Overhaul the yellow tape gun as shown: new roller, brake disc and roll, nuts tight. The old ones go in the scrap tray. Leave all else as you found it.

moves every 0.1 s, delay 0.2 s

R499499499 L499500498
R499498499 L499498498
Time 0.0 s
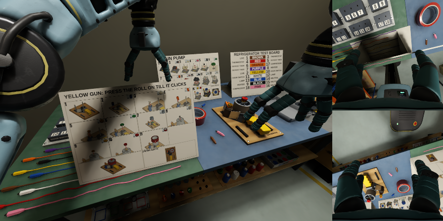C536 R568550300500600500400500504112t519434631i519566631m481566631r481434631e609513238 L486538344500600500600500496112t519566631i519434631m481434631r481566631e455514282 E502536

R499494499e499494501 L499494498e501496501
R499488499e500488501 L498489499e500490501
R499482498e500481501 L498482499e499482501
R498476498e500476501 L498476498e500478501
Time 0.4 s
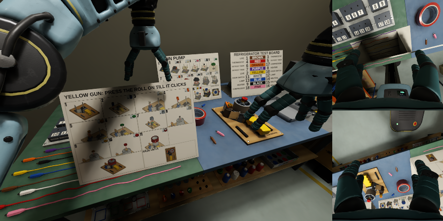C536 R568550300500600500400500504112t519434631i519566631m481566631r481434631e609513238 L486538344500600500600500496112t519566631i519434631m481434631r481566631e455514282 E502536

R499470499e499473501 L499471498e504478502
R499466499e497471501 L499467498e509480504
R499468499e498471501 L499469499e507479503
R499470499e498471501 L499470499e505477502
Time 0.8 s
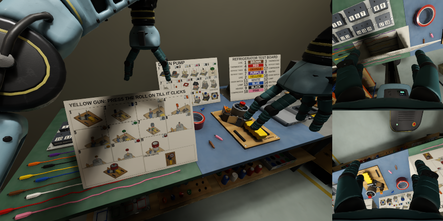C536 R568549300500600500400500504112t519434631i519566631m481566631r481434631e608513238 L486537344500600500600500496112t519566631i519434631m481434631r481566631e456515282 E502536

R498471499e499472501 L499472498e502474501
R498472499e499472501 L498472498e501475501
R499472499e499473501 L498472498e502476502
R499473499e500474501 L498474498e500475501
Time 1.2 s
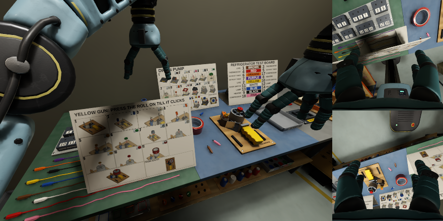C536 R568548300500600500400500504112t519434631i519566631m481566631r481434631e608513238 L486537344500600500600500496112t519566631i519434631m481434631r481566631e457516282 E502536

R499473499e500474501 L499474498e502476501
R499474499e500474501 L499475498e500475501
R499474498e500474501 L498474498e501475501
R499473498e499474501 L498474499e501476501
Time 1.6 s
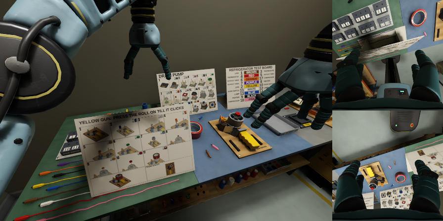C536 R568548300500600500400500504112t519434631i519566631m481566631r481434631e608513238 L486536344500600500600500496112t519566631i519434631m481434631r481566631e457516282 E502536

R498473499e499473501 L498473498e501475501
R498474499e499473501 L499474498e500474501
R499474499e500473501 L499474498e499473500
R499472499e500473501 L498473498e501474501
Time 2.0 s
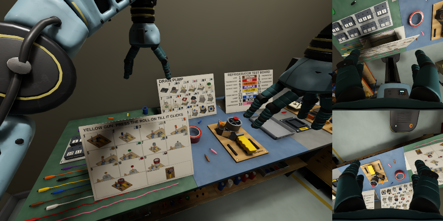C536 R568548300500600500400500504112t519434631i519566631m481566631r481434631e608514238 L486536344500600500600500496112t519566631i519434631m481434631r481566631e457517282 E502536

R499472499e500473501 L498473498e501475501
R499473498e499473501 L498474498e500475501
R498476498e500474501 L499477498e496472500
R498481498e501477501 L498481498e493471498
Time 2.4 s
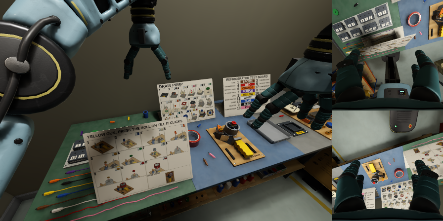C536 R568548300500600500400500504112t519434631i519566631m481566631r481434631e608513238 L486537344500600500600500496112t519566631i519434631m481434631r481566631e457516282 E502536

R498487499e501484502 L498488498e494479499
L498494498
hold
hold
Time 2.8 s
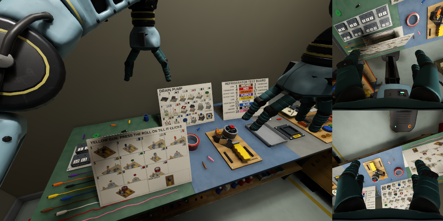C536 R568550300500600500400500504112t519434631i519566631m481566631r481434631e609514238 L486538344500600500600500496112t519566631i519434631m481434631r481566631e455515282 E502536

hold
hold
R499499498 L491499490
L482499480e463478485
L470499465e439471475
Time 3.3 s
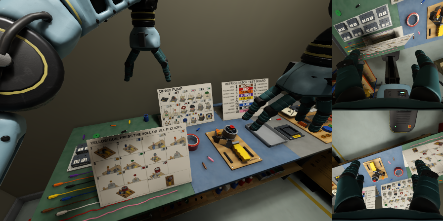C536 R568550300500600500400500504112t519434631i519566631m481566631r481434631e609513238 L486538344500600500600500496112t519566631i519434631m481434631r481566631e453513281 E502536

L460498453e428474469
L453498444e423483465
L450499440e423495466
L450499439e426506467
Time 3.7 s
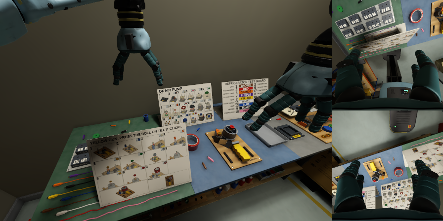C536 R568550300500600500400500504112t519434631i519566631m481566631r481434631e609513238 L478539335500600500600500496112t519566631i519434631m481434631r481566631e437505274 E502536

L450499439e430516470
L449499440e436522469
L449499440e441530472
L451499443e448533473
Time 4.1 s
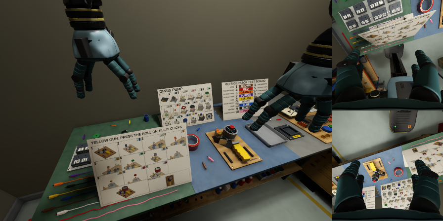C536 R568550300500600500400500504112t519434631i519566631m481566631r481434631e609513238 L460539313500600501600500496112t519566631i519434631m481434631r481566631e405508259 E502536

L454499447e456534476
L464499458e469527480
L474499469e481517482
L486500482e492507488
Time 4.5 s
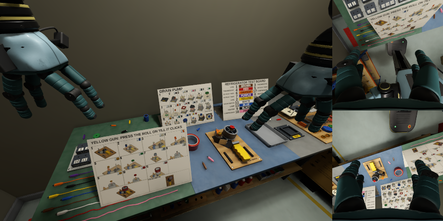C536 R568550300500600500400500504112t519434631i519566631m481566631r481434631e609514239 L445539297501600502600499496112t519566631i519434631m481434631r481566631e391516252 E502536

hold
hold
hold
hold
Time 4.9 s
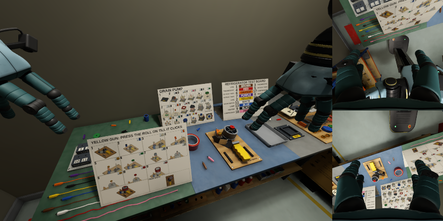C536 R568550301500600500400500504112t519434631i519566631m481566631r481434631e609513239 L438538289500600501600500496112t519566631i519434631m481434631r481566631e386521247 E502536

hold
hold
hold
L500498498
hold
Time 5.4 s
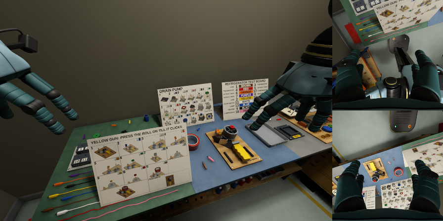C536 R568550301500600500400500504112t519434631i519566631m481566631r481434631e609513239 L438538289500600500600500496112t519566631i519434631m481434631r481566631e386520247 E502536

hold
hold
hold
L500500498 B502496501
B504490504
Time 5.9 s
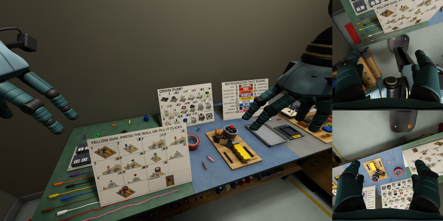C536 R568550301500600500400500504112t519434631i519566631m481566631r481434631e609513239 L438538289500600500600500496112t519566631i519434631m481434631r481566631e386520247 E502536

B507482507
L504499500 B510475509
B514468511
B516461513
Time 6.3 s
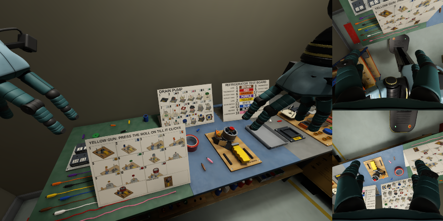C536 R568550301500600500400500504112t519434631i519566631m481566631r481434631e609513238 L439538289500600500600500496112t519566631i519434631m481434631r481566631e387520247 E502536

B519455516
B521451518
B523446519
B525442521
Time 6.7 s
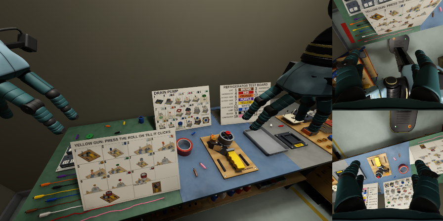C536 R568550301500600500400500504112t519434631i519566631m481566631r481434631e609513239 L438538289500600500600500496112t519566631i519434631m481434631r481566631e387520247 E502536

B526439522
B527436523
B528434523
B529434524
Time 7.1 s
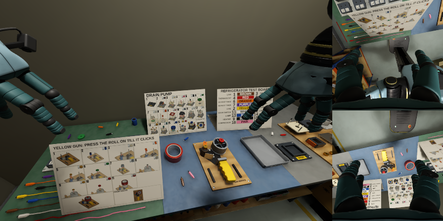C536 R568550301500600500400500504112t519434631i519566631m481566631r481434631e606513237 L438538289500600500600500496112t519566631i519434631m481434631r481566631e383520247 E502536

B528434523
B527435523
B527437523
B526440522
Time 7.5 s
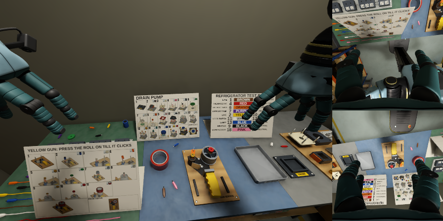C536 R568550301500600500400500504112t519434631i519566631m481566631r481434631e609513238 L438538289500600500600500496112t519566631i519434631m481434631r481566631e386520247 E502536

B524443520
B522448519
B521453517
B518458515
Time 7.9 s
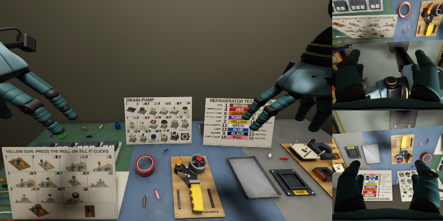C536 R568550301500600500400500504112t519434631i519566631m481566631r481434631e608513238 L438538289500600500600500496112t519566631i519434631m481434631r481566631e386520247 E502536

B515464513
B512470510
B509477508
B506485506
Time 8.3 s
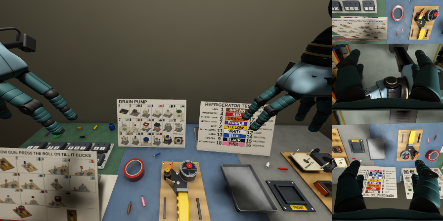C536 R568550300500600500400500504112t519434631i519566631m481566631r481434631e608513238 L438538288500600500600500496112t519566631i519434631m481434631r481566631e385521246 E502536

B503493503
hold
hold
hold
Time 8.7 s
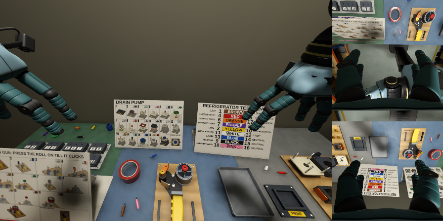C536 R568550300500600500400500504112t519434631i519566631m481566631r481434631e608513238 L438538288500600500600500496112t519566631i519434631m481434631r481566631e385521246 E502536

hold
hold
E497502
E480512
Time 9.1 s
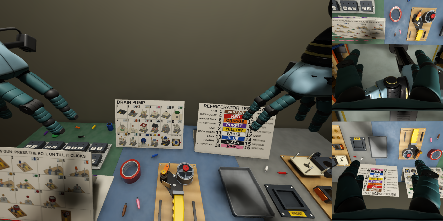C536 R568550301500600500400500504112t519434631i519566631m481566631r481434631e609513239 L438538289500600500600500496112t519566631i519434631m481434631r481566631e387520247 E502536

E453526
E431539
E429540
E449529
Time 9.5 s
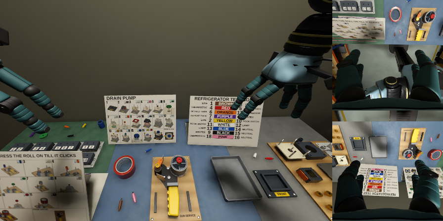C541 R556548311500600500401500489112t519434631i519566631m481566631r481434631e606511256 L429536279500600500599500511112t519566631i519434631m481434631r481566631e384518230 E493541

hold
hold
hold
hold
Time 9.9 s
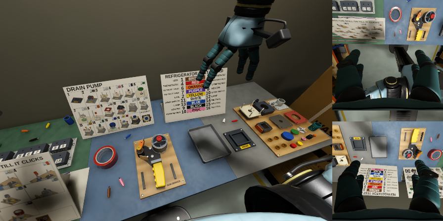C547 R540545320500600500404500472112t519434631i519566631m481566631r481434631e599509274 L421533267500600500596500528112t519566631i519434631m481434631r481566631e385516211 E483547

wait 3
R503500499500501500500
R508500500501503501500
R517500502501506502500e510506493
R528501504501510503500e516510488
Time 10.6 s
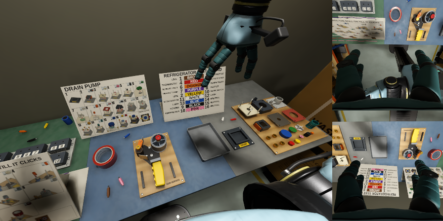C547 R541546320500600500404500472112t519434631i519566631m481566631r481434631e599509275 L421533267500600500596500529112t519566631i519434631m481434631r481566631e385516210 E483547

R537504505501513504500e522516485
R544509505501516506500e527523483
R548515505500517508500e530531482
R547523504499517509500e531539484
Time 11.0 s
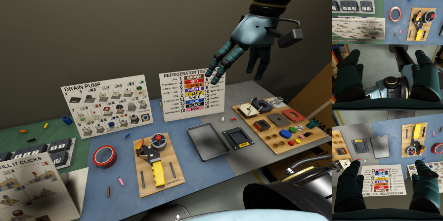C547 R549546322496600501401496483112t519434631i519566631m481566631r481434631e604512271 L421533267500600500596500529112t519566631i519434631m481434631r481566631e385516210 E483547

R541531502497516510500e529546488
R529539501495513511500e525553496
R514545501494509511500
R495547502493501511500e511560516
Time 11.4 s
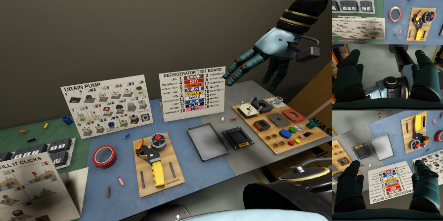C547 R565556323482598501402482505112t519434631i519566631m481566631r481434631e617530265 L421533267500600500596500529112t519566631i519434631m481434631r481566631e385516211 E483547

R474544503494492512500e502558526
R455537502497481512500e492553537 Le500500500
R439527500500473512500e482546546
R428516497504466509500e472533553
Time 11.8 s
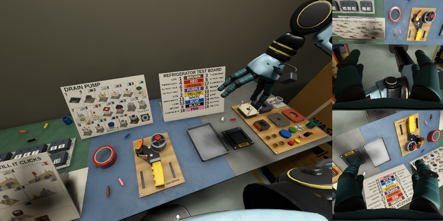C547 R560571325468594493405468502112t519434631i519566631m481566631r481434631e619550272 L421533267500600500596500529112t519566631i519434631m481434631r481566631e385516211 E483547

R423509493507463505500e464517556
R424503488509462501500e458503555
R429500484511462496500e456489551
R438498482513465493500e456479543 Le501499501
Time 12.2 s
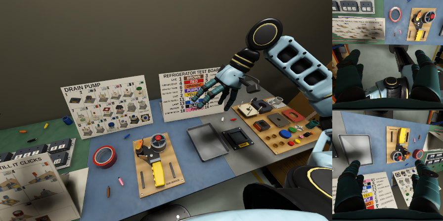C547 R535576323466593484416462462112t519434631i519566631m481566631r481434631e608559290 L421534267500600500596500529112t519566631i519434631m481434631r481566631e385516210 E483547

R448498481514468490500e457471535
R458499482514472489500e460467527
R468500485513476488500e464467520
R477501488512480489500e470469513
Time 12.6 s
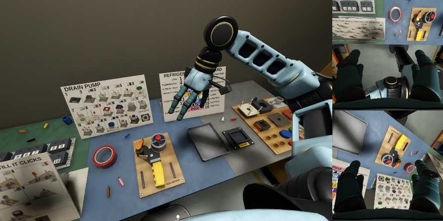C547 R516576318483598487435479427112t519434631i519566631m481566631r481434631e594550304 L421533267500600500596500529112t519566631i519434631m481434631r481566631e386516210 E483547

R484501491510485490500e476472508
R490500494508489492500e482479505
R495500496505493495500e487487503
Re494493501
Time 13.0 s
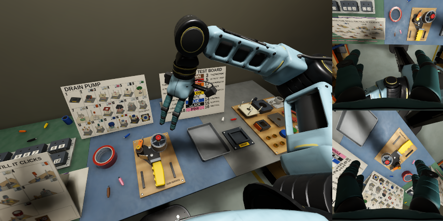C547 R510577315498600498449497414112t519434631i519566631m481566631r481434631e585541308 L421533267500600500596500529112t519566631i519434631m481434631r481566631e386516210 E483547

R500500499501499499500
hold
R501499499
hold
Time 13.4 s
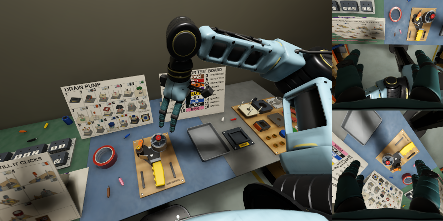C547 R509577315500600500452500412112t519434631i519566631m481566631r481434631e583539308 L421534267500600500596500529112t519566631i519434631m481434631r481566631e385516210 E483547

hold
hold
hold
hold
R502499498
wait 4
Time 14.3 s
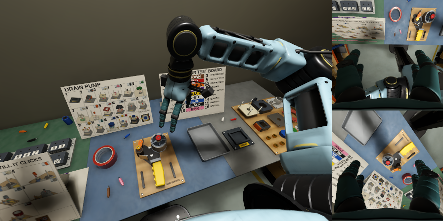C547 R509577314500600500452500412112t519434631i519566631m481566631r481434631e583539308 L421534267500600500596500529112t519566631i519434631m481434631r481566631e385516210 E483547

R496510501t500509500i500491500m500491500r500509500
R490522504t500512500i500488500m500488500r500512500
R482539509t500511500i500489500m500489500r500511500
R476553512t500501500i500498500m500498500r500502500
R472562514t500506501i500490501m500490501r500510501
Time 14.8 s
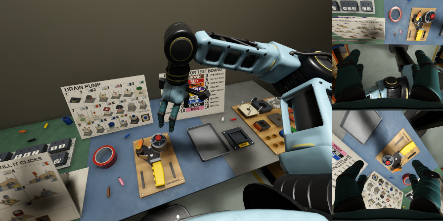C547 R507581316500600500452500412097t519444631i519557632m481557632r481443632e582540309 L421534267500600500596500529112t519566631i519434631m481434631r481566631e385516210 E483547

R471568514t500502500i500498500m500498500r500502500e474525511
R473571513t500508500i500489501m500489501r500511501e475525509
R476573511t500500499i500501499m500501499r500499499
R483574508t500503500i500494500m500494500r500506500
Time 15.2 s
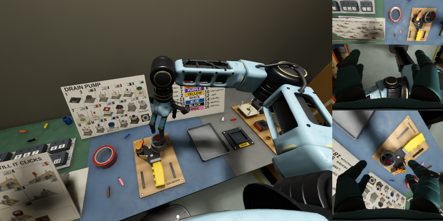C547 R497605321501600499452499412085t519449632i519550632m481550632r481450632e572550314 L421533267500600500596500529112t519566631i519434631m481434631r481566631e386516210 E483547

R489574505t500497500i500504499m500504499r500496499
R495566502t500498500
R499555500
R501539499
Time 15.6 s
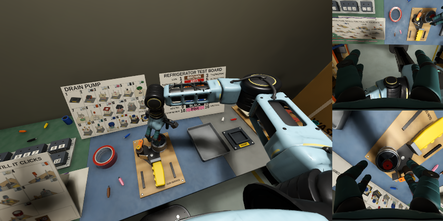C547 R492627324501600499452499412083t519450632i519549632m481549632r481451632e567558315 L421533267500600500596500529112t519566631i519434631m481434631r481566631e386516210 E483547

R501526499
R501514499
hold
hold
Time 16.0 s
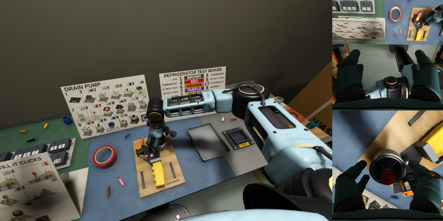C547 R491641324500600500452500412087t519448631i519552631m481552631r481448631e565566314 L421533267500600500596500529112t519566631i519434631m481434631r481566631e386516210 E483547

R501500499
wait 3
R500499500t500505500i500495500m500495500r500505500
Rt500511500i500489500m500489500r500511500
Rt500511500i500489500m500489500r500511500
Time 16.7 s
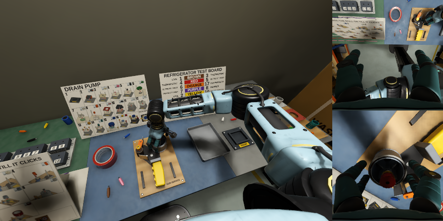C547 R492641324500600500452500412086t519449631i519551631m481551631r481449631e565566314 L421533267500600500596500529112t519566631i519434631m481434631r481566631e386516210 E483547

Rt500511500i500489500m500489500r500511500
Rt500499500i500499500m500499500r500501500
Rt500503500i500493500m500494500r500505500
Rt500506500i500488500m500488500r500511500
Rt500508500i500487500m500487500r500512500
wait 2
R501491499
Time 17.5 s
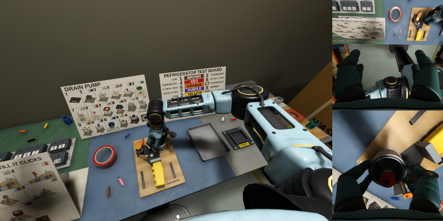C547 R491641324500600500452500412069t519458631i519542631m481542631r481458631e565566314 L421533267500600500596500529112t519566631i519434631m481434631r481566631e386516210 E483547

R501482499e502490501
R500473499e501485502
R501471499
R501469499
R501469500
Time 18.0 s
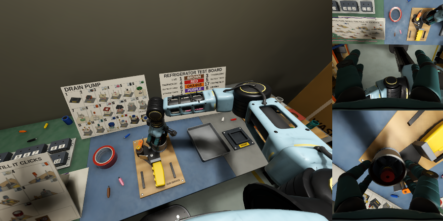C547 R491635324500600500452500412068t519458631i519542632m481542632r481458632e566562315 L421534267500600500596500529112t519566631i519434631m481434631r481566631e385516210 E483547

R501470500500500500500
R502469500
R507467500
R516467502
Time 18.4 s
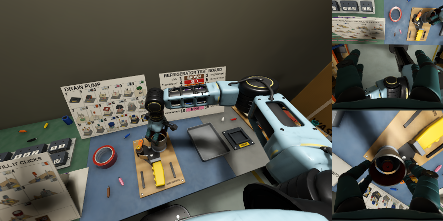C547 R491625324500600500452500412068t519458632i519542632m481542632r481458632e567558315 L421533267500600500596500529112t519566631i519434631m481434631r481566631e386516210 E483547

R536475507
R557486513e549492485
R572495516500499500500e562496477
R579499517e562498471
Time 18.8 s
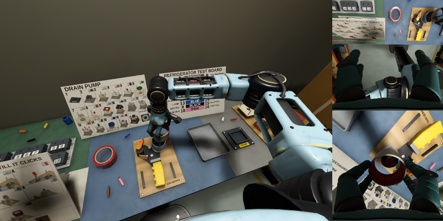C547 R499615326499600501452500412068t519458632i519542632m481542632r481458632e577554313 L421533267500600500596500529112t519566631i519434631m481434631r481566631e386516210 E483547

R580499517e559501466
R579500517e554500462
R579502516
R578506516
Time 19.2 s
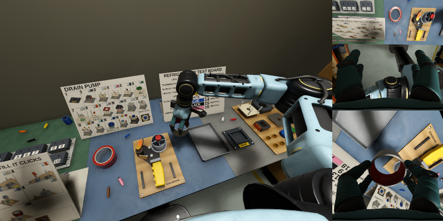C547 R524614331499600501453500412068t519458632i519542632m481542632r481458632e598554301 L421533267500600500596500529112t519566631i519434631m481434631r481566631e385516210 E483547

R575517515
R569530514500499499500
R551548511
R532561506
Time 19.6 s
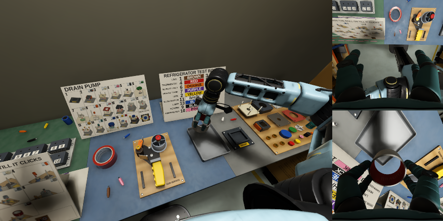C547 R549617337498600500453500412068t519458632i519542632m481542632r481458632e611555288 L421533267500600500596500529112t519566631i519434631m481434631r481566631e385516210 E483547

R515563502
R506556500
R502542499501500499500
R500528498
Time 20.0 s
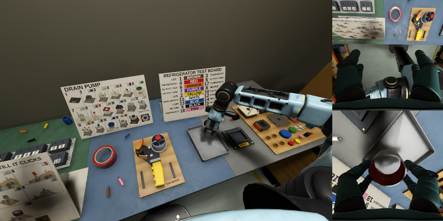C547 R560634339499600500454499411068t519458632i519542632m481542632r481458632e611558286 L421533267500600500596500529112t519566631i519434631m481434631r481566631e385516210 E483547

R500515498
R500507498
hold
hold
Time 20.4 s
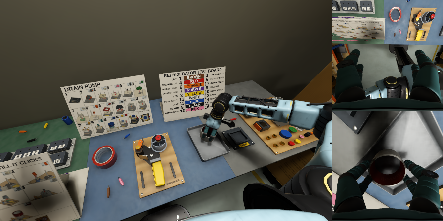C547 R560646339500600500454500411068t519458632i519542632m481542632r481458632e610561288 L421533267500600500596500529112t519566631i519434631m481434631r481566631e385516210 E483547

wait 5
Rt500503500i500495500m500495500r500506500
Rt500499500i500500499m500499500r500501500
Rt500498500i500502500m500502500r500498500
Rt500496500i500504500m500504500r500496500
hold
hold
Ri500502500m500502500r500498500
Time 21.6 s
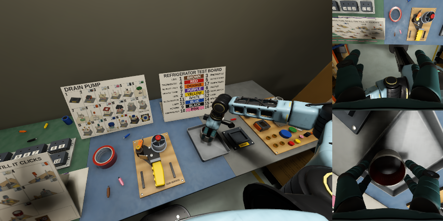C547 R560647339500600500454500411077t519453631i519547631m481546632r481453632e610561288 L421533267500600500596500529112t519566631i519434631m481434631r481566631e385516210 E483547

Rt500499500
R499493499
R499482499
R500474499
R500471499
R500476499
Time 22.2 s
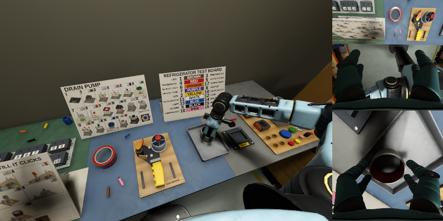C547 R560643339500600501453500412078t519453632i519547631m481547632r481453632e610561288 L421533267500600500596500529112t519566631i519434631m481434631r481566631e385516210 E483547

hold
hold
R500498500
hold
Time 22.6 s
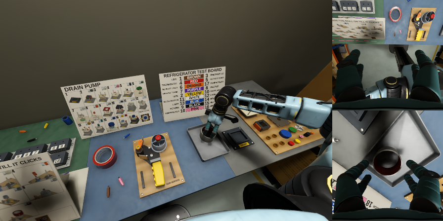C547 R560636339500600501453500411078t519453632i519547631m481547632r481453632e612559286 L421533267500600500596500529112t519566631i519434631m481434631r481566631e385516210 E483547

hold
Rt500499500i500501500m500501500
Rt500497500i500504500m500504500r500496500
Rt500491500i500509500m500510500r500491500
Rt500486500i500515500m500515500r500485500
Rt500485499i500515499m500515499r500485499
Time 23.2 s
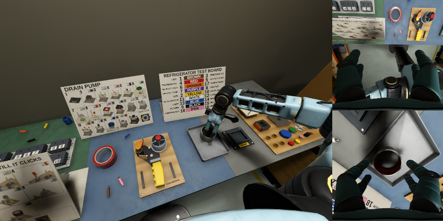C547 R560636339500600500454500411080t519452632i519548632m481548632r481452632e612559286 L421533267500600500596500529112t519566631i519434631m481434631r481566631e385516210 E483547

Ri500511499m500511499r500489499
hold
Rt500498500
hold
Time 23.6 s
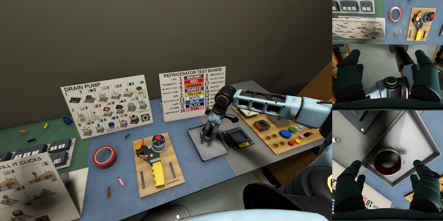C547 R560636339500600500454500411112t519435631i519565631m481565631r481435631e611559286 L421533267500600500596500529112t519566631i519434631m481434631r481566631e385516210 E483547

R499497499
R497487498500502500500e500493502
R491475496500507500500e500491501
R475468491500521500500
R458468486499535500500
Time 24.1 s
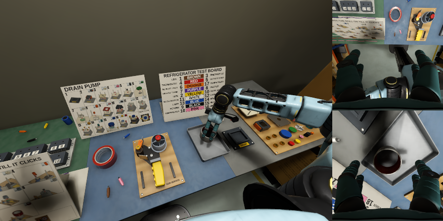C547 R559632339500600501451500413112t519434631i519566631m481566631r481434631e612557286 L421533267500600500596500529112t519566631i519434631m481434631r481566631e385516210 E483547

R444477482499547500500
R437487479499552500500
R434495478500555500500
R433499478500556500500t500506500i500493500m500494500r500507500
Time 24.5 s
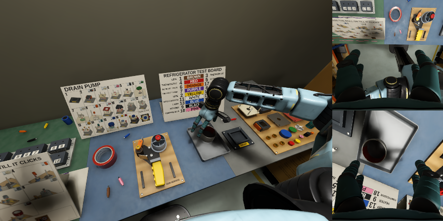C547 R546624335500600501421500439112t519434631i519566631m481566631r481434631e608556291 L421533267500600500596500529112t519566631i519434631m481434631r481566631e385516210 E483547

R433500478500556501500t500512500i500487500m500488500r500513500e457503534
R433500478500556501500t500512500i500487500m500488500r500512500e451502533
R433499478500556501500t500511500i500488500m500489500r500512500
R433499478500556501500t500512500i500488499m500489500r500512500
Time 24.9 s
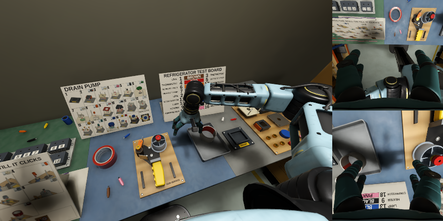C547 R523624328501600500400501500099t519442631i519558631m481559631r481442631e596557302 L421533267500600500596500529112t519566631i519434631m481434631r481566631e385516210 E483547

R433499478500556502500t500512495i500488494m500488497r500512495
R433500478500556502500t500511489i500487488m500488492r500512489
R434500478500557501500t500517483i500483483m500486486r500517483e439507512
R435502478500556501500t500514485i500486485m500485483r500514484e438507507
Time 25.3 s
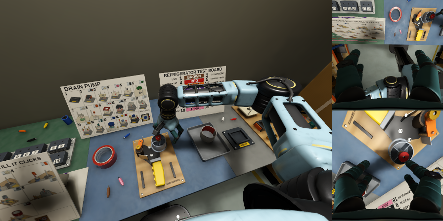C547 R497623321501600500426501568067t519459627i519541627m481543629r481458628e573559314 L421533267500600500596500529112t519566631i519434631m481434631r481566631e386516210 E483547

R441511480501550501500t500511489i500489489m500487486r500511488e442510502
R450522483501542502500t501508494i500491493m500490490r500508492e451514498
R468527489501527502500t500506497i500493496m500491494r500507496
R485525494501514502500t500501499i500498499m500497499r500503499
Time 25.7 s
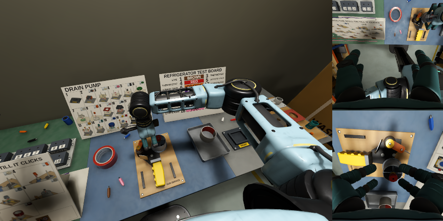C547 R477627314501600499478501597036t519474611i519526611m481528612r481473612e552563315 L421534267500600500596500529112t519566631i519434631m481434631r481566631e386516210 E483547

R497518498t500501499i500499499m500499498r500502499
R501510500t500502499i500498499m500498499r500502499
Rt500502499i500498499
hold
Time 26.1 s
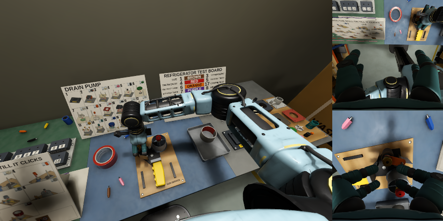C547 R473634313500600500490500599030t519477610i519523610m481524610r481477610e548566315 L421534267500600500596500529112t519566631i519434631m481434631r481566631e386516210 E483547

hold
hold
hold
hold
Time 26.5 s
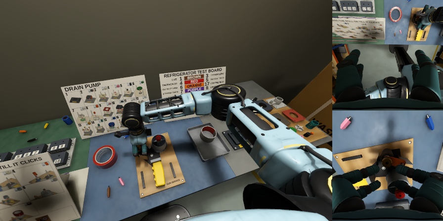C547 R473634313500600500490500599027t519478609i519522609m481522609r481478609e548566315 L421534267500600500596500529112t519566631i519434631m481434631r481566631e386516210 E483547

hold
hold
R502499499
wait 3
R502507499
R502514498499500500500
R502517498
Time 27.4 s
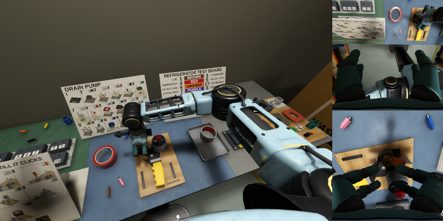C547 R473635313500600500490500599027t519478609i519522609m481522609r481478609e549567314 L421534267500600500596500529112t519566631i519434631m481434631r481566631e386516210 E483547

R501515498
R501510499
hold
hold
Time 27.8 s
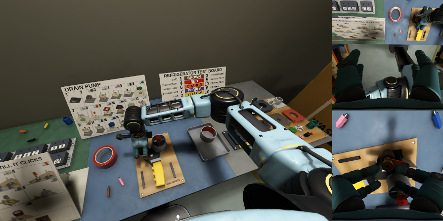C547 R473640313500600499490501599027t519478609i519522609m481522609r481478609e548569314 L421534267500600500596500529112t519566631i519434631m481434631r481566631e386516210 E483547

hold
Rt500505500i500495500m500495500r500505500
hold
Rt500505500i500495500m500495500r500505500
Rt500505500i500495500m500495500r500505500
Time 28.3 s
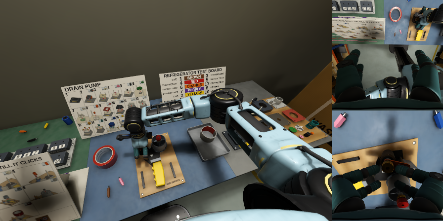C547 R473640313500600499490501599020t519482609i519519609m481519609r481481609e548570314 L421534267500600500596500529112t519566631i519434631m481434631r481566631e386516210 E483547

Rt500499500i500500499m500495500r500505500
Rt500499500i500501500m500495500r500505500
Rm500495500r500505500
Rm500495500r500505500
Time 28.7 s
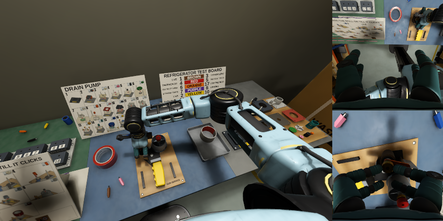C547 R473640313500600499490501599019t519483610i519518610m481514609r481486609e548570314 L421534267500600500596500529112t519566631i519434631m481434631r481566631e386516210 E483547

Rm500495500r500505500
Rm500495500r500505500
Rm500495500r500505500
Rt500504498i500494497m500496497r500504497
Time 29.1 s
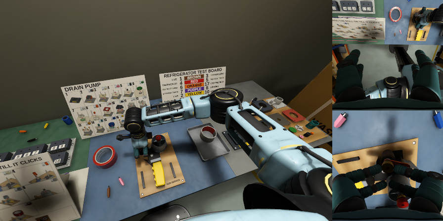C547 R473640313500600499490501599020t519482609i519518610m481509609r481491609e548570314 L421534267500600500596500529112t519566631i519434631m481434631r481566631e386516210 E483547

Rt500511493i500484489m500488489r500512489
Rt500515487i500478480m500482479r500518479
Rt500515487i500478479m500481478r500519478
R502501499t500513490i500480483m500481481r500518481
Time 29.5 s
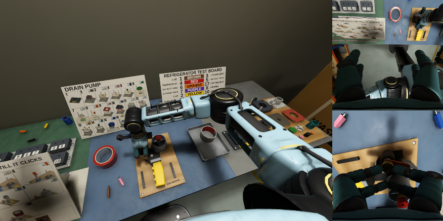C547 R473640313500600499490501599012t519486607i519514607m481505608r481495608e548570314 L421534267500600500596500529112t519566631i519434631m481434631r481566631e386516210 E483547

Rt500514490r500518482
hold
Rm500481481
R502501499500499499500
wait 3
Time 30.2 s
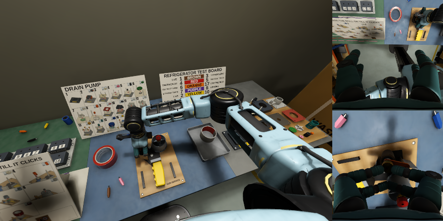C547 R473640313500600499490501599011t519487607i519514607m481504607r481495607e548569314 L421534267500600500596500529112t519566631i519434631m481434631r481566631e386516210 E483547

R502502500500491500500
R501502502500483500500
R501502503500477500500
R500502503500473500500
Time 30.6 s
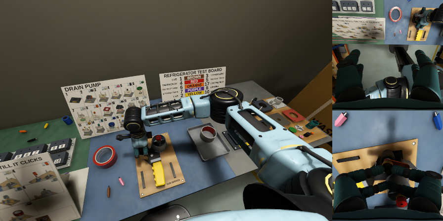C547 R473640313500600499482501598011t519487607i519514607m481504607r481495607e548569314 L421534267500600500596500529112t519566631i519434631m481434631r481566631e386516210 E483547

R499501504500465500500
R498501505500456500500e494493501
R496501506500445500500
R494501506501437500500
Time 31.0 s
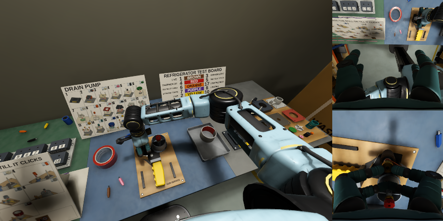C547 R472640315500600499453500588011t519487607i519514607m481504607r481495607e547569314 L421534267500600500596500529112t519566631i519434631m481434631r481566631e385516210 E483547

R492501504501431500500t500514489i500479482r500519481
R491501503501429500500
R490501500500429499500e485497497
R490501498501429499500e485496497
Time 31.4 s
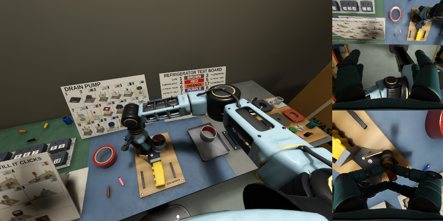C547 R470639317500600500406500534011t519487607i519514607m481504607r481495607e545567314 L421533267500600500596500529112t519566631i519434631m481434631r481566631e386516210 E483547

R491501495501429500500e487495498
R492502493500429500500e489497498
R493502491500429500500e490498498
R495502489500428500500e492498498
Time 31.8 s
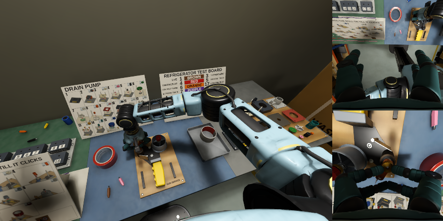C547 R466640316500600500411500454011t519487607i519514607m481504607r481495607e541566313 L421534267500600500596500529112t519566631i519434631m481434631r481566631e386516210 E483547

R497502488500428501500e495497499
R499502487500429500500
R502502487500429500500
R504502487500429500500
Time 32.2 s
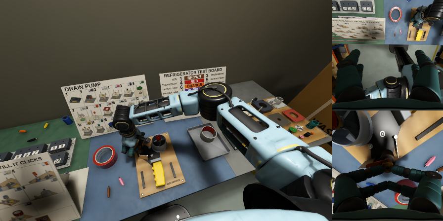C547 R464639314500600500475500403011t519487607i519514607m481504607r481495607e538564313 L421533266500600500596500529112t519566631i519434631m481434631r481566631e386516210 E483547

R506502488500429501500e503498501
R508502489500429501500e506495502
R510502491500429501500
R511502493500433500500
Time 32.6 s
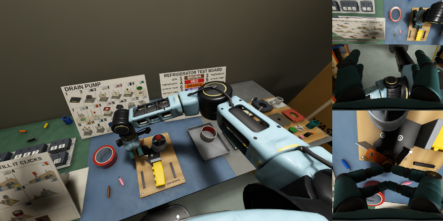C547 R464639309500600500563500422011t519486607i519514607m481504607r481495607e538563313 L421534267500600500596500529112t519566631i519434631m481434631r481566631e386516210 E483547

R509502495499452500500
hold
hold
hold
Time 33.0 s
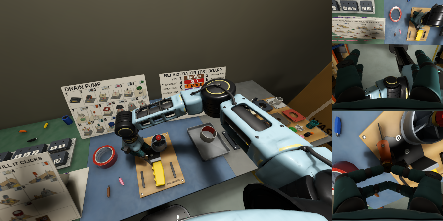C547 R467639308500600500596500471011t519486607i519514607m481504607r481495607e540562314 L421533267500600500596500529112t519566631i519434631m481434631r481566631e386516210 E483547

R502502499500499500500
hold
hold
R501499499
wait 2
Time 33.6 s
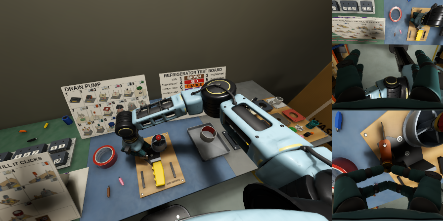C547 R467639308500600500597500475011t519487607i519514607m481504607r481495607e540562314 L421533267500600500596500529112t519566631i519434631m481434631r481566631e386516210 E483547

hold
R501501499500501500500t500509493i500486489m500487489r500513489
R501502499500502500500t500502499i500497498m500498498r500502498
R501502499500503500500t500498500i500502500m500502500r500498500
R501502499500504500500t500496500i500504500m500505499r500495499
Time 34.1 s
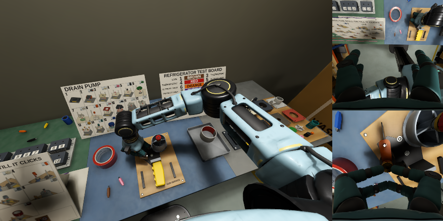C547 R467639308500600500597500475011t519486607i519514608m481505607r481495607e540562314 L421533267500600500596500529112t519566631i519434631m481434631r481566631e386516210 E483547

R501502499500504500500t500491501i500509501m500512500r500488500
R500501500500507501500t500489502i500511502m500515501r500486501
R498500502500526501500t500490502i500510502r500488502
R495499504500548500500t500499501i500502501
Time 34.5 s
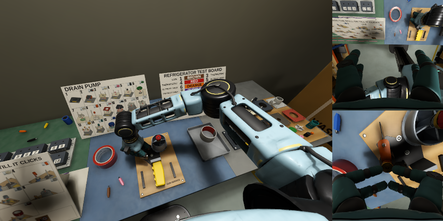C547 R467640308500600500596500471018t519483607i519517607m481510607r481490607e540562314 L421533267500600500596500529112t519566631i519434631m481434631r481566631e386516210 E483547

R493499506500565500500e494503498
R493500507500571500500t500503500i500497500e494502498
R495500510500573501500
R497500510500573502500
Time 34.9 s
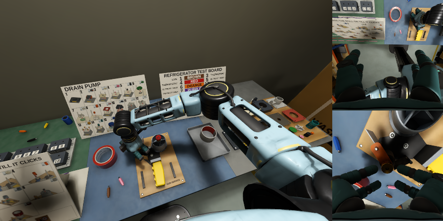C547 R465640309500600500573500432031t519477609i519524609m481522609r481479609e539563313 L421533267500600500596500529112t519566631i519434631m481434631r481566631e386516210 E483547

R500500511500573502500
R503500511501574503500e505502501
R506500510501574502500m500499500
R508500509502574502500
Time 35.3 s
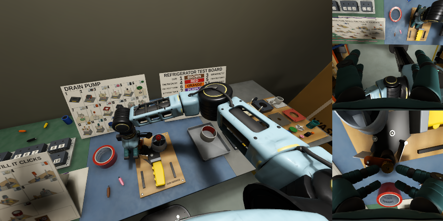C547 R463639313499600501485500401027t519478609i519522609m481522609r481478609e539565313 L421533267500600500596500529112t519566631i519434631m481434631r481566631e386515210 E483547

R509500507502573502500
R511500506502573502500
R512499504502573502500e506503501
R513500502502573501500e504503500
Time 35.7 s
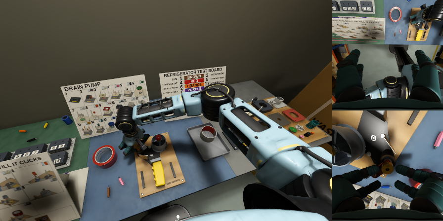C547 R465640316498600504421501439027t519478609i519522609m481521609r481478609e541566313 L421533267500600500596500529112t519566631i519434631m481434631r481566631e386516210 E483547

R513500499503573500500e502502500
R513500496503574499500e501505499
R512500493503574498500e499508498
R510499491502574498500e499508498
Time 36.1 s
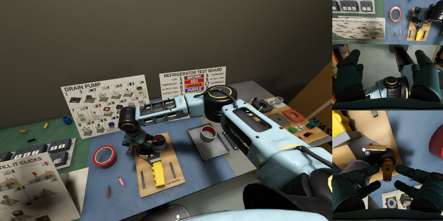C547 R470640317503600507405500531027t519478609i519522609m481521609r481478609e543568313 L421534267500600500596500529112t519566631i519434631m481434631r481566631e386516210 E483547

R508500489501573498500e498508498
R506500489501573498500
R503500488501573498500
R501500487500573498500
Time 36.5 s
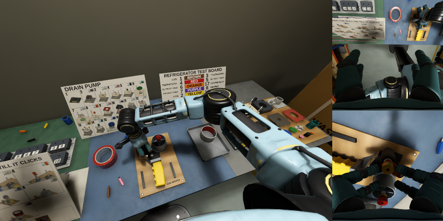C547 R473640314510599503462501593027t519478609i519522609m481521609r481478609e542570313 L421533267500600500596500529112t519566631i519434631m481434631r481566631e386516210 E483547

R498500487500574498500e500512496
R496500488500574499500t500504500i500496500m500496500r500504500e502510497
R494500490500573499500t500502499i500497499m500498499r500503499e503510497
R493499492500569500500t500504500i500496500m500497500r500504500e505510498
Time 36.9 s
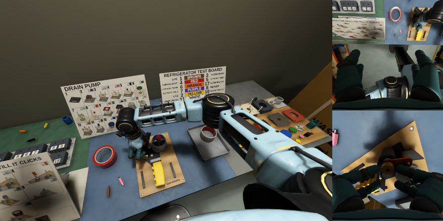C547 R472640310511599494547501589027t519478609i519522609m481521609r481478609e542574312 L421533267500600500596500529112t519566631i519434631m481434631r481566631e386516210 E483547

R495500495500549500500t500502499i500497499m500497499r500503499
R498500497500526500500t500500501i500500501m500500501r500500501
R500500499500509500500t500501499i500498499m500498499r500502499
R501499499t500503498i500495497m500496497r500505497
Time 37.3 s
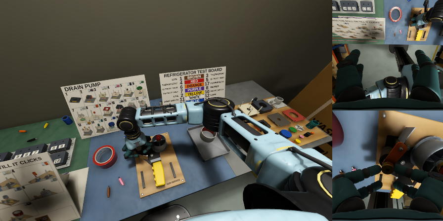C547 R470640307505599488592500539020t519482609i519518609m481518608r481482609e544577311 L421533267500600500596500529112t519566631i519434631m481434631r481566631e386516210 E483547

Rt500504497i500493496m500494496r500506496
Rt500503498i500495497m500496498
R503499501500487500500t500504498i500493496m500496498r500504498
R506499503500464500500m500497499
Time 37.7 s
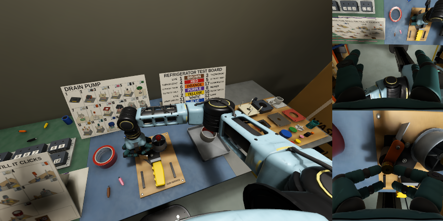C547 R470640307504599487595500532017t519483608i519517608m481514606r481487606e544577311 L421533267500600500596500529112t519566631i519434631m481434631r481566631e386516210 E483547

R509499505500442500500t500505498i500492496m500497499r500503499
R509499508500431501500r500502500e495487503
R507499510500427501500t500505498m500498500r500502500e495486503
R505499511500426500500e495485503
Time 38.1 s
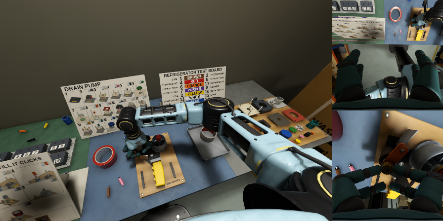C547 R472640309509599490572500569016t519483608i519516608m481510604r481490605e543575312 L421533267500600500596500529112t519566631i519434631m481434631r481566631e386516210 E483547

R503499511500425500500e495489502
R500499511500426500500e497489502
R498499511500426500500e498490502
R495499510500426500500e498490502
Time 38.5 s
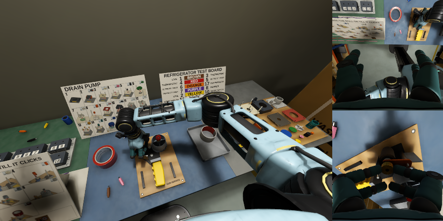C547 R473640312513599499505500600016t519483608i519516608m481509604r481491605e541572312 L421533267500600500596500529112t519566631i519434631m481434631r481566631e386516210 E483547

R493499508500426500500e498490502
R491499506500426500500e500490502
R490499504500426500500e501491502
R489499501500425500500e502492502
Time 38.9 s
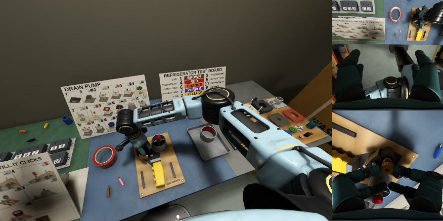C547 R471640316508599510419501559016t519484608i519516608m481509604r481491605e541567313 L421533267500600500596500529112t519566631i519434631m481434631r481566631e386516210 E483547

R489499498500425500500e504492502
R489499496500426500500e502494501
R491499494500426501500e504494502
R492499491500426501500
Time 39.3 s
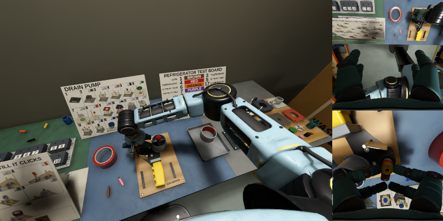C547 R467640317498599512403501475016t519484608i519516608m481509604r481491605e542564314 L421533266500600500596500529112t519566631i519434631m481434631r481566631e386516210 E483547

R494499489500426501500
R496499488500426500500
R499499487500426500500
R502499487500426500500e501498500
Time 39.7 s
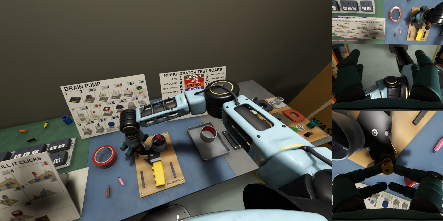C547 R463639314489599506457500410016t519483608i519516608m481509604r481491605e543563314 L421533266500600500596500529112t519566631i519434631m481434631r481566631e386515210 E483547

R504499487500426501500e500498500
R507499488500426501500e500498500
R509499490500426501500e498502499
R511499492500426500500e496501499
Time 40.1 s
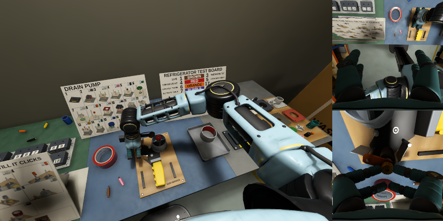C547 R463640311488599496531500405016t519483608i519516608m481509604r481491605e543563314 L421533266500600500596500529112t519566631i519434631m481434631r481566631e386516210 E483547

R510499494500438500500e496501499
R507500497500462500500e497501499
Re499499500
R502499499500495500500
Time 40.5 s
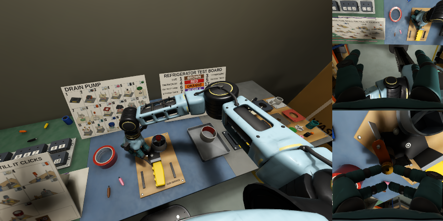C547 R466640308495599488592500460016t519483608i519516608m481509604r481491605e543564314 L421534267500600500596500529112t519566631i519434631m481434631r481566631e386516210 E483547

hold
hold
R501500499500501500500t500504498i500494496
R500499500500506500500t500501499i500498499
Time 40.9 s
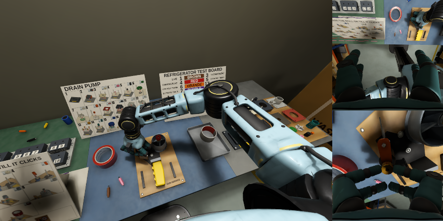C547 R467640307497599488597500474016t519483608i519516608m481509604r481491605e542563314 L421533267500600500596500529112t519566631i519434631m481434631r481566631e386516210 E483547

R497499501500526500500t500499500i500501500m500501500r500499500
R494499503500549500500t500497500i500503500m500503500r500497500
R493500506500565501500t500496500i500504500m500505500r500495500
R493500508501572501500m500504500r500496500e503498501
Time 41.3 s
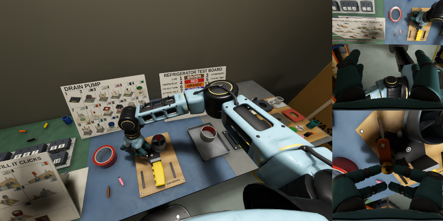C547 R466639308495599488591500459018t519482608i519517609m481509605r481491605e543563314 L421533267500600500596500529112t519566631i519434631m481434631r481566631e386516210 E483547

R495500510501574500500m500505501r500495501e500498500
R497499511500574500500t500501500m500506503r500494503e499497500
R500499511500574500500t500501500m500506503r500494503e500498500
R502500511500574501500m500505503r500495503e500499500
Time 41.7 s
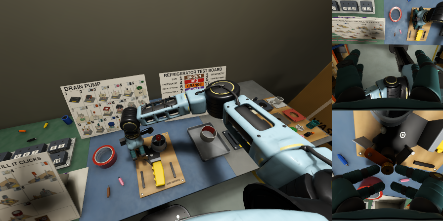C547 R463640311488599497531500405025t519479608i519521609m481514605r481486605e543563314 L421533267500600500596500529112t519566631i519434631m481434631r481566631e386516210 E483547

R505499511500574501500m500503502
R507499510500574500500
R510499508500574500500m500501501r500499501
R511500506501574500500r500499501e494505498
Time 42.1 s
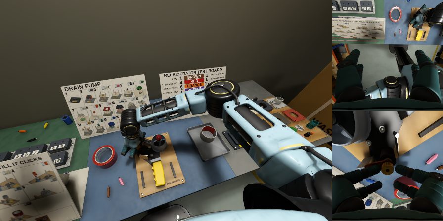C547 R464640315489599507447500415025t519480608i519521609m481520608r481481608e543563314 L421533267500600500596500529112t519566631i519434631m481434631r481566631e386516210 E483547

R512500504501574500500e494505498
R513500501500574500500e494505498
R513499498500574500500e495507498
R513499496500574500500e496508498
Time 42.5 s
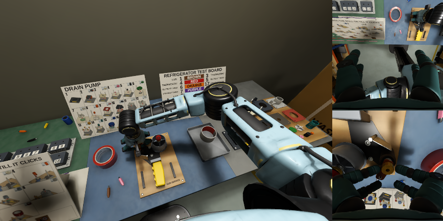C547 R467640317499599513401501487025t519480608i519521609m481520609r481480609e542565314 L421534267500600500596500529112t519566631i519434631m481434631r481566631e386516210 E483547

R512499494501574500500e498508498
R511500492501574500500e499509498
R509500489500574500500e499510498
R506500488500574500500e500510498
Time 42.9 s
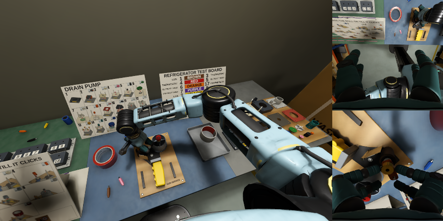C547 R471640316508599510419501559025t519480608i519521609m481520609r481480609e541567313 L421534267500600500596500529112t519566631i519434631m481434631r481566631e386516210 E483547

R504499487500574500500
R501499487500574500500
R499500488500574500500
R496500489500573500500t500501501i500499500r500501500e503512497
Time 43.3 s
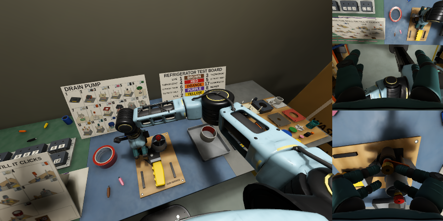C547 R473640313513599500494500600025t519480608i519521609m481520609r481480609e541570313 L421533267500600500596500529112t519566631i519434631m481434631r481566631e386516210 E483547

R494500490500573500500t500501500i500497499m500497499r500503499e504509498
R492500491500570500500t500502500i500497500m500497500r500503500
R494499494500550500500t500502499i500497499m500497499r500503499
Rt500500501i500500501m500500501r500500501
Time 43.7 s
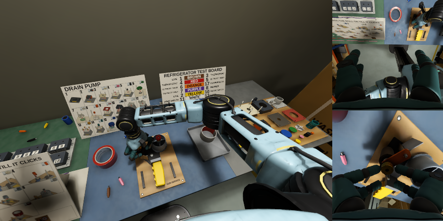C547 R471640308507599490579500561022t519481609i519519609m481519609r481481609e543575312 L421533267500600500596500529112t519566631i519434631m481434631r481566631e386516210 E483547

R500499499500509500500t500502499i500497499m500498499r500503499
Rt500503498i500494497m500495497r500505497
Rt500505497i500493496m500493496r500507496
Rt500503498i500495497m500496498r500504497
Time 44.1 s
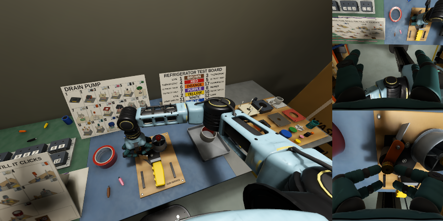C547 R470640307504599488595500532020t519482609i519518609m481517608r481483609e544576311 L421533267500600500596500529112t519566631i519434631m481434631r481566631e386516210 E483547

R503499500500487500500t500504498i500493496m500496498r500504498
R507499503500463500500t500505498
R509499505500442500500i500492496m500497499r500503499
R509499508500431500500t500505498e494488502
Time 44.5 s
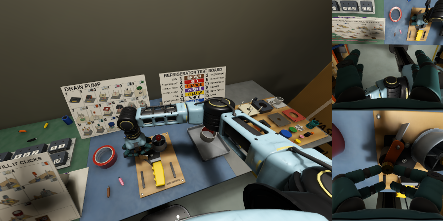C547 R470640308505599488592500539017t519483608i519516608m481512605r481489605e543576311 L421533267500600500596500529112t519566631i519434631m481434631r481566631e386516210 E483547

R508499509500427500500m500498500e494486503
R506499511500426500500e495486503
R503499511500426500500e496489502
R500499512500426500500e497489502
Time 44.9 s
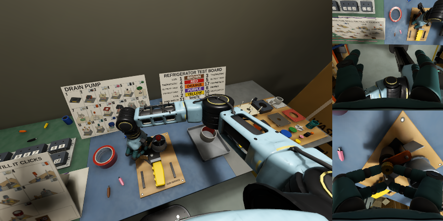C547 R473640311512599495537500593016t519484608i519516608m481509605r481491605e542572312 L421533267500600500596500529112t519566631i519434631m481434631r481566631e386516210 E483547

R497499511500426500500e498489502
R495500510500426500500e499489502
R493499508500426500500e500490502
R491499506500425500500e501491502
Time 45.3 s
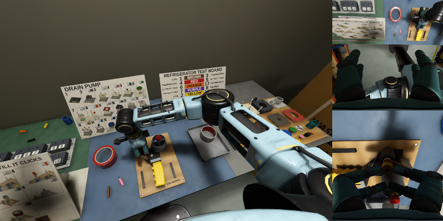C547 R472640315511599506452500588016t519484608i519516608m481508605r481491605e541568313 L421533267500600500596500529112t519566631i519434631m481434631r481566631e386516210 E483547

R490499504500425500500e501492502
R489499502500426500500e503492502
R489499499500426500500e502495501
R490499496500426500500e502496501
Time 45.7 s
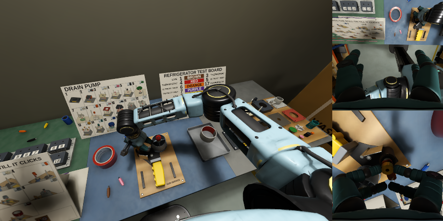C547 R469640317503599512402500519016t519483608i519516608m481508605r481491605e542565314 L421533267500600500596500529112t519566631i519434631m481434631r481566631e386516210 E483547

R491499493500426500500e502497501
R492499491500426501500e502497501
R494499490500426501500e502498501
R496499488500425501500e503497501
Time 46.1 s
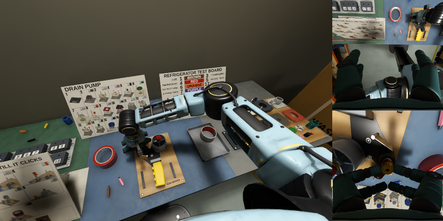C547 R465640316493599510422500437016t519483608i519516609m481508605r481491605e543564314 L421534267500600500596500529112t519566631i519434631m481434631r481566631e386516210 E483547

R499499487500425500500
R501499487500426500500
R504499488500426501500
R507499488500426501500e500500500
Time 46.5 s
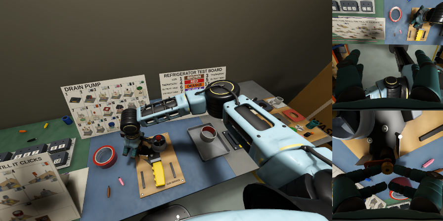C547 R463640313488599502488500401016t519483608i519516609m481508605r481491605e543563314 L421533266500600500596500529112t519566631i519434631m481434631r481566631e386516210 E483547

R509499490500426501500e498499500
R511500491500426500500e494500499
R510500494500439500500e496501499
R507499496500462500500
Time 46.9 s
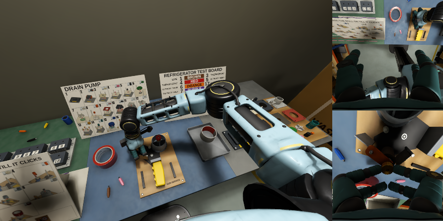C547 R464640309490599491569500427016t519483609i519516609m481508605r481491605e543563314 L421533267500600500596500529112t519566631i519434631m481434631r481566631e386516210 E483547

R504499498500483500500
hold
hold
hold
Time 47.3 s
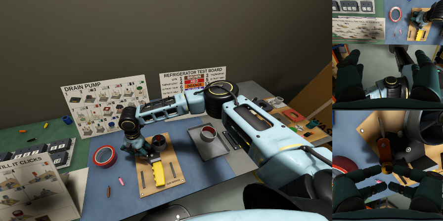C547 R467640307497599488597500474016t519483609i519516609m481508605r481491605e542563314 L421533267500600500596500529112t519566631i519434631m481434631r481566631e386516210 E483547

R501500499500501500500t500504498i500494496
R500500500500506500500t500501499i500498499
R497500501500526501500t500499500i500501500m500501500r500499500
R494499503500549501500t500497500i500503500m500503500r500497500
R493499506500565500500t500496500i500504500m500505500r500495500e504498501
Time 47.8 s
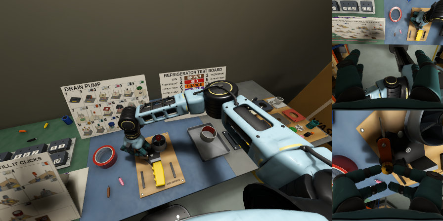C547 R467640307496599488595500470017t519483609i519517609m481508605r481491605e542564314 L421533267500600500596500529112t519566631i519434631m481434631r481566631e386516210 E483547

R493499508500572500500e501496501
R495500510500574500500i500501500m500504501r500496501
R497500511500574500500t500501500m500506502r500494502
R500499511500574500500t500501500m500506503r500494503
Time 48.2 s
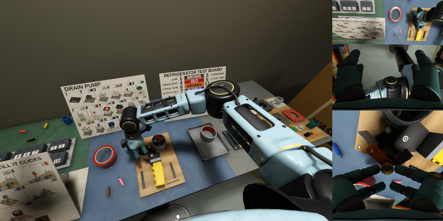C547 R464639310489599494551500414025t519479609i519520609m481513605r481487605e543563314 L421533267500600500596500529112t519566631i519434631m481434631r481566631e386516210 E483547

R502499511500574500500i500501500m500506503r500495503
R505499511501574500500e496500499
R507500510501574500500r500498502e496499499
R510500508501574500500m500501501e496500499
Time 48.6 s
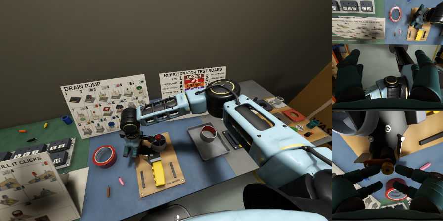C547 R463639314488599504466500406024t519480609i519520609m481519608r481481607e543563314 L421533267500600500596500529112t519566631i519434631m481434631r481566631e386515210 E483547

R511500506500574500500e497502499
R512499504500574501500
R513499501501574500500
R513499498501574500500
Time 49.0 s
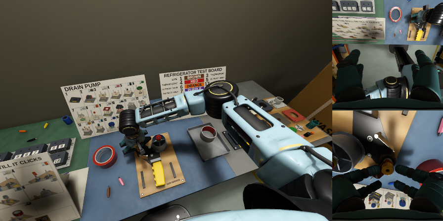C547 R466640317496599512406500465025t519480609i519521609m481520609r481480609e542564314 L421533267500600500596500529112t519566631i519434631m481434631r481566631e386516210 E483547

R513499496500574500500e496507498
R512500494500574500500e497507498
R511500492500574500500e498508498
R508500489500574500500e499509498
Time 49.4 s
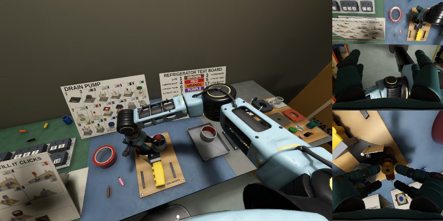C547 R471639317507599511413500550025t519480609i519521609m481520609r481480609e541566313 L421533267500600500596500529112t519566631i519434631m481434631r481566631e386516210 E483547

R506499488501574500500
R503499487500574500500
R502500487500574500500
R499500488500574500500e503510498
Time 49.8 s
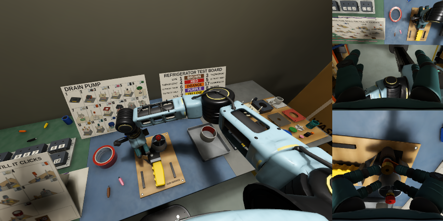C547 R473640313513599502483500599025t519480609i519521609m481520609r481480609e541570313 L421533267500600500596500529112t519566631i519434631m481434631r481566631e386516210 E483547

R496500489500573500500t500501500i500499500m500499500
R493500490500573500500i500497499m500497499r500503499
R492499492500570500500t500502500i500497500m500497500r500502500
R495499494500550500500i500497499m500497499r500503499
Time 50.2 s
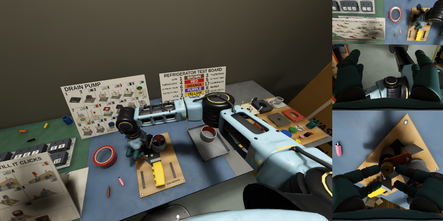C547 R472640309509599491564501577024t519480609i519521609m481520609r481480609e543574312 L421533267500600500596500529112t519566631i519434631m481434631r481566631e386516210 E483547

Rt500500501i500500501m500500501r500500501
R500500498500509500500t500502499i500497499m500497499r500503499
R501500499t500504498i500494497m500495497r500506497
Rt500505497i500493496m500493496r500507496
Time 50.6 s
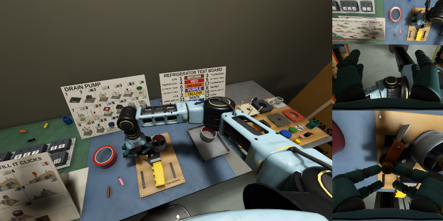C547 R470640307504599488594500533021t519482609i519518609m481517608r481482609e544576311 L421533267500600500596500529112t519566631i519434631m481434631r481566631e386516210 E483547

Rt500503498i500495497m500496497r500504497
R503499501500487500500t500504498i500493496m500496498r500504498
R507499503500463500500e496492502
R509499506500442500500t500505498i500492496m500497499r500503499e494489502
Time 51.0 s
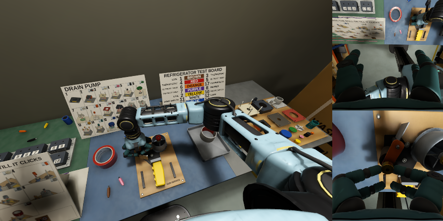C547 R470640307504599488595500531017t519483608i519517608m481512605r481488606e544576311 L421533267500600500596500529112t519566631i519434631m481434631r481566631e386516210 E483547

R509499508500431500500m500498500e494486503
R507499510500427500500
R505499511500426500500
R503499511500426500500
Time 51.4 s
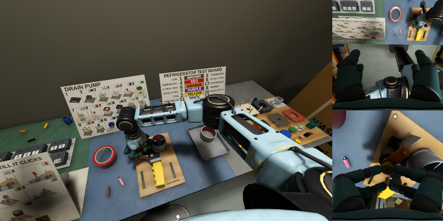C547 R472640309510599491565500576017t519483608i519516608m481509604r481491605e542573312 L421533267500600500596500529112t519566631i519434631m481434631r481566631e386516210 E483547

R501499511500426500500e497489502
R498499511500426500500e498488502
R496499510500426500500e498488502
R493499508500425500500e500489502
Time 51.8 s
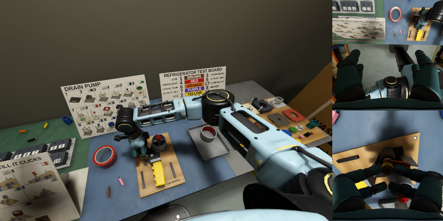C547 R473639313513599502483500599016t519484608i519516608m481509605r481491604e541570313 L421533267500600500596500529112t519566631i519434631m481434631r481566631e386516210 E483547

R491499507500425500500e501490502
R490499504500426500500e502491502
R489499502500426500500e501494501
R489499499500426500500e502496501
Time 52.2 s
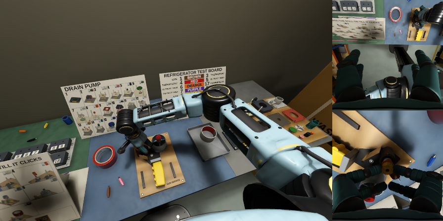C547 R470640317505599511408500540016t519484608i519516608m481509605r481491604e541565314 L421533267500600500596500529112t519566631i519434631m481434631r481566631e386516210 E483547

R489499496500426500500e502496501
R491499494500426500500e504497501
R492499492500426501500e503497501
R494500490500426501500e502498501
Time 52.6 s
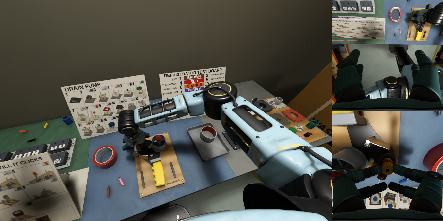C547 R466640317496599512406501465016t519484608i519516608m481509605r481491604e542564314 L421534267500600500596500529112t519566631i519434631m481434631r481566631e386516210 E483547

R496499488500425501500e502498501
R499499488500425500500e502499501
R501499487500426500500e500501500
R504499488500426500500e501501500
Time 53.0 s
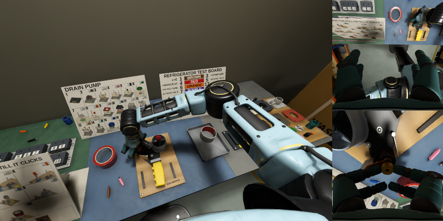C547 R463640313488599503477500403016t519484608i519516608m481509605r481491604e543563314 L421534267500600500596500529112t519566631i519434631m481434631r481566631e386516210 E483547

R506499488500426500500e498503499
R508500490500426500500e498502499
R510499491500426500500e496501499
R510499493499438501500e497501499
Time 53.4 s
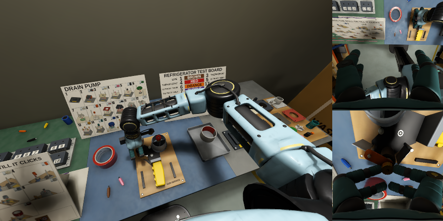C547 R464639310489599494551500414016t519484608i519516608m481509605r481491604e543563314 L421533267500600500596500529112t519566631i519434631m481434631r481566631e386516210 E483547

R507499496499461500500e498501499
Re499499500
hold
Rt500504498i500495497m500502501r500498501
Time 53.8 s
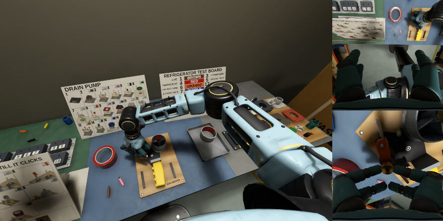C547 R467640307496599487596500473016t519484608i519516608m481509605r481491604e542564314 L421534267500600500596500529112t519566631i519434631m481434631r481566631e386516210 E483547

Rt500502500i500497499m500504503r500496503
Ri500498499m500503502r500497502
R501500499501501500500t500501500i500499500m500499500r500501500
R500500499501506500500t500499499i500501499m500499498r500501498
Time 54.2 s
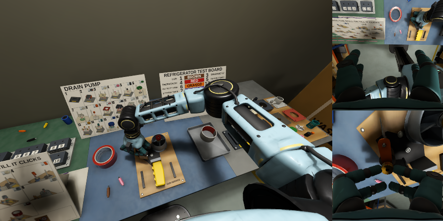C547 R467639307497599487597500474017t519483609i519516609m481511606r481489606e542562314 L421533266500600500596500529112t519566631i519434631m481434631r481566631e386515210 E483547

R497500501500526500500t500497499i500503499m500501498r500499498
R494500503500549501500t500496499i500504499m500503499r500497499
R493500506500565501500
R493499508500572501500t500499500i500501500m500506501r500495501e503497501
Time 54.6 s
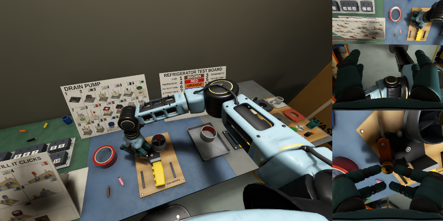C547 R466639307496599488594500466020t519482609i519518609m481510605r481489605e542562314 L421533266500600500596500529112t519566631i519434631m481434631r481566631e386516210 E483547

R495499510500574500500m500506503r500494503
R497499511500574500500i500500501m500506503r500494503
R500500511500574500500t500500501m500504503r500495503
R502499511500574500500m500503502r500497502
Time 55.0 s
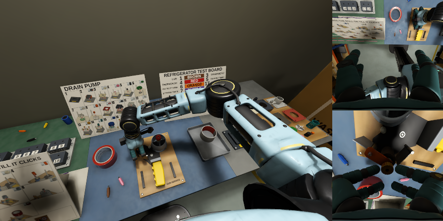C547 R463639311488599496531500405025t519479608i519520608m481517606r481484606e543562314 L421533267500600500596500529112t519566631i519434631m481434631r481566631e386516210 E483547

R505499511500574500500e496500499
R507499510501574500500e496499499
R510500508501574500500e496500499
R511500506501574500500e497502499
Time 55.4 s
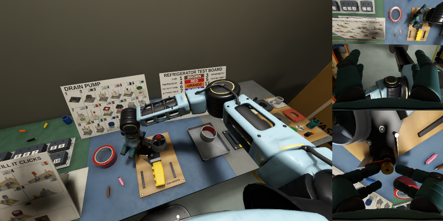C547 R463639314489599505456500410025t519479609i519521609m481520609r481480608e543563314 L421533267500600500596500529112t519566631i519434631m481434631r481566631e386516210 E483547

R512499504500574501500e497503499
R513499502500574500500
R513500499500574500500
R513500496501574500500
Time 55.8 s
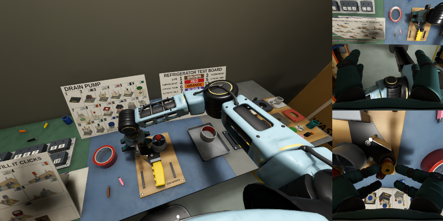C547 R467639317497599512403500476025t519479609i519521609m481520609r481480609e542563314 L421533267500600500596500529112t519566631i519434631m481434631r481566631e386516210 E483547

R512500493501574500500e497508498
R511499491501574500500e498507498
R508499489500574500500e499508498
R506500488500574500500e500510498
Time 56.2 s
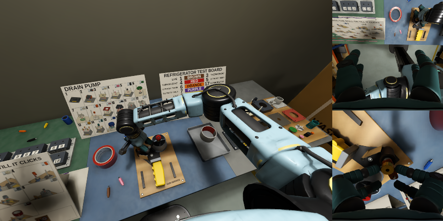C547 R472639316509599509426500568025t519479609i519521609m481520609r481480609e541567313 L421533267500600500596500529112t519566631i519434631m481434631r481566631e386516210 E483547

R503500488500574500500e501510498
R502500488500574500500
R499499488500574500500
R496500488500574500500t500501500i500499500m500499500
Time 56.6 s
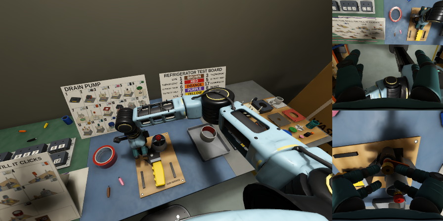C547 R473639312513599499505500600025t519479609i519521609m481520609r481480609e541570313 L421533267500600500596500529112t519566631i519434631m481434631r481566631e386516210 E483547

R494499490500573500500t500502499i500497499m500497499r500503499e504510498
R492500491500569500500t500503500i500497500m500497500r500503500e504509498
R495499494500549500500t500502499i500497499m500497499r500503499
R497500497500527500500t500500501i500500501m500500501r500499500
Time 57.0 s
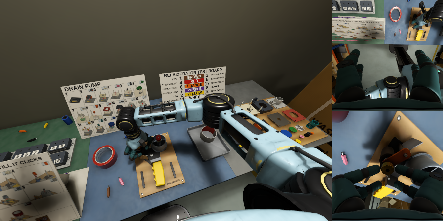C547 R472639309509599490572500569024t519480609i519520609m481519609r481480609e543573312 L421533267500600500596500529112t519566631i519434631m481434631r481566631e386516210 E483547

Rt500502499i500497499m500497499r500502499
Rt500504498i500494497m500495497r500505498
Rt500505497i500493496m500493496r500507497
Rt500504498i500494497m500495498r500505498
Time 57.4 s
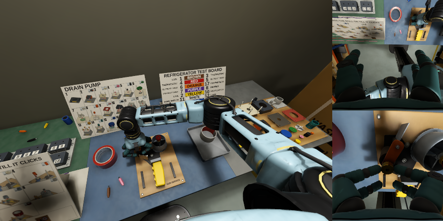C547 R470640307504599487595500531019t519482609i519518609m481517608r481482608e543575312 L421533267500600500596500529112t519566631i519434631m481434631r481566631e386516210 E483547

R503499500500486500500t500504498i500493496m500496498r500504498
R507499502500463500500r500503499
R509499505500442500500t500505498i500491496m500497499r500503499
R509499508500431500500e495488502
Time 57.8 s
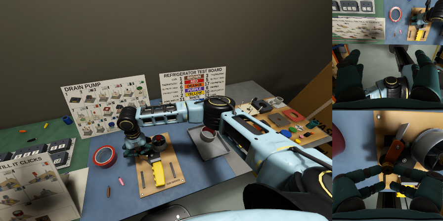C547 R470640307504599488594500535017t519484608i519516608m481511606r481488606e543575312 L421533267500600500596500529112t519566631i519434631m481434631r481566631e386516210 E483547

R508499510500427500500e495488502
R506499511500426500500t500506497r500501500e495488502
R503499511500426500500e496488502
R500499511500426500500e496489502
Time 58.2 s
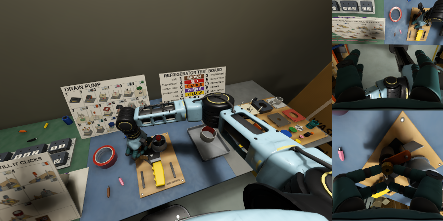C547 R473640311512599495537500593016t519484609i519516609m481508604r481491605e542571312 L421534267500600500596500529112t519566631i519434631m481434631r481566631e386516210 E483547

R498499511500426500500e497490502
R495499510500426500500e499490502
R493499508500426500500e500490502
R491499506500426500500e501490502
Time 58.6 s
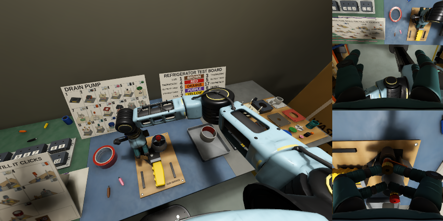C547 R473640315511599506452500588016t519484609i519516609m481508604r481491605e541567313 L421533267500600500596500529112t519566631i519434631m481434631r481566631e386516210 E483547

R490499504500425500500e503491502
R489499502500425500500e501494501
R489499499500426500500e502496501
R490499496500426500500e502496501
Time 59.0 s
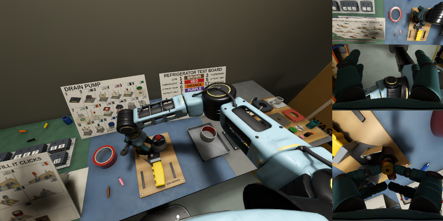C547 R469639317504599512405500530016t519484609i519516609m481508604r481491605e541564314 L421533267500600500596500529112t519566631i519434631m481434631r481566631e386516210 E483547

R491499494500426500500e502497501
R492499491500426500500e502497501
R494499490500426500500e503498501
R496499488500426501500e503498501
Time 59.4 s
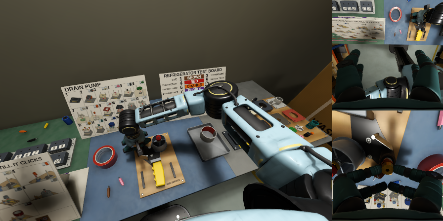C547 R465640317494599511416500446016t519484609i519516609m481508604r481491605e542563314 L421534267500600500596500529112t519566631i519434631m481434631r481566631e386516210 E483547

R499499487500425501500
R501499487500425501500
R504500488500426500500
R506500488500426500500t500505497i500491494e497502499
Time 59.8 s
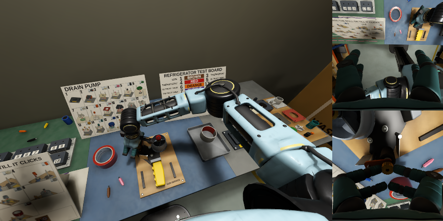C547 R463639312487599500499500400016t519484609i519516609m481508604r481491605e544563314 L421533266500600500596500529112t519566631i519434631m481434631r481566631e386516210 E483547

R508499490500426500500e496501499
R511499491500426500500e495500499
R510499494500439501500e498500500
R507499496500462501500
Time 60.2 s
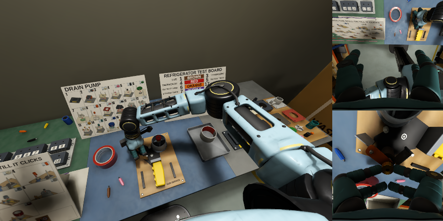C547 R464640309491599491569500427016t519484609i519516609m481508604r481491605e543563314 L421534267500600500596500529112t519566631i519434631m481434631r481566631e386516210 E483547

hold
R502499499500495500500
hold
hold
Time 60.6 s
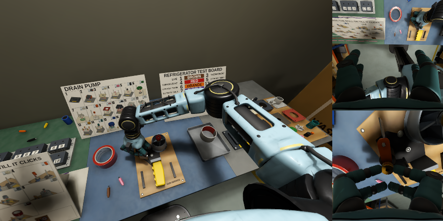C547 R467639307496599488596501473016t519484609i519516609m481508604r481491605e543563314 L421533267500600500596500529112t519566631i519434631m481434631r481566631e386516210 E483547

R501491499
R502482500
R507471502500503500500
R514467505500508500500
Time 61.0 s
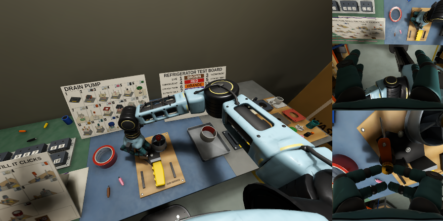C547 R467638307496599488597500474016t519484609i519516609m481508604r481491605e543562314 L421533267500600500596500529112t519566631i519434631m481434631r481566631e386516210 E483547

R534473512500519500500e538483505
R554484520500529500500e556485504
R568493525499537500500
R574499527499540500500
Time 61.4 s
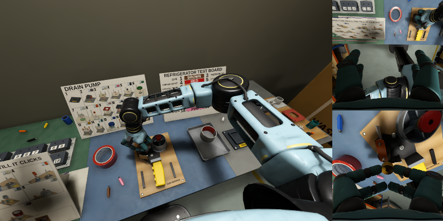C547 R471629309495599488594501466016t519484609i519516609m481508604r481491605e549558316 L421533267500600500596500529112t519566631i519434631m481434631r481566631e386516210 E483547

R575502527499542499500
R574507527500541499500
R571517526499540499500e560502476
R564530524499536499500
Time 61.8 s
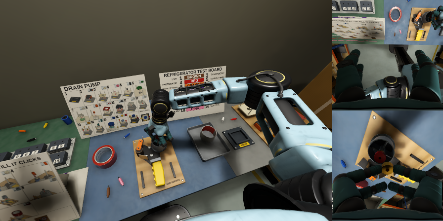C547 R497627319489599492565501424016t519484609i519516609m481508604r481491605e580555311 L421533266500600500596500529112t519566631i519434631m481434631r481566631e385516210 E483547

R548547517500527499500
R530561510500516499500
R514562504
R505554501
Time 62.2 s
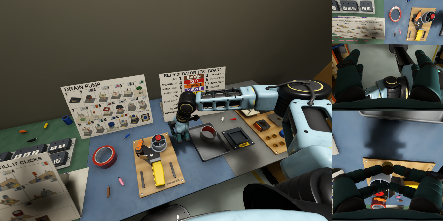C547 R517639327487599496531500405016t519484609i519516609m481508604r481491605e592560305 L421533267500600500596500529112t519566631i519434631m481434631r481566631e385516210 E483547

R501540499
R500527498
R500514498
hold
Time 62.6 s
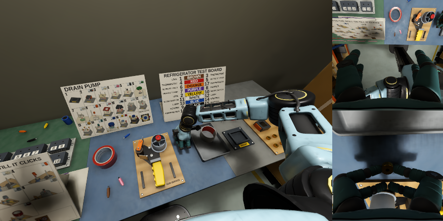C547 R519657328487599496528499404016t519484609i519516609m481508604r481491605e589566306 L421533267500600500596500529112t519566631i519434631m481434631r481566631e385516210 E483547

hold
hold
R500500499
hold
R500500499
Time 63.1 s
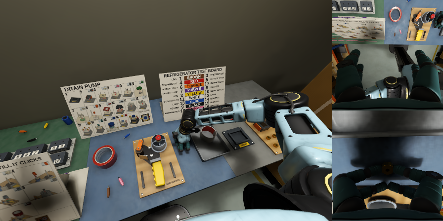C547 R519659327487599496528500404016t519484609i519516609m481508604r481491605e588567306 L421533267500600500596500529112t519566631i519434631m481434631r481566631e385516210 E483547

R499500499
hold
hold
hold
Rt500504498i500493495
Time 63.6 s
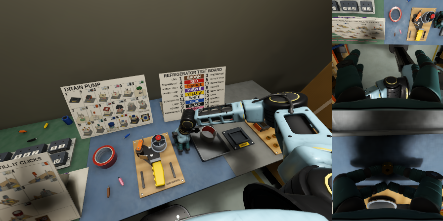C547 R519660327487599496528500404016t519484609i519516609m481508604r481491605e588567306 L421533267500600500596500529112t519566631i519434631m481434631r481566631e385516210 E483547

Rt500501499i500497498
Rt500499500i500501500m500501500r500499500
Rt500497500i500503500m500503500r500497500
Rt500495500i500505500m500506500r500494500
R501500499500501500500t500494500i500506500m500510503r500490503
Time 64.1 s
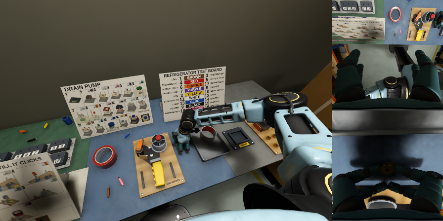C547 R519660327487599496528500404018t519483609i519517609m481508604r481491605e588567306 L421533267500600500596500529112t519566631i519434631m481434631r481566631e385516210 E483547

Rt500497500i500503500m500510503r500491503
Rm500508503r500493503
R500497499t500501500m500505502r500496502
R500488499m500503502r500497502e501492501
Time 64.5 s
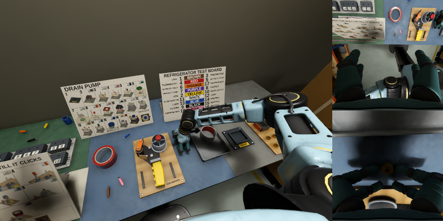C547 R519660327487599496527500404028t519477609i519522609m481518607r481482607e588567306 L421533267500600500596500529112t519566631i519434631m481434631r481566631e385516210 E483547

R500475499r500498501
R498456499500502500500
R494442498500508499500
R482438495500521498500
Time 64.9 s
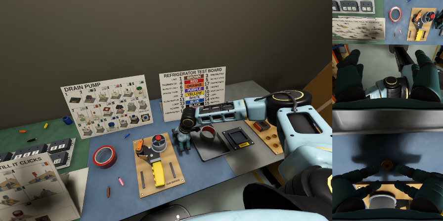C547 R519653327487599497527500404027t519478609i519522609m481521609r481479609e590564306 L421534267500600500596500529112t519566631i519434631m481434631r481566631e385516210 E483547

R469442492500535497500e486480510
R458456490500546497500e469484517
R453470489499552497500e458487520
R452482489499554497500e452495519
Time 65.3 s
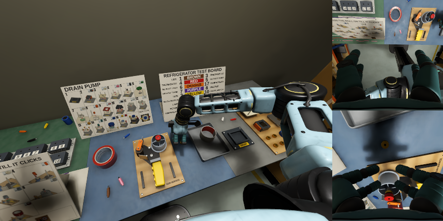C547 R510633326489599501493500400027t519478609i519522609m481521609r481479609e587557308 L421533267500600500596500529112t519566631i519434631m481434631r481566631e385516210 E483547

R452490488498555497500i500499499m500499500r500501500e447499517
R452495488498555497500t500501500i500499500e445501514
R452498488498555498500 Le501498499
R452499488498555499500
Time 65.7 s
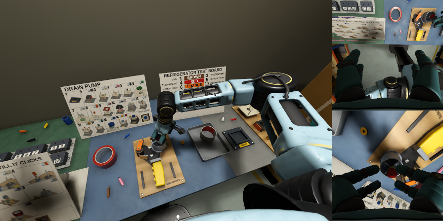C547 R496629323495600504441500419027t519478609i519522609m481521609r481479609e575555313 L421533267500600500596500529112t519566631i519434631m481434631r481566631e386516210 E483547

R452500488497556499500
R453506488497555500500
R456515489497552500500
R469526492498537501500
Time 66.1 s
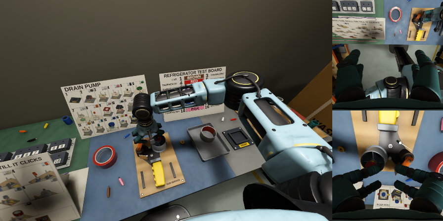C547 R477629319501600502402501480026t519479609i519521609m481521609r481479609e552558316 L421534267500600500596500529112t519566631i519434631m481434631r481566631e386516210 E483547

R484535495499521501500
R496533498
R501525500
R502514500
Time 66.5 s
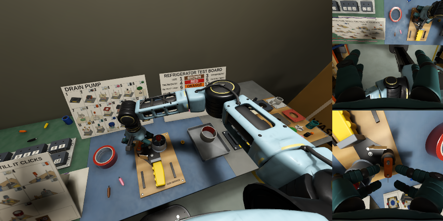C547 R469639317501600499401501514026t519479609i519521609m481521609r481479609e543564314 L421534267500600500596500529112t519566631i519434631m481434631r481566631e386515210 E483547

hold
hold
hold
hold
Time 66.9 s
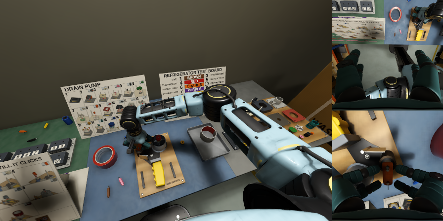C547 R469643317501600500401501514026t519479609i519521609m481521609r481479609e542566313 L421534267500600500596500529112t519566631i519434631m481434631r481566631e386516210 E483547

hold
hold
hold
R502499500
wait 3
R501500499
R501500498500500501500t500505500i500495500m500495500r500505500
hold
Rt500505500i500495500m500495500r500505500
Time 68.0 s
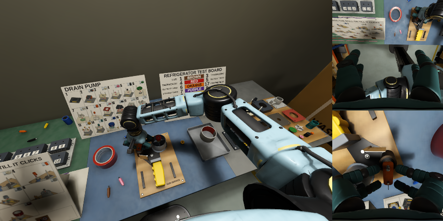C547 R469643317500600500401501513025t519479609i519521609m481520609r481480609e542566314 L421534267500600500596500529112t519566631i519434631m481434631r481566631e386516210 E483547

Rt500505500i500495500m500495500r500505500
Rt500505500i500495500m500495500r500505500
Rt500505500i500495500m500500501r500505500
Rt500500499i500498498m500499499r500501499
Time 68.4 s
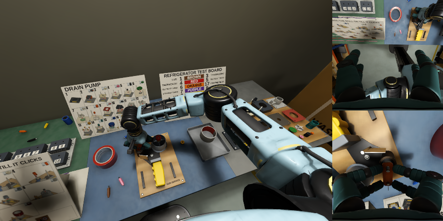C547 R469643317500600500401500513013t519486609i519515609m481515609r481485609e543566314 L421534267500600500596500529112t519566631i519434631m481434631r481566631e386516210 E483547

Rt500501498i500497497m500497497r500502498
Ri500496496m500495496r500503497
Rt500504498i500494497m500494497r500505497
Ri500494497
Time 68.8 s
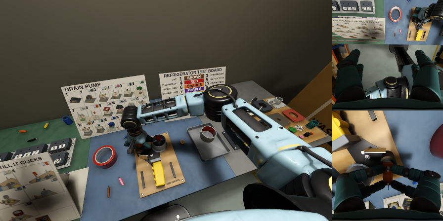C547 R469643317500600500401500513010t519487608i519513608m481513608r481487608e543566314 L421534267500600500596500529112t519566631i519434631m481434631r481566631e386516210 E483547

Rr500506497
Rm500494497
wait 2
R501492500
R501482500
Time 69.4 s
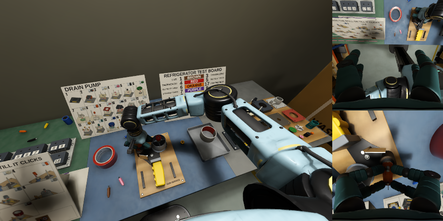C547 R469642317500600500401500513009t519487609i519513609m481513608r481487608e543566314 L421534267500600500596500529112t519566631i519434631m481434631r481566631e386516210 E483547

R501471499e502484503
R504466501e505480504
R516468515500498500500
R530473531500496500500
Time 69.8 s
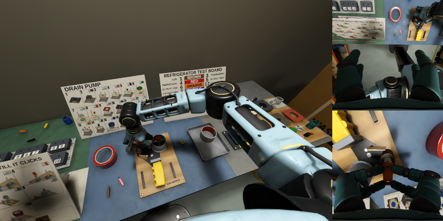C547 R469634317500600500401500513009t519487609i519513609m481513609r481487608e544562314 L421533267500600500596500529112t519566631i519434631m481434631r481566631e386515210 E483547

R544483546500494500500
R552492554500493500500
R555499557500492500500e537498500
R555505558500492499500e532499498
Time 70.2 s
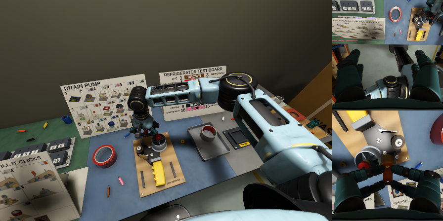C547 R481627330499600500400499507009t519487609i519513609m481513609r481488608e556557316 L421532267500600500596500529112t519566631i519434631m481434631r481566631e386515210 E483547

R553516556501492499500
R549529551501493499500
R537547538501495500500
R524561523501497500500
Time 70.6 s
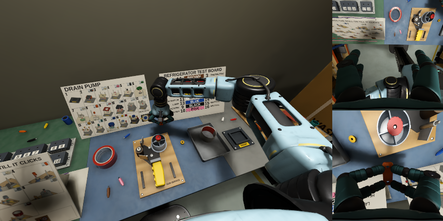C547 R499632349499600500400499498009t519488609i519513609m481513609r481488608e566560315 L421533267500600500596500529112t519566631i519434631m481434631r481566631e386516210 E483547

R512564510
R504558502e484526497
R501543499
R500529498
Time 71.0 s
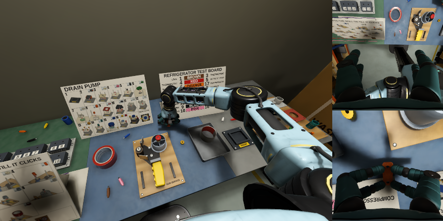C547 R505650355499600499400499495009t519488609i519513609m481513609r481488608e564567314 L421533266500600500596500529112t519566631i519434631m481434631r481566631e386515209 E483547

R500515498501500500500
hold
hold
hold
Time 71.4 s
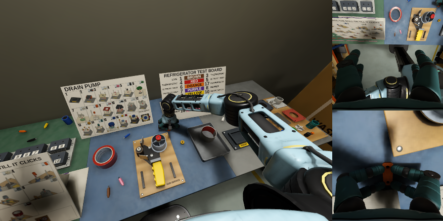C547 R505660355500600500400500495009t519488609i519513609m481513609r481488608e561573313 L421533266500600500596500529112t519566631i519434631m481434631r481566631e386515210 E483547

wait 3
R500500499
hold
hold
Rt500502499i500497498m500497498r500503498
Rt500500499i500501500m500501500r500500499
Rt500498500i500502500m500502500r500498500
Rt500495500i500505500m500505500r500495500
R500499500t500492500i500508500m500507500r500492500
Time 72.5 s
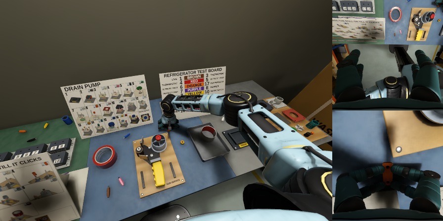C547 R505660355500600500400500495010t519487608i519513609m481513609r481487608e561573313 L421533267500600500596500529112t519566631i519434631m481434631r481566631e386515210 E483547

Rt500494500i500506500r500493500
Rm500504500
Rt500498501r500498501
R501492499
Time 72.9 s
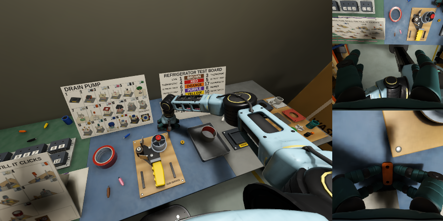C547 R505660355500600500400500495023t519481608i519519609m481519609r481481608e560573313 L421533266500600500596500529112t519566631i519434631m481434631r481566631e386515210 E483547

R501480499
R499461497500499500500
R496442494500497500500
R487433485500491499500e507469505
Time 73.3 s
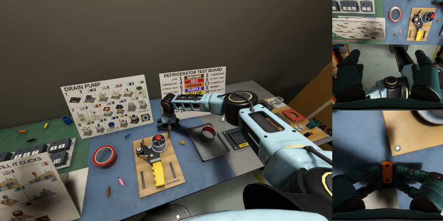C547 R505658356500600500400500495025t519479609i519521609m481521609r481479609e562572313 L421533266500600500596500529112t519566631i519434631m481434631r481566631e386515210 E483547

R474435472500484499500e500470504
R460448458499476499500e487475504
R450465448499470500500e474485504
R444480443499466500500e464491503
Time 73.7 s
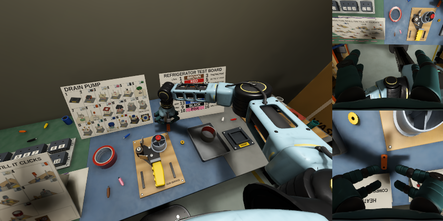C547 R499635350500600501401500483026t519479609i519521609m481521609r481479609e564560315 L421533266500600500596500529112t519566631i519434631m481434631r481566631e386516210 E483547

R441491439499464500500
R442499439499464500500t500501500i500499500m500499500r500501500
R443507440499465500500
R453519450499471500500
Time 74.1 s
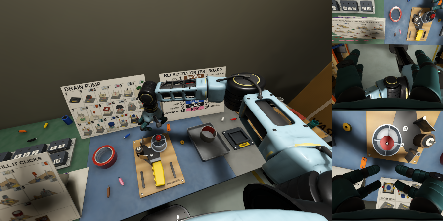C547 R480628331500600501415500447026t519479609i519521609m481521609r481479609e551558316 L421533267500600500596500529112t519566631i519434631m481434631r481566631e386515210 E483547

R470534467500481501500
R486539483500490501500e481518493
R497534494
R501522499
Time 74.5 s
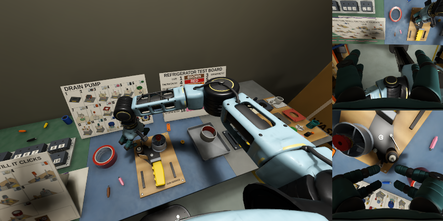C547 R465635316501600500436501423024t519480609i519520609m481520609r481480609e539563313 L421533267500600500596500529112t519566631i519434631m481434631r481566631e387515210 E483547

hold
R501504500
hold
hold
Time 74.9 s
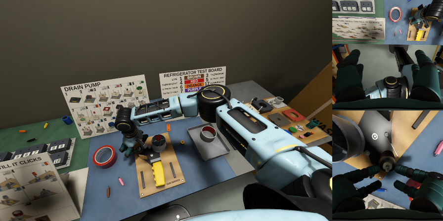C547 R464643315500600500438500422024t519480609i519520609m481520609r481480609e537566312 L421533267500600500596500529112t519566631i519434631m481434631r481566631e386515210 E483547

hold
hold
hold
R502499499
hold
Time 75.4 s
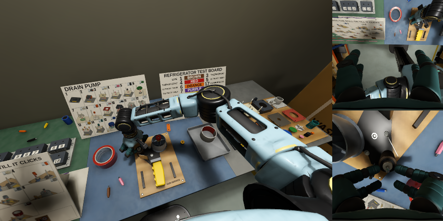C547 R464644315500600500438500422024t519480609i519520609m481520609r481480609e538566312 L421533267500600500596500529112t519566631i519434631m481434631r481566631e386515210 E483547

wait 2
R502499499500501500500
Rt500505500i500495500m500495500r500505500
hold
R502500499t500505500i500495500m500495500r500505500
Rt500505500i500495500m500495500r500505500
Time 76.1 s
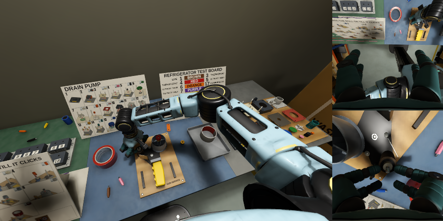C547 R464643315500600500437500422017t519483609i519517609m481517609r481483609e538566313 L421533267500600500596500529112t519566631i519434631m481434631r481566631e386515210 E483547

Rt500505500i500495500m500495500r500505500
Rt500505500i500495500m500495500r500505500
Rt500501499i500499499m500499499r500501499
Rt500502498i500496497m500498498r500502498
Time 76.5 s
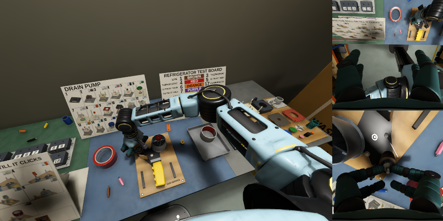C547 R465643315500600500437500422009t519488610i519513610m481512609r481488609e538566313 L421533267500600500596500529112t519566631i519434631m481434631r481566631e386515210 E483547

Ri500497497
Rt500503498i500495498m500497498r500504498
Ri500495498m500497499
Rt500504498i500494497r500503498
Rm500497499r500503499
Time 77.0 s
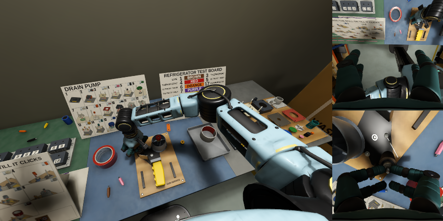C547 R465643315500600500437500422007t519488608i519512608m481509607r481491607e538566313 L421533267500600500596500529112t519566631i519434631m481434631r481566631e386515210 E483547

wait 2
R501492500
R501483500t500505498i500493497m500498499r500502499
R501474499
R501470497
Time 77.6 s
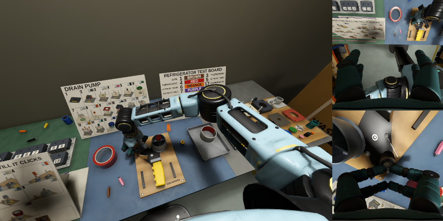C547 R465642315500600500437500422006t519489608i519512608m481507606r481493607e538566313 L421533267500600500596500529112t519566631i519434631m481434631r481566631e386515210 E483547

R501469489i500492495
R499469477
R497477457500501500500i500493495m500499499r500501499e492489499
R495487439500502500500m500499500e487491497
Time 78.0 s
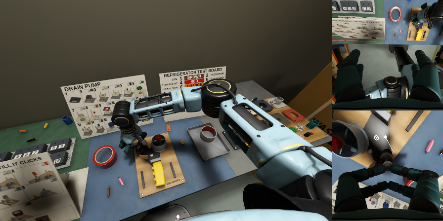C547 R464631312500600500437500422006t519489609i519512610m481507606r481494606e540560314 L421533267500600500596500529112t519566631i519434631m481434631r481566631e386515210 E483547

R494497426t500503498
R494504422499502500500i500494496r500500499
R495514424499502499500
R496527430
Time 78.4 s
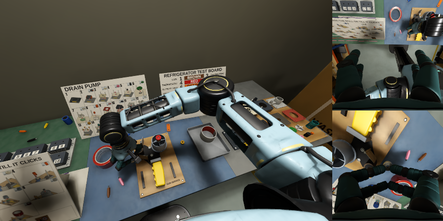C547 R462628294500600501436500424006t519489609i519512610m481507607r481494606e536558313 L421533267500600500596500529112t519566631i519434631m481434631r481566631e386515210 E483547

R497545448499501500500
R498558468e481529485
R500561485
R502554494
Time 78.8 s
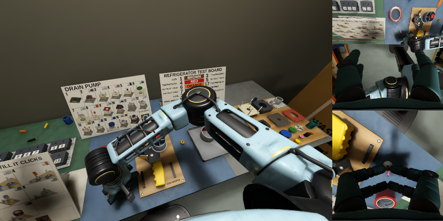C547 R460642271501600500434501425006t519489609i519512610m481507607r481493606e524567307 L421533267500600500596500529112t519566631i519434631m481434631r481566631e386515210 E483547

R502540498
R502527500
R502514500i500493495r500501500
hold
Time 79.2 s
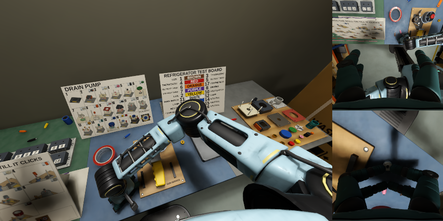C547 R460657270501600500434500425006t519489609i519512610m481507607r481493606e522574304 L421534267500600500596500529112t519566631i519434631m481434631r481566631e386515210 E483547

R501502500
hold
hold
hold
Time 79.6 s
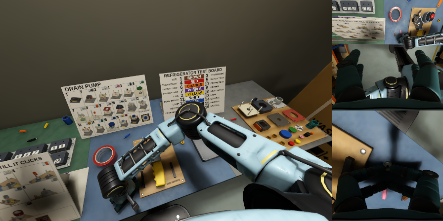C547 R460659270500600500434500425006t519489609i519511609m481507607r481493607e522575304 L421534267500600500596500529112t519566631i519434631m481434631r481566631e386515210 E483547

Rt500502499i500497498
Rt500501500i500500501m500500499r500500499
Rt500498500i500502500m500502500r500498500
Rt500495500i500505500m500505500r500495500
Rt500490500i500510500m500511501r500489501
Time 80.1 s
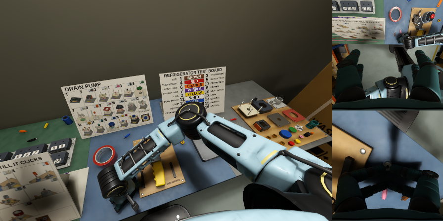C547 R460659270500600500434500425006t519489609i519512610m481507607r481493607e522575304 L421534267500600500596500529112t519566631i519434631m481434631r481566631e386515210 E483547

Rt500493500i500507500m500511502r500490502
Rr500492502
hold
R501493499
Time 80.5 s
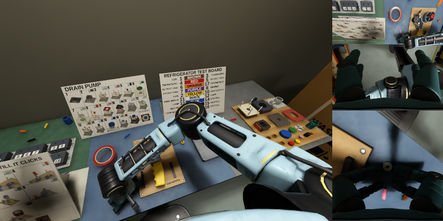C547 R460659270500600500434500425023t519480609i519520610m481518608r481483608e522575304 L421534267500600500596500529112t519566631i519434631m481434631r481566631e386515210 E483547

R501482499
R501465501
R501448504e505472511
R503439515501500501500
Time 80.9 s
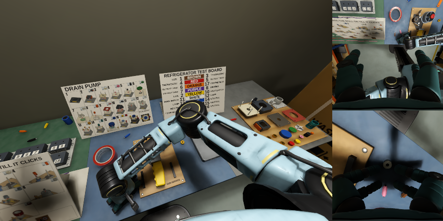C547 R460656270500600500434500425023t519480609i519520610m481519609r481481609e523574304 L421534267500600500596500529112t519566631i519434631m481434631r481566631e386515210 E483547

R504439530503499503500
R505450548504499505500
R506466562505498506500
R507481571506498506500
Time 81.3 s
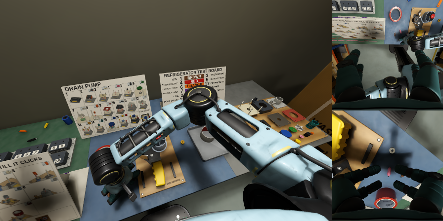C547 R461634279496600502435499424023t519480609i519520610m481519609r481481609e530562311 L421533267500600500596500529112t519566631i519434631m481434631r481566631e386515210 E483547

R508491575507498507500m500501501e536491511
R507503572507499507500t500492502i500507502m500508503r500492503e532497508
R507518564506499506500e525504505
R506531547505499505500t500494502
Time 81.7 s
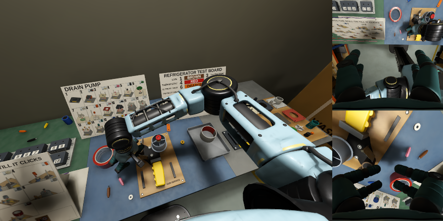C547 R462630303488599509436499423025t519479610i519521610m481521609r481480609e542558314 L421533267500600500596500529112t519566631i519434631m481434631r481566631e386515210 E483547

R504540527
R503539511
R502531502i500501500
R501520499
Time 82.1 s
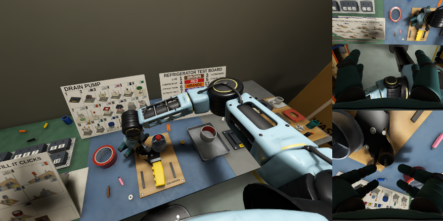C547 R464641316484598512437500422037t519473612i519526611m481527611r481473612e545563314 L421533267500600500596500529112t519566631i519434631m481434631r481566631e386515210 E483547

R501510498
hold
hold
hold
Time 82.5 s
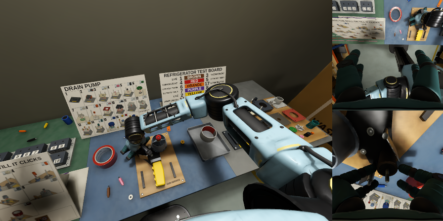C547 R464646316484598513437500422038t519473612i519527611m481527611r481473612e544566314 L421533267500600500596500529112t519566631i519434631m481434631r481566631e386515210 E483547

Rt500503498i500496498m500497498r500503498
Rt500501499i500499499m500499499r500501499
Rt500503499i500495498m500495498r500505498
Rt500503499i500497499m500497499r500503499
hold
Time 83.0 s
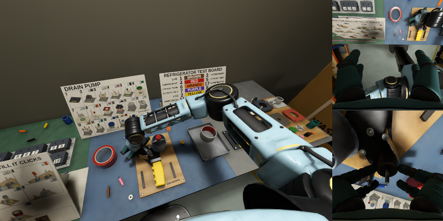C547 R464647316484598513437500422034t519474611i519525610m481526610r481474611e544566314 L421533267500600500596500529112t519566631i519434631m481434631r481566631e386515210 E483547

Rt500499500i500502500m500496499r500505499
Rt500501499i500498499m500496498r500504498
Rt500503498i500494497m500493496r500507496
Rt500506497i500491495m500492495r500507495
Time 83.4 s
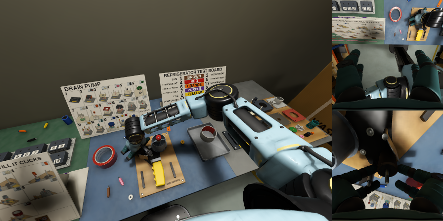C547 R464647316484598513437500422033t519475610i519524610m481522610r481478610e544566314 L421533267500600500596500529112t519566631i519434631m481434631r481566631e386515210 E483547

Ri500492496
Rt500507496i500491495m500493498r500507498
Ri500491495
hold
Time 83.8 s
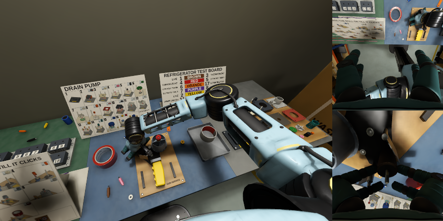C547 R464647316484598513437500422030t519476609i519523609m481515605r481485605e544566314 L421533267500600500596500529112t519566631i519434631m481434631r481566631e386515210 E483547

hold
hold
R501490499
R501481499
R501473499
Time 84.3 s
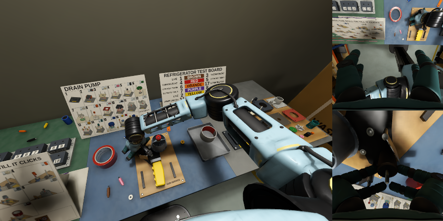C547 R464647316484598513437500422030t519477609i519523609m481510604r481490605e544566314 L421533267500600500596500529112t519566631i519434631m481434631r481566631e386515210 E483547

R501470499
R501468499e502484502
R501468499e503482502
R501468499t500505498m500501501r500499501
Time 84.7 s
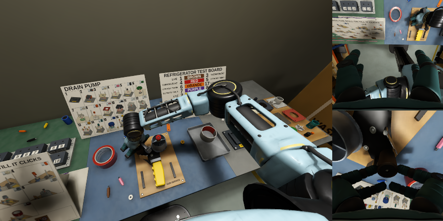C547 R464638315484598513437500422030t519477609i519523609m481510604r481490605e546561315 L421533266500600500596500529112t519566631i519434631m481434631r481566631e386515210 E483547

R503468500
R509466503499497500500
R520466506499493500500
R541475514500485500500
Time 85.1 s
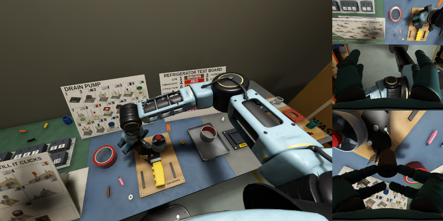C547 R464627316484598513437500422030t519477609i519523609m481511605r481489605e548556316 L421533267500600500596500529112t519566631i519434631m481434631r481566631e386515210 E483547

R561486520500477499500e562491498
R574495525500472499500e573497492
R579499526500470499500e575500485
R580501527499470499500
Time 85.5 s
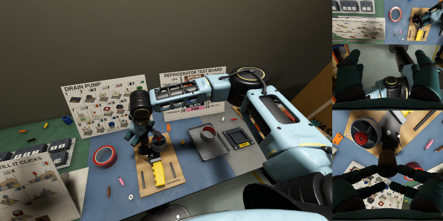C547 R475619319482598510449500414030t519477609i519523609m481511605r481489605e561553316 L421533267500600500596500529112t519566631i519434631m481434631r481566631e386515210 E483547

R580501526500470499500
R580502526500470499500
R579503526500470499500
R578511526500470499500
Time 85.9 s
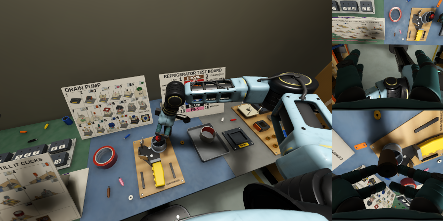C547 R501620328480598504482500402030t519477609i519523609m481511605r481489605e585554309 L421535267500600500596500529112t519566631i519434631m481434631r481566631e385516209 E483547

R573522525500472499500
R558542519500478499500
R539558512500486499500e504513496
R521563505500493499500
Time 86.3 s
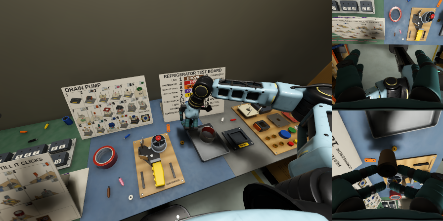C547 R526624337480598497517500401030t519477609i519523609m481511605r481489605e601556298 L421535267500600500596500529112t519566631i519434631m481434631r481566631e385516210 E483547

R509557502
R503543500501499499500
R501530499
R501516498
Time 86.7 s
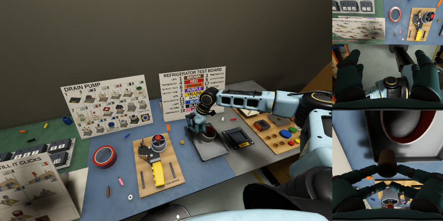C547 R537642340481598493529499404030t519477609i519523609m481511605r481489605e601560297 L421533267500600500596500529112t519566631i519434631m481434631r481566631e385515210 E483547

R500507498
hold
hold
hold
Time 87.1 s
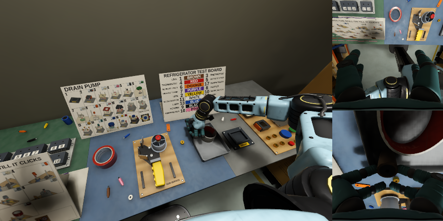C547 R537650340481598494530499404030t519477609i519523609m481511605r481489605e600563299 L421533267500600500596500529112t519566631i519434631m481434631r481566631e385515210 E483547

hold
hold
hold
R499499499
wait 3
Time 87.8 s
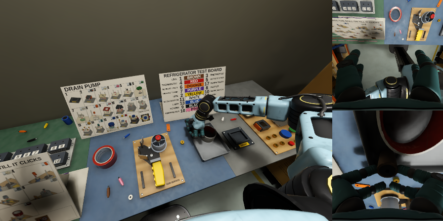C547 R537650340481598494529500404030t519477609i519523609m481511605r481489605e600563299 L421533267500600500596500529112t519566631i519434631m481434631r481566631e385515210 E483547

hold
R500500499t500504498i500493497
Rt500501499i500498499
Rt500499500i500501500m500501500r500499500
Rt500498501i500502501m500503500r500497500
Rt500497502i500503502m500506500r500494500
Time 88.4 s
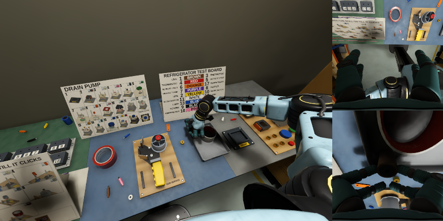C547 R536650340481598494529500404032t519475609i519524609m481511605r481489605e600563299 L421533267500600500596500529112t519566631i519434631m481434631r481566631e385515210 E483547

Rt500491507i500508506m500514505r500486505
Rt500492507i500509507m500514506r500486506
Rt500499501i500503502m500511506
Ri500498498r500494503
Rm500503502
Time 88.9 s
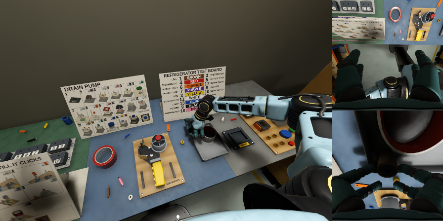C547 R536650340481598494529500404047t519468616i519531615m481523610r481477610e600563299 L421533267500600500596500529112t519566631i519434631m481434631r481566631e386515210 E483547

R500497499i500498498r500498501
R500487499t500501499
R500473499
R500454499
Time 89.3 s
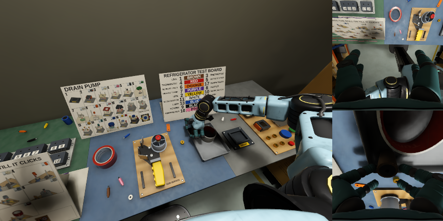C547 R536649340481598494529500404040t519471613i519528612m481527612r481473612e600562299 L421533267500600500596500529112t519566631i519434631m481434631r481566631e386515210 E483547

R502439499500501500500
R508428499500507500500e516478486 Le500500500
R517425498500514499500
R531429496500524498500
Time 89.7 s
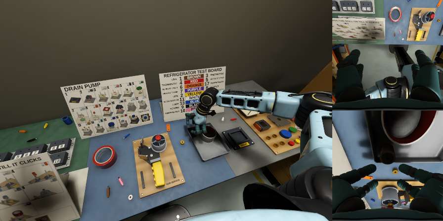C547 R536637340481598495529500404040t519472612i519528612m481528612r481472612e603559296 L421533267500600500596500529112t519566631i519434631m481434631r481566631e386515210 E483547

R543434496499533497500
R554442495499541496500
R561450495498548495500
R567458495497552495500
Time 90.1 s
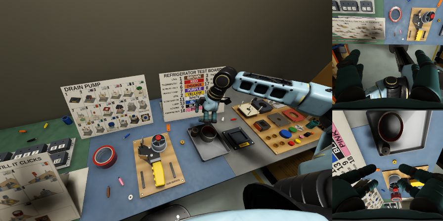C547 R547610340482598501499501400039t519472612i519528612m481528612r481472612e613553284 L421533267500600500596500529112t519566631i519434631m481434631r481566631e386515210 E483547

R570464496496555495500i500499500r500501500
R571468496496557495500t500503499i500496499m500497499r500504499
R572470496495557495500t500501500i500499500m500501500r500501500
R572471495495557496500t500502499i500497499m500497499r500503499
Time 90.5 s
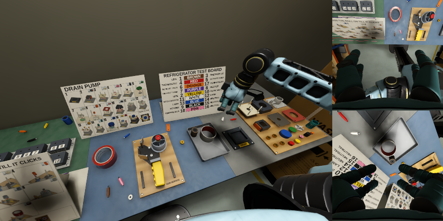C547 R567597339489599507450500414039t519472612i519528612m481528612r481472612e618553274 L421533267500600500596500529112t519566631i519434631m481434631r481566631e385515210 E483547

R572471495494557496500t500499500i500501500m500501500r500499500
R570472495494556497500
R566474495494552498500m500501500
R554479496495543499500
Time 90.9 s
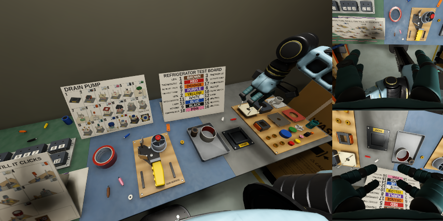C547 R594586337498600505404499471036t519474611i519526612m481526612r481474612e621554266 L421533267500600500596500529112t519566631i519434631m481434631r481566631e385515210 E483547

R539485497497531499500i500501500r500499500
R522491498498518499500
hold
hold
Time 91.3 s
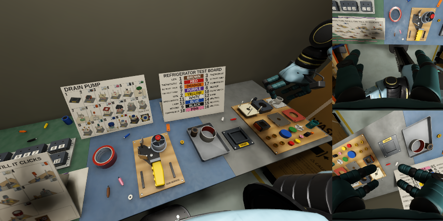C547 R612579336499600501402499518038t519473612i519527612m481527612r481473612e621553266 L421533267500600500596500529112t519566631i519434631m481434631r481566631e385515210 E483547

R500499499500501499500
hold
hold
B501503502
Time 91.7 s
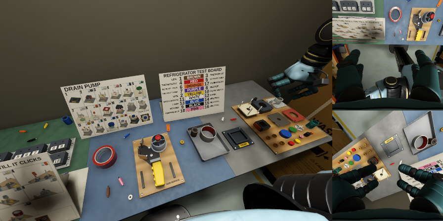C547 R613579336500600500403500523038t519473612i519527612m481527612r481473612e621553266 L421533267500600500596500529112t519566631i519434631m481434631r481566631e385515210 E483547

B503511510
B506523521
R494497498 B509535531
B512545539
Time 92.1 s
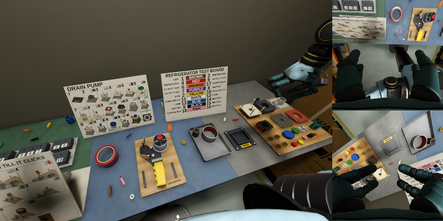C547 R612579336499600500403499523038t519473612i519527612m481527612r481473612e618553266 L420533267499600500596501529112t519566631i519434631m481434631r481566631e382516210 E483547

B514553547
B515559552
B515562555
B515562555
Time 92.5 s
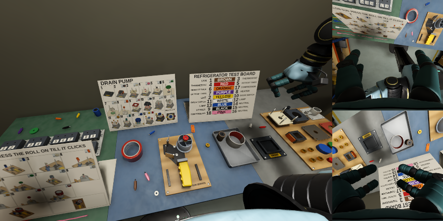C547 R612578336500600500403500523038t519473612i519527612m481527612r481473612e625553263 L420534267500600500596500529112t519566631i519434631m481434631r481566631e388516212 E483547

B514560553
B513555549
B512548543
B510539534
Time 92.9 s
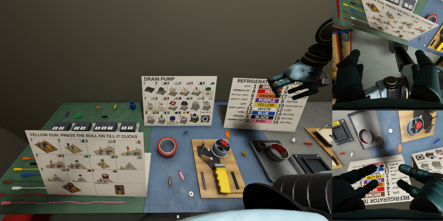C547 R614578336500600500403500523038t519473612i519527612m481527612r481473612e622553266 L421533267500600500596500529112t519566631i519434631m481434631r481566631e386515210 E483547

B508528524
B505515514
B503506507
B506508509
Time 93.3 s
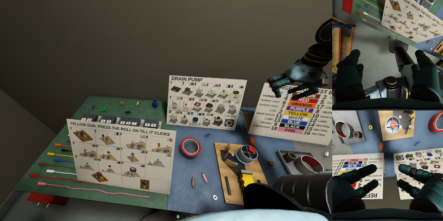C547 R614578336501600500403501523038t519473612i519527612m481527612r481473612e624553265 L421534267501600500596499529112t519566631i519434631m481434631r481566631e388515211 E483547

B514517519
B522527530
B528536539
B533544546
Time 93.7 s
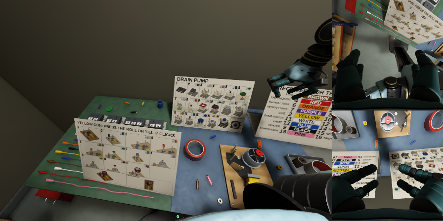C547 R612580336499600500403499523038t519473612i519527612m481527612r481473612e619554265 L420532267499600500596501529112t519566631i519434631m481434631r481566631e383515212 E483547

B537549552
B539551555
B538551556
B537549554
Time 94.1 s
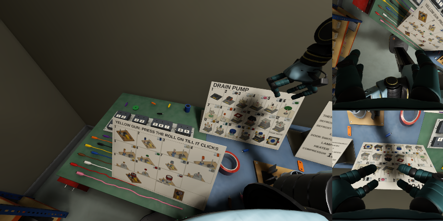C547 R613578336500600500403500523038t519473612i519527612m481527612r481473612e621553266 L420534267500600500596500529112t519566631i519434631m481434631r481566631e386516210 E483547

B535546550
B531540543
B525533535
B518524526
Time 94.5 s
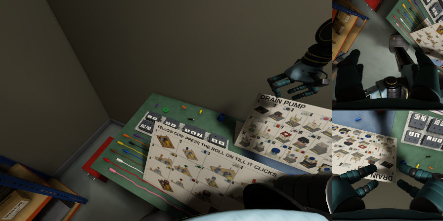C547 R614579336500600500403500523038t519473612i519527612m481527612r481473612e625553262 L421533267500600500596500529112t519566631i519434631m481434631r481566631e388515210 E483547

B511514516
hold
hold
hold
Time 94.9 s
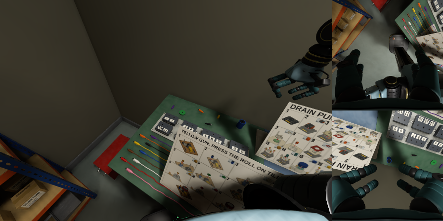C547 R614578335501600500403501523038t519473612i519527612m481527612r481473612e624553265 L421534266500600500596500529112t519566631i519434631m481434631r481566631e388515209 E483547

hold
hold
hold
hold
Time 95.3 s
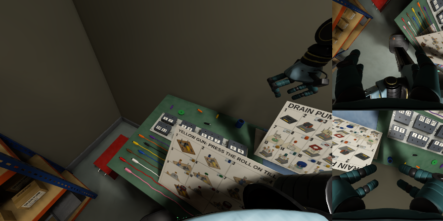C547 R613579336500600500403500523038t519473612i519527612m481527612r481473612e620553266 L421533267500600500596500529112t519566631i519434631m481434631r481566631e384515210 E483547

hold
hold
hold
hold
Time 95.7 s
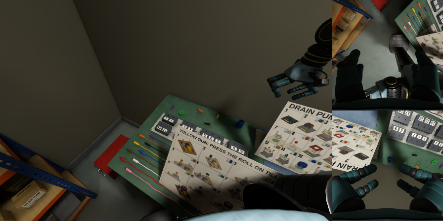C547 R613579336500600500403500523038t519473612i519527612m481527612r481473612e621553266 L421533267500600500596500529112t519566631i519434631m481434631r481566631e385515210 E483547

hold
R500501511503500499500
R502504526506500499500
R504509546510500498500
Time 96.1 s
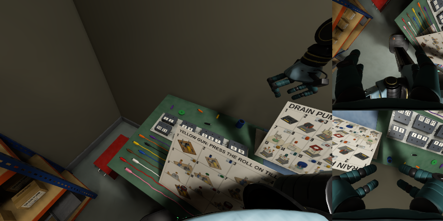C547 R613579337500600501403500523038t519473612i519527612m481527612r481473612e621553266 L421533267500600500596500529112t519566631i519434631m481434631r481566631e385515210 E483547

R505515560513500497500
R504532559514500496500
R503549548512500497500
R502566528
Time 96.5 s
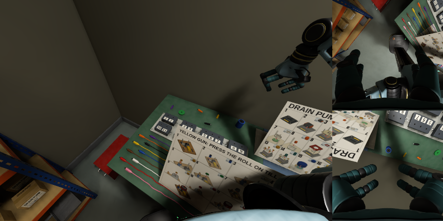C547 R615584355503599512403500523038t519473612i519527612m481527612r481473612e618552275 L421533267500600500596500529112t519566631i519434631m481434631r481566631e385515210 E483547

R501576512505500499500
R501582502
R500584498
R500584498
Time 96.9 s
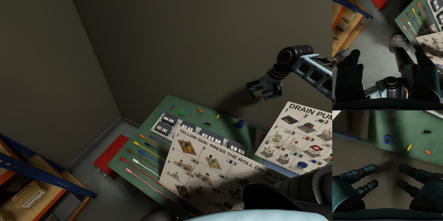C547 R616605363504598518403500523038t519473612i519527612m481527612r481473612e617554276 L421533267500600500596500529112t519566631i519434631m481434631r481566631e385515210 E483547

R500580498
R500566498
R500549497
R500529497
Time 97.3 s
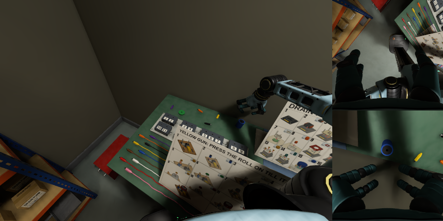C547 R616636363504598518403500523038t519473612i519527612m481527612r481473612e615558279 L421533267500600500596500529112t519566631i519434631m481434631r481566631e385515210 E483547

R499514497
hold
hold
R500500499
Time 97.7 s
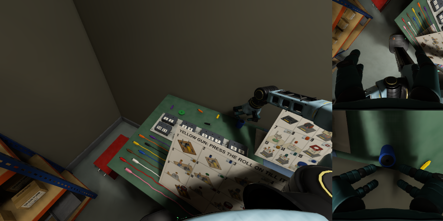C547 R616643363504598519403500523038t519473612i519527612m481527612r481473612e614560281 L421533267500600500596500529112t519566631i519434631m481434631r481566631e385515210 E483547

hold
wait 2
R500507499
R500515500e495501508
R500519500
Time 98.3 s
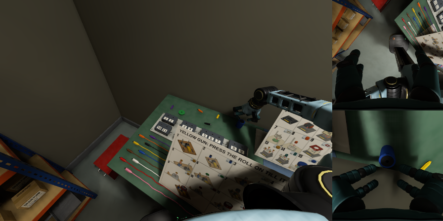C547 R616644363504598519403500523038t519473612i519527612m481527612r481473612e614560281 L421533267500600500596500529112t519566631i519434631m481434631r481566631e385515210 E483547

R500516500
R500510499501500499500
hold
hold
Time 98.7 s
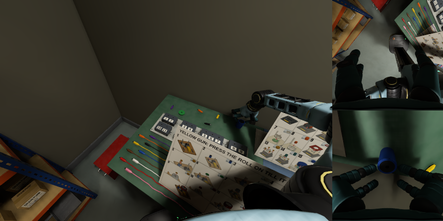C547 R616650363504598519403500523038t519473612i519527612m481527612r481473612e613561284 L421534267500600500596500529112t519566631i519434631m481434631r481566631e385516210 E483547

hold
hold
R499499499t500503497i500497497m500497497r500503497
Rt500501500i500499500m500499500r500501500
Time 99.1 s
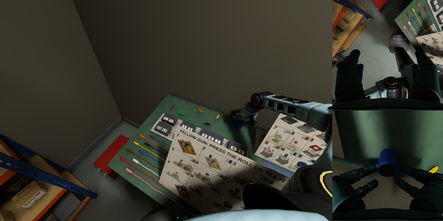C547 R616651363505598520403500523036t519474610i519526611m481526611r481474611e613561284 L421534267500600500596500529112t519566631i519434631m481434631r481566631e385516210 E483547

Rt500503499i500495498m500496498r500505498
Rt500504499
Rt500502498i500497498m500498498r500503498
Rt500498500i500502500m500497499r500505499
Rt500500499i500499499m500497498r500503498
Rt500503499i500495498m500494497r500505497
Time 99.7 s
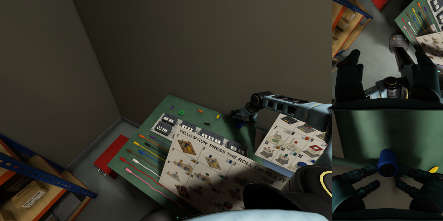C547 R616651363505598520403500523032t519476610i519524610m481523610r481477610e613561284 L421534267500600500596500529112t519566631i519434631m481434631r481566631e385516210 E483547

Rt500506496i500491495m500491495r500508495
Rt500506497
Rt500506497i500491495m500493498r500507498
Rm500495499
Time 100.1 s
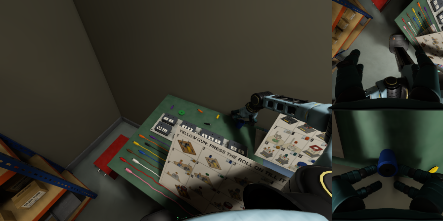C547 R616651363505598520403500523031t519476609i519524610m481518607r481482607e613561284 L421534267500600500596500529112t519566631i519434631m481434631r481566631e385516210 E483547

Rm500497500
hold
hold
hold
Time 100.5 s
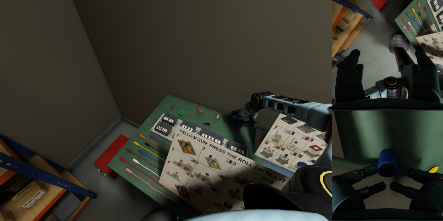C547 R616651363505598520403500523030t519477609i519523609m481511605r481489605e613561284 L421534267500600500596500529112t519566631i519434631m481434631r481566631e385516210 E483547

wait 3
R499486498
R499472498
R499452499
R499437499
R500425499
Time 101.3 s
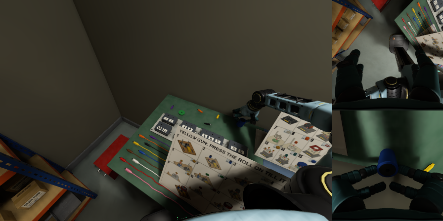C547 R616645363505598520403500523030t519477609i519523609m481511605r481489605e614560282 L421534267500600500596500529112t519566631i519434631m481434631r481566631e385516210 E483547

R500420498
R500418499
R499418499
R499417499
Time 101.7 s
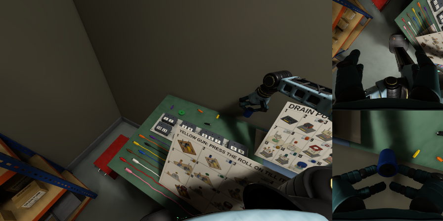C547 R616617363505598521403500523030t519477609i519523609m481511605r481489605e618555275 L421534267500600500596500529112t519566631i519434631m481434631r481566631e385516210 E483547

R498417498
R493419497499498500500
R484425494499496500500
R464445487499492500500
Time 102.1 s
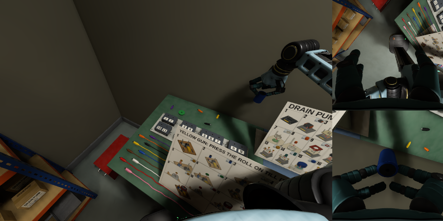C547 R615590363505598521402500522030t519477609i519523609m481511605r481489605e617553277 L421534267500600500596500529112t519566631i519434631m481434631r481566631e385516210 E483547

R444467481499488500500
R429485476499485500500
R423494474499484500500
R421498474499484501500
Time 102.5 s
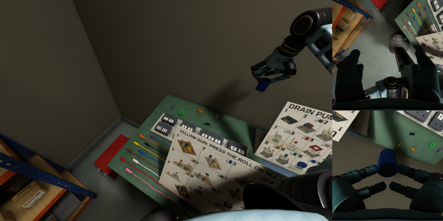C547 R600575358503598521401501510030t519477609i519523609m481511605r481489605e616551278 L421534267500600500596500529112t519566631i519434631m481434631r481566631e385516210 E483547

R421500474499483501500e494495510 Le501500500
R421500474499483501500
R421499474499483501500
R421499473499483501500
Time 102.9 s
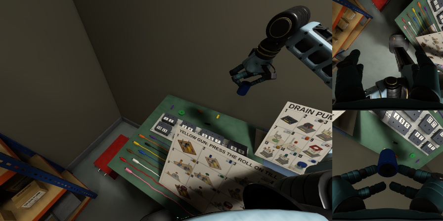C547 R573575350500598521400501492030t519477609i519523609m481511605r481489605e615550281 L421533267500600500596500529112t519566631i519434631m481434631r481566631e385515210 E483547

R421499473499483501500
R421500474499482501500
R421500474499483501500e469490534
R421500474499483502500e463489535
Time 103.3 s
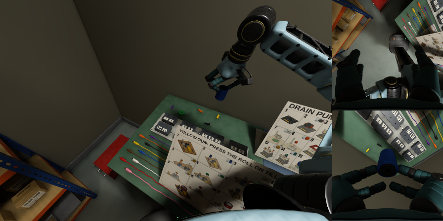C547 R547575342496598520404502472030t519477609i519523609m481511605r481489605e608547290 L421533267500600500596500529112t519566631i519434631m481434631r481566631e386515210 E483547

R421500473499483502500e457488535
R421500473499483501500e452487534
R421500473500483501500e446487532
R421500473500482501500e441489529
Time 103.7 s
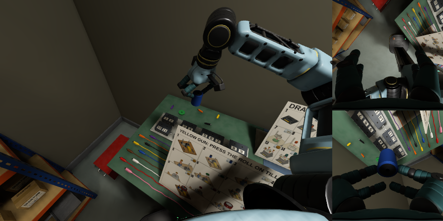C547 R520575334492598518411501454030t519477609i519523609m481511605r481489605e595543302 L421533267500600500596500529112t519566631i519434631m481434631r481566631e386515210 E483547

R421500473500482501500e437491525
R422500474499483501500e434492520
R422500474499483501500e432492514
R425500474500484502500e433493508
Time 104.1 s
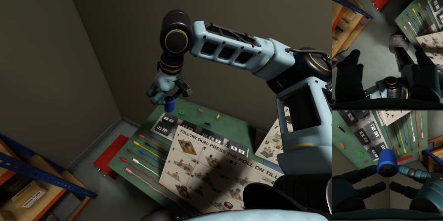C547 R497575327489598517421501439030t519477609i519523609m481511605r481489605e580540310 L421533267500600500596500529112t519566631i519434631m481434631r481566631e386515210 E483547

R429500475500484502500e436496503
R444500479500487502500e448497499
R459500485500491501500
R478500491
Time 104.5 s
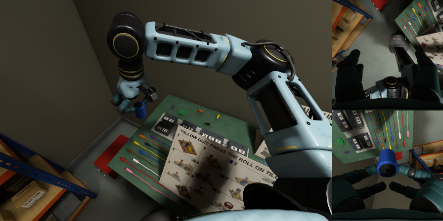C547 R470575319486598513434501425030t519477609i519523609m481511605r481489605e553537314 L421533267500600500596500529112t519566631i519434631m481434631r481566631e386515210 E483547

hold
R499499498
R501499499500499501500
hold
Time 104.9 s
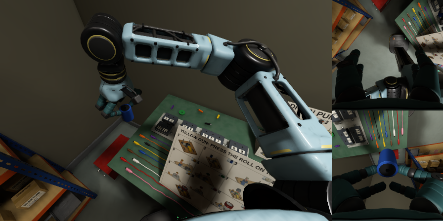C547 R464575317485598513437501422030t519477609i519523609m481511605r481489605e547536313 L421533267500600500596500529112t519566631i519434631m481434631r481566631e386515210 E483547

hold
hold
hold
hold
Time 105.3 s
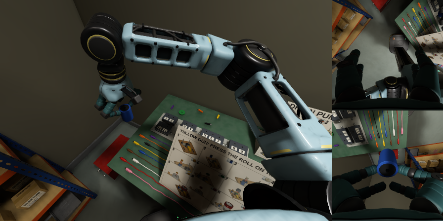C547 R464575317484598512438500422030t519477609i519523609m481511605r481489605e547536313 L421533267500600500596500529112t519566631i519434631m481434631r481566631e386515210 E483547

R503500499
R504500500
hold
hold
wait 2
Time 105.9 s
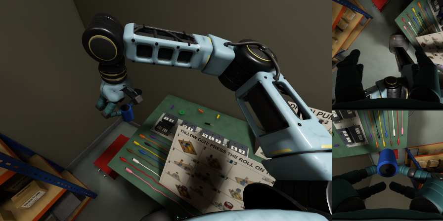C547 R464575317484598512438500422030t519477609i519523609m481511605r481489605e548537313 L421533267500600500596500529112t519566631i519434631m481434631r481566631e386515210 E483547

B497496496
B490489487
R504499498 B481479476
B473471465
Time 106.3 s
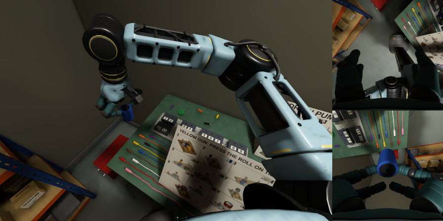C547 R465575317485598512438500422030t519477609i519523609m481511605r481489605e550536312 L421534266501600500596499529112t519566631i519434631m481434631r481566631e388515209 E483547

B467463457
B461458451
B457455446
B456454444
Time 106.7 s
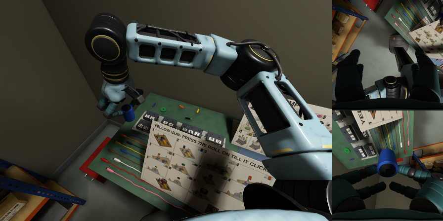C547 R465575316484598513438500422030t519477609i519523609m481511605r481489605e545537315 L422533266500600500596500529112t519566631i519434631m481434631r481566631e384515208 E483547

B456454444
B458456447
B462459452
B469465459
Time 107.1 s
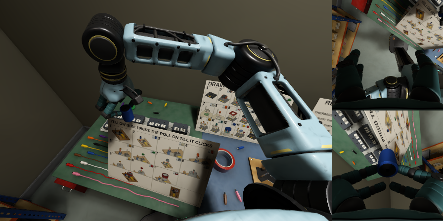C547 R464575316484598512438500422030t519477609i519523609m481511605r481489605e547537313 L421533266500600500596500529112t519566631i519434631m481434631r481566631e386515209 E483547

B476473468
B483482478
B491491489
B497494494
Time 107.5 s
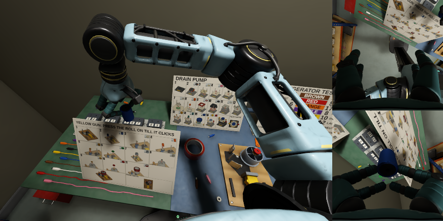C547 R463575317484598512438500422030t519477609i519523609m481511605r481489605e545537313 L420533267499600500596501529112t519566631i519434631m481434631r481566631e384515210 E483547

B497487488
B493475477
B488463466
B484454457
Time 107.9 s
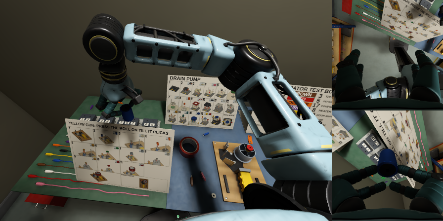C547 R465575317486598512438501422030t519477609i519523609m481511605r481489605e552537313 L422534267501600500596499529112t519566631i519434631m481434631r481566631e390515210 E483547

B481446450
B479442446
B478440443
B478440443
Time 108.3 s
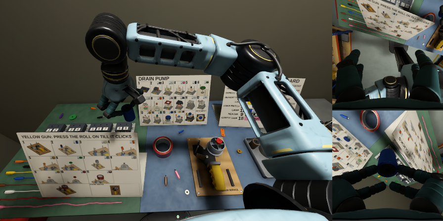C547 R465575316484598512438500422030t519477609i519523609m481511605r481489605e548537313 L422533266500600500596500529112t519566631i519434631m481434631r481566631e386515209 E483547

B480443446
B482448451
B485455458
B488465467
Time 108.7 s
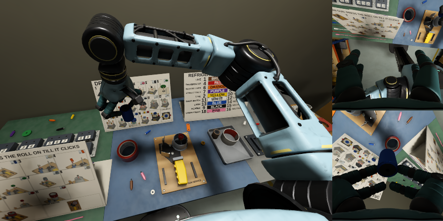C547 R464575316484598512438500422030t519477609i519523609m481511605r481489605e542537314 L421533266500600500596500529112t519566631i519434631m481434631r481566631e383515207 E483547

B492477478
Ri500491494 B496488489
hold
hold
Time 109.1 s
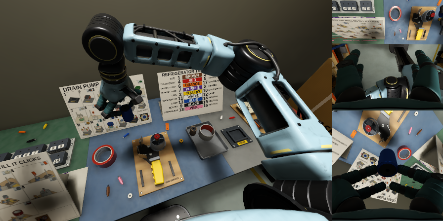C547 R463575317484598512438500422030t519477609i519523609m481511605r481489605e544537313 L420533266499600500596501529112t519566631i519434631m481434631r481566631e383515209 E483547

hold
hold
hold
R504511499
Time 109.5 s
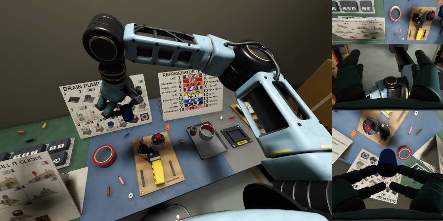C547 R464575317485598512438500422030t519477609i519523608m481511605r481489605e548537313 L421533267500600500596500529112t519566631i519434631m481434631r481566631e387515209 E483547

R500526499
R499547500
R498563500
R500574500e503531505
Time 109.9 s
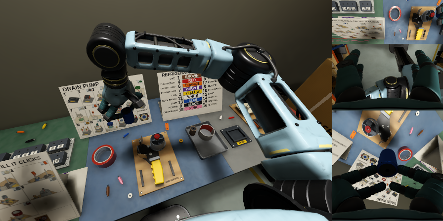C547 R464580317484598513438500422030t519477609i519523608m481511605r481489605e548538314 L421533267500600500596500529112t519566631i519434631m481434631r481566631e386515210 E483547

R501578499
R501578499
R500574498500499501500
R500560498
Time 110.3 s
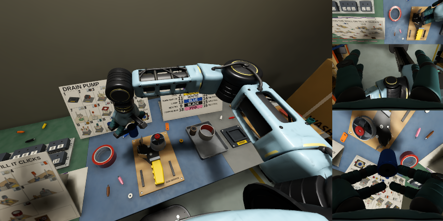C547 R463605317485598512438500422030t519477609i519523608m481511605r481489605e548548315 L421533267500600500596500529112t519566631i519434631m481434631r481566631e386515209 E483547

R501543498
R502525499
R502512499
hold
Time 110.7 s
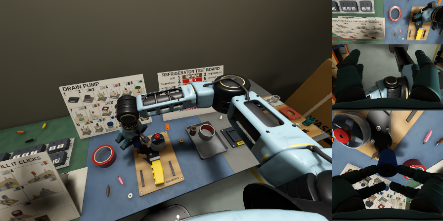C547 R463624317484598512438500421030t519477609i519523608m481511605r481489605e548559315 L421533267500600500596500529112t519566631i519434631m481434631r481566631e386515209 E483547

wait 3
Ri500492496
R501500500
R500502500
R499504500
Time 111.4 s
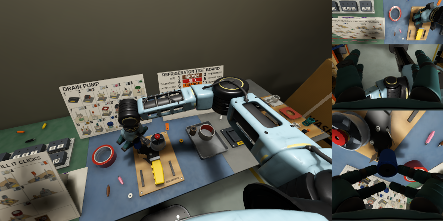C547 R463627317484598512438500421030t519477609i519523608m481511605r481489605e548561315 L421533267500600500596500529112t519566631i519434631m481434631r481566631e386515210 E483547

R499505500
R499506500
R500506500
R500506499
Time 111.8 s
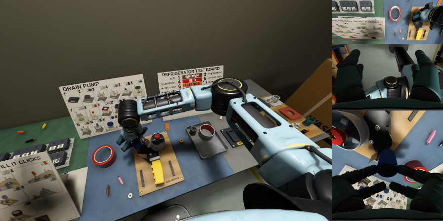C547 R463628317484598512438500421030t519477609i519523608m481511605r481489605e547561315 L421533267500600500596500529112t519566631i519434631m481434631r481566631e386515210 E483547

R501506499
R501506499
R501506499
R501505499
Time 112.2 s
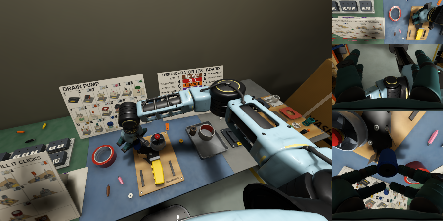C547 R462631317484598512438500421030t519477609i519523608m481511605r481489605e546563315 L421533267500600500596500529112t519566631i519434631m481434631r481566631e386515210 E483547

hold
hold
hold
hold
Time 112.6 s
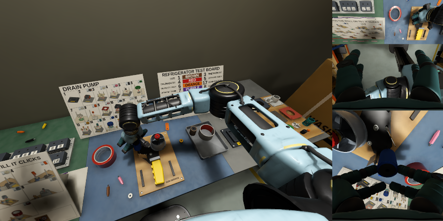C547 R462632317484598512438500421030t519477609i519523608m481511605r481489605e546563315 L421533267500600500596500529112t519566631i519434631m481434631r481566631e386515210 E483547

R501507500e496501499
R501516500e497503499
R501523499e495509498
R501525499
R501525499
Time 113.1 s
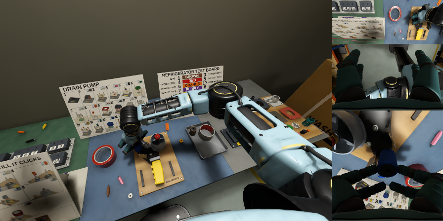C547 R462637317484598512438500421030t519477609i519523608m481511605r481489605e545565314 L421533267500600500596500529112t519566631i519434631m481434631r481566631e386515210 E483547

R501524500
R501520499
R501515499
hold
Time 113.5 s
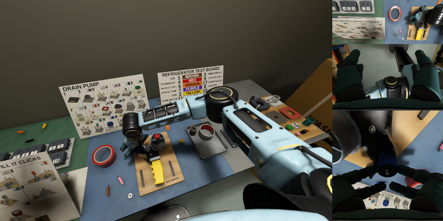C547 R462644317484598512438500421030t519477609i519523608m481511605r481489605e544568314 L421533267500600500596500529112t519566631i519434631m481434631r481566631e386515210 E483547

hold
hold
hold
Rt500503498i500496498
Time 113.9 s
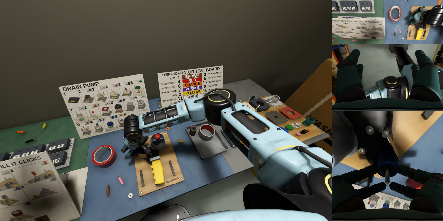C547 R462647317484598512438500421030t519477609i519523608m481511605r481489605e544570313 L421533267500600500596500529112t519566631i519434631m481434631r481566631e386515210 E483547

Rt500501500i500499500
Rt500498501i500502501m500502500r500498500
Rt500497502i500502501m500504500r500496500
Rt500494504i500505504m500513504r500487504
Rt500494505i500505505m500513506r500487506
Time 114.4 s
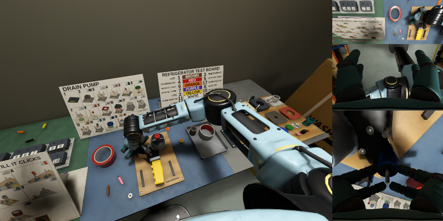C547 R462647317484598512438500421032t519476609i519524609m481511605r481489605e544570313 L421533267500600500596500529112t519566631i519434631m481434631r481566631e386515210 E483547

Rt500498502i500503503m500511506r500489506
Rt500501499i500499500m500507504r500493504
R501494499
R501484499
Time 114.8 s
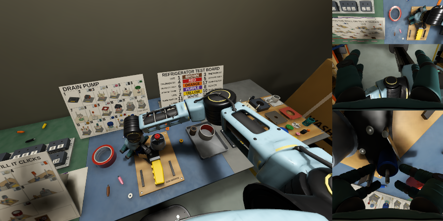C547 R462647317484598512438500421042t519470614i519529613m481523610r481477610e544570313 L421533267500600500596500529112t519566631i519434631m481434631r481566631e386515210 E483547

R501473500
R501465500i500500499m500501500r500499500
R501462493500500499500
R500461482499501498500e496481502
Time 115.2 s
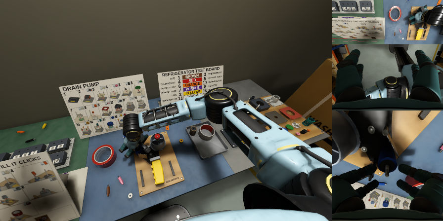C547 R462641317484598512438500421038t519473612i519527612m481526612r481474611e545567314 L421533267500600500596500529112t519566631i519434631m481434631r481566631e386515210 E483547

R499468463497501496500e488483500
R497480443495501494500e479490497
R497493429494501493500e472497494
R497500422493502492500
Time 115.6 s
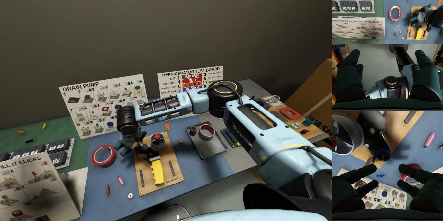C547 R461631312486598512438500422038t519473612i519527611m481527612r481473611e544562314 L421534267500600500596500529112t519566631i519434631m481434631r481566631e386515209 E483547

R497509422494502492500t500503498i500497498m500497498r500503498
R497520424494502492500
R498536438495501494500t500503498i500497498m500497498r500503498
R499551460496501496500t500503499i500497499m500497499r500503499
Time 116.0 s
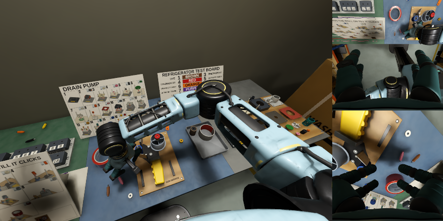C547 R460629288494600505436500423037t519473611i519527611m481527611r481473611e534562312 L421533267500600500596500529112t519566631i519434631m481434631r481566631e386515210 E483547

R501554480t500504499i500496499m500497499r500504499
R502546492t500501499i500498499m500499499r500501499
R502531498t500503498i500495497m500495497r500505497
R502517499t500501499i500498499m500498499r500502499
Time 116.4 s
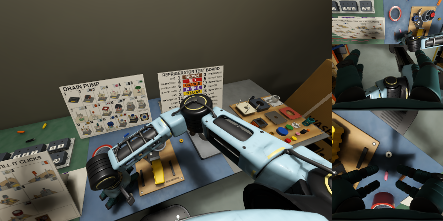C547 R459644272501600501435501424029t519477609i519523609m481523609r481477609e525572306 L421533267500600500596500529112t519566631i519434631m481434631r481566631e387515210 E483547

Rt500504499i500495498m500494498r500506498
R501502499t500506497i500493496m500492496r500508496
Rt500500501i500499500m500499500r500501500
Ri500503503m500503503r500497503
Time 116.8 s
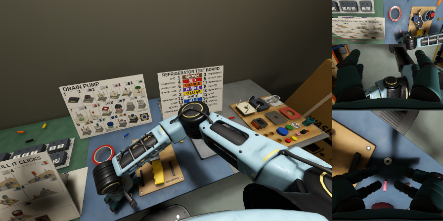C547 R459652271501600500435500424023t519480608i519519607m481520608r481480608e524576305 L421533267500600500596500529112t519566631i519434631m481434631r481566631e386515210 E483547

Rm500504503r500495503
Rm500503502r500497502
R501501500i500501501
R501508500
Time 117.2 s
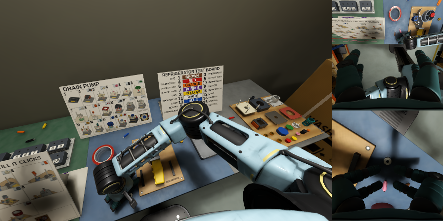C547 R459653271500600500435500424022t519480609i519519608m481519608r481481608e524576305 L421533267500600500596500529112t519566631i519434631m481434631r481566631e386515210 E483547

R501515499
R501518499
R501517499
R501511499500500501500e498502498
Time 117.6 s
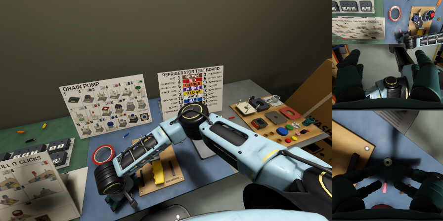C547 R459656271500600500435500424024t519480609i519520609m481520609r481480609e524578304 L421533267500600500596500529112t519566631i519434631m481434631r481566631e386515210 E483547

hold
hold
hold
hold
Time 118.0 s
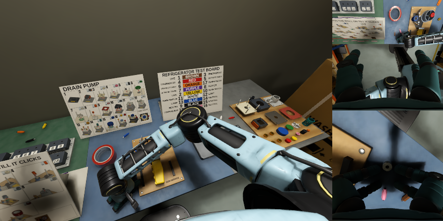C547 R459659271500600500435500424024t519480609i519520609m481520609r481480609e524578303 L421533267500600500596500529112t519566631i519434631m481434631r481566631e386515210 E483547

R502500500t500505500i500495500m500495500r500505500
hold
Ri500495500m500495500
Rt500505500i500495500m500495500r500505500
Rt500505500i500495500m500495500r500505500
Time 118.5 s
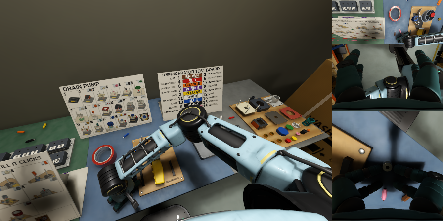C547 R459660271500600500435500424017t519483609i519517609m481517609r481483609e524578303 L421533267500600500596500529112t519566631i519434631m481434631r481566631e386515210 E483547

Rt500505500i500495500m500495500
Rt500500499i500499498m500499499r500500499
Rt500501498i500496497m500498498r500502498
hold
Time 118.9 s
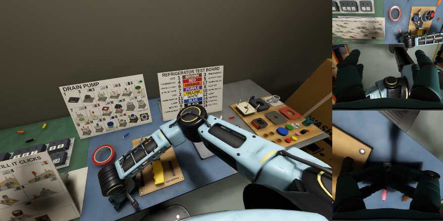C547 R459659271500600500435500424009t519488609i519513610m481512609r481488609e524578303 L421533267500600500596500529112t519566631i519434631m481434631r481566631e386515210 E483547

Rt500502499i500496498m500497498r500503498
Rr500503499
Rt500503499i500496498m500497499
Ri500495498m500498499r500502499
Rt500504498i500494497m500498499r500502499
Rm500498499r500502499
R501494499
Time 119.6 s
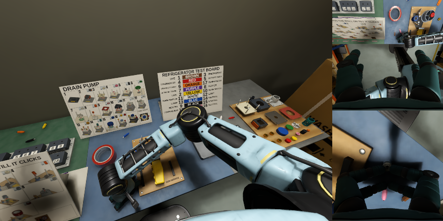C547 R459659271500600500435500424007t519488608i519511608m481508606r481492606e524578303 L421533267500600500596500529112t519566631i519434631m481434631r481566631e386515210 E483547

R501483499
R501466500
R501448502
R502438511
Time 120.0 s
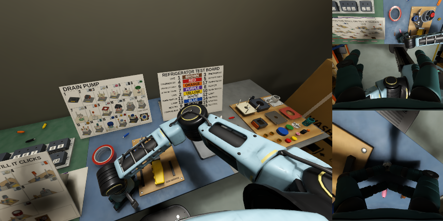C547 R459655271500600500435500424006t519489608i519511609m481507606r481493606e524576304 L421533267500600500596500529112t519566631i519434631m481434631r481566631e386515210 E483547

R503436525
R504445542500499499500i500493495r500502499
R505460558500498499500
R507476568e524483512
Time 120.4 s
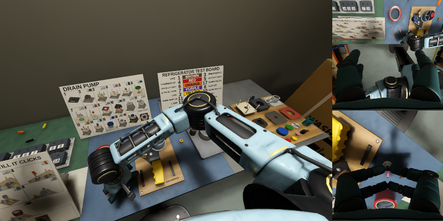C547 R460634278499600500435500424006t519489608i519511609m481507606r481493606e529567310 L421533267500600500596500529112t519566631i519434631m481434631r481566631e386515210 E483547

R507488575500498500500e524487510
R507497574500498500500
R507505570500498500500
R506512554
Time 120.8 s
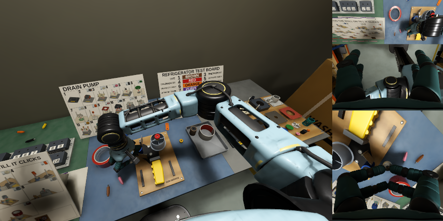C547 R461628299500600499437499422006t519489608i519511609m481507606r481493606e535562312 L421533267500600500596500529112t519566631i519434631m481434631r481566631e386515210 E483547

R505518531
R503518513
R502513503
hold
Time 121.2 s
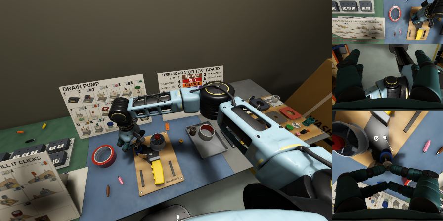C547 R463633316500600499438499421006t519489608i519511609m481507606r481493606e538564313 L421533266500600500596500529112t519566631i519434631m481434631r481566631e386515209 E483547

hold
R501500499
hold
hold
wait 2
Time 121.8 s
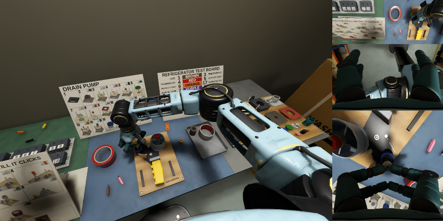C547 R463635316500600500438500421006t519489608i519511609m481507606r481493606e538565313 L421533267500600500596500529112t519566631i519434631m481434631r481566631e386515210 E483547

hold
R500499499
hold
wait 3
R502501499
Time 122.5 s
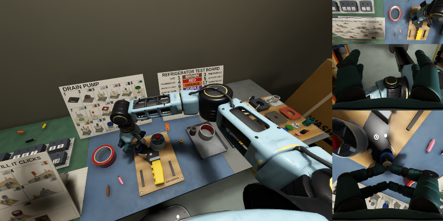C547 R463635316500600500438500421006t519489608i519511609m481507606r481493606e538565313 L421533267500600500596500529112t519566631i519434631m481434631r481566631e386515210 E483547

R502503499
R502505499501500500500
R502506499
R502506499
R502506499
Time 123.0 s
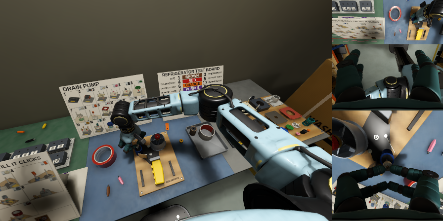C547 R463636316500600500438500421006t519489608i519511609m481507606r481493606e538566313 L421533267500600500596500529112t519566631i519434631m481434631r481566631e386515210 E483547

R502506500
R502507499t500503499i500492494
R501507499
R501506499
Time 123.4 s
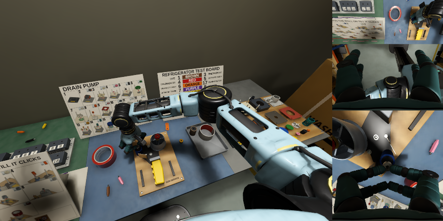C547 R463638316500600500438500421006t519489608i519511609m481507606r481493606e538566313 L421533267500600500596500529112t519566631i519434631m481434631r481566631e386515210 E483547

R502506499
R502506499
R502506499
R502506499
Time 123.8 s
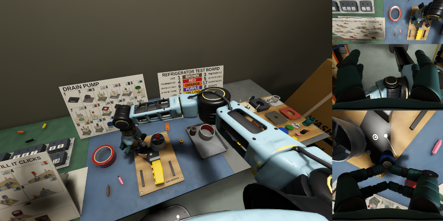C547 R463641316500600500438500421006t519488609i519510608m481507606r481493606e538568312 L421533267500600500596500529112t519566631i519434631m481434631r481566631e386515210 E483547

R502505499
Rt500505497i500494496
hold
R502499499
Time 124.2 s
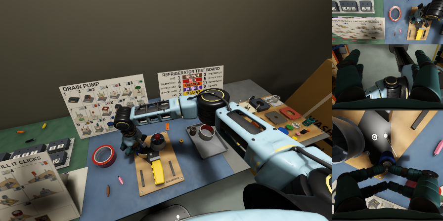C547 R463643316500600500438500421006t519488609i519510608m481507606r481493606e538569312 L421533267500600500596500529112t519566631i519434631m481434631r481566631e386515209 E483547

hold
hold
hold
hold
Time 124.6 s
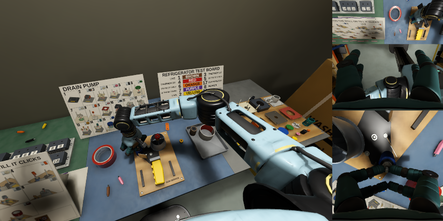C547 R463643316500600500438500421006t519488609i519510608m481507606r481493606e538569312 L421533266500600500596500529112t519566631i519434631m481434631r481566631e386515209 E483547

hold
Ri500495497
Rt500502499i500498499r500501500
Rt500499500i500501500m500501500r500499500
Rt500497500i500503500m500503500r500497500
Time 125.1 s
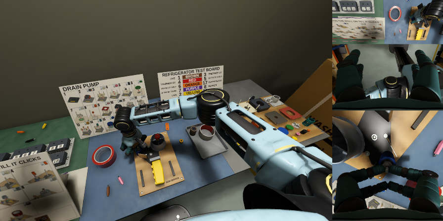C547 R463643316500600500438500421006t519488609i519510608m481507606r481493606e538569312 L421533266500600500596500529112t519566631i519434631m481434631r481566631e386515209 E483547

Rt500495500i500505500m500505500r500495500
Rt500493500i500508500m500510501r500490501
Ri500507501m500510502r500490502
Rm500508503
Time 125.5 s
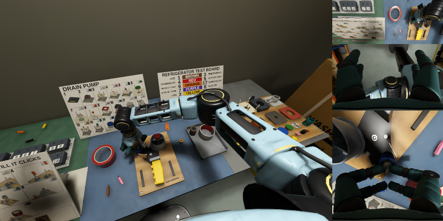C547 R463643316500600500438500421011t519485609i519513608m481509606r481491606e538569312 L421533267500600500596500529112t519566631i519434631m481434631r481566631e386515210 E483547

Rr500495502
hold
Ri500501500
R501491499m500501500
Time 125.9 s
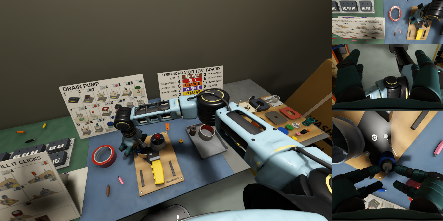C547 R463643316500600500438500421023t519480609i519519609m481519609r481481609e538569312 L421533267500600500596500529112t519566631i519434631m481434631r481566631e386515210 E483547

R501480500
R505468503500502500500
R510460509500505500500
R524466523500514500500
R539478539499523500500
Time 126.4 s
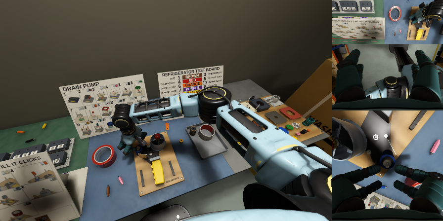C547 R463637316500600501438500422023t519480609i519520609m481520609r481480609e539567313 L421533267500600500596500529112t519566631i519434631m481434631r481566631e386515210 E483547

R551490551499530500500e541492507
R557497557499533500500
R557501557500534499500
R557505556500534499500t500499500i500501500m500501500r500499500
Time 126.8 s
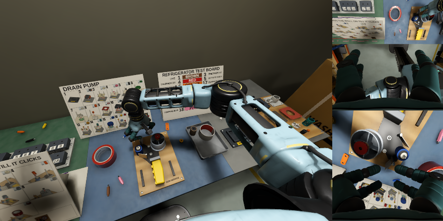C547 R476628330500600500419500442024t519480609i519520609m481520609r481480609e553562316 L421533267500600500596500529112t519566631i519434631m481434631r481566631e386515210 E483547

R554515554500532499500
R551526550501530500500
R538542537501522500500r500499500e507515497
R523556522501513500500
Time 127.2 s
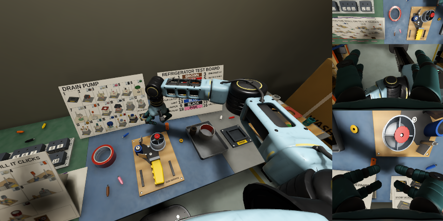C547 R495631349500600499403500477025t519479609i519521609m481521609r481480609e563563315 L421533266500600500596500529112t519566631i519434631m481434631r481566631e386515210 E483547

R510554509
R503544502
R501527499
R500514498501500500500
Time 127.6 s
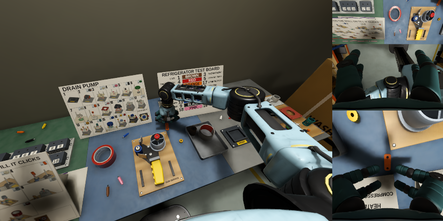C547 R503646357500600499400500493025t519479609i519521609m481521609r481479609e562569314 L421533266500600500596500529112t519566631i519434631m481434631r481566631e386515209 E483547

hold
hold
hold
R500508499
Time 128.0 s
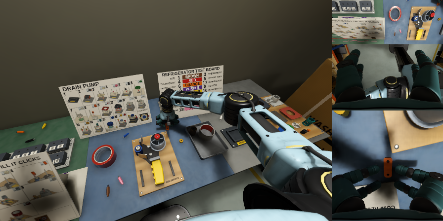C547 R503653357500600500400500493025t519479609i519521609m481521609r481479609e561573313 L421533266500600500596500529112t519566631i519434631m481434631r481566631e386515209 E483547

R500516499501501500500
R500520499
R500517499
R500510499
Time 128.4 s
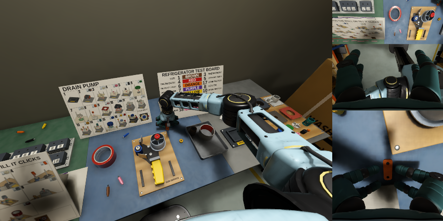C547 R503657357500600500400500494025t519479609i519521609m481521609r481479609e560574313 L421533266500600500596500529112t519566631i519434631m481434631r481566631e386515209 E483547

R501505499
hold
hold
Rt500505500i500495500m500495500r500505500
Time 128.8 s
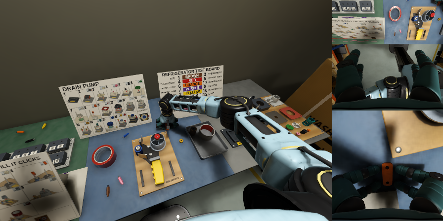C547 R503660357500600500400500494025t519479609i519521609m481521609r481479609e558576312 L421533266500600500596500529112t519566631i519434631m481434631r481566631e386515209 E483547

hold
Rt500505500i500495500m500495500r500505500
Rt500505500i500495500m500495500r500505500
Rt500505500i500495500m500495500r500505500
Rt500501500i500497500m500495500r500505500
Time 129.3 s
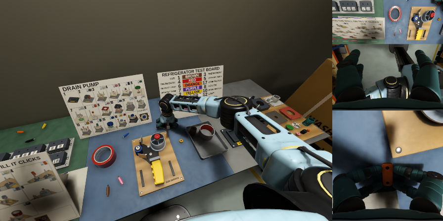C547 R503660357500600500400500494016t519484609i519517609m481517609r481483609e558576312 L421533266500600500596500529112t519566631i519434631m481434631r481566631e386515209 E483547

Rt500501499i500499499m500499499r500501499
Rt500502498i500497497m500498498r500502498
Rt500504498i500495497m500496497r500505497
Ri500495497m500495497
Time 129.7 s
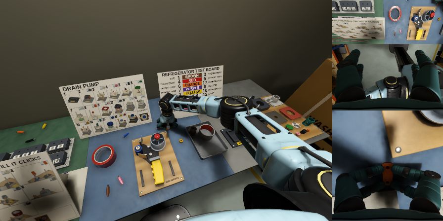C547 R503660357500600501400500494010t519487608i519513608m481513608r481487608e558576312 L421533267500600500596500529112t519566631i519434631m481434631r481566631e386515210 E483547

Rt500504498i500494497m500494497r500506497
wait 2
R501488499
R500472499
R498450497e513474506
R495435492
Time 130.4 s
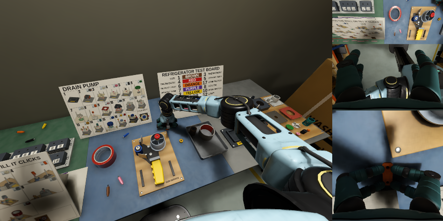C547 R503657357500600501400500494009t519487608i519513609m481513609r481487609e560574313 L421533267500600500596500529112t519566631i519434631m481434631r481566631e386515209 E483547

R485431481500502500500
R473437468499504499500
R460453454499506499500
R452469445499507499500
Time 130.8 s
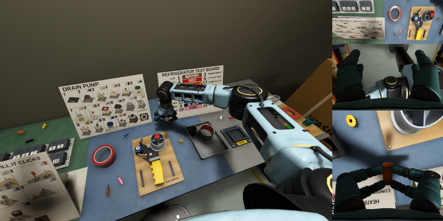C547 R498635352500600501400500496009t519487608i519513609m481513609r481487609e564565315 L421533266500600500596500529112t519566631i519434631m481434631r481566631e386515209 E483547

R446484439499508500500e466494502
R445494436499508500500
R447503438499508500500
R452510443499507501500
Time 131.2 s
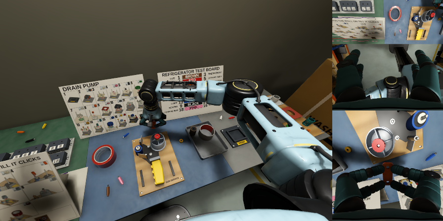C547 R483628336501600501400500504009t519487608i519513609m481513609r481487609e558562315 L421533267500600500596500529112t519566631i519434631m481434631r481566631e386515209 E483547

R467519461500505501500
R483524478
R495520492
R501512498
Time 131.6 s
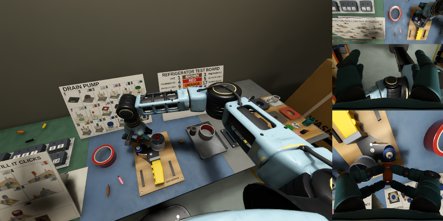C547 R468633319501600501401501512009t519487608i519513609m481513609r481487609e543566314 L421533267500600500596500529112t519566631i519434631m481434631r481566631e387515210 E483547

hold
hold
hold
R501500499
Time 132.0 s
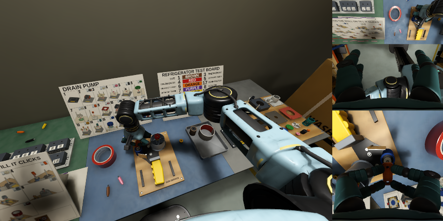C547 R467636318500600501401500512009t519487608i519513609m481513609r481487609e542567313 L421533267500600500596500529112t519566631i519434631m481434631r481566631e386515209 E483547

R501502499
R502504499
R502505499i500493495m500493495
R502506499
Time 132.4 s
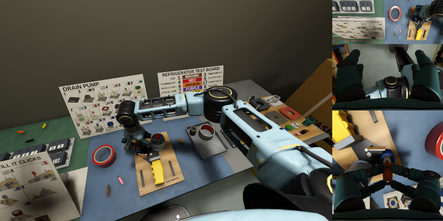C547 R467637318500600501401500512009t519487608i519513609m481513609r481487609e542568313 L421533267500600500596500529112t519566631i519434631m481434631r481566631e386515210 E483547

R501506499
R501506498
R501506499
R501506499
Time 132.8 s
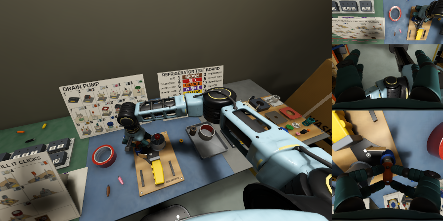C547 R467639318500600501401500512009t519487609i519513609m481513609r481487609e542569313 L421533267500600500596500529112t519566631i519434631m481434631r481566631e386515210 E483547

R501507499
R501506499
R502504499
hold
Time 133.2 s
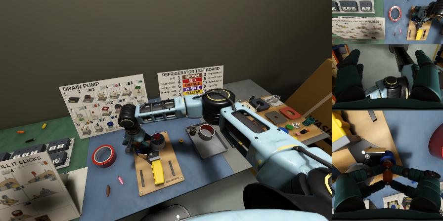C547 R467641318500600501401500512009t519487609i519513609m481513609r481487609e542570313 L421533267500600500596500529112t519566631i519434631m481434631r481566631e386515210 E483547

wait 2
Rt500502499i500497498m500497498r500503498
Rt500501500i500501500m500500501r500501500
Rt500498500i500502500m500502500r500498500
Rt500495500i500505500m500505500r500495500
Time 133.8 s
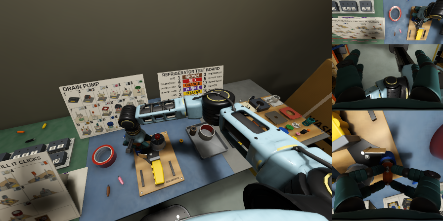C547 R467642318500600501401500512010t519487609i519513609m481513609r481487609e542570313 L421533267500600500596500529112t519566631i519434631m481434631r481566631e386515210 E483547

Rt500492500i500507500m500508500r500492500
hold
hold
hold
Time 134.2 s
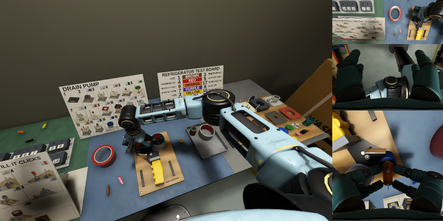C547 R467642318500600501401500512022t519481609i519519609m481519609r481481609e542570313 L421533267500600500596500529112t519566631i519434631m481434631r481566631e386515210 E483547

R501494500
R501483500e500491502
R505471500500495500500e506482505
R512463502500487500500
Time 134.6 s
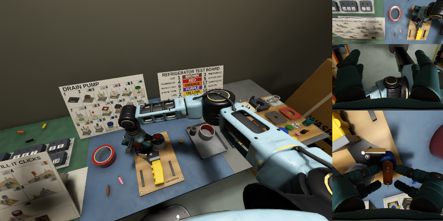C547 R467641318500600501401500512025t519479609i519520609m481521609r481479609e542570313 L421533267500600500596500529112t519566631i519434631m481434631r481566631e386515210 E483547

R524466504501474500500
R537476508502460500500
R547488510503449501500
R552495511503443501500
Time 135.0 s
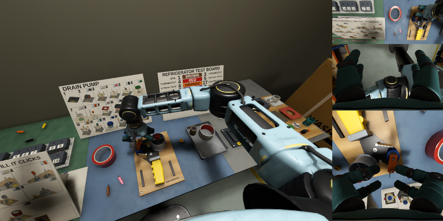C547 R474629319499600502401500486025t519479609i519521609m481521609r481479609e550562315 L421533267500600500596500529112t519566631i519434631m481434631r481566631e387515210 E483547

R554499511503441501500t500499500i500501500r500499500e554491497
R554500511503440501500
R553502512502440502500
R553504512501441503500
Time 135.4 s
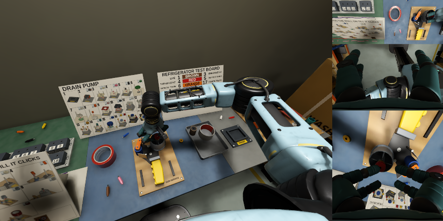C547 R488628323496600505425500433026t519479609i519521609m481521609r481479609e564560315 L421533267500600500596500529112t519566631i519434631m481434631r481566631e386515210 E483547

R553510512501441503500
R553517512501441503500e544500480
R546531510500449503500
R533548507500463502500
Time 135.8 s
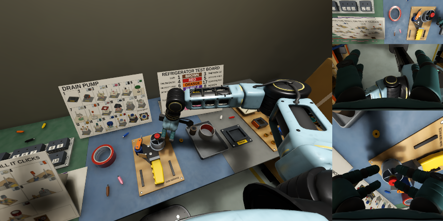C547 R508630328489599500495500400027t519478609i519521609m481521609r481478609e587559308 L421532267500600500596500529112t519566631i519434631m481434631r481566631e386515210 E483547

R519555503500479501500
R509549501501490500500
R503533500
R501518499
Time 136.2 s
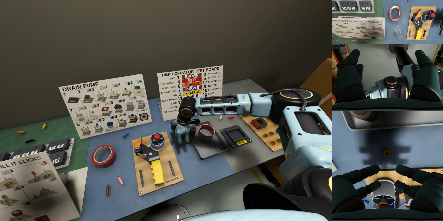C547 R517648329488599496528499404027t519478609i519522609m481521609r481478609e590565306 L421533267500600500596500529112t519566631i519434631m481434631r481566631e386515210 E483547

hold
hold
R500500499
hold
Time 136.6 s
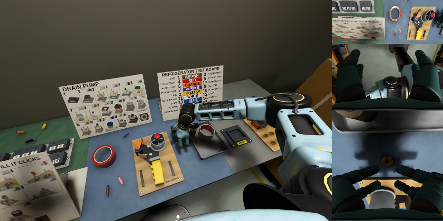C547 R517652329488599496529500404027t519478609i519522609m481521609r481478609e589567306 L421533267500600500596500529112t519566631i519434631m481434631r481566631e386515210 E483547

hold
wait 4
R500508499
R500516499
R500520499
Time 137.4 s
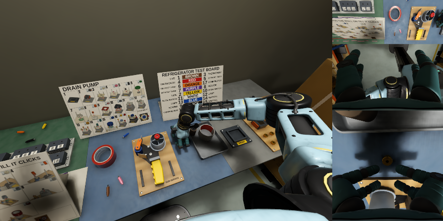C547 R517653330488599496529500404027t519478609i519522609m481521609r481478609e589567306 L421533267500600500596500529112t519566631i519434631m481434631r481566631e386515210 E483547

R501517499500500500500
R501511499
R501505499
hold
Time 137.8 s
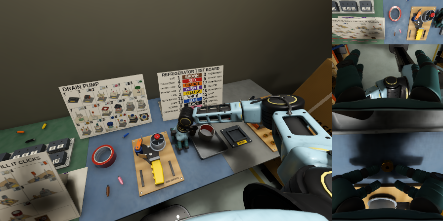C547 R517659329488599496529500404027t519478609i519522609m481521609r481478609e587570306 L421533267500600500596500529112t519566631i519434631m481434631r481566631e386515209 E483547

hold
Rt500505500i500495500m500495500r500505500
hold
Rt500505500m500495500r500505500
Rt500505500i500495500m500495500r500505500
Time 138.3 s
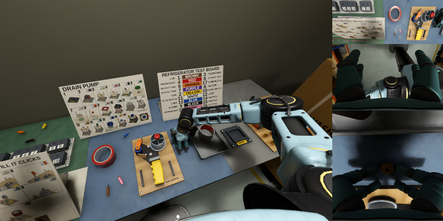C547 R517659329488599496529500404025t519479609i519521609m481521609r481479609e587570306 L421533267500600500596500529112t519566631i519434631m481434631r481566631e386515210 E483547

Rt500499500i500501500m500495500r500505500
Rt500501499i500499499m500499499r500501499
Rt500503498i500495497m500497498r500502498
Rt500506497i500492495m500495496r500505496
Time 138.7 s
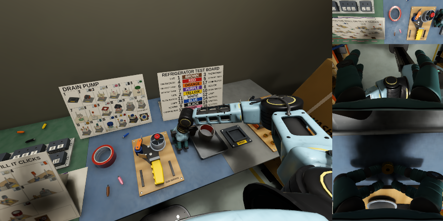C547 R517659329488599496529500404019t519483609i519518610m481514609r481486609e587570306 L421533267500600500596500529112t519566631i519434631m481434631r481566631e386515210 E483547

Rt500506497i500491495m500494496r500506496
Rt500506497i500491495m500495497r500506497
hold
Ri500491495
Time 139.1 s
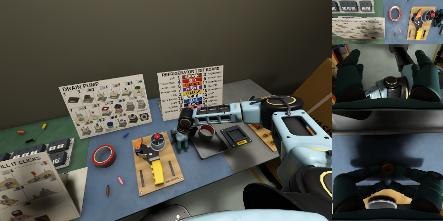C547 R517659329488599496529500404016t519484609i519517609m481510606r481489606e587570306 L421533267500600500596500529112t519566631i519434631m481434631r481566631e386515210 E483547

hold
hold
R500486499
R500471499
R497449498500498500500e508479500
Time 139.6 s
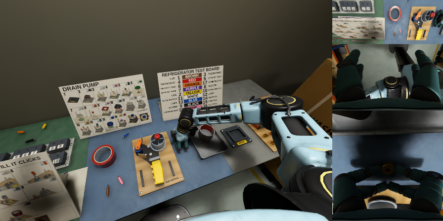C547 R517659329488599496529500404016t519485609i519517609m481508605r481492604e587570306 L421533267500600500596500529112t519566631i519434631m481434631r481566631e386515210 E483547

R490435495500494500500e505474502
R474433489499485500500e491474509
R457440482499475500500
R439457475499465499500
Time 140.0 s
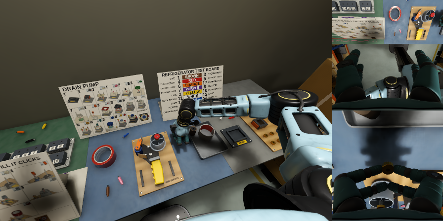C547 R514640328488599496535501406016t519485609i519517609m481507605r481493604e589562306 L421533267500600500596500529112t519566631i519434631m481434631r481566631e386515210 E483547

R429472470500459499500
R423486467500456500500e426500520
R422494466500456501500e421502513
R424502467500456501500e418504505
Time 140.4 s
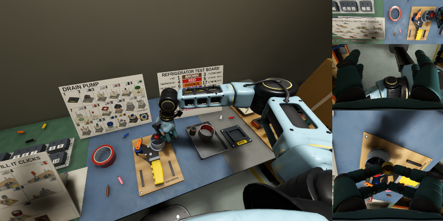C547 R495628321491599491567499426016t519485609i519517609m481507605r481493604e577559312 L421533267500600500596500529112t519566631i519434631m481434631r481566631e386515210 E483547

R430508469500460501500
R451517477500471501500
R473522487500484501500
R492520495
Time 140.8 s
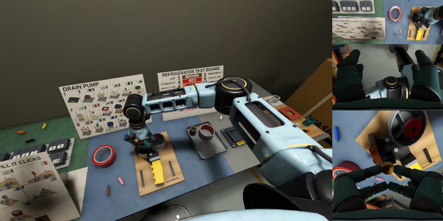C547 R470629310497599487594499467016t519485609i519517609m481507605r481493604e550561315 L421533266500600500596500529112t519566631i519434631m481434631r481566631e386515210 E483547

R500512499
hold
hold
hold
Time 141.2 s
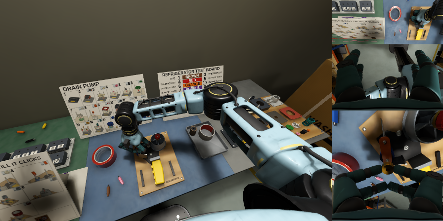C547 R465635308498599487597499476016t519485609i519517609m481507605r481493604e542564314 L421533267500600500596500529112t519566631i519434631m481434631r481566631e386515210 E483547

hold
R501502500501500501500
R501503500
R501505500
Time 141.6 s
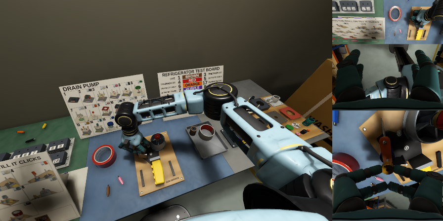C547 R465636309498599487597499476016t519485609i519517609m481507605r481493604e542565314 L421533267500600500596500529112t519566631i519434631m481434631r481566631e386515210 E483547

R501505499
R501505499
R501505499
R501505499
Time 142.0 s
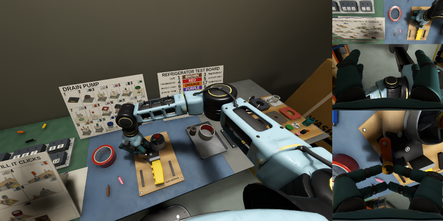C547 R465638309497599488597500476016t519485609i519517609m481507605r481493604e542566314 L421533267500600500596500529112t519566631i519434631m481434631r481566631e386515210 E483547

R501505499
hold
hold
R501500500
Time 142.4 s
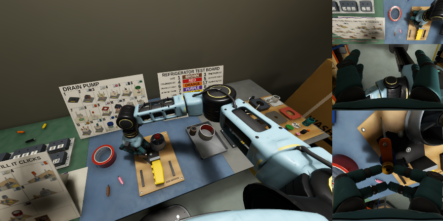C547 R465639309497599488597500476016t519485609i519517609m481507605r481493604e542566313 L421533267500600500596500529112t519566631i519434631m481434631r481566631e386515210 E483547

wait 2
R498500501500524500500
R494499503500549500500e503498501
R493499506500567500500
R493499508500572501500
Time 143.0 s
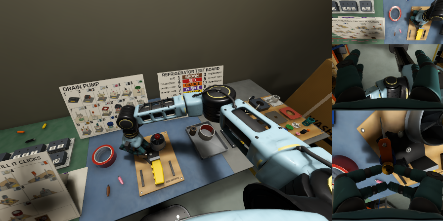C547 R465640309496599488595500470016t519485609i519517609m481507605r481493604e542567313 L421533267500600500596500529112t519566631i519434631m481434631r481566631e386515210 E483547

R495500510500574501500
R497500511500574500500e501499500
R500500511500575500500
R502499511500574500500
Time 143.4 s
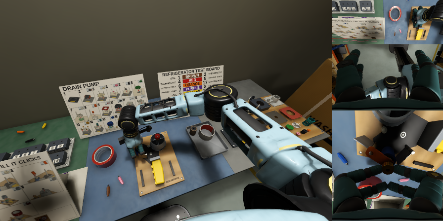C547 R462639312488599496534500406016t519485609i519517609m481507605r481493604e543567314 L421533267500600500596500529112t519566631i519434631m481434631r481566631e386515210 E483547

R505499511500574500500
R507499510500574501500
R510499508501575500500e498502499
R511499506501575500500
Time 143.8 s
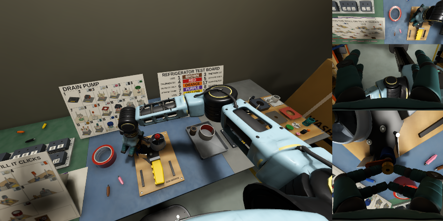C547 R462639316490599506450500414016t519485609i519517609m481507605r481493604e543567313 L421533267500600500596500529112t519566631i519434631m481434631r481566631e386515209 E483547

R512500503501575500500
R513500501500574500500
R513500498500574500500e496508497
R512499496500574500500e496507497
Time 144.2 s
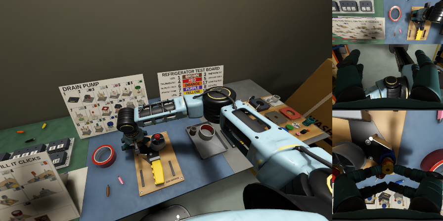C547 R466639319498599512401500484016t519484609i519516609m481507605r481493604e542569313 L421533266500600500596500529112t519566631i519434631m481434631r481566631e386515209 E483547

R511500493501575500500e496508497
R510500491501575500500e498510497
R508500490501574500500e498512496
R506500488500574500500e499513496
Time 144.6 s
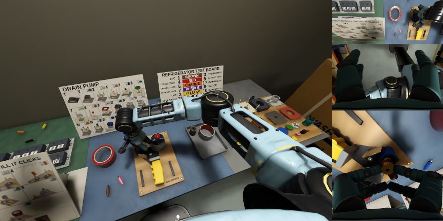C547 R469640318507599510418500557016t519484609i519516609m481507605r481493604e541571312 L421533267500600500596500529112t519566631i519434631m481434631r481566631e386515209 E483547

R503500488500574500500e500513496
R501500487500575500500e501513496
R498499488500575500500e501514495
R496500489500574500500e502514495
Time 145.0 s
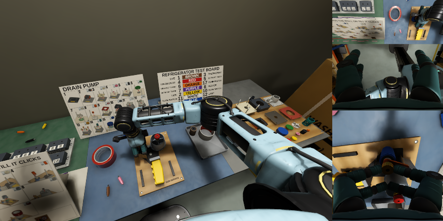C547 R472639314512599500502500600016t519484609i519516609m481507605r481493604e541576311 L421533267500600500596500529112t519566631i519434631m481434631r481566631e386515210 E483547

R493500490500574500500e502514495
R492500492500570500500e503513495
R494499495500550500500
R497500497500527500500
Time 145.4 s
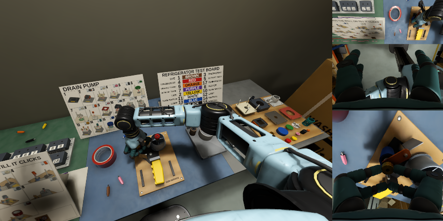C547 R470640310509599491571500570016t519484609i519516609m481507605r481493604e542580310 L421533267500600500596500529112t519566631i519434631m481434631r481566631e386515210 E483547

hold
hold
hold
hold
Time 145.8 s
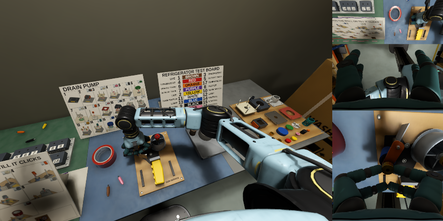C547 R468640309504599488594500533016t519484609i519516609m481507605r481493604e542583309 L421534267500600500596500529112t519566631i519434631m481434631r481566631e386515210 E483547

R502499500500499500500t500503498i500495498
R502499500500494500500t500501500i500501500
R505500502500474500500t500498500i500502500m500502500r500498500
R508500504500451500500t500496499i500504499m500505500r500495500
R510500507500435500500t500494500i500505500m500510502r500491502
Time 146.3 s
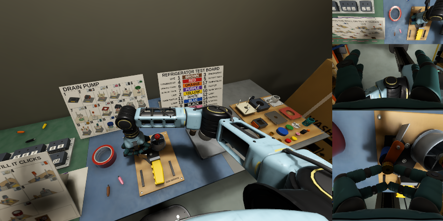C547 R468640309504599489593500537017t519484609i519518609m481508605r481493604e543583309 L421534267500600500596500529112t519566631i519434631m481434631r481566631e386515210 E483547

R509499509499428500500t500495500i500505500m500510503r500490503e496486505
R506499510499426500500t500498500i500501500m500508503r500492503e496485505
R504499511500426500500t500501500i500499500r500495503e496482506
R501499512500426500500m500503502r500497502
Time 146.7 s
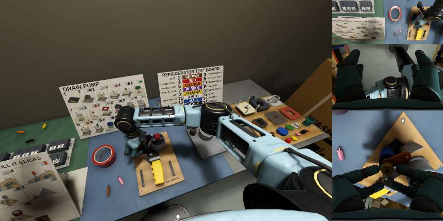C547 R471640312511599494544500590028t519478609i519522609m481516607r481484606e542580310 L421533267500600500596500529112t519566631i519434631m481434631r481566631e386515210 E483547

R499499511500426500500
R496499510500426500500
R494499509500426500500
R493500507500426500500e500489503
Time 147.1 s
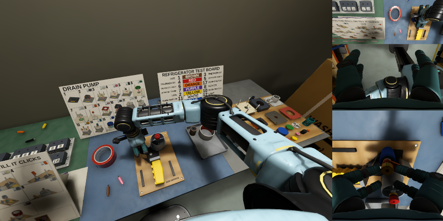C547 R471640316512599505459500591025t519479609i519521609m481520609r481480609e541574311 L421533267500600500596500529112t519566631i519434631m481434631r481566631e386515210 E483547

R491499506500427500500e501489503
R490499503500427500500e502489503
R489499501500426500500e502490503
R489500497500426500500
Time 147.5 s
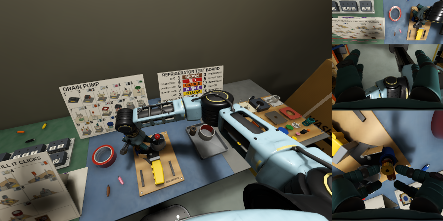C547 R467640319503599512401501517025t519480609i519521609m481520609r481480609e541570313 L421533267500600500596500529112t519566631i519434631m481434631r481566631e386515210 E483547

R490499495500426500500r500499500
R491499492500426501500
R493499490500426501500
R495499489500426501500e502496501
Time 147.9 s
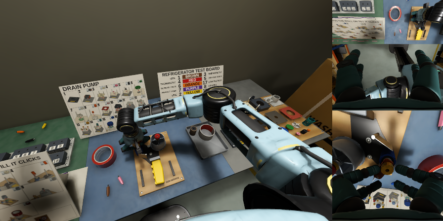C547 R464639318494599510417501444025t519480609i519521609m481520609r481480609e542568313 L421533267500600500596500529112t519566631i519434631m481434631r481566631e386515210 E483547

R498499488500426500500e500494501
R500499488500426500500
R502500487500426500500
R505500488500426500500
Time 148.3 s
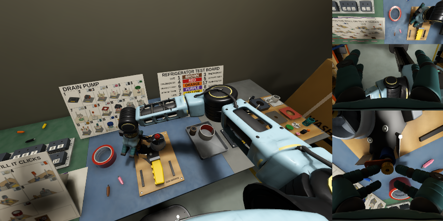C547 R462640314488599502490500400025t519480609i519521609m481520609r481479609e543567314 L421533267500600500596500529112t519566631i519434631m481434631r481566631e386515210 E483547

R508500489500426500500t500501500i500499500r500501500
R510499491500426500500t500502499i500497499m500497499r500503499e496497500
R511499493499430500500t500503500i500497500m500497500r500503500
R508499495499451500500t500502499i500497499m500496499r500503499
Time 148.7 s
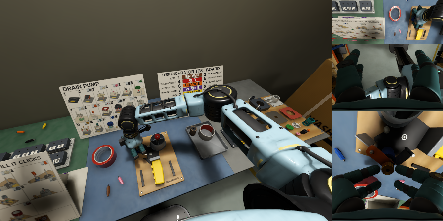C547 R463640310491599492570500429024t519480609i519521609m481520609r481479609e543567314 L421533267500600500596500529112t519566631i519434631m481434631r481566631e386515210 E483547

R505499497499474501500t500500501i500500501m500500501r500500501
R502499498500491501500t500501499i500497499m500498499r500502499
Rt500503498i500494497m500495497r500505497
R501500499t500505497i500492496m500493496r500507496
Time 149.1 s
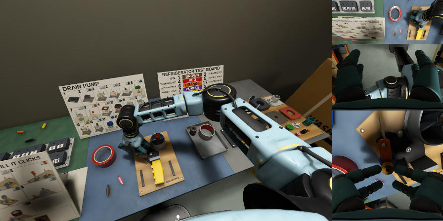C547 R465639309497599487597500475020t519482609i519519609m481517609r481482609e542566314 L421533267500600500596500529112t519566631i519434631m481434631r481566631e386515210 E483547

Rt500504498i500494496m500495497
Rt500503500i500496498m500498500r500502500
R500499500500504500500m500500501
R498499501500524500500t500504498i500493496m500498499r500501500
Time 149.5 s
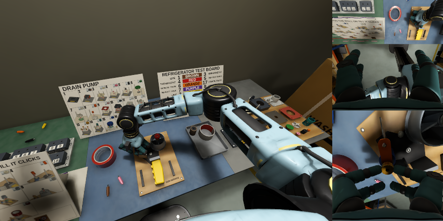C547 R465639309496599488597500476017t519483608i519517608m481512606r481488605e542566314 L421533267500600500596500529112t519566631i519434631m481434631r481566631e386515210 E483547

R494500503500548500500r500502499
R493500506500565500500t500506497i500491495m500496498r500504498e502501500
R493500508500572500500r500503499e501499500
R495500510500574500500e501499500
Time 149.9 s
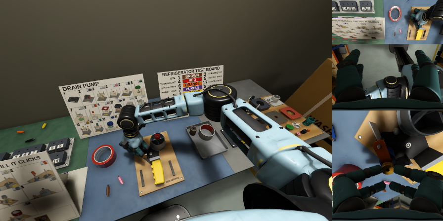C547 R464639309493599489584500445016t519484608i519517608m481510605r481489605e542566314 L421533267500600500596500529112t519566631i519434631m481434631r481566631e386515210 E483547

R497500511500574500500m500499500e500500500
R500499511500574500500
R502499511500574500500
R505500511501574500500
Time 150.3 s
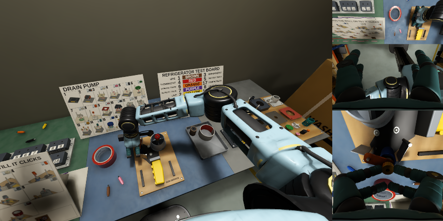C547 R462640313488599498512500401016t519484608i519517608m481508604r481491605e543567314 L421534267500600500596500529112t519566631i519434631m481434631r481566631e386515210 E483547

R507500510501574500500e497502499
R509499508501575500500e497501499
R511499506500575501500e496503499
R512499504500575501500e497506498
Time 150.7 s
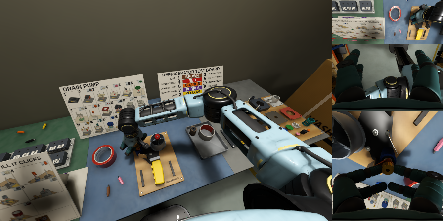C547 R463640318493599510424501435016t519484608i519516609m481508605r481491604e542567313 L421533267500600500596500529112t519566631i519434631m481434631r481566631e386515210 E483547

R513500501500574500500e496506498
R513500498501574500500
R513500496501574500500
R511499494501574500500
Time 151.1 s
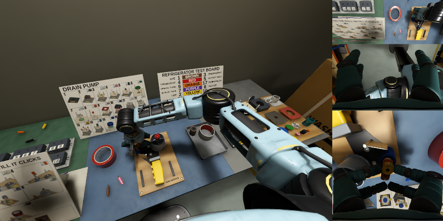C547 R467640319502599512401500517016t519484608i519516609m481508605r481491604e541569313 L421533267500600500596500529112t519566631i519434631m481434631r481566631e386515209 E483547

R510500491500575500500e497512496
R508500490500575500500e498509497
R506500488500575500500
R503500488500574500500
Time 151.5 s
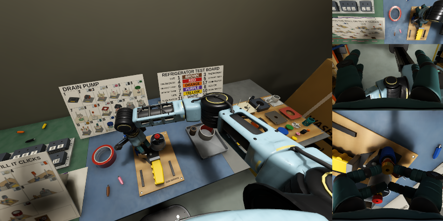C547 R471640317510599507441500581016t519484609i519516609m481508605r481491604e541572312 L421533267500600500596500529112t519566631i519434631m481434631r481566631e386515210 E483547

R501500487500574500500
R498500488500574500500
R496500488500574500500e502512496
R494500490500574500500
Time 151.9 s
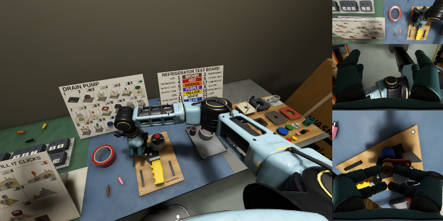C547 R471640312511599495534500594016t519484609i519516609m481508605r481491604e541578310 L421533267500600500596500529112t519566631i519434631m481434631r481566631e386515210 E483547

R492500492500570500500
R494500495500550500500
R497500497500527500500
hold
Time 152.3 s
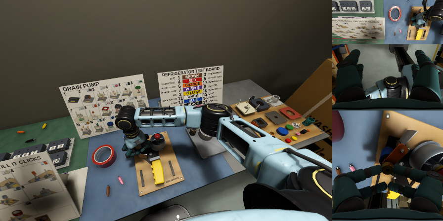C547 R469640309505599489591500541016t519484608i519516609m481508605r481491604e542582309 L421533267500600500596500529112t519566631i519434631m481434631r481566631e386515210 E483547

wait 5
R502500499
hold
hold
R502500500500499500500t500504497i500493496
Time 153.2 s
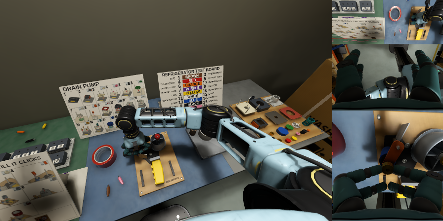C547 R468640309504599488594500533016t519484609i519516609m481508605r481491604e543582309 L421533267500600500596500529112t519566631i519434631m481434631r481566631e386515210 E483547

R503500500500494500500t500501499i500498499
R506500502500474500500t500499500i500501500m500501500r500499500
R508500504500452500500t500497500i500503500m500503500r500497500e496489504
R509500507500435500500t500496500i500505500m500505500r500495500e495486505
R509499509500428500500e495485505
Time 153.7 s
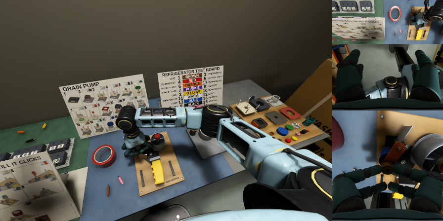C547 R470640309507599490583500556019t519482609i519518609m481509605r481491605e543581309 L421533267500600500596500529112t519566631i519434631m481434631r481566631e386515210 E483547

R507499511500426500500i500502500m500504501r500496501e496486504
R504499511500426500500m500507502r500494502e496486504
R501499511500426500500i500499500m500507503r500494503e496487504
R499499511500426499500m500506503r500495503e497486504
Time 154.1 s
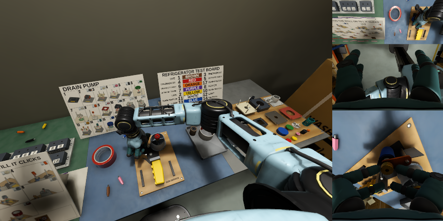C547 R472640313512599498512500599026t519479609i519521609m481514605r481486605e541576311 L421533267500600500596500529112t519566631i519434631m481434631r481566631e386515210 E483547

R497499511500427499500
R494499510500427500500m500502502r500498502
R492499508500426500500
R491499505500426500500m500501501e502489503
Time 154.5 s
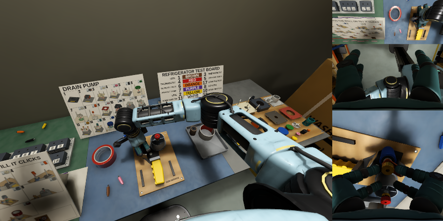C547 R471640317510599508432500573025t519479609i519520609m481519608r481481608e541572312 L421533267500600500596500529112t519566631i519434631m481434631r481566631e386515210 E483547

R490499502500426500500
R489499500500426500500r500499500
R489499497500426500500
R490500495500426500500e504493502
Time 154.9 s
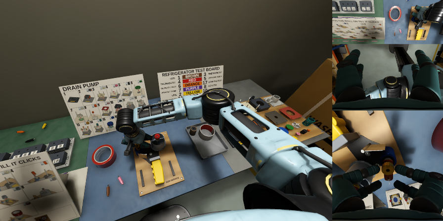C547 R467640319500599513400501495025t519479609i519520609m481520609r481480609e542569313 L421533267500600500596500529112t519566631i519434631m481434631r481566631e386515210 E483547

R491500492500426500500e502495501
R493499491500426500500e502496501
R495499489500426500500e502496501
R497499488500426501500e501497501
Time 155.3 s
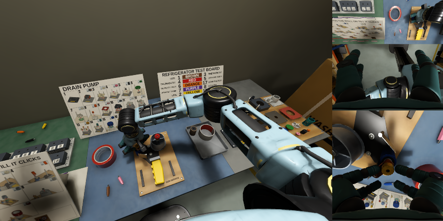C547 R463640317491599509432501427025t519479609i519520609m481520609r481479609e542567313 L421533267500600500596500529112t519566631i519434631m481434631r481566631e386515210 E483547

R500499488500427501500
R503499488499427500500
R506500488500426500500
R508500489500426500500t500501500i500499500m500499500r500501500
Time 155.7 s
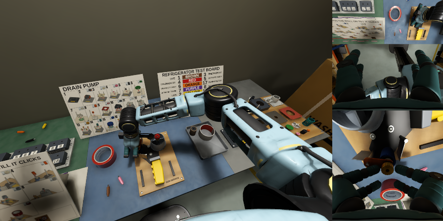C547 R462640313488599498522500403025t519479609i519520609m481520609r481479609e543566314 L421533267500600500596500529112t519566631i519434631m481434631r481566631e386515210 E483547

R509500490500426500500i500497499m500497499r500503499e496499499
R510499492500430500500t500503500i500497500m500497500r500503500e495498499
R508499495500450500500t500502500i500497499m500497499r500503499e496496500
Ri500499501m500499501r500501501
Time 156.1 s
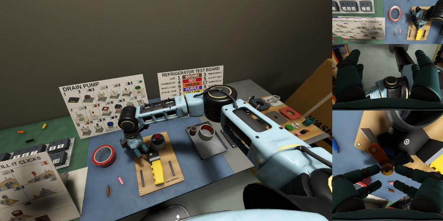C547 R465640309494599489589500454022t519480609i519518608m481518609r481481609e542567313 L421534267500600500596500529112t519566631i519434631m481434631r481566631e386515209 E483547

R503499499499491500500t500501499i500497499m500497499r500502499
Rt500503498i500495497m500495497r500505497
Rt500504498i500493496m500493496r500507496
R501500499i500495497m500496497r500505497
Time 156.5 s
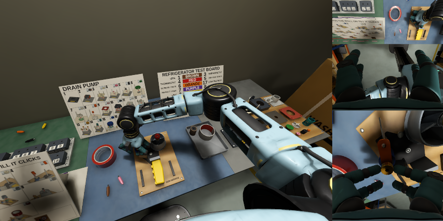C547 R466640309497599488597500475019t519482608i519517609m481516609r481483608e542565314 L421533267500600500596500529112t519566631i519434631m481434631r481566631e386515210 E483547

R499499500501513500500t500504498i500494497m500497498
R495499502501536500500i500494496
R493499504501557500500t500506497i500492496m500497499r500503499
R492499507500569501500e503501500
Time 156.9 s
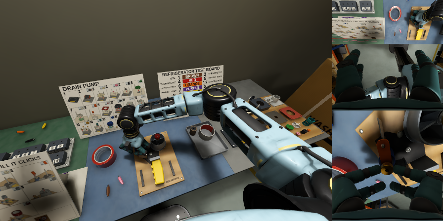C547 R465640309495599488592500462017t519483608i519516608m481511605r481488605e542566314 L421533267500600500596500529112t519566631i519434631m481434631r481566631e386515210 E483547

R494500509500573501500e503498501
R496500510500574500500
R498500511500575500500
R500499512500575500500
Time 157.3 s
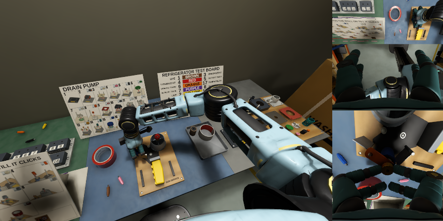C547 R462640312488599496534500406016t519484608i519516608m481509604r481491604e543566314 L421533267500600500596500529112t519566631i519434631m481434631r481566631e386515210 E483547

R503499512500575501500
R506499511501574500500e498501499
R509500510501574500500e497501499
R511500508500574500500e496501499
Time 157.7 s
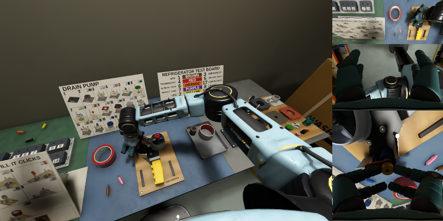C547 R462640316489599505459500409016t519484608i519516609m481508604r481491604e543566314 L421533267500600500596500529112t519566631i519434631m481434631r481566631e386515210 E483547

R512500506500574500500
R513500503500574500500
R514500501500574500500
R514500498501574500500
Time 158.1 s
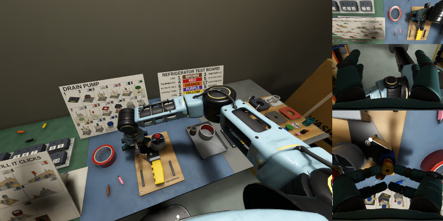C547 R466640319497599512404500473016t519484608i519516609m481508604r481491604e542567314 L421533267500600500596500529112t519566631i519434631m481434631r481566631e387515210 E483547

R513499495501574500500t500504499i500491495m500500501r500500501e497508497
R512499493501574500500e497508497
R510499491500575500500e498509497
R508500489500575500500e499510497
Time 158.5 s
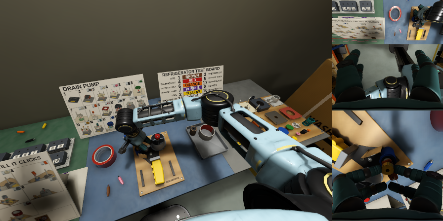C547 R470640318508599510418500557016t519484608i519516609m481508605r481491605e541571312 L421533267500600500596500529112t519566631i519434631m481434631r481566631e386515210 E483547

R506500487500574500500
R503500487500574500500
R500500487500574500500
R498500487500574500500e503513496
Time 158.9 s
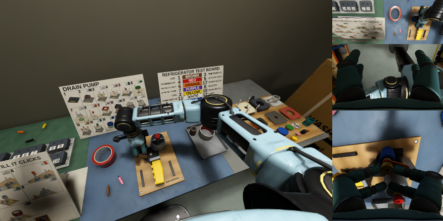C547 R472640314513599501492500600016t519483609i519516609m481509605r481491605e541574311 L421533267500600500596500529112t519566631i519434631m481434631r481566631e386515210 E483547

R495500489501574500500e503512496
R493500490501574500500e503512496
R493500493500561500500
R496500496500538500500
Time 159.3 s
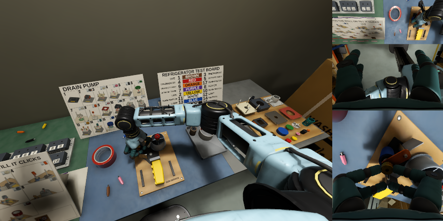C547 R470640310509599491571500570016t519483609i519516609m481509605r481491605e542579310 L421533267500600500596500529112t519566631i519434631m481434631r481566631e386515210 E483547

hold
hold
hold
hold
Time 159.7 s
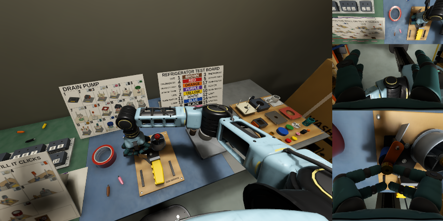C547 R469640309504599488594500533016t519483609i519515609m481509605r481491605e543582309 L421533267500600500596500529112t519566631i519434631m481434631r481566631e386515210 E483547

R502500499500499500500t500504498i500494496
R502500499500494500500t500501499i500498499
R505500501500474500500t500499500i500501500m500501500r500499500
R508500504500451500500t500497500i500503500m500503500r500497500
R509500507500435500500t500495500i500504500m500505500r500495500e496487504
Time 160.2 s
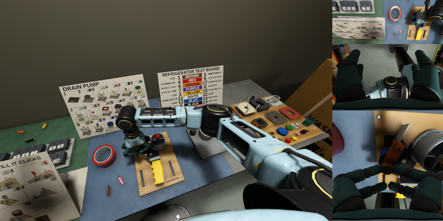C547 R469640309505599488593500537017t519483609i519516609m481509605r481491605e543581309 L421533267500600500596500529112t519566631i519434631m481434631r481566631e386515210 E483547

R509500509500428500500e496485505
R507499510500427500500t500499500m500506501r500494501e496485505
R504499511500426500500m500506502r500494502e497486504
R501499511500426500500m500506503r500494503e497488503
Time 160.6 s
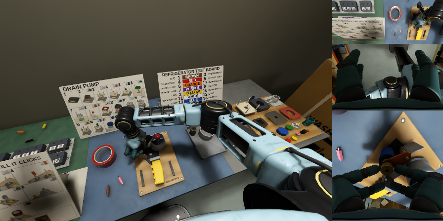C547 R471640312511599495544500590025t519478609i519520609m481513605r481487605e542578310 L421533267500600500596500529112t519566631i519434631m481434631r481566631e386515210 E483547

R499499511500426500500m500505503e498488503
R497499511500426500500e499489503
R495499510500426499500e499488503
R492499508500426500500r500499501e500489503
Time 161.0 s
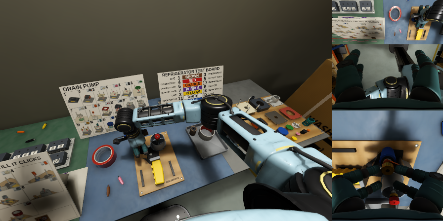C547 R471640316511599505459500591025t519479609i519520609m481519608r481481608e541574311 L421533267500600500596500529112t519566631i519434631m481434631r481566631e386515210 E483547

R490499505500426500500e501490503
R489499502500427500500e502490503
R489499500500427500500
R490499497500426500500
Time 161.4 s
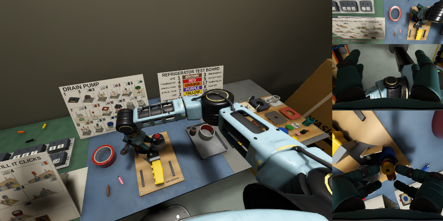C547 R468640319504599512404500527025t519479609i519520609m481520609r481480609e541570313 L421533267500600500596500529112t519566631i519434631m481434631r481566631e386515210 E483547

R490500495500426500500
R491500493500426500500
R493499491500426500500e502495501
R495499489500426500500e502495501
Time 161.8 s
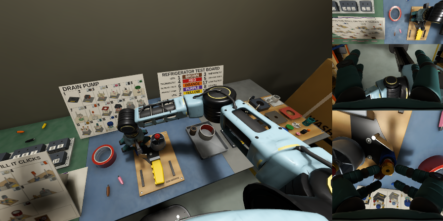C547 R463640318492599510424501435025t519479609i519520609m481520609r481480609e542567313 L421533267500600500596500529112t519566631i519434631m481434631r481566631e386515210 E483547

R497499488500426501500e501496501
R500500487500426501500e501497501
R503499487500426500500
R506499488500426500500
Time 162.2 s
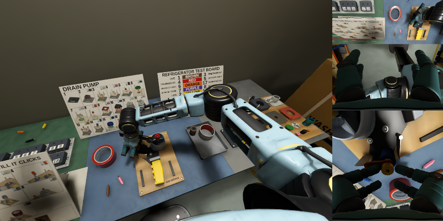C547 R462640314488599502490500400025t519479609i519520609m481520609r481480609e543566314 L421533267500600500596500529112t519566631i519434631m481434631r481566631e386515210 E483547

R507499489500426500500t500501500i500499500m500499500r500501500
R509500491499426500500t500502499i500497499m500497499r500503499
R510500493499430500500t500503500i500497500m500497500r500503500e496498499
R509500495500451500500t500502499i500497499m500497499r500503499e496499499
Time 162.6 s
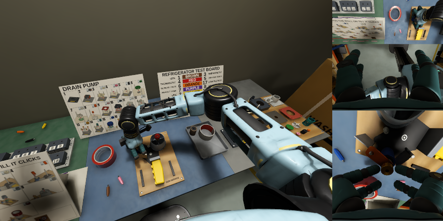C547 R463640310491599492570500429024t519480609i519520609m481520609r481480609e543566314 L421533267500600500596500529112t519566631i519434631m481434631r481566631e386515210 E483547

R505499497500474500500t500500501i500500501m500500501r500500501e498499499
R503499498500491500500t500501499i500497499m500498499r500503499e499499500
Rt500503498i500494497m500495497r500505497
Rt500505497i500492496m500493496r500507496
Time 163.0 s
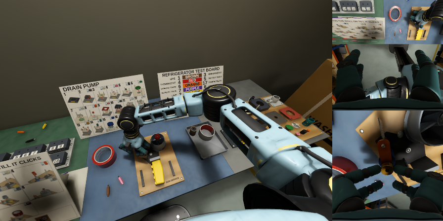C547 R466641309497599488597500475020t519481609i519518609m481517609r481482609e542566313 L421534267500600500596500529112t519566631i519434631m481434631r481566631e386515209 E483547

Rt500504498i500495496m500495497r500505497
R499499501500513500500t500505498i500494496m500496498r500504498
R495499502500536500500
R493499505501558500500t500505498i500492496m500497500r500503499
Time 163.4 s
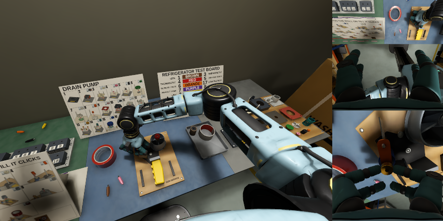C547 R465640309497599488596500473017t519483608i519516608m481511605r481489605e541565313 L421533267500600500596500529112t519566631i519434631m481434631r481566631e386515210 E483547

R493499507501569500500t500505498e503501500
R494499509500573501500e503498501
R496499510500574501500
R498499512500575501500
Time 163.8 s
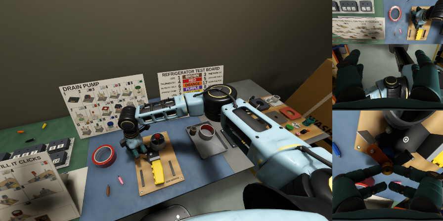C547 R463640311490599494554500416016t519483608i519516609m481509605r481491604e543566314 L421533267500600500596500529112t519566631i519434631m481434631r481566631e386515210 E483547

R501499512500575500500
R504500512500574500500
R507500511500574500500e497502499
R509500509501574500500e497501499
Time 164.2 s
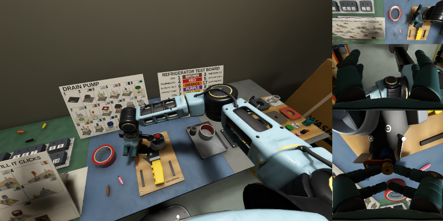C547 R462640315488599503479500402016t519484608i519516609m481508605r481492604e543566314 L421533267500600500596500529112t519566631i519434631m481434631r481566631e386515210 E483547

R511499508501574500500e496501499
R512499505500574500500e496505498
R513499503500574500500e497506498
R514500500500574500500e497506498
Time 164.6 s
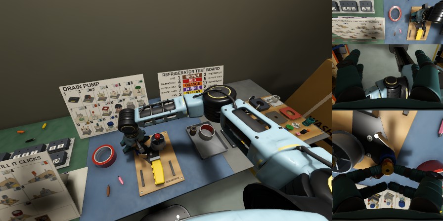C547 R465640319496599512407501463016t519484608i519516609m481508605r481492604e542567313 L421533267500600500596500529112t519566631i519434631m481434631r481566631e387515210 E483547

R514500498501574500500
R513500495501575500500
R512499493501575500500
R510499490500574500500e499510497
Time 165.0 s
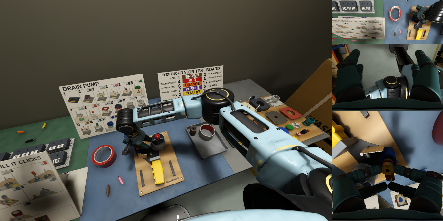C547 R469640318505599511407501538016t519484608i519516609m481508605r481492604e541569313 L421533267500600500596500529112t519566631i519434631m481434631r481566631e387515210 E483547

R508500489500574500500
R505500488500574500500
R503500487500574500500
R500500487500574500500e502512496
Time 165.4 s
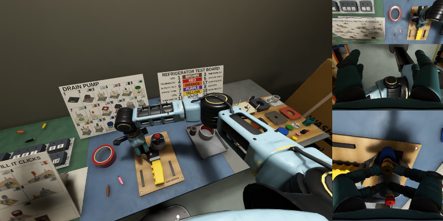C547 R472640315512599502481501598016t519483609i519516609m481508605r481492604e541574311 L421533267500600500596500529112t519566631i519434631m481434631r481566631e386515210 E483547

R498500488500574500500e503510497
R495499489501574500500
R493500490501574500500
R494500493500561500500
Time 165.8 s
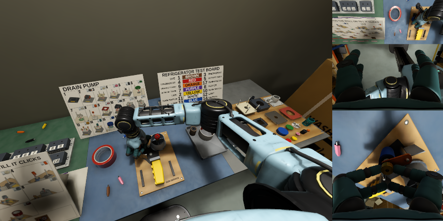C547 R471641311510599493554501584016t519483609i519516609m481508605r481492604e541577310 L421533267500600500596500529112t519566631i519434631m481434631r481566631e386515210 E483547

R496500496500538500500
hold
R501499499500505500500
hold
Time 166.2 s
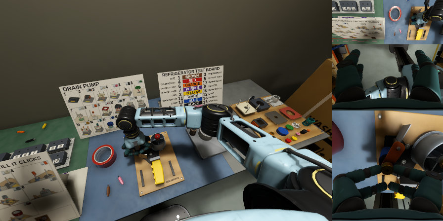C547 R469640309504599488594500535016t519483609i519516609m481508605r481492604e543581309 L421533267500600500596500529112t519566631i519434631m481434631r481566631e386515210 E483547

hold
R502500499500499500500t500504498i500494496
R502500500500494500500t500501499i500498499
R505499501500475500500t500499500i500501500m500501500r500499500
R508499504500453501500t500497500i500503500m500503500r500497500e497489504
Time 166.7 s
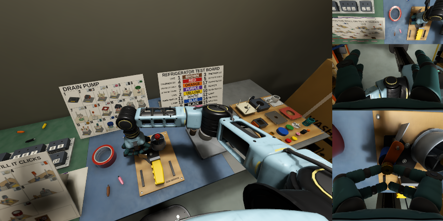C547 R469640309504599488594500534016t519483609i519516609m481508605r481492604e543581309 L421533267500600500596500529112t519566631i519434631m481434631r481566631e386515210 E483547

R509500506500438500500t500495500i500505500m500506500r500494500
R508500508500432500500t500494500i500506500m500510502r500490503
R506499510500430501500t500496500i500504500m500510503r500490504
R505499511500429502500t500500501i500501500
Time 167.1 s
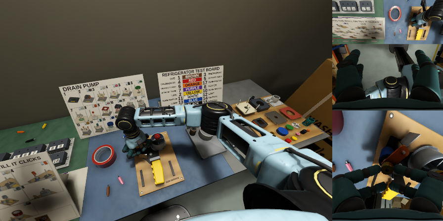C547 R470640310509599491571500570022t519480609i519519609m481511605r481489604e542579310 L421533267500600500596500529112t519566631i519434631m481434631r481566631e386515210 E483547

R502499511500429502500t500502500m500504502r500495502e501488504
R500499511500429502500m500502502e501485505
R497499510499430502500r500498501
R495499509499430502500m500501501r500499501
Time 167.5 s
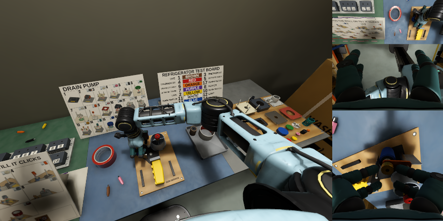C547 R472641314511599501486500599027t519478609i519522609m481520608r481480608e542574312 L421533267500600500596500529112t519566631i519434631m481434631r481566631e386515210 E483547

R493498507498429502500
R492499506498429502500
R491499504498429501500e497493501
R490499502498430501500e495492501
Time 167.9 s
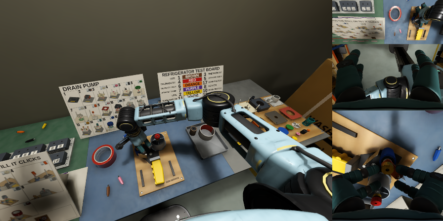C547 R470640318506600506423500564027t519478609i519522609m481521609r481478609e542571312 L421533267500600500596500529112t519566631i519434631m481434631r481566631e386515210 E483547

R489499499498429500500e493493500
R490499496497429499500e492496499
R491499494498429499500e492496499
R493499492498430499500e492496499
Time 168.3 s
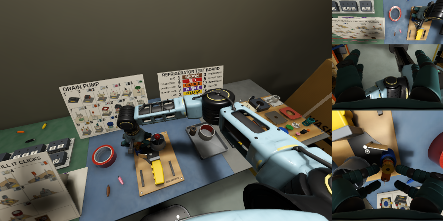C547 R466640318499600505403500476027t519479609i519522609m481521609r481478609e541569313 L421533267500600500596500529112t519566631i519434631m481434631r481566631e386515210 E483547

R494499491498430499500e492495499
R496499489499429498500
R498499489500429498500
R500499488500429498500
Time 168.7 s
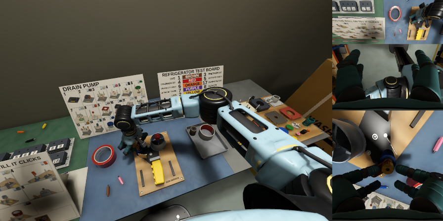C547 R463640316498600502444500417027t519479609i519522609m481521609r481478609e539568312 L421533267500600500596500529112t519566631i519434631m481434631r481566631e386515210 E483547

R503499488500430498500
R505499489500430499500e500494501
R508499490500429500500e502494502
R509499491500433500500e504494502
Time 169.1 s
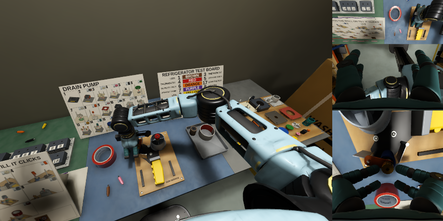C547 R462640313500600500524500403027t519479609i519522609m481521609r481478609e537567312 L421533267500600500596500529112t519566631i519434631m481434631r481566631e386515210 E483547

R507499494500453500500e505495502
R504500496500475500500
R502500499
hold
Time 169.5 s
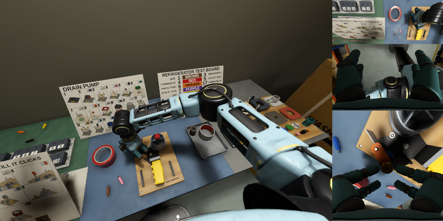C547 R464640310500600501586500449027t519479609i519522609m481521609r481478609e538564313 L421533267500600500596500529112t519566631i519434631m481434631r481566631e386515210 E483547

hold
hold
Rt500505500i500495500m500495500r500505500
hold
Rt500505500i500495500m500495500r500505500
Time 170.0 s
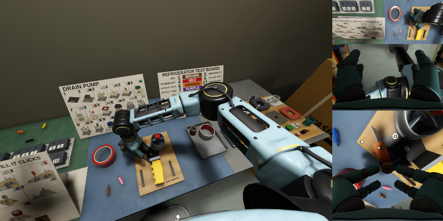C547 R465640310500600500588500453027t519479609i519521609m481521609r481478609e538564313 L421533267500600500596500529112t519566631i519434631m481434631r481566631e386515210 E483547

Rt500501500i500495500m500495500r500505500
Rt500499500i500500499m500495500r500505500
Rm500495500r500505500
Rm500495500r500505500
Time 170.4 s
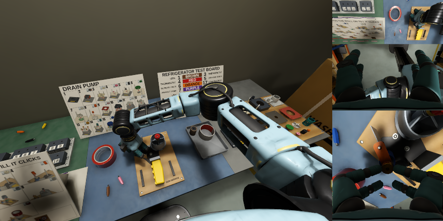C547 R465640310500600500588500453018t519483609i519517610m481515609r481484609e539564313 L421533267500600500596500529112t519566631i519434631m481434631r481566631e386515210 E483547

Rm500495500r500505500
Rm500495500r500505500
Ri500500501m500495500r500505500
Rm500495500r500505500
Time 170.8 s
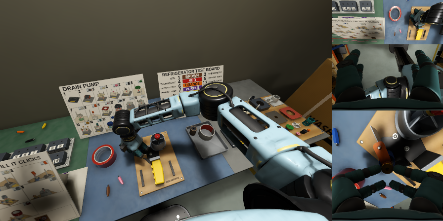C547 R465640310500600500588500453020t519481609i519518609m481510609r481489609e538564313 L421533267500600500596500529112t519566631i519434631m481434631r481566631e386515210 E483547

Rt500504498i500495498m500496497r500504497
Rt500511492i500484489m500487488r500513488
Rt500516487i500478480m500481479r500519479
Rt500516487i500478479m500481478r500520478
Rt500513491i500481484m500481480r500519480
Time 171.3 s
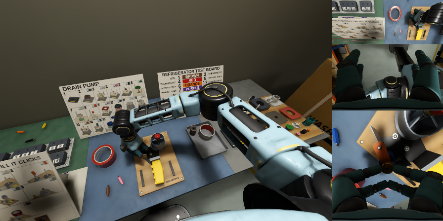C547 R465640310500600500588500453015t519484607i519515608m481505608r481495608e539564313 L421533267500600500596500529112t519566631i519434631m481434631r481566631e386515210 E483547

Ri500481484
Rm500481480r500519480
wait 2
R500501500500508500500
R499502501500518500500
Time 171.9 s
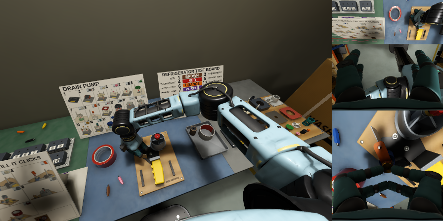C547 R464639310500600501588500453011t519486606i519513606m481504607r481495607e538564313 L421533267500600500596500529112t519566631i519434631m481434631r481566631e386515210 E483547

R497502503500535501500
R496502505500550501500
R496502507500560501500
R497502509500564500500e496503498
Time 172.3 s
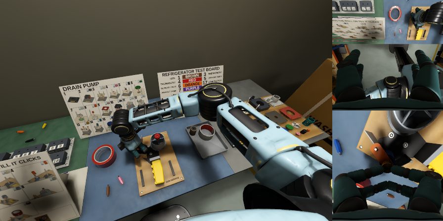C547 R463639311500600501567500426011t519486607i519513606m481504607r481495607e538565313 L421533267500600500596500529112t519566631i519434631m481434631r481566631e386515210 E483547

R499502510500565500500
R500502510500565500500
R502502510500565501500
R504502510500565501500
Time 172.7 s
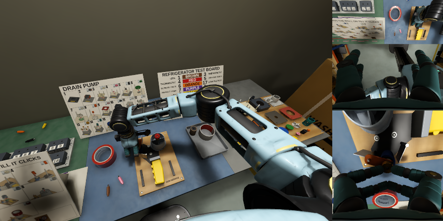C547 R462639314501600500499500400011t519486607i519513606m481504607r481495607e536566312 L421533267500600500596500529112t519566631i519434631m481434631r481566631e387515210 E483547

R506502509500565501500e505503501
R508502508501564500500
R508502506501555500500
R508502504501545500500
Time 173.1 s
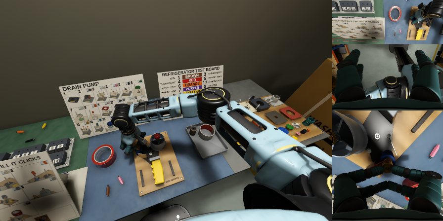C547 R463639317500600499437500422011t519486607i519513607m481504607r481495607e537568312 L421533267500600500596500529112t519566631i519434631m481434631r481566631e386515210 E483547

R507502503500538500500
R507502502500535500500
R507502501500535500500
R507502501501534500500
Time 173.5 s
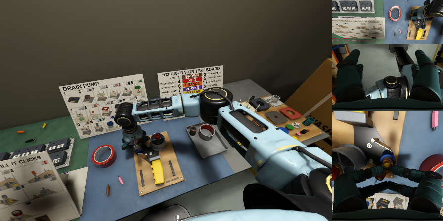C547 R465639318501600499406500465011t519486607i519513607m481504607r481495607e539568313 L421533267500600500596500529112t519566631i519434631m481434631r481566631e386515210 E483547

R508502500501534500500e506501501
R508502500501534500500e506500501
R508502499500535500500
R507502499500535500500
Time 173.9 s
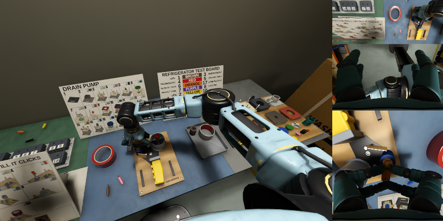C547 R467639319500600500400500504011t519486607i519513607m481504607r481495607e541569313 L421533267500600500596500529112t519566631i519434631m481434631r481566631e386515210 E483547

R507502498500535500500
R507502498500533500500
R501500500500497500500t500514489i500480482
R499500501
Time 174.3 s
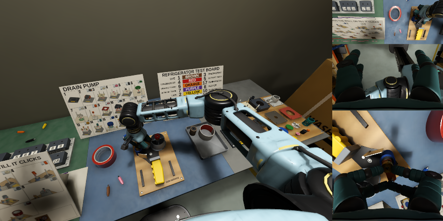C547 R469639318500600499410500543011t519486607i519514607m481504607r481495607e544570313 L421533267500600500596500529112t519566631i519434631m481434631r481566631e386515210 E483547

hold
hold
hold
R502501499501507500500
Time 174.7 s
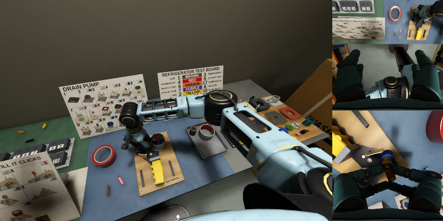C547 R468639318500600499407500537011t519486607i519514607m481504607r481495607e544571313 L421533267500600500596500529112t519566631i519434631m481434631r481566631e386515210 E483547

R504502498502516500500
R505502498502523500500
R505502498501525500500e502499501
R505503497500526500500e502501500
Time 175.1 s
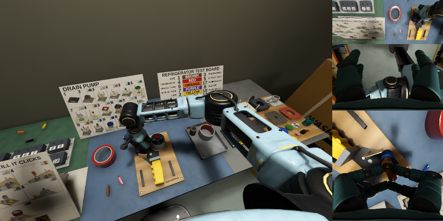C547 R469639318500600500413500549011t519486607i519514607m481504607r481495607e544571313 L421533267500600500596500529112t519566631i519434631m481434631r481566631e386515210 E483547

R504503497500525500500
R504503498500518499500
hold
hold
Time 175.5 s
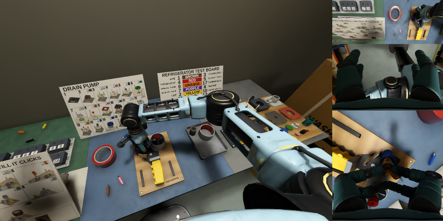C547 R470639317500600500428500569011t518486607i519514607m481504607r481495607e545571313 L421534267500600500596500529112t519566631i519434631m481434631r481566631e386515210 E483547

hold
hold
R501500500500500500500
hold
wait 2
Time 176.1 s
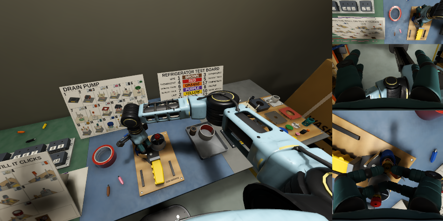C547 R470639317500600500430500572011t519486607i519513607m481504607r481495607e545571313 L421534267500600500596500529112t519566631i519434631m481434631r481566631e386515210 E483547

R501499499500500500500
hold
Rm500482480r500518480
hold
Rt500510493i500484488m500487487r500513487
Rt500503498i500495497m500498497r500502497
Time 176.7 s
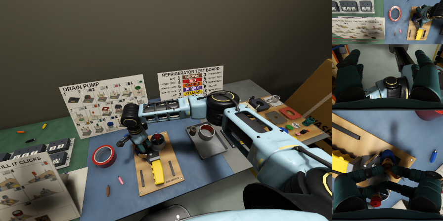C547 R470639317500600500430500571011t519486607i519513607m481505607r481495607e545571313 L421534267500600500596500529112t519566631i519434631m481434631r481566631e386515209 E483547

Rt500499500i500501500m500505500r500495500
Rt500496500i500504500m500507500r500493500
Rt500494500i500506500m500510500r500490500
Rt500493501i500508501m500516501r500485501
Rt500496502i500505502m500513502r500488502
hold
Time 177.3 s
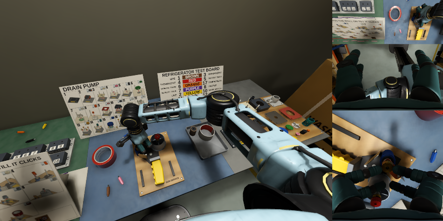C547 R470639317500600500430500572021t519481607i519518607m481515607r481485607e545571313 L421534267500600500596500529112t519566631i519434631m481434631r481566631e386515210 E483547

R502498500m500503501
R502491500501502500500
R504482500501503500500
R510469502501507500500
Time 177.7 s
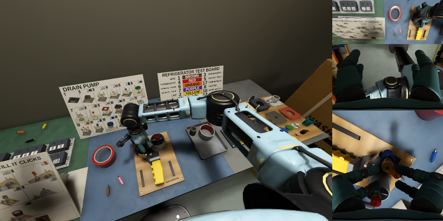C547 R470638317500600500431500572026t519479609i519521609m481523609r481477609e546571313 L421534267500600500596500529112t519566631i519434631m481434631r481566631e386515209 E483547

R520462507500514500500m500499500r500501500
R538468514500527500500
R553481520499539500500t500499500
R559496521499543500500m500499500e554498498
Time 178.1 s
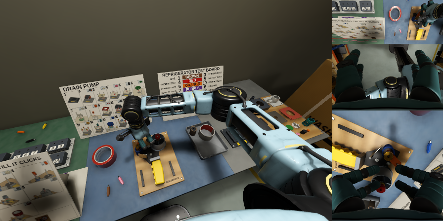C547 R476628319500600501442499582026t519479609i519521609m481522609r481478609e553567315 L421534267500600500596500529112t519566631i519434631m481434631r481566631e386515210 E483547

R554507519499539499500t500497500i500503500m500502500r500498500e548501495
R537514512500526499500e528501496
R519516506500514499500e513505497
R506512501
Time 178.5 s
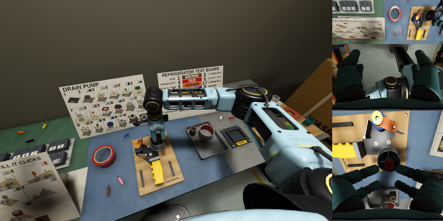C547 R492628325500600500480500598029t519477609i519522609m481523609r481477609e566566314 L421534267500600500596500529112t519566631i519434631m481434631r481566631e386515209 E483547

hold
R500503499
hold
hold
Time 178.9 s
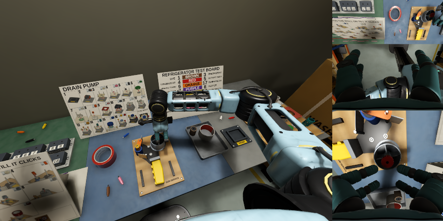C547 R495631326500600500488500599032t519476609i519524609m481524609r481476609e570568313 L421533267500600500596500529112t519566631i519434631m481434631r481566631e386515209 E483547

hold
hold
R501507499
R501514499
R501517499
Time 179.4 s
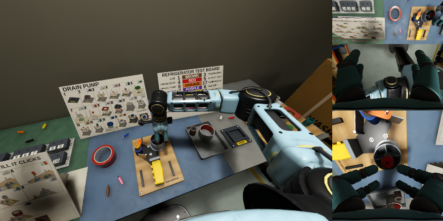C547 R494631326500600500488500599032t519476609i519524609m481524609r481476609e569568313 L421533267500600500596500529112t519566631i519434631m481434631r481566631e386515209 E483547

R501515499
hold
hold
R501501499
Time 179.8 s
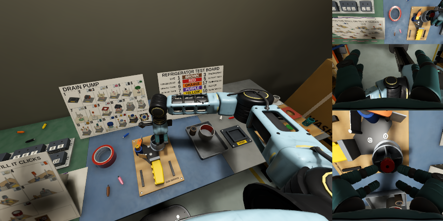C547 R494636326501600500488500599032t519476609i519524609m481524609r481476609e569570313 L421533267500600500596500529112t519566631i519434631m481434631r481566631e386515209 E483547

hold
Rt500512500i500488500m500488500r500512500
hold
Rt500511500i500489500m500489500r500511500
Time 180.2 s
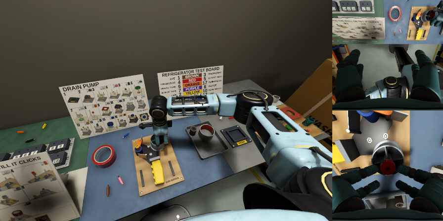C547 R494638326500600500488500599031t519476609i519524609m481524609r481476609e569570313 L421533267500600500596500529112t519566631i519434631m481434631r481566631e386515210 E483547

Rt500504495i500491493m500495495r500505495
Rt500510489i500481482m500489488r500511488
R501501500499500500500t500514484i500476474m500485482r500515482
Rt500514487i500477477m500488487r500512487
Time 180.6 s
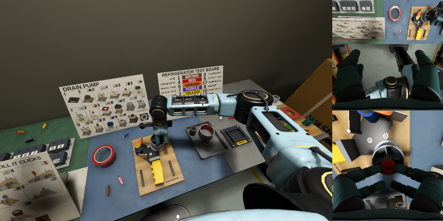C547 R494637326500600501488500599021t519482610i519520611m481512607r481488607e569570313 L421533267500600500596500529112t519566631i519434631m481434631r481566631e386515210 E483547

Rt500516490i500478483m500490495r500510495
R502501498500500500500t500516489i500478482m500491495r500509495
hold
Rt500516488m500490492r500510492
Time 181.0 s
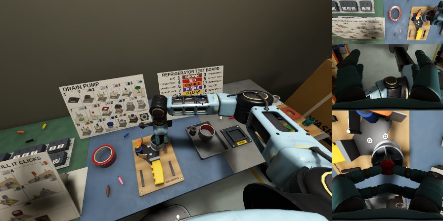C547 R494637326500600500488500599016t518484607i519516607m481505601r481495601e569570313 L421533267500600500596500529112t519566631i519434631m481434631r481566631e386515210 E483547

hold
R501502499500499500500
R501502500500492500500
R501502502500484500500
R500502503500477499500
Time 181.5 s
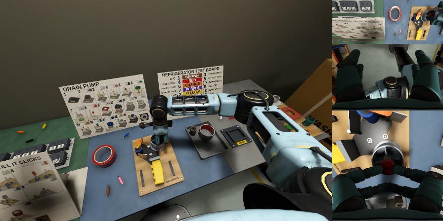C547 R494637326499600500486500599016t518484607i519516608m481505602r481495602e569570313 L421533267500600500596500529112t519566631i519434631m481434631r481566631e386515210 E483547

R500502503500473499500
R499502504500466499500
R498502505499457499500e494495502
R495502506500446499500e491493503
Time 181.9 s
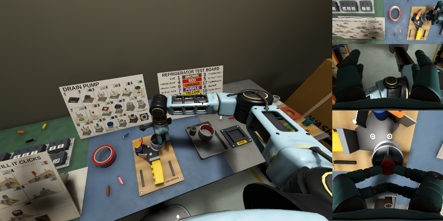C547 R494637328500600500457499590016t518484607i519516608m481505602r481495602e568570313 L421533267500600500596500529112t519566631i519434631m481434631r481566631e386515210 E483547

R493502506500437499500e489493503
R491502505500431500500e487495503
R490502503500429500500e488497502
R490502501500429500500e488496502
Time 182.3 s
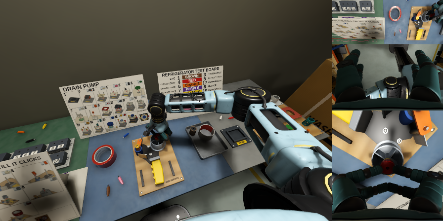C547 R492637330500600500410500543016t518484607i519516608m481505602r481495602e565568314 L421534267500600500596500529112t519566631i519434631m481434631r481566631e386515210 E483547

R489501498500429499500
R490501496501429499500
R490501494501429500500
R492502492501429500500
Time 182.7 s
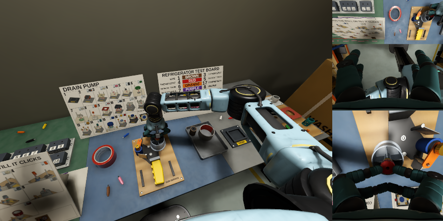C547 R488637330500600499407500462016t518484607i519516608m481505602r481495602e561566315 L421534267500600500596500529112t519566631i519434631m481434631r481566631e386515210 E483547

R493502490500429500500e493495501
R496502489500429500500e495495501
R498502488500429500500e497494501
R500502487500428500500e499495501
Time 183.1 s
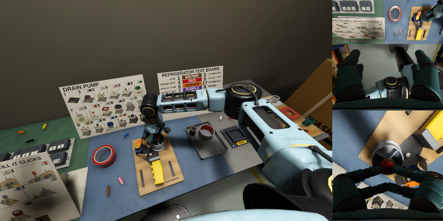C547 R485637327500600500466500406016t518484607i519516608m481505602r481495602e559565315 L421534267500600500596500529112t519566631i519434631m481434631r481566631e386515210 E483547

R502501487500428501500
R505501488500429501500
R507502489500429501500
R509502491500429500500
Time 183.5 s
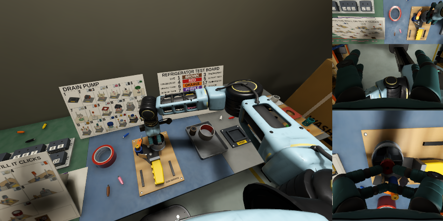C547 R486637323500600500547500412016t518484607i519516608m481505602r481495602e559563315 L421533267500600500596500529112t519566631i519434631m481434631r481566631e386515210 E483547

R510502492500432500500e507495500
R508502495500452500500
R505502497500474500500
hold
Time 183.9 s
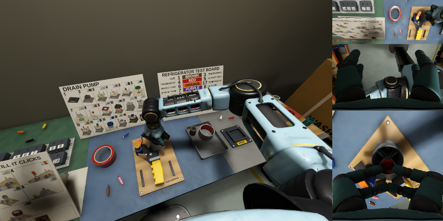C547 R488637321500600501595500468016t518484607i519516608m481505602r481495602e562562315 L421533267500600500596500529112t519566631i519434631m481434631r481566631e386515210 E483547

R501502498
hold
hold
R501500499500500500500
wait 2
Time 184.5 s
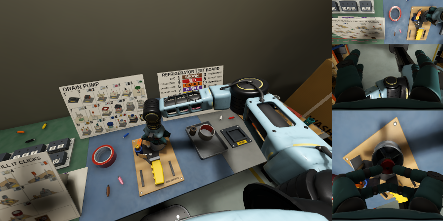C547 R489637321500600501597500476016t518484607i519516608m481505602r481495602e562561315 L421533267500600500596500529112t519566631i519434631m481434631r481566631e386515210 E483547

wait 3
R501500499
Rm500491492r500509492
Rt500512492i500483487m500495494r500505494
R501501499500501501500t500504498i500494497m500500499r500500499
R500502498499502501500t500499500i500501500m500504500r500496500
R500502498499503501500t500496500i500504500m500506500r500494500
R500502498499503500500t500494500i500506500m500509501r500491501
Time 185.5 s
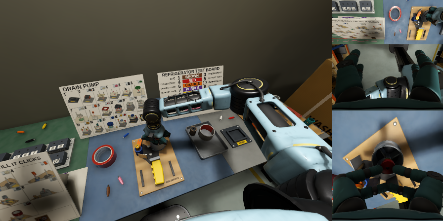C547 R489637321500600501597500475016t518484608i519516608m481506602r481494602e562561315 L421533267500600500596500529112t519566631i519434631m481434631r481566631e386515209 E483547

R500501499500503500500t500490502i500510502m500515504r500485504
R500501500500509500500t500490503i500510503m500514506r500486506
R497500502500529500500t500496501i500506502r500489505
R494500503500550500500t500500501i500500501
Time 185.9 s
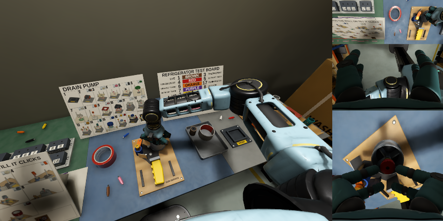C547 R488637321500600500596500472030t518476608i519523608m481517604r481483604e562562315 L421533267500600500596500529112t519566631i519434631m481434631r481566631e386515210 E483547

R493499506500565500500t500501500i500499500m500503502r500497502e492504500
R493499508501571500500e492504500
R495500509501573500500m500501501r500499501e493503500
R497500510501574500500
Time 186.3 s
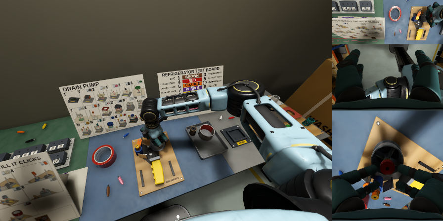C547 R486637323500600500557500418033t518475610i519525610m481524609r481476609e560563315 L421533267500600500596500529112t519566631i519434631m481434631r481566631e386515209 E483547

R500500511500574500500
R503500510500573501500
R505500510501573501500e504505499
R508501509501573500500e505503499
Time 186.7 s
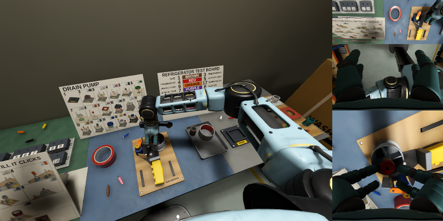C547 R485637326500600500484500401033t518476610i519525610m481525609r481475609e559565315 L421533267500600500596500529112t519566631i519434631m481434631r481566631e386515209 E483547

R509501507500573500500e506503499
R511500506500573500500e507504499
R512500503500574500500e509503499
R513500501500574500500
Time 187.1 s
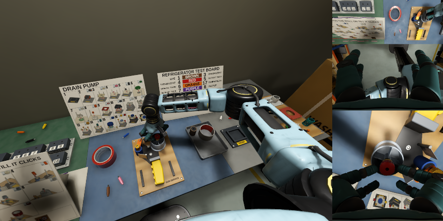C547 R487638329500600500415500448033t518476610i519525610m481525609r481475609e560566315 L421534267500600500596500529112t519566631i519434631m481434631r481566631e386515209 E483547

R513501498500573500500
R512501496500573500500
R511501493500573500500
R509500492500573500500e510505497
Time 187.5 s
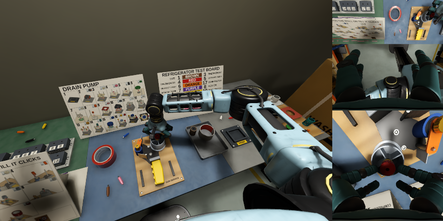C547 R492638330500600500409500542033t518476610i519525610m481525609r481475609e565568314 L421533267500600500596500529112t519566631i519434631m481434631r481566631e386515209 E483547

R507500490500573500500e508503498
R505500489500574500500
R503501487500574500500
R501500487500574500500
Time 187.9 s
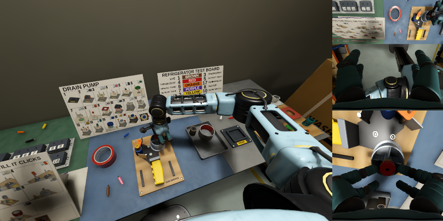C547 R494638327500600500463500593033t518476610i519525610m481525609r481475609e568569313 L421533267500600500596500529112t519566631i519434631m481434631r481566631e386515209 E483547

R498500488500573500500
R496500489501573500500t500504499i500496499m500495500r500505500e497509498
R494500490500573500500t500502499i500497499m500497499r500503499e493507499
R493500492500568500500t500504500i500496500m500496500r500504500
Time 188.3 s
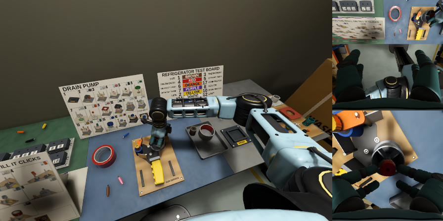C547 R494638323500600500547500588033t518476610i519524610m481525609r481475609e569573312 L421533267500600500596500529112t519566631i519434631m481434631r481566631e386515210 E483547

R494499495500547500500t500502499i500496499m500497499r500503499
R497500497500524500500t500501500i500499500m500499500r500501500
Rt500502499i500497498m500497499r500503499
Rt500503498i500494496m500495497r500505497
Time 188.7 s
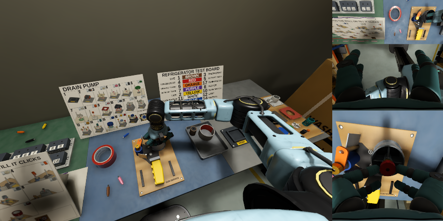C547 R491638321500600500593500537025t518479609i519521609m481520609r481480609e567575312 L421533267500600500596500529112t519566631i519434631m481434631r481566631e386515210 E483547

R501499499t500504498i500493496m500494497r500506497
Rt500504498i500493497m500495498r500505498
Rt500503499i500495498m500498500r500502500
Rt500502500i500496499m500501501r500499501
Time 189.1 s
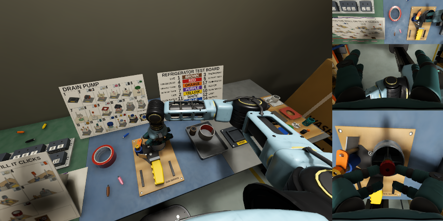C547 R491639321500600500594500534023t518480608i519520608m481516606r481484606e567576311 L421533267500600500596500529112t519566631i519434631m481434631r481566631e386515209 E483547

Ri500497499m500503502r500497502
R500498499t500501500i500498499
Rm500503501r500497501
Ri500498499m500502501r500498501
R501499499i500498499
Rm500501501r500499501
Rt500500499
R503499500500485500500t500502499i500496498m500498499r500502499
R506499502500462500500t500504498i500493496m500495497r500505497
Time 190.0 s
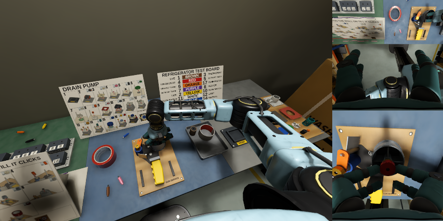C547 R491638321500600500594500534024t518480609i519521609m481518608r481482608e567576311 L421533267500600500596500529112t519566631i519434631m481434631r481566631e386515209 E483547

R508499505500441500500t500506497i500490495m500493496r500507496
R508499507500430500500e505490502
R506499509500426500500t500506497i500490494m500496498r500504498e503488503
R504499510500426501500e501488503
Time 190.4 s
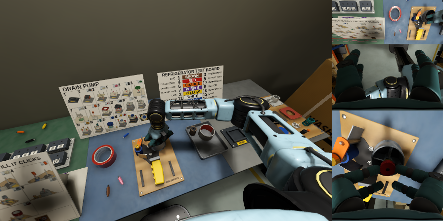C547 R493638322500600500577500564023t518481609i519520609m481515606r481485606e568575312 L421533267500600500596500529112t519566631i519434631m481434631r481566631e386515209 E483547

R502499511500426500500m500499500r500501500e499490503
R499499511500426500500e496491503
R497499510500425500500e493493503
R494499509500425500500e491493503
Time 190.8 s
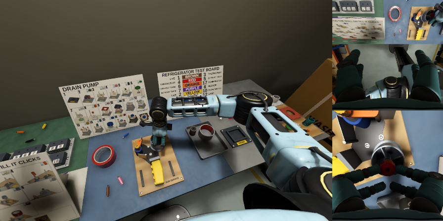C547 R494638325500600500501500600022t518481609i519519609m481511605r481489605e569571312 L421533267500600500596500529112t519566631i519434631m481434631r481566631e386515209 E483547

R492499507500426500500e489494503
R490498506500426500500e487494503
R489498503500426500500e486494503
R488499501500425500500
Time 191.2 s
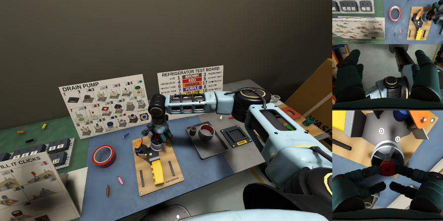C547 R492638329500600500417500556022t518481609i519519609m481511605r481489605e565568314 L421533267500600500596500529112t519566631i519434631m481434631r481566631e386515209 E483547

R489499498500426501500
R489499495500426501500
R490499493500426500500e491496501
R491499491501426500500e489493502
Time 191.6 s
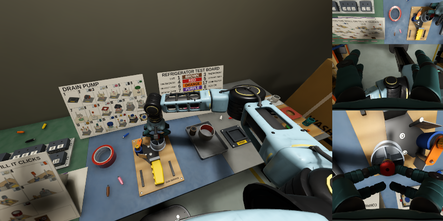C547 R489638330500600500402500482022t518481609i519519609m481511605r481489605e562567314 L421533266500600500596500529112t519566631i519434631m481434631r481566631e386515209 E483547

R494499489500426500500
R496498488500426500500
R498499487500426500500
R501499487500426500500
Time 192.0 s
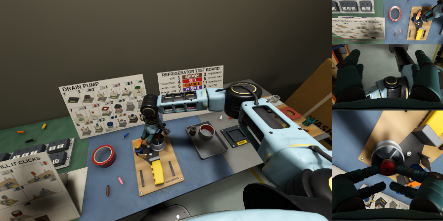C547 R486638328500600500451500413022t519481609i519519609m481511605r481489605e559565315 L421533266500600500596500529112t519566631i519434631m481434631r481566631e386515209 E483547

R504499487500426500500e501493501
R506499488500426500500
R508499490500426500500
R510499492500426500500
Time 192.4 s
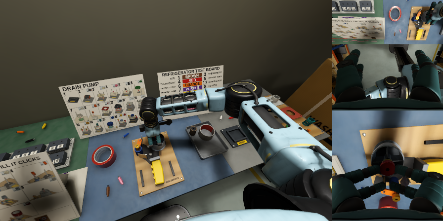C547 R485638324500600500535500406022t519481609i519519609m481511605r481489605e559564315 L421533266500600500596500529112t519566631i519434631m481434631r481566631e386515209 E483547

R509499494500441500500
R506499496500464500500
hold
hold
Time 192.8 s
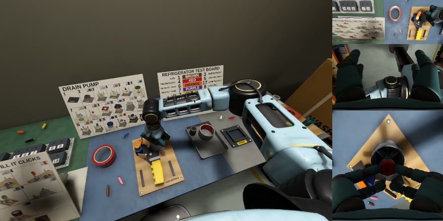C547 R488638321500600500595500469022t519481609i519519609m481511605r481489605e562562315 L421533266500600500596500529112t519566631i519434631m481434631r481566631e386515209 E483547

hold
hold
R500499499500501500500t500504498i500493496
R500499499500506500500t500501499i500498499
R497499501500526500500t500499500i500501500m500501500r500499500e496500500
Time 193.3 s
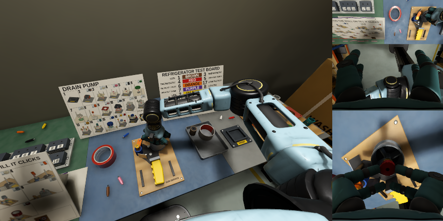C547 R489638321500600500597500476022t519481609i519519609m481511605r481489605e562562315 L421533266500600500596500529112t519566631i519434631m481434631r481566631e386515209 E483547

R494499503500549500500t500496500i500503500m500504500r500496500
R492499505501565500500t500496500i500504500m500505500r500495500
R493500507501572500500e491505500
R494500509500573500500t500499500m500504501r500496501e493504500
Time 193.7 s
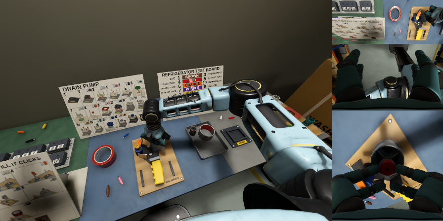C547 R487638321500600500588500453025t519479609i519521609m481512605r481488605e561563315 L421534266500600500596500529112t519566631i519434631m481434631r481566631e386515209 E483547

R497500511500574500500i500500499m500506503r500494503e494503500
R499499511500574500500i500499500m500506503r500494503e496503500
R502499510500574500500m500505503r500495503
R505499510500574500500
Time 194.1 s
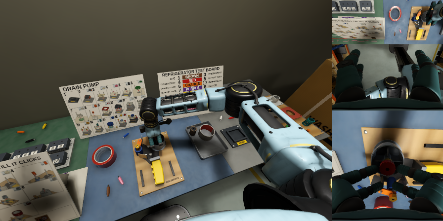C547 R485638325500600500511500401031t519476609i519524609m481518606r481482606e559564315 L421533267500600500596500529112t519566631i519434631m481434631r481566631e386515209 E483547

R507499509500574500500m500502501r500498501
R509500508500574500500e506503499
R511500506500574500500
R512500504501574500500
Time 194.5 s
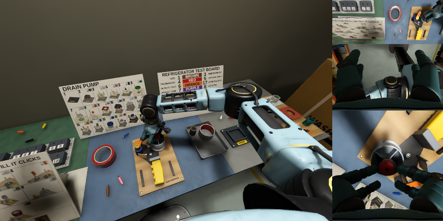C547 R486638328500600500431500428030t519477609i519523609m481522608r481478608e560566315 L421533267500600500596500529112t519566631i519434631m481434631r481566631e386515209 E483547

R512500501501574500500
R512499499500574500500e511504498
R512499496500573500500e511503498
R512499494500573500500e511503498
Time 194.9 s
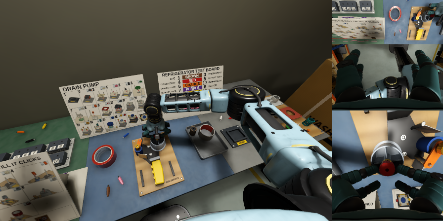C547 R490638330500600500400500507030t519477609i519523609m481523609r481477609e564568314 L421533267500600500596500529112t519566631i519434631m481434631r481566631e386515209 E483547

R510500492500574500500e511506497
R508500490500574500500e509507497
R506500489500574500500e507507497
R503500488500574500500e506508497
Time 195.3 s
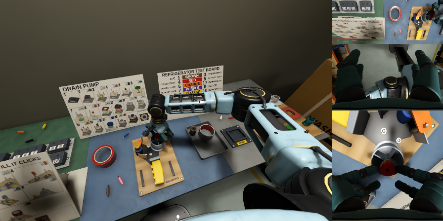C547 R493638328500600500441500581030t519477609i519523609m481523609r481477609e568569313 L421533267500600500596500529112t519566631i519434631m481434631r481566631e386515209 E483547

R501499487500574500500e502507498
R498499488500574500500
R496500489500574500500t500502500
R494500490500574500500t500502499i500497498m500497499r500503499
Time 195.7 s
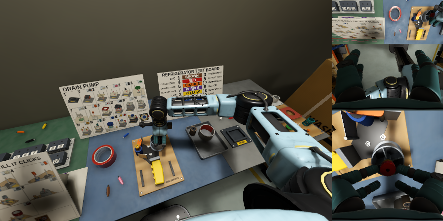C547 R494638324500600500524500597030t519477609i519523609m481523609r481477609e569572312 L421533267500600500596500529112t519566631i519434631m481434631r481566631e386515210 E483547

R493500491500570500500t500504498i500493497m500494498r500506498e494510498
R494499494501549500500t500501500i500498499m500499500r500501500
R497499496500526500500t500502499i500496498m500497499r500503499
R499499498t500504499i500494497m500495498r500505498
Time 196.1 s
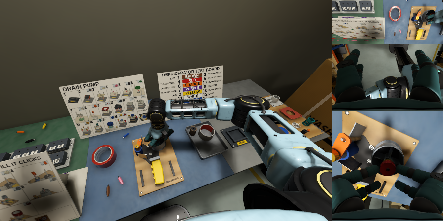C547 R492638321500600500589500547025t518479608i519520608m481519608r481481608e567575312 L421533267500600500596500529112t519566631i519434631m481434631r481566631e386515210 E483547

Rt500505498i500492496m500494497r500506497
Rt500505498i500492496m500494497r500505497
R501500499501500500500t500504499i500493498m500498500r500502500
Rt500502500i500495499m500501502r500499502
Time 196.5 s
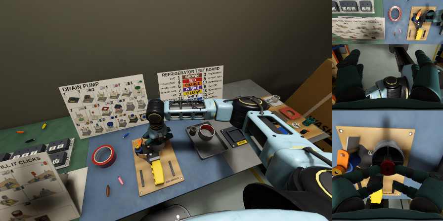C547 R491638321500600499594500534023t519481608i519520608m481516606r481484606e567575311 L421533266500600500596500529112t519566631i519434631m481434631r481566631e386515209 E483547

Ri500496499m500503503r500497503
Rt500501500i500497499m500504502r500497502
R502500500500487500500t500503499i500495497m500501500r500499500
R506500502500464500500t500505498i500492496m500497498r500503498
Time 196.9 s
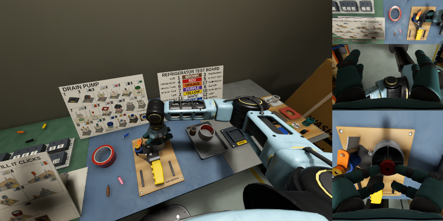C547 R491638321500600500594500533023t519481609i519520609m481515607r481485607e567575312 L421533267500600500596500529112t519566631i519434631m481434631r481566631e386515209 E483547

R508500504500442500500t500505497i500491495m500495497r500505497
R508500507500431500500t500506497i500490495m500495498e505490502
R507500509500427500500r500503499e503488503
R505499510500426500500e500489503
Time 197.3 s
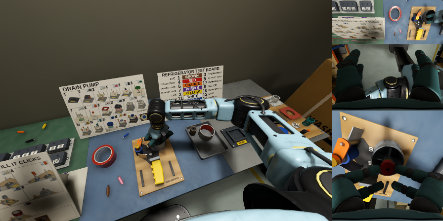C547 R493638322500600500571500570022t519481608i519519609m481513606r481487606e569574312 L421533267500600500596500529112t519566631i519434631m481434631r481566631e386515210 E483547

R502499511500425500500e498490503
R499499511500426500500e495492503
R497499510500426500500e493492503
R495500509500426500500e491493503
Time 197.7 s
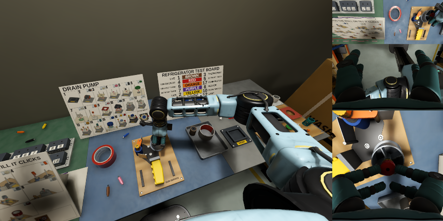C547 R494638326500600500492500600021t519482608i519519609m481511605r481489605e569570313 L421533267500600500596500529112t519566631i519434631m481434631r481566631e386515209 E483547

R492500508500425500500
R491500506500425500500
R489499503500426500500
R489499501501426500500e485495503
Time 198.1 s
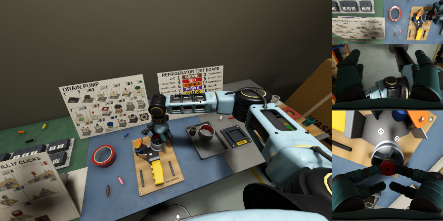C547 R492638329500600499418500557021t519481609i519519609m481511605r481489605e565568314 L421533267500600500596500529112t519566631i519434631m481434631r481566631e386515209 E483547

R489499498501426500500e485494503
R489499496501426500500e488495502
R490499493500426500500e490496501
R491500491500426500500e491496501
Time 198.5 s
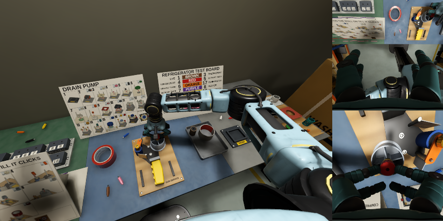C547 R489638330500600500403500474021t519481609i519519609m481511605r481489605e561566314 L421533266500600500596500529112t519566631i519434631m481434631r481566631e386515209 E483547

R493500489500425500500e492496501
R495500488500425500500e495496501
R498499487500426500500e497495501
R501499487500426500500
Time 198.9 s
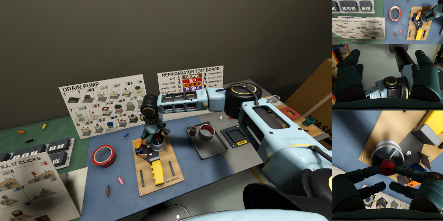C547 R486638327500600500459500409021t519481609i519519609m481511605r481489605e559565315 L421533266500600500596500529112t519566631i519434631m481434631r481566631e386515209 E483547

R503499487500426500500
R506500488500426500500
R508500490500426500500e507496500
R510500492500426500500e509494500
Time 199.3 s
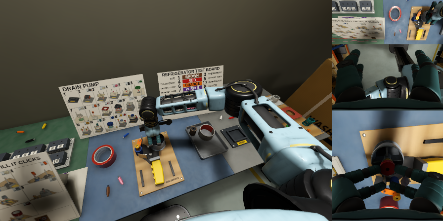C547 R486638323500600500544500410021t519481609i519519609m481511605r481489605e559563315 L421533266500600500596500529112t519566631i519434631m481434631r481566631e386515209 E483547

R509500494500439500500e507495500
R506500496500462500500e504497500
Re502499500
hold
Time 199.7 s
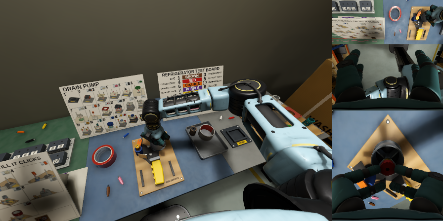C547 R488638321500600500595500468021t519481609i519519609m481511605r481489605e562562315 L421533267500600500596500529112t519566631i519434631m481434631r481566631e386515210 E483547

hold
hold
R500500499500501500500t500504498i500493496
R499500499500506500500t500501499i500497499
R497500501500526500500t500499500i500501500m500501500r500499500
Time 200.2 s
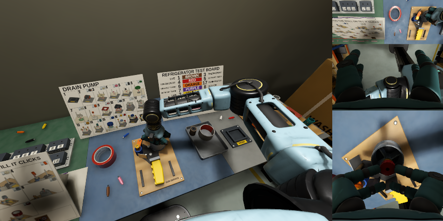C547 R489638321500600500597500476021t519481609i519519609m481511605r481489605e562562315 L421533267500600500596500529112t519566631i519434631m481434631r481566631e386515209 E483547

R494500503500549500500t500497500i500503500m500503500r500497500
R492500505500565500500t500496500i500504500m500505500r500495500e492504500
R492500507500572500500e492503500
R494499509501573500500m500504501r500496501e492503500
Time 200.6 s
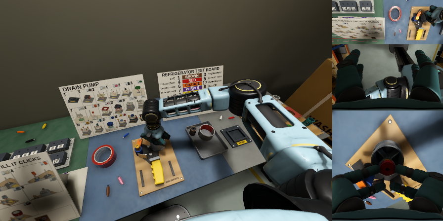C547 R487638321500600500588500453025t519479609i519521609m481512605r481488605e561563315 L421533267500600500596500529112t519566631i519434631m481434631r481566631e386515210 E483547

R497499510501574500500t500501500i500500499m500506502r500494502e495503500
R500499511501574500500t500501500i500499500m500506503r500494503
R502500511500574501500m500506503r500495503
R505500511500574501500
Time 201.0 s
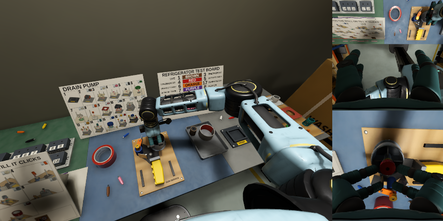C547 R485638325501600500511500401030t519477609i519523609m481518606r481482606e559564315 L421533267500600500596500529112t519566631i519434631m481434631r481566631e386515210 E483547

R507499509500574500500t500499500r500498501e504504499
R509499507500574500500e506502499
R511499506500574500500e507502499
R512500504500574500500i500501500e509503499
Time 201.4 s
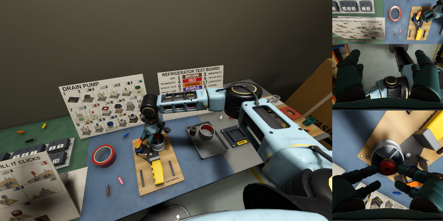C547 R486637328500600500439500421029t519477609i519523609m481522608r481478608e560565315 L421533267500600500596500529112t519566631i519434631m481434631r481566631e386515209 E483547

R513500502500573500500
R513500499500574500500
R512499496500574500500
R511500493500574500500
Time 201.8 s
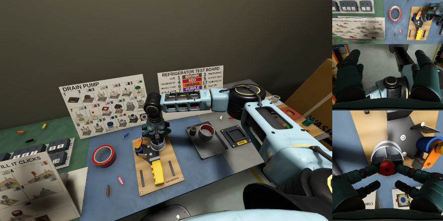C547 R490638330500600500400500496030t519477609i519523609m481523609r481478608e563566314 L421533267500600500596500529112t519566631i519434631m481434631r481566631e386515209 E483547

R510500491500574500500e511505497
R508500490500574500500e507503498
R506499489500574500500
R503499488500573500500
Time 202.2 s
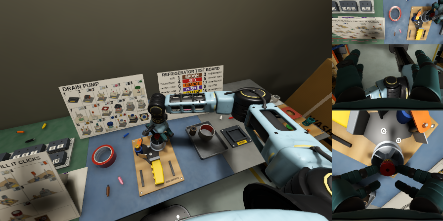C547 R493638328500600500433500574031t519477609i519523609m481523609r481477608e567569313 L421533267500600500596500529112t519566631i519434631m481434631r481566631e386515209 E483547

R501500488500574500500
R498500488500574500500
R496500489500574500500t500502500i500499499e498509498
R493500490500574500500t500502499i500497498m500497499r500503499e494507499
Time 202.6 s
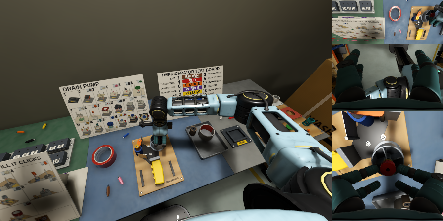C547 R494638325500600500513500599031t519477609i519523609m481523609r481477608e569571312 L421533267500600500596500529112t519566631i519434631m481434631r481566631e386515210 E483547

R492500491500570500500t500503500i500497500m500498500r500502500
R494499494500550500500t500501499i500497499m500497499r500503499
Rt500503499i500494498m500494498r500505498
Rt500504497i500492495m500492496r500507496
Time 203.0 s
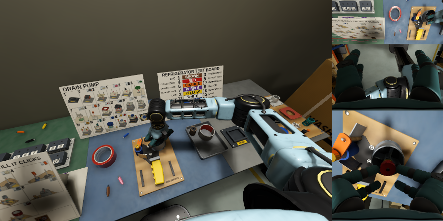C547 R492638321500600500589500546026t519479608i519522608m481521608r481479608e567575312 L421533267500600500596500529112t519566631i519434631m481434631r481566631e386515210 E483547

Ri500492496m500494497
Rt500505498i500492496m500496498r500505498
Rt500504500i500494498m500499501r500502501
R502499500500487500500t500505499i500493497m500499500r500502501
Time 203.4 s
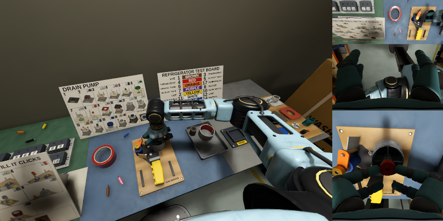C547 R491638321500600500594500533023t519480607i519520608m481515605r481485605e567575311 L421533267500600500596500529112t519566631i519434631m481434631r481566631e386515209 E483547

R506499502500464500500i500492496m500499500r500501500
R508500505500443500500t500504497
R509500507500431500500i500491495e506490502
R507500509500427500500e503488503
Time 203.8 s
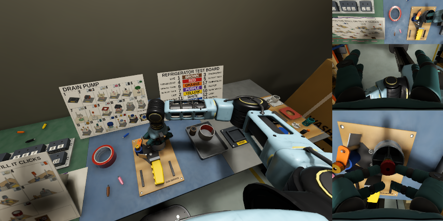C547 R492638321500600500588500547023t519481608i519520609m481513605r481487606e568575312 L421533267500600500596500529112t519566631i519434631m481434631r481566631e386515209 E483547

R505499510500425500500e501488503
R502499511500425500500e498490503
R499499511500426500500e495491503
R497499510500426500500e493493503
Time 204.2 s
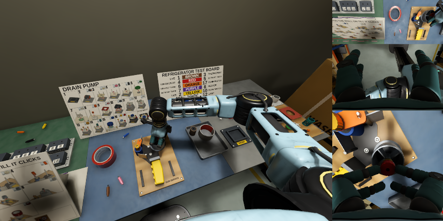C547 R494638324500600500525500597022t519481608i519520608m481513605r481488605e569571312 L421533267500600500596500529112t519566631i519434631m481434631r481566631e386515209 E483547

R495499509500426500500e491494503
R493499507500425501500e490494503
R491499506500425500500
R490499503500426500500
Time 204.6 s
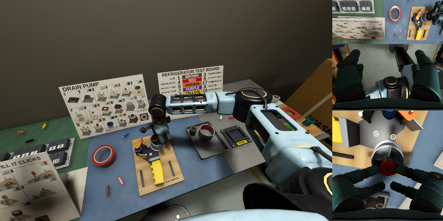C547 R493638328500600500441501581022t519481608i519519608m481513605r481488605e567568313 L421533267500600500596500529112t519566631i519434631m481434631r481566631e386515209 E483547

R489499501500426500500
R489499498500426500500e487495502
R489499496500425501500e488494502
R490499494500426501500e488494502
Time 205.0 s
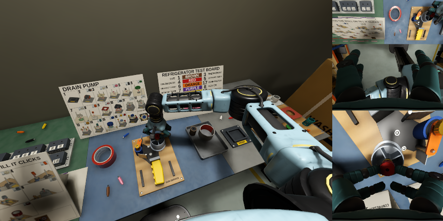C547 R490638330500600499400500496022t519481608i519519608m481513605r481488605e562567314 L421533266500600500596500529112t519566631i519434631m481434631r481566631e386515209 E483547

R492499491500426500500
R493499490501426500500
R496499488501426500500
R498499487500426500500e497494501
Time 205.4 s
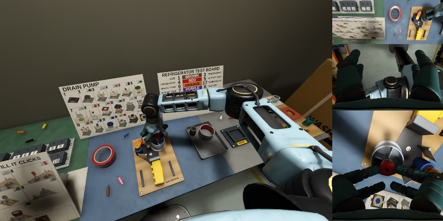C547 R486638328500600500440500420022t519480608i519519608m481513605r481488605e559565315 L421533266500600500596500529112t519566631i519434631m481434631r481566631e386515209 E483547

R501499487500426500500
R503499488500426500500
R506499488500426500500
R508499490500426500500
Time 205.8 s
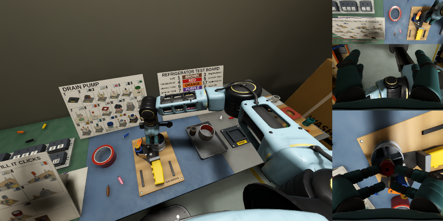C547 R485638324500600500523500403022t519480608i519519608m481513605r481488605e559563315 L421533266500600500596500529112t519566631i519434631m481434631r481566631e386515209 E483547

R510499492500426500500e508495500
R509499494500439500500e507494500
R506499496500462500500e504496500
Re501498500
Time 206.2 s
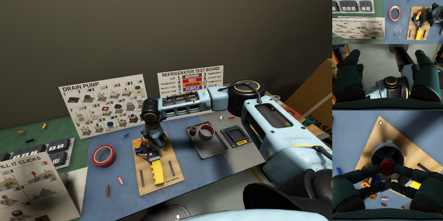C547 R488638321500600500589500454022t519480608i519519608m481513605r481488605e562562315 L421533267500600500596500529112t519566631i519434631m481434631r481566631e386515209 E483547

hold
hold
hold
R500499499500501500500t500504499i500494497
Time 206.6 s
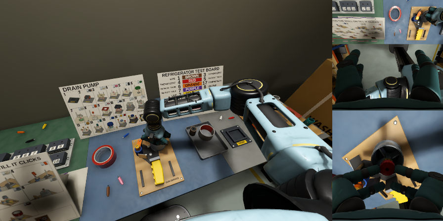C547 R489638321500600500597500476022t519480608i519519608m481513605r481488605e562562315 L421534267500600500596500529112t519566631i519434631m481434631r481566631e386515209 E483547

R499499499500506500500t500501500i500498499
R496499501500526500500t500499500i500501500m500501500r500499500
R493500503500548500500t500497500i500503500m500503500r500497500
R492500505500565500500m500504500r500496500e492505500
R493500507500572500500t500498500m500503500r500497500e492504500
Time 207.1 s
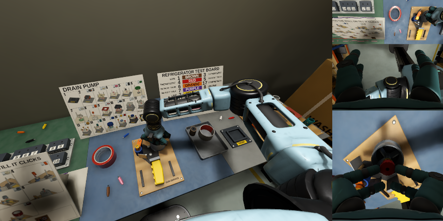C547 R488638321500600500594500467024t519480608i519520609m481513605r481488605e562562315 L421534266500600500596500529112t519566631i519434631m481434631r481566631e386515209 E483547

R495500509500573500500t500500499i500501499e493504500
R497500510500574500500t500501500m500505502r500495502e494504500
R500499511500574500500t500500501i500501500m500506503r500494503e496504500
R502499511500574500500e498503500
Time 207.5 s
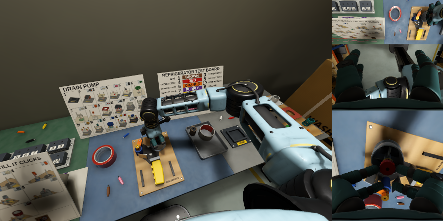C547 R486638323500600500543500409029t519477608i519522609m481516605r481484605e560564315 L421534267500600500596500529112t519566631i519434631m481434631r481566631e386515209 E483547

R505499510500574500500m500504502r500496502
R507499509500574500500
R509499508500574500500r500498501
R510500506500574500500r500499501
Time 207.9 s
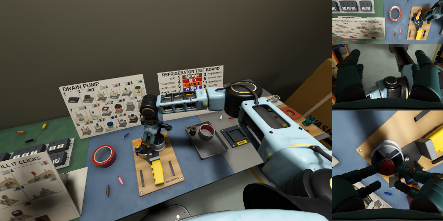C547 R486637328500600500448500415029t519477609i519523608m481522608r481478608e560565315 L421533267500600500596500529112t519566631i519434631m481434631r481566631e386515209 E483547

R512500504500574500500e508503499
R512500501500573500500e508502499
R513500499500573500500e511503498
R512500496500574500500e511504498
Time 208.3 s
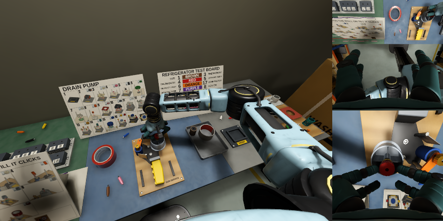C547 R489637330500600500401500485029t519477609i519523609m481523609r481477609e563566314 L421533267500600500596500529112t519566631i519434631m481434631r481566631e386515209 E483547

R511500494500574500500
R510499492500574500500
R508499490500574500500
R506499489500574500500e507506497
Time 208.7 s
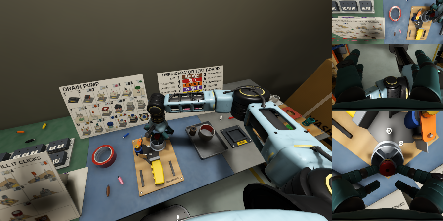C547 R493637329500600500425500566029t519477609i519523609m481523609r481477609e567568314 L421533267500600500596500529112t519566631i519434631m481434631r481566631e386515210 E483547

R503500487500574500500e503505498
R501500488500574500500
R499500487500574500500
R496500489500574500500t500501500i500499500m500499500r500501500
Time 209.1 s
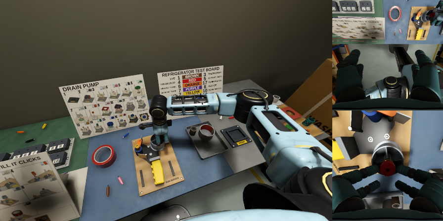C547 R494638325500600500502500600029t519477609i519523609m481523609r481477609e569571313 L421533267500600500596500529112t519566631i519434631m481434631r481566631e386515209 E483547

R494500490500574500500t500502499i500497499m500497499r500503499e496510498
R493500492500570500500t500503500i500497501m500497501r500503500e493508499
R494499494500549500500t500502499i500497499m500497499r500503499
R497499497500526500500t500504498i500495497m500495497r500506497
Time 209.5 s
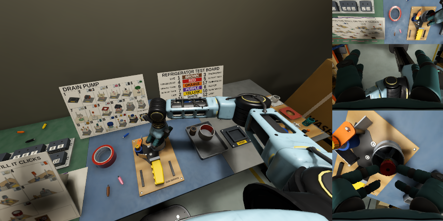C547 R493638322500600500578500562027t519478609i519522608m481521608r481478609e568574312 L421533267500600500596500529112t519566631i519434631m481434631r481566631e386515210 E483547

Rt500505497i500492496m500493496r500507496
Rt500504498i500494496m500495497r500505497
Ri500494498m500497500r500503500
Rt500503500i500496499m500501502r500499502
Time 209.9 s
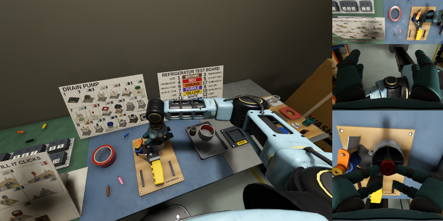C547 R491638321500600500594500534023t519481608i519520608m481517606r481483607e567575312 L421533267500600500596500529112t519566631i519434631m481434631r481566631e386515209 E483547

R502499500500487500500t500504499i500494498m500500501r500501501
R506499502500464500500t500505498i500492496m500498499r500502499
R508499504500443500500t500505497m500497498r500503498
R509499507500431501500t500506497i500490495m500496498r500504498e506490502
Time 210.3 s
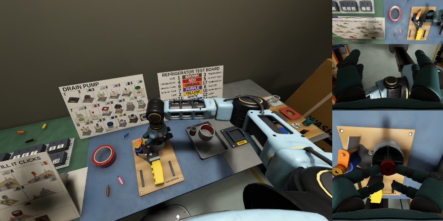C547 R492638321500600500591500541022t519481609i519520609m481515607r481485607e567574312 L421533267500600500596500529112t519566631i519434631m481434631r481566631e386515209 E483547

R507499509500427501500e503487503
R505499510500426501500
R502499511500425500500
R500499511500425500500
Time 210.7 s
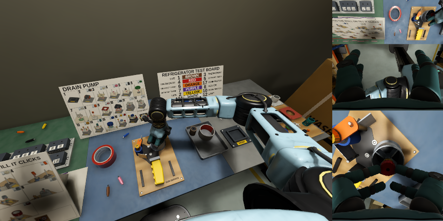C547 R494637324500600499535501594022t519482609i519520609m481511605r481489605e569571313 L421533267500600500596500529112t519566631i519434631m481434631r481566631e386515209 E483547

R497499511500425500500
R495499510500426500500e491493503
R492499508500426500500e490492503
R490499506500426500500e488493503
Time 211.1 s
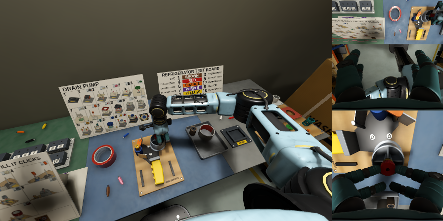C547 R494637327500600499460501592022t519482609i519519609m481511605r481490605e568569313 L421533267500600500596500529112t519566631i519434631m481434631r481566631e386515209 E483547

R489499503500426501500e487494503
R488499501500426500500e488495502
R488499498500426500500e487495502
R489499496501425500500e487495502
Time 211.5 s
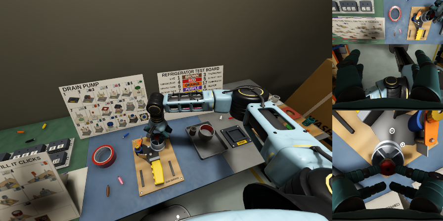C547 R490637330500600499402500517021t519481609i519519609m481511605r481490605e563567314 L421533267500600500596500529112t519566631i519434631m481434631r481566631e386515209 E483547

R490499493500425501500
R491499491500426500500
R493499489500426500500
R495499488500426500500e494495501
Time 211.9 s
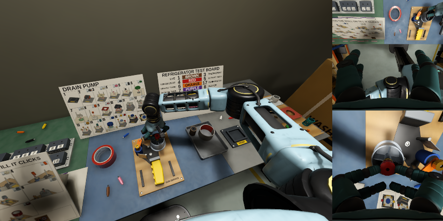C547 R487637329500600500417500444021t519481609i519519609m481511605r481490605e560565315 L421533266500600500596500529112t519566631i519434631m481434631r481566631e386515209 E483547

R498499487500426500500
R501499487500426500500
R503499487500426500500
R506500488500426500500e505496500
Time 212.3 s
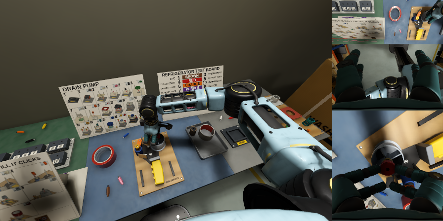C547 R485637326500600500490500400021t519481609i519519609m481511605r481490605e559564315 L421533266500600500596500529112t519566631i519434631m481434631r481566631e386515209 E483547

R508500490500426500500e507495500
R510500492500426500500e508494500
R509499494500439500500e508495500
R506499496500462500500e505497500
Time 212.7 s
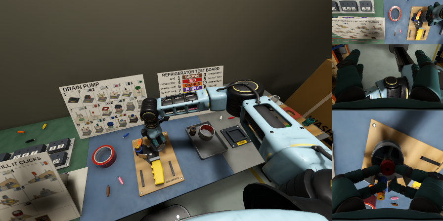C547 R487638322500600500578500437021t519481609i519519609m481511605r481490605e561563315 L421534267500600500596500529112t519566631i519434631m481434631r481566631e386515209 E483547

Re502499500
hold
hold
hold
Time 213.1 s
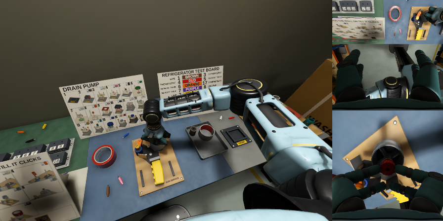C547 R488638321500600500597500476021t519481609i519519609m481511605r481490605e562562315 L421534267500600500596500529112t519566631i519434631m481434631r481566631e386515209 E483547

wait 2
R501500499
hold
R501501499
hold
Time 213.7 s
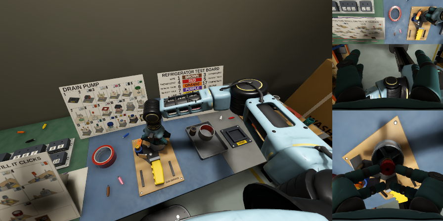C547 R488638321500600500597500476021t519481609i519519609m481511605r481490605e562562315 L421534267500600500596500529112t519566631i519434631m481434631r481566631e386515209 E483547

hold
hold
R501491499
R502482499500501500500
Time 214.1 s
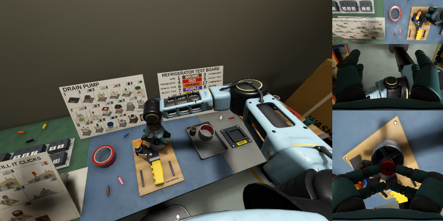C547 R489638321500600500597500476021t519481609i519519609m481511605r481490605e562562315 L421534267500600500596500529112t519566631i519434631m481434631r481566631e386515209 E483547

R507473498500505500500
R515470496500513500500
R532476492500527500500e534488495
R549487488500541500500e547491490
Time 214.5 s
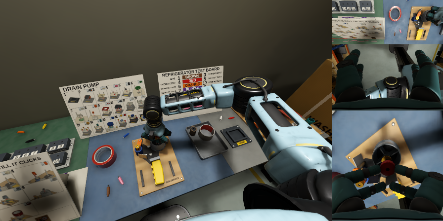C547 R490632320500600500596500473021t519481609i519519609m481511605r481490605e564560315 L421534267500600500596500529112t519566631i519434631m481434631r481566631e386515209 E483547

R561497486499550500500e556494484
R564505484499553500500
R561519485499552500500
R554536486499546499500
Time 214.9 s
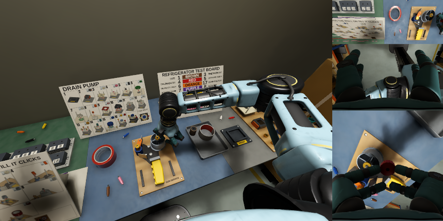C547 R505627317499600501574501433021t519481609i519519609m481511605r481490605e578556312 L421533267500600500596500529112t519566631i519434631m481434631r481566631e386515210 E483547

R538554490499533499500
R521564494499518499500
R508562497500507499500
R503553498
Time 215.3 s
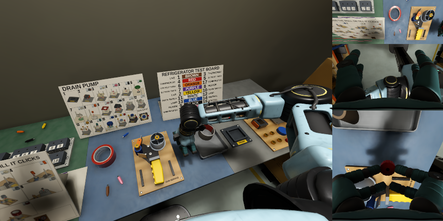C547 R522642313499600500531500405021t519481609i519519609m481511605r481490605e593562304 L421532267500600500596500529112t519566631i519434631m481434631r481566631e386515210 E483547

R501538498
R501525498
R501513498
R501506499
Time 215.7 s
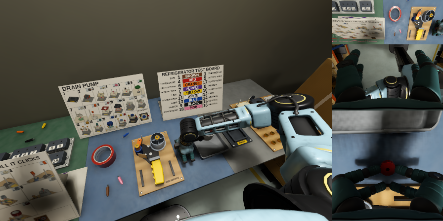C547 R523657312500600500530500405021t519481609i519519609m481511605r481490605e591568304 L421532267500600500596500529112t519566631i519434631m481434631r481566631e386515210 E483547

hold
hold
hold
hold
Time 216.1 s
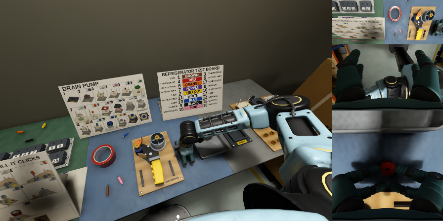C547 R523659313500600500530500405021t519481609i519519609m481511605r481490605e590569305 L421532267500600500596500529112t519566631i519434631m481434631r481566631e386515210 E483547

hold
Rt500503499i500495497
Rt500501500i500501500
Rt500498500i500502500m500502500r500498500
Rt500496500i500504500m500504500r500496500
Rt500494500i500505500m500510502r500490502
Rt500494500m500510503r500489503
Rt500498500i500501500m500509503r500491503
Rm500506503r500494503
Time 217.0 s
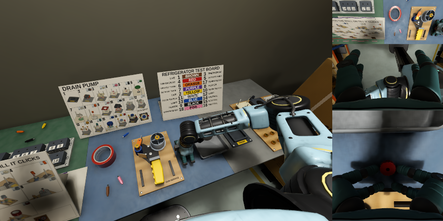C547 R523659313500600500530500405033t519475609i519525609m481518606r481482606e590569305 L421532267500600500596500529112t519566631i519434631m481434631r481566631e386515210 E483547

R500493499
R500480500e503489500
R499462500500501500500r500499501e507482499
R497444501e508475499
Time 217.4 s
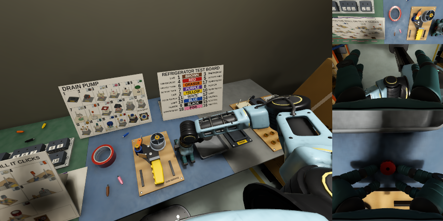C547 R523657312500600500530500405033t519475609i519525609m481524609r481477609e591568304 L421533267500600500596500529112t519566631i519434631m481434631r481566631e386515210 E483547

R487434504500504500500r500499500
R472433509500508500500
R455445515499513500500
R439463520499517500500
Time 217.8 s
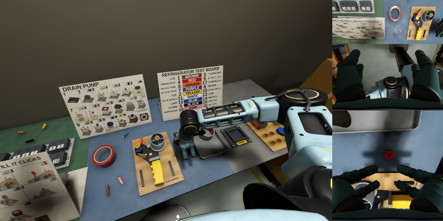C547 R520640314500600501527501404033t519475609i519524609m481524609r481476609e593562304 L421533267500600500596500529112t519566631i519434631m481434631r481566631e386515210 E483547

R428481523499520500500
R424494524500521500500e423500522
R434508520500518500500t500501500i500499500r500501500e434507513
R455524513501513501500e453514505
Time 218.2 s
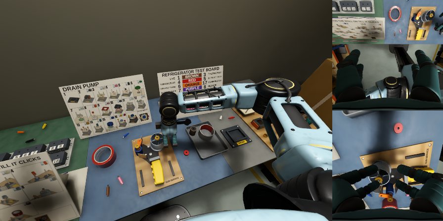C547 R497628322501600499504499400033t519475609i519524609m481524609r481476609e571559314 L421533267500600500596500529112t519566631i519434631m481434631r481566631e386515210 E483547

R477532506e474518500
R492531502e487515499
R499521501501501501500
R501511500
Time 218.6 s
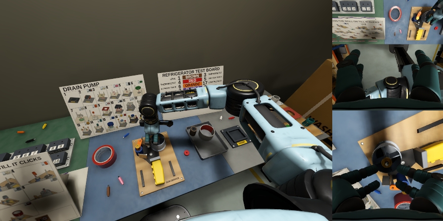C547 R486636326501600499493499400031t519476609i519524609m481524609r481476609e560563315 L421534266500600500596500529112t519566631i519434631m481434631r481566631e386515209 E483547

hold
hold
hold
hold
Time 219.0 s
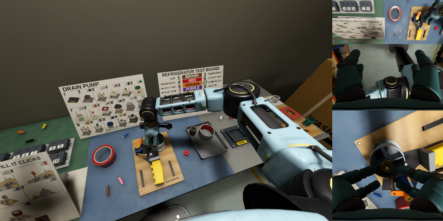C547 R485640326500600500493500400031t519476609i519524609m481524609r481476609e558565315 L421533267500600500596500529112t519566631i519434631m481434631r481566631e386515209 E483547

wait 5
Rt500505500i500495500m500495500r500505500
hold
Rt500505500i500495500r500505500
Rt500505500i500495500m500495500r500505500
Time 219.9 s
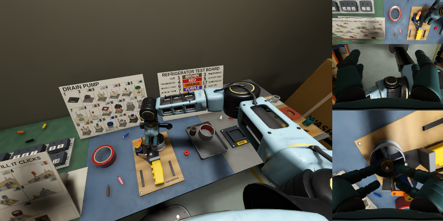C547 R485640326500600500493500400029t519477609i519523609m481523609r481477609e558565315 L421533267500600500596500529112t519566631i519434631m481434631r481566631e386515209 E483547

Rt500505500i500495500m500495500r500505500
Rt500505500i500495500m500495500r500505500
Rt500505500i500495500m500495500r500505500
R502500500t500499500i500501500m500495500r500505500
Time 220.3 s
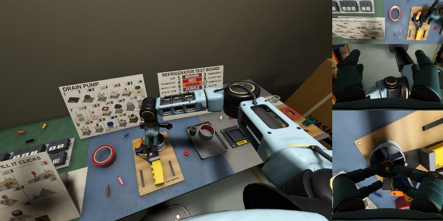C547 R485640326500600500493500400016t519484609i519517609m481517609r481483609e558565315 L421533267500600500596500529112t519566631i519434631m481434631r481566631e386515209 E483547

Rt500501500i500499500m500499500r500501500
Rt500502499i500497498m500499499r500502499
Rt500505498i500493497m500496497r500504497
Rt500505497i500492496m500495496r500505496
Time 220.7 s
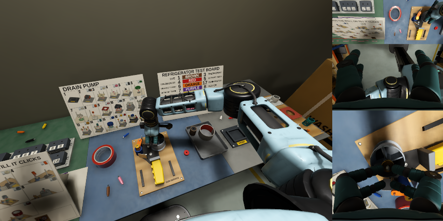C547 R485640326500600500493500400012t519487609i519515609m481512609r481488609e558565315 L421533267500600500596500529112t519566631i519434631m481434631r481566631e386515210 E483547

R501501499
Rt500505497
Rm500499500
Rr500501500
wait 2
R501492499
R501482499
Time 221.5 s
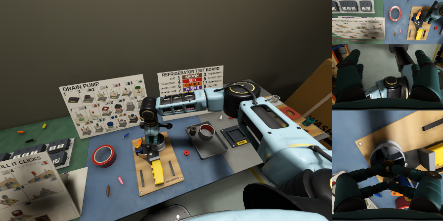C547 R485640326500600500493500400011t519487609i519515609m481508606r481493606e558565315 L421533267500600500596500529112t519566631i519434631m481434631r481566631e386515210 E483547

R501471500501500500500
R504467502501503500500
R517470517500517500500
R532478534500534500500
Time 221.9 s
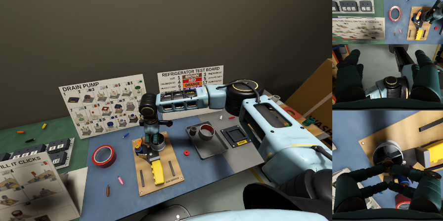C547 R485633326500600500492500400011t519487609i519515610m481508606r481493606e559563315 L421533267500600500596500529112t519566631i519434631m481434631r481566631e386515209 E483547

R546488549500548500500e532494496
R553498556500555500500e531495495
R554512557500556500500
R550527553500552500500
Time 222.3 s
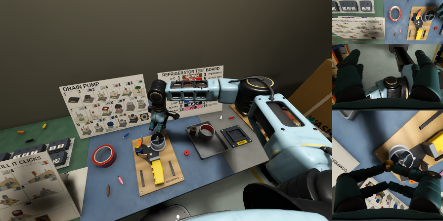C547 R498627340500600500447500415011t519487609i519515610m481508606r481493606e569559314 L421533267500600500596500529112t519566631i519434631m481434631r481566631e386515210 E483547

R537547539501539500500i500491494
R523563524501525499500
R511567510
R504561503
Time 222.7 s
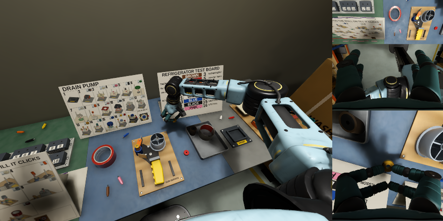C547 R512640355500600499412500452011t519487609i519515610m481508606r481493606e572564313 L421533267500600500596500529112t519566631i519434631m481434631r481566631e386515209 E483547

R501545499e486520498
R500531498e490512498
R500516498
hold
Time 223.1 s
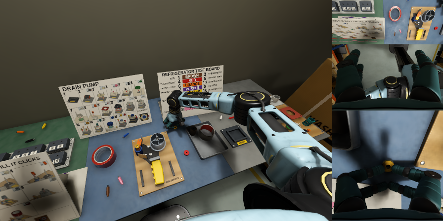C547 R513657356501600500410501455011t519487609i519515610m481508606r481493606e568572312 L421533266500600500596500529112t519566631i519434631m481434631r481566631e386515209 E483547

hold
hold
hold
hold
hold
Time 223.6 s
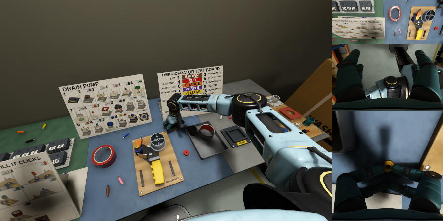C547 R513659356501600500411501455011t519487609i519515610m481508606r481493606e567573312 L421533266500600500596500529112t519566631i519434631m481434631r481566631e386515209 E483547

R500500498
hold
Rt500504498i500491493
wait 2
Rt500502499i500496497
Rt500500499i500500501
Rt500498499i500503500m500502500r500498500
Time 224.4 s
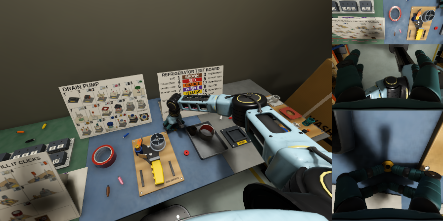C547 R513659356501600500411501455011t519487610i519514609m481508606r481493606e567573312 L421533266500600500596500529112t519566631i519434631m481434631r481566631e386515209 E483547

Rt500496499i500505500m500505500r500495500
Rt500490500i500511500m500512501r500487501
Ri500508500m500513502r500486502
Ri500505500m500510503r500489503
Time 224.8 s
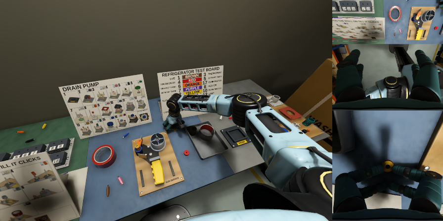C547 R513659356501600500411501455017t519484609i519517609m481511606r481490606e567573312 L421533266500600500596500529112t519566631i519434631m481434631r481566631e386515209 E483547

Rm500506502r500493502
hold
Rm500502501r500498501
R500492499
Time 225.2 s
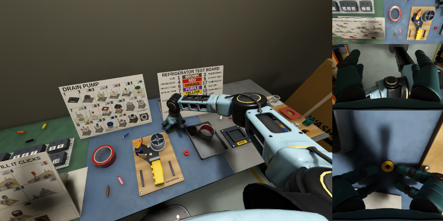C547 R513659356501600500411501455031t519476609i519524609m481522608r481478608e567573312 L421533266500600500596500529112t519566631i519434631m481434631r481566631e386515209 E483547

R500479499500500501500
R499460498500499501500
R497441495500496501500
R489431486502488502500e516469502
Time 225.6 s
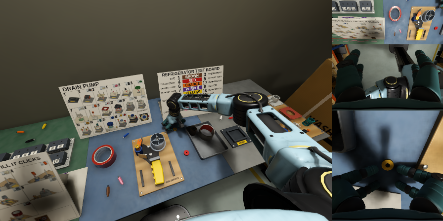C547 R513657356500600500411501455031t519476609i519524609m481523609r481477609e568572312 L421533266500600500596500529112t519566631i519434631m481434631r481566631e386515209 E483547

R477432473504475503500e514468501
R465447459505462505500
R455467449506452506500
R450485443505447508500
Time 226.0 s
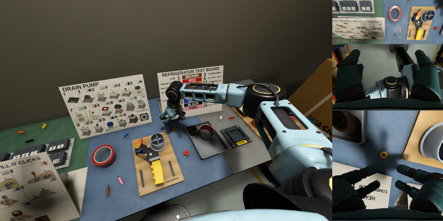C547 R507634351497600504420500439031t519476609i519524609m481523609r481477609e575560313 L421533266500600500596500529112t519566631i519434631m481434631r481566631e386515209 E483547

R447498441504444509500
R456513449502452509500t500501500i500499500m500499500r500501500
R471531465501468507500t500503499i500495498m500495498r500505498e486517501
R486538482500484504500t500501499i500498499m500499499r500501499e489516500
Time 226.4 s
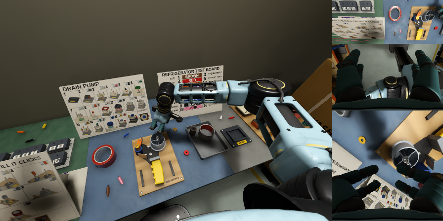C547 R490629333485599505470500405031t519476609i519524609m481523609r481477609e571561314 L421533267500600500596500529112t519566631i519434631m481434631r481566631e386515210 E483547

R495535492t500503499i500495498m500495498r500505498
R499523497500498501500t500503501i500498501m500498501r500502501
Rt500502499i500497499m500497499r500503499
R501504499t500502501i500499501m500499501r500501501
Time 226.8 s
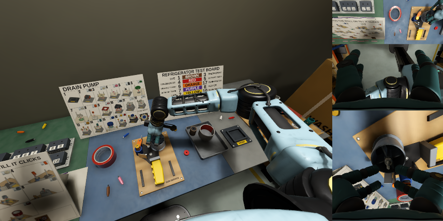C547 R485639326481598502489500401026t519478608i519521608m481521608r481479608e568565314 L421533267500600500596500529112t519566631i519434631m481434631r481566631e386515210 E483547

Rt500502499i500497499m500497499r500503499
Rt500499501i500501501m500501501r500499501
Rt500500501i500501501m500501501r500499501
Rt500504501i500496501m500496501r500504501
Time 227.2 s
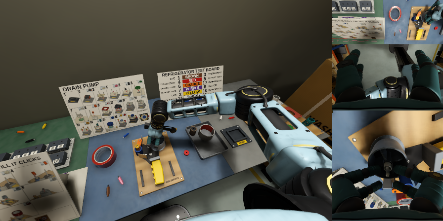C547 R484642326480598502490500401020t519481608i519518608m481518608r481482608e568567314 L421533267500600500596500529112t519566631i519434631m481434631r481566631e386515210 E483547

Rm500496501r500504501
Rt500505500i500495500m500495500r500505500
Rt500505500i500495500m500495500r500505500
Rt500505500i500495500m500495500r500505500
Rt500501499i500498498m500499499r500501499
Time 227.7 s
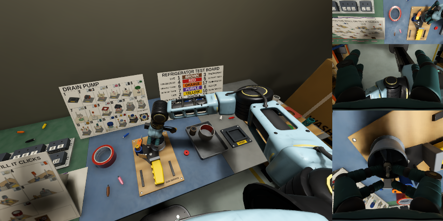C547 R484642326480598502490500401012t519486609i519514609m481514609r481486609e568567314 L421533267500600500596500529112t519566631i519434631m481434631r481566631e386515209 E483547

Rt500501497i500496496m500498497r500502497
Rm500499498r500501498
Rt500504498i500494497m500497499r500503499
Ri500495498
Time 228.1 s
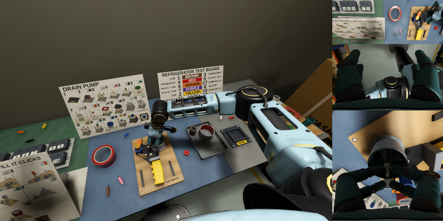C547 R484642326480598502490500401010t519487609i519513609m481511608r481489608e568567314 L421533267500600500596500529112t519566631i519434631m481434631r481566631e386515210 E483547

hold
hold
hold
R501490499
R501481499
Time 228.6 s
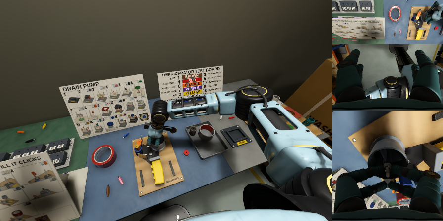C547 R484642326480598502490500401009t519487609i519513609m481508607r481492607e568567314 L421533267500600500596500529112t519566631i519434631m481434631r481566631e386515209 E483547

R501473499
R501470500501501500500
R504467506500506500500
R508467514500515500500
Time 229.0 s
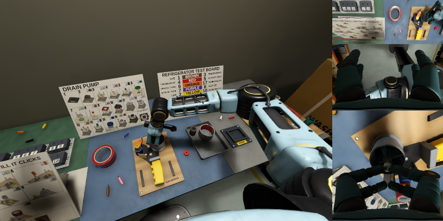C547 R484637326480598502490500401009t519487609i519513609m481508607r481492607e569565314 L421533267500600500596500529112t519566631i519434631m481434631r481566631e386515209 E483547

R515476528500531500500
R521487540500545500500
R525496549500554500500e506495499
R527503552500557500500
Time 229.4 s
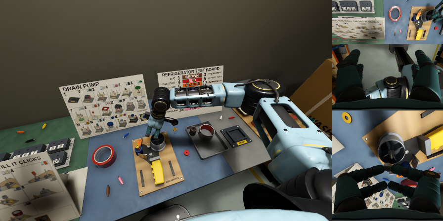C547 R488626332481598507468500405009t519487609i519513609m481508607r481492607e573560314 L421533267500600500596500529112t519566631i519434631m481434631r481566631e386515210 E483547

R527515552501557500500
R525529549501554500500
R518549536501541500500
R512564522501525500500e483527499
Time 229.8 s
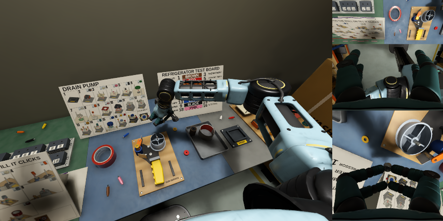C547 R495627348488598515421499439009t519487609i519513609m481508607r481492607e573560313 L421533267500600500596500529112t519566631i519434631m481434631r481566631e386515209 E483547

R506567509501511500500e482528498
R503560502
R501545499
R501530498
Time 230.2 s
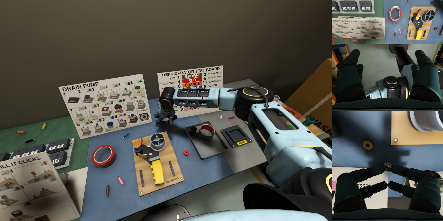C547 R501649358495598518404500473009t519487609i519513609m481508607r481492607e566571313 L421533266500600500596500529112t519566631i519434631m481434631r481566631e386515209 E483547

R500516498
hold
hold
hold
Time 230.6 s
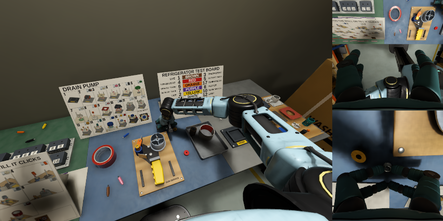C547 R501659358495598519404500473009t519487609i519513609m481508607r481492607e565574312 L421533266500600500596500529112t519566631i519434631m481434631r481566631e386515209 E483547

hold
Rt500502499i500497498
Rt500500501i500500501
Rt500498500i500502500m500502500r500498500
Rt500496500i500504500m500505500r500495500
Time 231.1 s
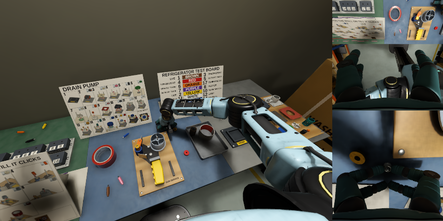C547 R500659358494598519404500473010t519487609i519513609m481508607r481492607e564575312 L421533266500600500596500529112t519566631i519434631m481434631r481566631e386515209 E483547

R501500499t500494499i500506499m500509501r500492501
Rt500494499r500492501
Rt500498500i500502500m500506502r500494502
hold
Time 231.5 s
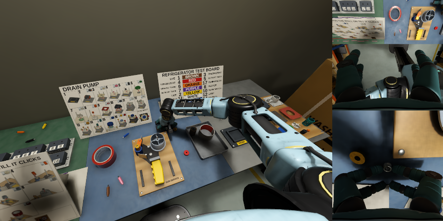C547 R500659358494598519404500473017t519483609i519517610m481512607r481488607e564575312 L421533267500600500596500529112t519566631i519434631m481434631r481566631e386515209 E483547

R501494499m500502501r500498501
R501486499
R501473500
R500462499
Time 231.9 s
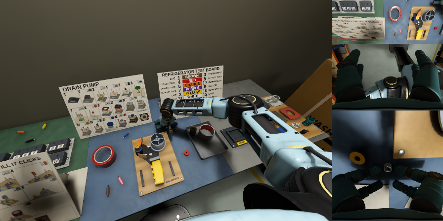C547 R500659358494598519404500473021t519481609i519519609m481518609r481482609e565574312 L421533266500600500596500529112t519566631i519434631m481434631r481566631e386515209 E483547

R500459499
R500464499
R501476499500500499500
R501487500
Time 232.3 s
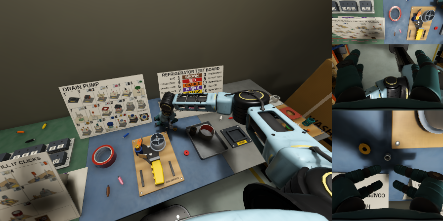C547 R500648358494598520404500473021t519481609i519519609m481518609r481482609e568570313 L421533266500600500596500529112t519566631i519434631m481434631r481566631e386515209 E483547

hold
hold
hold
hold
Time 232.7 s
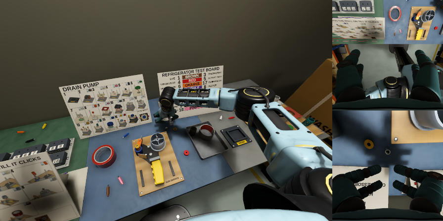C547 R501642358495598520404501473021t519481609i519519609m481518609r481482609e569567313 L421533267500600500596500529112t519566631i519434631m481434631r481566631e386515209 E483547

Rt500495507i500505507m500506507r500494507
Rt500481518i500520518m500520519r500480519
Rt500465521i500537521m500537522r500463522
Rt500460514i500538516m500538516r500462516
Rt500473505i500531506m500531506r500469506
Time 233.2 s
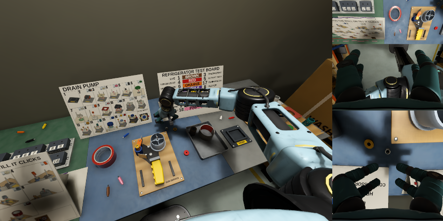C547 R500642358495598520404501473055t519464626i519535625m481535625r481465625e569567313 L421533266500600500596500529112t519566631i519434631m481434631r481566631e386515209 E483547

Rt500485500
Rm500508499r500492499
hold
R501497499e499496501
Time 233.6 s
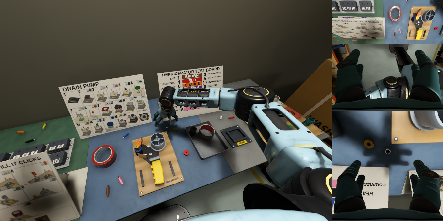C547 R500642358495598520404501473112t519435631i519564631m481564632r481436632e569567313 L421533266500600500596500529112t519566631i519434631m481434631r481566631e386515209 E483547

R500484498500499500500e502491501
R499469494499497500500e506484501
R495454480497487499500
R489448463494475497500
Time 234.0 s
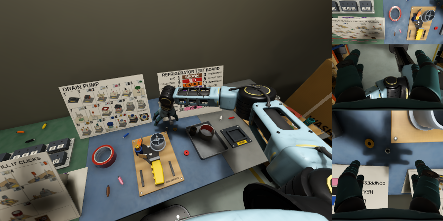C547 R500638358495598520404500472112t519434631i519566631m481565631r481435631e570565313 L421533266500600500596500529112t519566631i519434631m481434631r481566631e386515209 E483547

R483458445491461495500
R479476434490453493500
R478501432490451491500e480499504
R480521438491455491500t500506500i500494500m500494500r500506500e475506504
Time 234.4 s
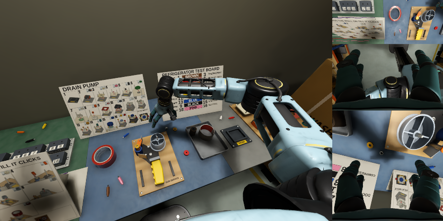C547 R496624345493599512417501444112t519434631i519566631m481565631r481434631e572559314 L421533266500600500596500529112t519566631i519434631m481434631r481566631e386515209 E483547

R487538457494469494500t500512500i500488500m500488500r500512500
R494547477t500511500i500488500m500488500r500512500
R499542492t500511500i500489500m500489500r500511500
R502531497t500501500i500498500m500498500r500502500
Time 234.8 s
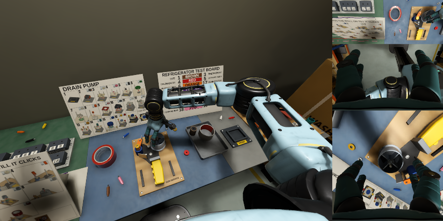C547 R490634326500600501452501412096t519444631i519556631m481556631r481444631e564562315 L421533267500600500596500529112t519566631i519434631m481434631r481566631e386515210 E483547

R502516498500500500500t500506500i500491501m500491501r500509501
R501507498t500500499i500499500m500499500r500501500
Rt500506501i500491501m500491501r500509501
Rt500502500i500499499m500499499r500501499
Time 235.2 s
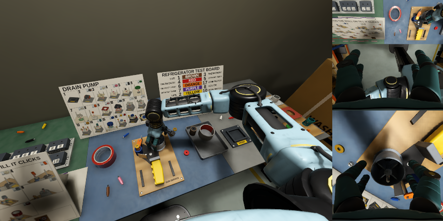C547 R490642325500600500453500412083t519450631i519549632m481549632r481451632e563566314 L421533267500600500596500529112t519566631i519434631m481434631r481566631e386515209 E483547

Rt500505500i500495500m500495500r500505500
Rt500500499i500501499m500502499r500498499
Rt500504500i500493500m500493500r500507500
Rt500498500i500502500m500502500r500498500
R502499500
hold
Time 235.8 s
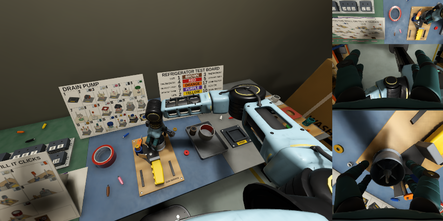C547 R490642326500600500453500412074t519454631i519544632m481544632r481456632e563566314 L421533267500600500596500529112t519566631i519434631m481434631r481566631e386515209 E483547

Rm500503499r500497499
Ri500501499
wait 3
R500500499
R500500498t500505500i500493500m500493500r500507500
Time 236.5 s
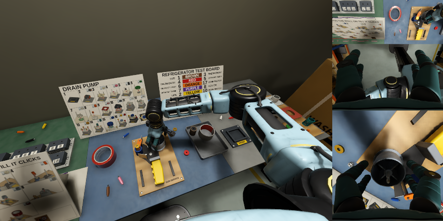C547 R490642326500600500453500412079t519452631i519548631m481548631r481452631e563566314 L421533267500600500596500529112t519566631i519434631m481434631r481566631e386515210 E483547

Rt500511500i500487500m500487500r500513500
Rt500511499i500487500m500487500r500513500
Rt500511500i500488500m500488500r500512500
Rt500501500i500500501m500499500r500501500
Rt500504500i500492500m500493500r500508500
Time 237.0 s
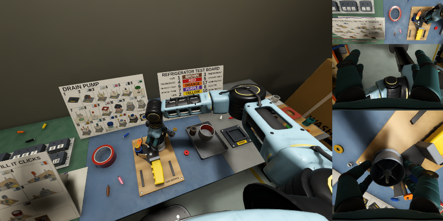C547 R490642325500600500453500412060t519461631i519538631m481538631r481461631e563566314 L421533267500600500596500529112t519566631i519434631m481434631r481566631e386515210 E483547

Rt500509499i500483498m500484498r500516498
Rt500514498i500477495m500477496r500522496
Rm500479496
Ri500479496
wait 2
R501490499
R501481499
R500473499
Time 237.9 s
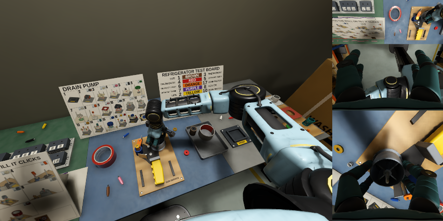C547 R490642325500600500453500412057t519463631i519536631m481536631r481463631e563566314 L421533267500600500596500529112t519566631i519434631m481434631r481566631e386515210 E483547

R500470499
R501468500e501483502
R501468499
R501468500
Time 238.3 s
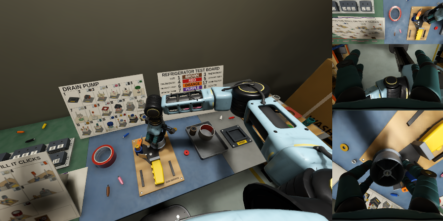C547 R490635325500600501453500412057t519463631i519536631m481536631r481463631e564563315 L421533267500600500596500529112t519566631i519434631m481434631r481566631e386515209 E483547

R502468500499499500500
R508467501499497500500
R518467503499493500500
R539475508500486500500
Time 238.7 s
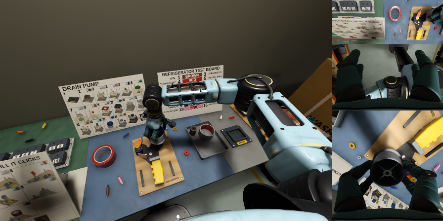C547 R490622326500600500453500411057t519463631i519536631m481536631r481463631e566556315 L421533267500600500596500529112t519566631i519434631m481434631r481566631e386515210 E483547

R559488513500479500500
R570508516500475500500e558501480
R569528515500476499500e553506478
R551550511500482499500
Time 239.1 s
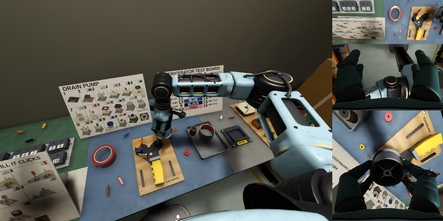C547 R500615328499600500466500406057t519463631i519536631m481536631r481463631e576554313 L421533267500600500596500529112t519566631i519434631m481434631r481566631e387515210 E483547

R530565505500489499500
R512566502
R504559499
R501544499
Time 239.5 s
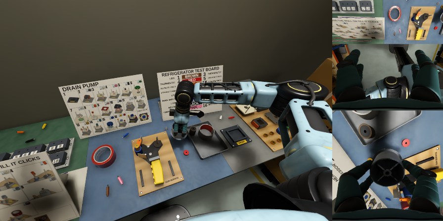C547 R519632333499600500489500401057t519463631i519536631m481536631r481463631e589561307 L421533267500600500596500529112t519566631i519434631m481434631r481566631e385515210 E483547

R501530498
R501516498
hold
hold
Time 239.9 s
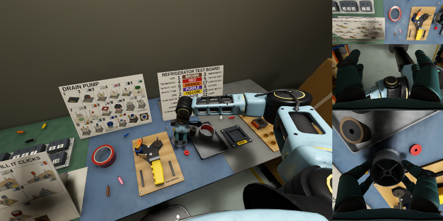C547 R520646332500600499490500400057t519463631i519536631m481536631r481463631e588565307 L421533267500600500596500529112t519566631i519434631m481434631r481566631e386515209 E483547

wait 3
R500500500
R499500500
hold
hold
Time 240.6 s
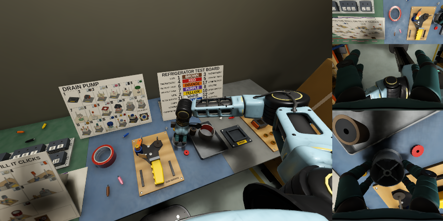C547 R520647332500600500490500401057t519463631i519536631m481536631r481463631e587566307 L421533267500600500596500529112t519566631i519434631m481434631r481566631e386515210 E483547

hold
Rt500509499i501484498m501485498r501516498
Rt500503500i500495500m500495500r500505500
Rt500499500i500501500m500501500r500499500
Rt500497500i500503500m500503500r500497500
Rt500495500i500505500m500505500r500495500
Rt500489500i500512500m500512500r500489500
hold
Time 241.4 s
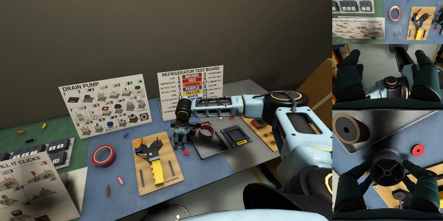C547 R519648333500600500490500401063t519460631i519539631m481539631r481460631e587566307 L421533267500600500596500529112t519566631i519434631m481434631r481566631e386515210 E483547

Rt499495500i500507500m500507500r500494500
Ri500502500m500502500
hold
R501498499
R501490499
R500479499
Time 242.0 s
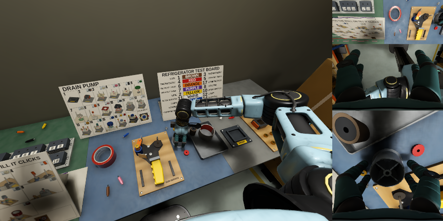C547 R519648332500600500490500401081t518452631i519549631m481549631r481451631e587566307 L421533267500600500596500529112t519566631i519434631m481434631r481566631e386515210 E483547

R500465499e504485500
R498454498e505480500
R488448496500505500500
R473448492499510500500
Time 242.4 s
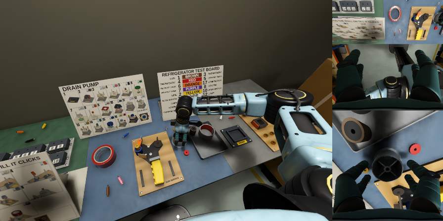C547 R519642332500600500490500401081t518452631i519549631m481548631r481451631e588564307 L421533267500600500596500529112t519566631i519434631m481434631r481566631e386515209 E483547

R453460488499517499500
R439478485499522499500
R434499483500524499500e442503519
R439517484500523500500t500506500i500495500m500495500r500506500e442508514
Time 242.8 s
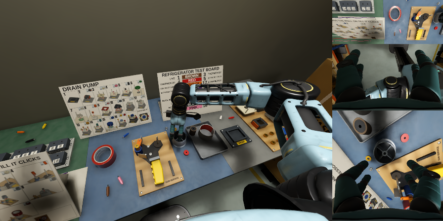C547 R509624330500600500477500403081t518452631i519549631m481548631r481451631e579558312 L421533267500600500596500529112t519566631i519434631m481434631r481566631e386515210 E483547

R459539488500516501500t500512500i500489500m500489500r500512500
R480556493t500512500i500489500m500489500
R495559497t500512500i500489500m500489500r500511500
R501553499t500505500i500489500m500489500r500510500
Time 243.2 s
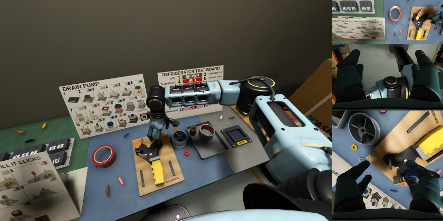C547 R491631326501600499454500411067t518459631i519543632m481543631r481458631e564563315 L421533267500600500596500529112t519566631i519434631m481434631r481566631e387515210 E483547

R502539499t500505500i500495500m500495500r500505500
R502527499t500504500i500495500m500495500r500505500
R501514499i500497499m500496499r500504499
R501506499t500507499i500489498m500489498r500511498
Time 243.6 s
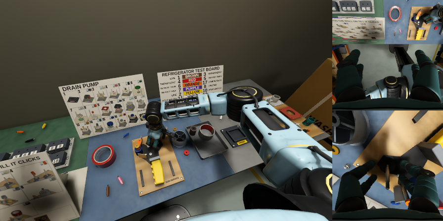C547 R490647325501600499453499412049t518467631i519533632m481533631r481467631e561569314 L421533267500600500596500529112t519566631i519434631m481434631r481566631e386515209 E483547

Rt500503499i500495499m500495499r500505499
Rt500499500i500500501m500501500r500499500
Ri500504501m500504501r500496501
hold
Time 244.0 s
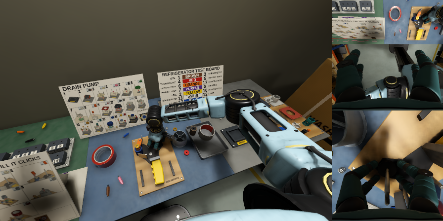C547 R490650325500600499453500412036t518474630i519526630m481526630r481475630e561571314 L421533267500600500596500529112t519566631i519434631m481434631r481566631e386515210 E483547

Rt500511501i500488500m500489501r500511501
Rt500512500i500488500m500488500
Rt500512500i500487500m500488500r500512500
Rt500507499
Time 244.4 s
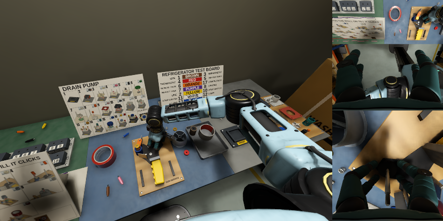C547 R490650325500600500453500412033t518476632i519525632m481525632r481475631e562571314 L421533267500600500596500529112t519566631i519434631m481434631r481566631e386515210 E483547

R501500499t500505498i500491497m500491497r500509497
hold
Ri500492496r500508496
Rt500505499i500492497m500491497r500509497
Rt500505499i500492498m500492498r500508498
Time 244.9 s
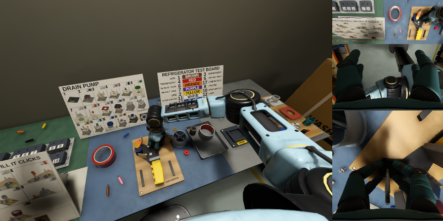C547 R490650326500600500453500411015t518484630i519515630m481516630r481484630e562571314 L421533267500600500596500529112t519566631i519434631m481434631r481566631e386515210 E483547

Rt500506498i500491497m500491497r500510497
Rt500507498i500490497m500490497r500511497
Ri500488496m500488496r500512496
R501500499t500508497i500487495m500487495r500513495
R501493499t500509496i500486494m500486494r500515494
R501483499t500510496i500484493m500484493r500516493
R501474499
R501470499t500511496i500482492m500482492r500518492
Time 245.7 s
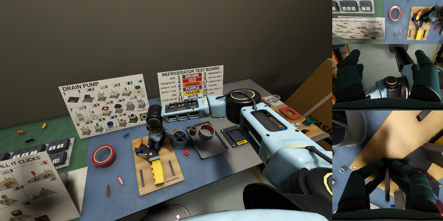C547 R490648325500600500454500411014t519485630i519516630m481516630r481484630e562570314 L421533267500600500596500529112t519566631i519434631m481434631r481566631e386515209 E483547

R501468499t499512495i500481491m500481491r500519491e501483503
R501468500t499513495i500479491m500480491r500521491
R501468499500500499500i500478490m500479490r500522490
R501468499
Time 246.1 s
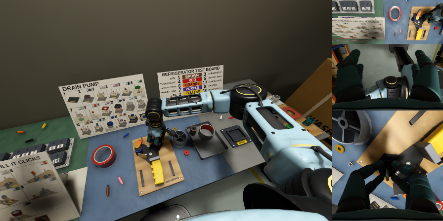C547 R490638325500600500453500412014t519485630i519515630m481516630r481484630e564564315 L421533267500600500596500529112t519566631i519434631m481434631r481566631e386515210 E483547

R501467499
R504466499500501500500
R522470498500507500500
R544476496500514500500
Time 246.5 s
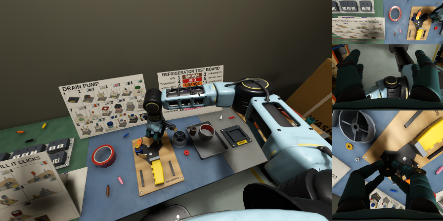C547 R490628325500600500453500412014t519485630i519515631m481516630r481484630e565561315 L421533267500600500596500529112t519566631i519434631m481434631r481566631e386515210 E483547

R565485495500520500500
R578493494500524500500e570492474
R584498493499526500500
R585500492499527499500
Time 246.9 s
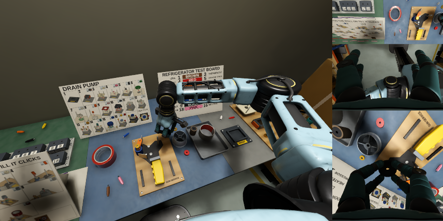C547 R505620324500600501440500420014t519485630i519515631m481516630r481484630e577557312 L421533266500600500596500529112t519566631i519434631m481434631r481566631e386515209 E483547

R584502492499527499500
R583504492499527499500
R582513492499526499500
R577525493499524499500
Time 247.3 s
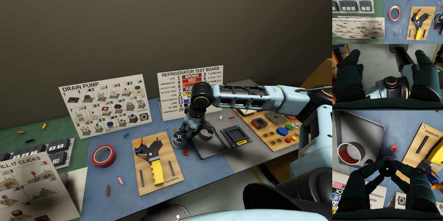C547 R536621322499600501416500446014t519485630i519515631m481516630r481484630e607556293 L421533267500600500596500529112t519566631i519434631m481434631r481566631e386515210 E483547

R559545494500518499500
R539561496500512499500
R520565497
R508560498500503499500
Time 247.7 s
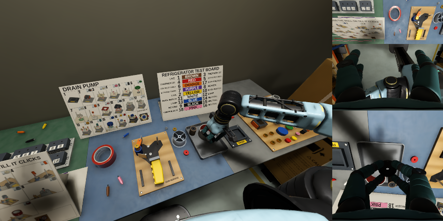C547 R556631320499600500406499465014t519485630i519515631m481516630r481484630e616557278 L421533267500600500596500529112t519566631i519434631m481434631r481566631e385515210 E483547

R502545498
R501531497
R501516498
R501507498
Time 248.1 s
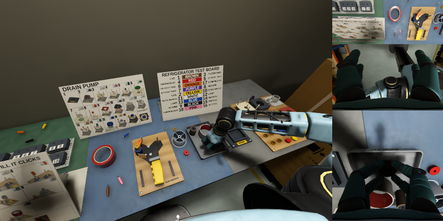C547 R559649320500600499405500469014t519485630i519515631m481516630r481484630e615560280 L421533267500600500596500529112t519566631i519434631m481434631r481566631e386515210 E483547

hold
hold
hold
hold
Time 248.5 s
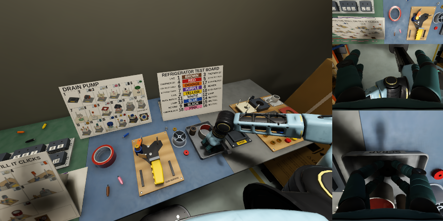C547 R560652320500600500405500469014t519485630i519515631m481516630r481484630e615561281 L421533267500600500596500529112t519566631i519434631m481434631r481566631e386515210 E483547

Rt499511495i500481491m500481491r500519491
Rt499501499i500494497m500494497r500507497
Rt499489501i500509500m500508500r500492500
Rt499485501i500514501m500514501r500486501
Rt500485501i500517501m500516501r500484501
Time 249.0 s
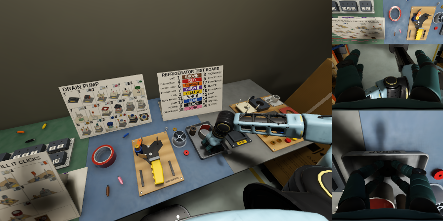C547 R560652320500600500405500469014t519485630i519515630m481515630r481484630e615561281 L421533267500600500596500529112t519566631i519434631m481434631r481566631e386515210 E483547

Rt500493501i500510501m500510501r500490501
Rt500498500i500504500r500496500
hold
R500492499
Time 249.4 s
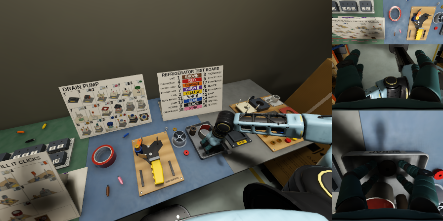C547 R560652320500600500405500469043t519470631i519530631m481529631r481470631e615561281 L421533267500600500596500529112t519566631i519434631m481434631r481566631e386515210 E483547

R499480499
R500460499
R500441500
R501426502500503500500
R503419507500508500500
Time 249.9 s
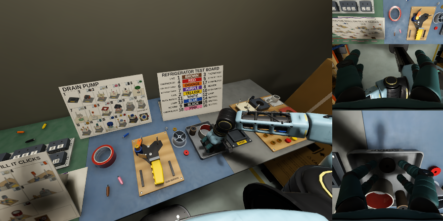C547 R559644320500600500405500469043t518470631i519530631m481530631r481470631e617559277 L421533267500600500596500529112t519566631i519434631m481434631r481566631e386515210 E483547

R506418514499517500500
R510420523499527500500
R513423531499537500500
R516426538499545500500
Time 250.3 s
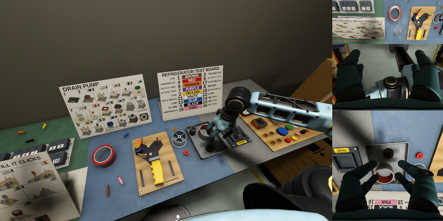C547 R560621322500600501403500477043t518470631i519530631m481530631r481470631e619555273 L421533267500600500596500529112t519566631i519434631m481434631r481566631e386515210 E483547

R518430544500551500500e486488526 Le500500501
R520434547500556499500
R519443544500552499500
R515457535500543499500
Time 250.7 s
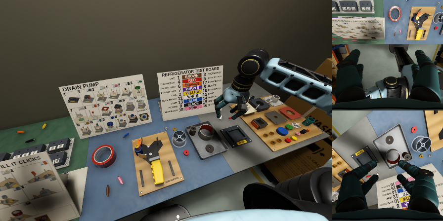C547 R566596334500600500403500525043t518470631i519530631m481530631r481470631e616553278 L421533267500600500596500529112t519566631i519434631m481434631r481566631e386515210 E483547

R510472523501529499500
R505485512
R502494504501506500500
hold
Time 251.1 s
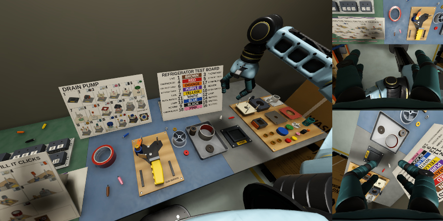C547 R572579348500600499431501572043t518470631i519530631m481530631r481470631e611548287 L421533267500600500596500529112t519566631i519434631m481434631r481566631e386515210 E483547

hold
hold
B500501501
B502506507
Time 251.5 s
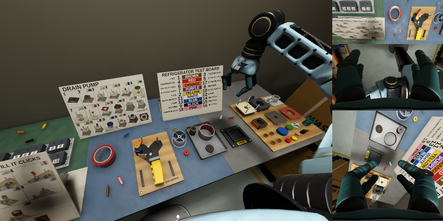C547 R572578349500600500433500574043t518470631i519530631m481530631r481470631e611548287 L421533267500600500596500529112t519566631i519434631m481434631r481566631e386515210 E483547

B506516519
B509527533
B512538545
B514548556
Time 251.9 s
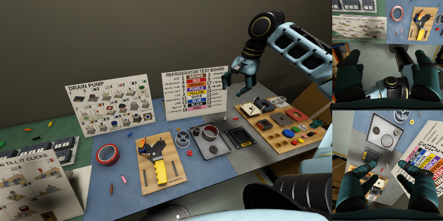C547 R571579349499600500433500574043t518470631i519530631m481530631r481470631e610548286 L420533267499600500596501529112t519566631i519434631m481434631r481566631e384515211 E483547

R496497498500500499500 B516555564
R499498497 B517560570
B518563573
B518563573
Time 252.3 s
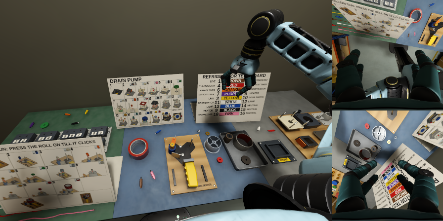C547 R571578348500600500433500574043t518470631i519530631m481530631r481470631e615548284 L420533266500600500596500529112t519566631i519434631m481434631r481566631e388516212 E483547

B517560571
B516556566
B514550558
B512541548
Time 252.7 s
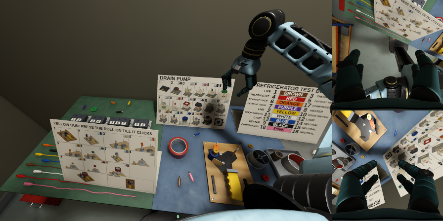C547 R572578348500600499433501574043t518470631i519530631m481530631r481470631e616548284 L421533266500600500596500529112t519566631i519434631m481434631r481566631e389515212 E483547

B509531537
B506519523
B504508510
B506505509
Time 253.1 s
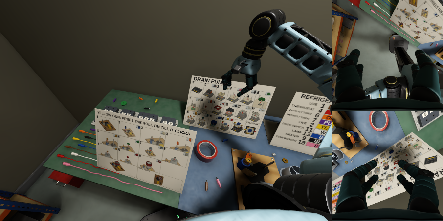C547 R573578348501600500433501574043t518470631i519530631m481530631r481470631e615548286 L421534266500600500596500529112t519566631i519434631m481434631r481566631e389515211 E483547

B513510518
B522518532
B530526545
B537533556
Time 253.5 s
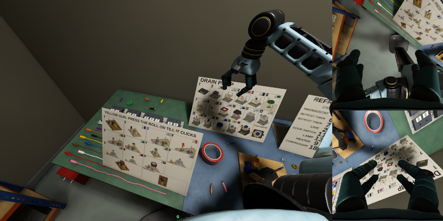C547 R571579349499600500433500574043t518470631i519530631m481530631r481470631e607548289 L420532267499600500596501529112t519566631i519434631m481434631r481566631e382515211 E483547

B543539564
B546542570
B548544573
B548544573
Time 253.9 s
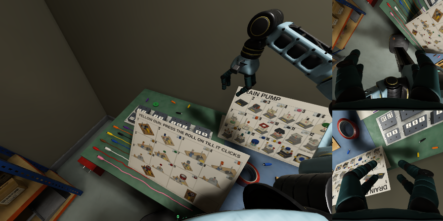C547 R571578349500600499433501574043t518470631i519530631m481530631r481470631e610548287 L420533267500600500596500529112t519566631i519434631m481434631r481566631e385515209 E483547

B546543571
B543540566
B538535558
B532528548
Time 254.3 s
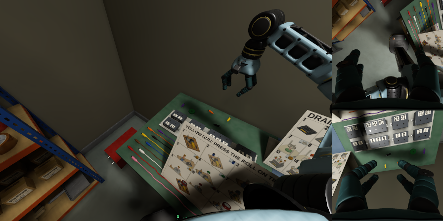C547 R572578348500600499433501574043t518470631i519530631m481530631r481470631e611548286 L421533266500600500596500529112t519566631i519434631m481434631r481566631e386515209 E483547

B524521537
B516513524
hold
hold
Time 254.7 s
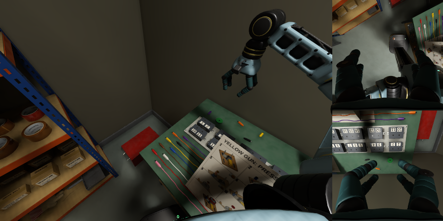C547 R572578348501600500433501574043t518470631i519530631m481530631r481470631e614548284 L421533266500600500596500529112t519566631i519434631m481434631r481566631e388515209 E483547

hold
hold
hold
hold
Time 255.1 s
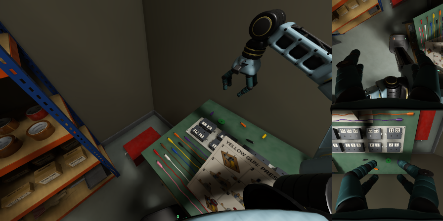C547 R572578348500600500433500574043t518470631i519530631m481530631r481470631e610548288 L421533266500600500596500529112t519566631i519434631m481434631r481566631e385515210 E483547

hold
hold
hold
hold
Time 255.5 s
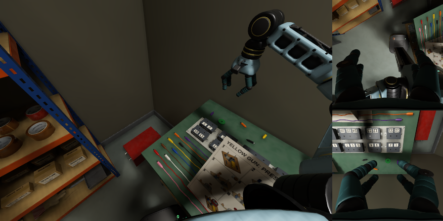C547 R572578348500600500433501574043t518470631i519530631m481530631r481470631e611548287 L421533267500600500596500529112t519566631i519434631m481434631r481566631e386515210 E483547

hold
hold
R503510502
R507521506
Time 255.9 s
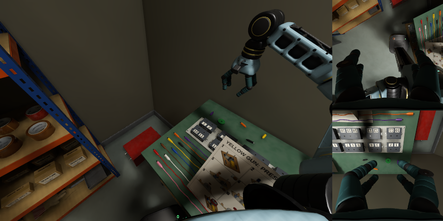C547 R572578349500600500433500574043t518470631i519530631m481530631r481470631e610548288 L421533267500600500596500529112t519566631i519434631m481434631r481566631e385515210 E483547

R514539511
R519552516
R522563519
R523568521
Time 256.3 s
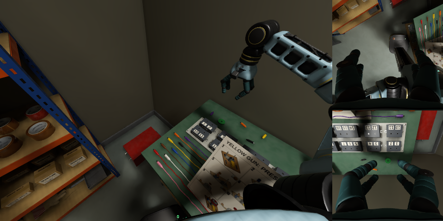C547 R575587351500600499433501574043t518470631i519530631m481530631r481470631e611550287 L421533267500600500596500529112t519566631i519434631m481434631r481566631e386515210 E483547

R523570521
R524570520
R523571519
R521571518502500500500e488514514
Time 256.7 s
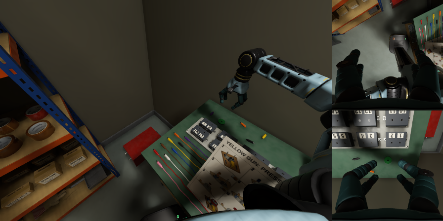C547 R582610359500600498433501574043t518470631i519530631m481530631r481470631e611554288 L421533267500600500596500529112t519566631i519434631m481434631r481566631e385515210 E483547

R517570514e486515515
R512565510
R507552505
R503537501
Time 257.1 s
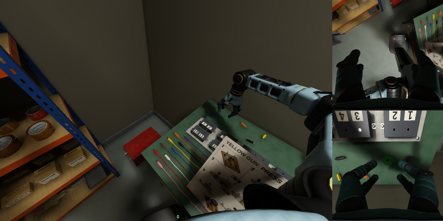C547 R590637365500600499433501574043t518470631i519530631m481530631r481470631e605561293 L421533267500600500596500529112t519566631i519434631m481434631r481566631e385515210 E483547

R500521500
R500510499
hold
hold
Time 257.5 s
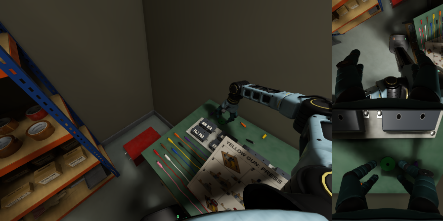C547 R590647366500600500433500574043t518470631i519530631m481530631r481470631e603564295 L421533267500600500596500529112t519566631i519434631m481434631r481566631e385515210 E483547

hold
R499499499
hold
R499503499
R500511500
R500517500500501500500
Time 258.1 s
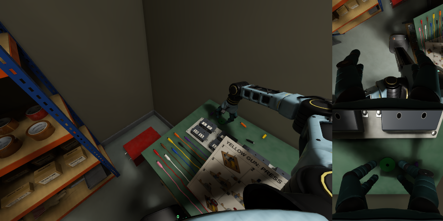C547 R590647366500600500433500574043t518470631i519530631m481530631r481470631e603564295 L421533267500600500596500529112t519566631i519434631m481434631r481566631e385515210 E483547

R500518499
R500514499
hold
hold
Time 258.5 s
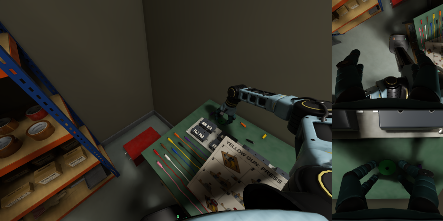C547 R590653366500600500434500575043t518470631i519530631m481530631r481470631e601567297 L421533267500600500596500529112t519566631i519434631m481434631r481566631e386515210 E483547

hold
Rt500506500i500494500m500494500r500506500
Rt500512500i500488500m500488500r500512500
Rt500512500i500488500m500488500r500512500
Rt500512500i500488500m500488500r500512500
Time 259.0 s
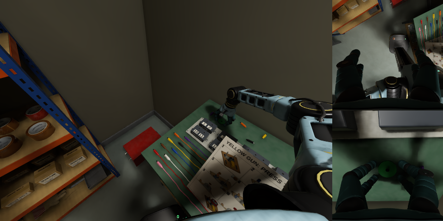C547 R591654366500600500434500575038t518473631i519528631m481528631r481472631e601567297 L421533267500600500596500529112t519566631i519434631m481434631r481566631e385515210 E483547

Rt500504500i500496500m500496500r500504500
Rt500503498i500493497m500493497r500507497
Rt500502498
Rt500507498i500490497m500489497r500510497
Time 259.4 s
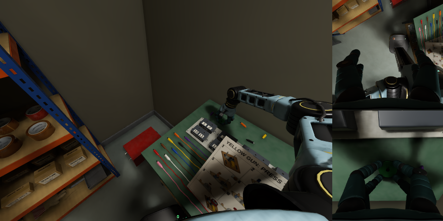C547 R591654366500600500434500575018t519483632i519518632m481519632r481482632e601567297 L421533267500600500596500529112t519566631i519434631m481434631r481566631e386515210 E483547

Ri500490497m500490497r500510497
Rt500507498i500489497m500489497r500512497
Rt500508498i500488496m500488496r500513496
Rt500509497i500486495m500487495r500514495
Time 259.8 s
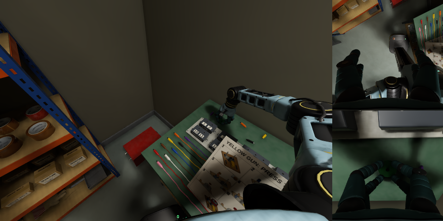C547 R591654366500600500434500575014t519485630i519515630m481515630r481484630e601567297 L421533267500600500596500529112t519566631i519434631m481434631r481566631e386515210 E483547

Ri500485494m500485494r500515494
R499495499t500510496i500484493m500484493r500516493
R499483499t499511496i500482493m500483493r500517493
R500464499t499512495i500481492m500482492r500518492
R500445499i500480491m500481491r500520491
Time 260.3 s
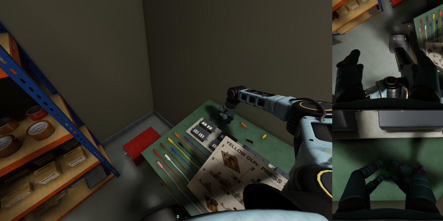C547 R590654366500600500434500575013t519486631i519515631m481515630r481485631e601567297 L421533267500600500596500529112t519566631i519434631m481434631r481566631e386515210 E483547

R500431499t499513495i500479491m500480491r500521491
R500423498t499514494i500478490m500479490r500522490e512475491
R500419499t499515493i500477489m500478489r500523489
R500418499
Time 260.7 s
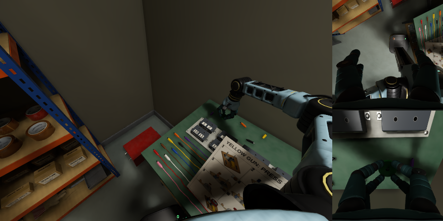C547 R590635366500600501434499575013t520486630i519515631m481514630r481485631e606560292 L421533267500600500596500529112t519566631i519434631m481434631r481566631e385515210 E483547

R498418499499499500500
R497418497499498500500
R489421493499494500500
R475427488499487499500
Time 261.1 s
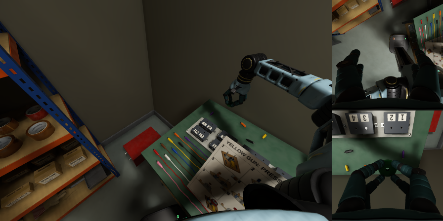C547 R590607366500600501433499574013t521487630i519515631m481514630r481485631e608553291 L421533267500600500596500529112t519566631i519434631m481434631r481566631e386515210 E483547

R459438482499478499500
R445451476499470499500e491485508
R435465472499464500500
R429478469499461500500
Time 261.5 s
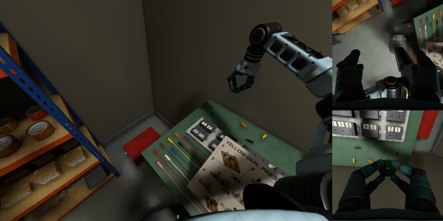C547 R581584363500600501422500562012t521487630i519515631m481514630r481485631e606548293 L421533267500600500596500529112t519566631i519434631m481434631r481566631e385515210 E483547

R426488468499459500500
R425494467499459500500
R424498467499458501500e477492519
R424499466499458501500
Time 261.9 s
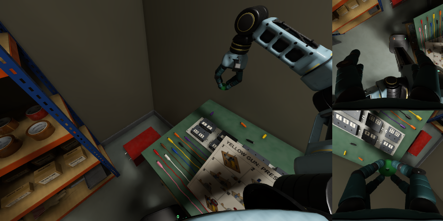C547 R558577353501600501402501522012t521487630i519515631m481514630r481485631e602545297 L421533267500600500596500529112t519566631i519434631m481434631r481566631e386515210 E483547

R424500466499458501500
R424499466499458501500
R424500467499458501500
R424500467499458501500e451493523
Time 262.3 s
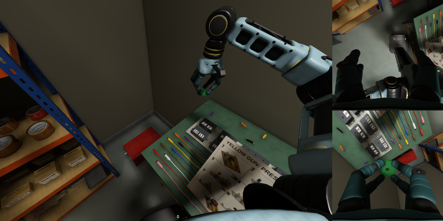C547 R535576344501600501402501479012t521487630i519515631m481514630r481485631e595543302 L421533267500600500596500529112t519566631i519434631m481434631r481566631e386515210 E483547

R426500467499459501500e448492520
R428500468499460501500
R438500471500465501500
R452500477500473501500
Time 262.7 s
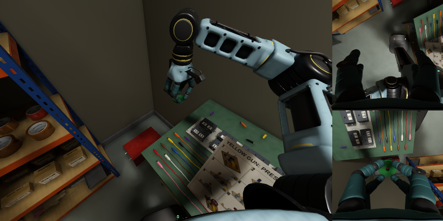C547 R510576334501600500423501436012t521487630i519515631m481514630r481485631e580541310 L421533267500600500596500529112t519566631i519434631m481434631r481566631e386515210 E483547

R469500485500483501500
R484500492500491501500
R495500496
hold
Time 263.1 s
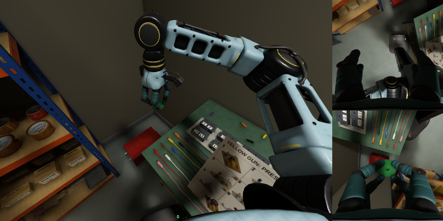C547 R492576326501600500449501414012t521487630i519515631m481514630r481485631e565540314 L421533267500600500596500529112t519566631i519434631m481434631r481566631e386515210 E483547

hold
hold
B499500499
B495496493
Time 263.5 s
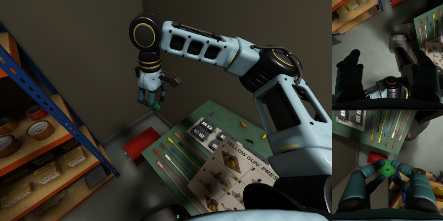C547 R490576325500600500452500412012t521487630i519515631m481514630r481485631e563540314 L421533267500600500596500529112t519566631i519434631m481434631r481566631e386515210 E483547

B487490481
B477482468
R507498497500500501500 B468476455
B460471445
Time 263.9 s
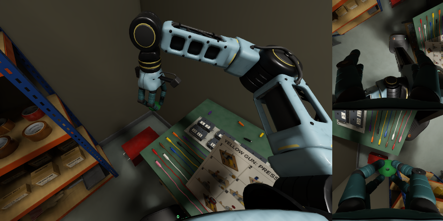C547 R491576325501600500452500412012t521487630i519515631m481514630r481485631e570540311 L421534266501600500596499529112t519566631i519434631m481434631r481566631e390515209 E483547

B453467437
B449464431
B447463427
B446464427
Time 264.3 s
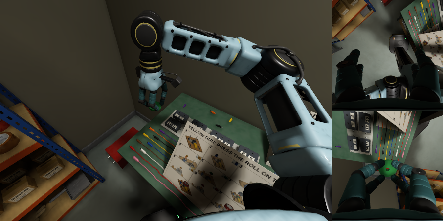C547 R490576325500600500452500412012t521487630i519515631m481514630r481485631e564540313 L422533266500600500596500529112t519566631i519434631m481434631r481566631e386515208 E483547

B448465430
B452467435
B458470442
R498500500 B466475452
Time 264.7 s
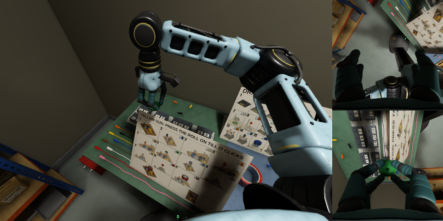C547 R490576325500600500452500412012t521487630i519515631m481514630r481485631e563540314 L421533266500600500596500529112t519566631i519434631m481434631r481566631e385515209 E483547

B475481464
B484488477
B493494490
B497493492
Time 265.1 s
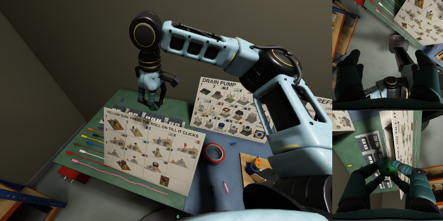C547 R489576326499600500452500412012t521487630i519515631m481514630r481485631e563540314 L420533267499600500596501529112t519566631i519434631m481434631r481566631e385515211 E483547

B495485482
B490473467
B485462454
B481453444
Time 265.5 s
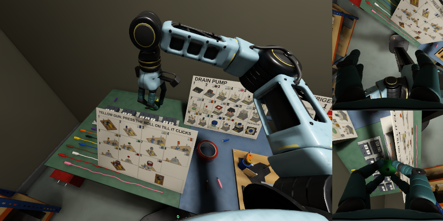C547 R490576326501600500452500412012t521487630i519515631m481514630r481485631e566540314 L421534267501600500596499529112t519566631i519434631m481434631r481566631e389515210 E483547

B478447435
B476442429
B474440426
B474440426
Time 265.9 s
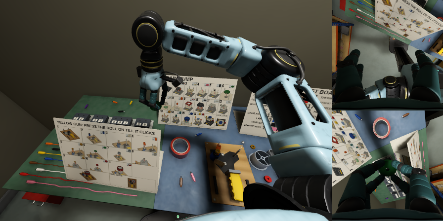C547 R491576325499600500452500412012t521487630i519515631m481514630r481485631e570540311 L422533266500600500596500529112t519566631i519434631m481434631r481566631e389515212 E483547

B475442429
B478446434
B480452441
B484460451
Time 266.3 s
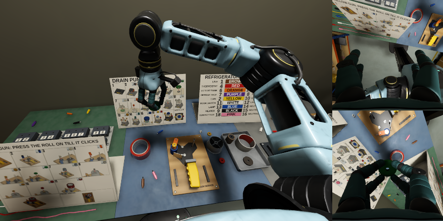C547 R490576325500600500452500412012t521487630i519515631m481514630r481485631e564540313 L421533266500600500596500529112t519566631i519434631m481434631r481566631e386515209 E483547

B488470463
B493481477
B497492490
hold
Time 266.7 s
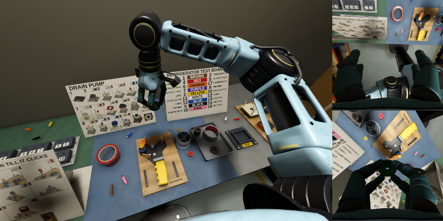C547 R489576325499600500452500412012t521487630i519515631m481514630r481485631e561540314 L420533266499600500596501529112t519566631i519434631m481434631r481566631e384515209 E483547

R497500499
hold
hold
hold
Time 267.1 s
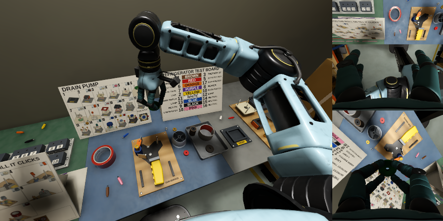C547 R490576325500600500452500412012t521487630i519515631m481514630r481485631e564540314 L421533267500600500596500529112t519566631i519434631m481434631r481566631e386515210 E483547

hold
hold
hold
hold
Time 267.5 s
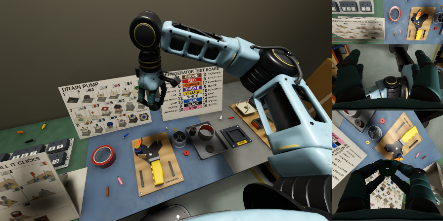C547 R490576325500600500452500412012t521487630i519515631m481514630r481485631e563540314 L421533267500600500596500529112t519566631i519434631m481434631r481566631e386515210 E483547

hold
hold
R502511499
R501525499
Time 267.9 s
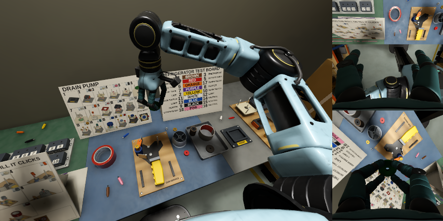C547 R490576325500600500452500412012t521487630i519515631m481514630r481485631e564540314 L421533267500600500596500529112t519566631i519434631m481434631r481566631e386515210 E483547

R501545499
R501561499
R501572499500499500500e507529502
R501577498
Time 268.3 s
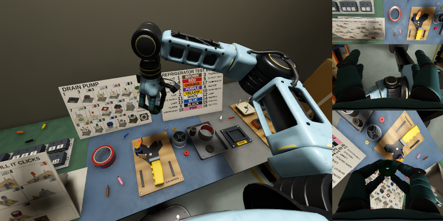C547 R490584325500600500452500412012t521487630i519515631m481514630r481485631e564543315 L421533267500600500596500529112t519566631i519434631m481434631r481566631e386515210 E483547

R502577498
R502572498
R502559498
R501543499
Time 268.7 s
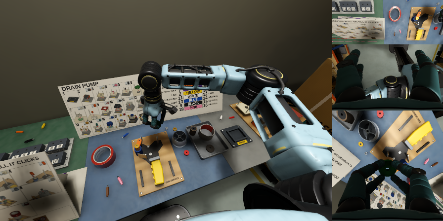C547 R490608325500600500453500412012t521487630i519515631m481514630r481485631e566553315 L421532267500600500596500529112t519566631i519434631m481434631r481566631e386515210 E483547

R501525499
R501512499
R501504499
hold
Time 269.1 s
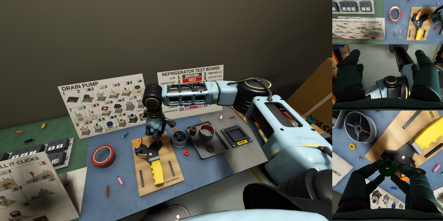C547 R490625325500600500453500412012t521487630i519515631m481514630r481485631e565561315 L421532267500600500596500529112t519566631i519434631m481434631r481566631e386515210 E483547

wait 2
R500501500
R500503500
R500505499
R500506499
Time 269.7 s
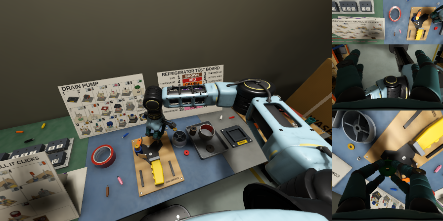C547 R490626325500600500453500412012t521487630i519515631m481514630r481485631e565562315 L421532267500600500596500529112t519566631i519434631m481434631r481566631e386515210 E483547

R500506499
R501506499
R501506499
R501506499
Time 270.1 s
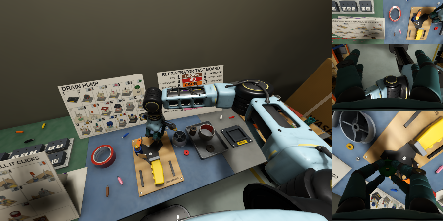C547 R490628325500600500453500412012t521487630i519515631m481514630r481485631e565562315 L421532267500600500596500529112t519566631i519434631m481434631r481566631e386515210 E483547

R501506499
R501505499
hold
hold
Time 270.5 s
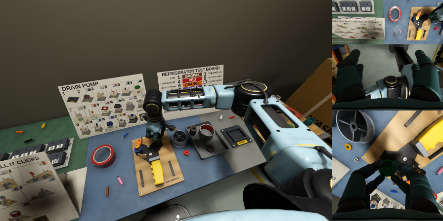C547 R490631325500600500453500412012t521487630i519515631m481514630r481485631e565564315 L421532267500600500596500529112t519566631i519434631m481434631r481566631e386515210 E483547

hold
R501507500
R501515500
R501521499e497505499
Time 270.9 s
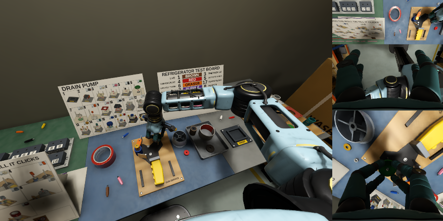C547 R490631325500600500453500412012t521487630i519515631m481514630r481485631e565564315 L421532267500600500596500529112t519566631i519434631m481434631r481566631e386515210 E483547

R501523499e496506499
R501523499
R501524499
R501522499
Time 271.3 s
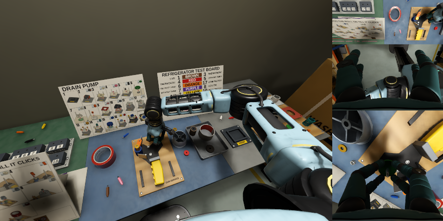C547 R490639325500600500453500412012t521487630i519515631m481514630r481485631e564566314 L421533267500600500596500529112t519566631i519434631m481434631r481566631e386515210 E483547

R502521499
R502517499
R501513499
R501507499
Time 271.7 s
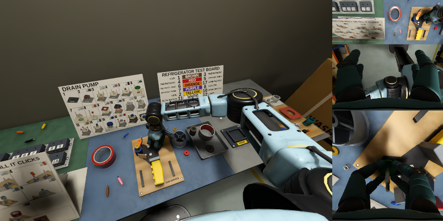C547 R490647325500600500453500412012t521487630i519515631m481514630r481485631e562571314 L421533267500600500596500529112t519566631i519434631m481434631r481566631e386515210 E483547

hold
hold
R501500499
hold
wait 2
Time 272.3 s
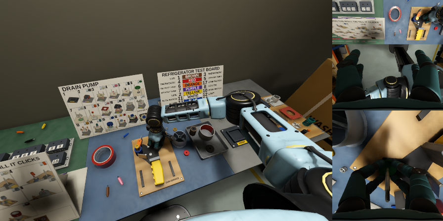C547 R490649325500600500453500412012t521487630i519515631m481514630r481485631e562571313 L421533267500600500596500529112t519566631i519434631m481434631r481566631e386515210 E483547

hold
R502499499
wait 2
Rt498513494r500522489
Rt498507497i500485493m500486494r500514493
Rt498494500i500501499m500502499r500498499
Rt498485501i500513500m500514500r500487500
Rt498483502i500516501m500517501r500484501
Rt499488501i500514501r500486501
Ri500507500m500507500r500493500
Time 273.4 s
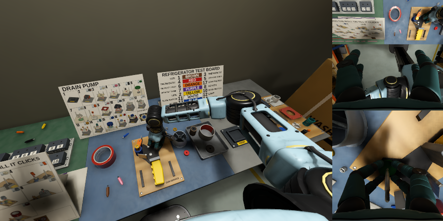C547 R490649325500600500453500412019t519482630i519517630m481516630r481483630e562571313 L421533266500600500596500529112t519566631i519434631m481434631r481566631e386515210 E483547

Rt500499500i500502500m500502500r500498500
R500498499
R501488499
R501476499
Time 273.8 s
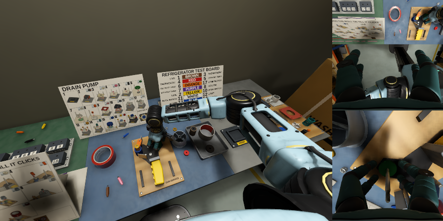C547 R490649325500600500453500412044t518470631i519530631m481530631r481470631e562571313 L421533267500600500596500529112t519566631i519434631m481434631r481566631e386515210 E483547

R501465499
R501459499500499500500
R501457499
R503456500
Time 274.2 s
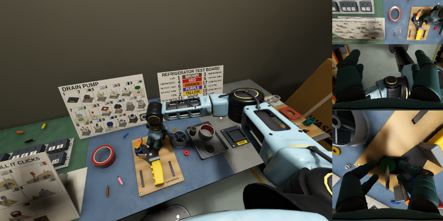C547 R490641325500600500453500412043t519470631i519530631m481530631r481470631e564567314 L421533267500600500596500529112t519566631i519434631m481434631r481566631e386515210 E483547

R515459503499495500500
R531464507500488500500e531481496
R553476513500480500500e546484490
R568492516500475500500e556488483
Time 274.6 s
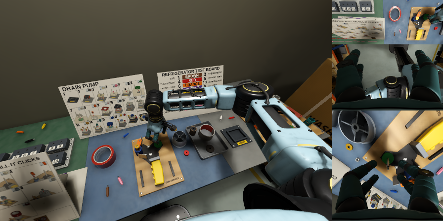C547 R491628325500600500454500411043t519470631i519530631m481530631r481470631e567563314 L421533267500600500596500529112t519566631i519434631m481434631r481566631e386515210 E483547

R569516515499475499500e552500480
R558534512499479499500t500494500i500506500m500506500r500494500
R537542507500486499500t500482500i500518500m500518500r500482500
R518538503
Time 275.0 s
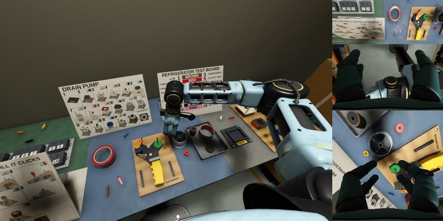C547 R510624330499600500478500402043t519470631i519530631m481530631r481470631e584559310 L421533267500600500596500529112t519566631i519434631m481434631r481566631e386515210 E483547

R506526500
R501513499
hold
hold
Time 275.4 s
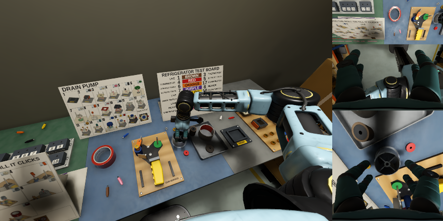C547 R519637332500600500490500400076t519453631i519545631m481546631r481455631e589563306 L421533267500600500596500529112t519566631i519434631m481434631r481566631e386515210 E483547

Rr500499500
hold
R500500500
hold
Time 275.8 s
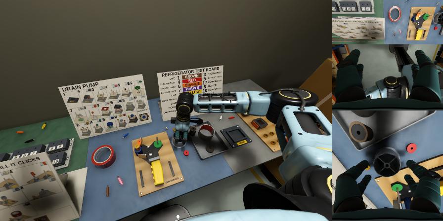C547 R519638332500600500490500400079t519452631i519547631m481547631r481452631e589564306 L421533267500600500596500529112t519566631i519434631m481434631r481566631e386515210 E483547

R500503499
R500510499
R500516499499501500500
R501519500
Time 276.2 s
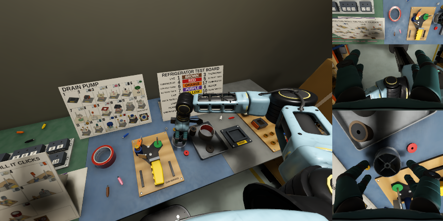C547 R519639332500600500490500400079t519452631i519547631m481548631r481452631e589564306 L421533267500600500596500529112t519566631i519434631m481434631r481566631e386515210 E483547

R501518500
R500515499
R500511499
R501505499501500500500
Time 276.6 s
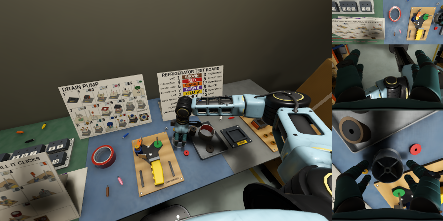C547 R519646332500600499490499401079t519452631i519547631m481548631r481452631e587567307 L421533267500600500596500529112t519566631i519434631m481434631r481566631e386515210 E483547

R501502499
hold
hold
Rt500505500i500494500m500493500r500506500
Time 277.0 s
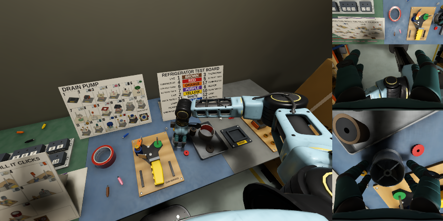C547 R519648332500600500490500401079t519452631i519547631m481548631r481452631e587568307 L421533267500600500596500529112t519566631i519434631m481434631r481566631e386515210 E483547

Rt500512500i500488500m500487500r500512500
Ri500488500r500512500
Rt500512500i500488500m500488500r500512500
Rt500502500i500497500m500496500r500503500
Rt500506499i500489499m500488499r500511499
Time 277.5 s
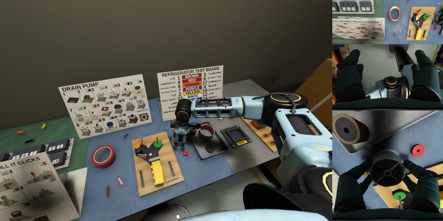C547 R519648332500600500490500401060t519462631i519538631m481538631r481461631e587568307 L421533267500600500596500529112t519566631i519434631m481434631r481566631e386515210 E483547

Rt500511498i500481497m500480497r500518497
Rt500512498i500480497m500478497r500520497
Rm500479496
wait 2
R500488499
R500474499
R499454499
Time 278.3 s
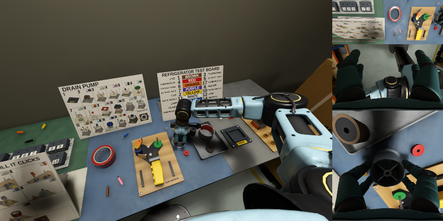C547 R519647332500600500490500401057t519463631i519537631m481536631r481463631e587567307 L421533267500600500596500529112t519566631i519434631m481434631r481566631e386515210 E483547

R496440498500501500500e505476501
R487432496500505500500e497473505
R475434493499510500500
R457448488499516499500
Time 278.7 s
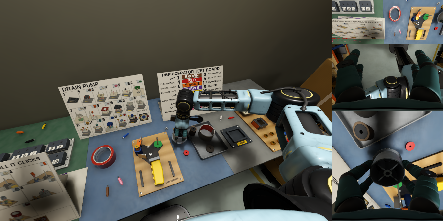C547 R518632332499600500489500401057t519463631i519536631m481536631r481463631e589563306 L421533267500600500596500529112t519566631i519434631m481434631r481566631e386515210 E483547

R443467485499521499500
R435487483500524500500
R438502484500523500500
R457513487500516500500e459504509
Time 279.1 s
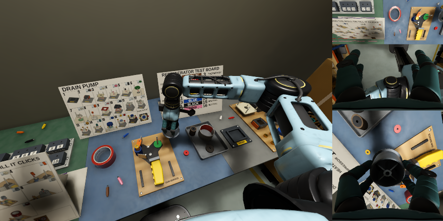C547 R501616328500600500466500406057t519463631i519536631m481536631r481463631e576556313 L421533267500600500596500529112t519566631i519434631m481434631r481566631e386515210 E483547

R478518492500509501500e477505504
R494515497e492504501
Re498504500
hold
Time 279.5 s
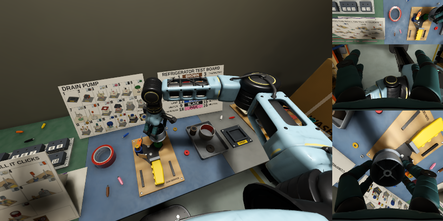C547 R490620325500600499453500412057t519463631i519536631m481536631r481463631e566557315 L421532266500600500596500529112t519566631i519434631m481434631r481566631e387515210 E483547

R501501499
hold
hold
hold
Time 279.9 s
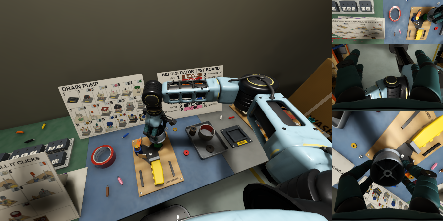C547 R490621325500600499453499412057t519463631i519536631m481536631r481463631e565558315 L421533267500600500596500529112t519566631i519434631m481434631r481566631e386515210 E483547

hold
R501500499
R501502499
R500504499
R500506499501500499500
R501506499
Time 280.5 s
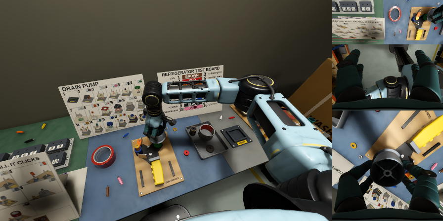C547 R490622325500600499453499412057t519463631i519536631m481536631r481463631e566558315 L421533267500600500596500529112t519566631i519434631m481434631r481566631e386515210 E483547

R501506499
R501505499
R501505499
R501505499
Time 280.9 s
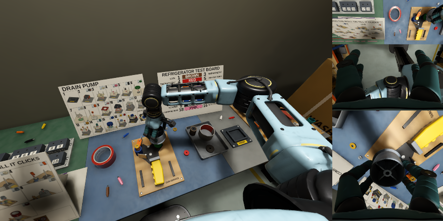C547 R490624325501600500453500412057t519463631i519536631m481536631r481463631e565559315 L421533267500600500596500529112t519566631i519434631m481434631r481566631e386515210 E483547

R501505499
R501504499
R501503499
hold
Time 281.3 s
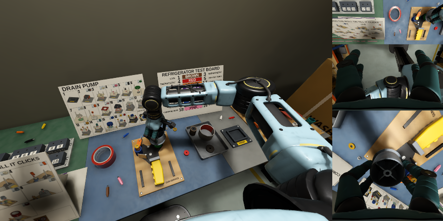C547 R490626325501600500453501412057t519463631i519536631m481536631r481463631e565560315 L421533267500600500596500529112t519566631i519434631m481434631r481566631e386515210 E483547

hold
hold
R501506499
R501512500
R501518499
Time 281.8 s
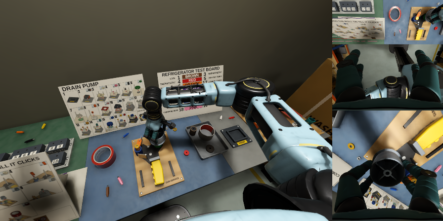C547 R490626325501600500453501412057t519463631i519536631m481536631r481463631e565561315 L421533267500600500596500529112t519566631i519434631m481434631r481566631e386515210 E483547

R501520499
R501521499500500501500
R501521500
R501520499
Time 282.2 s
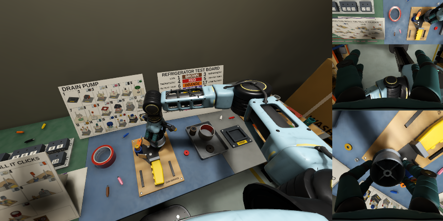C547 R490633325501600500453500412057t519463631i519536631m481536631r481463631e564564315 L421533267500600500596500529112t519566631i519434631m481434631r481566631e386515210 E483547

R501518499
R501514499
R501510499
R501506499
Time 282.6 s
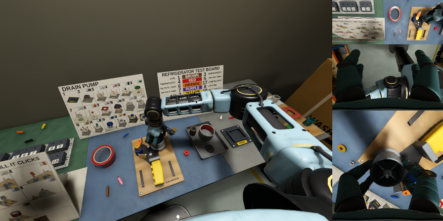C547 R490639325500600500453500412057t519463631i519536631m481536631r481463631e563567314 L421533267500600500596500529112t519566631i519434631m481434631r481566631e386515210 E483547

R501503499
hold
hold
Rt499511499i501482497m501481497r501519497
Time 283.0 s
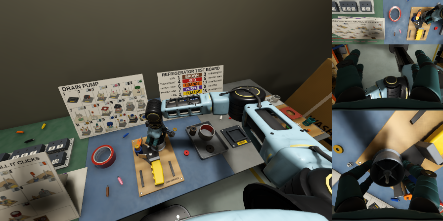C547 R490642325500600500453500412057t519463631i519536631m481536631r481463631e563568314 L421533267500600500596500529112t519566631i519434631m481434631r481566631e386515210 E483547

Rt499505501i501488500m501487500r501512500
Rt499494503i501504503m501503503r501497503
Rt500479502i500518503m500517503r500483503
Rt500475499i500524500m500524500r500477500
Rt500480498i500525498m500526498r500476498
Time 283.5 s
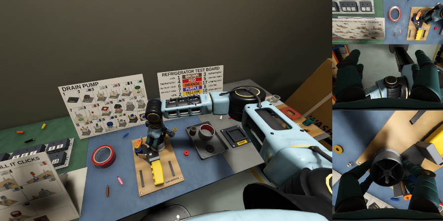C547 R490642325500600500453500412062t518460633i519538633m481538633r481460633e563568314 L421533267500600500596500529112t519566631i519434631m481434631r481566631e386515210 E483547

Rt500488498i500517497r500484497
Rt500495499
hold
R501497499m500501499
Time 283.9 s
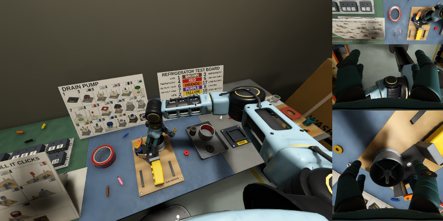C547 R490642325500600500453500412112t518435632i519564632m481564632r481436632e563568314 L421533267500600500596500529112t519566631i519434631m481434631r481566631e386515210 E483547

R501488499
R501475500
R502457503500502500500e506480502
R504445509501507501500e509475502
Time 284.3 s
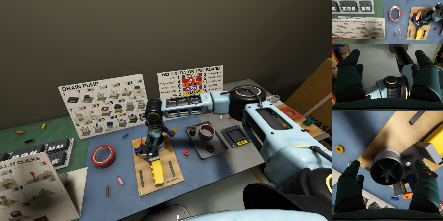C547 R490640325500600500453500412112t518434631i519566632m481566631r481435631e563567314 L421533267500600500596500529112t519566631i519434631m481434631r481566631e386515210 E483547

R510453527503520504500e516478500
R516471547505535507500e519488498
R522490563507545508500e518496497
R524505568509548507500
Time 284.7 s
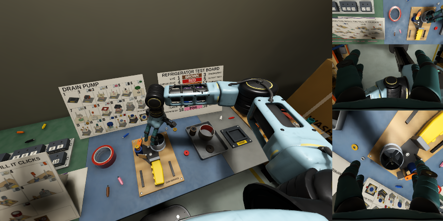C547 R492624333496600504437501423112t518434631i519566631m481566631r481435631e569560315 L421533267500600500596500529112t519566631i519434631m481434631r481566631e386515210 E483547

R521525560509543506500
R517544548509535504500t500506500i500494500m500494500r500505500
R511559529506523502500t500512500i500488500m500488500r500511500
R506564513t500511500m500488500r500511500
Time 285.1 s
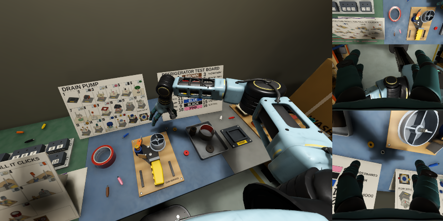C547 R498628352494599514409500460112t518434631i519566631m481566631r481435631e571561314 L421533267500600500596500529112t519566631i519434631m481434631r481566631e386515209 E483547

R503555503t500511499i500490499m500488499r500511499
R502541499t500511499i500490499m500489499r500510499
R501524499t500511496i500490500m500488496r500511499
Rt500513488i500489493m500487489r500512492e497504499
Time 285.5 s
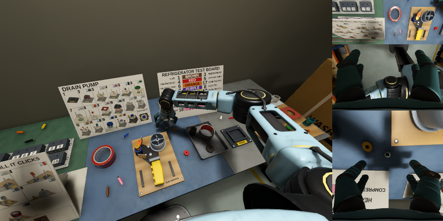C547 R500649358496598518404500474085t518451631i519552631m481550631r481449631e567571313 L421533266500600500596500529112t519566631i519434631m481434631r481566631e386515209 E483547

R500504499t500517483i500488488m500482483r500514487
Rt500514484i500483482m500485484r500516482
Rt500510489i500486485m500489488r500513486
Rt500508494i500489488m500492492r500510489
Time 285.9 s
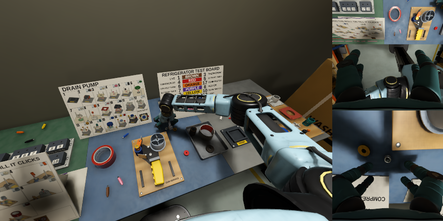C547 R500652358495598519404500473055t519467618i519539624m481534620r481462623e567573312 L421533266500600500596500529112t519566631i519434631m481434631r481566631e386515210 E483547

Rt500509497i500492493m500492496r500509494
Rt500503499i500492496m500492498r500508497
R501500499t500504499i500492498m500497499r500502498
R501506499501500501500i500497499m500496499r500505499
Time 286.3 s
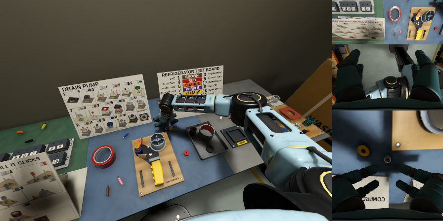C547 R500652358495598519404500473030t519479609i519525610m481523610r481476610e566573312 L421533266500600500596500529112t519566631i519434631m481434631r481566631e386515210 E483547

R501514498i500499498r500503498
R501519498i500498500r500503500
R500518499t500501500i500497499m500498499r500501499
R500512499i500498500m500499500r500501500
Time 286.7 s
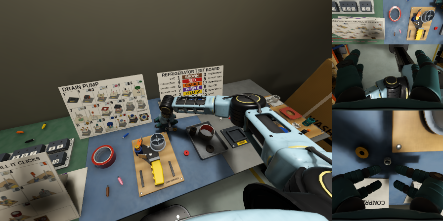C547 R500656358495598519404500473023t519481609i519520608m481519609r481480609e566574312 L421533267500600500596500529112t519566631i519434631m481434631r481566631e386515210 E483547

Ri500499500
R501501499
R501500499m500501500
Rt500505500i500496500m500495500r500504500
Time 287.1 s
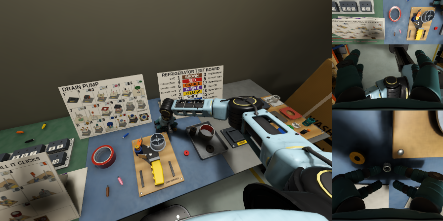C547 R500659358495598519404500473020t519482609i519518609m481518609r481481609e565576312 L421533266500600500596500529112t519566631i519434631m481434631r481566631e386515210 E483547

hold
Rt500505500i500496500r500504500
Rt500505500i500496500m500495500r500504500
Rt500502500i500498500m500496500r500504500
Rt500499500i500501500r500504500
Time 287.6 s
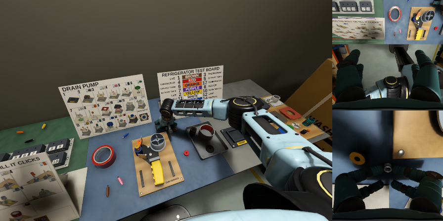C547 R500659358495598519404500473013t519486609i519515609m481514609r481485609e565576312 L421533267500600500596500529112t519566631i519434631m481434631r481566631e386515210 E483547

Rt500501499i500498499m500499499r500501500
Rt500503498i500495497m500498498r500502498
hold
Rt500503498m500498498
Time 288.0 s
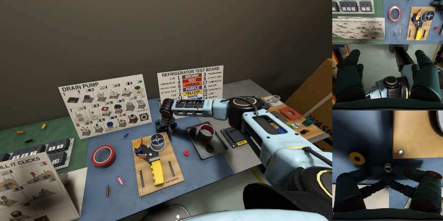C547 R500659358495598519404500473012t519487609i519515609m481510609r481489608e565576312 L421533267500600500596500529112t519566631i519434631m481434631r481566631e386515210 E483547

hold
hold
R501488499t500503499m500499500
R501474499
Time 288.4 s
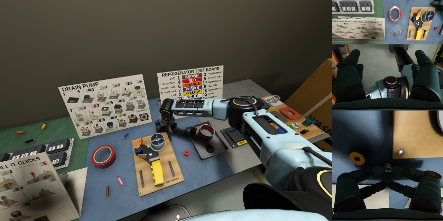C547 R500659358495598519404500473010t519488609i519514609m481508607r481490607e565576312 L421533266500600500596500529112t519566631i519434631m481434631r481566631e386515210 E483547

R500455498500499500500e510477505
R498441495500495500500
R494434486500485500500
R489436474500473500500
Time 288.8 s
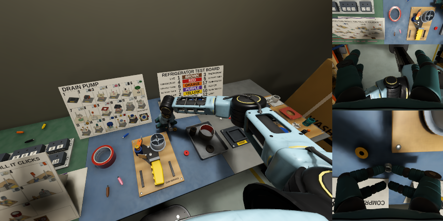C547 R500652357494598520404500473010t519488609i519514609m481508607r481490607e567573312 L421533266500600500596500529112t519566631i519434631m481434631r481566631e386515209 E483547

R484450462499461500500
R480467454499452499500
R478483450499446499500e500491501
R476493449499444500500
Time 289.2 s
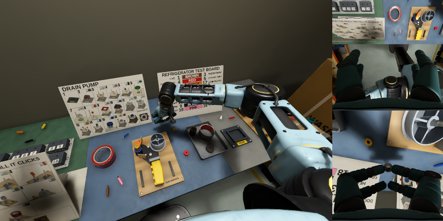C547 R496629349488598517417500443010t519488609i519514609m481508607r481490607e574563313 L421533266500600500596500529112t519566631i519434631m481434631r481566631e386515210 E483547

R477501450499446500500
R479507454499451500500
R486513467499465500500
R493517482499481500500
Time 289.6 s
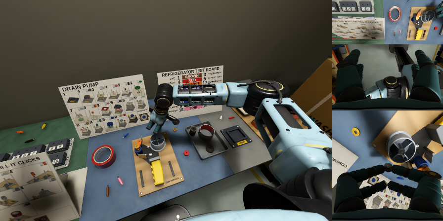C547 R488627334481598508460500408010t519488609i519514609m481508607r481490607e573562313 L421533267500600500596500529112t519566631i519434631m481434631r481566631e386515210 E483547

R498515493
R500509498500498501500
hold
hold
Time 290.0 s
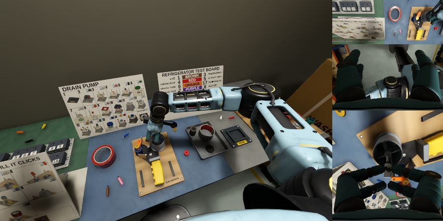C547 R485632326480598502490500400010t519488609i519514609m481508607r481490607e570564314 L421533267500600500596500529112t519566631i519434631m481434631r481566631e386515210 E483547

hold
hold
R501501499
R501503500
R501505500
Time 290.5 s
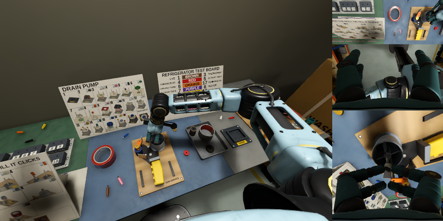C547 R484633326479598502491500400010t519488609i519514609m481508607r481490607e570565313 L421533267500600500596500529112t519566631i519434631m481434631r481566631e386515210 E483547

R501506500
R501506499
R501506499
R501505499
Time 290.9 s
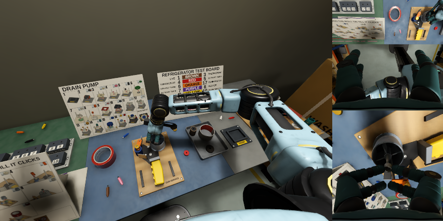C547 R484634326479598501490499400010t519488609i519514609m481508607r481490607e570566313 L421533267500600500596500529112t519566631i519434631m481434631r481566631e386515210 E483547

R501505499
R501505499
R501506499
hold
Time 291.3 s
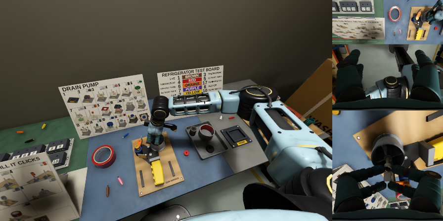C547 R485636326479598502490500400010t519488609i519514609m481508607r481490607e570567313 L421533267500600500596500529112t519566631i519434631m481434631r481566631e386515210 E483547

hold
hold
hold
R501504499
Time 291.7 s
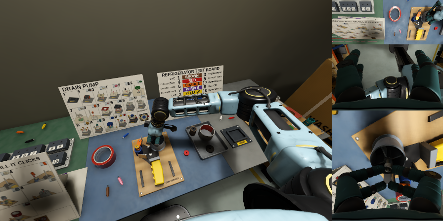C547 R485638326479598502490500400010t519488609i519514609m481508607r481490607e570567313 L421533267500600500596500529112t519566631i519434631m481434631r481566631e386515210 E483547

R501509499
R501511499
R501510499
hold
hold
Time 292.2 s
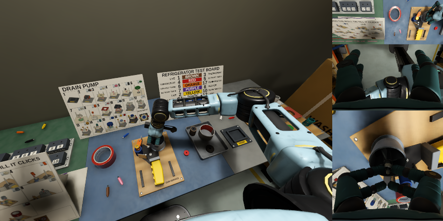C547 R485640326479598501490499400010t519488609i519514609m481508607r481490607e569568313 L421533267500600500596500529112t519566631i519434631m481434631r481566631e386515210 E483547

R501500499501500500500
hold
hold
hold
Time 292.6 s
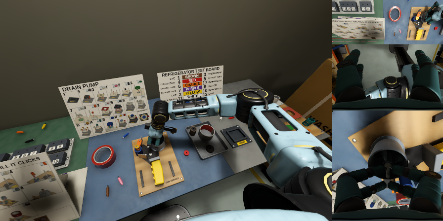C547 R485642326479598502490500400009t519488609i519514609m481508607r481490607e569569313 L421533267500600500596500529112t519566631i519434631m481434631r481566631e386515210 E483547

Rt500501499i500498499
Rt500499500i500499500
Rt500498500i500502500m500502500r500498500
Rt500496500i500505500m500505500r500495500
Rt500494500i500507500m500509501r500494501
Ri500505500m500508502r500494502
Rt500497500i500501500m500506502
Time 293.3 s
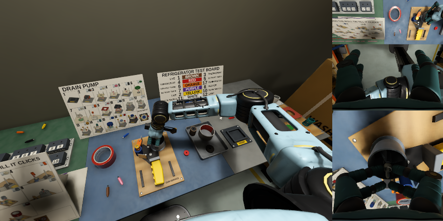C547 R485642326480598502490500400014t519486609i519516609m481509607r481488607e569569313 L421533267500600500596500529112t519566631i519434631m481434631r481566631e386515210 E483547

hold
R501493499m500502501r500498501
R501482499t500501500e500490502
R501470500e501483503
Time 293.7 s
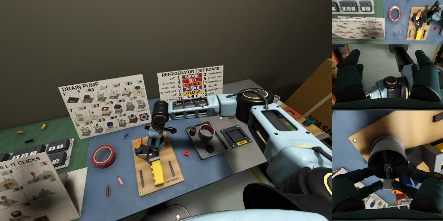C547 R485642326480598502490500400022t519481609i519519609m481517609r481483608e569569313 L421533267500600500596500529112t519566631i519434631m481434631r481566631e386515210 E483547

R502460501500501500500m500501500e502480503
R511461511499511498500
R527471528498528494500
R542484544496543491500
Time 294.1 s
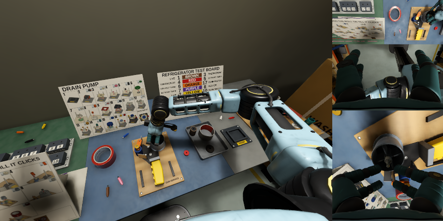C547 R485634326479598503490501400021t519482609i519519609m481518609r481482609e570564314 L421533267500600500596500529112t519566631i519434631m481434631r481566631e386515210 E483547

R550494553495552490500
R553506556494555490500
R552520555493554491500
R543538545494545493500t500495500i500505500m500505500r500495500e494511500
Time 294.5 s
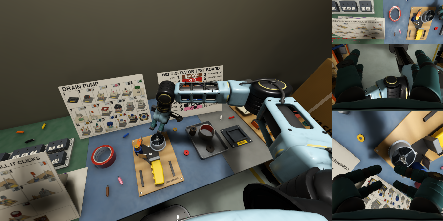C547 R498626341491599505444499417021t519482609i519519609m481518609r481482609e575560313 L421533267500600500596500529112t519566631i519434631m481434631r481566631e386515210 E483547

R529557529496530495500
R516562514i500504500
R507555505500506499500t500498500
R503538500
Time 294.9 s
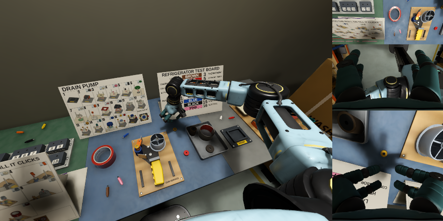C547 R511640355500600499412499452029t519478609i519523609m481522609r481478609e572566313 L421533267500600500596500529112t519566631i519434631m481434631r481566631e386515209 E483547

R502522499
R501510499
hold
hold
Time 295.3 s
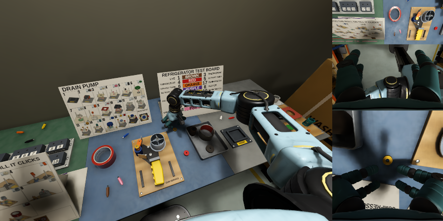C547 R513652355500600499411500455031t519477609i519523609m481523609r481477609e570571312 L421533266500600500596500529112t519566631i519434631m481434631r481566631e386515209 E483547

hold
R500508499
R500516499
R500520499
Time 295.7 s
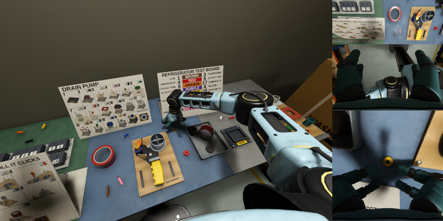C547 R513653355500600500411500455031t519477609i519523609m481523609r481477609e570571312 L421533266500600500596500529112t519566631i519434631m481434631r481566631e386515209 E483547

R501518499501500500500
R501511499
hold
hold
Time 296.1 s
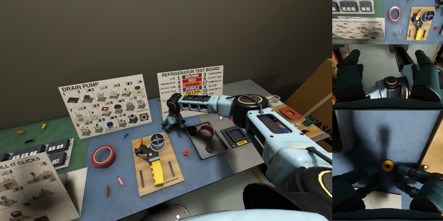C547 R512660355500600500411500455031t519477609i519523609m481523609r481477609e568575312 L421533266500600500596500529112t519566631i519434631m481434631r481566631e386515209 E483547

hold
hold
Rt500505500i500495500m500495500r500505500
hold
Rt500505500i500495500m500495500r500505500
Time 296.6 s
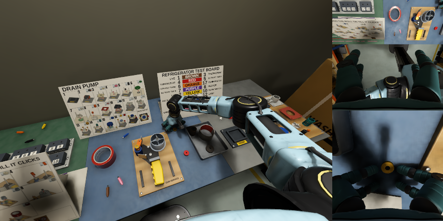C547 R512660355500600500411500455030t519477609i519523609m481523609r481477609e568575312 L421533266500600500596500529112t519566631i519434631m481434631r481566631e386515210 E483547

Rt500505500i500495500m500495500r500505500
Rt500505500i500495500m500495500r500505500
Rt500505500i500495500m500495500r500505500
Rt500500499i500501500m500495500r500505500
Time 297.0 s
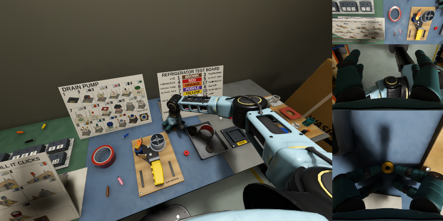C547 R512660355500600500411500455018t519483609i519517609m481517609r481483609e568575312 L421533266500600500596500529112t519566631i519434631m481434631r481566631e386515210 E483547

Rt500499499m500495500r500505500
Rt500502498i500497498m500499499r500501499
Rt500504498i500494497m500498498r500502498
hold
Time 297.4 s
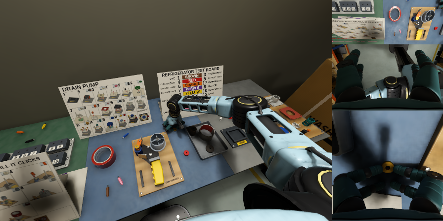C547 R512660355500600500411500455017t519484609i519517609m481512609r481489609e568575312 L421533267500600500596500529112t519566631i519434631m481434631r481566631e386515210 E483547

Rt500503499
Rt500503500i500496499m500499499r500501499
Rt500503499i500496498m500498499r500502499
Rt500504499i500495498
Rt500504498i500494497m500497499r500503499
R501499499
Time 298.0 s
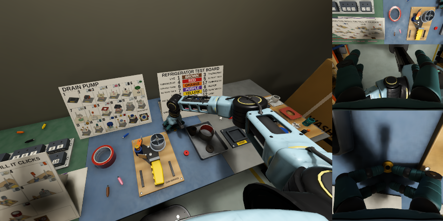C547 R512660356500600500411500455011t519487608i519514608m481509606r481491606e568575312 L421533267500600500596500529112t519566631i519434631m481434631r481566631e386515210 E483547

R501490499
R500477499t500505497i500493496
R500457498500499500500e510479504
R498443496500497500500e512472504
R492434489500491500500
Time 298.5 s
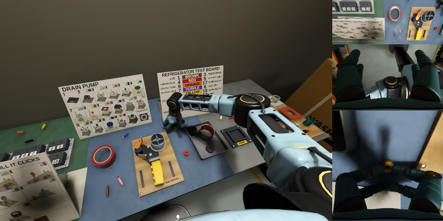C547 R512653355500600501411500455011t519487608i519515609m481508606r481492606e570571312 L421533266500600500596500529112t519566631i519434631m481434631r481566631e386515209 E483547

R484434481499483500500
R473445469499470500500
R463460458499459499500
R455477449499451499500e477491506
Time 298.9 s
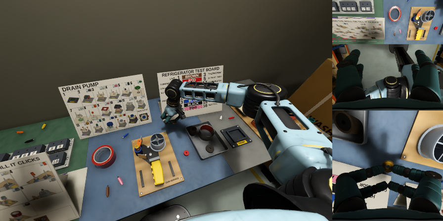C547 R507632350499600501420500440011t519487608i519515609m481508606r481492606e574562313 L421533266500600500596500529112t519566631i519434631m481434631r481566631e386515210 E483547

R452490446499448499500e471495506
R454502447499450500500e468500505
R461509453500455500500
R474515468500470500500
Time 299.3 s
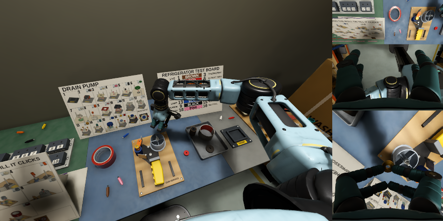C547 R492627333500600501467501406011t519487608i519515609m481508606r481492606e565560315 L421533267500600500596500529112t519566631i519434631m481434631r481566631e386515210 E483547

R488518483
R497514494499495501500
R501508499t500503499i500494497m500501501r500499501
Rt500502500i500496498m500502502r500498502
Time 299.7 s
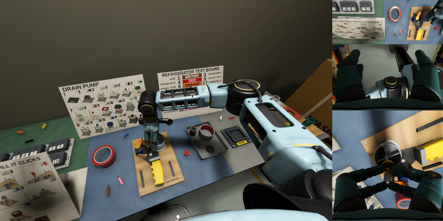C547 R485632325500600500493501400011t519487608i519515609m481508606r481492606e560563315 L421533267500600500596500529112t519566631i519434631m481434631r481566631e386515210 E483547

hold
Rm500502501r500498501
Ri500496498
hold
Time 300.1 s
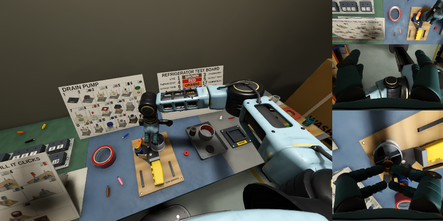C547 R485633325500600500493500400011t519487609i519514609m481510608r481491608e560563315 L421533267500600500596500529112t519566631i519434631m481434631r481566631e386515210 E483547

hold
R501501499
R501503499
R502505499
R502506499
R502507499
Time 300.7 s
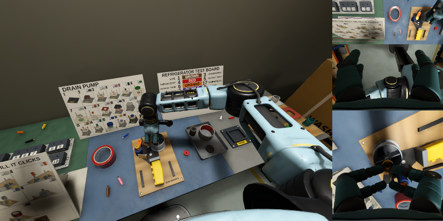C547 R485634325500600500493500400011t519487610i519514609m481510608r481490608e560564315 L421533267500600500596500529112t519566631i519434631m481434631r481566631e386515210 E483547

R501507500
R501507500
R501507499
R501507499
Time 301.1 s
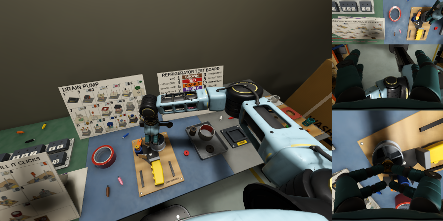C547 R485637326500600500493500400011t519487610i519514609m481510608r481490608e560565315 L421533267500600500596500529112t519566631i519434631m481434631r481566631e386515210 E483547

R501507499
R501505499
hold
hold
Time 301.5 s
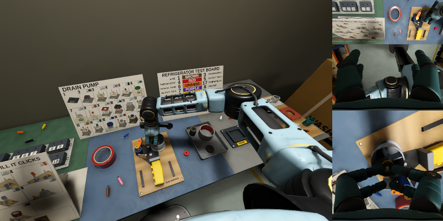C547 R485639326500600500493500400011t519487610i519514609m481510608r481490608e559566315 L421533267500600500596500529112t519566631i519434631m481434631r481566631e386515210 E483547

hold
Ri500497499
Rt500501500i500499500
Rt500499500i500501500m500501500r500499500
Rt500496500i500504500m500504500r500496500
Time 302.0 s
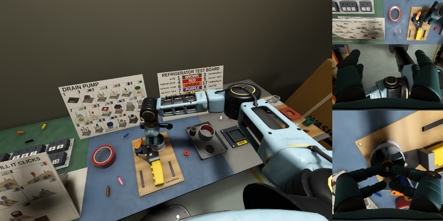C547 R485639325500600500493500400011t519487610i519514609m481510608r481490608e559566315 L421533267500600500596500529112t519566631i519434631m481434631r481566631e386515210 E483547

Rt500494500i500506500m500506500r500494500
Rt500490500i500509500m500512501r500488501
Ri500506500
hold
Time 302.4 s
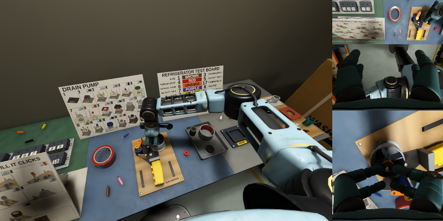C547 R485639325500600500493500400020t519482610i519518609m481514608r481486608e559566315 L421533267500600500596500529112t519566631i519434631m481434631r481566631e386515210 E483547

Rt500499499
Rr500498500
R501498499m500501500
R501490499
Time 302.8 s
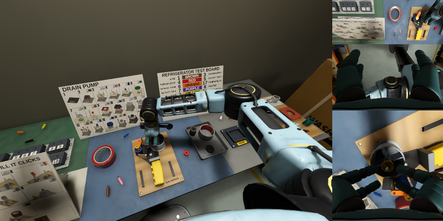C547 R485639325500600500493500400030t519476609i519523609m481523609r481477609e559566315 L421533267500600500596500529112t519566631i519434631m481434631r481566631e386515210 E483547

R503480499
R510471496500497500500
R521467492500494500500
R540475486500489500500e540484496
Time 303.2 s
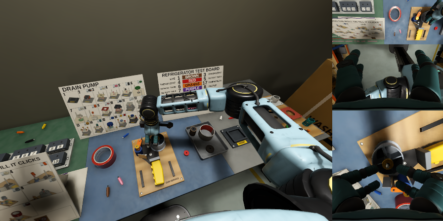C547 R486634325500600500493500400030t519477609i519523609m481523609r481476609e561564315 L421533267500600500596500529112t519566631i519434631m481434631r481566631e386515210 E483547

R558487480500485499500e555486490
R569498476500481499500
R572506474499480499500t500499500i500501499m500501500r500499500
R566521476499482499500i500501499
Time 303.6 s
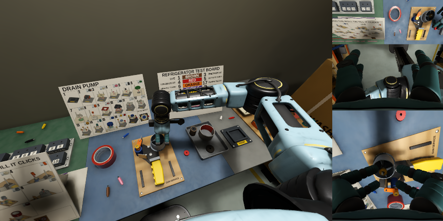C547 R499628321499600501506501400030t519477609i519523609m481523609r481476609e572560314 L421533266500600500596500529112t519566631i519434631m481434631r481566631e386515210 E483547

R556536479499485499500i500501500
R537551486499490499500
R519557492
R507549496
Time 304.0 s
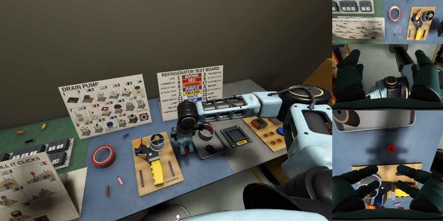C547 R520636313499600501526501403032t519476609i519524609m481524609r481476609e592560305 L421533267500600500596500529112t519566631i519434631m481434631r481566631e386515210 E483547

R502535498
R500520499
hold
R501503498
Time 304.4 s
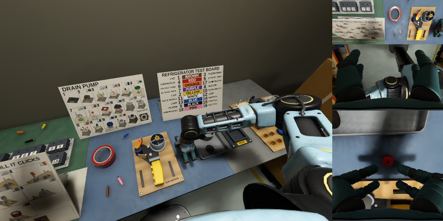C547 R523652312500600500529500404032t519476609i519524609m481524609r481476609e593567303 L421533267500600500596500529112t519566631i519434631m481434631r481566631e386515210 E483547

hold
hold
hold
R500508499500499500500
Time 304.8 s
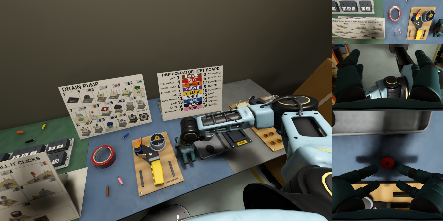C547 R523653312500600500529500404032t519476609i519524609m481524609r481476609e593568303 L421533267500600500596500529112t519566631i519434631m481434631r481566631e386515210 E483547

R500516499
R500520499
R500517499e493505503
R500511499500500500500
hold
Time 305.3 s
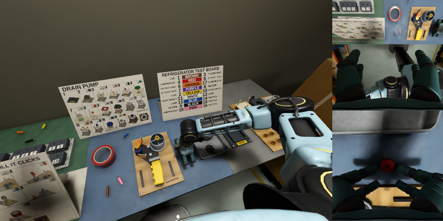C547 R523658312500600500530500405032t519476609i519524609m481524609r481476609e591570304 L421533267500600500596500529112t519566631i519434631m481434631r481566631e386515210 E483547

hold
hold
Rt500506500i500494500m500494500r500506500
Rt500502500i500499500m500498500r500502500
Rt500503499i500496498m500496498r500504498
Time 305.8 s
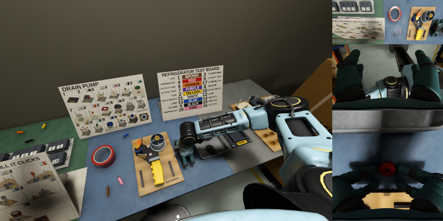C547 R523660312500600500530500404032t519476609i519524609m481524609r481476609e590570304 L421533267500600500596500529112t519566631i519434631m481434631r481566631e386515210 E483547

Rt500505500i500495500m500495500r500505500
Rt500505500
Rt500499501i500501501
Rm500496501r500504501
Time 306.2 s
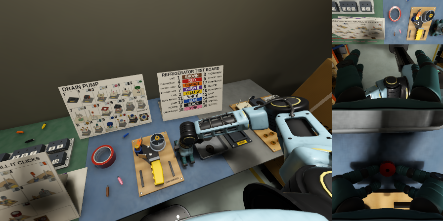C547 R523660312500600500530500404025t519480609i519521609m481520608r481480608e590570304 L421533267500600500596500529112t519566631i519434631m481434631r481566631e386515210 E483547

R501500499t500503499i500496498m500499499r500501499
Rt500506497i500492496m500496497r500504497
Rt500508496i500489494m500494495r500506495
hold
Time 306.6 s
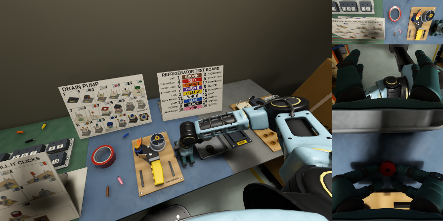C547 R523660312500600500530500404024t519480609i519520610m481516609r481484609e591570304 L421533267500600500596500529112t519566631i519434631m481434631r481566631e386515210 E483547

hold
R500486499
R500471499m500499500r500501500
R498449500500498500500
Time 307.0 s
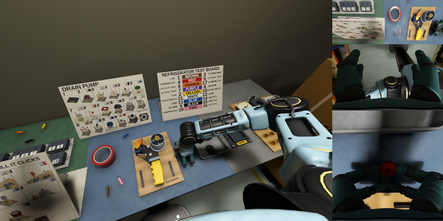C547 R523660312500600500530500404022t519482609i519519609m481510605r481490605e591570304 L421533267500600500596500529112t519566631i519434631m481434631r481566631e386515210 E483547

R493434501500494500500
R479429505500482500500
R464435508500468499500
R448454512499455499500e454482526
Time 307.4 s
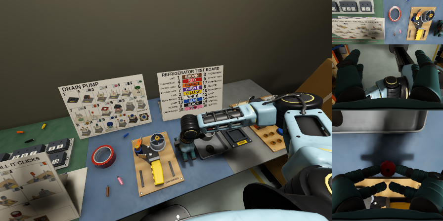C547 R521643312500600500533501406022t519482609i519519609m481509604r481490604e593562304 L421533267500600500596500529112t519566631i519434631m481434631r481566631e386515210 E483547

R437473514499446499500e439486528
R432490515500442500500
R436500514500445501500
R453511510501459501500
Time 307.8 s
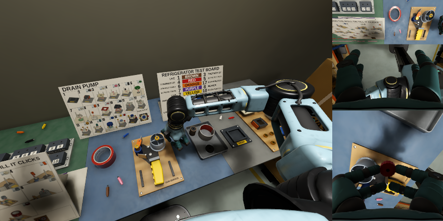C547 R504628317501600500576499435022t519482609i519519609m481509604r481490604e575558313 L421533267500600500596500529112t519566631i519434631m481434631r481566631e386515210 E483547

R473519505501476501500
R490518501
R498512500
hold
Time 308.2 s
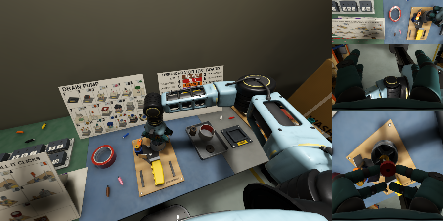C547 R490631320501600500596499474022t519482609i519519609m481509604r481490604e564559315 L421533266500600500596500529112t519566631i519434631m481434631r481566631e386515210 E483547

hold
hold
hold
R501501499
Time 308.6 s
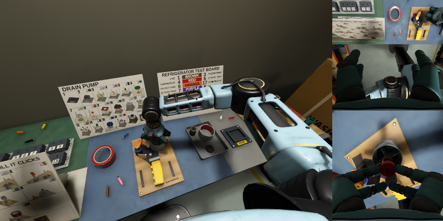C547 R489634321500600500597500476022t519482609i519519609m481509604r481490604e563561315 L421533267500600500596500529112t519566631i519434631m481434631r481566631e386515210 E483547

R501502499
R501504500
R501505500
R501506500
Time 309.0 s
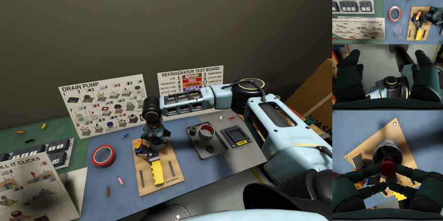C547 R489634321500600500597500476022t519482609i519519609m481509604r481490604e563561315 L421533267500600500596500529112t519566631i519434631m481434631r481566631e386515210 E483547

R501506500
R501505499
R501505499
R501504499
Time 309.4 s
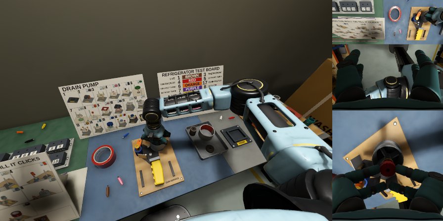C547 R489637321500600500597500476022t519482609i519519609m481509604r481490604e562562315 L421533267500600500596500529112t519566631i519434631m481434631r481566631e386515210 E483547

hold
hold
R498500501500524501500
R495499502499548501500e495503500
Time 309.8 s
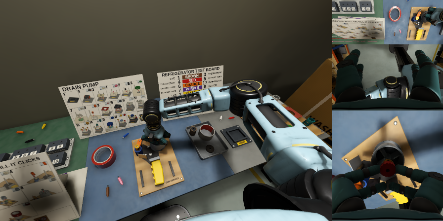C547 R488638321500600501597500476021t519482609i519519609m481509604r481490604e562563315 L421533267500600500596500529112t519566631i519434631m481434631r481566631e386515210 E483547

R493499505499567501500e493504500
R493499507500572500500e492504500
R495499509500574500500e492504500
R497499510500574500500
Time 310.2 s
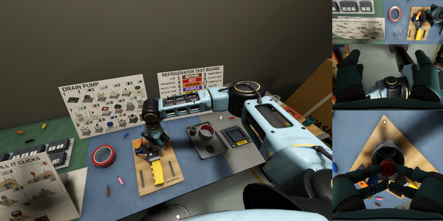C547 R487638322500600500571500429021t519482609i519519609m481509604r481490604e561564315 L421533267500600500596500529112t519566631i519434631m481434631r481566631e386515210 E483547

R500499510500574500500
R502499511501574500500
R505499510501574500500
R507499509501574500500e504503499
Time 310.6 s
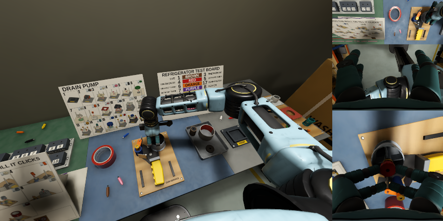C547 R485638326500600500491500400021t519481609i519519609m481509604r481490604e559566315 L421533266500600500596500529112t519566631i519434631m481434631r481566631e386515210 E483547

R509499508500574500500e506502499
R511499506500575501500e508502499
R512499504500575501500
R513499501501574500500
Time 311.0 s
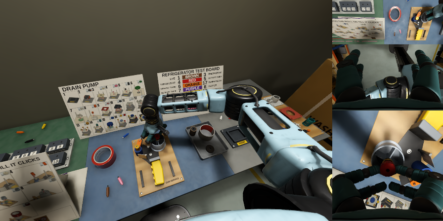C547 R487638329500600500418500443021t519482609i519519609m481509604r481490604e561567314 L421533266500600500596500529112t519566631i519434631m481434631r481566631e386515209 E483547

R513500499500574500500
R513500496500574500500e510505498
R512500494500574500500e511503498
R510499492500574500500
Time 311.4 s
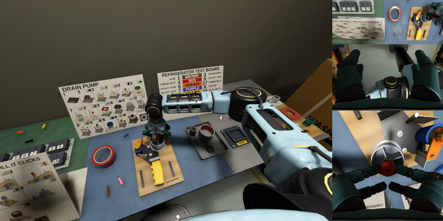C547 R491638330500600500401500516022t519482609i519519609m481509604r481490604e564569314 L421533266500600500596500529112t519566631i519434631m481434631r481566631e386515209 E483547

R508499490500574500500
R506499489500574500500
R504500488500574500500
R501500487500575501500e503508497
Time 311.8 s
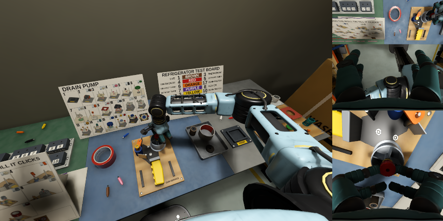C547 R494638327500600500459500591021t519482609i519519609m481509604r481490604e569571313 L421533267500600500596500529112t519566631i519434631m481434631r481566631e386515210 E483547

R499499488500575501500e500507498
R496500489500575500500e497508498
R494500490500574500500e494510498
R493499492500570500500
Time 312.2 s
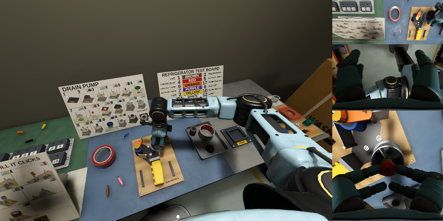C547 R494638323500600500544500590021t519481609i519519609m481509604r481490604e569574312 L421533267500600500596500529112t519566631i519434631m481434631r481566631e386515210 E483547

R495499495500550501500
R498500497500527501500
hold
R502499499500502500500
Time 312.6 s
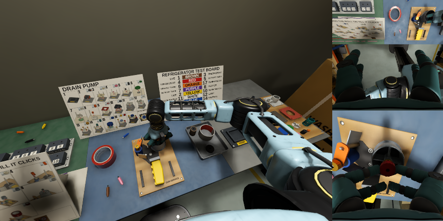C547 R492638321500600500591500541021t519481609i519519609m481509604r481490604e567577311 L421533267500600500596500529112t519566631i519434631m481434631r481566631e386515210 E483547

R502499499
hold
Rt500503498i500495497
R502499499500498500500t500501500i500501500
R504499500500485500500t500498500i500502500m500502500r500498500
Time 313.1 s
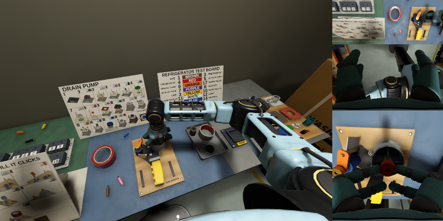C547 R491638321500600500594500533021t519481609i519519609m481509604r481490604e567577311 L421533267500600500596500529112t519566631i519434631m481434631r481566631e386515210 E483547

R507500502500462500500t500496500i500504500m500504500r500496500
R509500505500442500500t500496500i500504500m500505500r500495500e506490502
R509500508500431500500t500497500e505488503
R507499510500427500500t500499500i500501500m500507502r500493502e503488503
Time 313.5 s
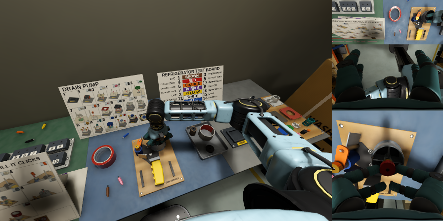C547 R493638321500600500583500556028t519478609i519522609m481512605r481488605e568576311 L421533267500600500596500529112t519566631i519434631m481434631r481566631e386515210 E483547

R505499511500426500500i500499500m500507503r500493503e501490503
R502499511500426500500m500507504r500493504e499490503
R499499511500426500500m500505503r500495503e496491503
R497499510499426500500e493493503
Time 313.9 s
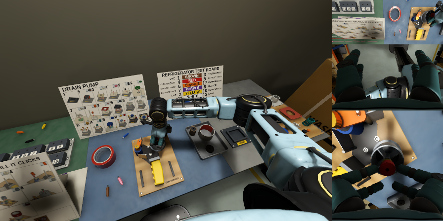C547 R494638325500600500512500599031t519476609i519524609m481518606r481481606e569572312 L421533267500600500596500529112t519566631i519434631m481434631r481566631e386515210 E483547

R495500509499426500500m500502501r500498501e491494503
R493500508500426500500e491494503
R491499506500426500500e489493503
R490499503500426500500e488494503
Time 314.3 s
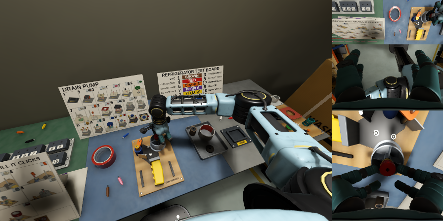C547 R493638328500600500440500580030t519476609i519523609m481522609r481478609e567570313 L421533267500600500596500529112t519566631i519434631m481434631r481566631e386515210 E483547

R489499501500426500500e487494503
R489500498500426500500e489495502
R490499496500426501500e489496502
R491499494500426500500e491497501
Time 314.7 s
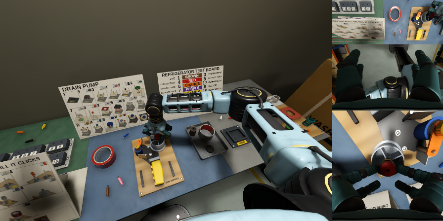C547 R490638330500600500400500494030t519476609i519523609m481522609r481477609e563568314 L421533267500600500596500529112t519566631i519434631m481434631r481566631e386515210 E483547

R492499492500427500500e491497501
R494499490500427500500e494495501
R496500489500426500500e495495501
R499500488500426500500e498495501
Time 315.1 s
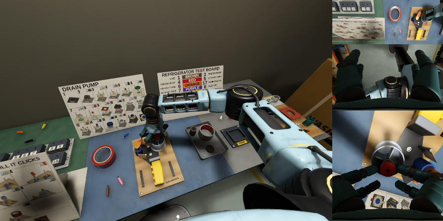C547 R486638328500600500440500420030t519476609i519523609m481522609r481477609e560566315 L421533267500600500596500529112t519566631i519434631m481434631r481566631e386515210 E483547

R501499487500426500500e500494501
R503499487500426500500
R506499488500426500500
R508500491500426500500t500501499i500498499m500498499r500502499
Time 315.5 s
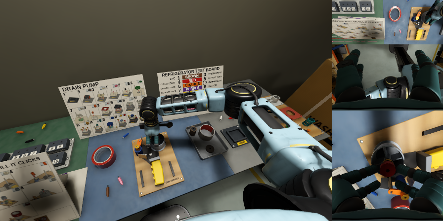C547 R485638325500600500512500401030t519476609i519523609m481523609r481477609e559565315 L421533267500600500596500529112t519566631i519434631m481434631r481566631e386515210 E483547

R510500492499426500500t500503498i500495498m500495498r500505498
R509500494499439500500t500501499i500498499m500498499r500502499e507495500
R507499496500463500500t500503499i500496498m500496498r500504498e505496500
R504499499500484500500t500505498i500493496m500494497r500506497e502497500
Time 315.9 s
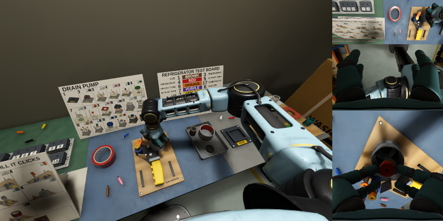C547 R487638321500600500584500446028t519477608i519521609m481521608r481479608e561564315 L421533267500600500596500529112t519566631i519434631m481434631r481566631e386515210 E483547

Rr500507497e501499500
Rt500505498i500493497m500494498
hold
R500499499500504500500m500498500r500501500
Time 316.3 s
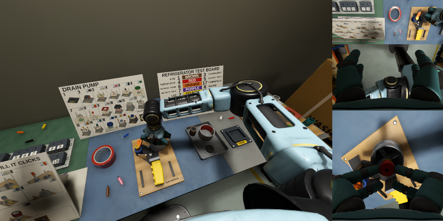C547 R489638321500600500597500476023t519480608i519519608m481516606r481485606e563563315 L421533267500600500596500529112t519566631i519434631m481434631r481566631e386515210 E483547

R497500501500525500500t500505498i500493497r500501500
R494500503500548500500m500499500r500501500
R492500506500565500500t500506498i500492496r500502500e492504500
R493500508501572500500e492504500
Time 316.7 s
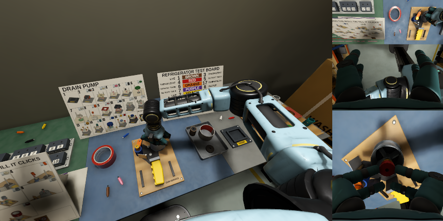C547 R488638321500600500592500462022t519480608i519519608m481512605r481487605e561564315 L421533267500600500596500529112t519566631i519434631m481434631r481566631e386515210 E483547

R495500509501574500500e494503500
R497500510501574500500e495504500
R500500511500574501500
R502500511500574501500
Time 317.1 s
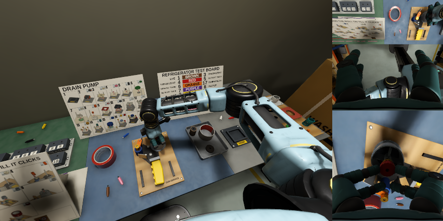C547 R486638323500600500544500410022t519481608i519519608m481512605r481489605e560564315 L421533267500600500596500529112t519566631i519434631m481434631r481566631e386515210 E483547

R505500511500574501500
R508500510500574500500e504504499
R510500508500574500500e506503499
R511500506500574500500e507502499
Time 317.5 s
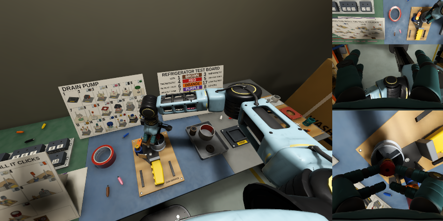C547 R486637327500600500459500409022t519481608i519519608m481511605r481489605e560566315 L421533267500600500596500529112t519566631i519434631m481434631r481566631e386515210 E483547

R513500504501574500500
R513500501501574500500
R513500498500574500500
R513500496500574500500
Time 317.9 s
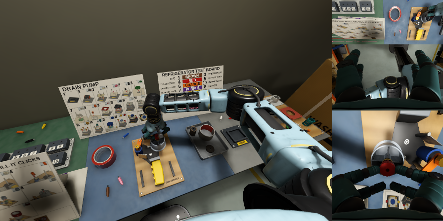C547 R489638330500600500404500473022t519481608i519519608m481511605r481489605e562567314 L421533267500600500596500529112t519566631i519434631m481434631r481566631e386515210 E483547

R512500494500574500500e512505497
R511500491500574500500e511505497
R508500490501574500500e509506497
R506500488500574500500e507507497
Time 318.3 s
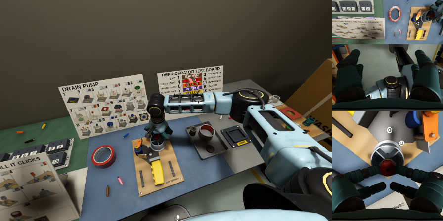C547 R493638329500600500424500565022t519481608i519519608m481511605r481489605e567570313 L421533266500600500596500529112t519566631i519434631m481434631r481566631e386515209 E483547

R504500487500574500500e505508497
R501500487500574500500e503509497
R498500488500574500500e500510497
R496500488500575500500e497509498
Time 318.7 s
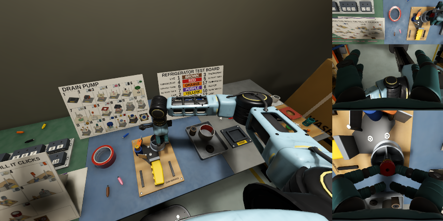C547 R494638326500600500491500600022t519481608i519519608m481511605r481489605e569572312 L421533267500600500596500529112t519566631i519434631m481434631r481566631e386515210 E483547

R494500490500575500500
R493500492500570500500
R495500495500550500500
R497500497
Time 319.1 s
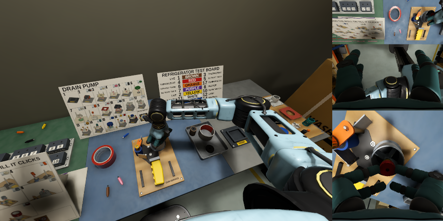C547 R493638322500600500578500562022t519481608i519519608m481511605r481489605e568576311 L421533267500600500596500529112t519566631i519434631m481434631r481566631e386515210 E483547

hold
R501500499500502500500
hold
hold
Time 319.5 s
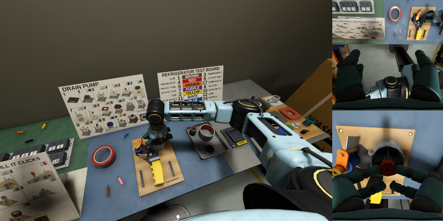C547 R491638321500600500594500534022t519481608i519519608m481511605r481489605e567577311 L421533267500600500596500529112t519566631i519434631m481434631r481566631e386515210 E483547

R502500499500499500500t500503498i500495498
R502500500500494500500t500499500i500499500
R505500501500474500500t500498500i500502500m500502500r500498500
R508500504500451500500t500496500i500504500m500505500r500495500
R509500506500435500500i500504500e505488503
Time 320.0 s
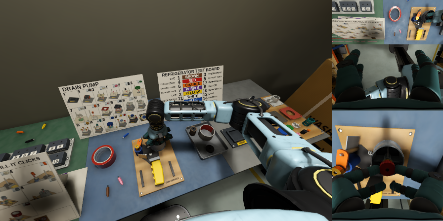C547 R492638321500600500593500538023t519480609i519519609m481511605r481489605e567577311 L421533267500600500596500529112t519566631i519434631m481434631r481566631e386515210 E483547

R508499509500429500500m500503500r500497500
R505499510500427501500t500501500i500501500m500505501r500494501
R504499511500426500500t500501500m500506503r500494503
R501499511500426500500r500494503e497491503
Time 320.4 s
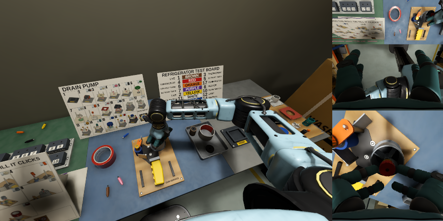C547 R494638323501600500544500590031t519476609i519523609m481516605r481485605e569573312 L421533267500600500596500529112t519566631i519434631m481434631r481566631e386515210 E483547

R499500511500426500500m500504503r500496503e494490504
R496500510500426500500r500497502e491491504
R494499509500426500500m500502501e491494503
R492499506500426500500e489494503
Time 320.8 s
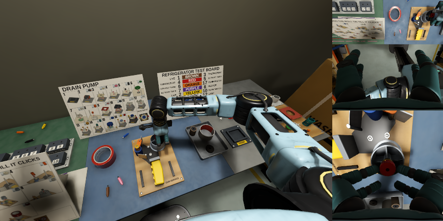C547 R494638327500600500459500591030t519477609i519523609m481521608r481479608e568570313 L421533267500600500596500529112t519566631i519434631m481434631r481566631e386515210 E483547

R490499504500426500500e488494503
R489499502500426500500e487494503
R489499500500426500500e486494503
R490500498500426500500
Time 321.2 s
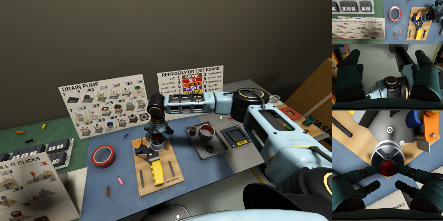C547 R492638329500600500407500537030t519477609i519523609m481523609r481477609e565569314 L421533267500600500596500529112t519566631i519434631m481434631r481566631e386515210 E483547

R490500495500426500500
R491499492500426500500
R493499491500426500500e492496501
R495499489500426500500e494495501
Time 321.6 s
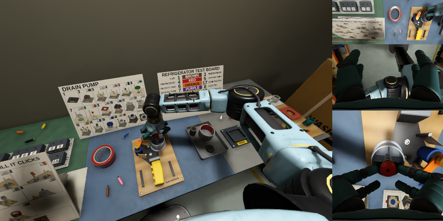C547 R487638329500600500418500443030t519477609i519523609m481523609r481477609e561567315 L421533267500600500596500529112t519566631i519434631m481434631r481566631e386515210 E483547

R497500488500426500500e496494501
R500499488500426500500e499494501
R502499488500426500500e500494501
R505500488500427500500e503494501
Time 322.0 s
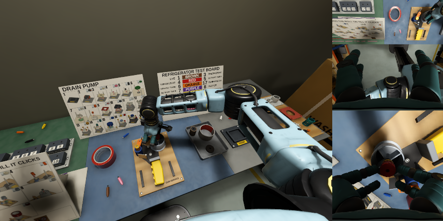C547 R485638326500600500491500400030t519477609i519523609m481523609r481477609e559565315 L421533267500600500596500529112t519566631i519434631m481434631r481566631e386515210 E483547

R507500489500427500500t500501500i500499500m500499500r500501500
R510500491499427500500i500497499m500497499r500503499
R510499493499430500500t500502500i500497500m500497500r500503500
R508499495500450500500i500497499m500497499r500503499
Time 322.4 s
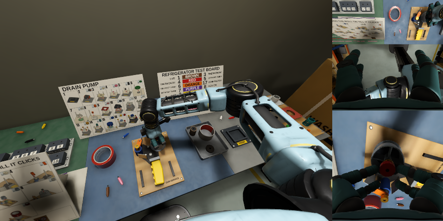C547 R487638322500600500570500429029t519478609i519523609m481523609r481478609e561563315 L421533267500600500596500529112t519566631i519434631m481434631r481566631e386515210 E483547

R505499497500473500500t500504498i500494497m500495497r500506497
Rt500505497i500493496m500493496r500507496
hold
Rt500505498i500494497m500496499
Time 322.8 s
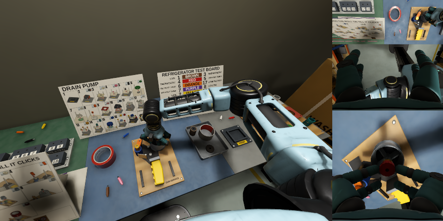C547 R489638320500600500597500474025t519479609i519520608m481519608r481481608e562563315 L421533267500600500596500529112t519566631i519434631m481434631r481566631e386515210 E483547

Rt500504499i500495498m500499501r500501501
R499499501500514500500t500505498i500493497m500499500r500501500
R496499502500537500500m500499500r500502500e495502500
R493500504500558500500t500507497i500492496m500497499r500503499e492503500
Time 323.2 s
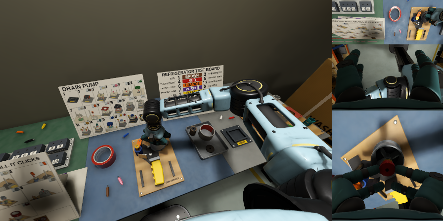C547 R489638320500600500597500476023t519480608i519519608m481514605r481486605e563563315 L421533266500600500596500529112t519566631i519434631m481434631r481566631e386515210 E483547

R493500507501569500500e492503500
R494500508501573500500e492503500
R496500510501574500500
R499500511500574501500
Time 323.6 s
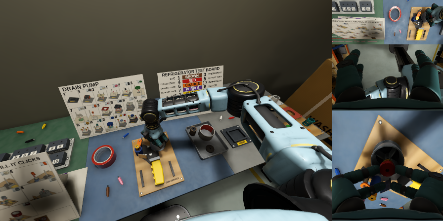C547 R487638322500600499571499429022t519481608i519519608m481512605r481489605e560564315 L421533267500600500596500529112t519566631i519434631m481434631r481566631e386515210 E483547

R501500511500574501500
R504499511500574501500
R506500510500574500500e503504499
R508500508501574500500e506503499
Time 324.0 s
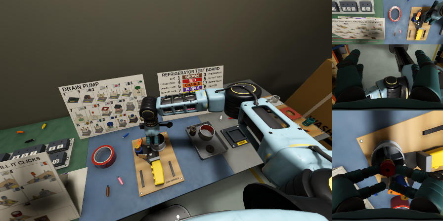C547 R485638326500600500491500400022t519481608i519519608m481511605r481489605e559566315 L421533267500600500596500529112t519566631i519434631m481434631r481566631e386515210 E483547

R510500507501575500500e507502499
R512500505500575500500e508504499
R513500502500574500500e511505498
R513500500500574500500e511505498
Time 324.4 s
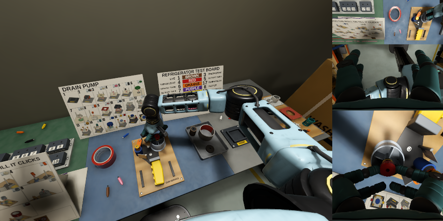C547 R488638329500600500412500453022t519481608i519520608m481511605r481489605e562567314 L421533266500600500596500529112t519566631i519434631m481434631r481566631e386515209 E483547

R513500497500574500500e511504498
R512500495500574500500
R511500493500574500500
R509500491500574500500
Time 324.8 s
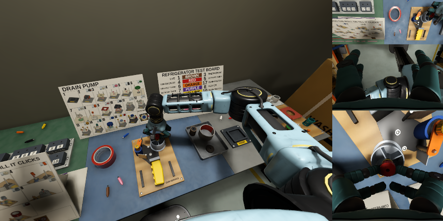C547 R492638329500600500407500538022t519481608i519520609m481511605r481489605e566569314 L421533266500600500596500529112t519566631i519434631m481434631r481566631e386515210 E483547

R507500489500574500500
R505500488500574500500e505507497
R502500488500574500500e503505498
R500500488500575500500
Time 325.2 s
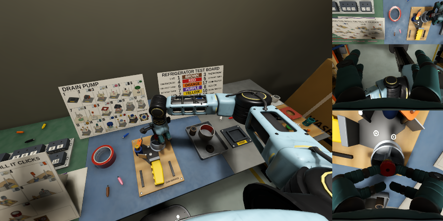C547 R494638327500600500469500595022t519481608i519520609m481511605r481489605e569572312 L421533267500600500596500529112t519566631i519434631m481434631r481566631e386515210 E483547

R497500488500575500500
R495500490500575500500
R493500491500574500500
R494500493500561500500e494509498
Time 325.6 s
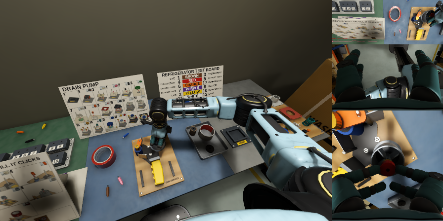C547 R494638323500600500554500584022t519481608i519520608m481511605r481489605e569575312 L421533267500600500596500529112t519566631i519434631m481434631r481566631e386515210 E483547

R496500496500538500500
hold
hold
hold
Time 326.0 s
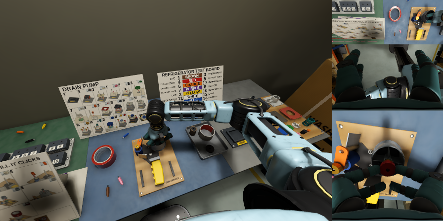C547 R491638321500600500594500535022t519481608i519520608m481511605r481489605e567577311 L421533267500600500596500529112t519566631i519434631m481434631r481566631e386515210 E483547

hold
R502500499500499500500t500504498i500493496
R503500500500494500500t500501499i500498499
R506500502500474500500t500499500i500501500m500501500r500499500
R508500504500451500500t500497500i500503500m500503500r500497500
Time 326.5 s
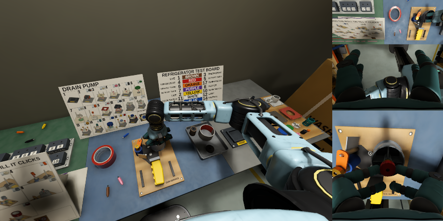C547 R491638321500600500594500534022t519481609i519520608m481511605r481489605e567577311 L421533267500600500596500529112t519566631i519434631m481434631r481566631e386515210 E483547

R509500506500435500500t500496500i500504500m500505500r500495500e507490502
R508500508500429501500t500497500e505488503
R506499510499427501500t500499500i500501500m500506501r500494501e503488503
R504499511499426500500m500506503r500494503e500489503
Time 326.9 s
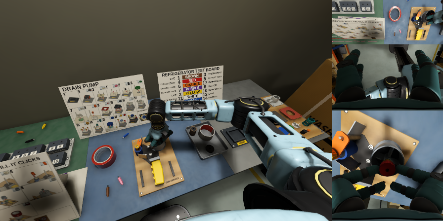C547 R493639322501600500562500579029t519477609i519523609m481514605r481486605e569574312 L421533267500600500596500529112t519566631i519434631m481434631r481566631e386515210 E483547

R501499511500426500500m500506503r500494503e496491503
R498499511500426500500m500505503r500495503e494492503
R496499510500426500500e492494503
R494499509500426500500e491494503
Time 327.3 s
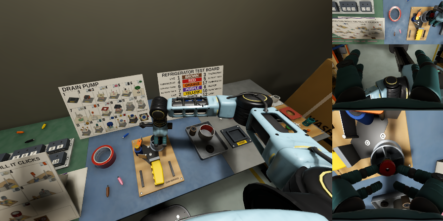C547 R494639326500600500490500600030t519477609i519523609m481520607r481481607e569572312 L421533267500600500596500529112t519566631i519434631m481434631r481566631e386515210 E483547

R492499506500426500500m500501501e490494503
R490499505500426501500r500499501e489493503
R489500502500426500500e487494503
R489500500500426500500e486494503
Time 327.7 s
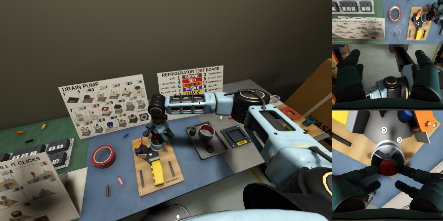C547 R492638329500600500412500547030t519477609i519523609m481523609r481478608e565569314 L421533267500600500596500529112t519566631i519434631m481434631r481566631e386515210 E483547

R490499497500426500500
R490499495500426501500
R491499493500426501500
R493500491500426500500e492495501
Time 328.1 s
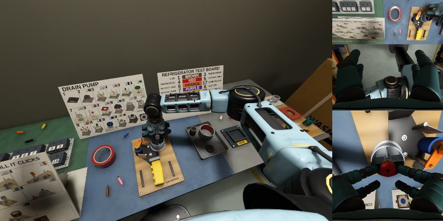C547 R489638329500600500404500473030t519477609i519523609m481523609r481477609e562567314 L421533267500600500596500529112t519566631i519434631m481434631r481566631e386515210 E483547

R495499489501426500500e494495501
R498499488501426500500e496495501
R500499488500426500500e499495501
R502500488500427500500e500494501
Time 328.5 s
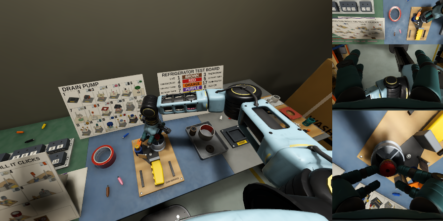C547 R486638327500600500469500405030t519477609i519523609m481523609r481477609e559566315 L421533267500600500596500529112t519566631i519434631m481434631r481566631e386515210 E483547

R505500488500427500500e502493501
R507499489500426500500t500501500i500499500m500499500r500501500
R510499491500426500500t500502499i500497499m500497499r500503498
R510499493499430500500t500503500i500497500m500497500r500503500
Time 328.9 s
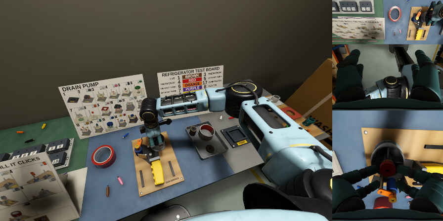C547 R486638323500600500544500410030t519477609i519523609m481523609r481477609e560564315 L421533267500600500596500529112t519566631i519434631m481434631r481566631e386515210 E483547

R508500495499451500500t500502499i500497499m500497498r500503498
R505500497500474500500t500503498i500495497m500495497r500506497
R502500499500491500500t500504497i500493496m500493496r500507496
hold
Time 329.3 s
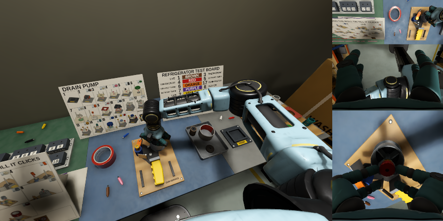C547 R488638321500600500595500468025t519479609i519521608m481520608r481480608e562563315 L421533267500600500596500529112t519566631i519434631m481434631r481566631e386515210 E483547

R501499499t500505498i500494497m500495498r500505498
Rt500504499i500494498m500498500r500502500
R499499500500513500500t500505499m500498500r500502500
R496499502500536500500e495502500
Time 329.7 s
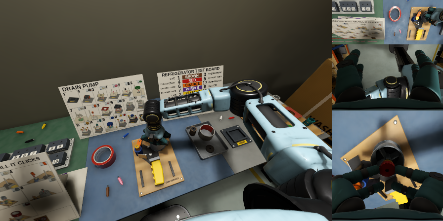C547 R489638321500600500597500476022t519480607i519519607m481514605r481486605e562563315 L421533267500600500596500529112t519566631i519434631m481434631r481566631e386515210 E483547

R493500504500558500500t500506498i500492497m500498500r500502500e492504500
R493500506501570500500i500492496e491504500
R494500508501573500500e492504500
R496500510500574500500
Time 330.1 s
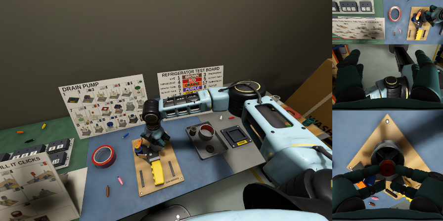C547 R487638321500600499584500446022t519481608i519519608m481512605r481488605e561564315 L421533267500600500596500529112t519566631i519434631m481434631r481566631e386515210 E483547

R498500511500574500500
R501500511500574500500
R503500511501574500500e502504499
R506500510501574500500e504503499
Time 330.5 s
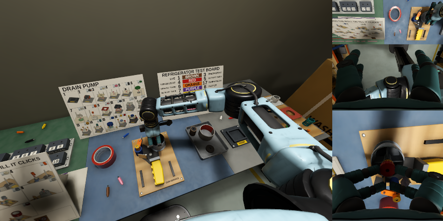C547 R485638325500600500513499401021t519481608i519519608m481511605r481489605e559565315 L421533267500600500596500529112t519566631i519434631m481434631r481566631e386515210 E483547

R508500509501574500500e506503499
R510500507501574501500e508504499
R512500505500574501500e509504499
R513500503500574500500
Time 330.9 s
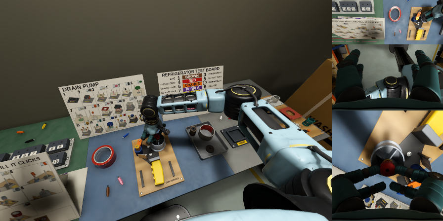C547 R487638329500600500424500434022t519481609i519519608m481511605r481489605e561567315 L421533267500600500596500529112t519566631i519434631m481434631r481566631e386515210 E483547

R513500500500574500500
R513500497500575500500
R513500495500575500500
R511500493500574500500e511505497
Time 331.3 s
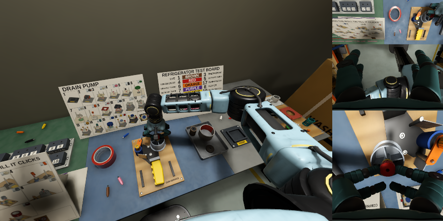C547 R490638330500600500400500505022t519481608i519519608m481511605r481489605e564568314 L421533267500600500596500529112t519566631i519434631m481434631r481566631e386515210 E483547

R509500491500574500500e510505497
R507500489501574500500e508506497
R505500488500574500500e506507497
R503500487500574500500e504508497
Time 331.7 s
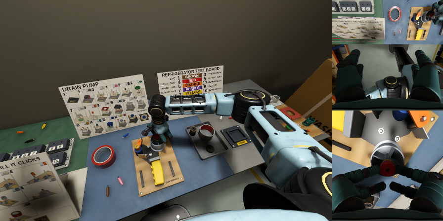C547 R494639327500600500450500586022t519481608i519519608m481511605r481489605e568571313 L421533267500600500596500529112t519566631i519434631m481434631r481566631e386515210 E483547

R500500488500574500500e501510497
R497500488500574500500e498510498
R495500489500574500500e496510498
R493500491500574500500e494510498
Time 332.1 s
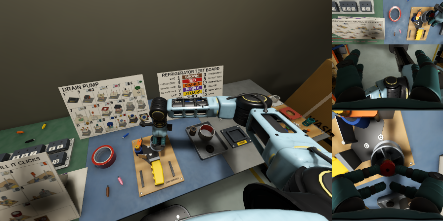C547 R494639324500600500534500594022t519481609i519519608m481511605r481489605e569574312 L421533267500600500596500529112t519566631i519434631m481434631r481566631e386515210 E483547

R494500493500562500500
R496500496500538500500
R499500498500517500500
hold
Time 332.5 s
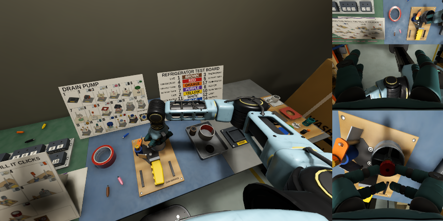C547 R492638321500600500588500547022t519481609i519519608m481511605r481489605e568576311 L421533267500600500596500529112t519566631i519434631m481434631r481566631e386515210 E483547

hold
hold
R502500499500499500500t500504498i500493497
R503500499500494500500t500501499i500498499
R505500501500474500500t500499500i500501500m500501500r500499500
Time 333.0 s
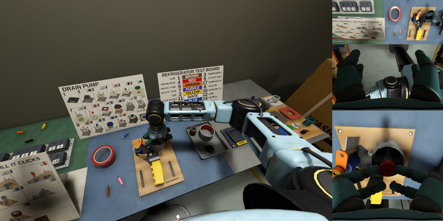C547 R491638321500600500594500533022t519481609i519519608m481511605r481489605e567577311 L421533267500600500596500529112t519566631i519434631m481434631r481566631e386515210 E483547

R508500504500451501500t500497500i500503500m500503500r500497500
R509500506500435501500t500496500i500505500m500506500r500494500e507490502
R508500508500428501500t500495501i500506501m500510503r500490503e505488503
R506499510500427500500i500504501m500510503r500490503e502488503
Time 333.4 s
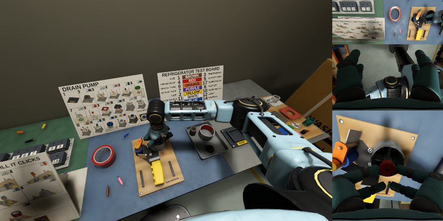C547 R493639322500600500577500564026t519479609i519521609m481513605r481488605e569575311 L421533267500600500596500529112t519566631i519434631m481434631r481566631e386515210 E483547

R504499511500426500500t500499500i500501500m500508503r500492503e499490503
R501498512500426500500m500505502r500495502e497490503
R499499511500426500500i500499500e495492503
R496498510500426500500m500501501e491491504
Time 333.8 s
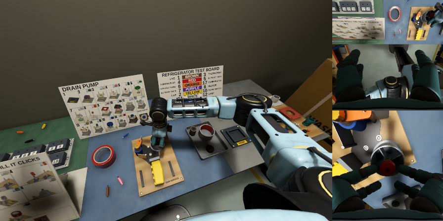C547 R494639325500600500512500599034t519475610i519525609m481522608r481479607e569572312 L421533267500600500596500529112t519566631i519434631m481434631r481566631e386515210 E483547

R494499508500426500500r500499501
R491498506500426500500
R490499505500426500500
R490498503500426500500
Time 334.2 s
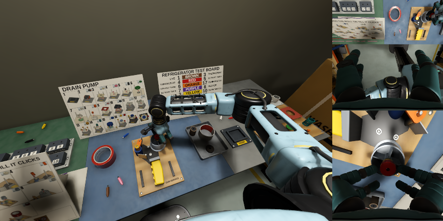C547 R493638328500600500432500573033t519475609i519524609m481524609r481476609e567569313 L421533267500600500596500529112t519566631i519434631m481434631r481566631e386515210 E483547

R489499500500426501500e487492503
R490499497500426501500
R490499495500426500500
R491498493500426500500
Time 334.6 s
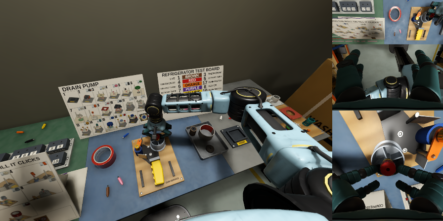C547 R490638330500600500400500494032t519475609i519524609m481524609r481476609e563568314 L421533267500600500596500529112t519566631i519434631m481434631r481566631e386515210 E483547

R493498491500427500500
R495498489500427500500e495495501
R497499488500426500500e497494501
R500499487500426501500e500494501
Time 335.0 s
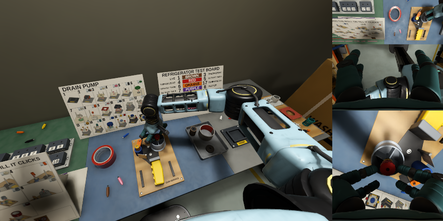C547 R486638328500600500440500420032t519475609i519524609m481524609r481476609e560566315 L421533267500600500596500529112t519566631i519434631m481434631r481566631e386515210 E483547

R502499487500426501500e501494501
R505499488500426500500
R507499490500426500500
R510500491500426500500
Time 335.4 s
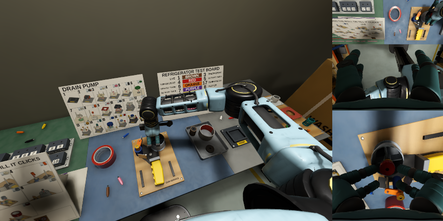C547 R485638324500600500523500403032t519475609i519524609m481524609r481476609e560564315 L421533267500600500596500529112t519566631i519434631m481434631r481566631e386515210 E483547

R510500493500431500500
R508499495500451500500e506496500
R505499498500474500500e503496500
Re501498500
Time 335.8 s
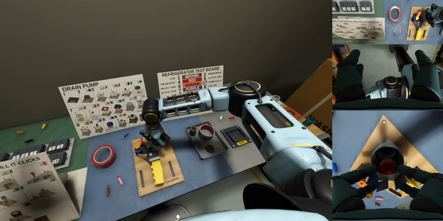C547 R488637321500600500589500455032t519475609i519524609m481524609r481476609e562563315 L421533267500600500596500529112t519566631i519434631m481434631r481566631e386515210 E483547

hold
hold
hold
Rt500512500i500488500m500488500r500512500
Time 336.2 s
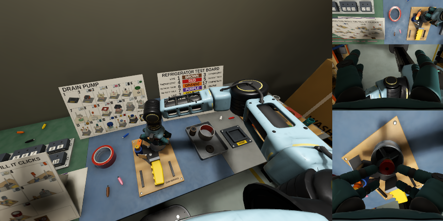C547 R489638321500600500597500476032t519475609i519524609m481524609r481476609e563563315 L421533267500600500596500529112t519566631i519434631m481434631r481566631e386515210 E483547

hold
Rt500511500i500489500m500489500r500512500
Rt500503496i500494494m500497496r500503496
Rt500509490i500484485m500491490r500510489
Rt500515484i500477475m500485482r500515482
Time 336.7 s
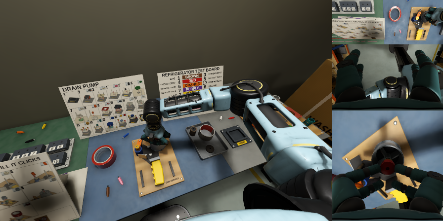C547 R489637321500600500597500476022t519481612i519520612m481513609r481487609e563562315 L421533267500600500596500529112t519566631i519434631m481434631r481566631e386515210 E483547

Ri500478478m500486485
Rt500517488i500476479m500489493r500511493
Rt500516489i500478483r500509495
hold
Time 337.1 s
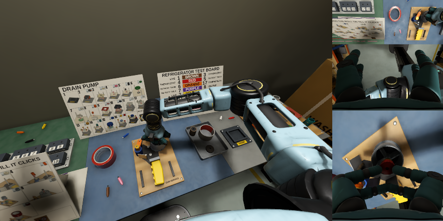C547 R489637321500600500597500476016t519483607i519516606m481505600r481495600e563562315 L421533267500600500596500529112t519566631i519434631m481434631r481566631e386515210 E483547

Rm500490493r500509493
hold
R501502499500501500500
R500502499500508500500
R498502500500518500500
R496502501499536501500
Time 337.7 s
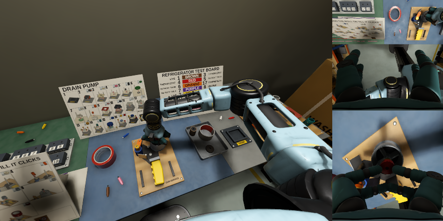C547 R489637321500600500597500476016t519483607i519516607m481505602r481495602e562562315 L421533267500600500596500529112t519566631i519434631m481434631r481566631e386515210 E483547

R494502503499551501500e494504500
R493502505500562501500e493504500
R494502507500566500500e493504500
R496502509500567500500e494505500
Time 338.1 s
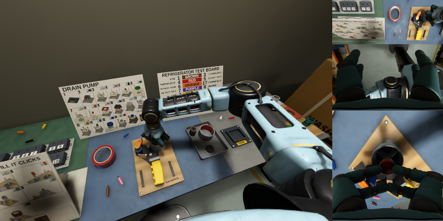C547 R487637322500600500583500444016t519483607i519516607m481505602r481495602e561563315 L421533267500600500596500529112t519566631i519434631m481434631r481566631e386515210 E483547

R498502510500567501500
R500502510500567501500
R502502510501567501500
R504502510501567500500
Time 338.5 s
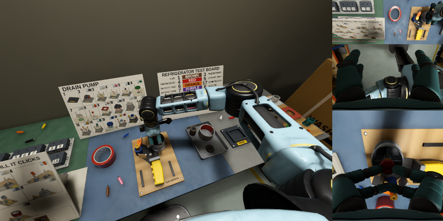C547 R485636325500600500511500401016t519483608i519516607m481505602r481495602e559564315 L421533267500600500596500529112t519566631i519434631m481434631r481566631e386515210 E483547

R506502509501567500500e503504499
R508503508500567500500e505503499
R510503507500567500500e506503499
R511502505500567500500e510505498
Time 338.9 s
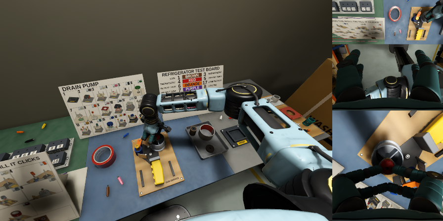C547 R486636328500600500445500416016t519483608i519516607m481505602r481495602e560566315 L421533267500600500596500529112t519566631i519434631m481434631r481566631e386515210 E483547

R512502503501566500500e510505498
R511502501501557500500e510505498
R510502500501546500500e506503499
R508502499500538500500
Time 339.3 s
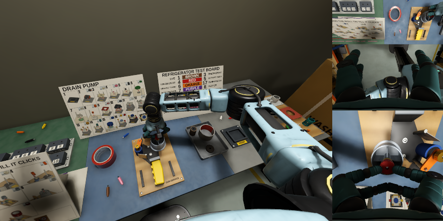C547 R489637330500600499402500479016t519483608i519516607m481505602r481495602e563567315 L421533267500600500596500529112t519566631i519434631m481434631r481566631e386515210 E483547

R508502498500535500500
R508502498500535499500
R507502497500534499500
R507502497500534499500
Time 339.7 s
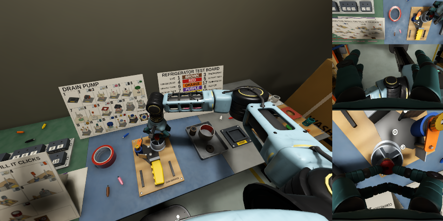C547 R491637330499600500406499534016t519483608i519516607m481505602r481495602e566568314 L421533267500600500596500529112t519566631i519434631m481434631r481566631e386515210 E483547

R507502496500534500500
R507502495500535500500
R506502495500535499500e504501499
R506502495500534499500
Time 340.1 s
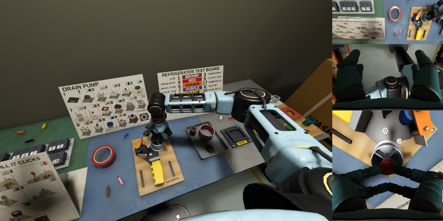C547 R493637329499600500426500568016t519483608i519516607m481505602r481495602e568570313 L421533267500600500596500529112t519566631i519434631m481434631r481566631e386515210 E483547

R505502494500534499500
R505502494500534499500
R504502494500535500500
R504502493500535500500
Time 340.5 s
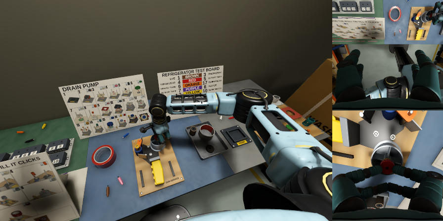C547 R494637327500600500458500591016t519483608i519516607m481505602r481495602e569570313 L421533267500600500596500529112t519566631i519434631m481434631r481566631e386515210 E483547

R503502493500534500500
R503502494499527499500
R502502495499520499500
R502502496499515499500t500516487m500490491r500510492e499500500
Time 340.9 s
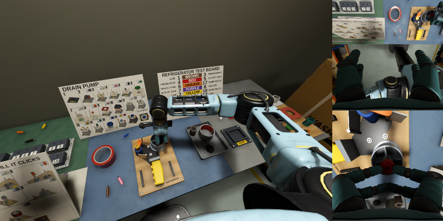C547 R494637326500600501492499600016t519483608i519516608m481505602r481495602e570571312 L421533267500600500596500529112t519566631i519434631m481434631r481566631e386515210 E483547

R501500500500498500500
hold
hold
Rt500517487i500477481m500489491r500511491
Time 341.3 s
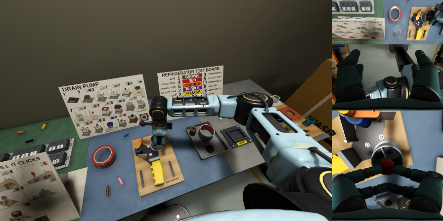C547 R494637325500600500508500600016t519483608i519516607m481505602r481495602e569572312 L421533267500600500596500529112t519566631i519434631m481434631r481566631e386515210 E483547

hold
R501500499t500514490i500481486m500491493r500509493
Rt500505497i500493496m500497498r500503498
Rt500499500i500501500m500501500r500499500
Rt500496500i500503500m500503500r500497500
Rt500494500i500506500m500504500r500495500
Rt500491502i500510502m500514503r500486503
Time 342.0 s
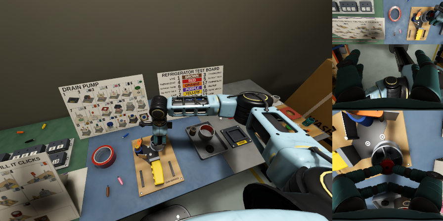C547 R494637325500600500503500600016t519483608i519516608m481506603r481494603e569571312 L421533267500600500596500529112t519566631i519434631m481434631r481566631e386515210 E483547

Rt500493502i500511502m500514504r500486504
Rt500498501i500505502m500513505r500488505
Ri500501500r500492503
Ri500499500m500504502r500496502
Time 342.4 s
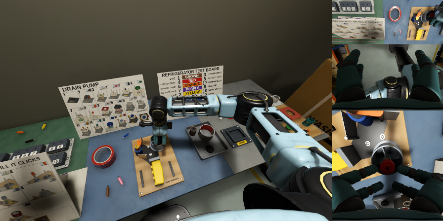C547 R494637325500600500503500600034t519475610i519525609m481520607r481480607e569572312 L421533267500600500596500529112t519566631i519434631m481434631r481566631e386515210 E483547

R501497499r500497501
R501488499
R501477499500498500500r500499501
R500465499500490500500
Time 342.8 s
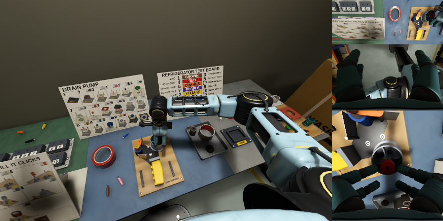C547 R494636325500600500503500600033t519476609i519524609m481523609r481476609e569571312 L421533267500600500596500529112t519566631i519434631m481434631r481566631e386515210 E483547

R498459499499479500500
R497465499499464500500m500501500
R495475499500452500500
R495485499500444500500
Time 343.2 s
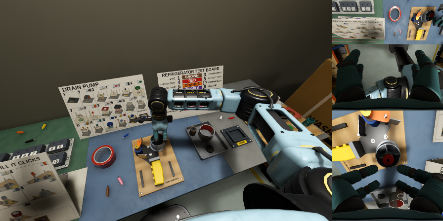C547 R494625325500600500488500599032t519476609i519524609m481523609r481476609e570568313 L421533267500600500596500529112t519566631i519434631m481434631r481566631e386515210 E483547

R495489499500441500500
R495491498500440500500
R494491498500440500500t500497503i500503503m500504504r500497503e494493502
R494492499500440500500t500485514i500517517m500517517r500483517e493492502
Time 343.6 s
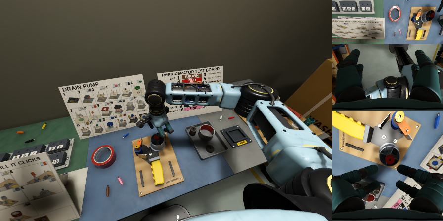C547 R492620325500600500430500572032t519476609i519524609m481524609r481476609e568565314 L421533267500600500596500529112t519566631i519434631m481434631r481566631e386515210 E483547

R494493499500440500500t500474520i500527521m500527521r500473521e493493502
R495494498500440500500t500465517i500531518m500531518r500469518e492493502
R495494498500440500500m500521509
R495494498500440500500i500516502m500516502r500484502
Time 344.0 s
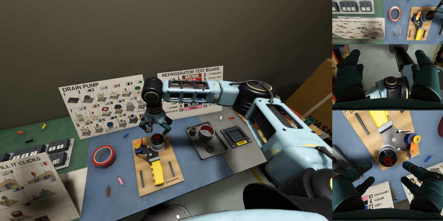C547 R489617325500600500400500500081t519450629i519548629m481548629r481452629e566562315 L421533267500600500596500529112t519566631i519434631m481434631r481566631e386515210 E483547

R495494499500440500500m500508500
R495494499500441500500
R495495499500441500500
R495495498500441500500e494494501
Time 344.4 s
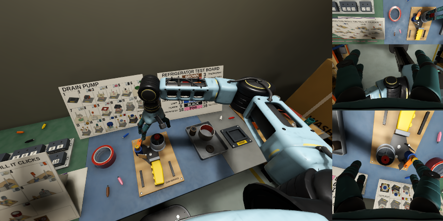C547 R487615324500600499424500435110t519436631i519563631m481563631r481437631e563560315 L421533267500600500596500529112t519566631i519434631m481434631r481566631e386515210 E483547

R495495498501442500500
R496496498501452500500
R497497499500465500500
R499498499500480500500
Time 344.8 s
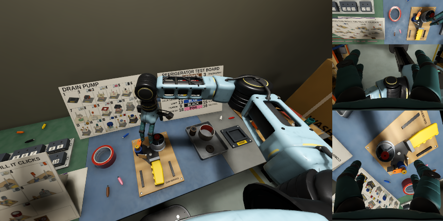C547 R485614324500600500481500402111t519436631i519563631m481563631r481436631e561559315 L421533267500600500596500529112t519566631i519434631m481434631r481566631e386515210 E483547

hold
hold
hold
hold
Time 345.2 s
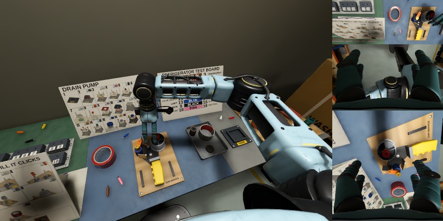C547 R485613324500600500498500400111t519436631i519563631m481563631r481436631e561559316 L421533267500600500596500529112t519566631i519434631m481434631r481566631e386515210 E483547

B500502505
B501507518
B502515536
B503521551
B503524558
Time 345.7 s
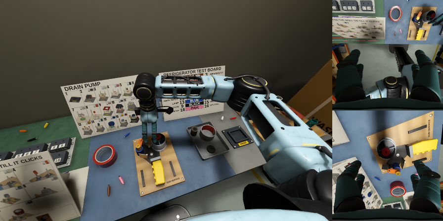C547 R484613324500600500498500400111t519436631i519563631m481563631r481436631e556559316 L421533266499600500596501529112t519566631i519434631m481434631r481566631e383515207 E483547

B503523557
B502520548
B501513532
B500505513
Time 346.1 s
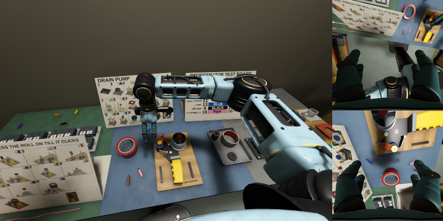C547 R485613324501600500498500400111t519436631i519563631m481563631r481436631e562559315 L421534266500600500596500529112t519566631i519434631m481434631r481566631e387515209 E483547

hold
hold
hold
hold
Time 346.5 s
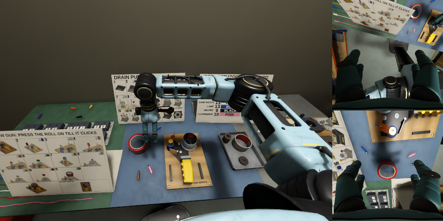C547 R485613324500600500498500400111t519436631i519563631m481563631r481436631e561559316 L422533267500600500596500529112t519566631i519434631m481434631r481566631e386515210 E483547

hold
hold
hold
hold
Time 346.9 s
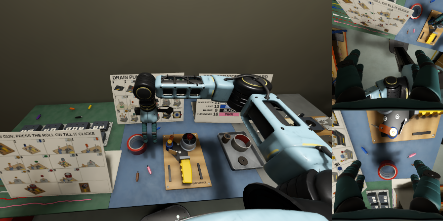C547 R485613324501600500498500400111t519436631i519563631m481563631r481436631e561559316 L421533267500600500596500529112t519566631i519434631m481434631r481566631e386515210 E483547

hold
hold
hold
R499500499
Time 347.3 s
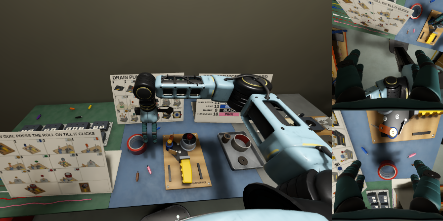C547 R485613324500600500498500400111t519436631i519563631m481563631r481436631e561559316 L421533267500600500596500529112t519566631i519434631m481434631r481566631e386515210 E483547

R490505499
R478513500
R461524500
R449535500
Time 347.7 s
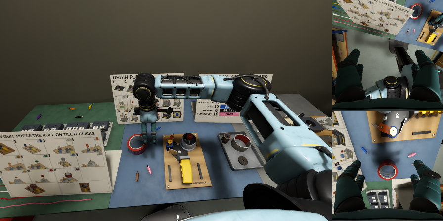C547 R483614324500600500498500400111t519436631i519563631m481563631r481436631e557559316 L421533267500600500596500529112t519566631i519434631m481434631r481566631e386515210 E483547

R449547500
R459553499
R476548499
R490538499
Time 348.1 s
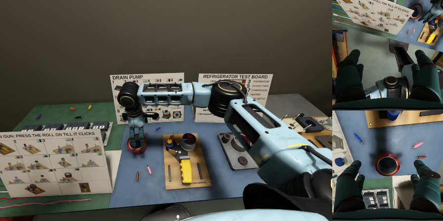C547 R469624325501600499498499400111t519436631i519563631m481563631r481436631e544564314 L421533267500600500596500529112t519566631i519434631m481434631r481566631e386515210 E483547

R499523500
R501512499
R501504500
hold
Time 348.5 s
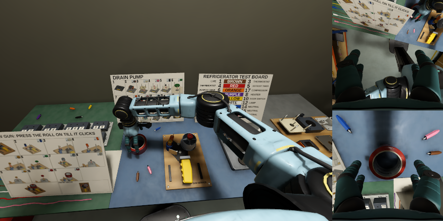C547 R463638325501600499498499400111t519436631i519563631m481563631r481436631e537571311 L421533266500600500596500529112t519566631i519434631m481434631r481566631e386515210 E483547

hold
hold
hold
R502507499500499501500
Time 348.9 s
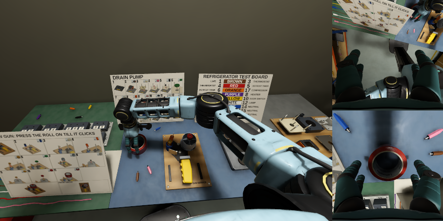C547 R463640325501600500498500400111t519436631i519563631m481563631r481436631e537571311 L421533267500600500596500529112t519566631i519434631m481434631r481566631e386515210 E483547

R501514499e499504498
R501519499e497507497
R501519499e496506497
R501517499
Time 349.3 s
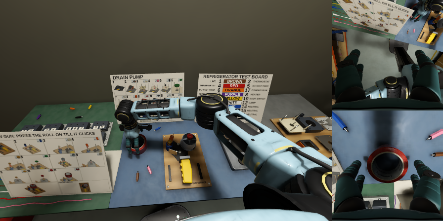C547 R463644325500600500499500400111t519436631i519563631m481563631r481436631e536573311 L421533267500600500596500529112t519566631i519434631m481434631r481566631e386515210 E483547

R501514499
hold
hold
hold
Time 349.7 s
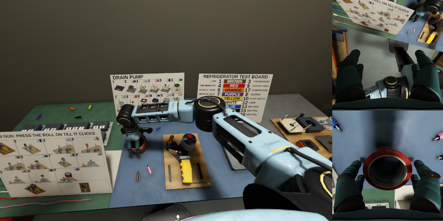C547 R462649325500600500499500400111t519436631i519563631m481563631r481436631e536575310 L421533267500600500596500529112t519566631i519434631m481434631r481566631e386515210 E483547

Rt500506500i500494500m500494500r500506500
Rt500512500i500488500m500488500r500512500
Rt500512500i500488500m500488500r500512500
Rt500511500i500489500m500488500r500512500
Rt500501500i500499500m500499500r500501500
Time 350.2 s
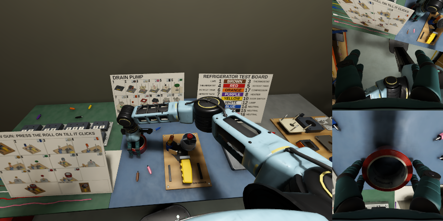C547 R462649325500600500499500400095t519444631i519556631m481556631r481444631e536575310 L421533267500600500596500529112t519566631i519434631m481434631r481566631e386515210 E483547

Rt500508501i500485502m500485502r500513502
Rt500518501i500470501m500471501r500527501
Rt500525500i500461498m500461498r500538498
Rr500537498
Ri500463498m500463498
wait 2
R501489499
R501476499
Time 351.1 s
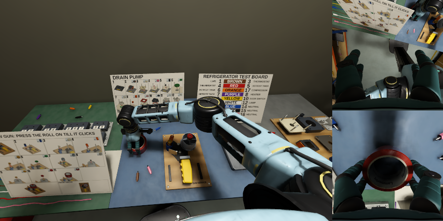C547 R462649325500600500499500400089t519448631i519553631m481553631r481448631e536575310 L421533267500600500596500529112t519566631i519434631m481434631r481566631e386515210 E483547

R501457499
R502442499
R507432500500503500500
R514429500500506500500e515466510
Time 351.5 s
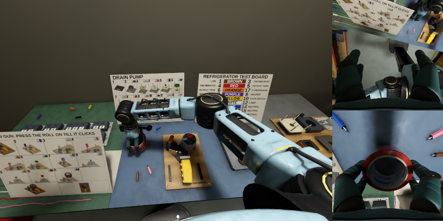C547 R462640325499600500499500400089t519448631i519553631m481553631r481448631e537572311 L421533266500600500596500529112t519566631i519434631m481434631r481566631e386515209 E483547

R528433500499513500500
R542441500499519500500
R555456500499525499500
R562470500499529499500
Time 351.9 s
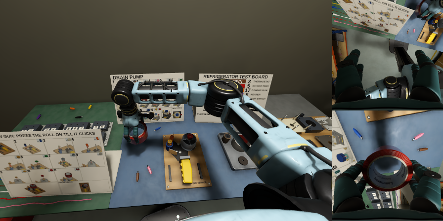C547 R468617325499600500490500401089t519448631i519553631m481552631r481448631e543562314 L421533266500600500596500529112t519566631i519434631m481434631r481566631e386515210 E483547

R557484500499527499500
R545492500499521499500
R527497500499513499500
R513499499
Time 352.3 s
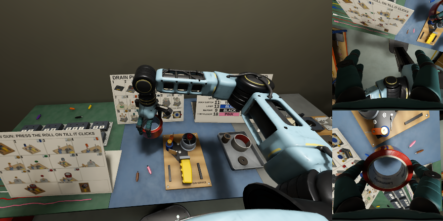C547 R488607325499600501458500409089t519448631i519553631m481552631r481448631e564557315 L421533266500600500596500529112t519566631i519434631m481434631r481566631e386515209 E483547

hold
hold
R501499499
hold
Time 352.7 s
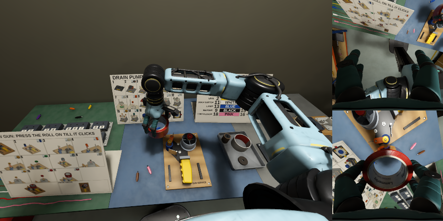C547 R491607325499600500453500412089t519448631i519553631m481552631r481448631e567557315 L421533267500600500596500529112t519566631i519434631m481434631r481566631e386515210 E483547

B500498495
B499492481
B497484463
B495478449
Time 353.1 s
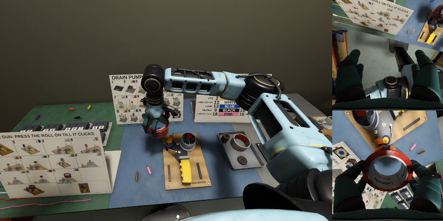C547 R492607325500600500453500412089t519448631i519553631m481552631r481448631e569557315 L421533267500600500596500529112t519566631i519434631m481434631r481566631e387515210 E483547

B495475443
B495476446
B496481456
B498489473
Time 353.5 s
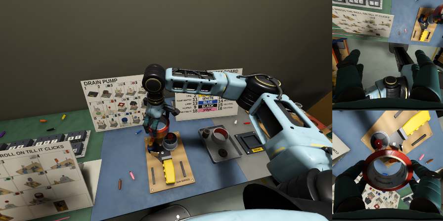C547 R492607325499600500452499412089t519448631i519553631m481552631r481448631e564557315 L421533267500600500596500529112t519566631i519434631m481434631r481566631e385515207 E483547

hold
hold
hold
hold
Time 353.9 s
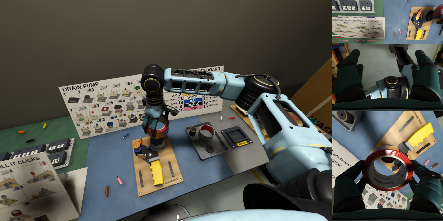C547 R491607325499600500453499412089t519448631i519553631m481552631r481448631e566557315 L420533266500600500596500529112t519566631i519434631m481434631r481566631e385515209 E483547

hold
hold
hold
hold
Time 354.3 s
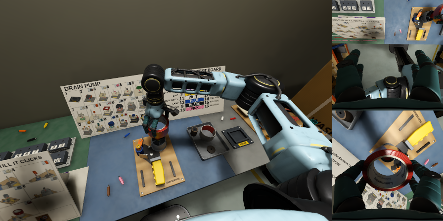C547 R491607325500600500453500412089t519448631i519553631m481552631r481448631e567557315 L421533267500600500596500529112t519566631i519434631m481434631r481566631e386515209 E483547

hold
Ri501463498m501463498r501536498
Ri501463498m501463498r501536498
Ri501463498m501463498r501536498
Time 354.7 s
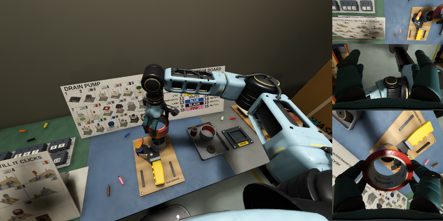C547 R491607325500600500453500412089t519448631i519553631m481552631r481448631e568557315 L421533267500600500596500529112t519566631i519434631m481434631r481566631e386515210 E483547

R501500499i501463498m501463498r501536498
R501507499i501463498m501463498r501536498
R500516499i501463498m501463498r501536498
R500528498i502463498m502463498r502536498
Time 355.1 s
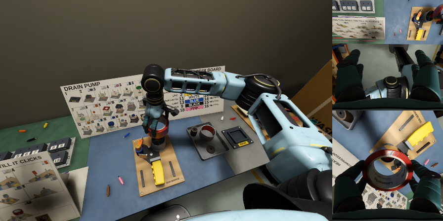C547 R491608325500600500453500412089t519448631i519553631m481552631r481448631e567558315 L421533267500600500596500529112t519566631i519434631m481434631r481566631e386515210 E483547

R500536498i502463498m502463498r502536498
R501534498i502463498m502463498r502536498
R501526499i502463498m502463498r502536498
R501515499i502463498m502463498r502536498
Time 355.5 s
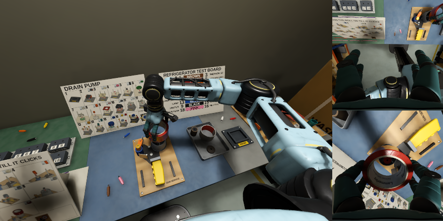C547 R491618325500600499453499412088t519448631i519553631m481552631r481448631e567563314 L421533267500600500596500529112t519566631i519434631m481434631r481566631e386515210 E483547

R501507499t499524501i502463498m502463498r502536498
Ri502463498m502463498r502536498
Ri502463498m502463498r502536498
Rt499524500i502463498m502463498r502536498
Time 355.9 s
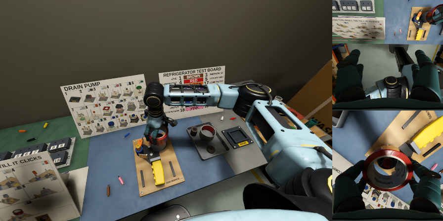C547 R491623325500600500453500412088t519448631i519553631m481552631r481448631e567564314 L421533266500600500596500529112t519566631i519434631m481434631r481566631e386515210 E483547

Ri502463498m502463498r502536498
Ri502463498m502463498r502536498
Ri502463498m502463498r502536498
R501502499i502463498m502463498r502536498
R501507499i502463498m502463498r502536498
R501514499501500499500i502463498m502463498r502536498
R501518499i502463498m502463498r502536498
R501517499i502463498m502463498r502536498
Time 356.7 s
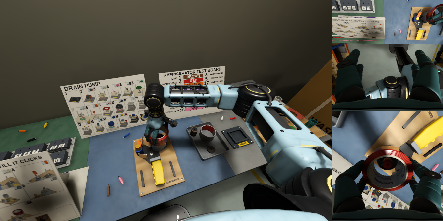C547 R491624325500600500453500412089t519448631i519553631m481553631r481448631e567565314 L421533267500600500596500529112t519566631i519434631m481434631r481566631e386515210 E483547

Ri502463498m502463498r502536498
Ri502463498m502463498r502536498
R501500499i502463498m502463498r502536498
Ri502463498m502463498r502536498
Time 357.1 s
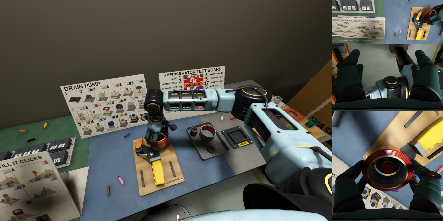C547 R491629325501600501453501412089t519448631i519553631m481553631r481448631e566567314 L421533267500600500596500529112t519566631i519434631m481434631r481566631e386515210 E483547

Ri502463498m502463498r502536498
Ri502463498m502463498r502536498
R501501499i502463498m502463498r502536498
R501503499i502463498m502463498r502536498
R501505499i502463498m502463498r502536498
R501505499i502463498m502463498r502536498
R501505499i502463498m502463498r502536498
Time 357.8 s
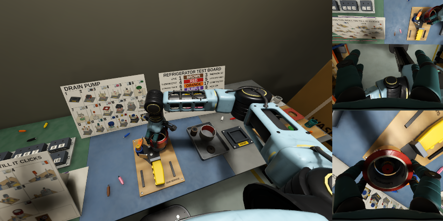C547 R491630325501600501453501412089t519448631i519553631m481553631r481448631e566568314 L421533267500600500596500529112t519566631i519434631m481434631r481566631e386515210 E483547

R501505499i502463498m502463498r502536498
R501505499i502463498m502463498r502536498
R501505499i502463498m502463498r502536498
Ri502463498m502463498r502536498
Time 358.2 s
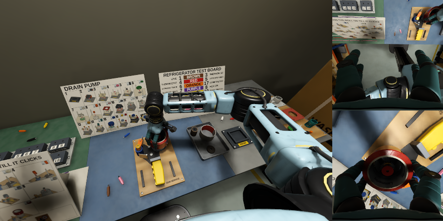C547 R491633325501600500452501412089t519448631i519553631m481553631r481448631e566569313 L421533267500600500596500529112t519566631i519434631m481434631r481566631e386515210 E483547

R500501499i502463498m502463498r502536498
Ri502463498m502463498r502536498
Ri502463498m502463498r502536498
Ri502463498m502463498r502536498
Ri502463498m502463498r502536498
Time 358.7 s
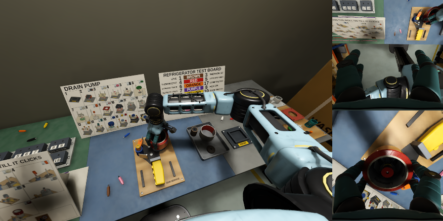C547 R491634325501600501453501412089t519448631i519553631m481553631r481448631e566569313 L421533267500600500596500529112t519566631i519434631m481434631r481566631e386515210 E483547

R501502499i502463498m502463498r502536498
R501508499i502463498m502463498r502536498
R501514499i502463498m502463498r502536498
R501518499i502463498m502463498r502536498e498505499
R501517499i502463498m502463498r502536498e498504499
R501515500i502463498m502463498r502536498
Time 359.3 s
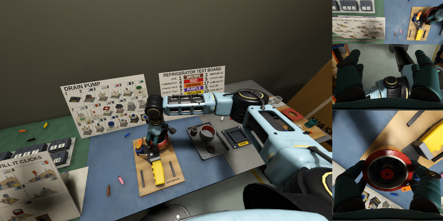C547 R491637325501600500453501412089t519448631i519553631m481553631r481448631e565571313 L421533267500600500596500529112t519566631i519434631m481434631r481566631e386515210 E483547

R501511500i502463498m502463498r502536498
R501508499i502463498m502463498r502536498
R501506499i502463498m502463498r502536498
R501506499i503463498m503463498r503536498
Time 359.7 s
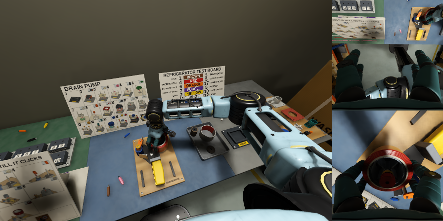C547 R491642325501600500453501412089t519448631i519553631m481553631r481448631e565572313 L421533267500600500596500529112t519566631i519434631m481434631r481566631e386515210 E483547

R501508499i503463498m503463498r503536498
R501510499i503463498m503463498r503536498
R501511499i503463498m503464498r503536498
hold
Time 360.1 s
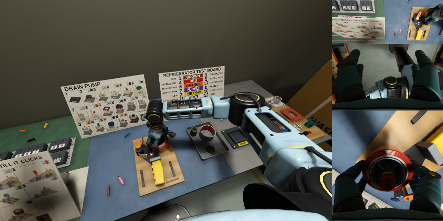C547 R490643326500600501453501412089t519448631i519553631m481553631r481448631e564573313 L421534267500600500596500529112t519566631i519434631m481434631r481566631e386515210 E483547

R501510499
hold
hold
R501508499
R501505499
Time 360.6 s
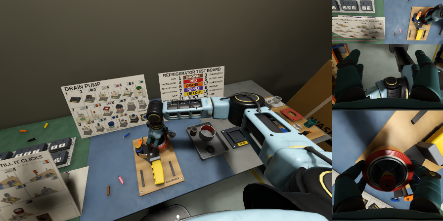C547 R490643326500600500453500412089t519448631i519553631m481552631r481448631e564573314 L421534267500600500596500529112t519566631i519434631m481434631r481566631e385515211 E483547

R501503499
R501501499
R501499499
R501497499
R501496499
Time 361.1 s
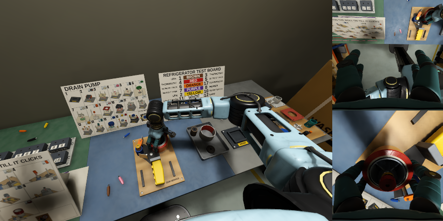C547 R491643325500600500453500412088t519448631i519553631m481552631r481448631e565573313 L421533267500600500596500529112t519566631i519434631m481434631r481566631e386515210 E483547

hold
hold
R501498499
R501500499t500518501i500472500m500472500r500528500
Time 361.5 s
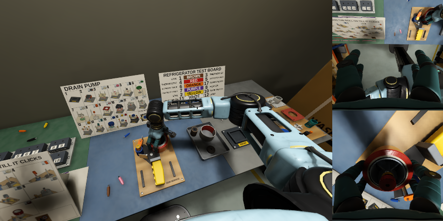C547 R491643325500600500453500412088t519448631i519553631m481552631r481448631e565573312 L421533266500600500596500529112t519566631i519434631m481434631r481566631e386515209 E483547

Rt500506501i500491501m500491501r500509501
Rt500499500i500501500m500501500r500499500
Rt500497500i500503500m500503500r500497500
Rt500495500i500505500m500505500r500495500
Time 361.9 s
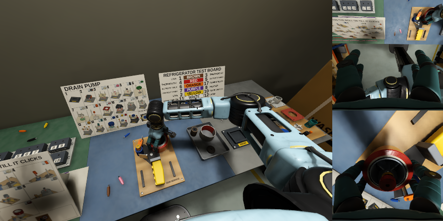C547 R491643325500600500453500412092t519446631i519555631m481554631r481446631e565573313 L421533266500600500596500529112t519566631i519434631m481434631r481566631e386515209 E483547

Rt500489500i500510500m500510500r500489500
Ri500508500r500491500
Rt499495500i500505500m500505500r500495500
R501498499i500501500
R501488499
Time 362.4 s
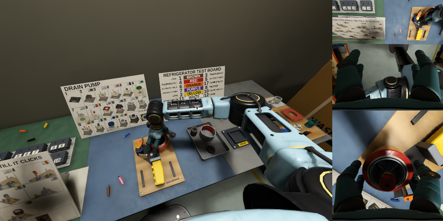C547 R491643325500600501453501412112t519436631i519564631m481564631r481436631e565573313 L421533267500600500596500529112t519566631i519434631m481434631r481566631e386515210 E483547

R501475499
R500457499
R501442499
R507432496e509470504
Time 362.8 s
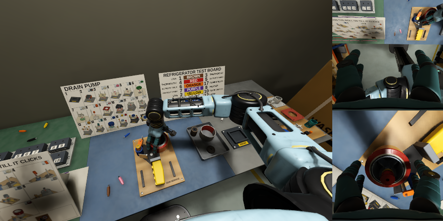C547 R491636325500600501452501412112t518436631i519564631m481564631r481436631e566570313 L421533267500600500596500529112t519566631i519434631m481434631r481566631e386515210 E483547

R515429491e515469502
R529435482499500500500e529471497
R542445474
R551457468
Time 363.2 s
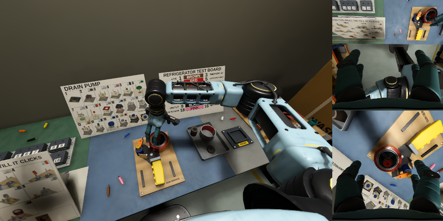C547 R495613322500600501452501412112t518436631i519564631m481564631r481436631e572560314 L421533267500600500596500529112t519566631i519434631m481434631r481566631e386515210 E483547

R554468467t500498500i500502500m500502500r500498500
R546478472
R535486479
R520492487
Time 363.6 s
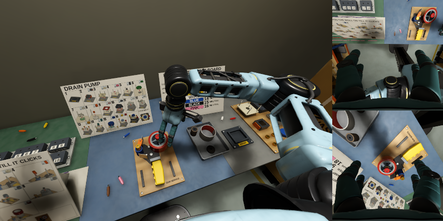C547 R511600312499600501452501412112t518434631i519565631m481565631r481435631e587555308 L421533267500600500596500529112t519566631i519434631m481434631r481566631e386515210 E483547

hold
hold
hold
hold
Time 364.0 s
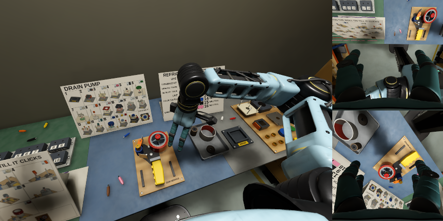C547 R516598309500600501453500412112t518434631i519566631m481566631r481434631e592554306 L421533267500600500596500529112t519566631i519434631m481434631r481566631e386515210 E483547

hold
hold
hold
hold
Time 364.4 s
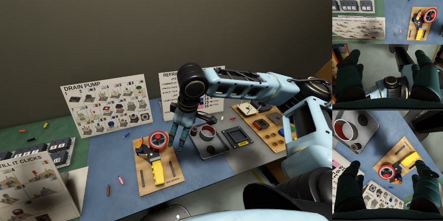C547 R516598309500600500452500412112t518434631i519566631m481566631r481434631e592554306 L421533267500600500596500529112t519566631i519434631m481434631r481566631e386515210 E483547

hold
hold
hold
hold
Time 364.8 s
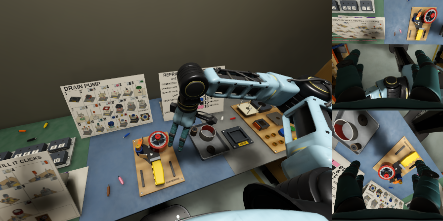C547 R516598309500600500452500412112t518434631i519566631m481566631r481434631e592554306 L421533267500600500596500529112t519566631i519434631m481434631r481566631e386515210 E483547

hold
hold
hold
hold
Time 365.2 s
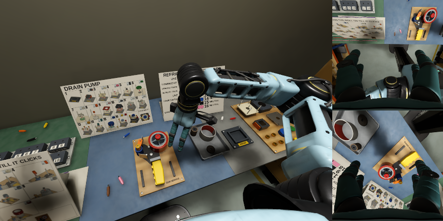C547 R516598309500600500452500412112t518434631i519566631m481566631r481434631e592554306 L421533267500600500596500529112t519566631i519434631m481434631r481566631e386515210 E483547

done
